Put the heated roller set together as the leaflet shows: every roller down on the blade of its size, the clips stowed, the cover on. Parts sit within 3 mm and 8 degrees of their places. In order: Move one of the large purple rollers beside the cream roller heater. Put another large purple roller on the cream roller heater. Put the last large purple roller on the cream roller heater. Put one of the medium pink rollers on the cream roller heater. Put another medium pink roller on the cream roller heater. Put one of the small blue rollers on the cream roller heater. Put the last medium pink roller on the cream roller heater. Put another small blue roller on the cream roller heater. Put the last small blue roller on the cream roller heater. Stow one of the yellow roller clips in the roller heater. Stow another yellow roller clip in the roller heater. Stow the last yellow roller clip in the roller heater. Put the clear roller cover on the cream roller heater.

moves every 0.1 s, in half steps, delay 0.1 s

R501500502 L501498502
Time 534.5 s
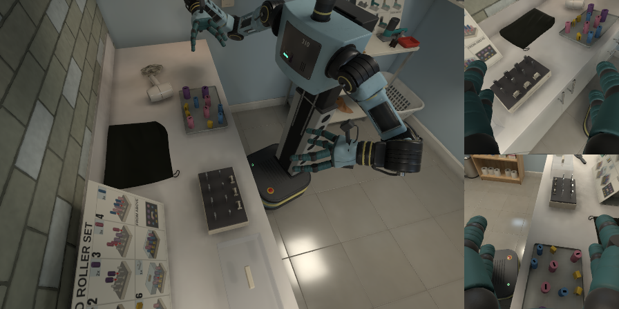C555 R479621474532544416407496463112t519434631i519566631m481566631r481434631e510645554 L553624344421546541552515584112t519566631i519434631m481434631r481566631e643643364

Le494506499
Le483518501
Le473528501
R495506496502500506500t500512500i500488500m500488500r500512500 L491506512497504500500t500488500i500512500m500512500r500488500
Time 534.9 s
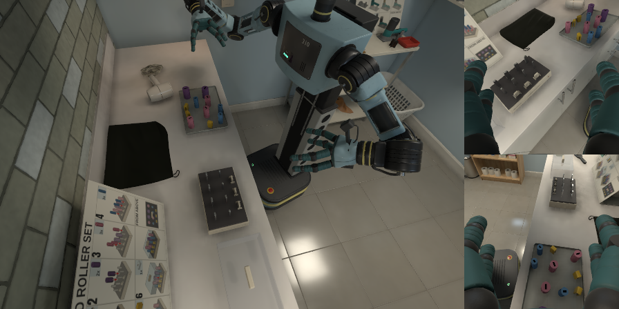C555 R479621474532544416407496463112t519434631i519566631m481566631r481434631e510645554 L553624344421545541552515584112t519566631i519434631m481434631r481566631e642644364

R483518488505500514500 L472516526490508500500
R466532475511500522500t500511499i500489499m500489499r500511499 L449528546483516501500t500489500i500511500m500511500r500489500
R453546465516500531500t500510499i500490499m500490499r500510499 L429540562477522503500t500489500i500511500m500511500r500489500
R443554458519500538500t500512500i500489500m500489500r500511500 L414546573472526503500t500489500i500511500m500511500r500489500
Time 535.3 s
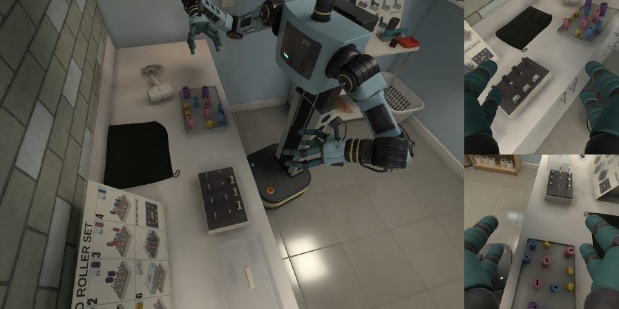C555 R476624472529549418408491462092t519446631i519554631m481554631r481446631e508644554 L549627348423548542556519581093t519554631i519445631m481445631r481555631e639647363

R441558455520500543500t500513500i500488500m500488500r500512500 L409550579470528503500t500489500i500511500m500511500r500489500
R439558453520500543500t500513500i500488500m500488500r500512500 L406548581470528503500t500489500i500511500m500511500r500490500
R441560455520500543500t500511500i500488500m500488500r500512500 L407548583470528503500t500489500i500511500m500511500r500489500
R439558453521500544500t500505500i500490500m500490500r500510500 L407548583471526505500t500494500i500511500m500511500r500489500e451446442
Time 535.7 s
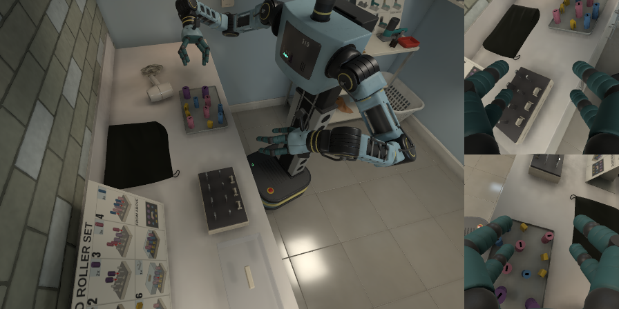C555 R464636463515565425413473459060t519463631i519540631m481540631r481460631e502640551 L530636363431556546569534564063t519538632i519459632m481459632r481541632e635643357

R441558452521500544500t500504500i500495500m500495500r500505500 L409550582471526505500t500495500i500504500m500504500r500496500e433452445
R443558451520502543500t500501500 L409550579471526505500i500505500m500505500r500495500e409486459
R443558451520502543500t500507499i500492499m500492499r500508499 L410550576471526505500t500496499i500505499m500505499r500495499e385524481
R443560451520500543500t500501500i500499500m500499500r500501500 L408548580471526505500t500491498i500515497m500515497r500485497
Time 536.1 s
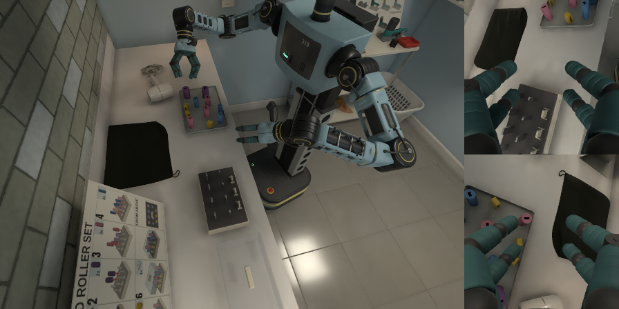C555 R454645456500574433421459454049t519468631i519533631m481533631r481467631e497640545 L516645375437562546577543547050t519533632i519466632m481466632r481534632e623635347

R443558451521500544500t500505500i500492499m500492499r500508499 L406546584470526503500t500499500i500501500m500501500r500499500
R444558452521500544500t500498500i500501500m500501500r500499500 L405544587470528503500
R445558451519500545500t500498500 L405544587470528503500t500504501
R451554455517500539500 L407546586468528504500
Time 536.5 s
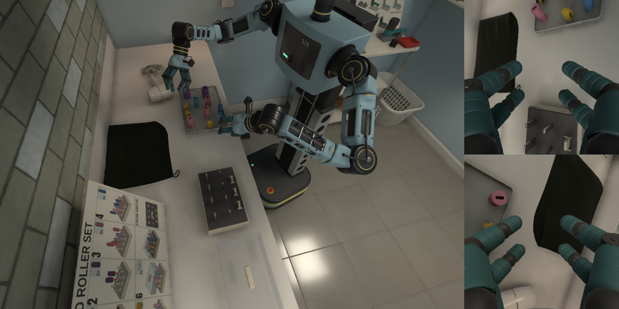C555 R442658446478580444435445447041t519471631i519528631m481528631r481472631e493642537 L497655390445570544583551523043t519530631i519471631m481471631r481530631e600643349

R460546460514500535500 L408546585468526504500i500499500m500499500r500501500
R474530472518480537500 L416542578472524503500
R486516485529446548500 L429536569477520503500
R498504494542416559500 L452524549471532512500
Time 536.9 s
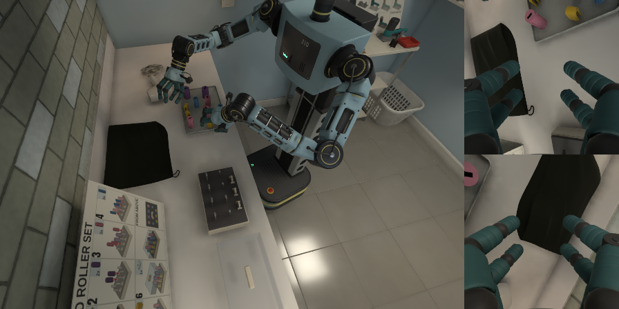C555 R435665440464579450452439437045t519469631i519530631m481530631r481470631e492644531 L481663404451577540584554500046t519531631i519469631m481469631r481531631e578646356

R502498499548402564500 L475512527457560530500
R503498500550396565500 L492504509445586544500
R504498499550394565500 L500500500437602550500
R503498500551394564500 L504500499436604551500
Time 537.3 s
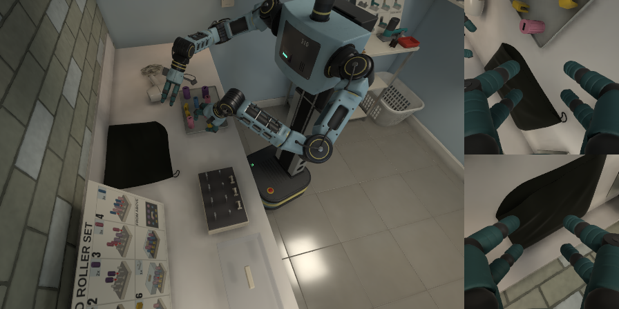C555 R434666439462579451511451413045t519469631i519530631m481530631r481470631e490639532 L476665409452579538571561463046t519531631i519469631m481469631r481531631e570644359

R503498500552396566500 L503498500436606551500
R503498500543414553500 L503498500436606551500
R503498500524448532500 L502498499436606551500
R503498500510478513500 L503498500435606550500
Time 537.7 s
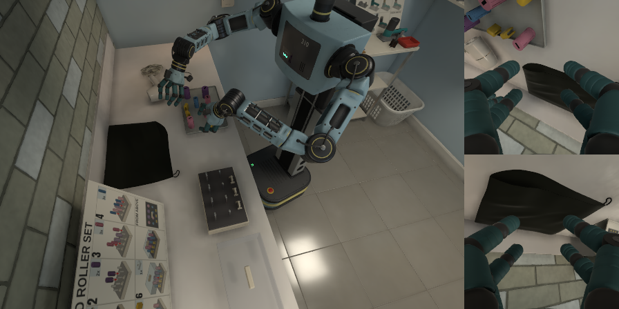C555 R434666439462579451573493432045t519469631i519530631m481530631r481470631e488634534 L476665409451579538511548413046t519531631i519469631m481469631r481531631e570640357

L503500500435606550500
L503498500447586543500
L503498500469552526500
hold
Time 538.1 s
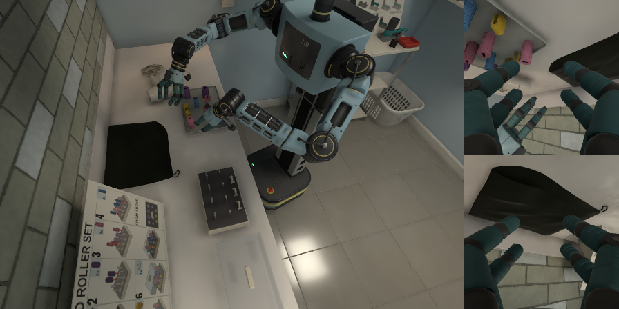C555 R434666439463579451579500439045t519469631i519530631m481530631r481470631e488634535 L476665409452579538443504418046t519531631i519469631m481469631r481531631e570636355

hold
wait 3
R503498500
R506496501 L504498499
hold
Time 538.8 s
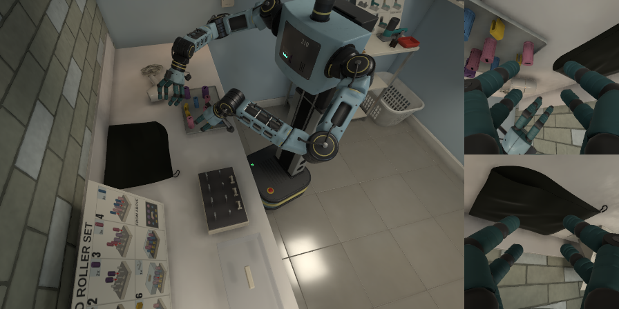C555 R434666439463579451579500439045t519469631i519530631m481530631r481470631e488634535 L476665409452579538439500421046t519531631i519469631m481469631r481531631e570636354

hold
hold
hold
B499500497
B498500487
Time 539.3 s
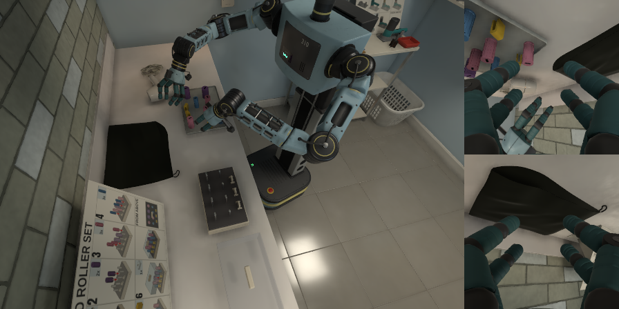C555 R435665440463579451579500439045t519469631i519530631m481530631r481470631e488634535 L476665409452579538439500421046t519531631i519469631m481469631r481531631e570636354

R503498500 B496501472
B493501458
B491502446
B490502437
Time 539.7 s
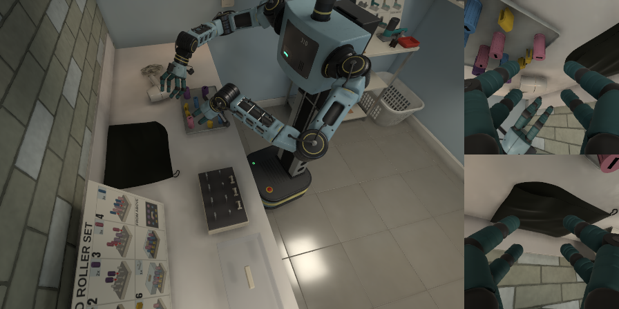C555 R434665451459579454574500433045t519469631i519530631m481530631r481470631e495634543 L474665418455579541433501426046t519531631i519469631m481469631r481531631e564636356

B489502430
B488502427
B488503426
B489503429
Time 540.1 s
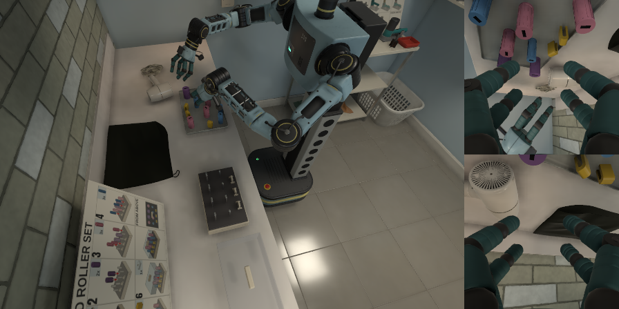C555 R439665485451579463559500420045t519469631i519530631m481530631r481470631e517634562 L471665444464579550419500441046t519531631i519469631m481469631r481531631e546636365

B490502435
B491502445
B493501456
B495501469
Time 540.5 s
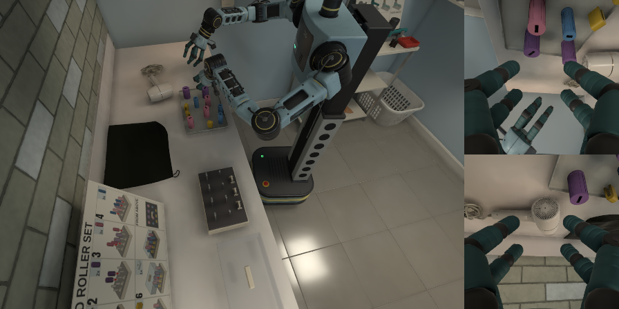C555 R451665517444579474541500409045t519469631i519530631m481530631r481470631e541634575 L473665471475579556409500459046t519531631i519469631m481469631r481531631e532636377

B497500484
L502500496
hold
hold
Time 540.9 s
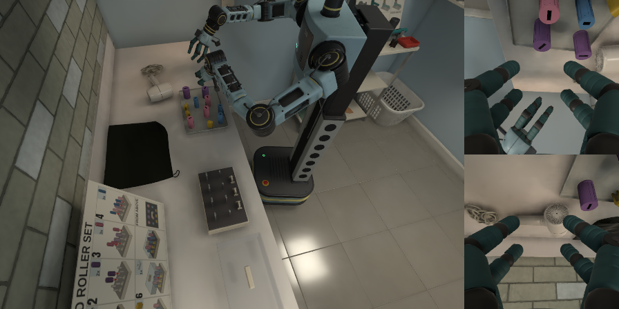C555 R454665524443579477537500407045t519469631i519530631m481530631r481470631e549634579 L475665476477579557407500463046t519531631i519469631m481469631r481531631e528636381

hold
hold
L499514508
L495532519
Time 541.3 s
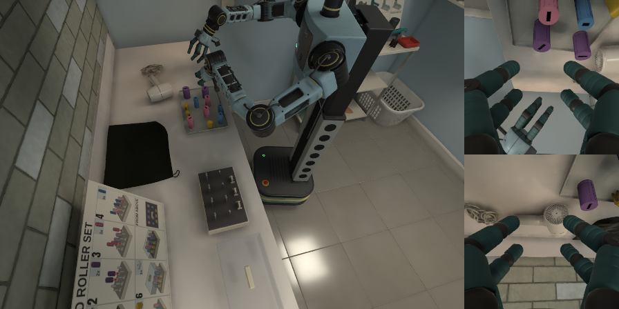C555 R454665523443579477537500407045t519469631i519530631m481530631r481470631e548634578 L475665476477579557407500463046t519531631i519469631m481469631r481531631e528636381

L489556531500502500500
L486568538
L488566537
L492554529500502503500
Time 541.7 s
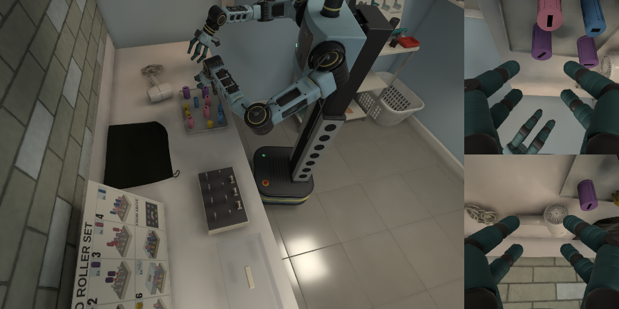C555 R454665523443579477537500407045t519469631i519530631m481530631r481470631e548634578 L472675481479579557407501464046t519531631i519469631m481469631r481531631e527639386

L498532517
hold
hold
hold
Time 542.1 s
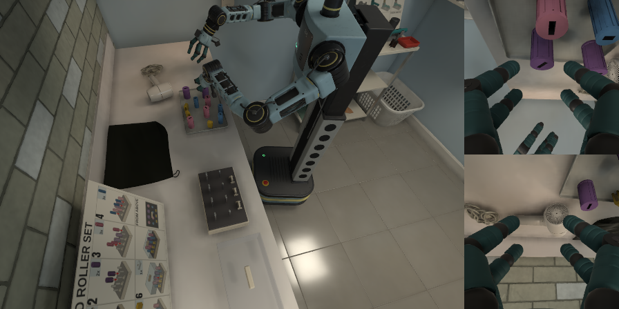C555 R454665523443579477537500407045t519469631i519530631m481530631r481470631e548634578 L471681484478579557406500465046t519531631i519469631m481469631r481531631e527641390

L493514523
L482530546
L481540555
L485538544500500500500
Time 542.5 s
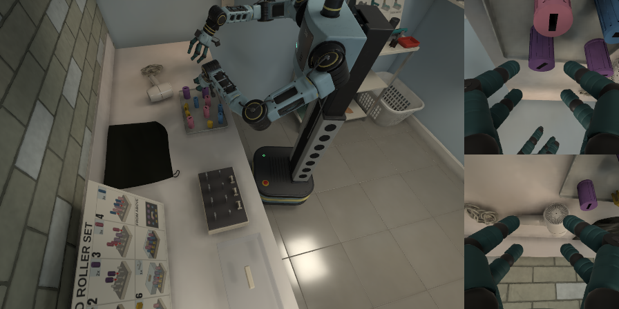C555 R454665523443579477537500407045t519469631i519530631m481530631r481470631e548634578 L470683488478579557406500465046t519531631i519469631m481469631r481531631e526642394

L492528526
L497518512t500494500i500506500m500506500r500494500
L501510504t500498499i500503499m500503499r500497499
L501504502t500494498i500510498m500510498r500490498
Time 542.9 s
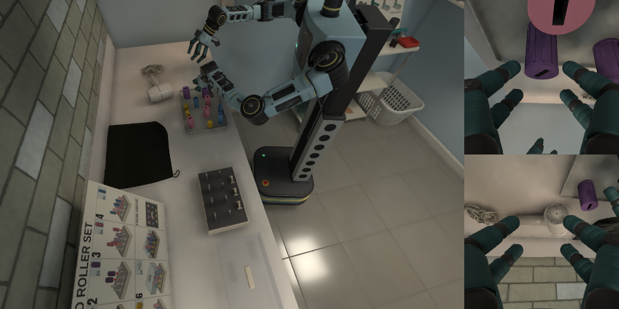C555 R454665523443579477537500407045t519469631i519530631m481530631r481470631e548634578 L467689494479579557406500465041t519528631i519471631m481471631r481529631e526643401

Lt500495500i500505500m500505500r500495500
Lt500496501
Lt500502501i500498501m500503501r500497501
Lt500498499i500505499m500503499r500497499
Lt500493498i500512497m500510497r500490497
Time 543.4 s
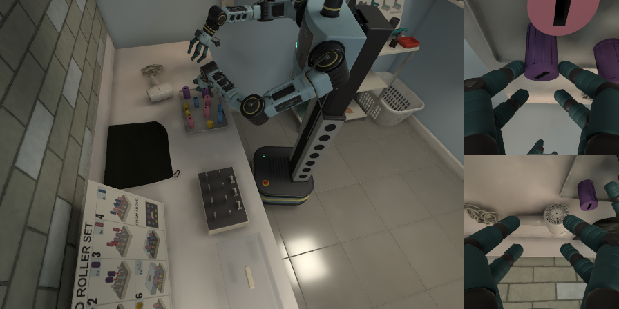C555 R454665523443579477537500407045t519469631i519530631m481530631r481470631e548634578 L467689494478579557406500465034t519525631i519475631m481477631r481523631e526643402

L502496499t500487496i500520494m500517494r500483494
L502472499t500487497i500519494
R501500494 L503442498m500510496r500490496
R500510477 L500410490500502500500i500519494m500504499r500496499
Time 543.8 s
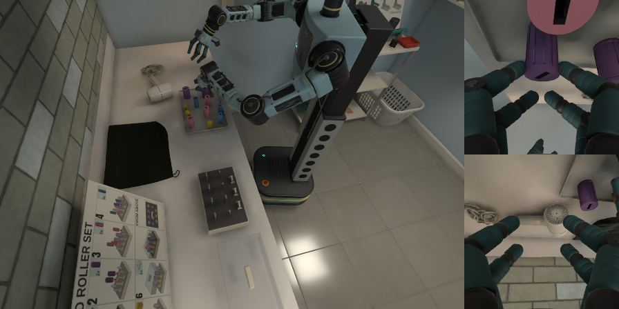C555 R454665523443579477537500407045t519469631i519530631m481530631r481470631e548634578 L467688495478579557406500465030t519523630i519477631m481492627r481509627e525643402

R497522452 L496390478
R495536424500502500500 L487396447500504500500
R492546403501504502500 L476412415t500489497i500518494m500501500r500499500
R491552392 L469430390500504500500t500490497i500517495m500499500r500501500
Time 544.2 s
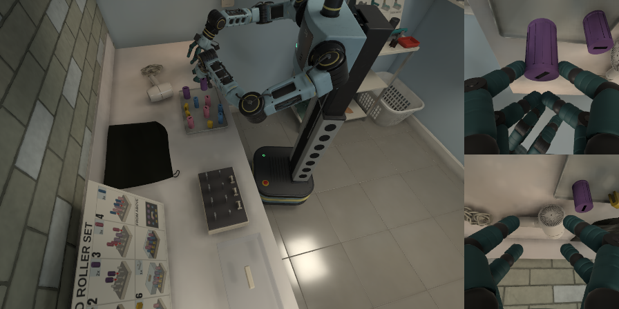C555 R454668519443579477537500407045t519469631i519530631m481530631r481470631e546636575 L467674492478579557406500465030t519523631i519477631m481493626r481507626e523637398

R491552392501504502500 L467440384502504499500i500516495
R493544405 L473448398t500491498i500515496m500499501r500501501
R496534425 L478458419i500515495
R499520456 L487472450499502498500t500490497i500516495
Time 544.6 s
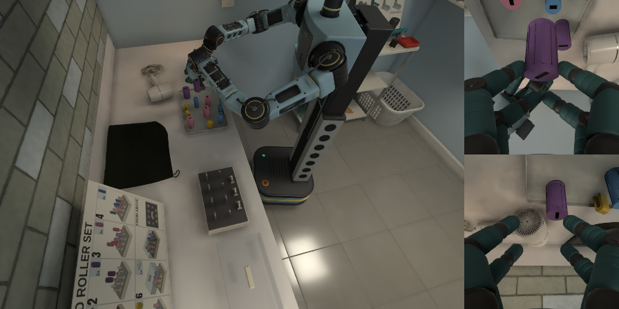C555 R451678499442579479535500406045t519469631i519530631m481530631r481470631e539642563 L461661472480579558406500467030t519523631i519477631m481492627r481508627e524633386

hold
Lt500491498i500515496m500499500r500501500
Lt500492498i500514496
hold
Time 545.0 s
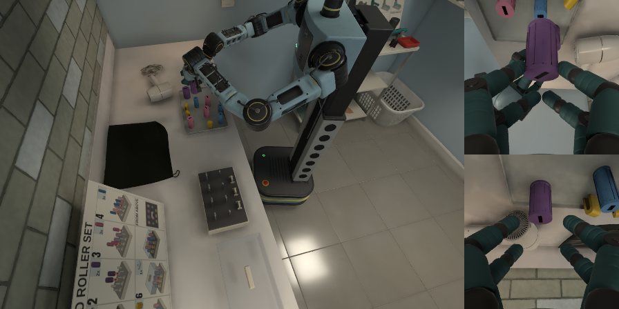C555 R451681493442579479535500406045t519469631i519530631m481530631r481470631e537644559 L459657466481579558405501468030t519523631i519477631m481492628r481508628e525631384

Lm500499500r500501500
hold
R489508496
R466522488 Lt500491497i500516495m500501499r500499499
R452534483500498500500 Lm500502499r500498499
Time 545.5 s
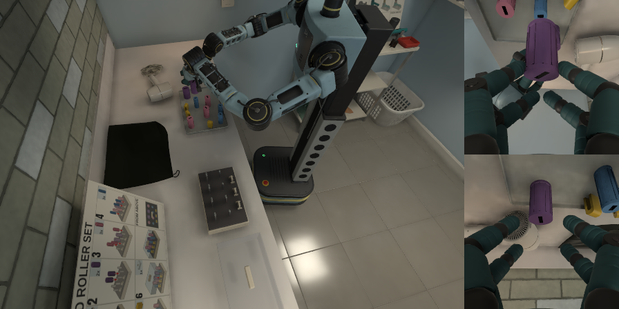C555 R450681493442579479535500406045t519469631i519530631m481530631r481470631e537644558 L459657466481579558405501468031t519523631i519476631m481490628r481510628e525631384

R454536482 Lt500490497i500517494r500498499
R468530487 Lt500489497i500519494m500503499r500497499
R482520493 Li500520493m500503499r500497499
R492512496t500511500i500490500m500490500r500510500
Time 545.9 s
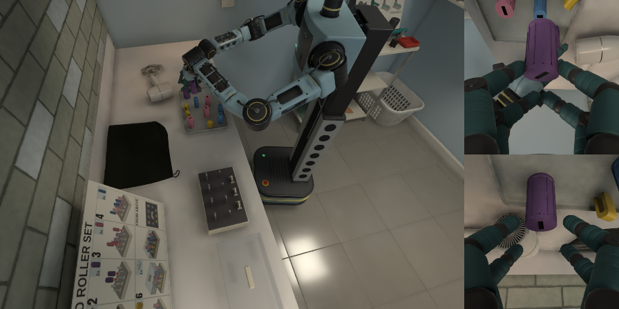C555 R442688490443579478536500407045t519469631i519530631m481530631r481470631e534644551 L459657466481579558405501468030t519523630i519477631m481493627r481508626e525631384

R497506500t500503500i500495500m500495500r500505500 Li500518493
Rt500503500 Lt500490497i500518494m500501500r500499500
Rm500495500r500505500 Li500517495m500501500r500500501
R502500499 Lt500490498m500499500
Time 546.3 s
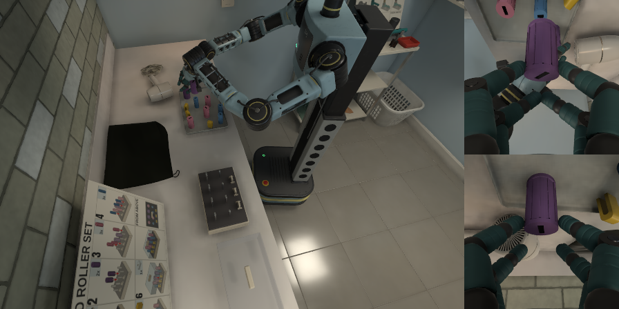C555 R441689490442579478536500407035t519474631i519525631m481525631r481475631e533644549 L459657466481579558405501468030t519523630i519477631m481493627r481507627e525631384

Rm500498500r500502500
Rt500506499i500492498m500494498r500506498 Li500516495
Rt500510498i500484496m500488496r500512496 Lt500491497r500501499
R503486500500498500500t500513496i500481494m500484494r500516494 L496500485t500492498i500514496m500498501r500502500
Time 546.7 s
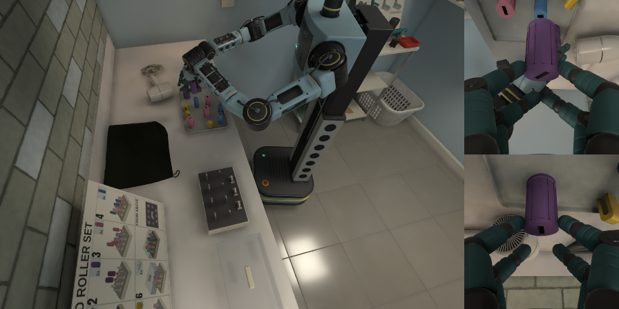C555 R441689490442579478536500407032t519476631i519524631m481519630r481481630e533644549 L459657466481579558405501468030t519523631i519477631m481492627r481508627e525631384

R503468500500494500500 L485500461i500513496r500503501
R503448500500486500500t500513496i500481494m500492497r500508497 L471500429500502500500i500515496m500499501r500501501
R502438499500472500500i500480494 L458498401500504500500t500491498i500516495m500501500r500499500e508482471
R503434498500460500500m500498500r500502500 L455500394e506482475
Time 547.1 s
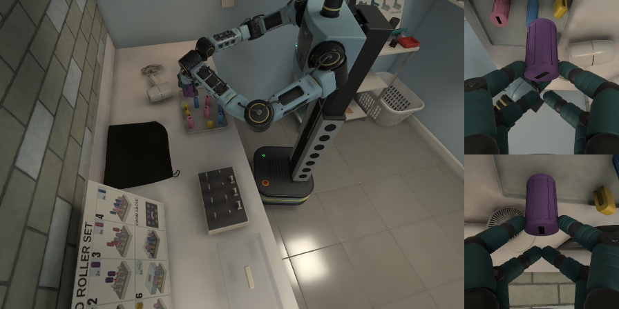C555 R441684490444579475541500409030t519477630i519523631m481507626r481493626e533643550 L456658458481579558405501469031t519523631i519477631m481491628r481510628e526631382

R505434496500454500500 L459498403500504503500r500499499
R512438496500454500500 L472500431i500515496
R520440493498454501500 L485498464t500492498i500514496m500499500r500502500
R530444490500452500500t500511497i500482494m500499499r500501499 Li500513496m500498500
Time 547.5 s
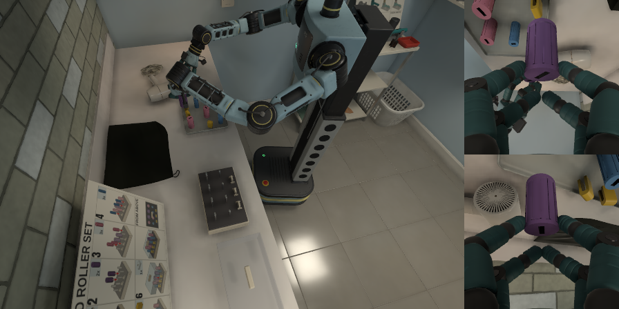C555 R442674489451579463561500420030t519477630i519523631m481507626r481493626e531638554 L449658444482579559404500471031t519523631i519477631m481492627r481508627e527628377

R535448486500452500500m500499500r500501500 Lr500502501
R542450483500452500500i500483495m500499500r500501500 Lt500491498i500514496m500499500r500500501
R544452482500452500500t500510498m500499500r500500501 Lt500490497i500517494m500502499r500498499
R541456481500456500500m500500499 Lm500503499r500497498
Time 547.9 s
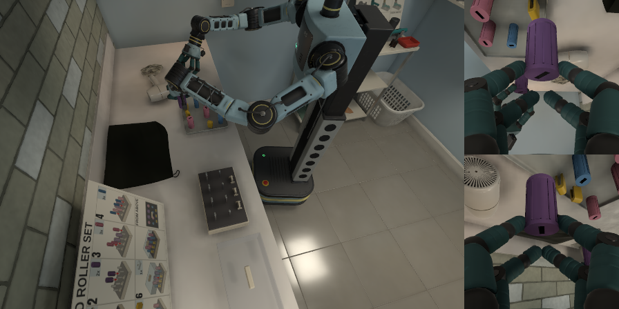C555 R448664486465579449582501443030t519477630i519523631m481507627r481493627e530635556 L448658442482579559404500471031t519523631i519477631m481490627r481510628e527628377

R535462486499464498500m500501500
R526472491499474498500t500509497i500485495r500499499 Lr500499500
Rt500509498i500486496m500502501r500498500
Rt500508498i500487496m500503501
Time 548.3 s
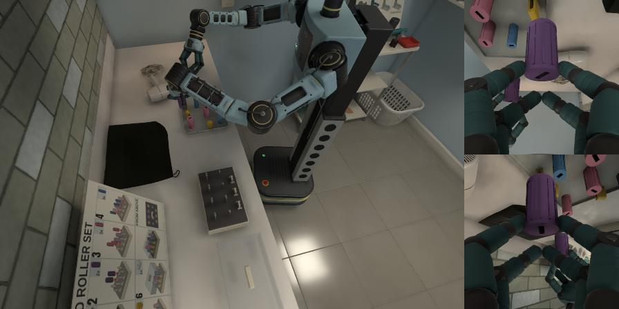C555 R454658483475579443592500460030t519477631i519523631m481508627r481492627e529632556 L448658442482579559404500471030t519523631i519477631m481492627r481508626e527628377

R504498499500498500500i500486496m500502501
Rt500509497i500485495m500500501
Rt500510497i500484495m500498499r500501499 Li500515495m500499500
hold
Lt500491497r500501500
Ri500483495m500499500r500501500 L504498502
R504500502t500511497i500482494m500498500r500502500
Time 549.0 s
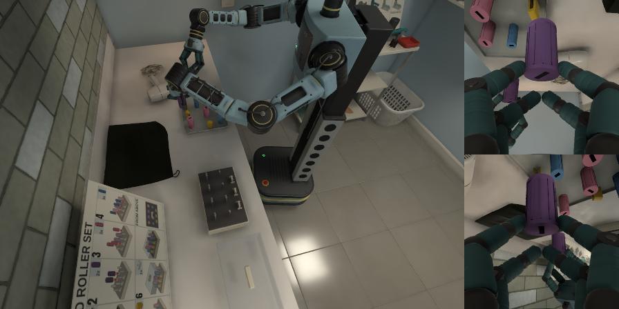C555 R454658483477579443593500463030t519477631i519523631m481508627r481492626e529632556 L448658442482579559404500471030t519523631i519477631m481492627r481508627e527628377

Lt500489497i500518494m500502499r500498499
Lt500488497i500520493m500504499r500496498
R501498502t500510498i500483495m500500499r500499500
Rt500509498i500485495m500501500
Ri500486496m500502501r500498501 Lt500489497i500519494m500501500r500499500
Rt500508498m500503501r500498501 Lt500490497i500518494 B500506507
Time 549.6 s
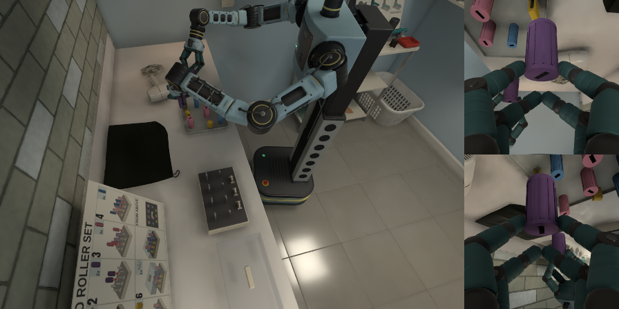C555 R454658483477579443593500463030t519477631i519523631m481508627r481492627e529632556 L448658442482579559404500471030t519523631i519477631m481493626r481507626e527628377

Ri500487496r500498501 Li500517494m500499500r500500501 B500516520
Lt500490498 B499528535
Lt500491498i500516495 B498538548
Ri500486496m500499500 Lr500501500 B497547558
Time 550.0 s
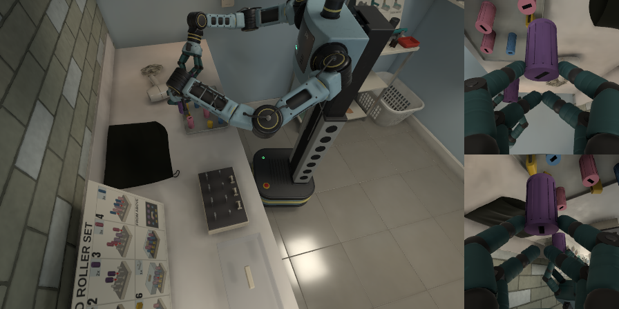C555 R453658470480578441595500468030t519477631i519523631m481510628r481490628e524632545 L450657429479579557406499466030t519523631i519477631m481492627r481508627e532628367

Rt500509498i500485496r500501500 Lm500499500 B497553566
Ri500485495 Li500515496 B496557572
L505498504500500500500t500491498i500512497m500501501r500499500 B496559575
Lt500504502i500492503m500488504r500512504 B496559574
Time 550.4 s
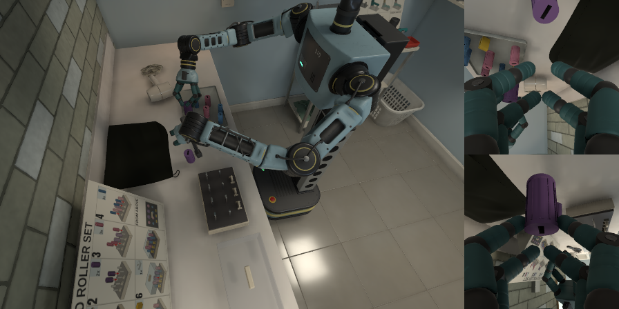C555 R456658425490579439599500484030t519477631i519523631m481510628r481490628e513632507 L460658384470579553413500451015t519517629i519486629m481492627r481508627e554628333

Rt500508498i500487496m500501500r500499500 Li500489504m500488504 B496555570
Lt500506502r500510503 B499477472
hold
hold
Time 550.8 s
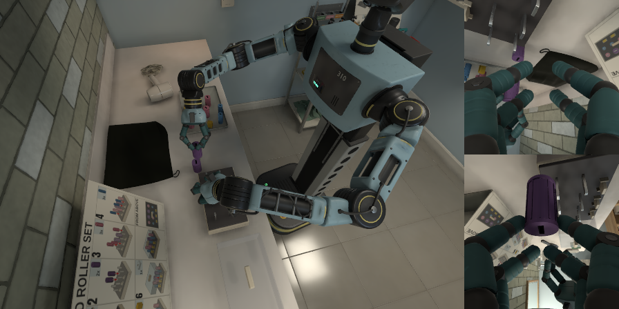C555 R471658371502579439600500505030t519477631i519523631m481510628r481491628e509632474 L483658332459578547425500434019t519519631i519483630m481483630r481517630e578628309

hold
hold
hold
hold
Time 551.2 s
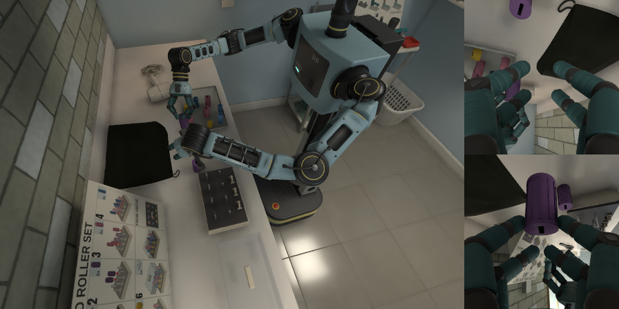C555 R453661415497577436600497492030t519477631i519523631m481510628r481490628e511633499 L460659374468582547417500444024t519520631i519480631m481480631r481520631e560628326

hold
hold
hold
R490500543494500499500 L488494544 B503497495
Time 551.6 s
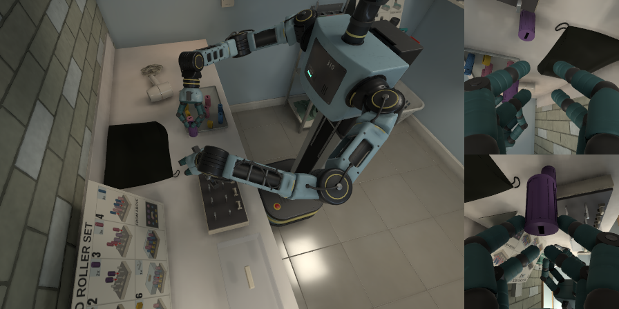C555 R465657395495580440600501494030t519477631i519523631m481510628r481490628e511632493 L472659355464578552418501442024t519520631i519480631m481480631r481520631e565628323

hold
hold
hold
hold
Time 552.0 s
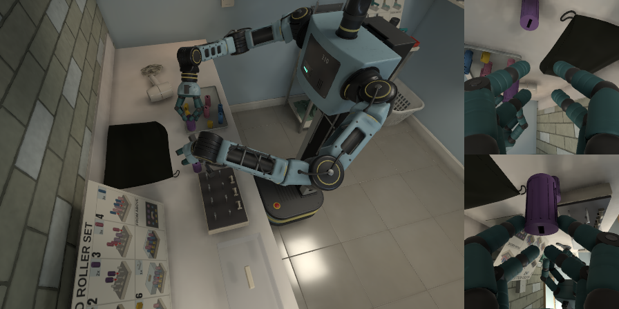C555 R462658405495578438600500493030t519477631i519523631m481510628r481490628e511632495 L468658365465580550418500443024t519520631i519480631m481480631r481520631e563628325

L508506507500490500500t500511500i500489500m500489500r500511500
L507514520497482500500
L511528524497470500500
Rt500509498i500486496m500499500r500501500 L513536520500462500500m500496500
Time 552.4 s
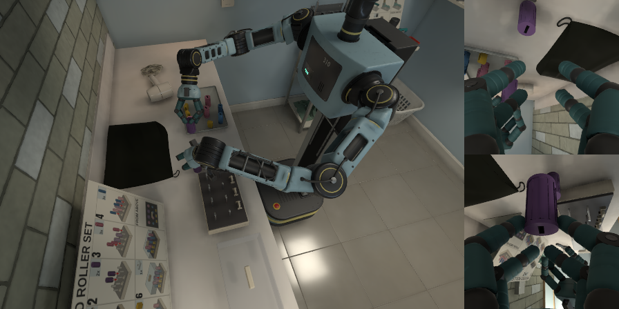C555 R462657402495579438600501493030t519477631i519523631m481510628r481490628e511632495 L469659362463579549421500439039t519528631i519473631m481473631r481527631e564629323

L516542518501458502500
L517542519501458502500
L517542522500458500500
Rt500508497i500487496m500501500r500499500 L517542525500456500500
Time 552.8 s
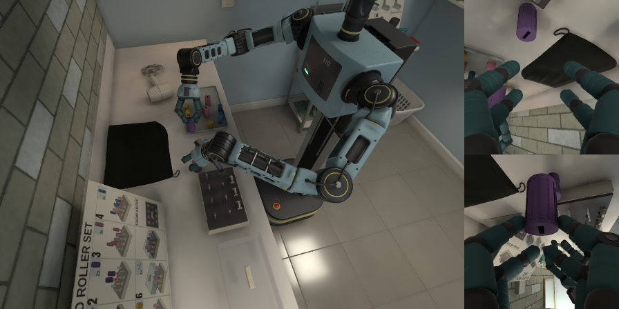C555 R462657402495579438600501493030t519477631i519523631m481510628r481491628e511632495 L471666365452579538437500422045t519531631i519469631m481469631r481531631e569633321

Rt500507498i500488497m500502501r500498501 L517544525500456500500
Ri500489497m500503501r500497501 L515542524501456502500
Rt500509498i500486496m500499500r500500499 L517542522501456502500
Ri500485495m500498499r500502499 L516542521501458502500
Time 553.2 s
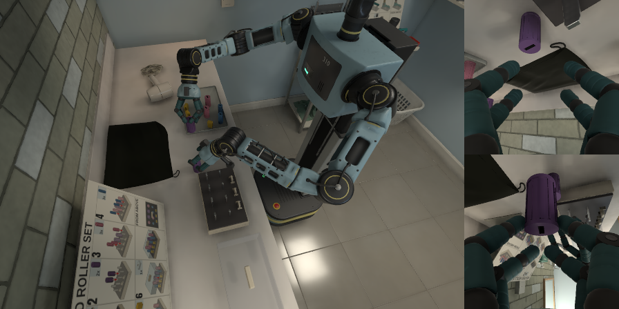C555 R462657402495579438600501493030t519477631i519523631m481511628r481490628e511632495 L472673369445579526457499410046t519531631i519469631m481469631r481531631e572637321

Rt500510498i500484495m500497499r500503499 L515534519500464500500
Rt500510497 L512528516500470500500
L508516511
Rt500509498i500486496m500501500r500499500
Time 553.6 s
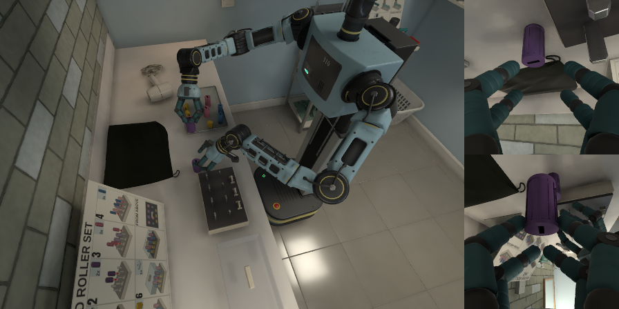C555 R462657402495579438600501493030t519477631i519523631m481509627r481491627e511632495 L475681372440579511482500402046t519531631i519469631m481469631r481531631e572642324

Rt500508498i500487496r500498501 L501500502500498500500
Rt500507498m500502501r500497501
Ri500488497m500502501
L503498500
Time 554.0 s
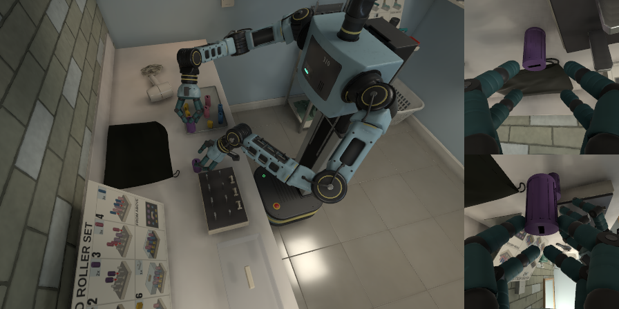C555 R462657402495579438600501493030t519477631i519523631m481510628r481490628e511632495 L475682372439579509486500401046t519531631i519469631m481469631r481531631e572642325

Rt500508498i500486496m500500499r500501500
Rt500509498i500485495m500499499r500502499 L495500506
Rm500498499 L478500517
L464510522
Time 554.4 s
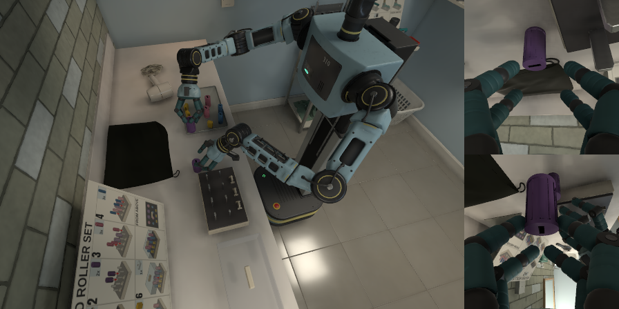C555 R462657402495579438600501493030t519477631i519523631m481510627r481490628e511632495 L474682373439579509486500401046t519531631i519469631m481469631r481531631e572642325

L460526520
L465538514
L473536508
L481528505
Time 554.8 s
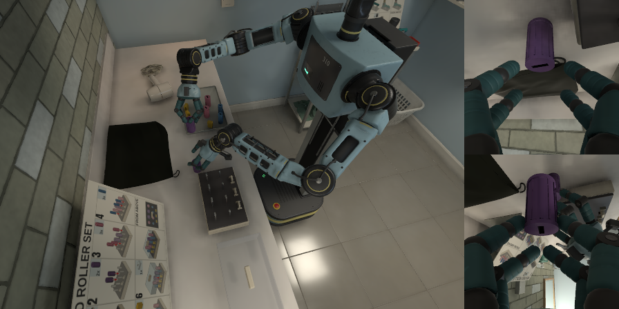C555 R462657402495579438600501493030t519477631i519523631m481509627r481491627e511632495 L467687376440579509486500401046t519531631i519469631m481469631r481531631e566644330

L488518501
L494512502t500489500i500511500m500511500r500489500
L497506502t500496499i500506499m500505499r500494499
L500504500500500500500t500497500i500504500m500503500r500496500
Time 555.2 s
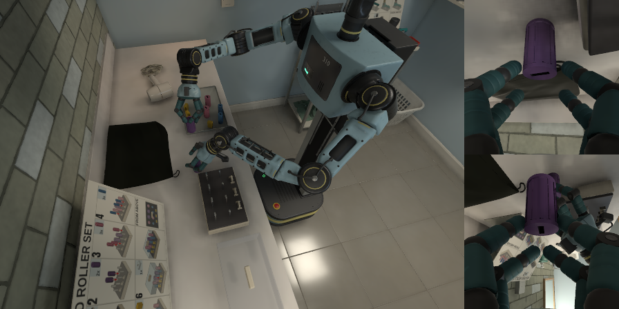C555 R462657402495579438600501493030t519477631i519523631m481509627r481491627e511632495 L465690376439579509486500401036t519526631i519474631m481474631r481526631e565645333

Lm500505500r500495500
Lm500504500
Lm500504500
Lt500495499i500508499m500505499r500495499
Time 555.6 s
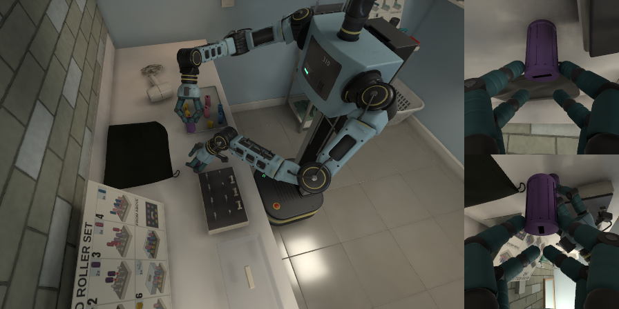C555 R462657402495579438600501493030t519477631i519523631m481509627r481491627e511632495 L465690376440579509486500401035t519526631i519475631m481478631r481522631e565645333

Lt500490497i500515496m500511496r500489496
R502500509 L501484502t500487496i500520493m500516494r500484494
R501502524 L501460502500502500500
R501502537499498498500 L504426499500508500500t500487497i500520493
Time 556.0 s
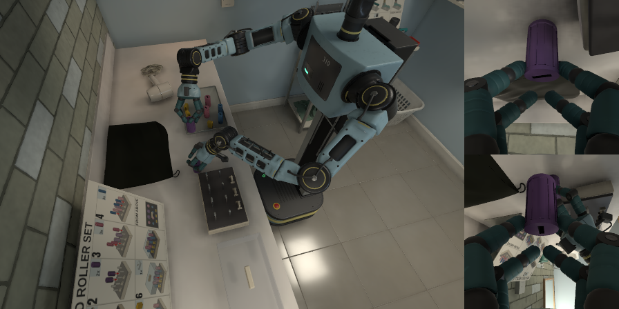C555 R462658403495579438600501493030t519477631i519523631m481509627r481491627e511632495 L464689376440579509486500401030t519523630i519477631m481490627r481509627e565645333

R500502543497498500500 L506396495500514500500
R501500534 L518384484500520500500
L535384466500522500500
Ri500486496m500501501r500499501 L546400455500522500500t500488497i500518494m500501500r500499500
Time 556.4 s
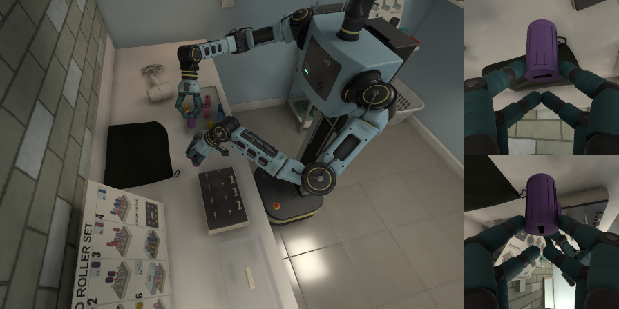C555 R461658409496578437600500494030t519477631i519523631m481509627r481491627e512633500 L466672375440579514477500403030t519523631i519477631m481493626r481506626e564639329

L547418452500520500500t500489497i500517495m500500501
L533444465500514500500r500500501e526470465
L519470483t500490497i500516495m500500501r500501500
Lt500491497i500515495m500499500r500501500
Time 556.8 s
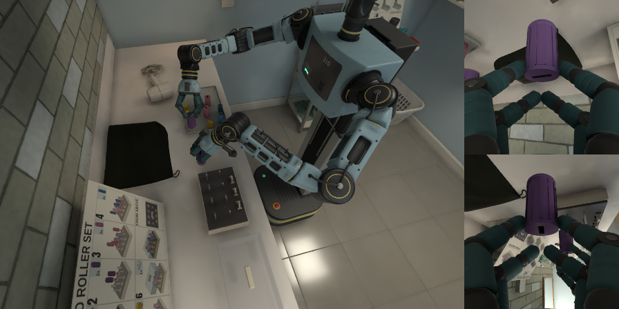C555 R462658409496578437600500494030t519477631i519523631m481510628r481490628e512633501 L473659367442579520467499405030t519523631i519477631m481492627r481507627e570633320

Rt500508498i500487496m500501500r500499500 L503496500t500491498i500514496m500498501r500502501
Rt500507498i500488496 Lt500492498
Ri500488497 Lt500491498m500499500
Rt500508498i500487496
Rt500509497i500485495m500498499r500502499 B500501501
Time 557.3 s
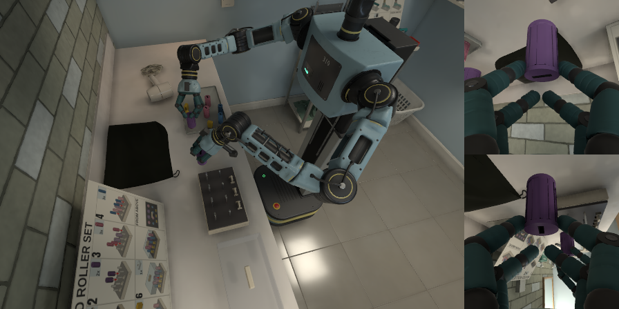C555 R461658410496578437600500494030t519477631i519523631m481511628r481489628e512633501 L473659367442579520467500406030t519523631i519477631m481491628r481509628e571632319

Rr500503499 B500506510
R503500500t500510497i500484495 B499514527
Ri500483495m500497499r500503499 B498523544
Rt500511497i500482494m500497499r500503499 L506500488503500500500 B497530556
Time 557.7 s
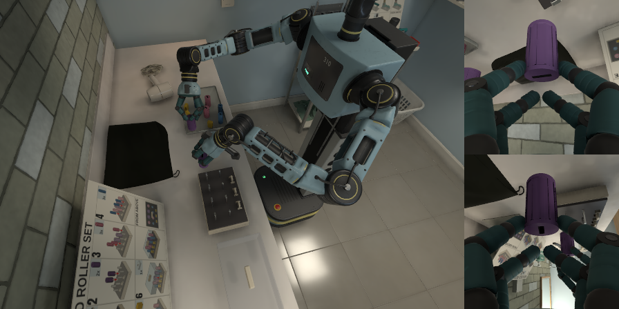C555 R463658403498577437600500498030t519477631i519523631m481509627r481491627e511633495 L476658361442579517470499405030t519523631i519477631m481490627r481509628e576632316

Rr500502499 L507498490 B496532560
Rt500510498i500483495m500499500 B496529555
Ri500484495m500501500r500499500 B498523543
Rt500509497i500485495 B499514526
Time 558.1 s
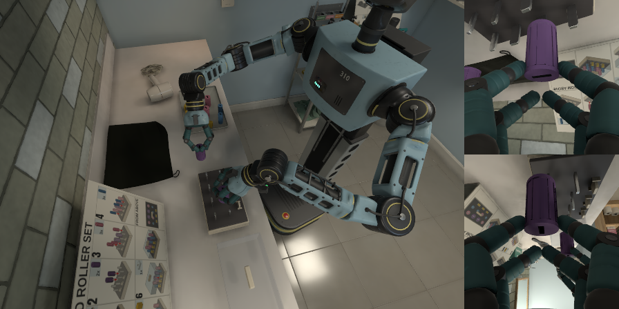C555 R476658365509578438599500514030t519477631i519523631m481507627r481493627e507633466 L497659326439579509486501401030t519523631i519477631m481491627r481509628e601632300

Rt500508498i500486496m500503501r500497501
Ri500487496r500497501
Ri500486496m500501501r500499501
Rt500509498i500485496m500499500r500501500
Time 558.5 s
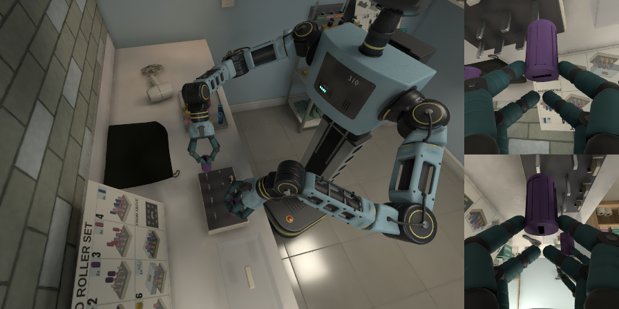C555 R480658358512578438598500519030t519477631i519523631m481510627r481490627e507633459 L502658319439579506491500400030t519523631i519477631m481491627r481509628e608632297

Rt500510497i500484495m500498499r500502499
Ri500485495
Rt500509498m500500499r500500499
Ri500486496m500501501r500499501
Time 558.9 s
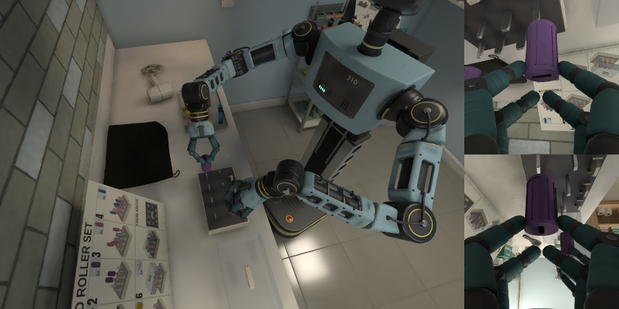C555 R481658357512578438598500519030t519477631i519523631m481509627r481491627e507633458 L503658319439579506491500400030t519523631i519477631m481491627r481509628e608632297

hold
Ri500485495m500499500r500501500
hold
Rt500508498i500486496m500501500r500499500
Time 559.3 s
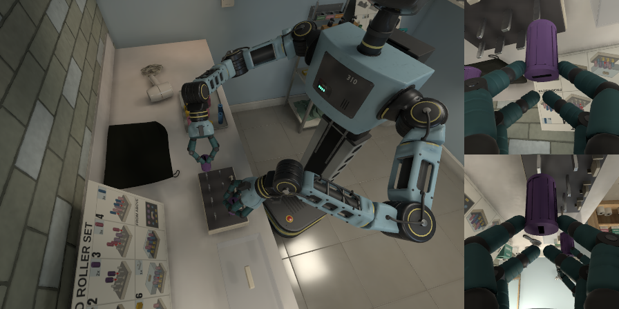C555 R480658358512578438598500519030t519477631i519523631m481509628r481491628e507633458 L502658319439579506491500400030t519523631i519477631m481491627r481509628e608632297

R503498500i500487497m500502501r500498501
R505502486t500507498i500488497m500503501r500497501
R508508471
R511512459
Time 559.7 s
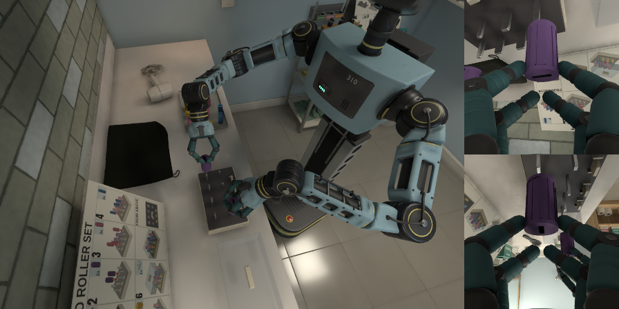C555 R480658357512578438598500519030t519477631i519523631m481510628r481490628e507633458 L502658319439579506491500400030t519523631i519477631m481491627r481509628e608632297

R515512456t500508498i500487496m500500499r500501500
R511508469t500509498i500485495m500498499r500502499
Ri500484495m500497499r500503499
hold
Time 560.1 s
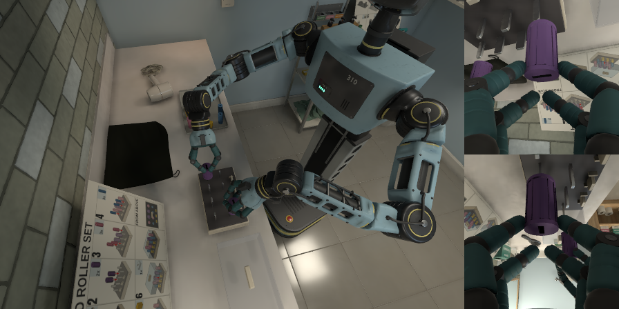C555 R482661350512578439598500519030t519477631i519523631m481511628r481489628e508633452 L502659319439579506491500400030t519523631i519477631m481491627r481509628e608632297

Ri500485495
hold
R502498499t500508498i500487496m500502501r500498501
R503500488i500488496m500503501r500497501
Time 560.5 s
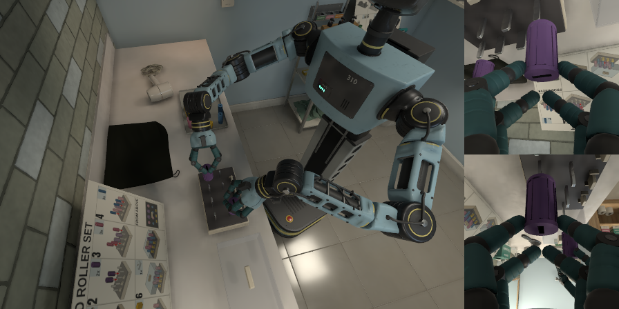C555 R482661349512578438598500519030t519477631i519523631m481508627r481491627e508634451 L502658319439579506491500400030t519523631i519477631m481491627r481509628e608632297

R505500471t500507498m500503501
R507504467
R507506470t500508498i500487496m500500499r500500499
R504512482t500510497i500485495m500498499r500502499
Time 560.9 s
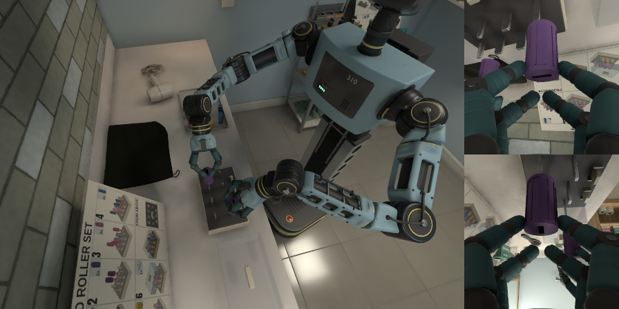C555 R483661345512578438598500519030t519476631i519523631m481511628r481489628e508633448 L502658319439579506491500400030t519523631i519477631m481491627r481509628e608632297

R504516492t500511497i500484495m500496499r500504499
R503520500i500482495m500496499r500504499
R502520503t500511497i500482494
R502522503t500510497i500483494
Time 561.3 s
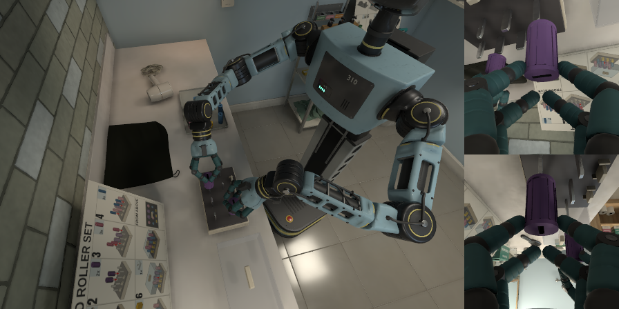C555 R483664343512578438598500519030t519477631i519523631m481509627r481491627e509634445 L502658319439579506491500400030t519523631i519477631m481491627r481509628e608632297

R501522502i500485495m500501500r500499500
R501516502t500508498i500486496m500502501r500498501
Ri500487496m500503501r500497501
hold
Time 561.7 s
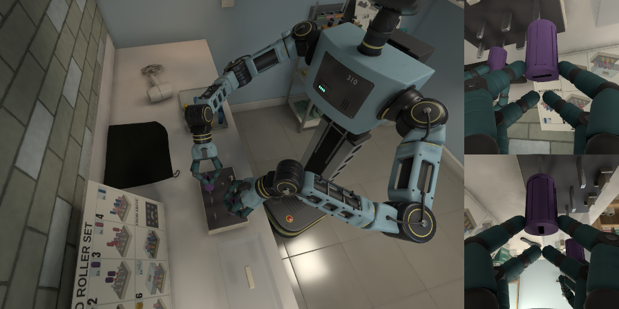C555 R483668343512578438598500519030t519477631i519523631m481508627r481492627e510635445 L502659319439579506491500400030t519523631i519477631m481491627r481509628e608632297

hold
R502518503i500486496
R502538503t500509497i500485495m500499499r500501499
R501548502t500510497i500484495m500498499r500502499
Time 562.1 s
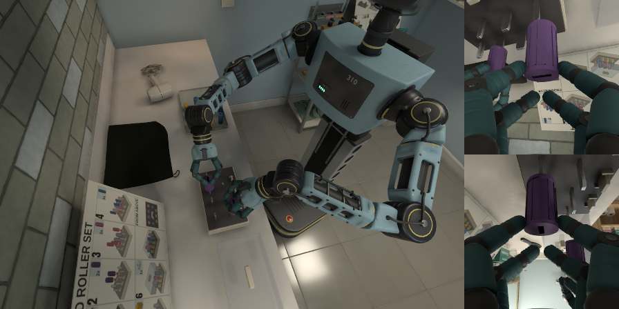C555 R483669343512578438598500519030t519477631i519523631m481510628r481490628e510636445 L502658319439579506491500400030t519523631i519477631m481491627r481509628e608632297

R501542502
R501530502t500511497i500482494m500496499r500504499
R502518503i500481494
R504510502i500482494
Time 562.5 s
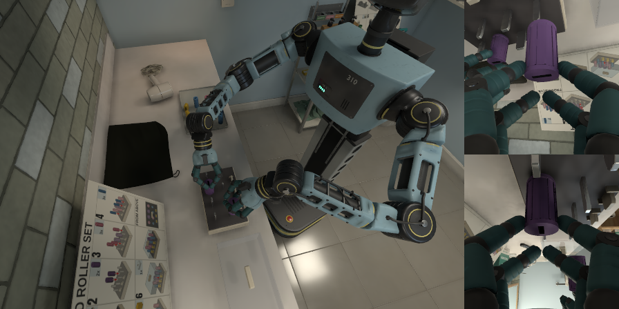C555 R483677343512578438598500519030t519477631i519523631m481508627r481492627e511639445 L502659319439579506491500400030t519523631i519477631m481491627r481509628e608632297

Rt500510497i500483494m500499500r500501500
Rt500509498i500484495m500501501r500499501
Ri500485495m500502500r500498500
R501500502m500502500r500498500
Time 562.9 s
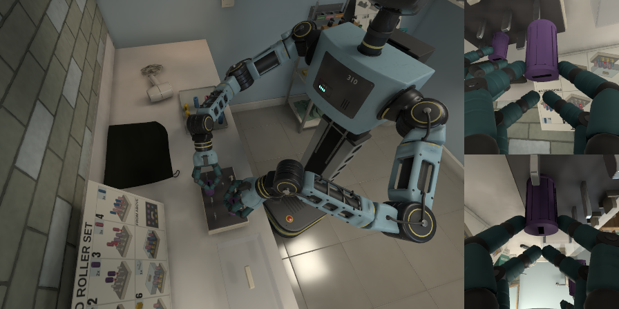C555 R483678343511578438598500519030t519477631i519523631m481508627r481492627e512639445 L503658319439579506491500400030t519523631i519477631m481491627r481509628e608632297

Rt500507498i500489497m500501500r500499500
R501498502t500502499i500496499m500499500r500501500
Rt500499500i500501500m500500501r500500501 L500498503
R501496502t500497500i500503500m500502500r500498500 L489500516
Rt500495500i500505500m500505500r500495500 L476504528
Rt500491500i500508500m500516502r500484502 L459508549
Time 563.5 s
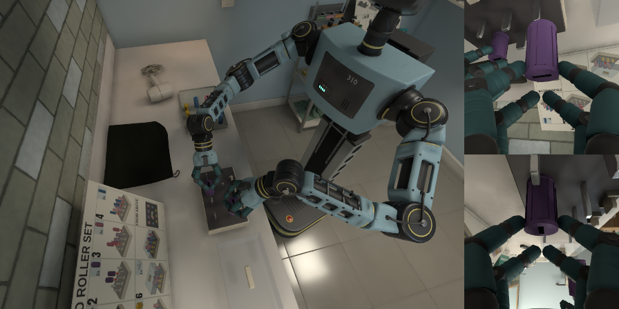C555 R483678343512578438598500519034t519475631i519525631m481509627r481491628e512639445 L502659320439579506491500400030t519523631i519477631m481491627r481509628e608632297

R502496506t500496500i500505500m500517503r500483503 L448510560
R499478518t500499500i500502500m500514503r500485503 L449510559498502501500
R493458538500502500500m500507502r500493502 L459506546
R484444562500512500500t500503500i500494499m500498500r500503500 L479502529
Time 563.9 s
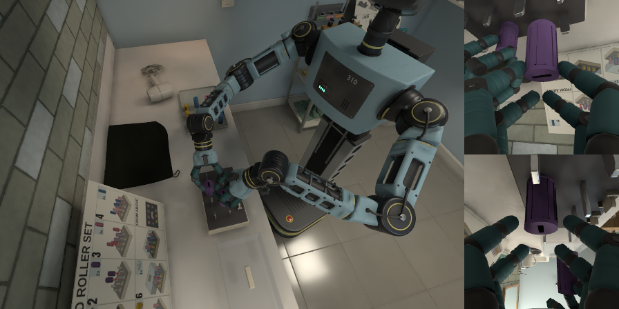C555 R483677343511578438598500519046t519469631i519531631m481525630r481475630e511639446 L493660328439579506491500400030t519523631i519477631m481490627r481509628e598633302

R473442583500522500500t500503500i500498500m500501500r500499500
R462458602502532499500t500505499i500493499m500495499r500505499 L501498504
R456474611502538499500t500501500i500501500m500503500r500497500e497488598
R460486603502536499500m500503501
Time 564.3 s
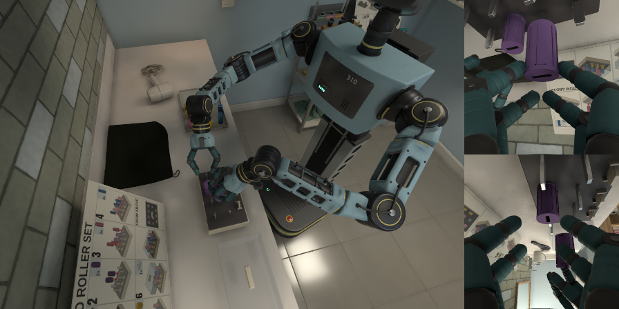C555 R478668356504578438600501507039t519472631i519527631m481525630r481475630e509637459 L491661332439579506490500401030t519523631i519477631m481490627r481509628e595633304

R467492583502528499500i500502501
R482494552502518499500r500498501
R491498524
hold
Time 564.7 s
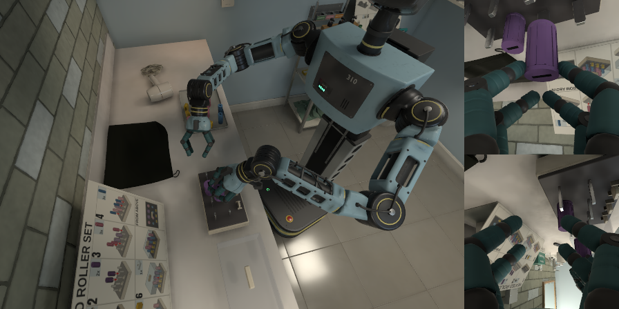C555 R472666371493578438599500489040t519472631i519528631m481528631r481472631e510636473 L490661332439579506490500401030t519523631i519477631m481490627r481509628e595633304

hold
hold
hold
hold
L486500501
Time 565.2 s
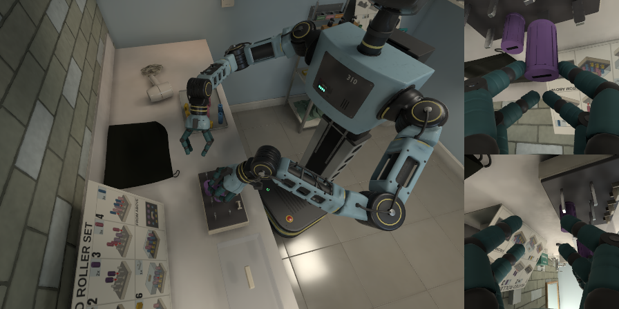C555 R471666372493579439599500488040t519472631i519528631m481528631r481472631e510636473 L490661332439579506490500400030t519523631i519477631m481490627r481509628e595633304

L471502502
L464504502
L471506502
L484512502
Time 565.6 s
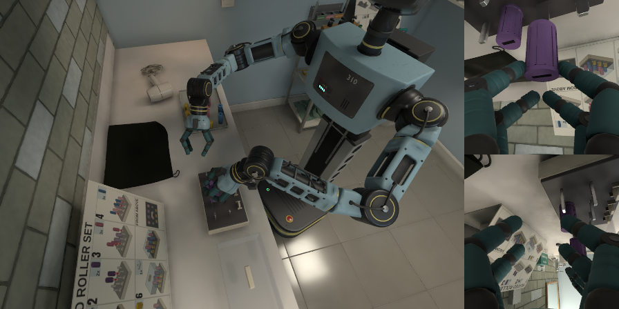C555 R471666372493579439599500488040t519472631i519528631m481528631r481472631e510636473 L485662332439579506490500401030t519523631i519477631m481490627r481509628e592633307

L494516502
L500520500
L503522500
L504522499
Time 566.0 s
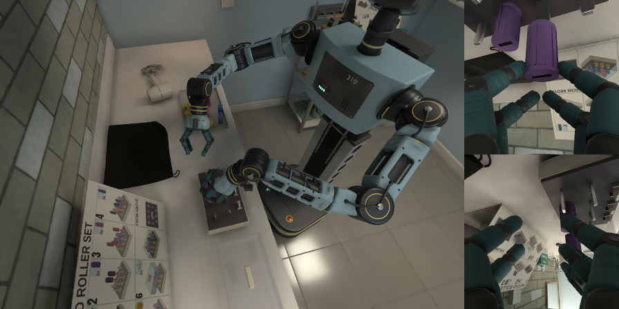C555 R471666372493579439599500488040t519472631i519528631m481528631r481472631e510636473 L484665332439579506490500401030t519523631i519477631m481490627r481509628e590634308

L503522500
L503514500
hold
hold
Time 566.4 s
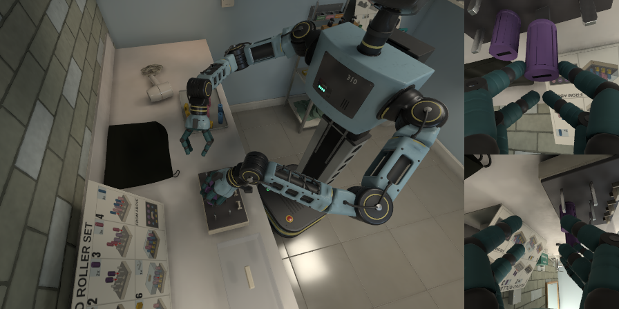C555 R471666372493579439599500488040t519472631i519528631m481528631r481472631e510636473 L484668332439579506490500401030t519523631i519477631m481490627r481509628e591635309

hold
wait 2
L503498498
hold
hold
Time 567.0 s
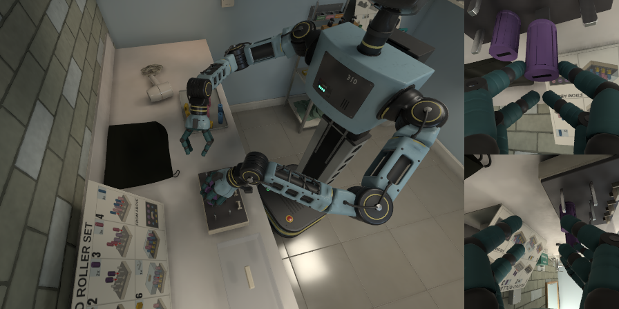C555 R471666372493579439599500488040t519472631i519528631m481528631r481472631e510636473 L484668332439579506490500401030t519523631i519477631m481490627r481509628e591635309

hold
L503520500
L503538500
L503548500
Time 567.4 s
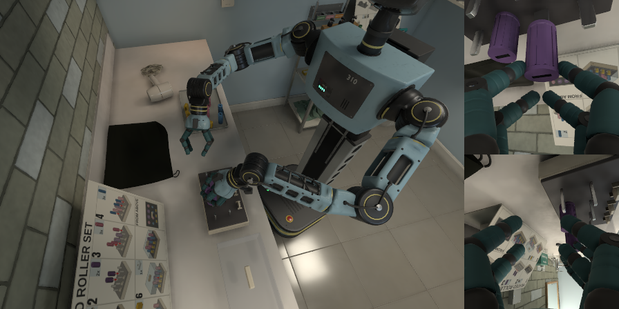C555 R471666372493579439599500488040t519472631i519528631m481528631r481472631e510636473 L484669332439579506490500400030t519523631i519477631m481490627r481509628e591635309

L503542500
L503532500
L503520500
hold
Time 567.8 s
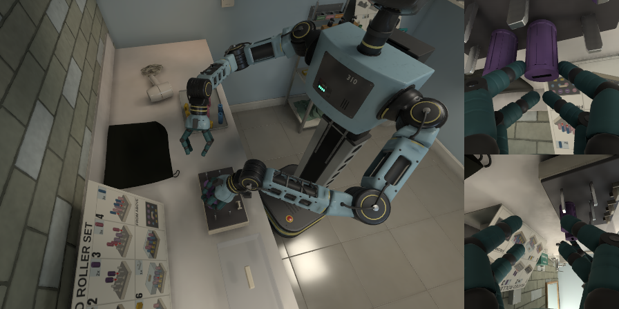C555 R471666372493579439599500488040t519472631i519528631m481528631r481472631e510636473 L484677332439579506490500400030t519523631i519477631m481490627r481509628e592638310

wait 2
L503498500t500496499i500507498
Lt501500500i500501500
Lt500502500i500498500m500498500r500502500
Lt500504500i500496500m500495500r500505500
Lt500508500i500492500m500486502r500515502
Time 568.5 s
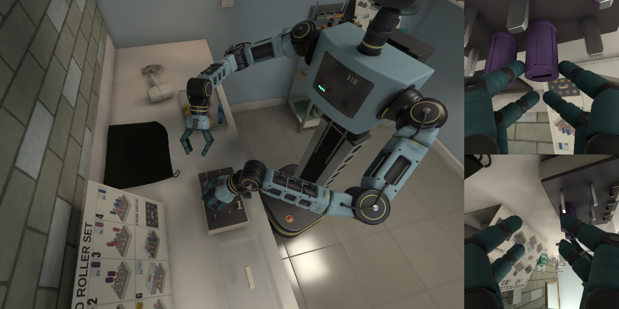C555 R471666372493579439599500488040t519472631i519528631m481528631r481472631e510636473 L484678332439579506490500400034t519525631i519475631m481490627r481510628e592639310

L504496499m500485503r500516503
L514482499t500502500i500497500m500487503r500514502
L527466499t500497500i500502500m500493502r500507501
L538450507501492502500
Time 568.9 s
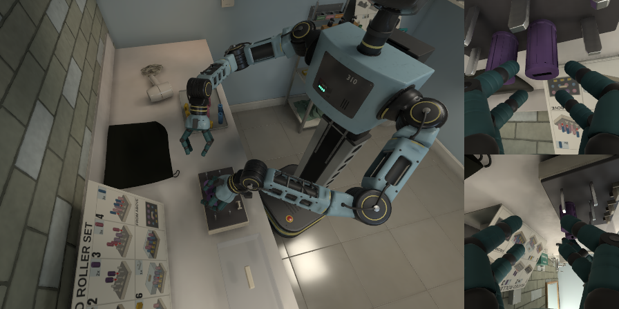C555 R471666372493579439599500488040t519472631i519528631m481528631r481472631e510636473 L485676332439579506490500400046t519531631i519469631m481475630r481526630e592639309

L545442516501482502500m500498501
L545452523500474500500r500501501
L542468529500468500500m500499500
L533482527500470500500
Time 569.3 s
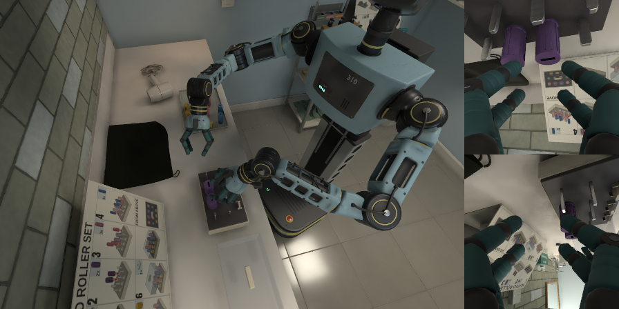C555 R471666372493579439599500488040t519472631i519528631m481528631r481472631e510636473 L491668333438578501499500400041t519528631i519471631m481472631r481527631e596638306

L527490522500476500500
L515494514
L509496506500494500500
hold
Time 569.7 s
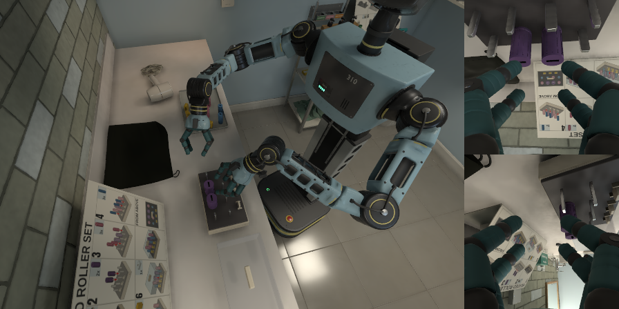C555 R471666372493579439599500488040t519472631i519528631m481528631r481472631e510636473 L496666337438578491514500401041t519528631i519471631m481472631r481528631e596639307

L503498500
hold
B500499499
B496494493
B489485481
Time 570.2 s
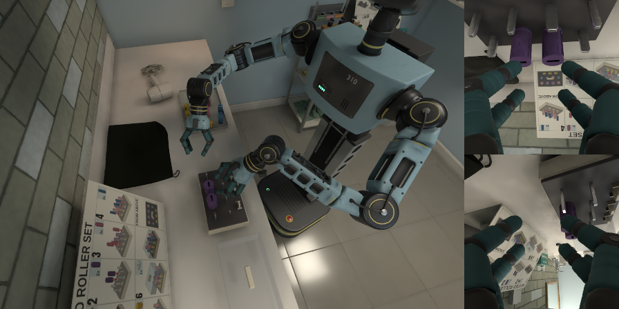C555 R471666373492579439599500488040t519472631i519528631m481528631r481472631e510636473 L496666338439578491514500401041t519528631i519471631m481472631r481528631e596639307

B481474468
B473465456
B467458446
B463453440
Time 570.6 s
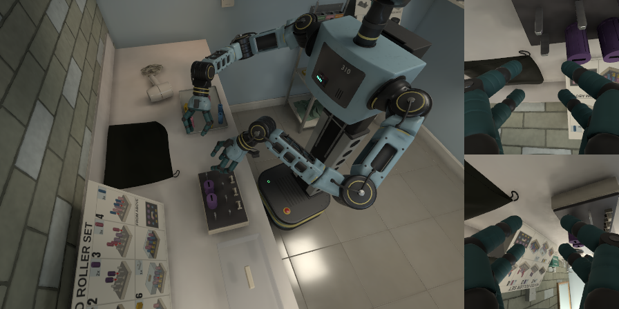C555 R469666403486579440597500477040t519472631i519528631m481528631r481472631e517636495 L490666366438578498503500400041t519528631i519471631m481472631r481528631e588639321

B461450437
B461450437
B464453439
B468458446
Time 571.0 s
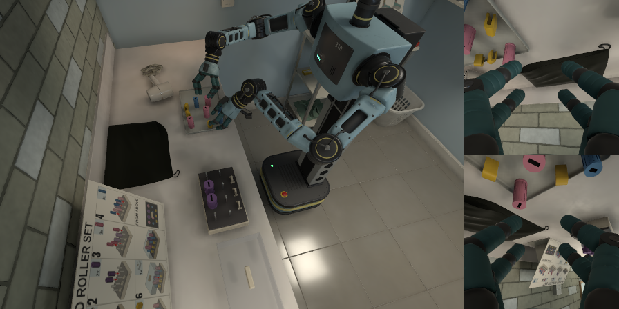C555 R474666458475579444591500459040t519472631i519528631m481528631r481472631e537636538 L487666417439578509485500401041t519528631i519471631m481472631r481528631e575639354

B473465455
B480474466
B488484479
hold
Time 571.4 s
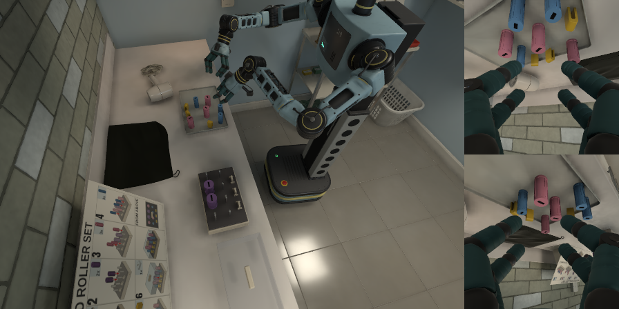C555 R482666490469578446586500449040t519472631i519528631m481528631r481472631e557636566 L491666448440578516474499404041t519528631i519471631m481472631r481528631e570639379

hold
hold
hold
hold
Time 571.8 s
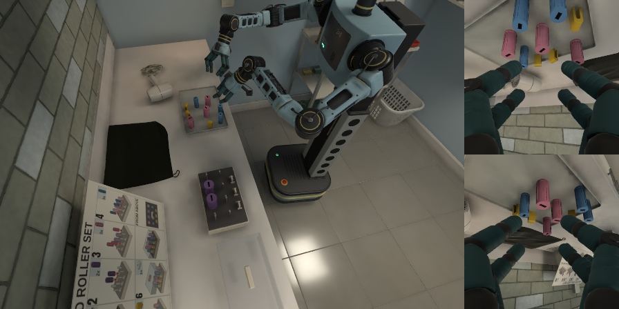C555 R482666492468579448585500448040t519472631i519528631m481528631r481472631e559636569 L490666450440578517472500404041t519528631i519471631m481472631r481528631e570639382

hold
hold
hold
L489514498
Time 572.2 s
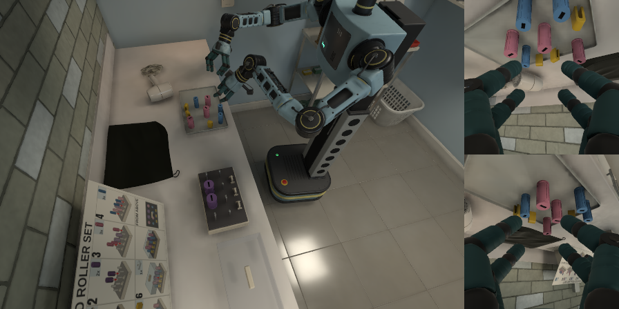C555 R483666493468579447585500448040t519472631i519528631m481528631r481472631e560636569 L491666451440578517472500404041t519528631i519471631m481472631r481528631e569639382

L477532503
L462554506
L453566508
L455562507
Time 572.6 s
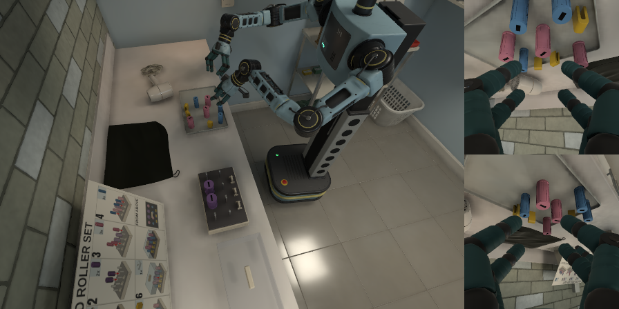C555 R483666493468579447585500448040t519472631i519528631m481528631r481472631e560636569 L487671451441579517472500404041t519528631i519471631m481472631r481528631e569640384

L465550507
L481530505
L493514500
hold
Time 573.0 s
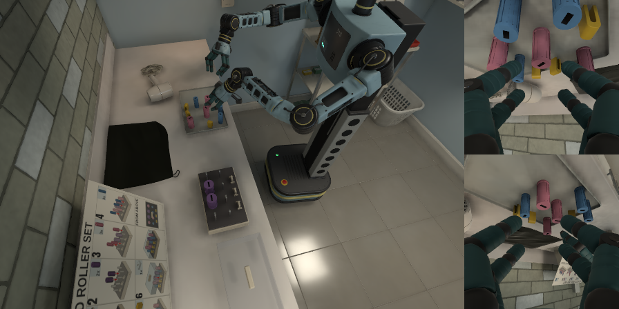C555 R483666493468579447585500448040t519472631i519528631m481528631r481472631e560636569 L480681453441579517472500404041t519528631i519471631m481472631r481528631e567642389

hold
hold
L478514507
L454528515
L446538516
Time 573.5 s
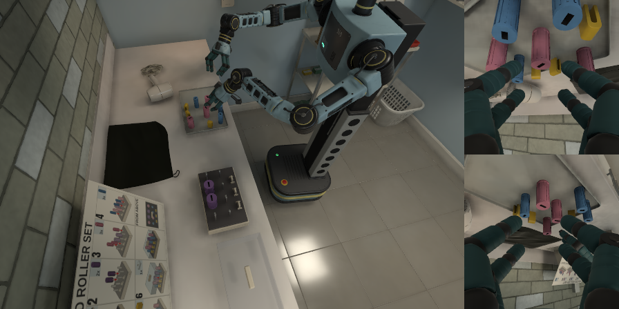C555 R483666493468579447585500448040t519472631i519528631m481528631r481472631e560636569 L480681453440578517472500404041t519528631i519471631m481472631r481528631e567642390

L457536513
L475526507
L488516504t500494500i500507500m500506500r500493500
L496508501t500498500i500503500m500502500r500497500
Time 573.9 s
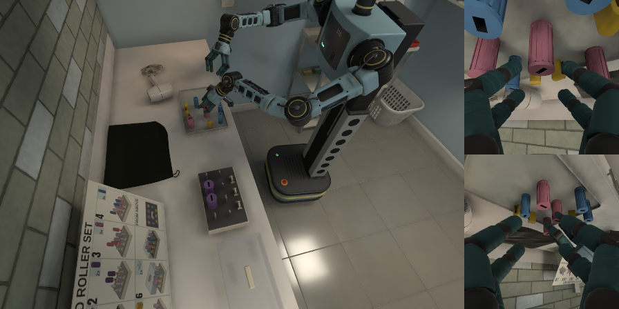C555 R483666493468579447585500448040t519472631i519528631m481528631r481472631e560636569 L470688456441579517472500404041t519528631i519471631m481472631r481528631e564641399

Lt500495499i500509498m500508499r500491498
L500502500t500495500i500506500m500505500r500494500
Li500505500r500495500
Lt500501500i500499500m500504500r500497500
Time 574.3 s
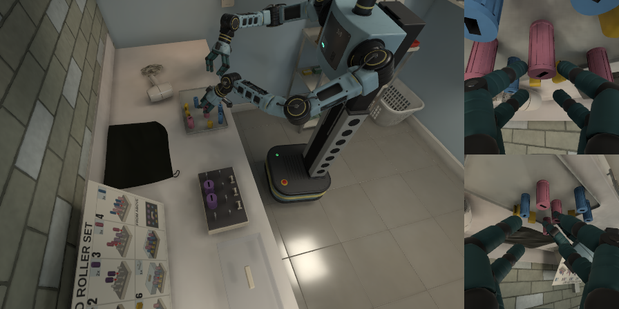C555 R483666493468579447585500448040t519472631i519528631m481528631r481472631e560636569 L469689456440578517472500404028t519523631i519479631m481478631r481520631e564641400

Lt500498499i500504499m500503499r500497499
Lt500493498i500512496m500509497r500491497
R500502497 L503494498500502500500t500488497i500518494m500515495r500485494
R496514488 L503470498500504500500t500488496i500518493m500514494r500486494
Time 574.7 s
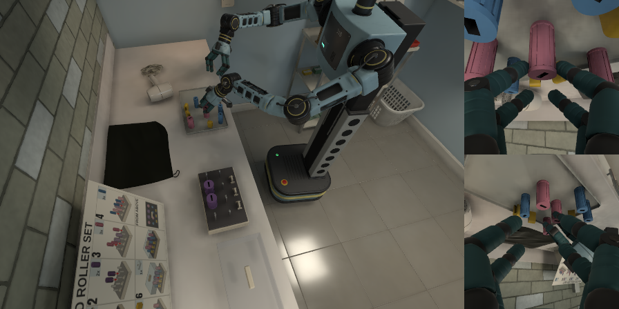C555 R483666493468579447585500448040t519472631i519528631m481528631r481472631e560636569 L469689456440578517472500404026t519521631i519480631m481483630r481516630e564641400

R491530474500498500500 L503440498500508500500t500488496i500519493m500510496r500490496
R483550461 L508410491502518499500m500505498
R477564450501496502500 L517394477502528499500
R477562453 L536406445500534500500
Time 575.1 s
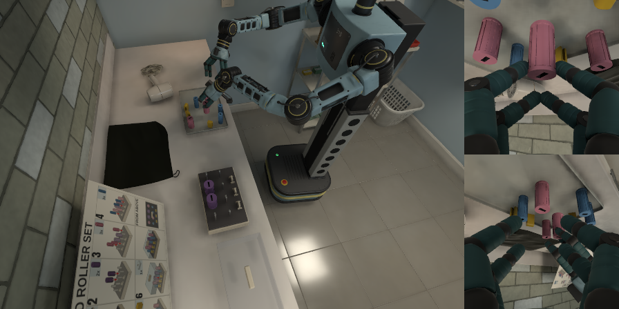C555 R481671490469579447586499449040t519472631i519528631m481528631r481472631e558637565 L470681456441578520468500405024t519520630i519480631m481493626r481506626e563639397

R483550461501498502500 L557430416500536500500
R492528476 L571454396500536500500
R499512488 L577462389500536500500
R502502496 L578466388500536500500
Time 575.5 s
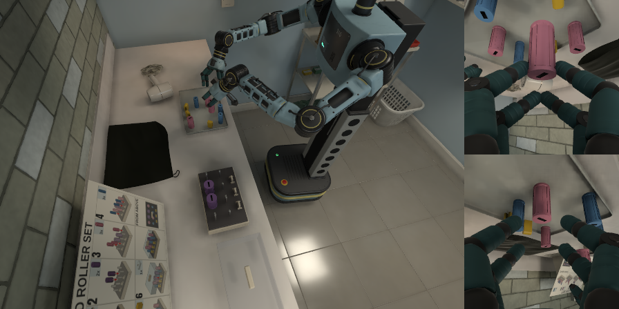C555 R477680482470579447587500450040t519472631i519528631m481528631r481472631e556640558 L479667441447578533447500415024t519520630i519480631m481493627r481505626e568636381

L576466392502536499500
L566472405500532497500
L552476423500526497500
L534484452
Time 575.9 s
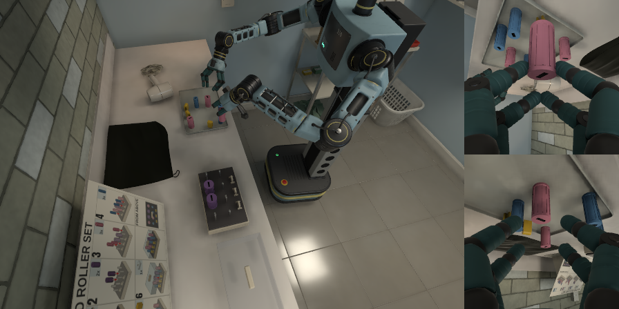C555 R477681482469579447587500450040t519472631i519528631m481528631r481472631e555641557 L492661424454578543431500427024t519520630i519480631m481493627r481505626e582633364

hold
hold
L503500500500502500500
hold
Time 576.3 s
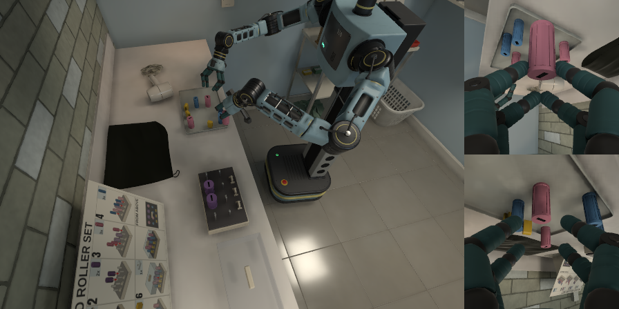C555 R477681482469579447587500450040t519472631i519528631m481528631r481472631e555641557 L495660419457578545428500431024t519520630i519480631m481493627r481505626e586631360

hold
R489514478
R476530458
R473540451
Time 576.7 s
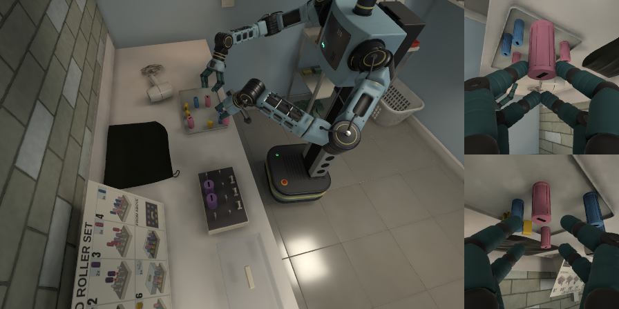C555 R476681481469579447587500450040t519472631i519528631m481528631r481472631e555641556 L495660419457578545428500431024t519520630i519480631m481493627r481505626e586631360

R479536459
R488528474
R495518486t500506500i500493500m500494500r500507500
R499508496498500501500t500502500i500497499m500497499r500503499
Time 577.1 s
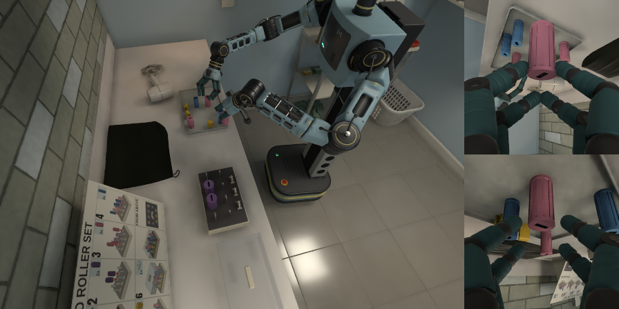C555 R472688473470579447587500450039t519472631i519528631m481528631r481472631e552642547 L495660419457578545428500431024t519520630i519480631m481493627r481505626e586631360

R499504498t500505499i500491498m500491498r500509498
Rt500505500i500495500m500495500r500505500
Rt500504500
Rt500499501i500502501m500497501r500503501
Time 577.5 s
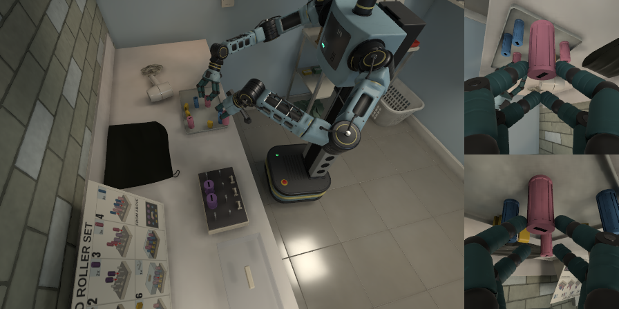C555 R471689473469579446587500451027t519477631i519521630m481521630r481479630e552642545 L495660419457578545428500431024t519520630i519480631m481493627r481505626e586631360

Rt500502499i500497499m500498499r500502499
Rt500507498i500489496m500491497r500509497
R504496502t500511496i500483494m500486494r500514494 L503498500
R504476502500502500500t500511496i500482493m500486494r500514494 L503496490500506500500
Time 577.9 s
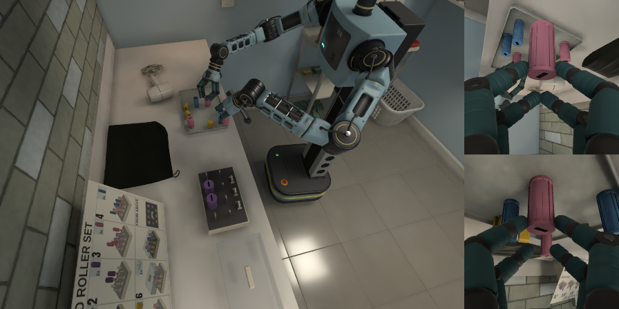C555 R471689473469579446587500450025t519479631i519520631m481515629r481485629e552642545 L495660419457578545428500431024t519520630i519480631m481493627r481505626e586631360

R504448502500506500500t500512496i500481493m500490496r500510496 L505494476500512500500
R504416499500516500500 L505492461500522500500
R510396493500526500500t500511497m500496499r500504499 L508490451500528500500
R528398471500534500500 L506490455500526500500
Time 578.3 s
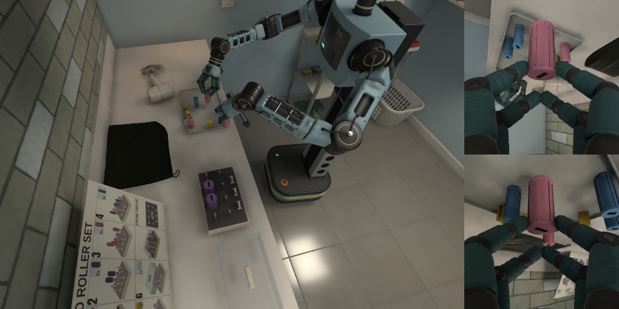C555 R471682473467579448585500447024t519480630i519520631m481507626r481494626e551640547 L495660416460578548423500436024t519520630i519480631m481493627r481505626e587630359

R551410448500536500500 L505492464500522500500
R569426432500538500500 L504494479
R574436426498536501500
R568446434498532501500
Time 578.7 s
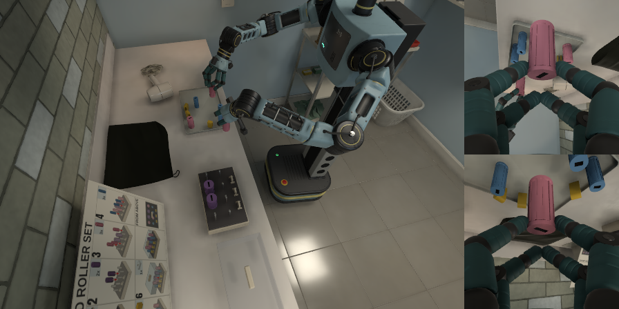C555 R478666466457579456572500431024t519480630i519520631m481507626r481494626e550637548 L496658409467578553415501447024t519520630i519480631m481493627r481505626e587629359

R556458448498524501500
R534474469
R516488488499506498500
hold
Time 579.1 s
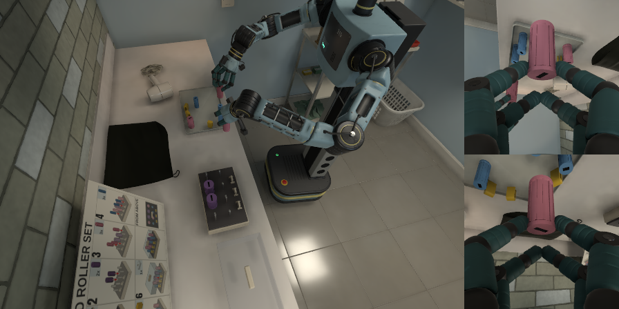C555 R488658455450578463560501420024t519480630i519520631m481507626r481494626e549637542 L496658409468578553415501447024t519520630i519480631m481493627r481505626e587629359

hold
hold
L503498500
hold
B501503503
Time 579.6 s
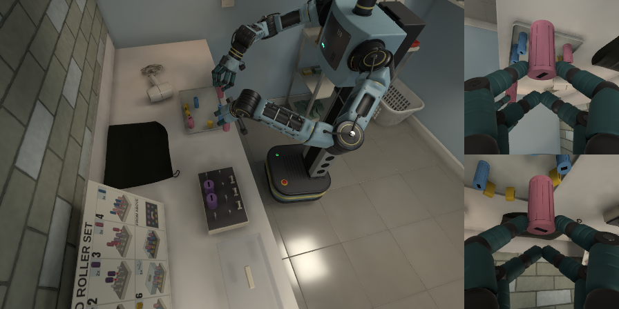C555 R488658455450578463559500419024t519480630i519520631m481507626r481494626e548637542 L496658409468578553415500447024t519520630i519480631m481493627r481505626e587629359

B506512510
B512525521
B517537531
R499502483503500500500 B521547540
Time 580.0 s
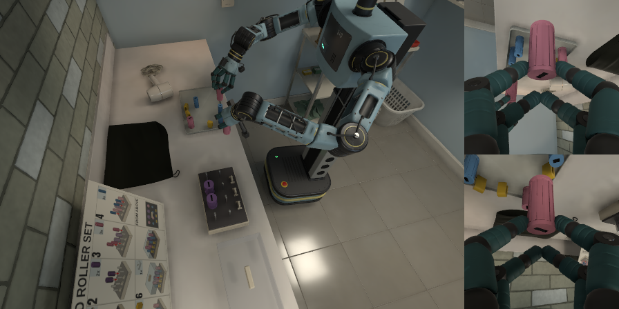C555 R487658448451578461562499421024t519480630i519520631m481507626r481494626e544637534 L497658401466579551417500445024t519520630i519480631m481493627r481505626e588629352

B524554545
B525556547
B524554546
B522549542
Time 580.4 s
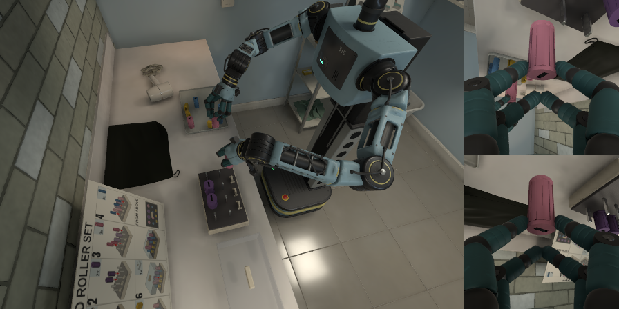C555 R485658404457579456571500430024t519480630i519520631m481507626r481494626e531637499 L500659359460578547424501434024t519520630i519480631m481493627r481505626e598629324

B519541535
B514530526
R500498510 B508517515
hold
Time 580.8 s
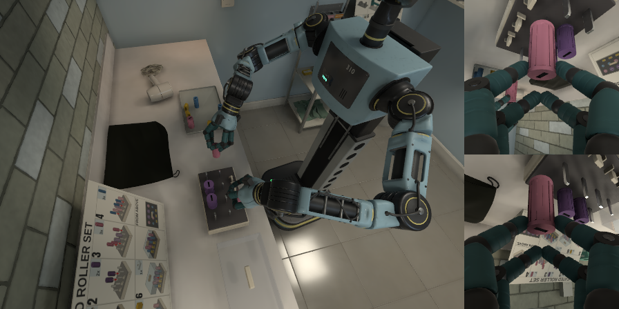C555 R487658369461579452578501438024t519480630i519520631m481507626r481494626e523637469 L507659326455578543432501427024t519520630i519480631m481493627r481505626e608629303

hold
hold
hold
R502500493 L502502493500500500500
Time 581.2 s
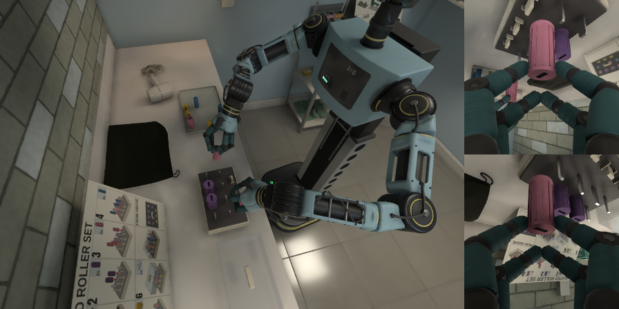C555 R488658369462578451579500438024t519480630i519520631m481507626r481494626e522637467 L508658326454578542432500426024t519520630i519480631m481493627r481505626e609629301

L502502496
hold
hold
R491504494498498501500 L489502521
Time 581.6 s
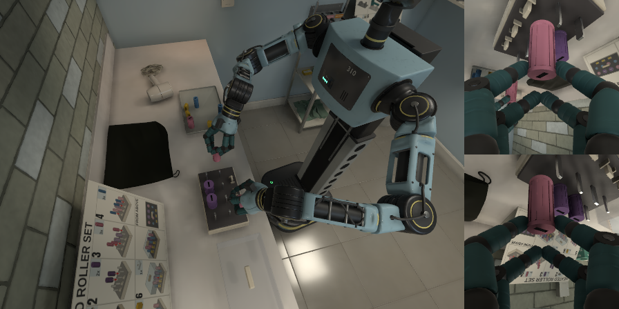C555 R488658367462579451579500439024t519480630i519520631m481507626r481494626e522637467 L508659324454578542432500426024t519520630i519480631m481493627r481505626e609629301

R480510477 L477506533
R473514468498496501500 L466510541
R474512469498496501500 L466510538
R483508481 L477506530
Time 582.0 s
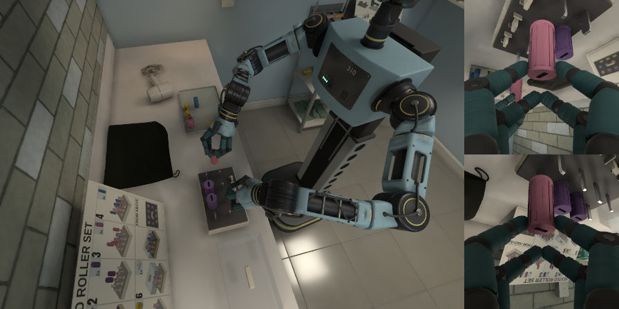C555 R485660364462578451580500439024t519480630i519520631m481507626r481494626e522636464 L505660329454578542432500426024t519520630i519480631m481493627r481505626e605630303

R492502493
hold
hold
hold
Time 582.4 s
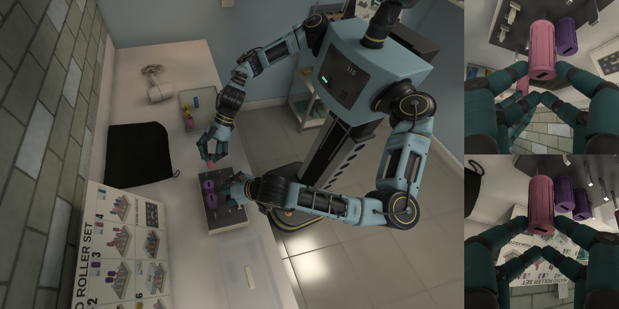C555 R482661361463578450580500440024t519480630i519520631m481507626r481494626e523636461 L501661332455578542432500426024t519520630i519480631m481493627r481505626e602631304

L501500502
hold
hold
L501500504
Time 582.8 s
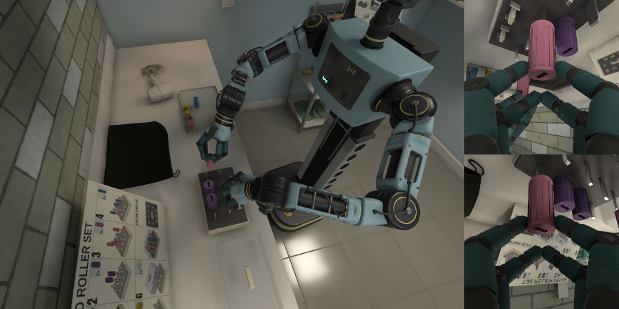C555 R482661361462578450580500440024t519480630i519520631m481507626r481494626e523636461 L502661332454578542432500426024t519520630i519480631m481493627r481505626e602631304

hold
hold
hold
R490500490500498500500 L488498514
R480500477500496500500 L478500524
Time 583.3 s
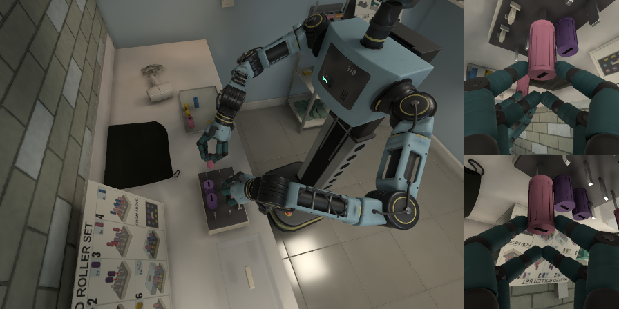C555 R482661361462578450580500440024t519480630i519520631m481507626r481494626e523636461 L501661332454578542432500426024t519520630i519480631m481493627r481505626e602631304

R477504473 L472504529
R480506477 L477508525
R490512487 L488512517
R498516497 L497516510
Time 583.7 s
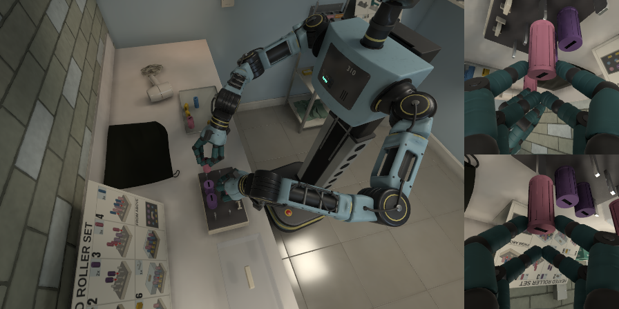C555 R479662357464578449581500442024t519480630i519520631m481507626r481494626e523634456 L497662336455578542432501426024t519520630i519480631m481493627r481505626e598632307

R501520502 L502518506
R502522503 L502520503
R502522503 L501522502
R502522503 L501522502
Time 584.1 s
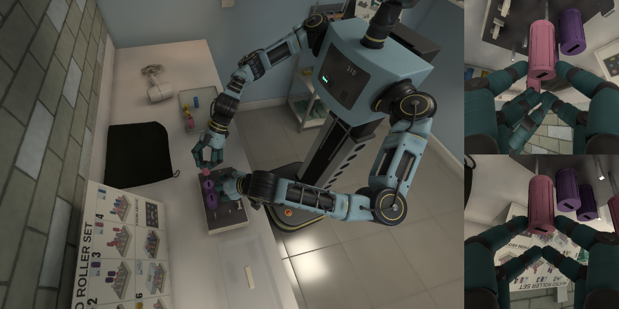C555 R478665356463578449581500442024t519480630i519520631m481507626r481494626e524635455 L496665337454578542432500426024t519520630i519480631m481493627r481505626e597633308

R501514504 L502516503
L502506503
R502500503
hold
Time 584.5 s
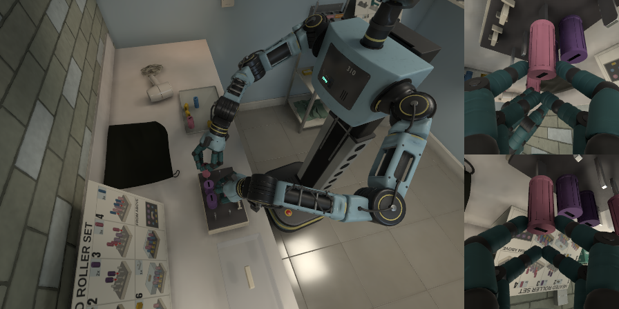C555 R478668356463578449581500442024t519480630i519520631m481507626r481494626e524636456 L496668337454578542432500426024t519520630i519480631m481493627r481505626e598634308

hold
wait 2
L502496503
hold
hold
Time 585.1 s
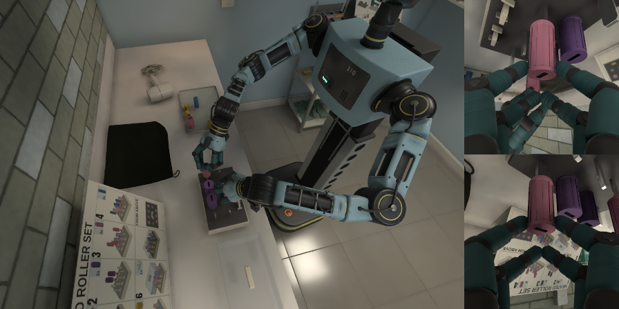C555 R478668356463578449581500442024t519480630i519520631m481507626r481494626e524636456 L496668337454578542432500426024t519520630i519480631m481493627r481505626e598634308

hold
R501520502 L502518503
R501538502 L502538503
R502548503 L502548503
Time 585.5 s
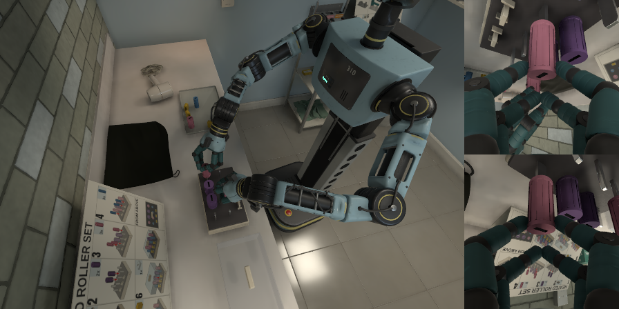C555 R478670356463578449581500442024t519480630i519520631m481507626r481494626e524637456 L496670337454578542432500426024t519520630i519480631m481493627r481505626e598635308

R501542504 L501544502
R501530504 L501532502
R502520503 L502520503
hold
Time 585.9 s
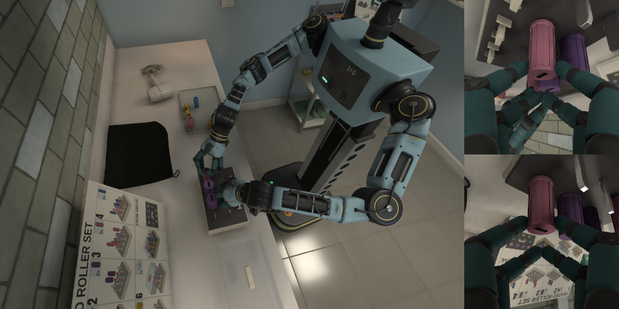C555 R478677356463578449581500442024t519480630i519520631m481507626r481494626e526639456 L496677337454578542432500426024t519520630i519480631m481493627r481505626e598637309

hold
hold
Rt500509498i500486496m500497499r500503499 Lt500491498i500515495m500503499r500497499
R502498503t500503500i500495499m500499500r500501500 L502496503t500497500i500505499m500501500r500499500
Rt500499500i500501500m500501500r500499500 Lt500501500i500499500m500499500r500501500
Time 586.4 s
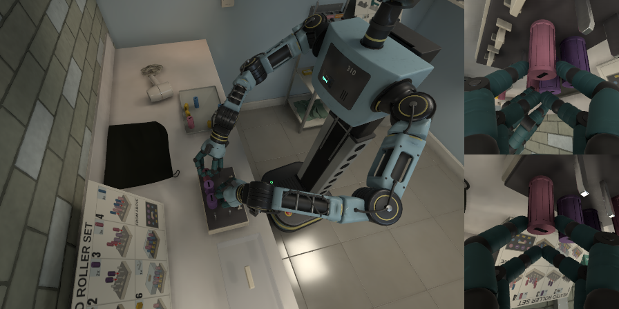C555 R478678356463578449581500442024t519480631i519520631m481507627r481494627e526640456 L496678337454578542432500426024t519521631i519480631m481493627r481506627e598638309

Rt500497500i500503500m500503500r500497500 Lt500503500i500497500m500497500r500503500
Rt500495499i500505499m500505500r500495500 Lt500504500i500495500m500495500r500505500
R502494506t500493500i500507500m500514503r500486503 L501494502t500507500i500493500m500487503r500515503
R509478516t500496500i500504500m500515503r500485503 L512480493t500504500i500496500m500486503r500516503
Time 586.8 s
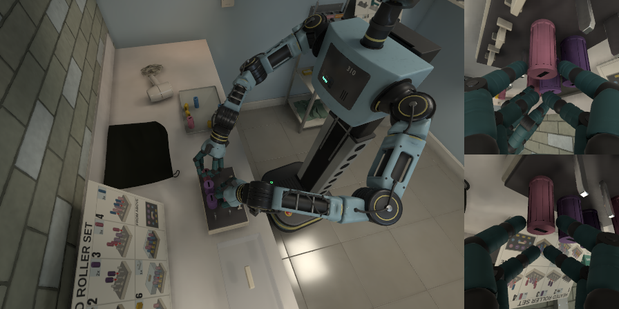C555 R478678356463578449581500442032t519475630i519524631m481511627r481490627e526640456 L497678337454578542432500426032t519525631i519476631m481489627r481510627e598638309

R519460528498498501500t500501500i500500501m500511503r500489503 L521462484500502500500i500497500m500487503r500515503
R526446538500486500500t500503500m500506502r500494502 L524446479497512500500m500491502
R529446545500474500500r500497501 L524440482497522500500r500506501
R529458548502464499500m500502501r500498501 L518450487499526498500
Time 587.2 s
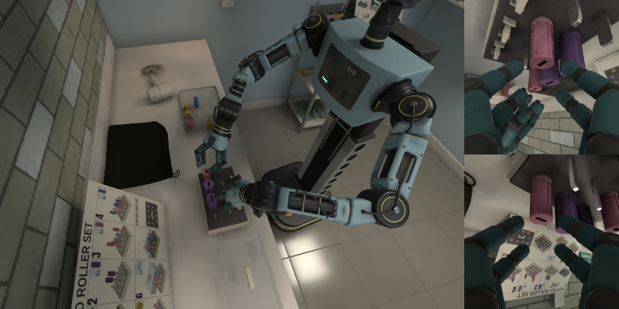C555 R481671360465578448584501445035t519475631i519525631m481523630r481477631e525640461 L500671334456579543430500429039t519528631i519473631m481475631r481525630e600636307

R529476551502458499500 L511466492499524498500m500498500
R527488552502454499500 L505482496499516498500
R528494554502454499500
R531496554502454499500
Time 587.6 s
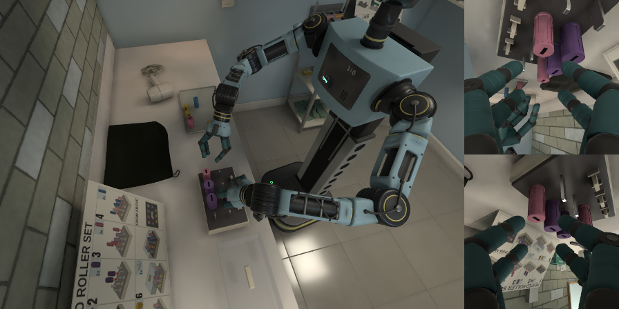C555 R486667369479578441595501468034t519475631i519525631m481525631r481475631e523639471 L501666332462579548421500438039t519528631i519472631m481472631r481528631e599633307

R533496553502454499500
R531494554502454499500
R531496554503454498500
R531496554503454498500
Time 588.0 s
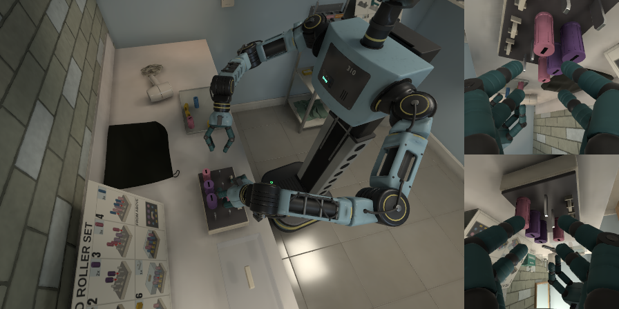C555 R492667378495579439600501494033t519475631i519525631m481525631r481475631e523638480 L502666332463579548421500439039t519528631i519472631m481472631r481528631e598633307

R531496554502454499500
R532496556502454499500
R532496556502454499500
R532496556502454499500
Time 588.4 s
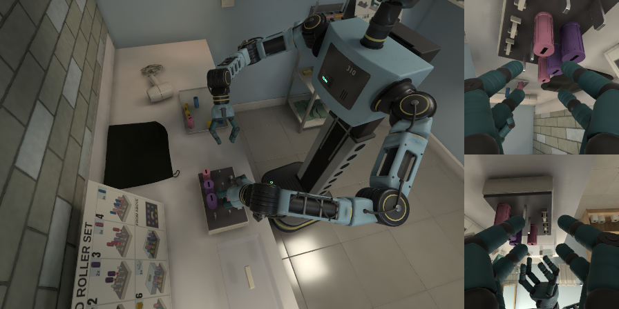C555 R497666386510580440598501518033t519475631i519525631m481525631r481475631e524638487 L501666332463579548421500439039t519528631i519472631m481472631r481528631e598633307

R532496551502454499500
R527496545503460500500
R522496536503468500500
R514498525
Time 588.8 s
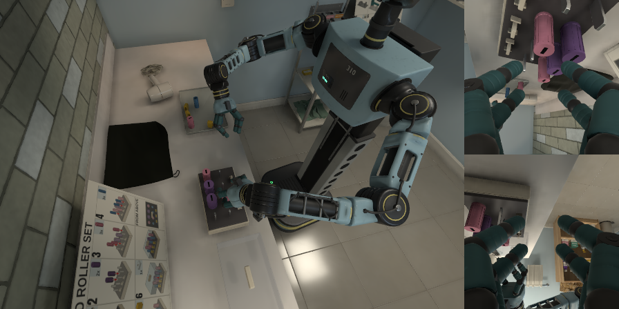C555 R502666395525580446590500543033t519475631i519525631m481525631r481475631e524637491 L501666332463579548421500439039t519528631i519472631m481472631r481528631e598633307

hold
hold
hold
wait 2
R503498500
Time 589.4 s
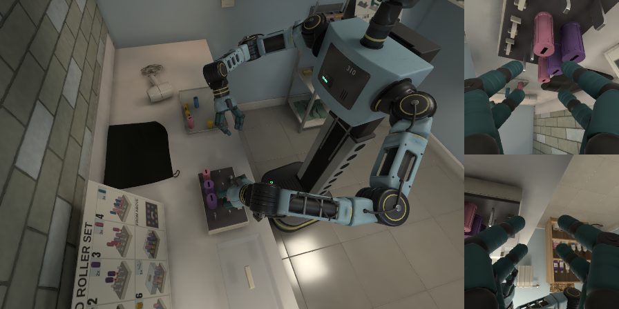C555 R504665398529581449587500550033t519475631i519525631m481525631r481475631e524636492 L501666332463579548421500439039t519528631i519472631m481472631r481528631e598633307

L503498500
hold
L503500500
L503500500
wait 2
B500499499
B501495492
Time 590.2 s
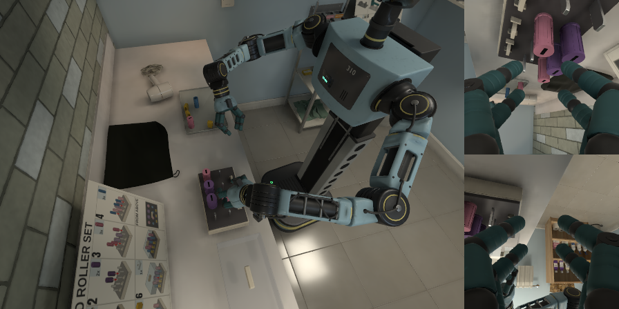C555 R504665398529581449587500550033t519475631i519525631m481525631r481475631e524636492 L502666332463579548421500439039t519528631i519472631m481472631r481528631e598633307

B504487477
B506478461
B508470447
B509464437
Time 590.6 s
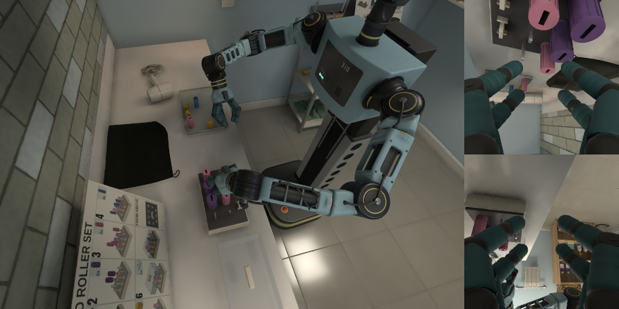C555 R500665409526581448590500544033t519475631i519525631m481525631r481475631e526636502 L493666343465579551417500444039t519528631i519472631m481472631r481528631e588633313

B510460431
B510459430
B509462434
B508467441
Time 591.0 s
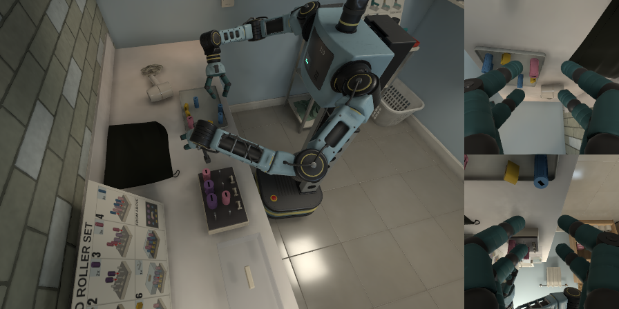C555 R488666454514581443597500523033t519475631i519525631m481525631r481475631e534636534 L467666391478580556407500464039t519528631i519472631m481472631r481528631e557633336

B507473452
B505481467
B502490484
hold
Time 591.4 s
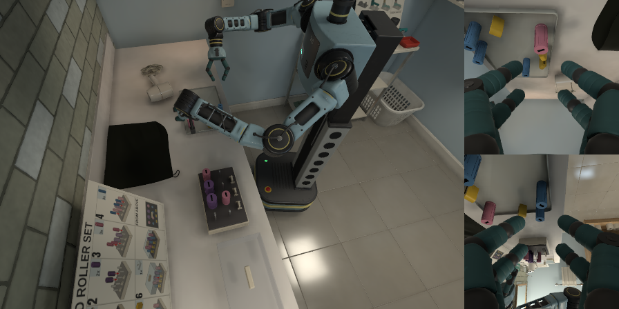C555 R487666480506581441599500511033t519475631i519525631m481525631r481475631e543636556 L459666420485580558403500476039t519528631i519472631m481472631r481528631e538633356

hold
hold
hold
hold
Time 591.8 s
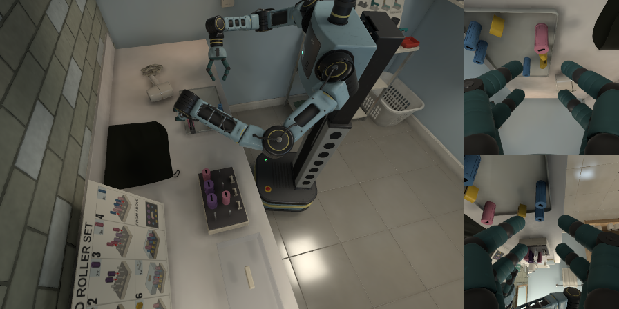C555 R488665478506581442599500511033t519475631i519525631m481525631r481475631e544636557 L459666419485579559403500476039t519528631i519472631m481472631r481528631e537633357

hold
hold
hold
R505514486 L500514510
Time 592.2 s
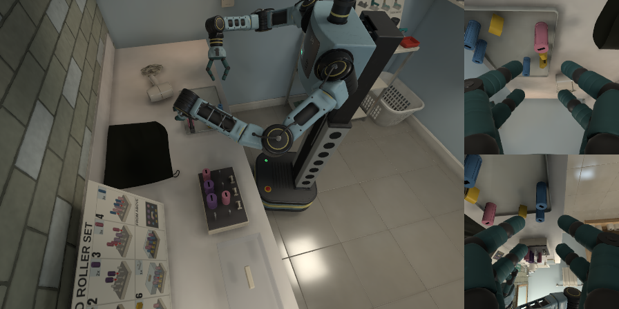C555 R487665479506581441599500511033t519475631i519525631m481525631r481475631e544636557 L459666420485580559403500476039t519528631i519472631m481472631r481528631e537633357

R505532474 L497532522
R507556457 L495554539500502500500
R507566447500502500500 L492566546
R508564448 L493564543500502500500
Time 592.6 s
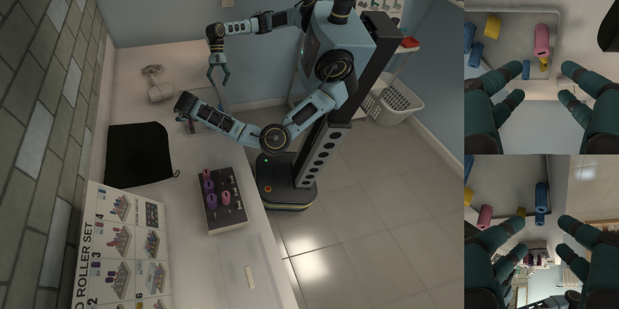C555 R488672474507581442599500511033t519475631i519525631m481525631r481475631e544638555 L458672424486579559403500476039t519528631i519472631m481472631r481528631e536635360

R507550460 L495550536
R506530475 L499530521
hold
hold
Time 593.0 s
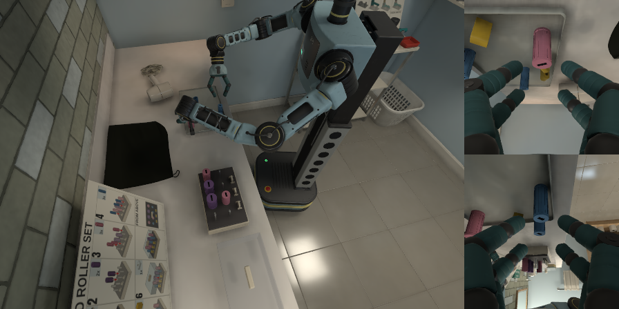C555 R489680467506581442599500510033t519475631i519525631m481525631r481475631e543643550 L456680429486579559403500477039t519528631i519472631m481472631r481528631e534638366

hold
hold
R503516475 L495514526
R504532452 L490530550
R506542445 L489540558
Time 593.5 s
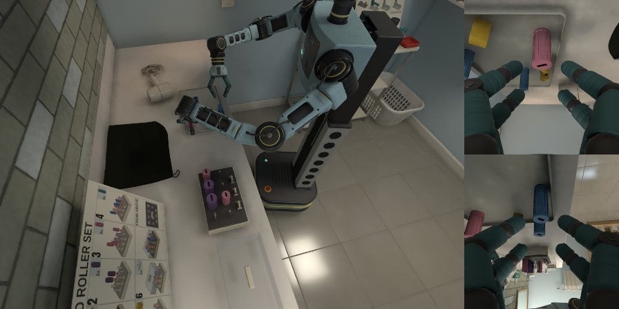C555 R489680467506581442600500510033t519475631i519525631m481525631r481475631e543643549 L456681430486579559403500477039t519528631i519472631m481472631r481528631e534638366

R505538456 L492538546
R507528472 L496526528
R505518484t500505501i500494500m500494500r500506500 L499516516t500494500i500506500m500506500r500495500
Rt500511501m500489500r500511500 L502508509t500498500i500502500m500502500r500499500
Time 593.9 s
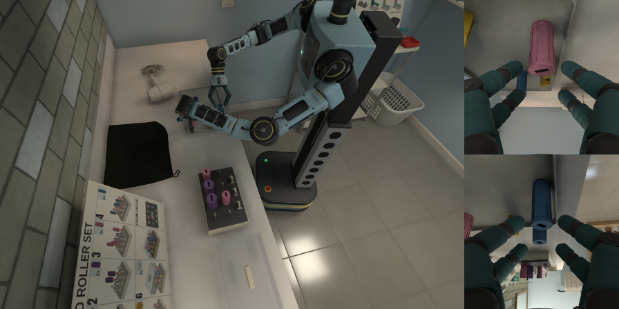C555 R489688458506581442599499510033t519475631i519525631m481525631r481475631e541646543 L454688439487579559403501477039t519528631i519472631m481472631r481528631e531641374

R502504496t500510500i500494500m500495500r500505500 Lt500495499i500508498m500508498r500492499
R502502499i500494500m500495500r500506500 Lt500495500i500505500m500505500r500496500
Ri500495499m500497499r500504499 L503500500
Rt500506497i500488495m500490496r500510496 Lt500501501i500498501m500503501r500497501
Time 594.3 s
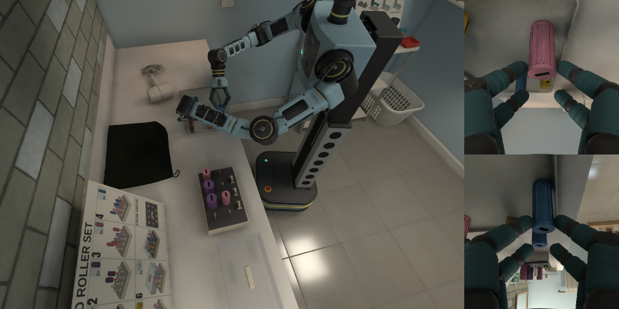C555 R490689457506581442599500510020t519484632i519520632m481517631r481483631e541647542 L454689440486579559403500477028t519522631i519478630m481478630r481522630e531641375

Rt500511495i500482492m500485493r500515493 Lm500504500r500496500
Rt500512495i500481492m500486494r500514494 Lm500503500r500496500
R503496500498502501500t500513495m500490496 L503496500t500494498i500508498m500506498r500495498
R503480500498504501500 L503478500t500489497i500516495m500511496r500489496
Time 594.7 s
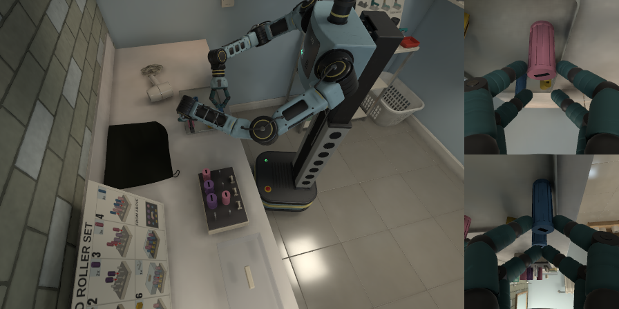C555 R490689457506581442599500510018t519484631i519518631m481507627r481494627e541647542 L454689440486579559403500477030t519523631i519477631m481482631r481519631e531641375

R503462500500508500500i500481493 L502458499500494500500t500498500i500502500m500500501r500500501
R500448500500520500500 L500440500500482500500t500497499i500506499m500502500r500498500
R500446500500534500500 L500432500501470502500t500492498i500513496m500507498r500493498
R500448500500542500500 L499428496501462502500t500488496i500518493m500514494r500486494
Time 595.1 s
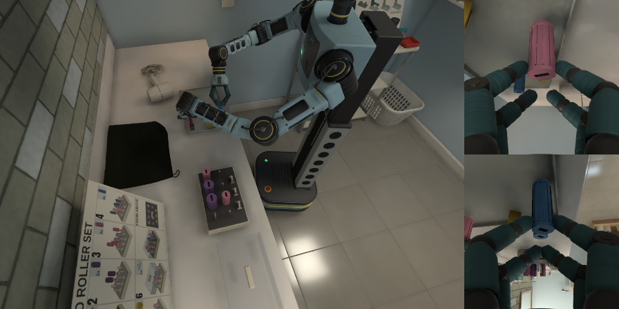C555 R489684457503581441600500505018t519485631i519518631m481506627r481494627e542646544 L454684440484580558404500473026t519521631i519479631m481487630r481514630e531640373

R500450500500544500500 L500430490500460500500e506478465
R496452501500544500500 L496436478500458500500t500487496i500519493m500508496r500492497
R490454500500546500500 L492444463500458500500m500507497
R483458501500546500500 L488450451500458500500t500488496
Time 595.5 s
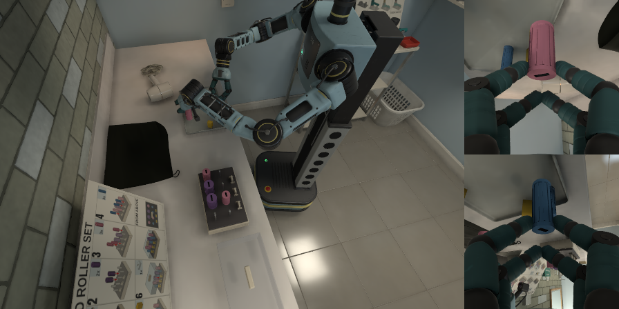C555 R489676457487581443598500479018t519485631i519519631m481506627r481494627e543644547 L453672438470580553413500451024t519520631i519480631m481494627r481506627e533636366

R476462501500546500500 L488454444500458500500i500518494m500506498r500494498
R468468501498544501500 L487456440500458500500t500489497i500517495m500505498r500495498
R463470501498544501500 L488458441500460500500i500516495r500496498
R461472502500546500500 L490464450500466500500t500490497i500515495m500504498
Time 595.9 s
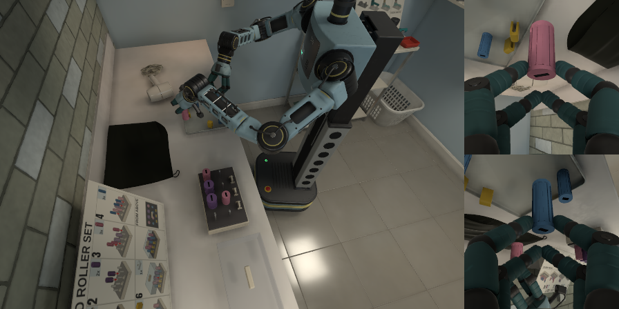C555 R485670457474581448589500455018t519485631i519519631m481506627r481494627e541643547 L450665430459579544426500432024t519520631i519480631m481494628r481506628e535633361

R458472501500546500500 L493472460500474500500t500491497i500514495m500503499r500498499
R458472501500546500500 L496482478500484500500t500492498i500513496m500501500r500499500
R458472501500546500500 Lt500493498i500512496
R460472503500546500500 L502496499500498500500m500500499r500499500
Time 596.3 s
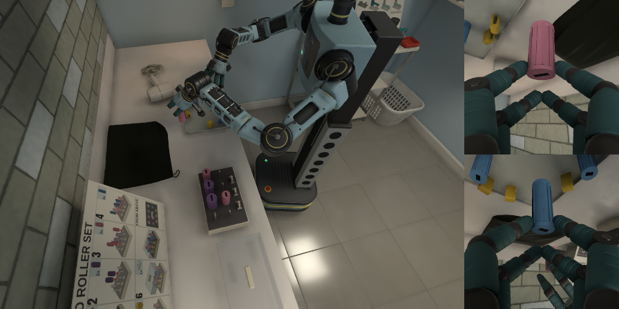C555 R476664457459581458572500430018t519485631i519519631m481506627r481494627e538642542 L448658421450579535442500419024t519520631i519479631m481494628r481507628e536631358

R462474503501544502500 Lt500494498i500511497r500501500
R467476503501538502500 Li500510497m500499500
R474480502501530502500
R486486501498520501500 Lt500492498i500512496m500502500r500498499
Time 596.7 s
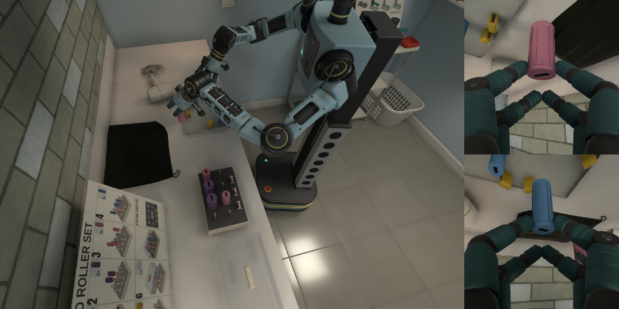C555 R469660458450581470551500414018t519485631i519519631m481506627r481494627e534640536 L448658420450579535443500418025t519520631i519479631m481493628r481508628e536631357

Li500514496m500503499r500497499
Lt500491497i500514495r500496498
L504498502r500497499
Lt500492498i500513496r500499500
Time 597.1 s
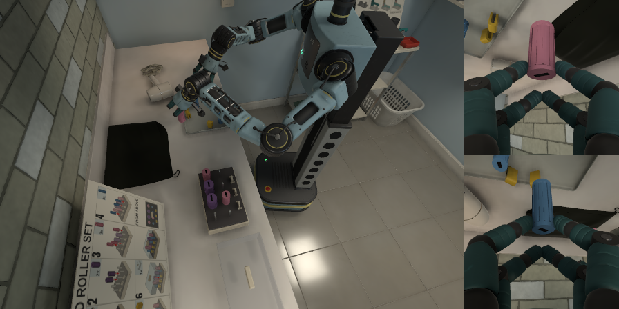C555 R466658458447581474543499410018t519485631i519519631m481506627r481494627e533639534 L448658420450579535443500418024t519520631i519480631m481494628r481507628e536631357

Li500512496m500501500 B500501501
Lt500493498 B497507508
B493518522
Li500511497m500500499r500500499 B487530539
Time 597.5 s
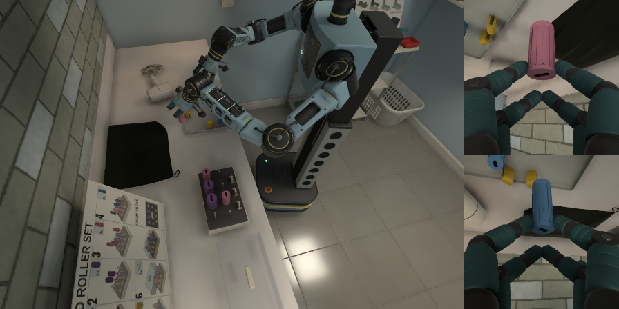C555 R467659455448581473545499410018t519485631i519519631m481506627r481494627e533639532 L449658417450580534444500417024t519520631i519480631m481493628r481508628e538631356

R508496487503500500500t500511496i500480492 Lt500494498i500510497 B482541553
Lm500499500r500501500 B478549562
Lt500493498i500511496m500501500r500499500 B476554568
R502498503 Lt500491497i500514495m500503499r500497499 B475555570
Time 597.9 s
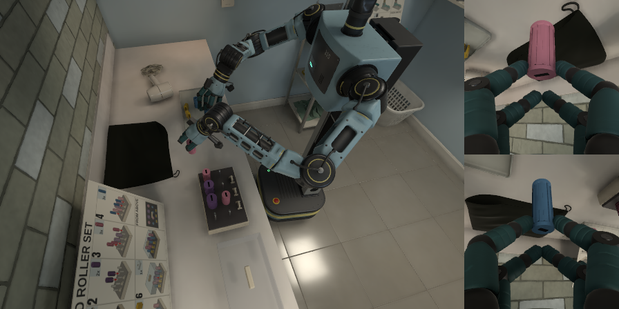C555 R477658412453581466559500419018t519485631i519518631m481506627r481494627e529639504 L466658372445579525458500409025t519520631i519479631m481493628r481508628e560631330

Li500515494m500505498r500495498 B476553567
Li500515495 B479547560
Lm500503499r500497499 B483539550
Li500514495 B488528536
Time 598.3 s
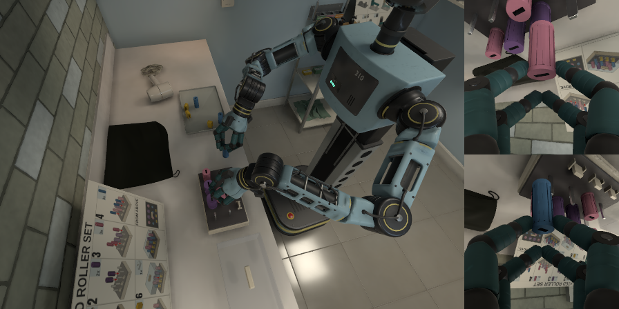C555 R498658367460581458573500431018t519485631i519518631m481506627r481494627e531639466 L495658325441579515476500403024t519520631i519480631m481494628r481507628e596631301

B493515520
hold
hold
hold
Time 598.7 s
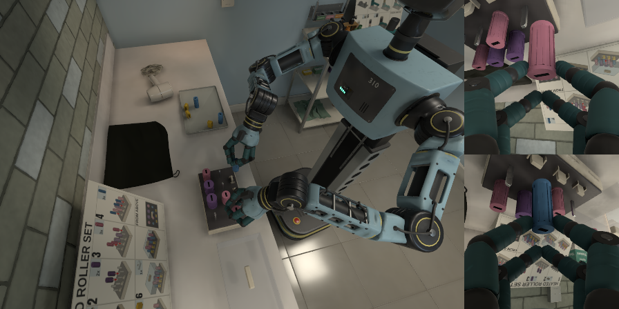C555 R505658356462581455576500435018t519485631i519518631m481506627r481494627e534639453 L503658314440579511481500402024t519520631i519480631m481494628r481507628e609631293

hold
hold
hold
hold
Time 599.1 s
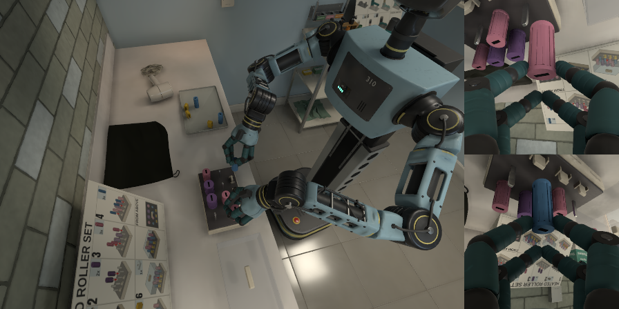C555 R504658356462581455576500435018t519485631i519518631m481506627r481494627e534639453 L503658314440579511481500402024t519520631i519480631m481494628r481507628e609631293

hold
L481504512
L463508518500498500500
L451512522
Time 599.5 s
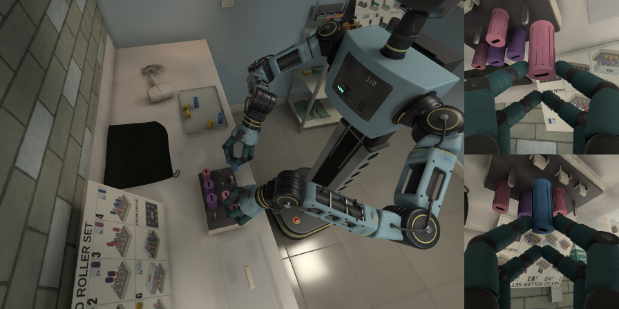C555 R504658357462581455576500435018t519485631i519518631m481506627r481494627e534639453 L501659315440579512481500402024t519520631i519480631m481494628r481507628e609631294

L451512522
L466508515
L484502509498498501500
hold
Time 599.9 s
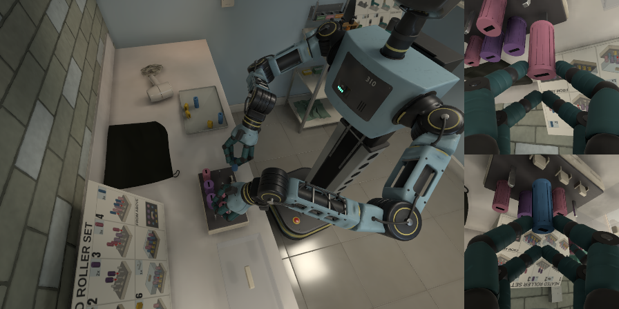C555 R504658357462581455576500435018t519485631i519518631m481506627r481494627e534639453 L494661318441580511482500402024t519520631i519480631m481494628r481507628e601632299

hold
hold
L485500504
L469502506
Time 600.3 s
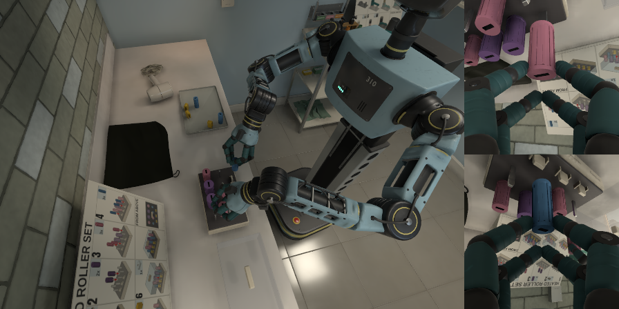C555 R504658356462581455576500435018t519485631i519518631m481506627r481494627e534639453 L493661318440579510483500402024t519520631i519480631m481494628r481507628e601632299

L463504508
L469504509
L482510506
L494514502501498502500
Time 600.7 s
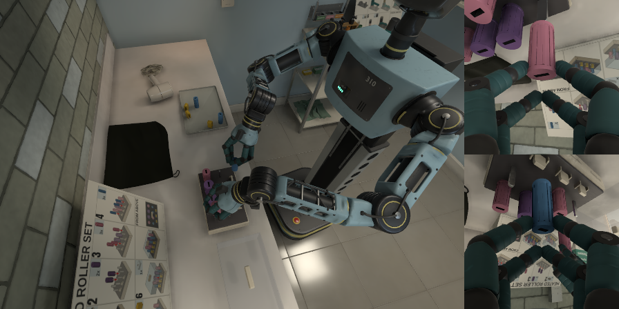C555 R504658357462581455576500435018t519485631i519518631m481506627r481494627e534639453 L487662319440580511482500402024t519520631i519480631m481494628r481507628e596631303

L501518502
L503520500
L503522500
L501522502
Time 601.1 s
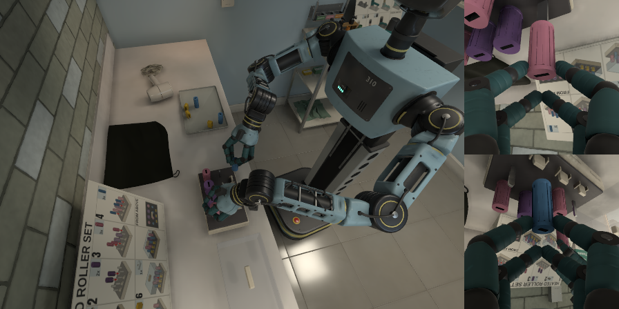C555 R504658357462581455576500435018t519485631i519518631m481506627r481494627e534639453 L487665319440579511483501401024t519520631i519480631m481494628r481507628e595632303

L501516502
hold
hold
hold
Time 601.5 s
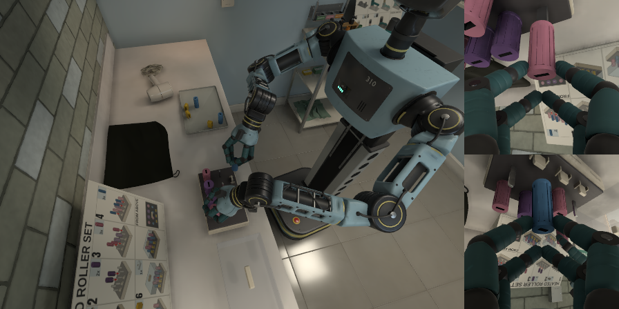C555 R504658357462581455576500435018t519485631i519518631m481506627r481494627e534639453 L487668319440579511483501401024t519520631i519480631m481494628r481507628e596633304

L504518502
L502538503
L502548503
L501542502
L503530500
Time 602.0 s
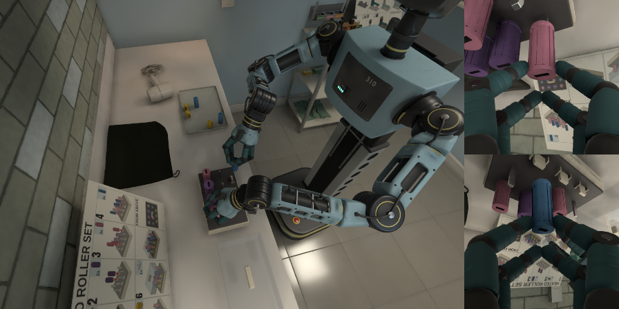C555 R504658357462581455576500435018t519485631i519518631m481506627r481494627e534639453 L487673319440579511483500401024t519520631i519480631m481494628r481507628e596635305

L504518502
hold
hold
hold
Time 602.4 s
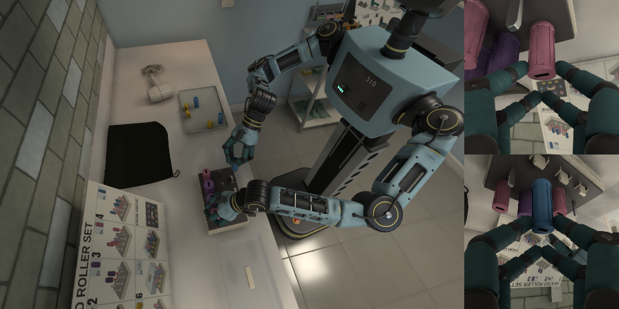C555 R504658357462581455576500435018t519485631i519518631m481506627r481494627e534639453 L487678319440579511483500401024t519520631i519480631m481494628r481507628e596637305

R488504491498500501500 Lt500494498i500511496m500502499r500498499
R475508481496500501500 L501496502t500498500i500504499m500501500r500499500
R468510474496498501500 Lt500501500i500499500m500499500r500501500
R468510474496498501500 Lt500503500i500496500m500497500r500503500
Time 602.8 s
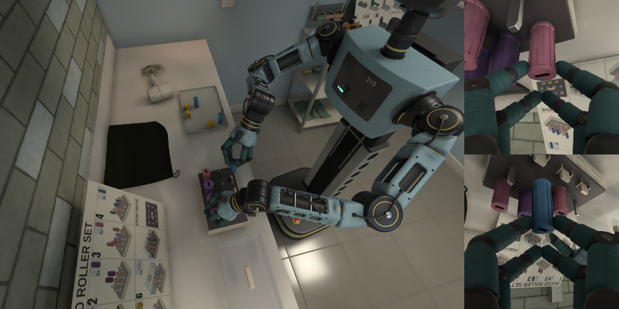C555 R502659355462581455576499435018t519485631i519518631m481506627r481494627e534639452 L487678319440579511483500401025t519521631i519480631m481494628r481507628e596637305

R479506483 Lt500505500i500495500m500495500r500505500
L506494501t500508500i500492500m500484502r500515502
L520476500t500503500i500496500m500484503r500515503
L539456498t500499500i500501500m500489502r500510502
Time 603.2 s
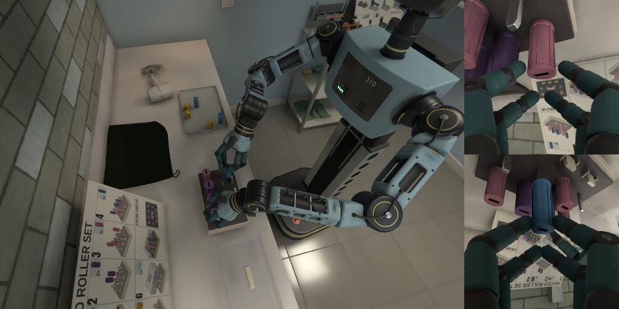C555 R498661351463580453577498436018t519485631i519518631m481506627r481494627e534638449 L487678319440579511483500401036t519526631i519474631m481487629r481513629e596637305

L565442503m500494501r500505501
R501498502 L591442511500498500500i500502500
L613454520
L623468522500498500500r500501500
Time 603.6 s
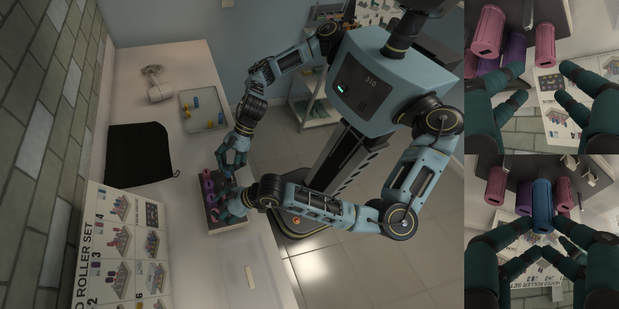C555 R498661351462580453577498436018t519485631i519518631m481506627r481494627e534639449 L496669319439579510484500401035t519526631i519475631m481476631r481524631e604636299

L613480523500498500500
L591486521r500501500
L556492515
hold
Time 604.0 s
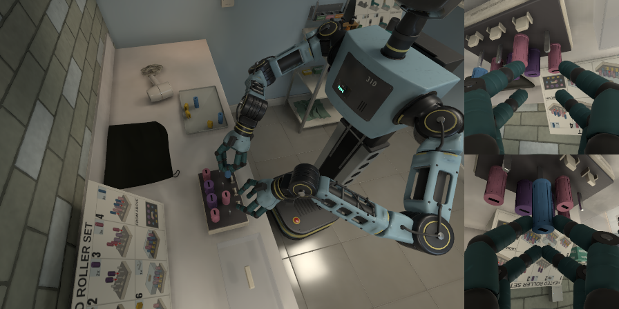C555 R498661351462580453577498436018t519485631i519518631m481506627r481494627e534638449 L514665322438578508486500401035t519525631i519475631m481476631r481524631e620635291

L508500504
hold
hold
R491500492
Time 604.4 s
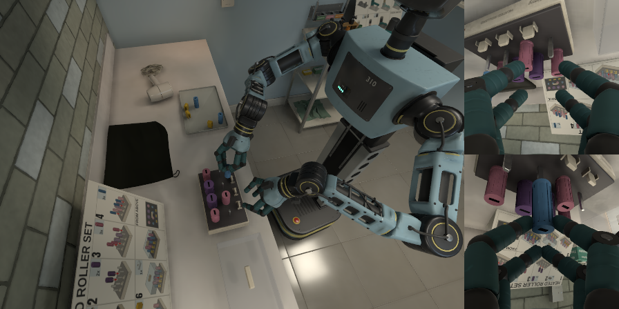C555 R498661351462580453577498436018t519485631i519518631m481506627r481494627e534638449 L518664323439579509486500401035t519525631i519475631m481476631r481525631e622635290

R480502480497500500500
R476506475 L501498502
R479510479
R489514488
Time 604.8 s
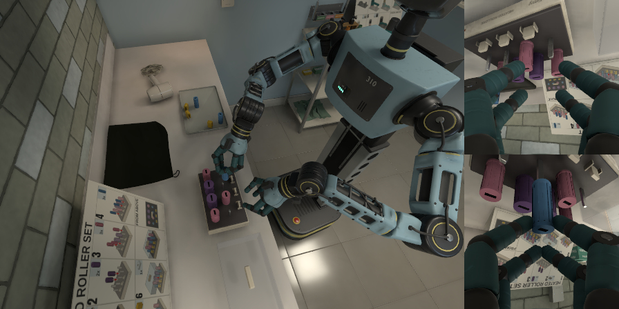C555 R496661349463580452577498436018t519485631i519518631m481506627r481494627e534638446 L519664324439579509486500401035t519525631i519475631m481476631r481525631e622635290

R495516496
R501520502
R501522504 L502498503
R502522503
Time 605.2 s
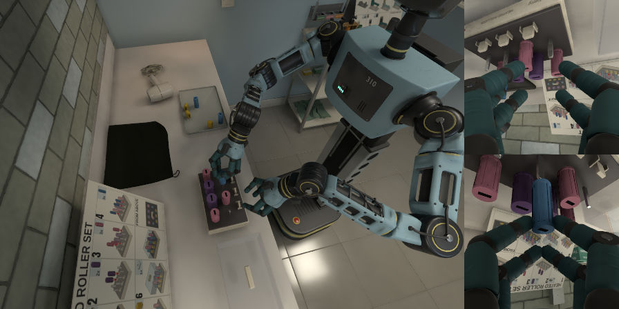C555 R493664346463579452577498436018t519485631i519518631m481506627r481494627e535638445 L519664323439579509485500401035t519525631i519475631m481476631r481525631e622634290

R501522502
R501514502
hold
hold
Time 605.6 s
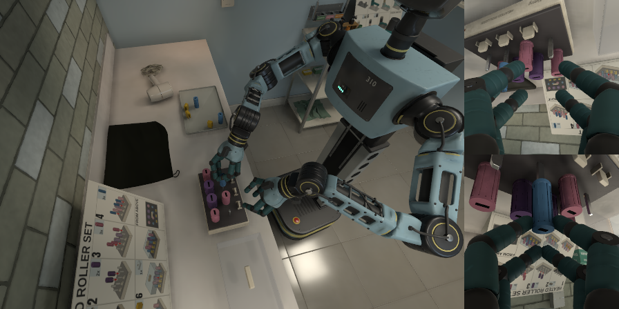C555 R493668346463579452577498436018t519485631i519518631m481506627r481494627e536639445 L519664323439579509485500401035t519525631i519475631m481476631r481525631e622634290

R502500503
hold
R502502503
R502518503t500510497i500479491
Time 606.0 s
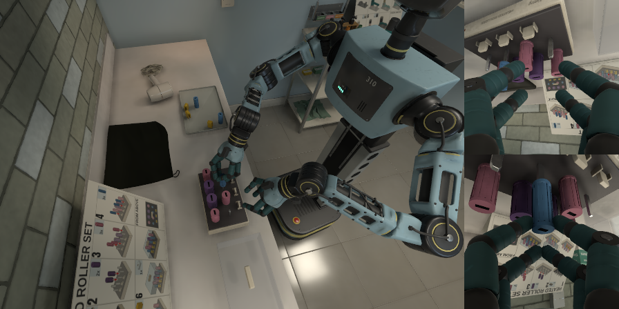C555 R493669346463579452577498436018t519485631i519518631m481506627r481494627e536640445 L519664323439579509485500401035t519525631i519475631m481476631r481525631e622634290

R501536502
R501546502
R501544504
R502530503i500482492m500494497r500506497
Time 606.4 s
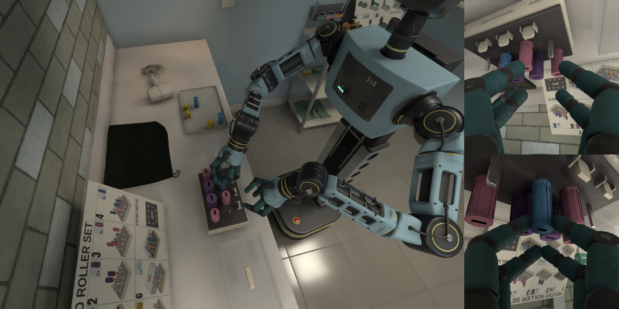C555 R493674346463579452577498436018t518484631i519517631m481506627r481494627e537641445 L519664323439579509485500401035t519525631i519475631m481476631r481525631e622634290

R502520503
hold
hold
Ri500483493m500495498r500505498
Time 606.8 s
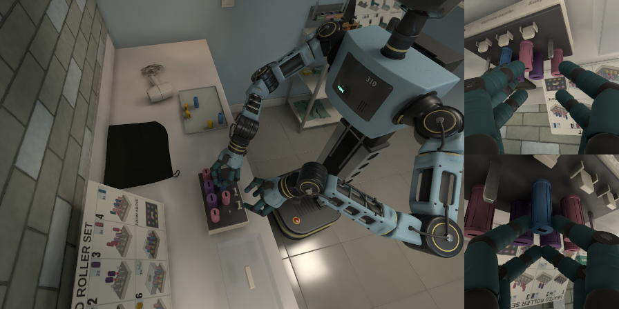C555 R493678346462579452577498436018t518484631i519517631m481506627r481494627e538643445 L519664323439579509485500401035t519525631i519475631m481476631r481525631e622634290

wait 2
Rt500505498i500491497m500497499r500503499
R500498503t500499500i500499500m500500499r500500499
Rt500498500i500502500m500502500r500498500
Rt500496500i500504500m500504500r500496500
Rt500493500i500508500m500511502r500489502
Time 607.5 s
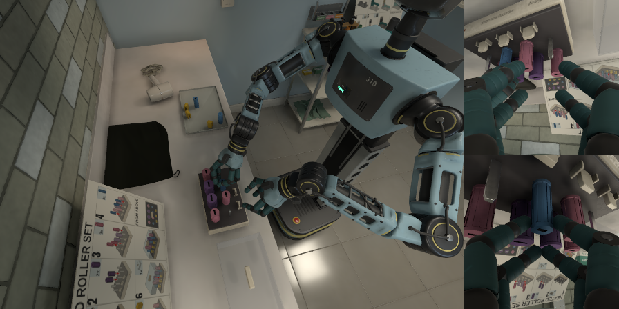C555 R493678346463579452577498436021t518482631i519519631m481507627r481493628e538643445 L519664323439579509485500401035t519525631i519475631m481476631r481525631e622634290

R504494505m500512503r500487503
R511478514t500497499i500502500m500511502r500489502
R517460529500502500500t500499500i500501500m500509502r500491502 L502498506
R507446552500510500500i500499500 L499498526
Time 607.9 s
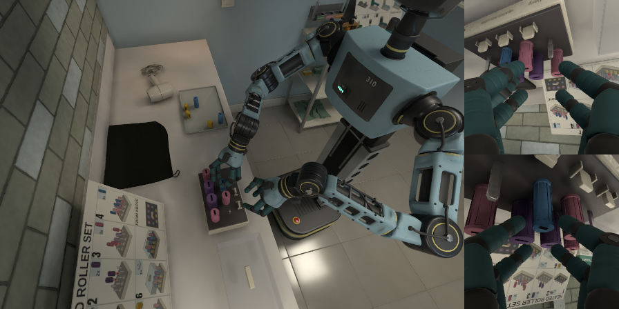C555 R494676347462579452577498436034t518475631i519525631m481520630r481480630e537643446 L519664323439579509485500401035t519525631i519475631m481476631r481525631e622634290

R490444573500520500500m500504501 L494500552
R470458593501530502500 L490502583500498500500
R457476605501534502500r500499500 L488502607
R451490615501538502500 L486502621
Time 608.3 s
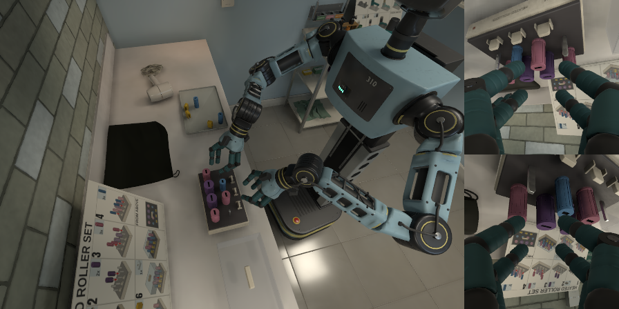C555 R492668360456579457568498427034t518475631i519525631m481524631r481476631e535642454 L517665333439579509486500401035t519525631i519475631m481476631r481525631e618636292

R451494617501538502500r500499500 L486502624
R453496616501538502500 L488502622
R453494616501538502500 L488502622
R451496615501540502500 L488502622
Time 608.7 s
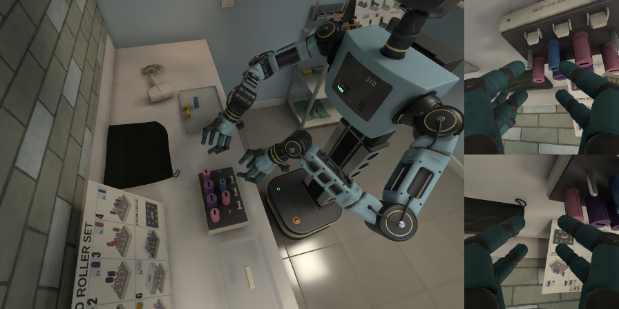C555 R483667380447579468550499414033t518475631i519525631m481525631r481475631e536642467 L514665354439579508487500401035t519525631i519475631m481476631r481525631e606641300

R453494613501538502500 L488502620500498500500
R461496597501532502500 L490502603
R468496577501526502500 L493500580
R482498546501516502500 L498498547
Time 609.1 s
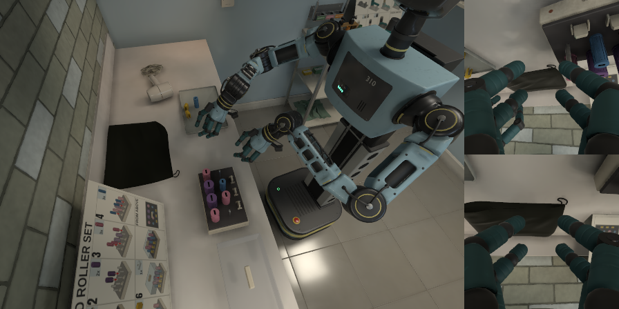C555 R474666399441578480531499405033t518475631i519525631m481525631r481475631e537641477 L512666374439579507488500401035t519525631i519475631m481476631r481525631e594644313

hold
hold
L503500498
hold
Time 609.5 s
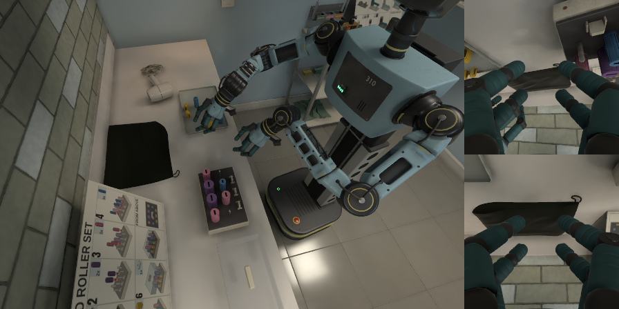C555 R472666403440578483526500404033t518475631i519525631m481525631r481475631e538641480 L511666378439579508488500401035t519525631i519475631m481476631r481525631e591644317

hold
R503498500
hold
R503498498 L502500496
hold
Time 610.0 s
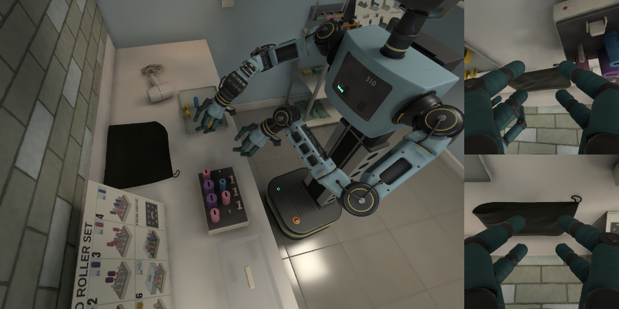C555 R472666403440578484526500404033t518475631i519525631m481525631r481475631e538641480 L511666378439579508487500401035t519525631i519475631m481476631r481525631e591644317

R503498498
hold
L503498500
hold
B499497496
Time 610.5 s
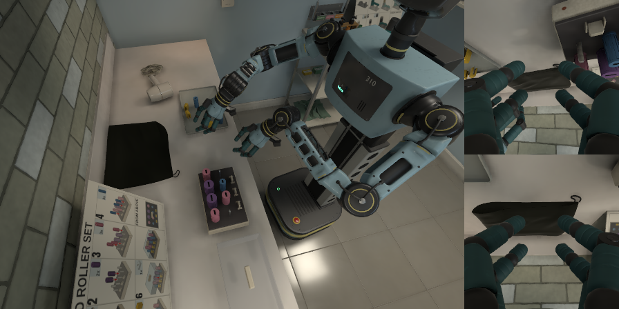C555 R472666403440578484526500404033t518475631i519525631m481525631r481475631e538641479 L511666377439579508487500401035t519525631i519475631m481476631r481525631e592644317

B496489482
B492479464
B489470449
B487464440
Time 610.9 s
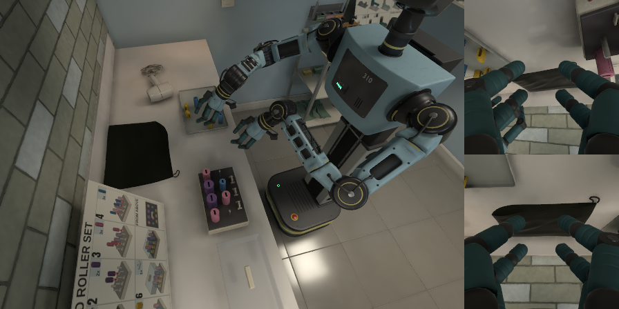C555 R472666420439578489519501402033t518475631i519525631m481525631r481475631e541641489 L509666391440579513480501402035t519525631i519475631m481476631r481525631e586644324

B486463439
B488466445
B491474457
B494485474
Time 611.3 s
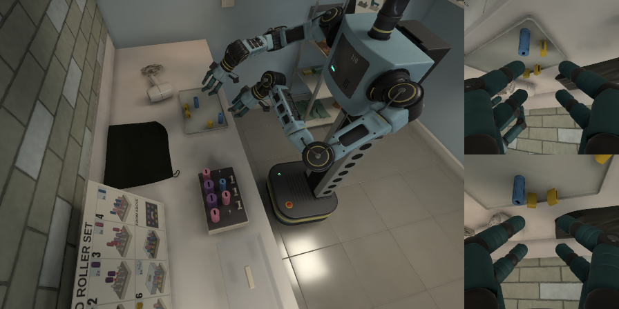C555 R476666466438578498502499400033t518475631i519525631m481525631r481475631e556641520 L507666432443579522464499407035t519525631i519475631m481476631r481525631e572644349

hold
hold
hold
hold
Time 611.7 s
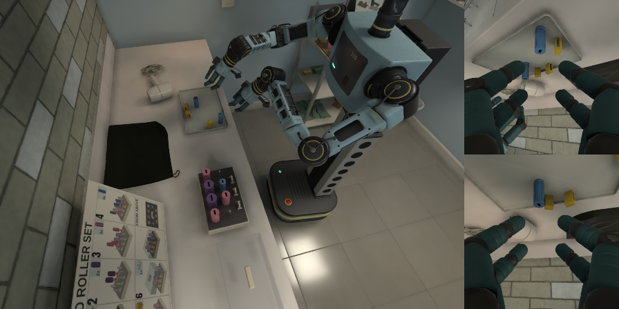C555 R478666470438578500499500400033t518475631i519525631m481525631r481475631e560641527 L508666435443579524461500408035t519525631i519475631m481476631r481525631e569644356

hold
hold
hold
hold
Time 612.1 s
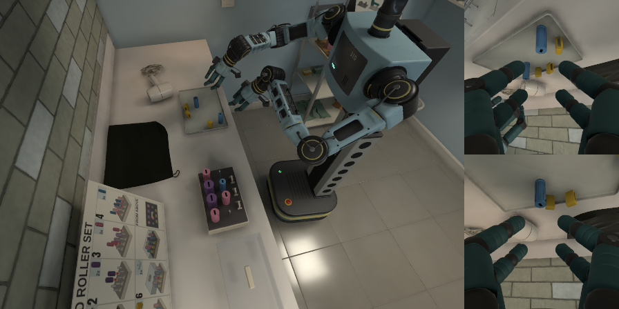C555 R478666472438578500499500400033t518475631i519525631m481525631r481475631e561641527 L508666437443579524461500408035t519525631i519475631m481476631r481525631e569644356

R490514497 L491514502
R478530501500498500500 L479532509500502500500
R461552505500496500500 L463554518500504500500
R450564507500496500500 L456566521501504502500
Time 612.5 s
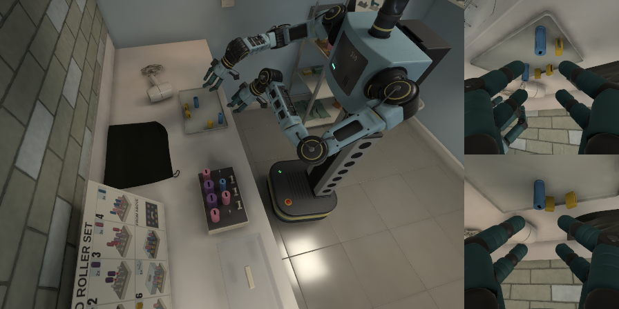C555 R475669471438578500500500400033t518475631i519525631m481525631r481475631e561641526 L505669437444579524461500408035t519525631i519475631m481476631r481525631e569644357

R454562505500496500500 L457562520501504502500
R462550503501496502500 L465548514501504502500
R480528500 L480528507
hold
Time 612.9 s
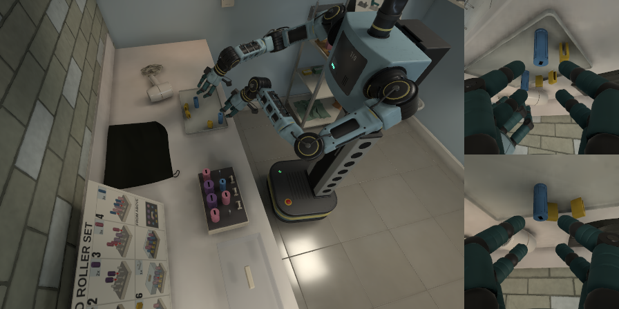C555 R467680472438579499502500400033t518475631i519525631m481525631r481475631e559643523 L498680441444579525459500409035t519525631i519475631m481476631r481525631e569646361

hold
hold
hold
R474514499 L477516510
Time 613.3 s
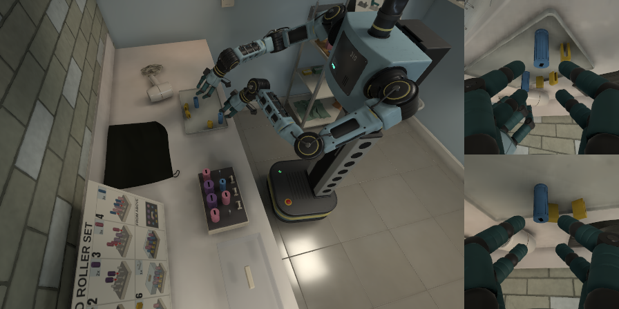C555 R466681472438578498503500400033t518475631i519525631m481525631r481475631e559644522 L497681441444579526458500409035t519525631i519475631m481476631r481525631e569646362

R450528497 L456530521
R443538498 L450540523
R454538499 L459538519
R474528499 L476528511
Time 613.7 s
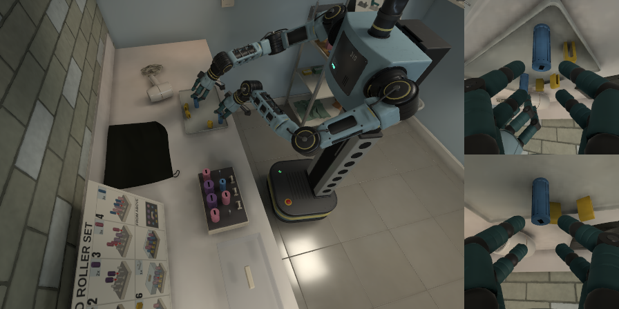C555 R458686472438579498503500400033t518475631i519525631m481525631r481475631e557643517 L490686444444579526458500409035t519525631i519475631m481476631r481525631e567646368

R489516498t500506500i500494500m500494500r500506500 L489516506t500494500i500506500m500505500r500495500
R496506498i500489500m500489500r500511500 L497506502t500497500i500502500m500501500r500499500
R499502498t500506500i500493500m500495500r500507500 Lt500495498i500508498m500508498r500492498
R499502498500500500500t500506500i500495500m500495500r500505500 L500502500t500495500i500505500m500504500r500496500
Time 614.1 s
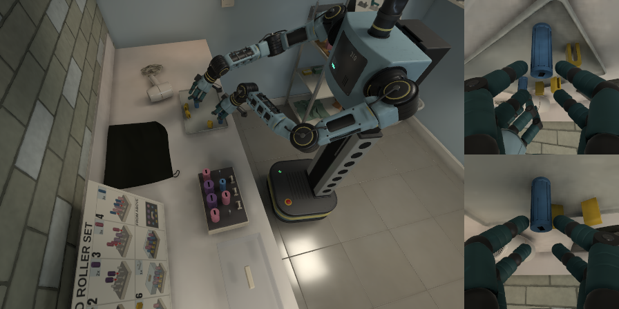C555 R456689472438578498503500400022t518480632i519518631m481518631r481482631e555643513 L488689445444579526458500409028t519522631i519478631m481478631r481522631e567646371

Rt500504499i500497499m500497499r500503499 L500500500m500503501
R502500499t500507497i500489496m500490496r500509496 Li500500501m500502501r500498501
Rt500510495i500482492m500485493r500515493 Lt500502500i500498500m500503501r500497501
Rt500511495i500481492m500485494r500514494 Li500499500m500504501r500496501
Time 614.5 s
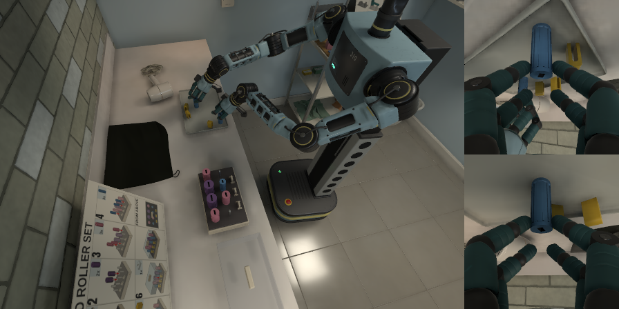C555 R455689472438578498503500400019t518482631i519518631m481514630r481486630e555643513 L487689445444579526458500409021t519518631i519481631m481482631r481518631e567646372

R502494499t500512496i500481492r500510496 L502494499t500496499i500505499m500503499r500497499
R503474498500496500500 L503472498500504500500t500490497i500513496m500509496r500492496
R503448498500490500500 L503444498500506500500t500487496i500519493m500515493r500486493
R505422496500476500500 L506414491500516500500t500488496i500519493r500487494
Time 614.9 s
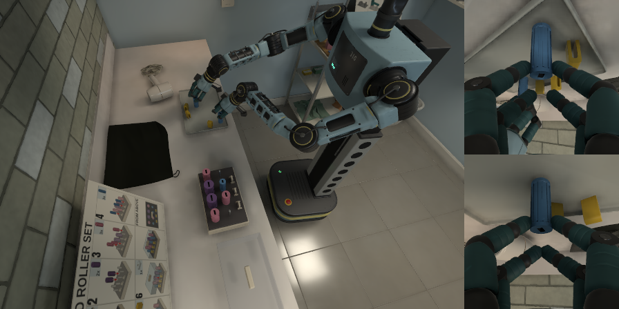C555 R455687472438579498504500400018t518483631i519517631m481506627r481494627e555643513 L487687446444579527457500410019t519517631i519482631m481489629r481512629e566645371

R508410494500464500500 L509398476500524500500t500488496i500519492m500509496
R521418481500456500500 L516412442500528500500
R538434464500452500500 L524440406500530500500
R557454446500452500500 L531464381500530500500
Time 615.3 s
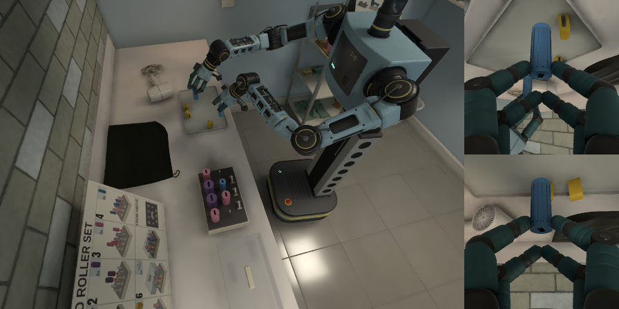C555 R457673470440579485525500403018t518483631i519517631m481506627r481494627e555639519 L489672440448579533446500416018t519516631i519482631m481494627r481507627e565641364

R569466432500450500500 L535476371500530500500
R577476429500450500500 L536480369502530499500
R578480428500450500500 L535480371502530499500
R580480430499452498500 L535480371500530500500
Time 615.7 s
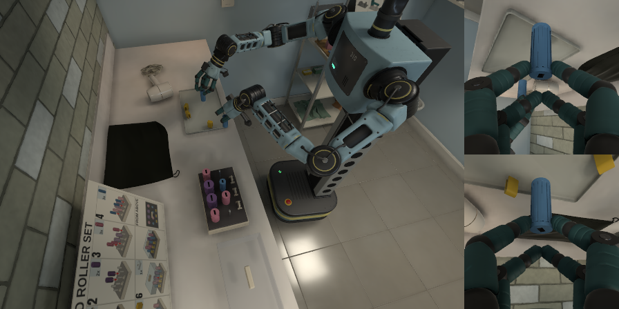C555 R467668460445578470548501413018t518483631i519517631m481506627r481494627e557638523 L494668421454578541433500426018t519516631i519482631m481494627r481507627e572639344

R577478429499452498500 L535480371499530498500
R577478429499450498500 L535482371499530498500
R578478428500450500500 L535482371499530498500
R580480430500450500500 L535480371500530500500
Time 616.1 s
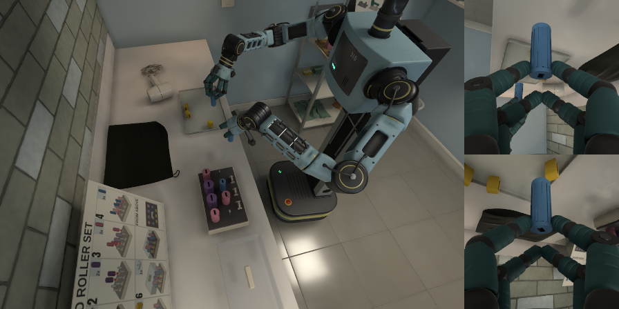C555 R482664446458578454574501433018t518483631i519517631m481506627r481494627e558638525 L501664396463579550420500440018t519516631i519482631m481494627r481507627e583635328

R580480430499450498500 L535480371502530499500
R580480430499450498500 L533480372502530499500
R578480431499452498500 L533482375500530500500
R568482441500458500500 L531484391499526498500
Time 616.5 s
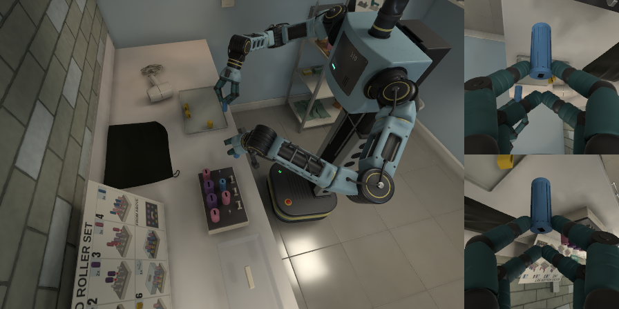C555 R496660434473579444590501457018t518483631i519517631m481506627r481494627e557639523 L507660374472578556410500455018t519516631i519482631m481494627r481507627e593631319

R555484453500466500500 L525486413499520498500
R537490472499478498500 L516492448499512498500
R519494488 L507494477
hold
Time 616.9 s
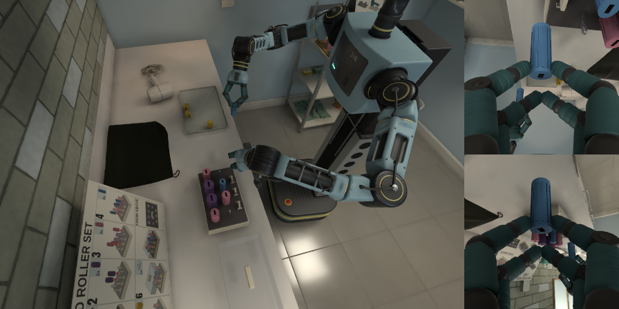C555 R505658426484579440597500474018t518483631i519517631m481506627r481494627e555639519 L511658360479578558406500466018t519516631i519482631m481494627r481507627e598628316

L503498500
hold
hold
hold
R502500503 L502498503
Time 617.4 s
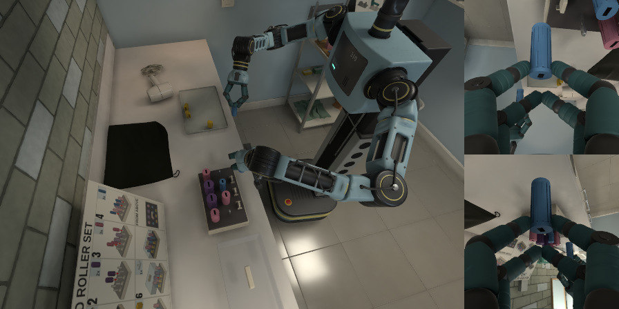C555 R506658425485579440597500475018t518483631i519517631m481506627r481494627e555639519 L511658359479579558406500466018t519516631i519482631m481494627r481507627e598628316

R501500504 L502498506
hold
hold
hold
hold
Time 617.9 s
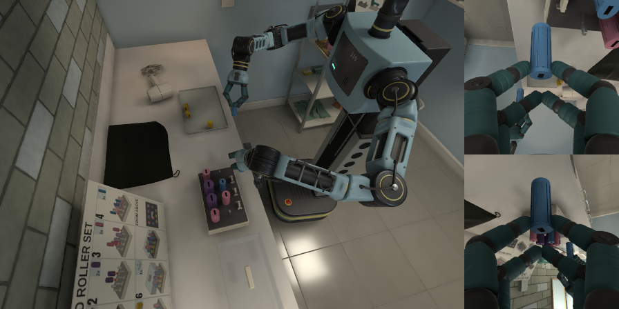C555 R505658426485578440597500475018t518483631i519517631m481506627r481494627e555639519 L511658360479579558406500466018t519516631i519482631m481494627r481507627e598628316

B502503502
B508513508
B516526515
B523537522
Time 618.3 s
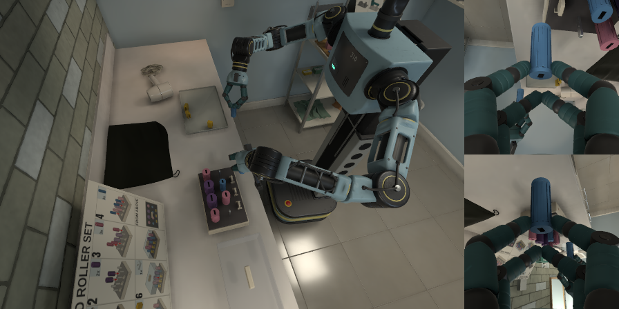C555 R505658424485578439597500476018t518483631i519517631m481506627r481494627e553639516 L511658358479579557406500465018t519516631i519482631m481494627r481507627e598628313

B528545527
B530548529
B528545527
B523537522
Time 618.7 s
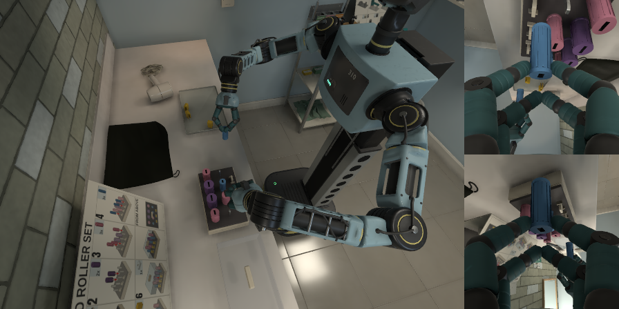C555 R495659388491579439599500485018t518483631i519517631m481506627r481494627e538639490 L508659324474579556410501457018t519516631i519482631m481494627r481507627e598628292

B516526515
B507512508
hold
hold
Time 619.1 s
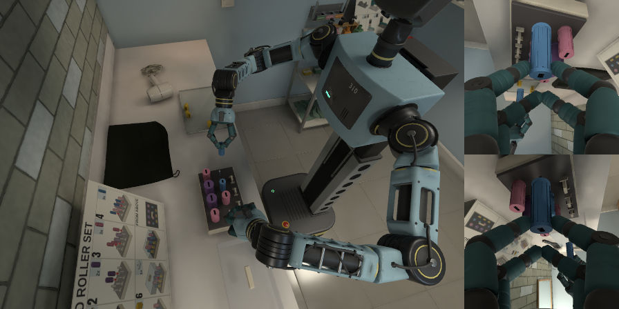C555 R493658373493579439599500488018t518483631i519517631m481506627r481494627e530639474 L508659309472578555411501454018t519516631i519482631m481494627r481507627e600627277

hold
hold
hold
hold
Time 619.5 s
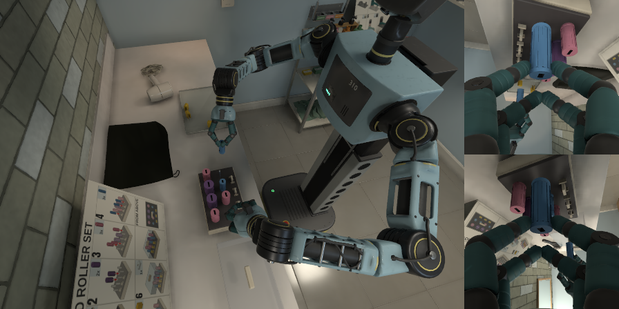C555 R494658375493578438599500488018t518483631i519517631m481506627r481494627e530639474 L508658310472579555411500454018t519516631i519482631m481494627r481507627e600628278

hold
hold
R502504486 L493502520500502500500
R498510464 L481508532500506500500
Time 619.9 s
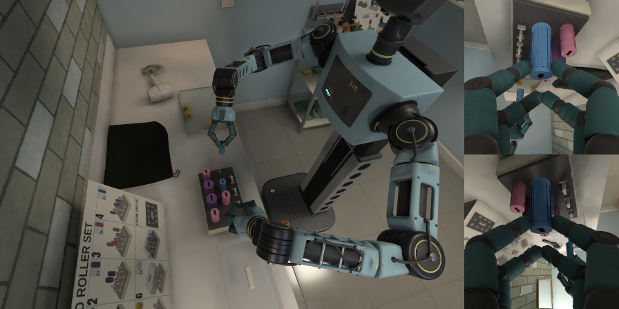C555 R494658375493579438599500488018t518483631i519517631m481506627r481494627e530639474 L508658310472579555411500454018t519516631i519482631m481494627r481507627e600628278

R495512451498500501500 L475512539501508502500
R495512454 L475512539501508502500
R500506470 L486508531
R503502488 L496502518
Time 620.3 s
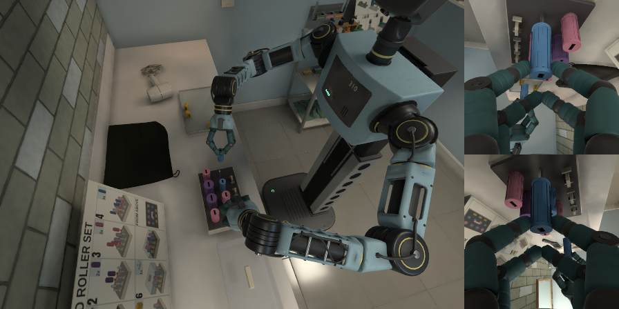C555 R493661366493578438599500489018t518483631i519517631m481506627r481494627e529639468 L504661316474578557409501458018t519516631i519482631m481494627r481507627e595630280

hold
hold
hold
R498500487497500500500 L493500518
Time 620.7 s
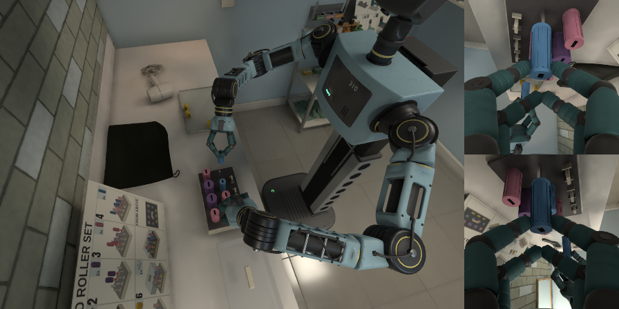C555 R493661365493578438599500488017t518483631i519517631m481506627r481494627e529639466 L504661318474578557409500458018t519516631i519482631m481494627r481507627e593631281

R495502471 L487500532
R496504465499498498500 L485504539
R495508471 L487506532
R499512483 L494512522
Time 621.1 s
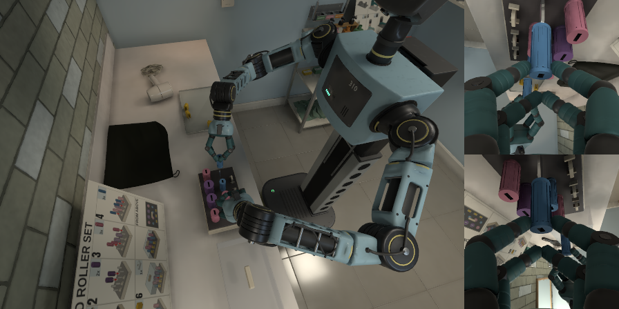C555 R492661361494578437599499489017t518483631i519517631m481506627r481494627e528639462 L501661322474578557409500458018t519516631i519482631m481494627r481507627e591631282

R501516494 L500516510
R503520500 L504520505
R502522503 L502522503
R502522503 L502522503
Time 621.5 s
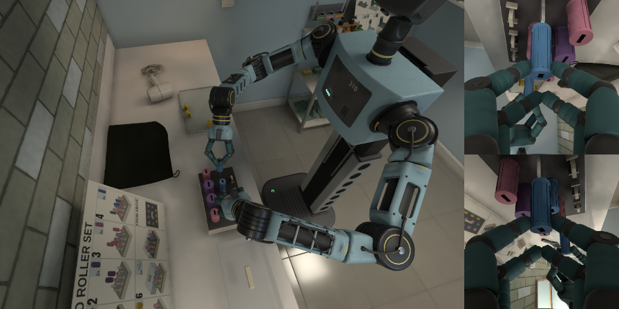C555 R492665359494578437599499489017t518483631i519517631m481506627r481494627e528640460 L501664324474578557409500458018t519516631i519482631m481494627r481507627e590633283

R501522502 L501522502
R501516502 L501514502
hold
hold
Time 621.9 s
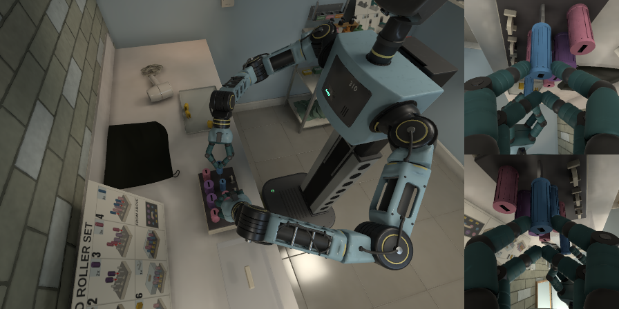C555 R492668359494578437599499489017t518483631i519517631m481506627r481494627e529641460 L500668324474578557409500458018t519516631i519482631m481494627r481507627e591634284

hold
R502518503 L502520503
R502538503 L502538503
R502548503 L502548503
R501542502 L503542500
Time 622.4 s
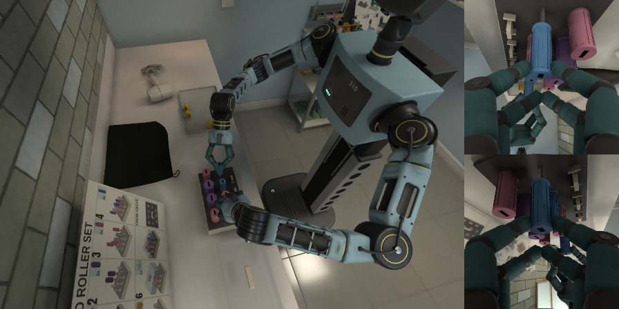C555 R492671359494578437599499489017t518483631i519517631m481506627r481494627e530643461 L500671324474578557409500458018t519516631i519482631m481494627r481507627e591635284

R501530502 L503530500
R502520503 L504520502
L502510503
hold
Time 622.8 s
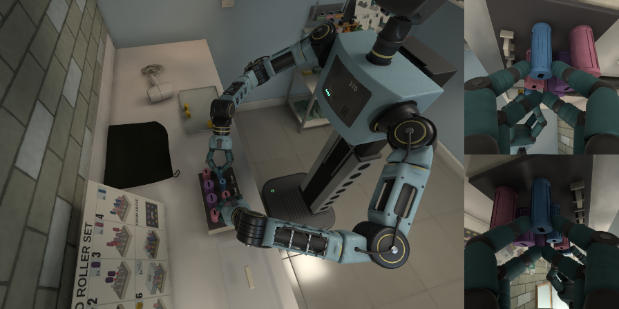C555 R492677359494578437599499489017t518483631i519517631m481506627r481494627e531645461 L500677324474578557409500458018t519516631i519482631m481494627r481507627e591637285

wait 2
L502498503t500494498i500510497m500503499r500497499
L502496503t501500500i500499500m500499500r500499500
Lt500502500i500498500m500498500r500502500
Lt500504500i500496500m500496500r500504500
Lt499506500i500493500m500490502r500510502
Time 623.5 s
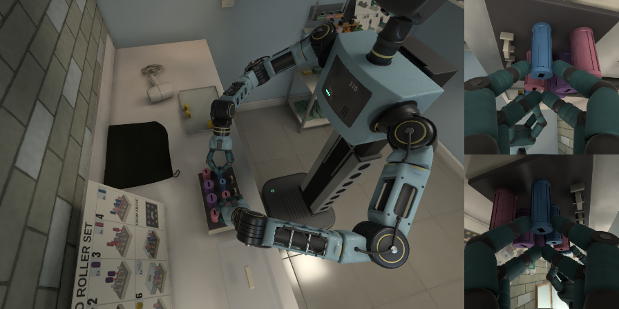C555 R492678359494578437599499489017t518483631i519517631m481506627r481494627e531645461 L501678324474578557409500458020t519518631i519481631m481493627r481507627e591637285

L503494500t499506500i500495500m500487503r500512503
L508474487t500503500i500498500m500488503r500511503
Rt500508498i500485495m500495498r500505498 L511454479500498500500m500492502r500508502
Rt500503499i500495498m500498499r500502499 L506444498500490500500m500495501r500505501
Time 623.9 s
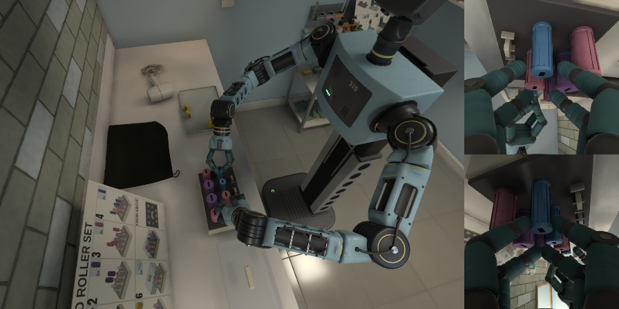C555 R492678359494578437599499489017t518483631i519517631m481506627r481494627e531645461 L501677323474578557409500458033t518524631i519475631m481481630r481518630e592637285

R502498503t500499500i500501500m500501500r500499500 L496450531499480498500e498482491
Rt500497500i500503500m500503500r500497500 L488466554499468498500
Rt500496500i500505500m500505500r500495500 L487484562497460500500
Rt500493500i500508500m500512502r500488502 L487494562498454501500m500499500r500501500
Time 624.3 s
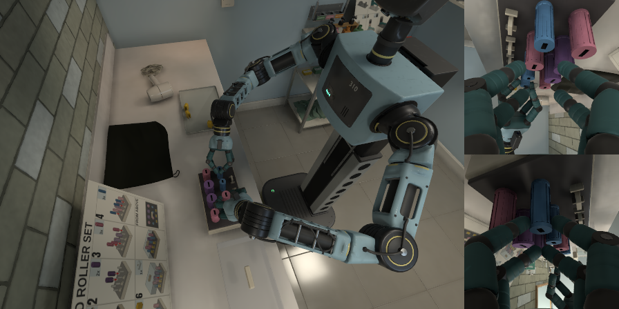C555 R492678359494578437599499489021t518481631i519518631m481507628r481492628e531645461 L501669324470579554413500451032t519524631i519476631m481477631r481523631e593634283

R502494503t501496500i500505500m500513503r500488503 L490498563500454500500
R505476516t501499500i500502500m500511503r500489503 L489500561500452500500
R510458533m500507502 L487500562499452498500
R535448543500496500500r500496501 L487500562499452498500
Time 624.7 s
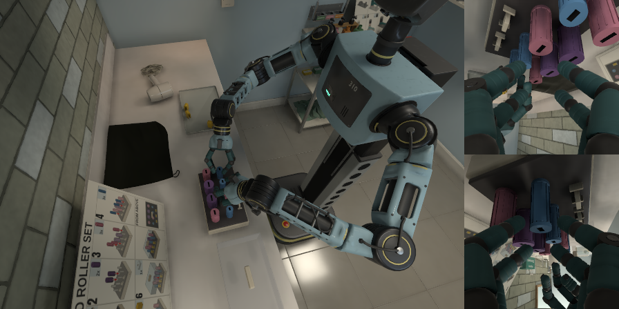C555 R492677360494578437599499489033t519475631i519524631m481520630r481480630e531645461 L498668336456579542432500427032t519524631i519476631m481476631r481524631e592635284

R565450549500490500500 L488500564499452498500
R593466553503482500500m500502500 L490500563500452500500
R610484555506476501500r500499500 L490500560500452500500
R616498557507472500500m500501500 L489498558500452500500
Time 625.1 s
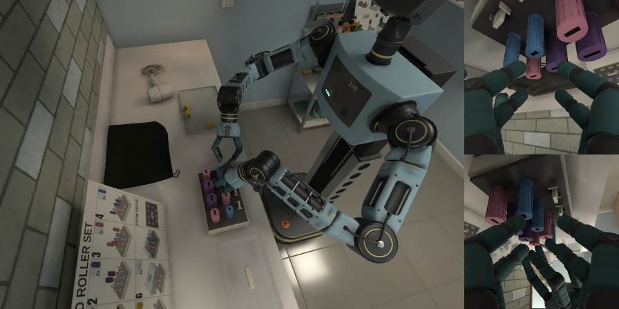C555 R499669366495578437600500492032t519476631i519524631m481523631r481477631e532644471 L495668345448580528452500412032t519524631i519476631m481476631r481524631e586638288

R616504557506470498500 L489500558499452498500
R602506551506474498500 L490500553499458498500
R581504541505484494500 L493500543503460498500
R551502524507522472500 L497498525525444496500
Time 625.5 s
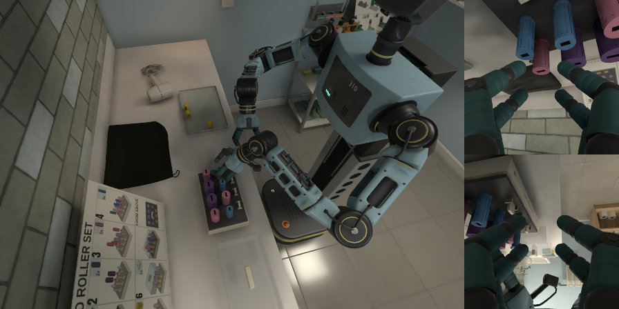C555 R520668378505580440600501509032t519476631i519524631m481524631r481476631e537644482 L492669356442581510483500402032t519524631i519476631m481476631r481524631e577642298

R527500509508562448500 L500498510549422495500
R511500502511590432500 L503500500568404494500
R504500499510600424500 L503500498574398494500
R502500499510602424500 L502500499575396493500
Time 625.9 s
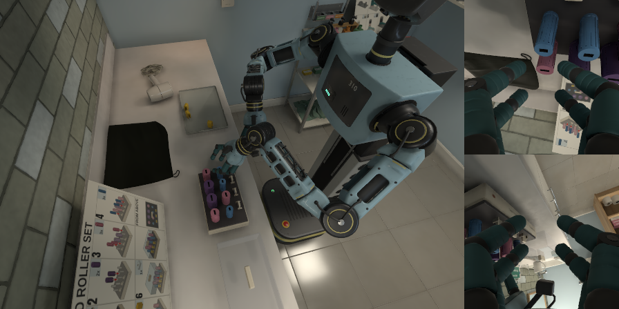C555 R526669381508581442595477481032t519476631i519524631m481524631r481476631e539645484 L492669359442581505524523406032t519524631i519476631m481476631r481524631e575648305

R502500499510604424500 L503500500575396493500
R503500500512604426500 L503500500575394493500
R503500500512604426500 L503500500574394494500
R503498500512604426500 L503500500574396494500
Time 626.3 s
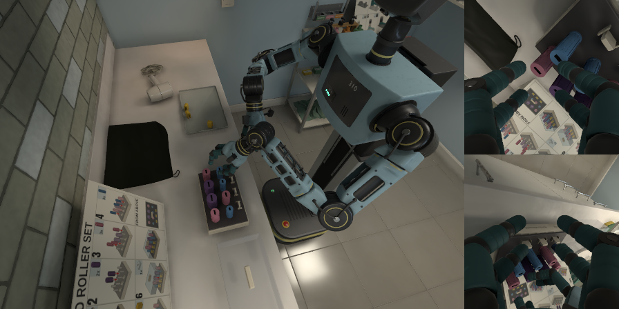C555 R526669381509581442556448436032t519476631i519524631m481524631r481476631e541649482 L492669359442581506568552448032t519524631i519476631m481476631r481524631e578656313

R503498500510604424500 L503500500574396494500
R502498499509604426500 L503500500574396494500
R502500499510604427500 L503498500575394493500
R502500499512606426500 L502498499575394493500
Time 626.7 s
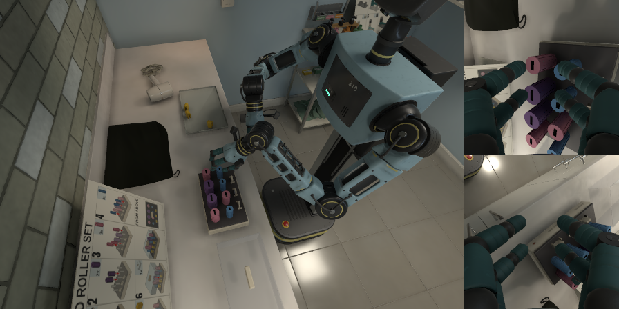C555 R526669381509581442472446420032t519476631i519524631m481524631r481476631e543653480 L492669359442581505578553533032t519524631i519476631m481476631r481524631e581663324

R503500500512604426500 L501498502574396494500
R503500500512604426500 L503500500574396494500
R503500500510598430500 L503500500569402495500
R503500500507570450500 L503498500548430497500
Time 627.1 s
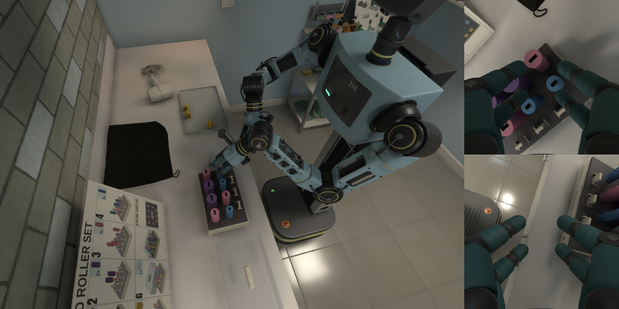C555 R526669381509581442418473450032t519476631i519524631m481524631r481476631e546657477 L492669359442581506545526585032t519524631i519476631m481476631r481524631e584668339

hold
L501498502506488501500
R502498499500502500500
L502498499500500500500
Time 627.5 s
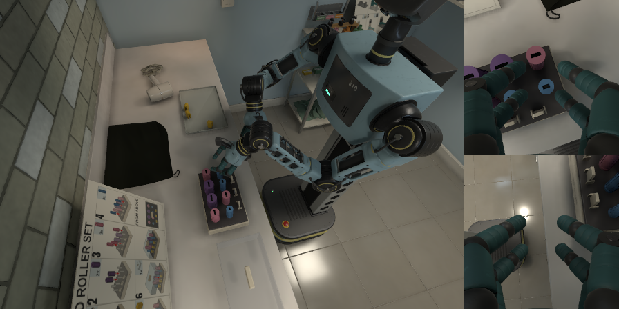C555 R526669381509581442401500485032t519476631i519524631m481524631r481476631e548659475 L492669359441581505508500600032t519524631i519476631m481476631r481524631e586668347

hold
hold
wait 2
R503500498
L502498499
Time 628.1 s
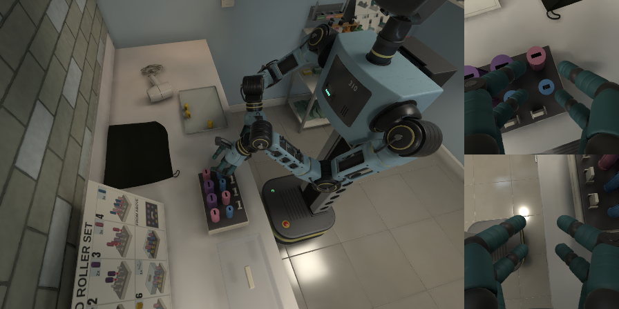C555 R526669381509581442401500485032t519476631i519524631m481524631r481476631e548659475 L492669359442581505508500600032t519524631i519476631m481476631r481524631e586668347

hold
R503498498
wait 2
R502500499
Le498498487
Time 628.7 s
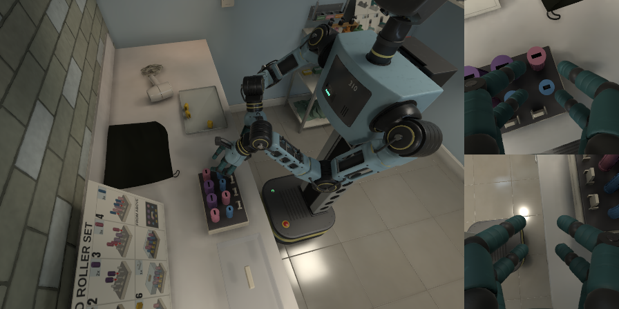C555 R526669380509581442401500485032t519476631i519524631m481524631r481476631e548659475 L491669359442581505508500600032t519524631i519476631m481476631r481524631e586668347

Le497498472
hold
L503500498
hold
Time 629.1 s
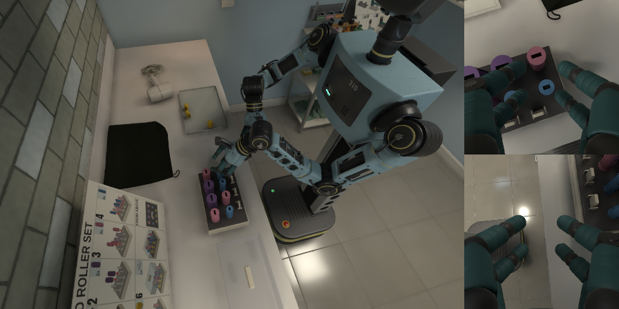C555 R526669380509581442401500485032t519476631i519524631m481524631r481476631e548659475 L491669359442581505508500600032t519524631i519476631m481476631r481524631e585668344

hold
hold
B500497499
B501490498
B502480496
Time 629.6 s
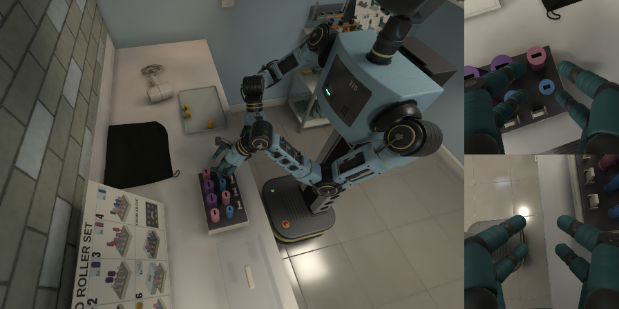C555 R526669381509581442401500485032t519476631i519524631m481524631r481476631e548659475 L492669359442581505509500600032t519524631i519476631m481476631r481524631e585668344

B502470493
B502461490
B503453489
B503446487
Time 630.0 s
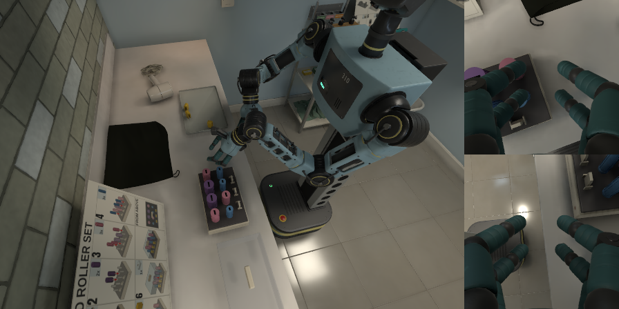C555 R522669393508581442401500487032t519476631i519524631m481524631r481476631e546659488 L487669372442581506511500599032t519524631i519476631m481476631r481524631e580668356

B504441486
B504437485
B504436485
B504435485
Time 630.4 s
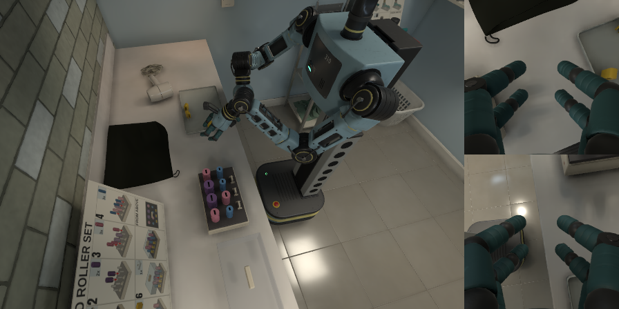C555 R515669421505581442400500491032t519476631i519524631m481524631r481476631e542659515 L479669402442581509515500599032t519524631i519476631m481476631r481524631e571668381

B504437485
B503440485
B503445486
B503450488
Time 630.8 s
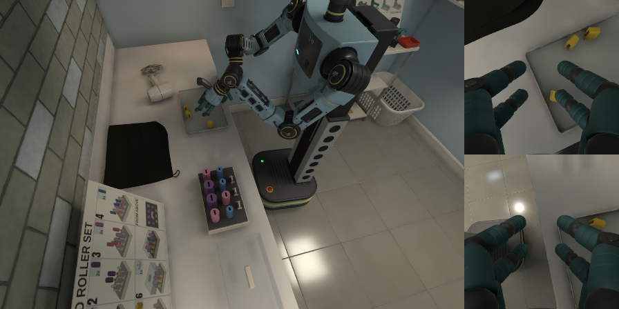C555 R507669453503581441400500495032t519476631i519524631m481524631r481476631e539659544 L471669435443581511519500598032t519524631i519476631m481476631r481524631e562668410

B503458490
B502467493
B502476495
B501486497
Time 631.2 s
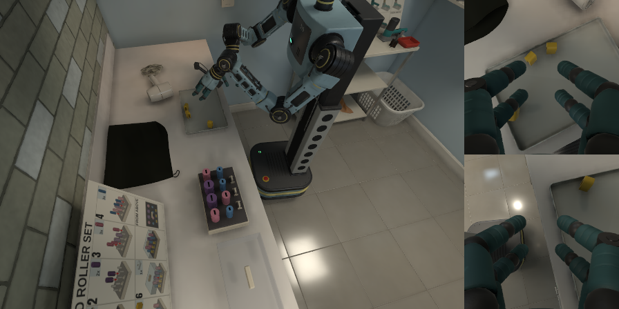C555 R504669474501581441400500499032t519476631i519524631m481524631r481476631e538659564 L466669457443581513522500598032t519524631i519476631m481476631r481524631e557668429

hold
hold
hold
hold
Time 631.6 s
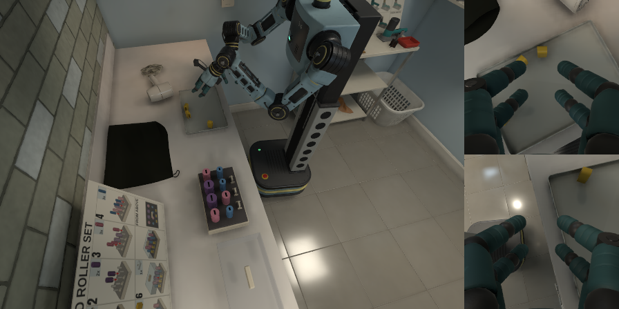C555 R503669478501581441400500499032t519476631i519524631m481524631r481476631e538659568 L465669461443581513522500597032t519524631i519476631m481476631r481524631e556668433

hold
hold
hold
hold
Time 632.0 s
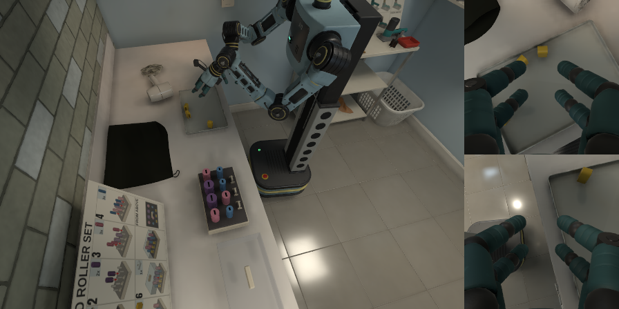C555 R503669478501581441400500499032t519476631i519524631m481524631r481476631e538659568 L465669461443581513522500597032t519524631i519476631m481476631r481524631e556668433

L493510500498500491500
L481524505495498481500
L466540511493498468500
L458550514491496462500
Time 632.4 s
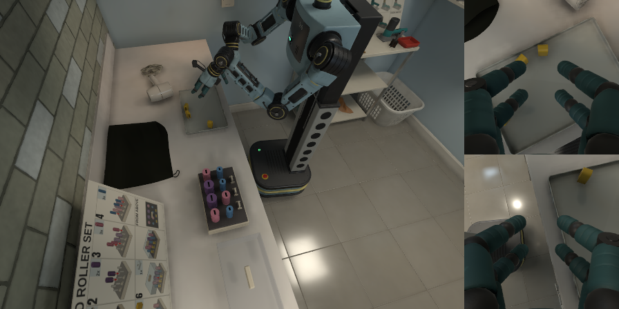C555 R503669477501581441400500499032t519476631i519524631m481524631r481476631e538659568 L465670461445583513522500597032t519524631i519476631m481476631r481524631e554666434

L454556515490496457500e422436519
L455556514490498457500e416424508
L460548510492498463500e423422508
L469536506495498471500e438430512
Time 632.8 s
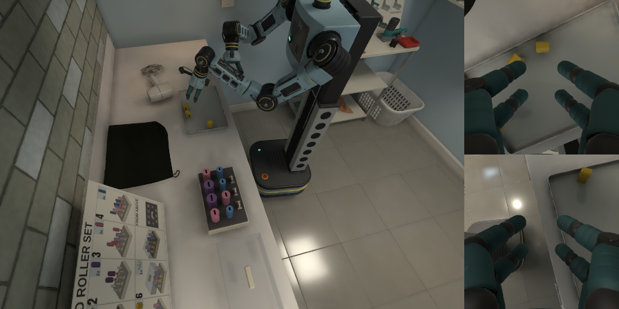C555 R503669477501581441400500499032t519476631i519524631m481524631r481476631e538659568 L456681464469595506520500598032t519524631i519476631m481476631r481524631e541656437

L484520505497498482500e463452511
hold
hold
hold
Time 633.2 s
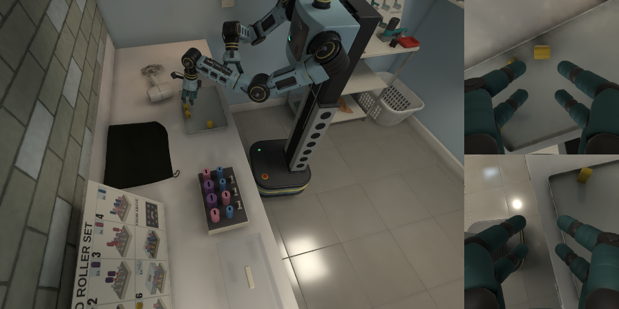C555 R503669477501581441400500499032t519476631i519524631m481524631r481476631e538659568 L452686465483599503519500598032t519524631i519476631m481476631r481524631e533647438

hold
L497526500500498500500
L493548500
L493558500500498500500
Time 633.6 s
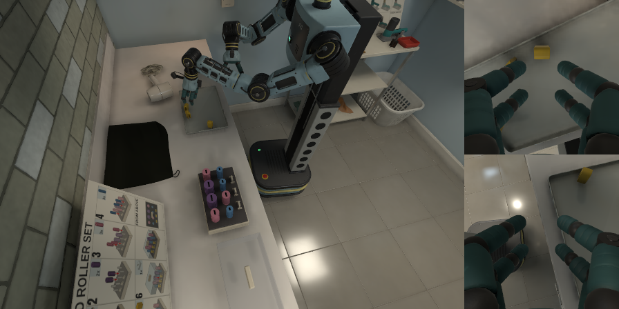C555 R503669477501581441400500499032t519476631i519524631m481524631r481476631e538659568 L452687465483598503519500598032t519524631i519476631m481476631r481524631e533647438

L496550501
L497534500
L500520500t500494500i500506500m500505500r500495500
L500510500t500497500i500502500m500502500r500499500
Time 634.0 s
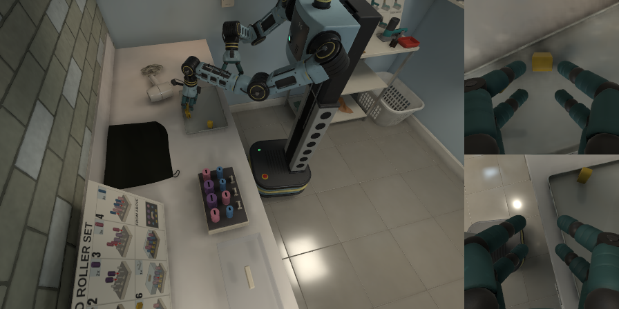C555 R503669477501581441400500499032t519476631i519524631m481524631r481476631e538659568 L451696465483599503518500598032t519524631i519476631m481476631r481524631e533646439

L502506499t500495499i500508498m500508498r500493498
L502502499t500495500i500505500m500504500r500496500
hold
Lt500501500i500498500m500503501r500498501
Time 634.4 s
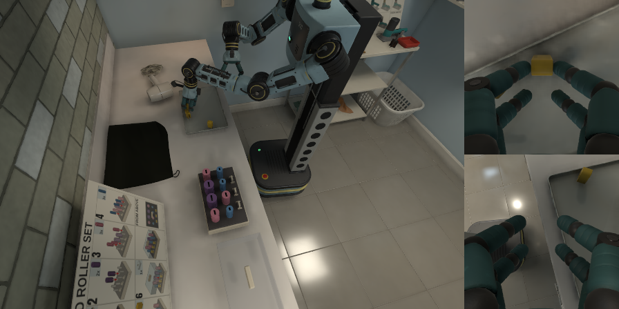C555 R503669477501581441400500499032t519476631i519524631m481524631r481476631e538659568 L450698465483598503518500598020t519518631i519482630m481482630r481519630e533646439

Lt500502500i500498500m500503501r500497501
Lm500504501r500496501
R500500497 L502496499t500499500i500501500m500501500r500499500
R489510483503504500500 L503476498501500502500t500494498i500509497m500507497r500494497
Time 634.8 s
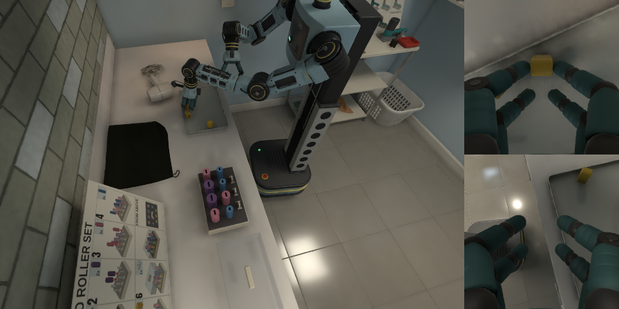C555 R503669477501581441400500499032t519476631i519524631m481524631r481476631e538659568 L450698465483598503518500598023t519519631i519480631m481485631r481515631e533646439

R478520464507510500500 L505452496502500506500t500496500i500504500m500501500r500498500
R461534442510518500500 L501426484504502515500t499500500i500501500m500501500r500499500
R449542426513524500500 L496414465505504524500t500496499i500507498m500506498r500494498
R443548415514526499500 L490420434505504529500t500491496i500515494m500514494r500487494
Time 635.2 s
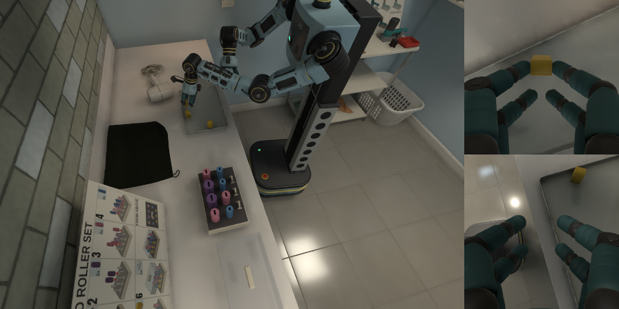C555 R498673471497583445400501506032t519476631i519524631m481524631r481476631e535659563 L450689464477597504519500598020t518518631i519482631m481488631r481513630e534648438

R442550414516526501500 L485436411506504531500t500489496i500517493m500516493r500485493
R441550412514526499500 L481448396506506531500t500489496i500517493
R442548416514526499500 L479454390506506531500
R450542427513524500500 L478454389506506531500e516518432
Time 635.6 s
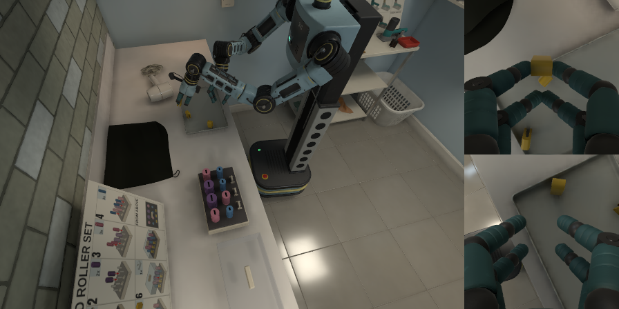C555 R487682456491588454402501521032t519476631i519524631m481524631r481476631e529658547 L447678449460591509522500598017t519516630i519483630m481495628r481506628e538655430

R462532443510518500500 L479454393506504528500
R479518466506512501500 L483460408505504524500
L487468430503502520500
R499500498500502503500 L491480459
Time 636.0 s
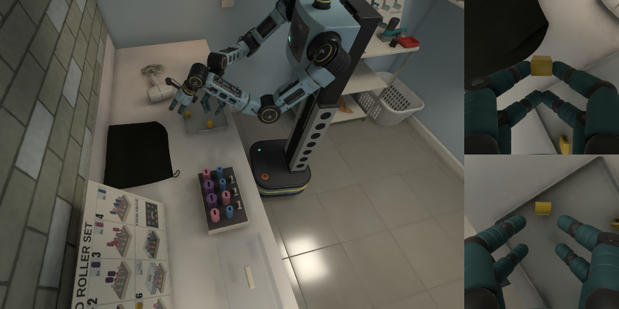C555 R481688447488591460405501530032t519476631i519524631m481524631r481476631e526654533 L443671433448584513524500597017t519516630i519483630m481495628r481506628e541657419

L497490482500500507500
L500496497
hold
hold
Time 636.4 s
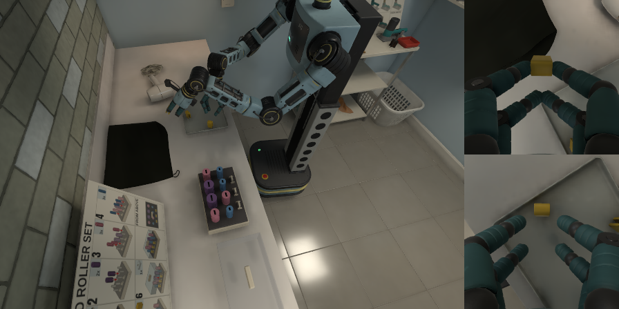C555 R481688447487591460405500531032t519476631i519524631m481524631r481476631e526654533 L442668427443581514525501597017t519516630i519483630m481495628r481506628e542658416

hold
R502498503
R501498504 L504498505
hold
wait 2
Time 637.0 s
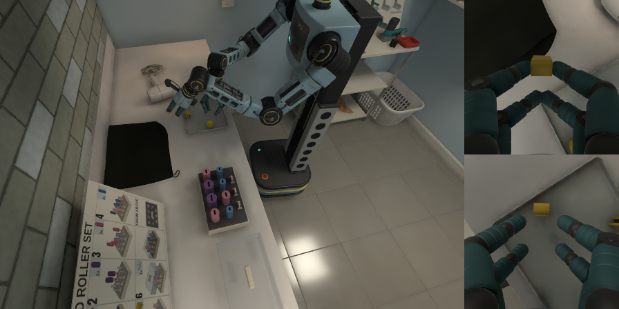C555 R481688447487591460405500531032t519476631i519524631m481524631r481476631e526654533 L442668428443581514525501597017t519516630i519483630m481495628r481506628e542658417

L501500502
hold
R501502502
R500522493500504500500
R498542484500506500500
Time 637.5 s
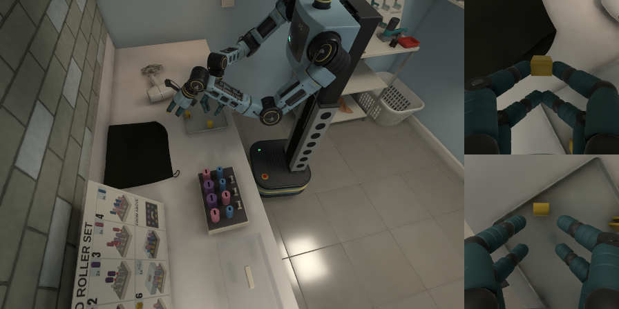C555 R480688447487591460405500531032t519476631i519524631m481524631r481476631e526654533 L442669428443581514525501597017t519516630i519483630m481495628r481506628e542658417

R497550480
R498544481
R498530487
R500518493t500506500i500495500m500494500r500506500
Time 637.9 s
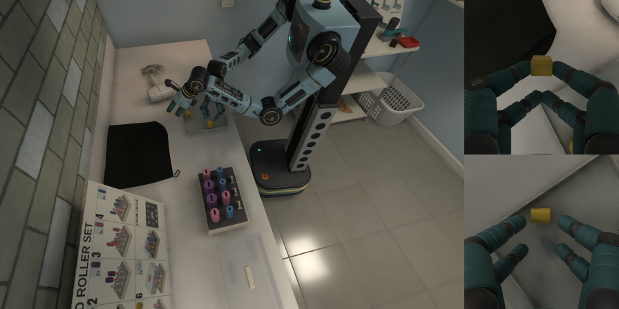C555 R479696444487591461406500533032t519476631i519524631m481524631r481476631e528655530 L442669428443581514525501597017t519516630i519483630m481495628r481506628e542658417

R500510497t500502500i500498500m500498500r500502500
R502506499t500505499i500492498m500492498r500508498
Rt500505500i500496500m500495500r500505500
hold
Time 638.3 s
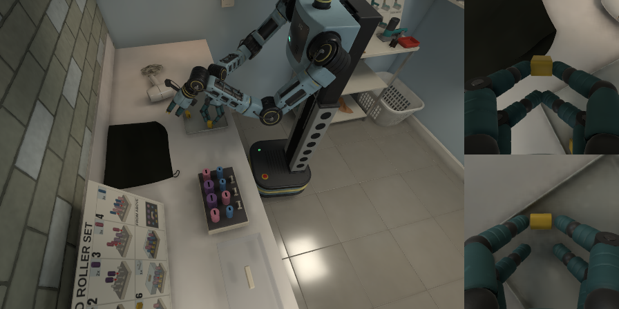C555 R479699442486591461406500533024t519480631i519520631m481520631r481480631e528655528 L442669428443581514525501597017t519516630i519483630m481495628r481506628e542658417

Rt500499500i500502501m500497501r500503501
Rt500501500i500501500
Rt500505498i500493498m500494498r500506498
R501496502t500511497i500485495m500488495r500512495
R503476500498504501500t500512496i500481493m500484493r500515493
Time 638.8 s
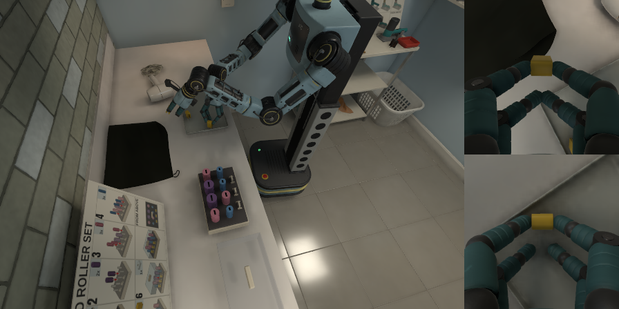C555 R479699442486591460406500533020t519483631i519519631m481514631r481486631e528655528 L442669428443581514525501597017t519516630i519483630m481495628r481506628e542658417

R504452502498510501500m500488494
R505434504496524501500t500512496i500481493m500492496
R502428509494536502500
R493436523492544503500
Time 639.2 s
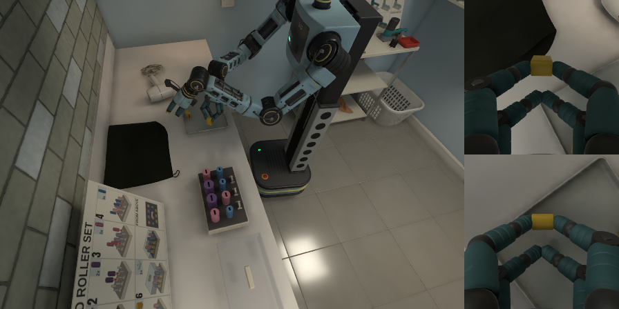C555 R479692442483590460408500539016t519485631i519518631m481506627r481494627e528655529 L442669428443581514525501597017t519516630i519483630m481495628r481506628e542658417

R480448540494546505500e497504522 Li499517493
R470460553494548505500
R464466558495548506500 L504498502i499517493
R462470562495548506500 L513498508500492500500i499517493
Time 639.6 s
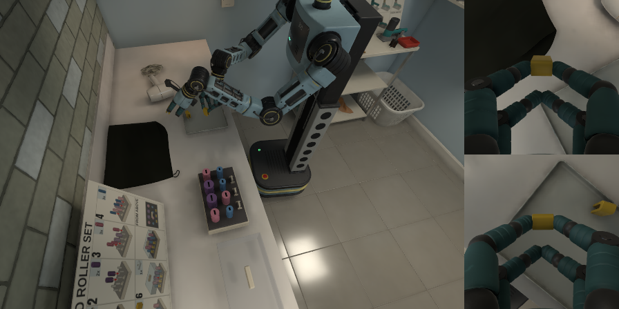C555 R476682448471588463422500562016t519485631i519518631m481506627r481494627e528656533 L442669428443581514525501597017t519516630i519483630m481495628r481506628e542658417

R460470563495546506500 L528498514500484500500i499517493
R462470562495546506500 L543498523499474498500i499517493
R460470563498548507500 L556498530499468498500i499517493
R459470561498548507500 L563496533499464498500i499517493
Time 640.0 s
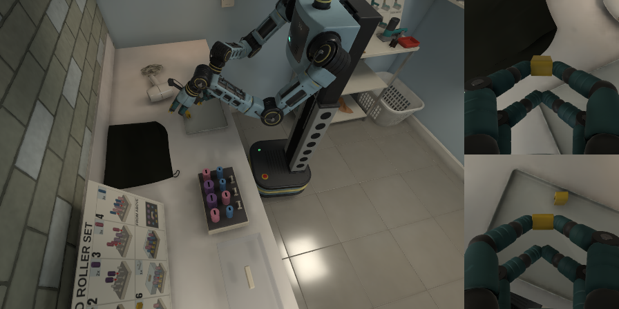C555 R468677459458586470442501582016t519485631i519518631m481506627r481494627e529657537 L445669429442581510517501599017t519516630i519483630m481495628r481506628e545661418

R458470560499548508500 L563498533500462500500i499517493
R459470559499548508500e489490506 L553498527500468500500i498517493
R458470557499546508500 L541498521500474500500i498517493
R463474551499540508500 L524498512499484498500i498517493
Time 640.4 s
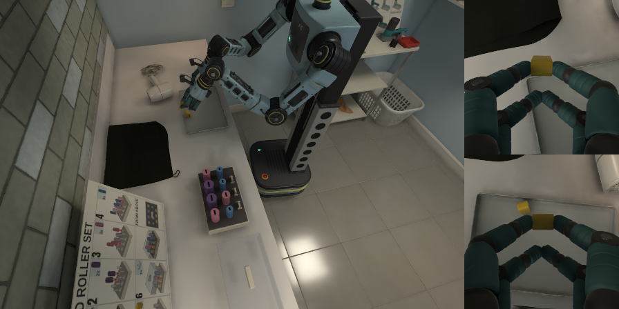C555 R462673468449584480465500594016t519485631i519518631m481506627r481494627e528657538 L454668434441581498498501600017t519516630i519483630m481495628r481506628e551666424

R470480540499532506500 Li498517493
R484486525501520504500 L504500502i498517493
R493492510 Li498517493
Li498517493
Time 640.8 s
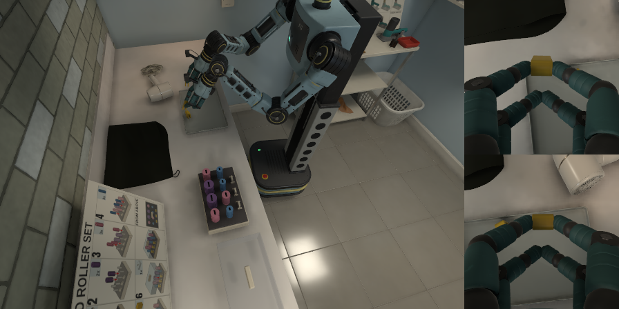C555 R454668477442581493489500599016t519485631i519518631m481506627r481494627e527655538 L458668436442581492489501599017t519516630i519483630m481495628r481506628e552666426

Li498517493
Li498517493
Li498517493
Li498517493 B498504501
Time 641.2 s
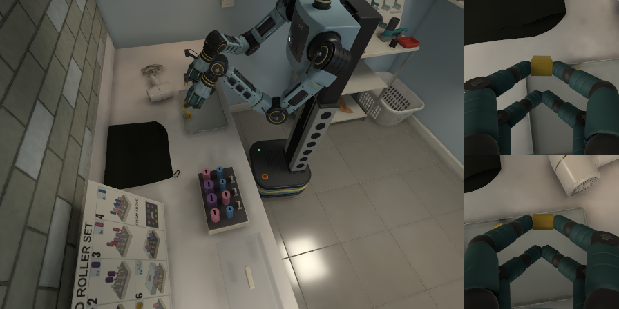C555 R454668478442581494490500599016t519485631i519518631m481506627r481494627e526655538 L458668436442581492489501599017t519516630i519483630m481495628r481506628e552666426

Li498517493 B495512502
Li498517493 B492520503
Li498517493 B488528505
Li498517493 B485536507
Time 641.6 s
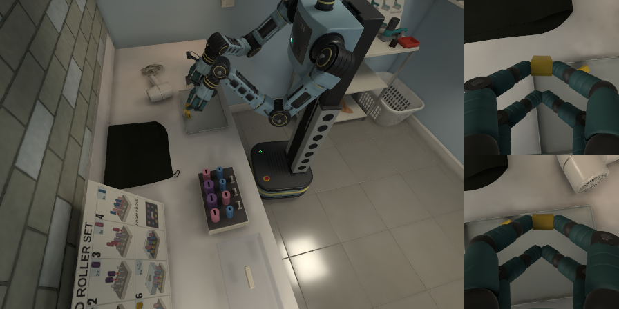C555 R457668472442581493489500599016t519485631i519518631m481506627r481494627e529655533 L462668430442581492488502599017t519516630i519483630m481495628r481506628e555666421

Li498517493 B482543508
L503498498i498517493 B479549509
Li498517493 B477554510
Li498517493 B475558510
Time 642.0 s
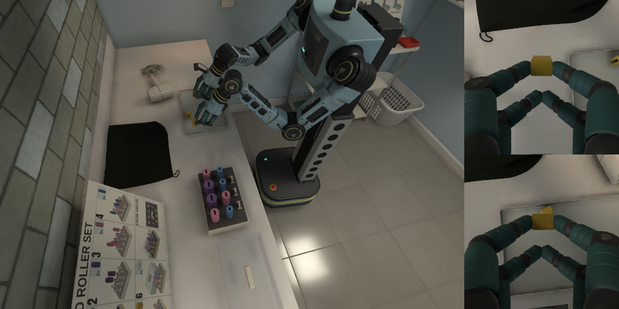C555 R466668453442581492487500599016t519485631i519518631m481506627r481494627e537655515 L472668411442581491486501599017t519516630i519483630m481495628r481506628e566666404

Li498517493 B474562511
Li498517493 B473564512
Li498517493 B472565512
Li498517493 B472565512
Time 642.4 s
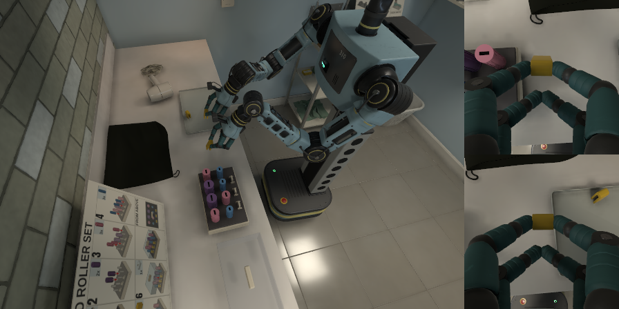C555 R483668419442581490483500599016t519485631i519518631m481506627r481494627e550655488 L490668378443581489482501598017t519516630i519483630m481495628r481506628e582666378

Li498517493 B473564512
Li498517493 B474562511
Li498517493 B475558510
Li498517493 B477554510
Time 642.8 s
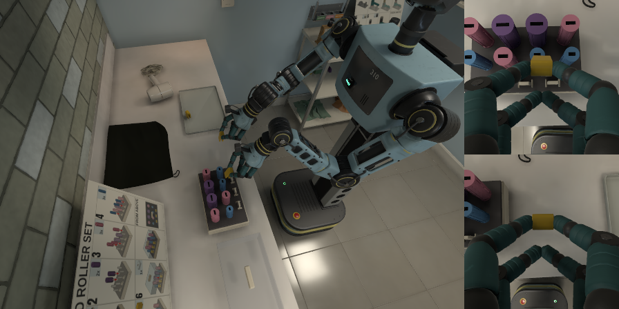C555 R500668389442581489480500598016t519485631i519518631m481506627r481494627e564655460 L509668349443581487479501598017t519516630i519483630m481495628r481506628e601666351

Li498517493 B479549509
Li498517493 B482543508
Li498517493 B485536507
Li498517493 B488528505
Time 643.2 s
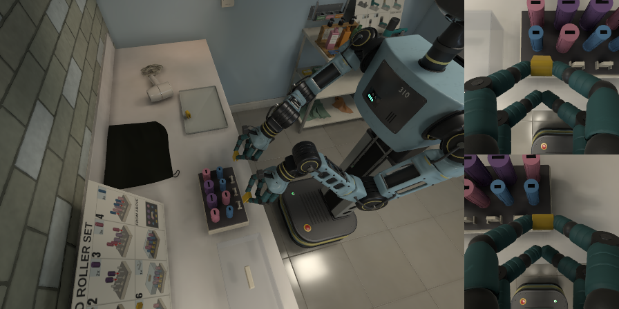C555 R513668370443581487478499597016t519485631i519518631m481506627r481494627e576655439 L522668329443581486477501597017t519516630i519483630m481495628r481506628e616666331

Li498517493 B491520503
Li498517493 B495512502
Li498517493
Li497518493
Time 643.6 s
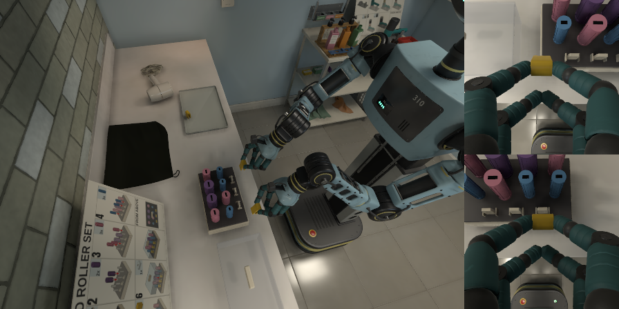C555 R519668360443581486476500597016t519485631i519518631m481506627r481494627e582655430 L529668319444581485475501597017t519516630i519483630m481495628r481506628e623666322

Li497518493
Li497517493
Li497517493
Li497517493
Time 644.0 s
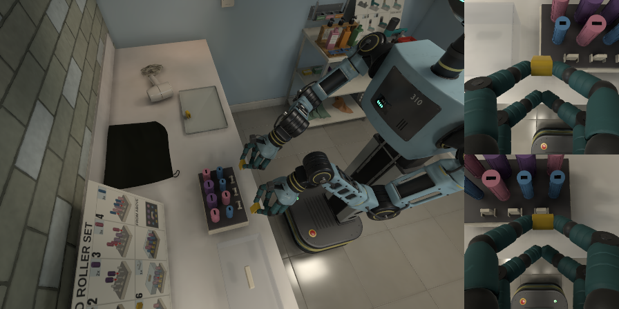C555 R518668360443581486476500597016t519485631i519518631m481506627r481494627e582655430 L528668320444581485475501597017t519516630i519484630m481495628r481506628e623666322

Li497517493
Li497517493
Li497517493
Li497517493
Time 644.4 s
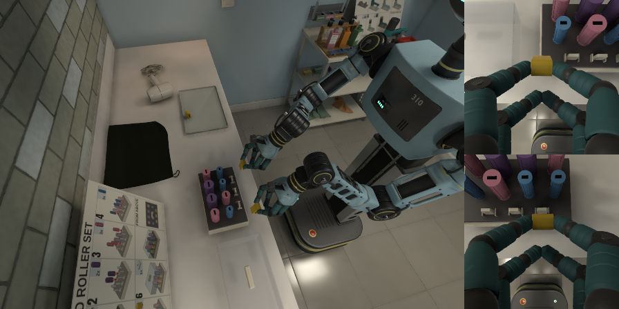C555 R519668360443581486476500597016t519485631i519518631m481506627r481494627e582655430 L528668320444581485475501597017t519516630i519484630m481495628r481506628e623666322

Li497517493
Li497517493
Li497517493
R493506500496500495500 Li497517493
R482518499490498487500 Li497517493
R468532497483498478500 Li497517493
R455542497477496470500 Li497517493
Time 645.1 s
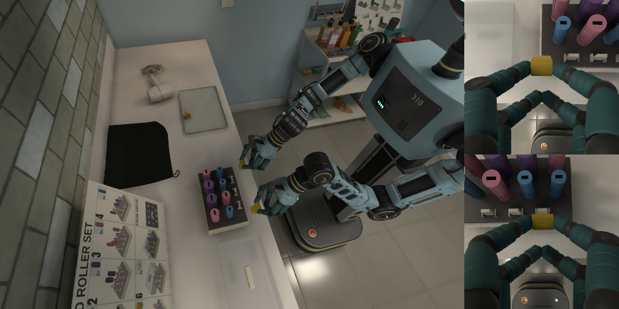C555 R517669360445582485476502597016t519485631i519518631m481506627r481494627e582655429 L528668320444581485475501597017t519516630i519484630m481495628r481506628e623666322

R453542498477496470500 Li497517493
R459536499479496473500 Li497517493
R474522499487498482500 Li497517493
R490512500 Li497517493
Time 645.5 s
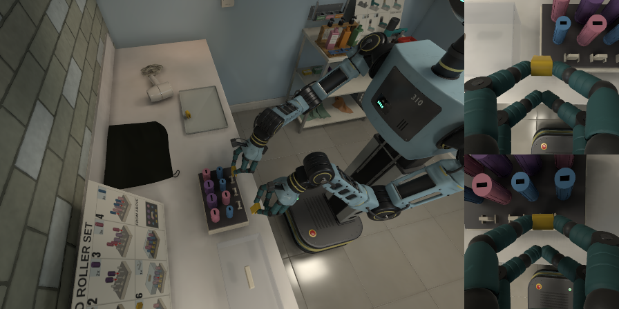C555 R510676359459588475476517596016t519485631i519518631m481506627r481494627e580653427 L528668320444581485475501597017t519516630i519484630m481495628r481506628e623666322

Li497517493
Li497517493
R503498500498500501500 Li497517493
Li497517493
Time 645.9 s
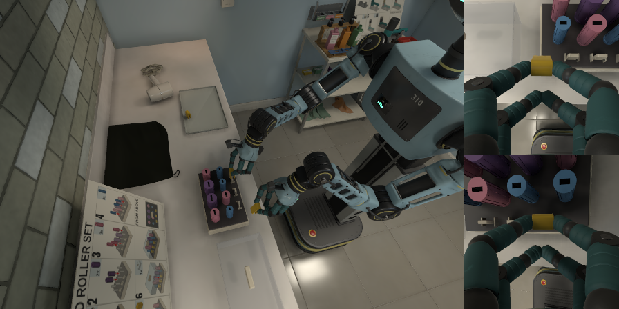C555 R508679359465589471477522595016t519485631i519518631m481506627r481494627e580652427 L528668320444581485475501597017t519516630i519484630m481495628r481506628e623666322

Li497517493
R501498502 Li497517493
R501502502 Li497517493
R501510502 Li497517493
R501520502502502499500 Li497517493
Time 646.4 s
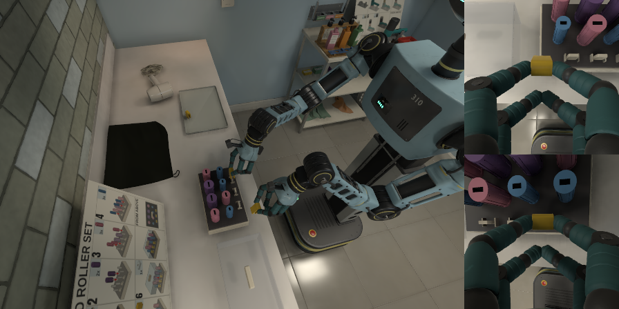C555 R508679359465589470476523595016t519485631i519518631m481506627r481494627e580652427 L528668320444581485475501597017t519516630i519484630m481495628r481506628e623666322

R501526502 Li497517493
R504526502 Li497517493
R504522502 Li497517493
R502516503 Li497517493
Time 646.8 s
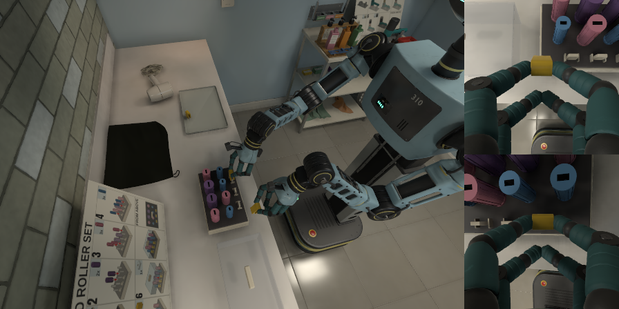C555 R508683359465589471477522595016t519485631i519518631m481506627r481494627e581653427 L528668320444581485475501597017t519516630i519484630m481495628r481506628e623666322

R500508507 Li497517493
R501506504510500503500 Li496517493
R502508496522500506500 Li496517493
R504512489532500509500 Li496517493
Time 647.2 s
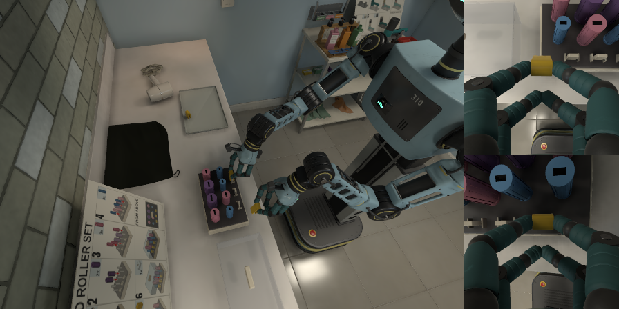C555 R508685359465589472477521595016t519485631i519518631m481506627r481494627e581654427 L528668320444581485475501597017t519516630i519484630m481495628r481506628e623666322

R505512486534500509500 Li496518493
R506508491525500506500 Li496518493
Li496517493
R503500500504500502500 Li496517493
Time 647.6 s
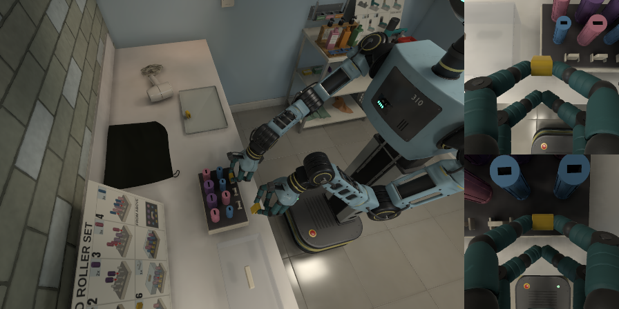C555 R508687358460591489476502597016t519485631i519518631m481506627r481494627e580650421 L528668319444581485475501597017t519516630i519484630m481495628r481506628e623666322

Li496518493
Li496518493
Rt500510496i500482493m500493497r500507497 Li496518493
Rt500504499i500492498m500497499r500503499 Li496518493
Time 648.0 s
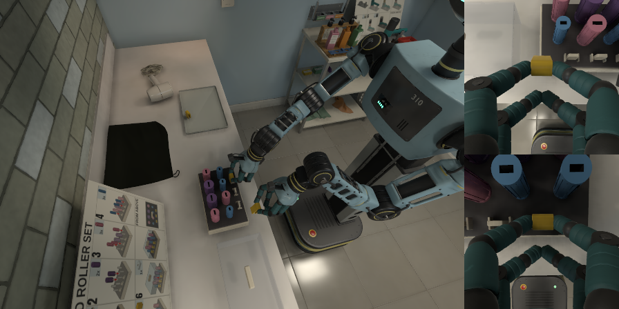C555 R508687358460591490477500597016t519485631i519518631m481506627r481494627e580650421 L528668320444581485475501597017t519516630i519484630m481495628r481506628e623666322

R503496500t500499500i500501500m500501500r500499500 Li496518493
Rt500498500i500503500m500502500r500497500 L496502505503500498500i496518493
Rt500496500i500504500m500504500r500496500 L490506510508502491500i496518493
R501498502t500493500i500506500m500510502r500490502 L481512517515502484500i496518493
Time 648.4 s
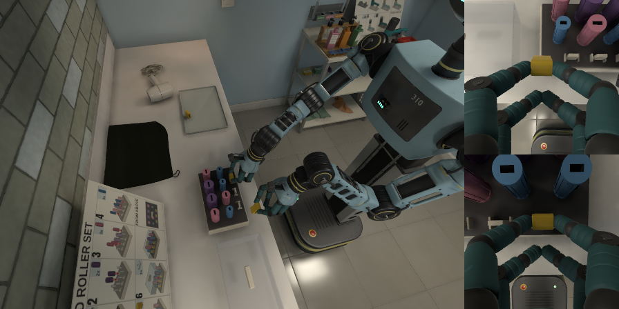C555 R508687358460591490476500597020t519483631i519520631m481507628r481492628e580650421 L528668320444581485475501597017t519516630i519484631m481495628r481506628e622666322

R501498502i500504500m500512503r500489503 L471518522522502476500i496518492
R510480503t500497500i500501500m500511503r500490503 L465520527524504472500i496518492
R520456507t500499500m500508502r500492502e493496510 L462522529525504471500i496518492
R526426521501496502500t500499500m500506501 L463522531525504471500i496518493
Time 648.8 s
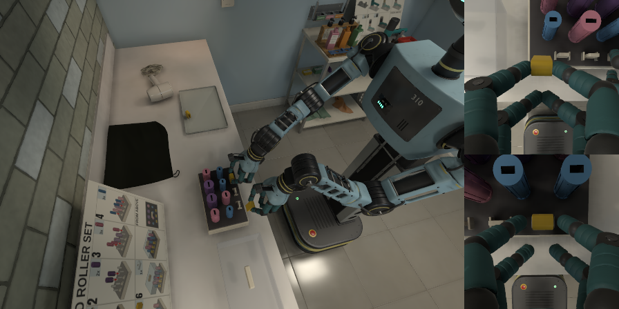C555 R509686358459591490476500597031t519477631i519524631m481518630r481482630e580650421 L523672323455589495476493597016t519516630i519484630m481495628r481506628e615661325

R520406540501492504500r500496500 L465522529525504471500i496517493
R512418572497486510500r500498500 L469518526523504475500i496518493
R501446604495480514500 L474514522520502480500i496518492
R496474631493474518500e518536629 L484508515513500488500i496518492
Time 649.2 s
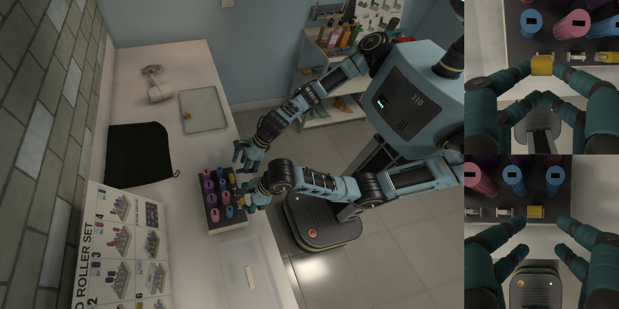C555 R512673363457590488472500596031t519476631i519524631m481523631r481477631e578651427 L517676328472595511477482596016t519516630i519484631m481495628r481506628e604650326

R492486642493472520500 L494502509506500495500i496518492
R494492630493474518500 Li496518492
R495492609494478515500 Li496518492
R497494572497486510500 Li496518492
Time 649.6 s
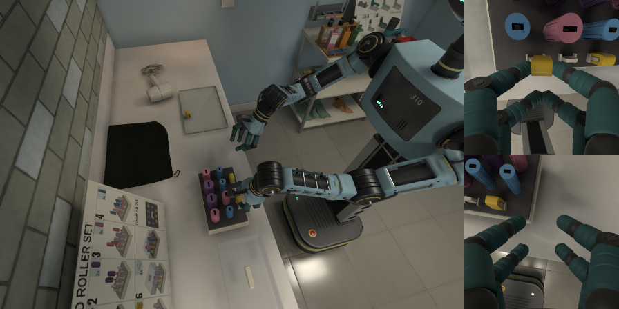C555 R510669386450583476458500591031t519476631i519524631m481524631r481477631e583657450 L515677331477596516476478595016t519516630i519484630m481495628r481506628e601646326

R499496536499492506500 L502500496i496518492
Li496518492
Li496518492
Li496518492
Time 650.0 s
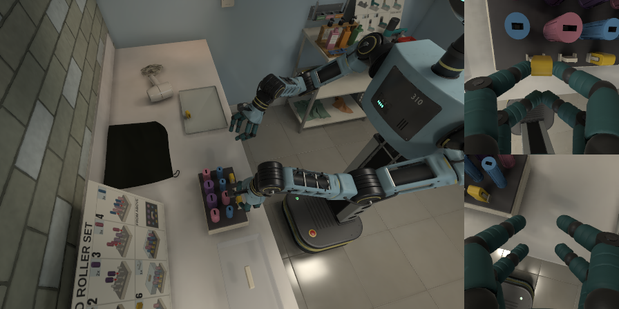C555 R509668395448581471452500588031t519476631i519524631m481524631r481477631e587658459 L515677330477596516476478595016t519516630i519484630m481495628r481506628e601646326

Li496518492
Li496518492
Li496518492
R504500499 L503498498i496518492
Li495518492
Li495518492
Li495518492
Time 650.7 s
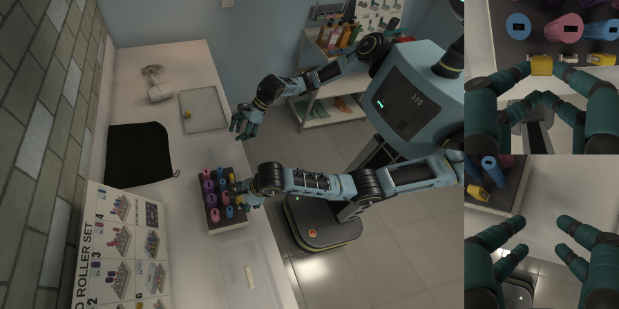C555 R510669395448581472452500588031t519476631i519524631m481524631r481477631e587658459 L515677330477596516476478595016t519516630i519484630m481495628r481506628e601646326

Li495518492
Li495518492
L504500499t501490497i495518492
R502498499 L506508501i495518492
L508516501i495517492
L506526501i495517493
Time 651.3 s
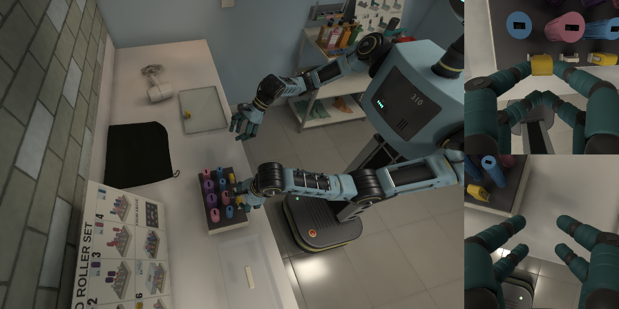C555 R510668395448581472452500588031t519476631i519524631m481524631r481477631e587658459 L515678330477596516476478595017t519517631i519484630m481495628r481506628e601647326

L504528499i495517493
L504526499i495517493
L503520498i496516493
L504512495i496516493
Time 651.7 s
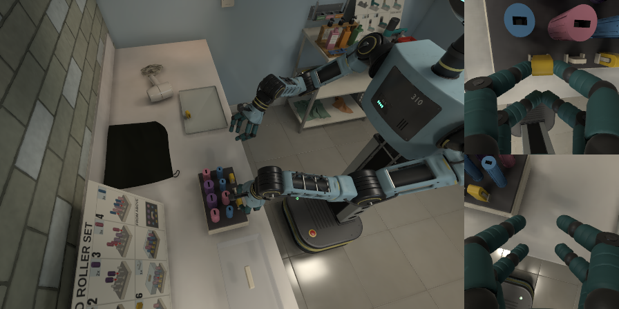C555 R510668395448581472452500588031t519476631i519524631m481524631r481477631e587658459 L515683330477596516476478595017t520517631i519484630m481495628r481506628e603648326

L504508495494500499500i496516493
L503506500484500495500i496516493
L502508509472500493500i496516493
L500510513467500493500i496516493
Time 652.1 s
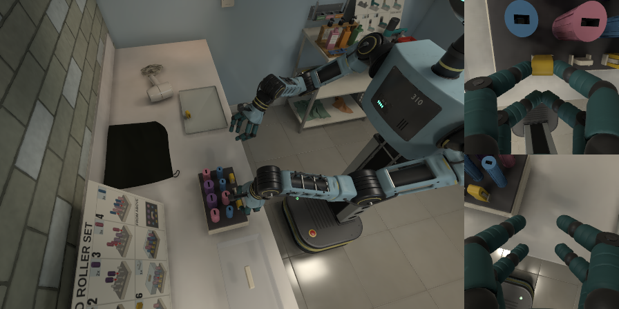C555 R510668395448581472452500588031t519476631i519524631m481524631r481477631e587658459 L515685330479597511476484596017t520517631i519484630m481495628r481506628e603648327

L500510513468500494500i496516493
L500506507479500496500i496516493
Lt499489496i496516493
L503500500i496516493
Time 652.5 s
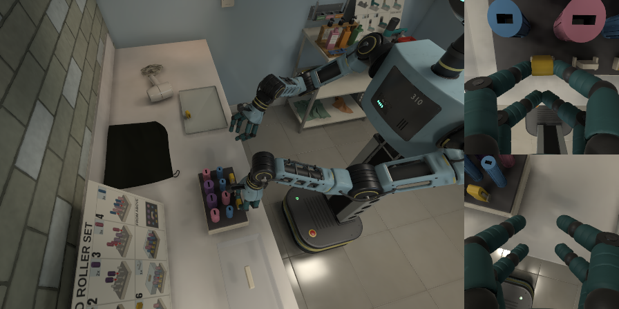C555 R510668395448581472452500588031t519476631i519524631m481524631r481477631e587658459 L515686332482598495476501597017t520517631i519484630m481495628r481506628e601645329

Li496516493
Li496516493
R500500507500498500500 Lt500493498i497511496m500506497r500493497
R493500530500494500500 L503498500t500498499i499503499m500501499r500498499
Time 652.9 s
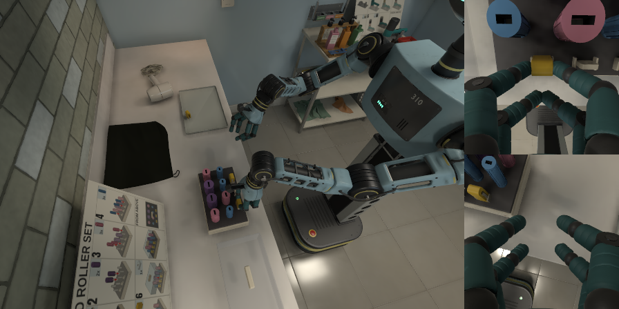C555 R510668395448581472452500588031t519476631i519524631m481524631r481477631e587658459 L515686332482598495475501597017t519517631i519484630m481495628r481506628e600645329

R485500559500488500500 Lt500502500i500499500m500498500r500502500
R476498591500482500500 Lt500504500i500497500m500497500r500504500
R472498612500476500500 Lt500506500i500494500m500492501r500509501
R468500623500474500500 Lt500506500i500493500m500487502r500511502
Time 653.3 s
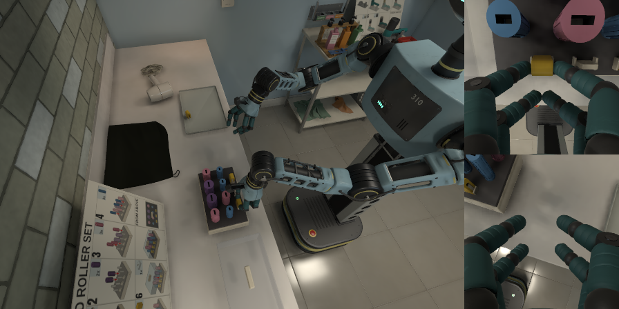C555 R506669406451581468445500583031t519476631i519524631m481524631r481476631e588656465 L515686332482598495476501597022t519520631i519481630m481492628r481509628e600645329

R468498620500474500500e509468561 L504490499t500502500i500497500m500488502r500510502
R472498602500478500500e503470548 L510468500m500491502r500508502
R479498579500484500500i500501500 L516442498
R488498544 L526416491500506503500i500500501m500497501r500503501
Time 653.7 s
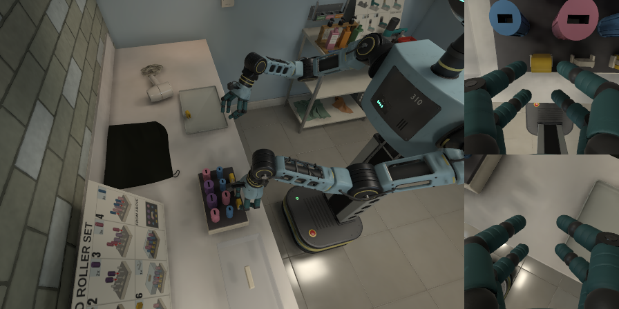C555 R501669426457581460433501574031t519476631i519524631m481524631r481477631e590652476 L515683332482598495476501597030t519523631i519477630m481480631r481520630e600645329

R498498517 L539410478499516506500m500498500
L555432460499528508500
R503496498501500502500 L567460446498536511500r500501500
R503498498 L578484438498540514500e559562445
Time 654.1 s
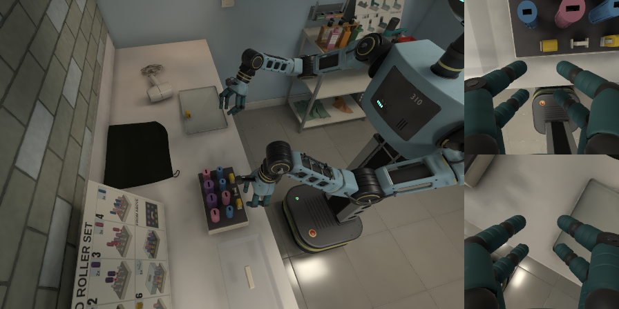C555 R499669430458581459431501572032t519476631i519524631m481524631r481477631e590650478 L522670328477597496486500599030t519523631i519477631m481477631r481522631e603649327

L582492436499542516500
L583496434501542514500
L580496434502544513500
L580496434502544513500
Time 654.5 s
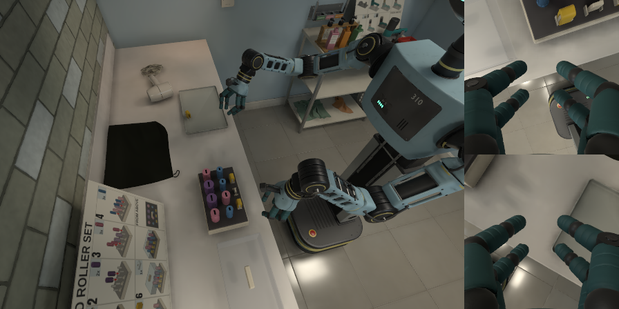C555 R499669430457581459431500572032t519476631i519524631m481524631r481477631e590650478 L536668318467594503511501599030t519523631i519477631m481477631r481523631e614660318

L579496432504544515500
L579498432505542514500e569524442
L579498432505542514500e574514426
L578496434507542512500e580504414
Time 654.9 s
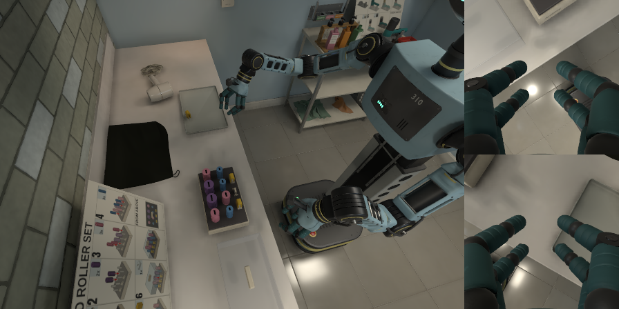C555 R499669430457581459431500572032t519476631i519524631m481524631r481477631e590650478 L549668307461591515536501593030t519523631i519477631m481477631r481523631e627666310

L578496434508544514500e585492410
L576494435510544513500e586482412
L576496435511544512500e587474416
L574494436511544512500e585466423
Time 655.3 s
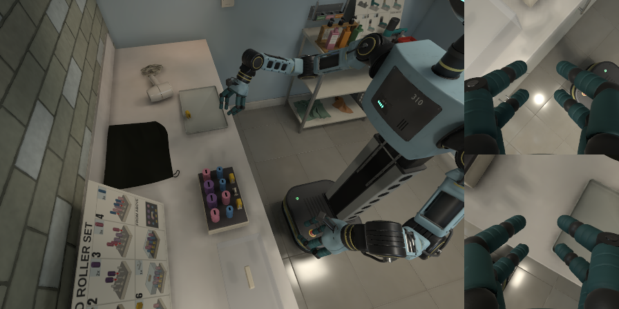C555 R499669429457581459431500572032t519476631i519524631m481524631r481477631e590650478 L562667296459587529559501581030t519523631i519477631m481477631r481523631e642666295

L571494438513542510500e578462431
L560494447512536509500e565460443
L547496459509526506500e547466457
L527498477505516504500e526478475
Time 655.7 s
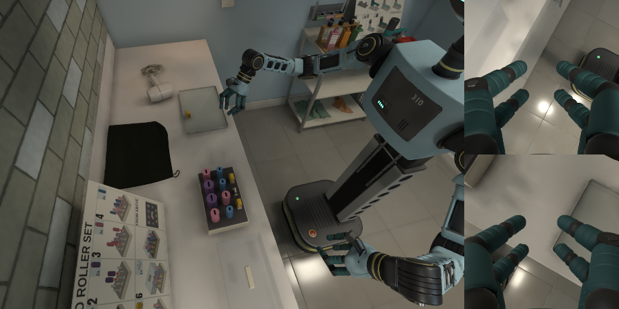C555 R500669429457581459431500572032t519476631i519524631m481524631r481477631e590650478 L574666286463582544576500565030t519523631i519477631m481477631r481523631e656660283

hold
L504498499500502500500
hold
hold
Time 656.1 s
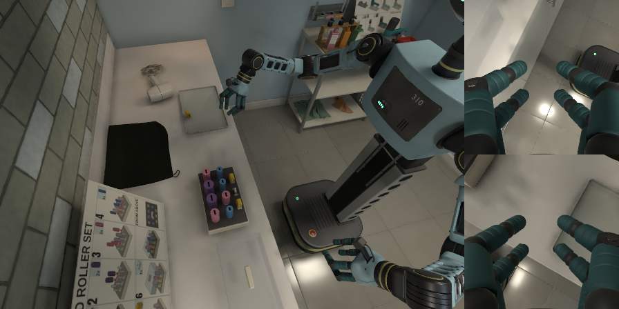C555 R499669429457581459431500572032t519476631i519524631m481524631r481477631e590650478 L576666284464581547579500561030t519523631i519477631m481477631r481523631e660658280

B502499499
B509495496
B520488490
B532481484
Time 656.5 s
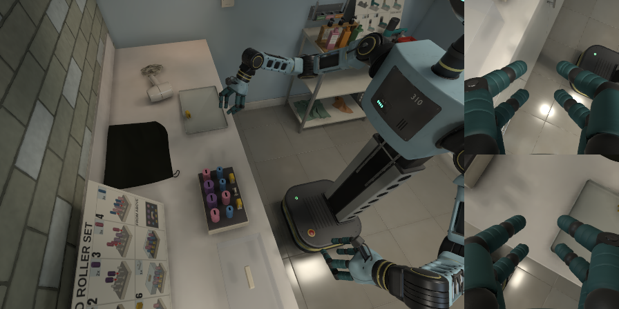C555 R498668431457581460432499573032t519476631i519524631m481524631r481476631e589650479 L573666285464580547580500561030t519523631i519477631m481477631r481523631e658658281

B542475480
B549471477
B550470476
B547472477
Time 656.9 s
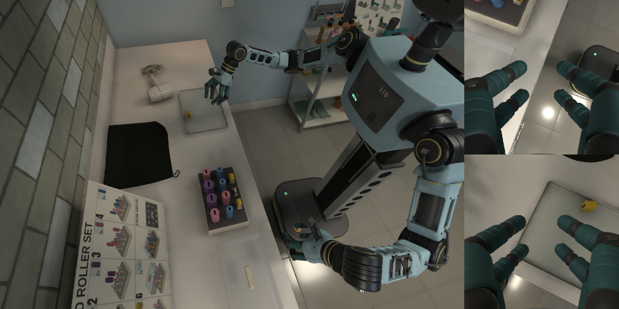C555 R482669445455581462436500576032t519476631i519524631m481524631r481477631e576650489 L550666296467581549583500556030t519523631i519477631m481477631r481523631e633658287

B541475479
B533481484
B521488490
hold
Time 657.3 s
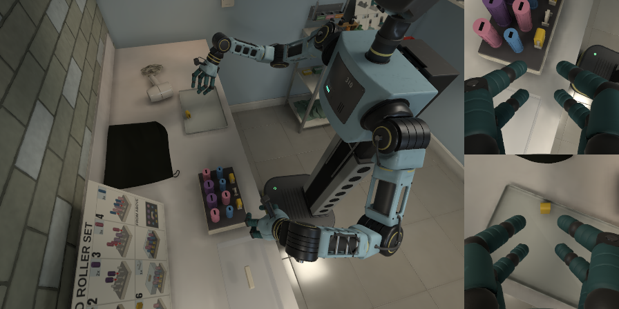C555 R465669464453581465441500580032t519476631i519524631m481524631r481477631e563650500 L522666311470581551586500551030t519523631i519477631m481477631r481523631e607658295

hold
hold
hold
hold
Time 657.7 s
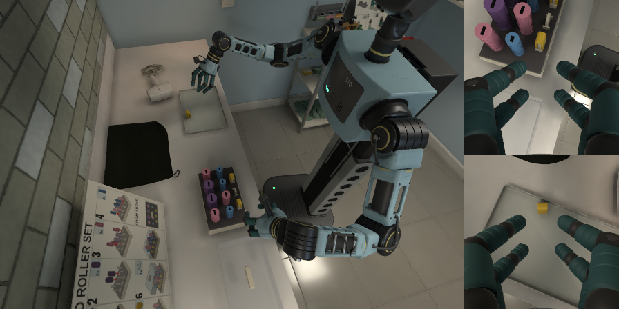C555 R466668464452581465441500581032t519476631i519524631m481524631r481476631e561650502 L523666311470581551586500551030t519523631i519477631m481477631r481523631e605658296

hold
hold
hold
hold
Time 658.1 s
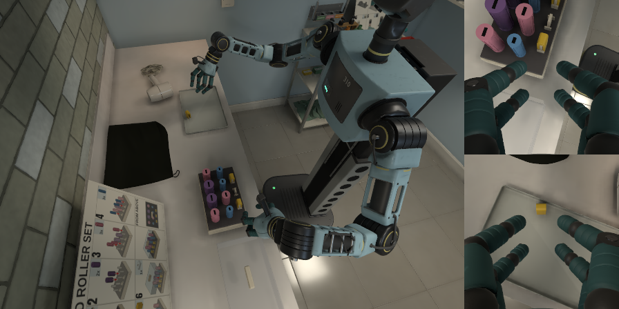C555 R464669465453581465441500581032t519476631i519524631m481524631r481477631e561650501 L521666311470581551586500551030t519523631i519477631m481477631r481523631e604658296

hold
hold
R500502500
R494518495504500495500
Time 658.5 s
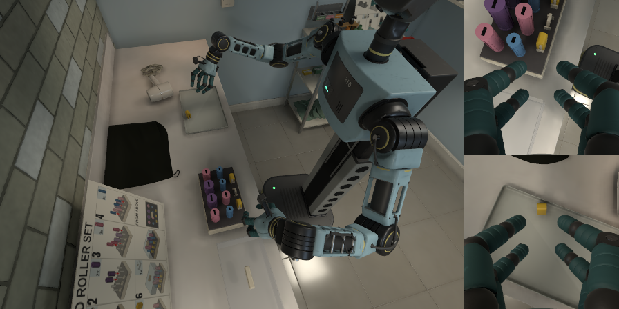C555 R464669465453581465441500581032t519476631i519524631m481524631r481477631e561650501 L521666311470581551586500551030t519523631i519477631m481477631r481523631e604658296

R486540488507500490500
R473568481512500483500
R465584474515500481500
R466580475514500482500
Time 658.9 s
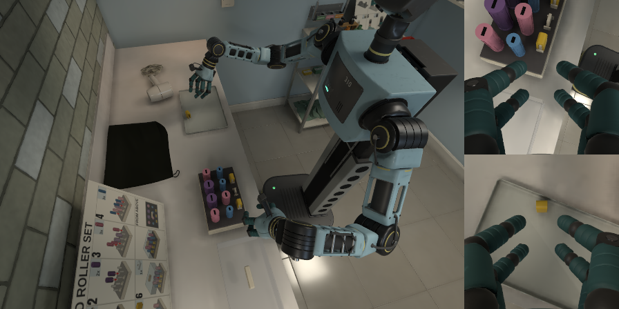C555 R461677462459586469441501581032t519476631i519524631m481524631r481476631e557650498 L522666311470581551586500551030t519523631i519477631m481477631r481523631e604658296

R474564479512500486500
R486536488
R496516495505500496500
hold
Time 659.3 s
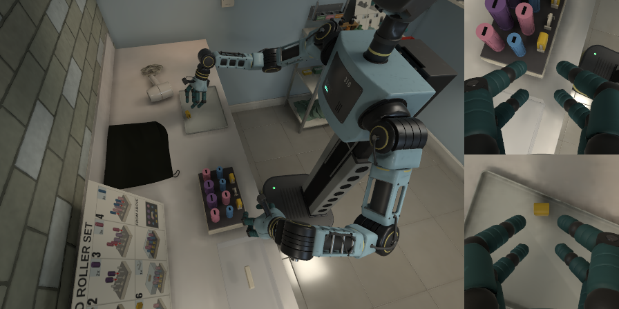C555 R457688459466590474441500580032t519476631i519524631m481524631r481476631e550649490 L521666311470581551586500551030t519523631i519477631m481477631r481523631e604658296

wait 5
R501498502
hold
R500498500
hold
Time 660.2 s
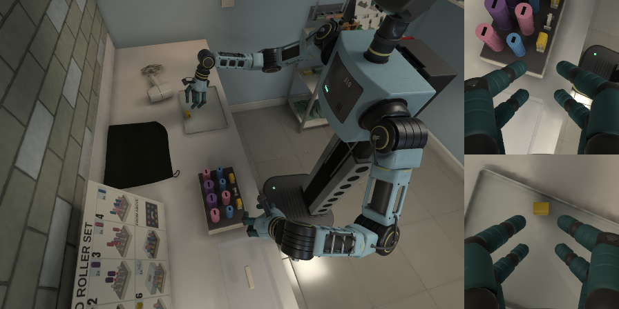C555 R457688459466591475441500580032t519476631i519524631m481524631r481476631e549649489 L522666311470581551586500551030t519523631i519477631m481477631r481523631e604658296

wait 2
R494522495498502501500
R486542488
R484552485
R486546488501502502500
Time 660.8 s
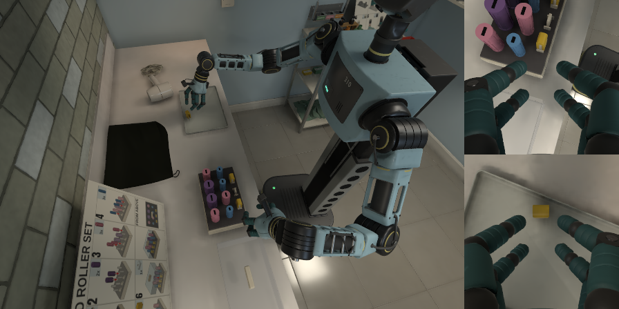C555 R455691458466591475441501581032t519476631i519524631m481524631r481476631e549650488 L522666311470581551586500551030t519523631i519477631m481477631r481523631e604658296

R491532492
R496520495t500506500i500493500m500494500r500506500
R499510498t500502499i500497499m500497499r500502499
Rt500506499i500491498m500491498r500508498
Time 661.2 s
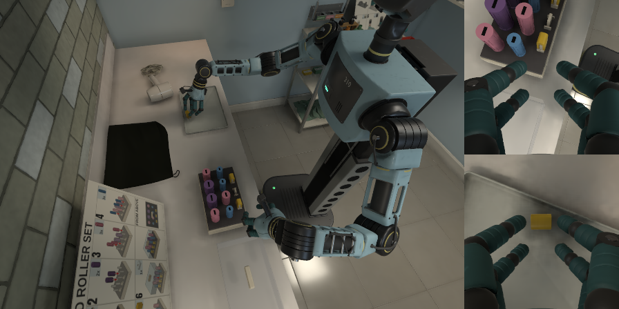C555 R453698456466591475442500581030t519477631i519523631m481523631r481477631e547650484 L521666311470581551586500551030t519523631i519477631m481477631r481523631e604658296

Rt500505500i500495500m500495500r500504500
Rt500503501
R503500500t500498501i500502501m500497501r500502501
Rr500503501
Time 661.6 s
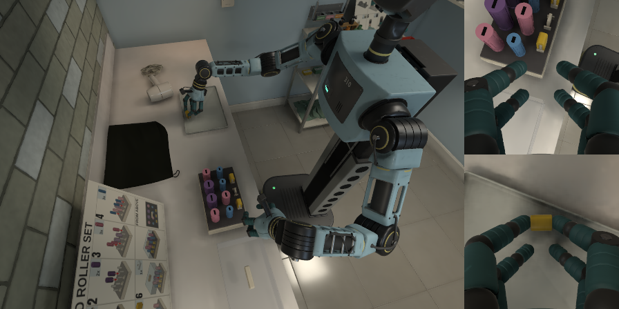C555 R453699456465591475442500581020t519482631i519518631m481516631r481483630e547650484 L522666311470581551586500551030t519523631i519477631m481477631r481523631e604658296

Rt500503499i500496499m500498499r500501500
Rt500509497i500489496m500492497r500507497
Rt500513496i500482494m500486494r500513494
R501484502t500512495i500481492m500485493r500515493
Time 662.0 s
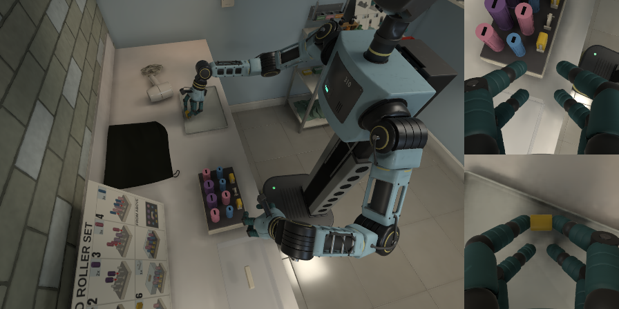C555 R453699456465591475442500581018t519483631i519517631m481513630r481486630e547650484 L522666311470581551586500551030t519523631i519477631m481477631r481523631e604658296

R501462502i500481492m500490495
R510436493498502501500t500512496r500508497
R522418476496502505500i500481492m500493497r500507497
R539420453495504506500
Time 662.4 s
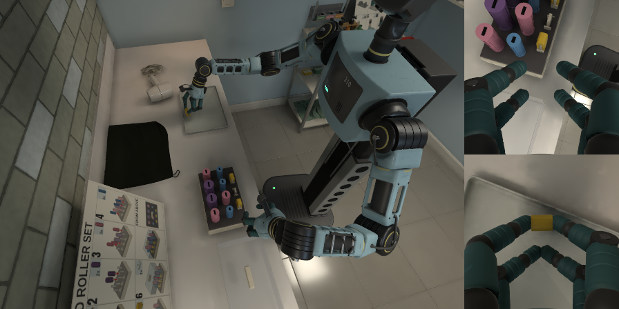C555 R453694456465590475442500582016t519484630i519517631m481505627r481493627e547650485 L521666311470581551586500551030t519523631i519477631m481477631r481523631e604658296

R558440428495504506500
R571458411495504506500
R576470402495504506500e529528498
R579472400494504505500
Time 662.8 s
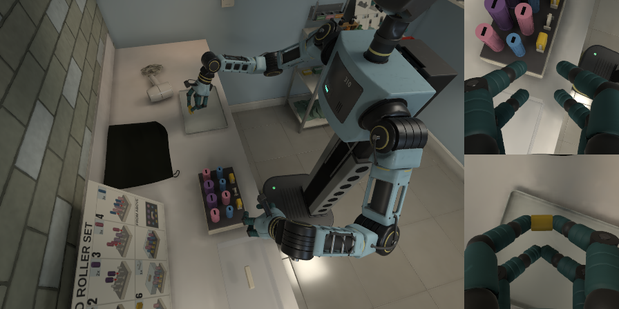C555 R461682445460588474444499583016t519484631i519517631m481505627r481493627e552653487 L522666311470581551586500551030t519523631i519477631m481477631r481523631e604658296

R579474400494502505500
R579474400494502505500
R579474400495502506500
R579472400495504506500
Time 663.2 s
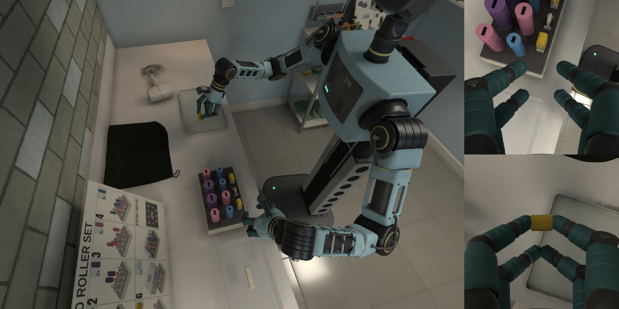C555 R475677428456586473446499584016t519484631i519517631m481505627r481493627e556658485 L522666311470581551586500551030t519523631i519477631m481477631r481523631e604658296

R579472400496504505500
R578472401496504505500
R578472401495504506500
R572474410e498512448
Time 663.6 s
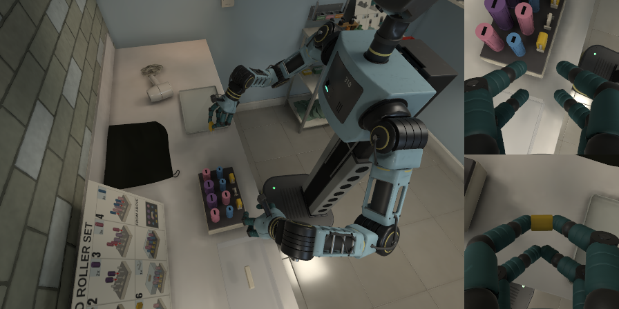C555 R487673412452583472448499586016t519484631i519517631m481505627r481493627e558662478 L522666311470581551586500551030t519523631i519477631m481477631r481523631e604658296

R562478426496502505500e496508455
R544484449e496504468
R523492475
R508496491497500500500
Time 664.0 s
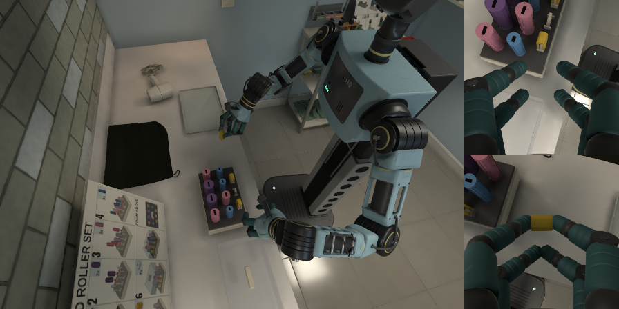C555 R499669396449581472450499587016t519484631i519517631m481505627r481493627e558664470 L522666311470581551586500551030t519523631i519477631m481477631r481523631e604658296

R503498500
hold
hold
hold
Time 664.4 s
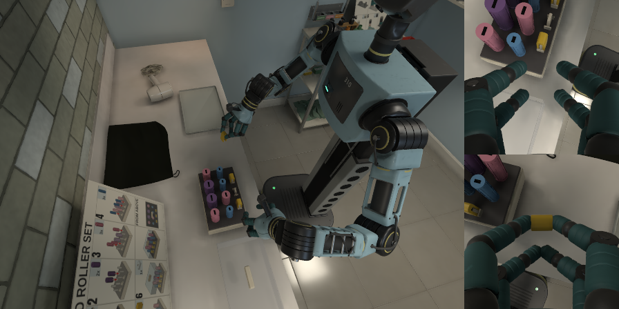C555 R500668395449581471450500587016t519484631i519517631m481505627r481493627e558664469 L522666311470581551586500551030t519523631i519477631m481477631r481523631e604658296

hold
R502500503
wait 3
B499502499
B498509496
B495519491
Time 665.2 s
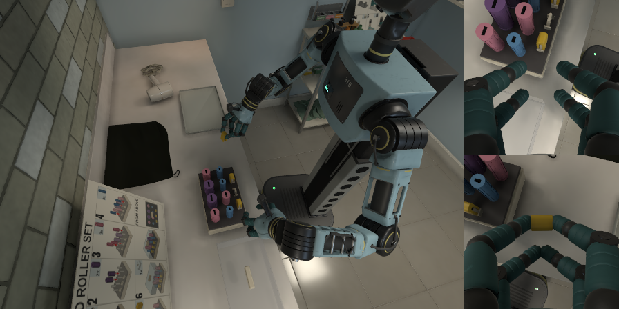C555 R500668395449581471450500587016t519484631i519517631m481505627r481493627e558664469 L522666311470581551586500550030t519523631i519477631m481477631r481523631e604658296

B492529485
R505498494501500502500 B490537481
B488545477
B486552474
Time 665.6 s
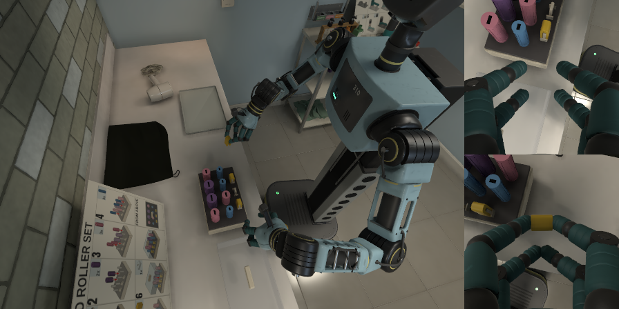C555 R504668389448581473454500589016t519484631i519517631m481505627r481493627e565664460 L522666304472581552588500547030t519523631i519477631m481477631r481523631e604658286

B485557471
B485560470
B484562469
B484562469
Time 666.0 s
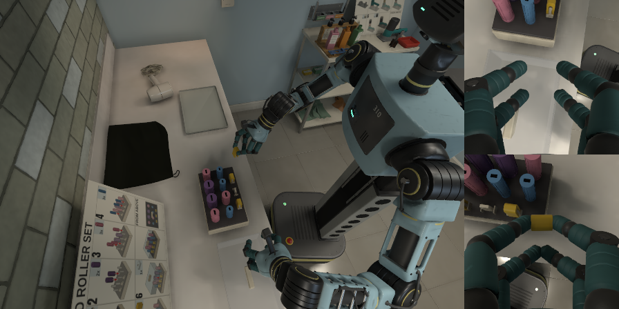C555 R513668373445581478462500593016t519484631i519517631m481505627r481493627e578664442 L523666287477581555592500538030t519523631i519477631m481477631r481523631e603658264

B485560470
B486557472
B486552474
B488545477
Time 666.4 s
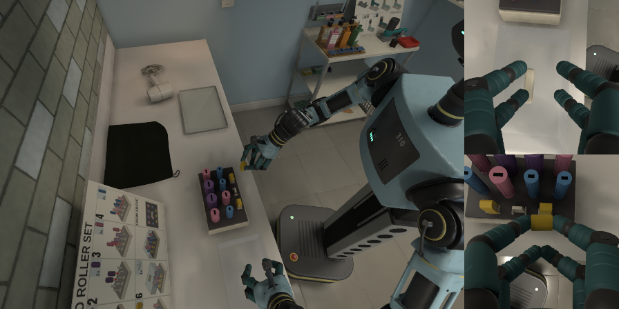C555 R519668358443581483471499596016t519484631i519517631m481505627r481493627e591664420 L521666271482581556595500530030t519523631i519477631m481477631r481523631e599658241

B490537481
B492529485
B494520490
B497510495
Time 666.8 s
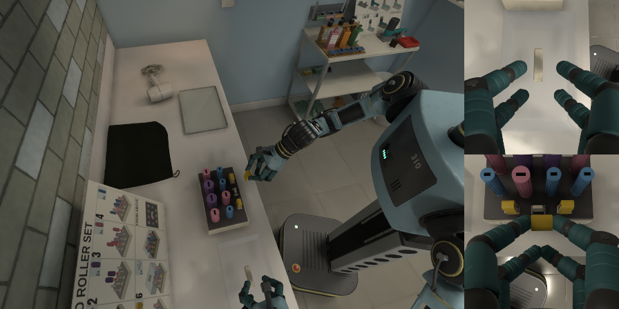C555 R523668349443581486476499597016t519484631i519517631m481505627r481493627e598664406 L520666262485581557597500525030t519523631i519477631m481477631r481523631e596658226

hold
hold
hold
hold
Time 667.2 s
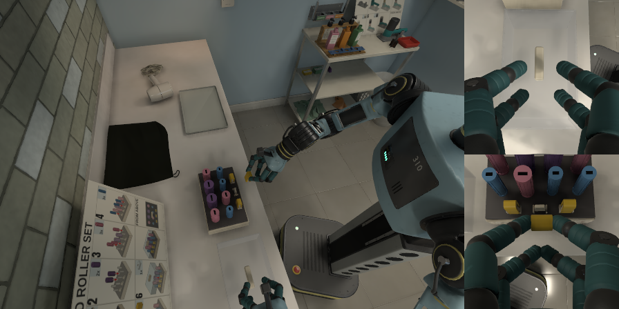C555 R523668349443581486476500597016t519484631i519517631m481505627r481493627e599664403 L520666262486581557597500524030t519523631i519477631m481477631r481523631e595658224

hold
hold
hold
hold
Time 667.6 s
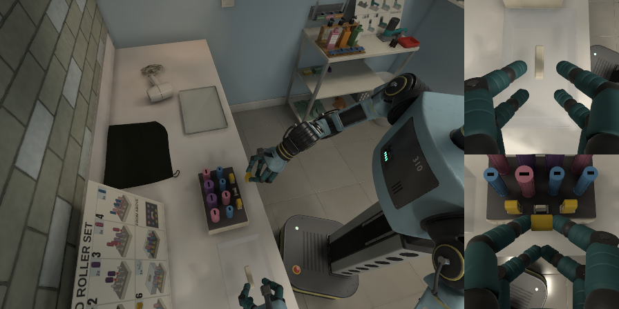C555 R523668348443581486476499597016t519484631i519517631m481505627r481493627e599664403 L520666261486581557597500525030t519523631i519477631m481477631r481523631e595658224

R488510501494500492500 L500502507492500499500
R473522498488498484500 L500506510485500496500e488480481
R456536495481498475500 L496510515475500494500e480462467
R446544496477496470500 L496514518467500493500e471450462
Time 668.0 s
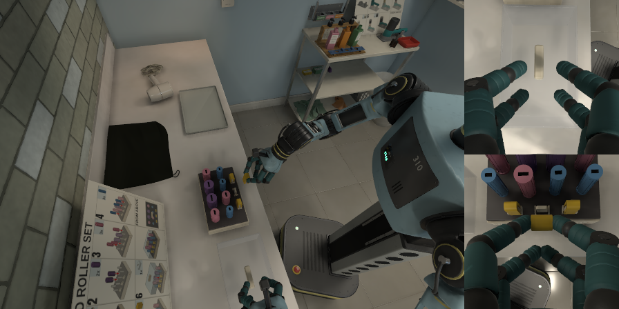C555 R521670348446583484476503597016t519484631i519517631m481505627r481493627e598664402 L520667262487583554597500524030t519523631i519477631m481477631r481523631e595657223

R449542496478496471500 L497516522464500492500e462444466
R458534497482498476500 L495516524461500492500e455444474
R476520498488498484500 L495516524461500492500e448450487
L497516522464500492500e445466504
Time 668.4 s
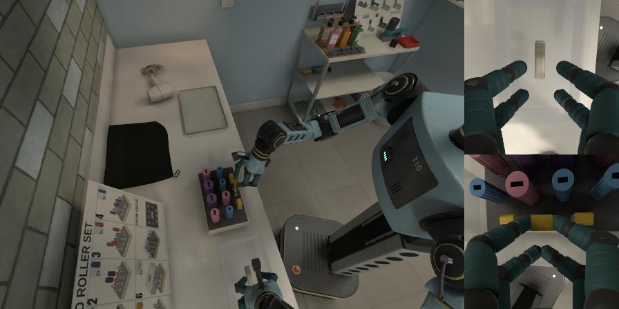C555 R512678346463589472476520595016t519484631i519517631m481505627r481493627e593662398 L518670265492594533597500524030t519523631i519477631m481477631r481523631e589647217

L499514518470500493500e452480513
L499510516476500495500e462488516
L500504510486500498500
hold
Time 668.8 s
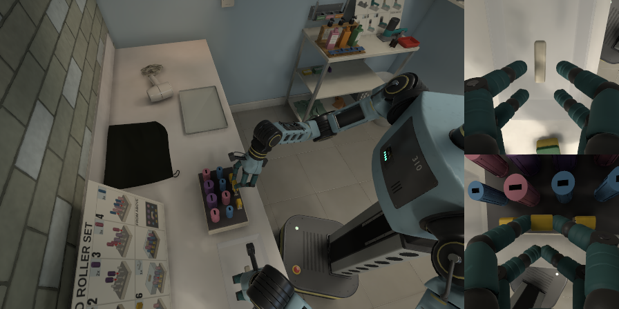C555 R511679346465589470476523595016t519484631i519517631m481505627r481493627e591661397 L518673268496599515597500524030t519523631i519477631m481477631r481523631e580643218

hold
L503498500500500500500
hold
R502500503
R502506503
R504512502501502502500 L502502503
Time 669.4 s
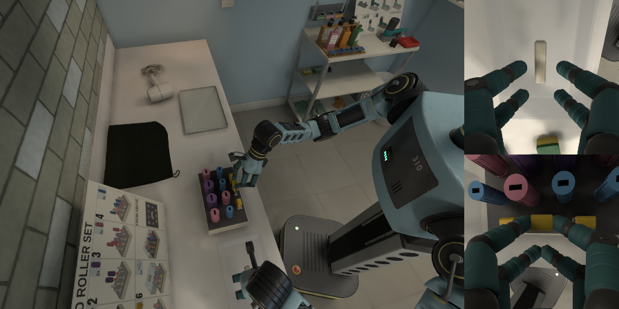C555 R511679346465589470476522595016t519484631i519517631m481505627r481493627e592661397 L518673268497599514597500524030t519523631i519477631m481477631r481523631e579642219

R504522502 L498520511e496494498
R504526502 L496542518500502500500e494496499
R502526503 L496550518
R501522502 L500544513
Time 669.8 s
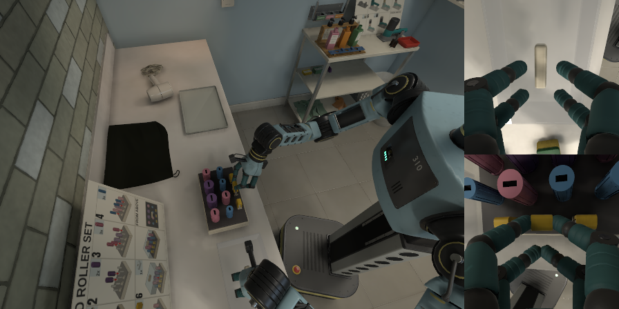C555 R511682346464589471477522595016t519484631i519517631m481505627r481493627e593662397 L517677269497599513597500524030t519523631i519477631m481477631r481523631e579642218

R501514504 L500530507
R502508506 L502520503t500496500i500506499m500505500r500495500
R504506502512500503500 L502512503
R505508496525500506500 Lt500496500i500506500
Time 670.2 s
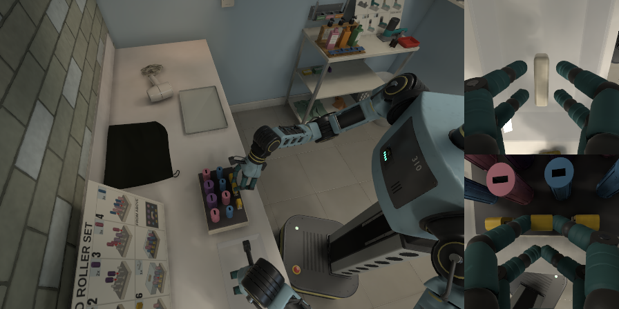C555 R511685346464589471477522595016t519484631i519517631m481505627r481493627e594663397 L517683271497599514597500524030t519523631i519477631m481477631r481523631e579643219

R506510491534500509500 Lt500496500i500505500m500505500r500495500
R504510489533500507500 Lt500496500i500504500r500495500
R504508492524500505500 Lt500496500i500505500m500505500r500495500
Lt500496500i500500501m500505500r500495500
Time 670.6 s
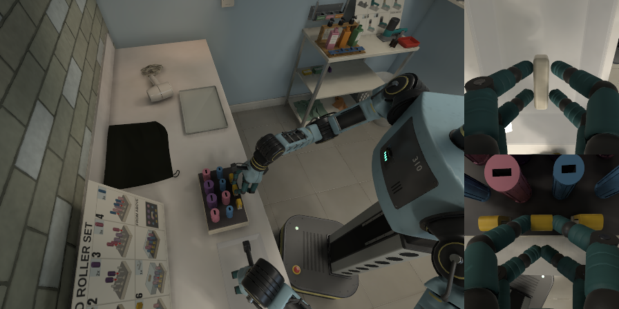C555 R511687345460591486476505597016t519484631i519517631m481505627r481493627e592662395 L517684271497599514597500524016t519517631i519484631m481484631r481516631e579643219

R503500500 Lt500496500i500499500m500500501r500501500
Lt500499499i500506498m500504498r500496498
Lt500495498i500514495m500512495r500489496
Lt500491496i500520492m500518492r500483493
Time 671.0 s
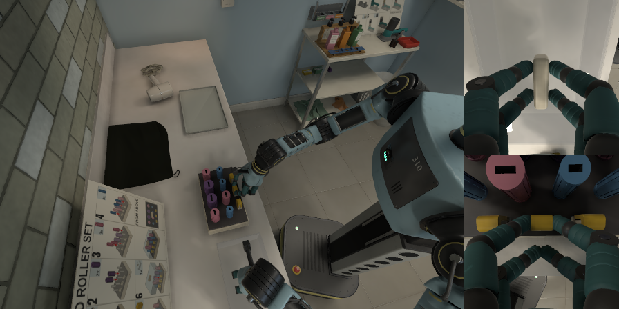C555 R511688345459591491476499597016t519484631i519517631m481505627r481493627e591662394 L517684271497599514597500524014t519514631i519484632m481485632r481515631e579643219

Lt500490496i500518492m500517492r500482492
L502498503
Lm500516493
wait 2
Rt500505498i500490496m500496498r500504498 Lt500484492i500526486m500525486r500473486
R501498502t500501500i500501500m500499500r500499500 L502494503t500477487i500534477m500534478r500465477
Rt500498500i500502500m500502500r500498500 L502468503i500535476m500534477
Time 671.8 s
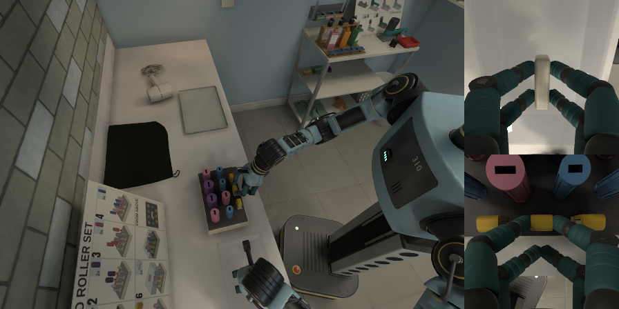C555 R511688345460591491476499597017t519484631i519517631m481505627r481493627e591662394 L517684271497599514597500524010t519514630i519487631m481487631r481513631e579643219

Rt500496500i500504500m500504500r500496500 L501436502m500535477r500465477
R504498502t500493500i500506500m500511501r500491501 L501402502e475466497
R504494502t500494500m500513502r500489502 L501380504e462444493
R514474505t500498500i500502500m500512503r500490503 L497374522e449430499
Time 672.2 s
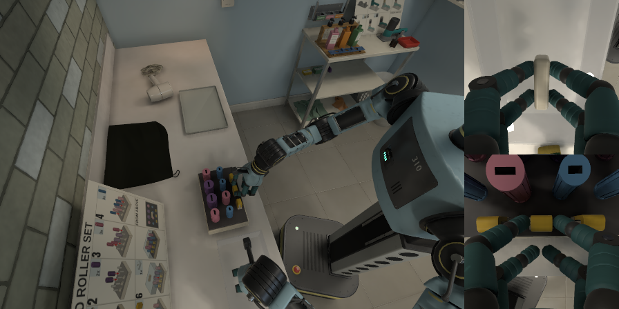C555 R511687345460591491476499597025t519479631i519521631m481510628r481488628e591661394 L516676271497599514597500524009t519513629i519487631m481487630r481513630e577641219

R522450509m500508502r500493502 L489382546e435432517
R521424517500500503500 L478416580e423446544
R510412533498500504500 L469452609e418456564
R491426564498500507500m500502501r500498501 L464480628e420468583
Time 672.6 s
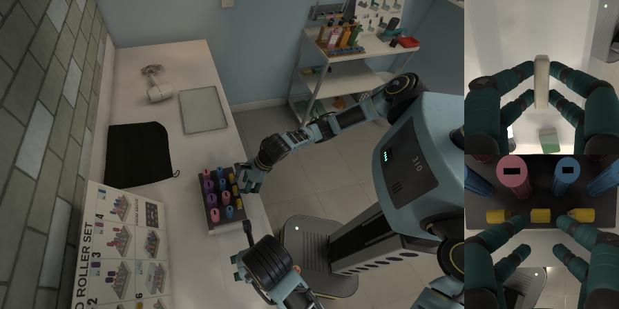C555 R514680346459591491476499597030t519477631i519523631m481521630r481479630e591661396 L514656278497599513597500524009t519513629i519487631m481487630r481513630e567630221

R473450593497500510500 L462492632e429482594
R462472612498500514500 L462496635e435490607
R459484619496500515500 L463496633
R459490621498500517500 L463496633
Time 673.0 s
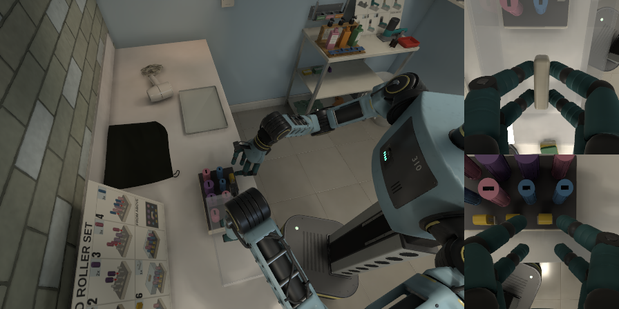C555 R510670359454588489476500597030t519477631i519523631m481523631r481477631e591659403 L507654300498599513597499524009t519513629i519487631m481487630r481513630e553626237

R458492623498500517500 L463498633
R456492621498502517500e523486553 L463498633
R458494617496502515500 L465498629
R465494602496500515500 L470498613
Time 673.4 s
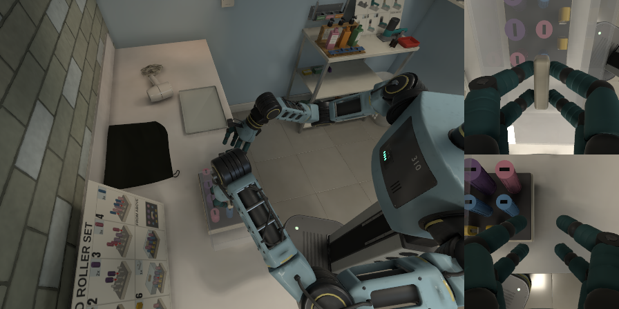C555 R502669378447584487476499597030t519477631i519523631m481523631r481477631e595657413 L501654320498599513597499524009t519513629i519487631m481487630r481513630e546623259

R472494582497500512500 L476498591
R485494549 L486498554
L495498524502498503500
hold
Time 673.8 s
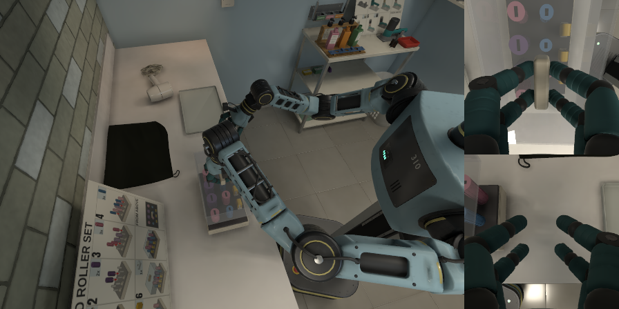C555 R495668396441579485476500597030t519477631i519523631m481523631r481477631e597655418 L494654341498599513597499524009t519513629i519487631m481487630r481513630e545618277

hold
hold
R502500499
hold
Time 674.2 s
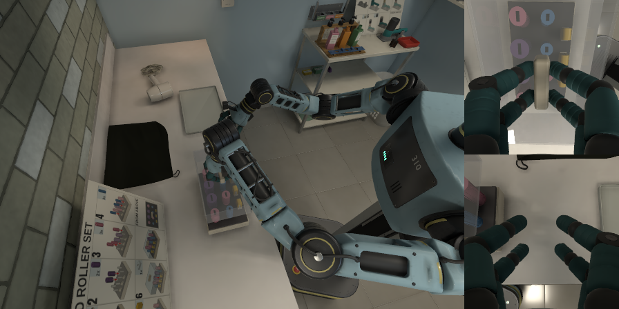C555 R495668397440579485476500597030t519477631i519523631m481523631r481477631e597655419 L494654341497599514597500524009t519513629i519487631m481487630r481513630e545618277

hold
L502500496
hold
hold
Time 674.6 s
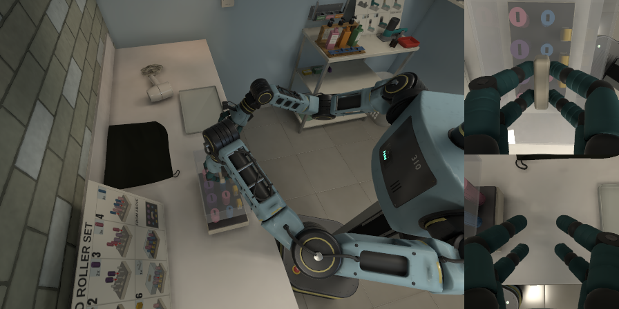C555 R495668397440579485476500597030t519477631i519523631m481523631r481477631e597655419 L494654341497599514597500524009t519513629i519487631m481487630r481513630e545618277

hold
L504520495498500501500
L504544492497500502500
L503568490
L502578493
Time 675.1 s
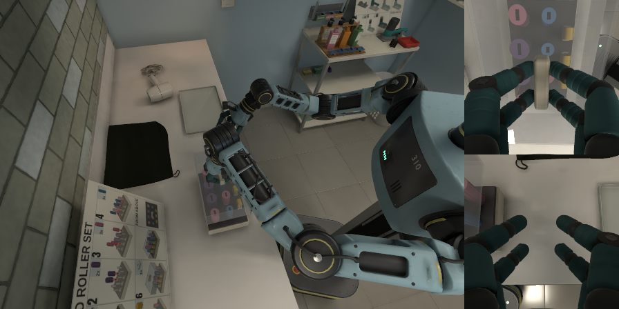C555 R495668397440579485476500597030t519477631i519523631m481523631r481477631e597655419 L494656341496599513597500524009t519513629i519487631m481487630r481513630e545620277

L502570496
L503554498
L503536498
L503528498
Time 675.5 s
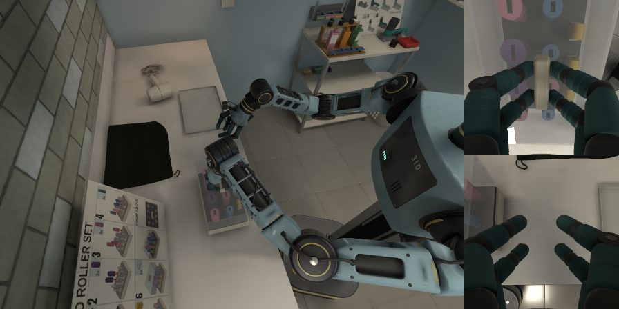C555 R495668397440579486476500597030t519477631i519523631m481523631r481477631e597655419 L494670340496599512597501524009t519513629i519487631m481487630r481513630e546625276

L503516498
Lt500479489i500536475m500535476
hold
hold
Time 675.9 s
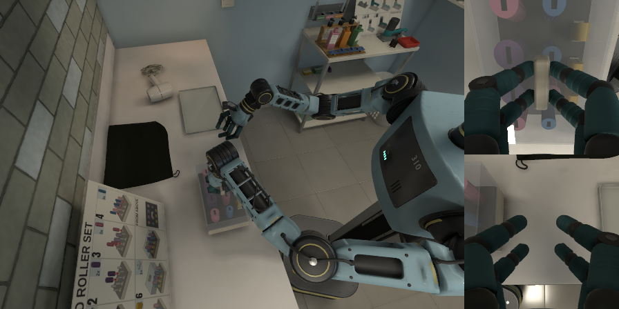C555 R495668397440579485476500597030t519477631i519523631m481523631r481477631e597655419 L494674340496599512597501524009t519513629i519487631m481487630r481513630e547627276

Lt500489495i500520490m500520490r500481491
L503496498t500499500i500499500m500500501r500499500
Lt500502500i500498500m500498500r500502500
Lt500504500i500496500m500496500r500504500
Lt500511500i500489500m500489499r500511500
L503494498t500516501i500483500m500484500r500516500
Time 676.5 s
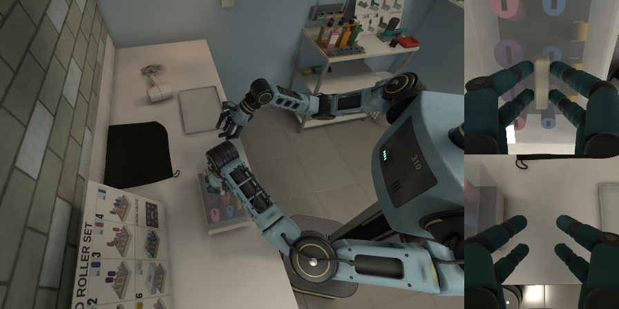C555 R495668397440579485476500597030t519477631i519523631m481523631r481477631e597655419 L494674340496599512597501524017t519517630i519484631m481483631r481516631e547627276

L503474498t500512501i500487500m500487500r500513500
L505452496503500500500i500493500m500493500r500507500e492476493
L516440491511500504500
L530440480522500506500
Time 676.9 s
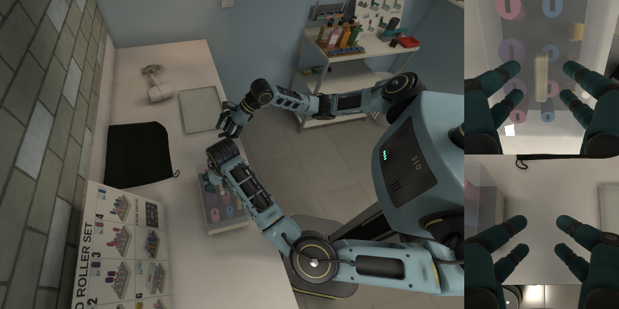C555 R495668397440579485476500597030t519477631i519523631m481523631r481477631e597655419 L494669340495599513597501524045t519530631i519470631m481470631r481530631e546626275

L544450469532500509500
L551458461539500508500
L554466459542500509500
L554468462542500509500
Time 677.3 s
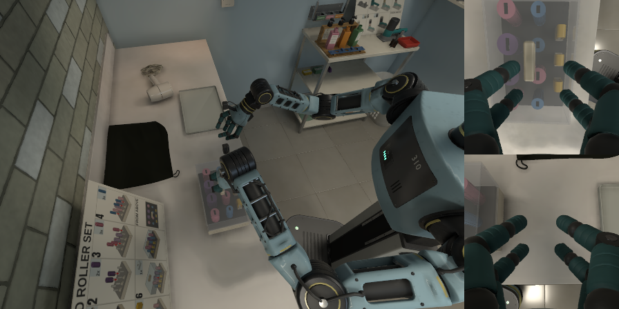C555 R495668397440579485476500597030t519477631i519523631m481523631r481477631e597655419 L501660336489594531597503525045t519531631i519470631m481470631r481530631e547629260

L549474468536502508500
L539478475529502505500
L526488485
L512494493508500501500
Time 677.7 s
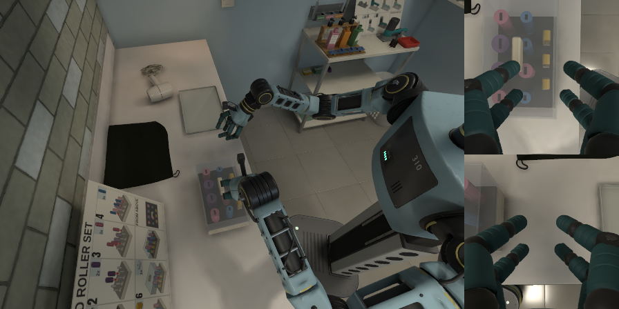C555 R495668397440579485476500597030t519477631i519523631m481523631r481477631e597655419 L509655331485585550597503525045t519531631i519470631m481470631r481530631e554635244

hold
hold
hold
hold
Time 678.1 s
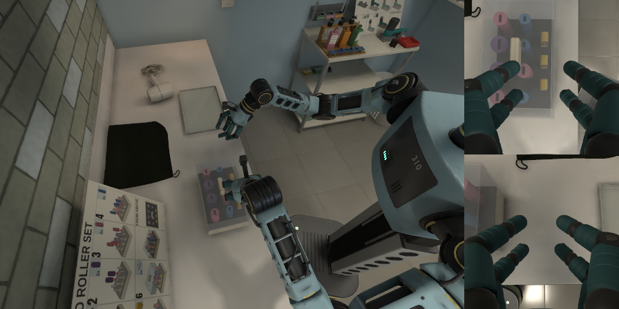C555 R495668397440579486476500597030t519477631i519523631m481523631r481477631e597655419 L510655331484584552597503525045t519531631i519470631m481470631r481530631e556636241

hold
hold
hold
hold
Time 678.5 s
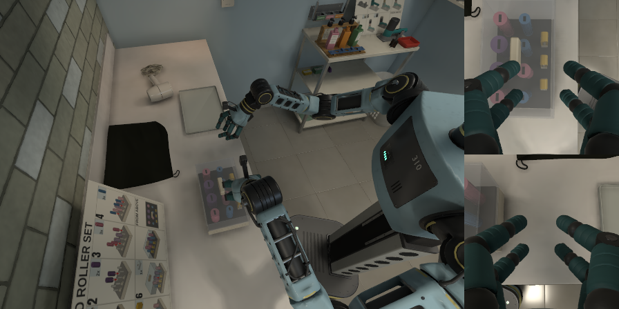C555 R495668397440579486476500597030t519477631i519523631m481523631r481477631e597655419 L510655331484584552597502525045t519531631i519470631m481470631r481530631e556636241

hold
hold
hold
hold
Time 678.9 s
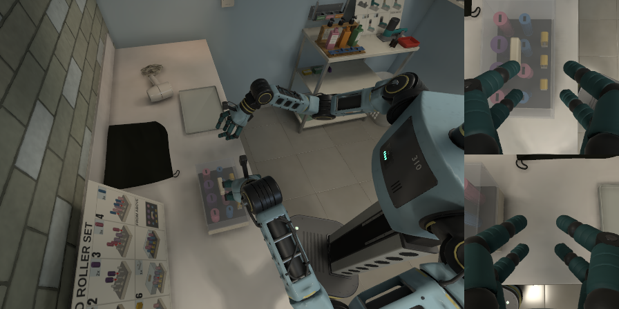C555 R495668397440579486476500597030t519477631i519523631m481523631r481477631e597655419 L510655331484584552597502525045t519531631i519470631m481470631r481530631e556636241

done
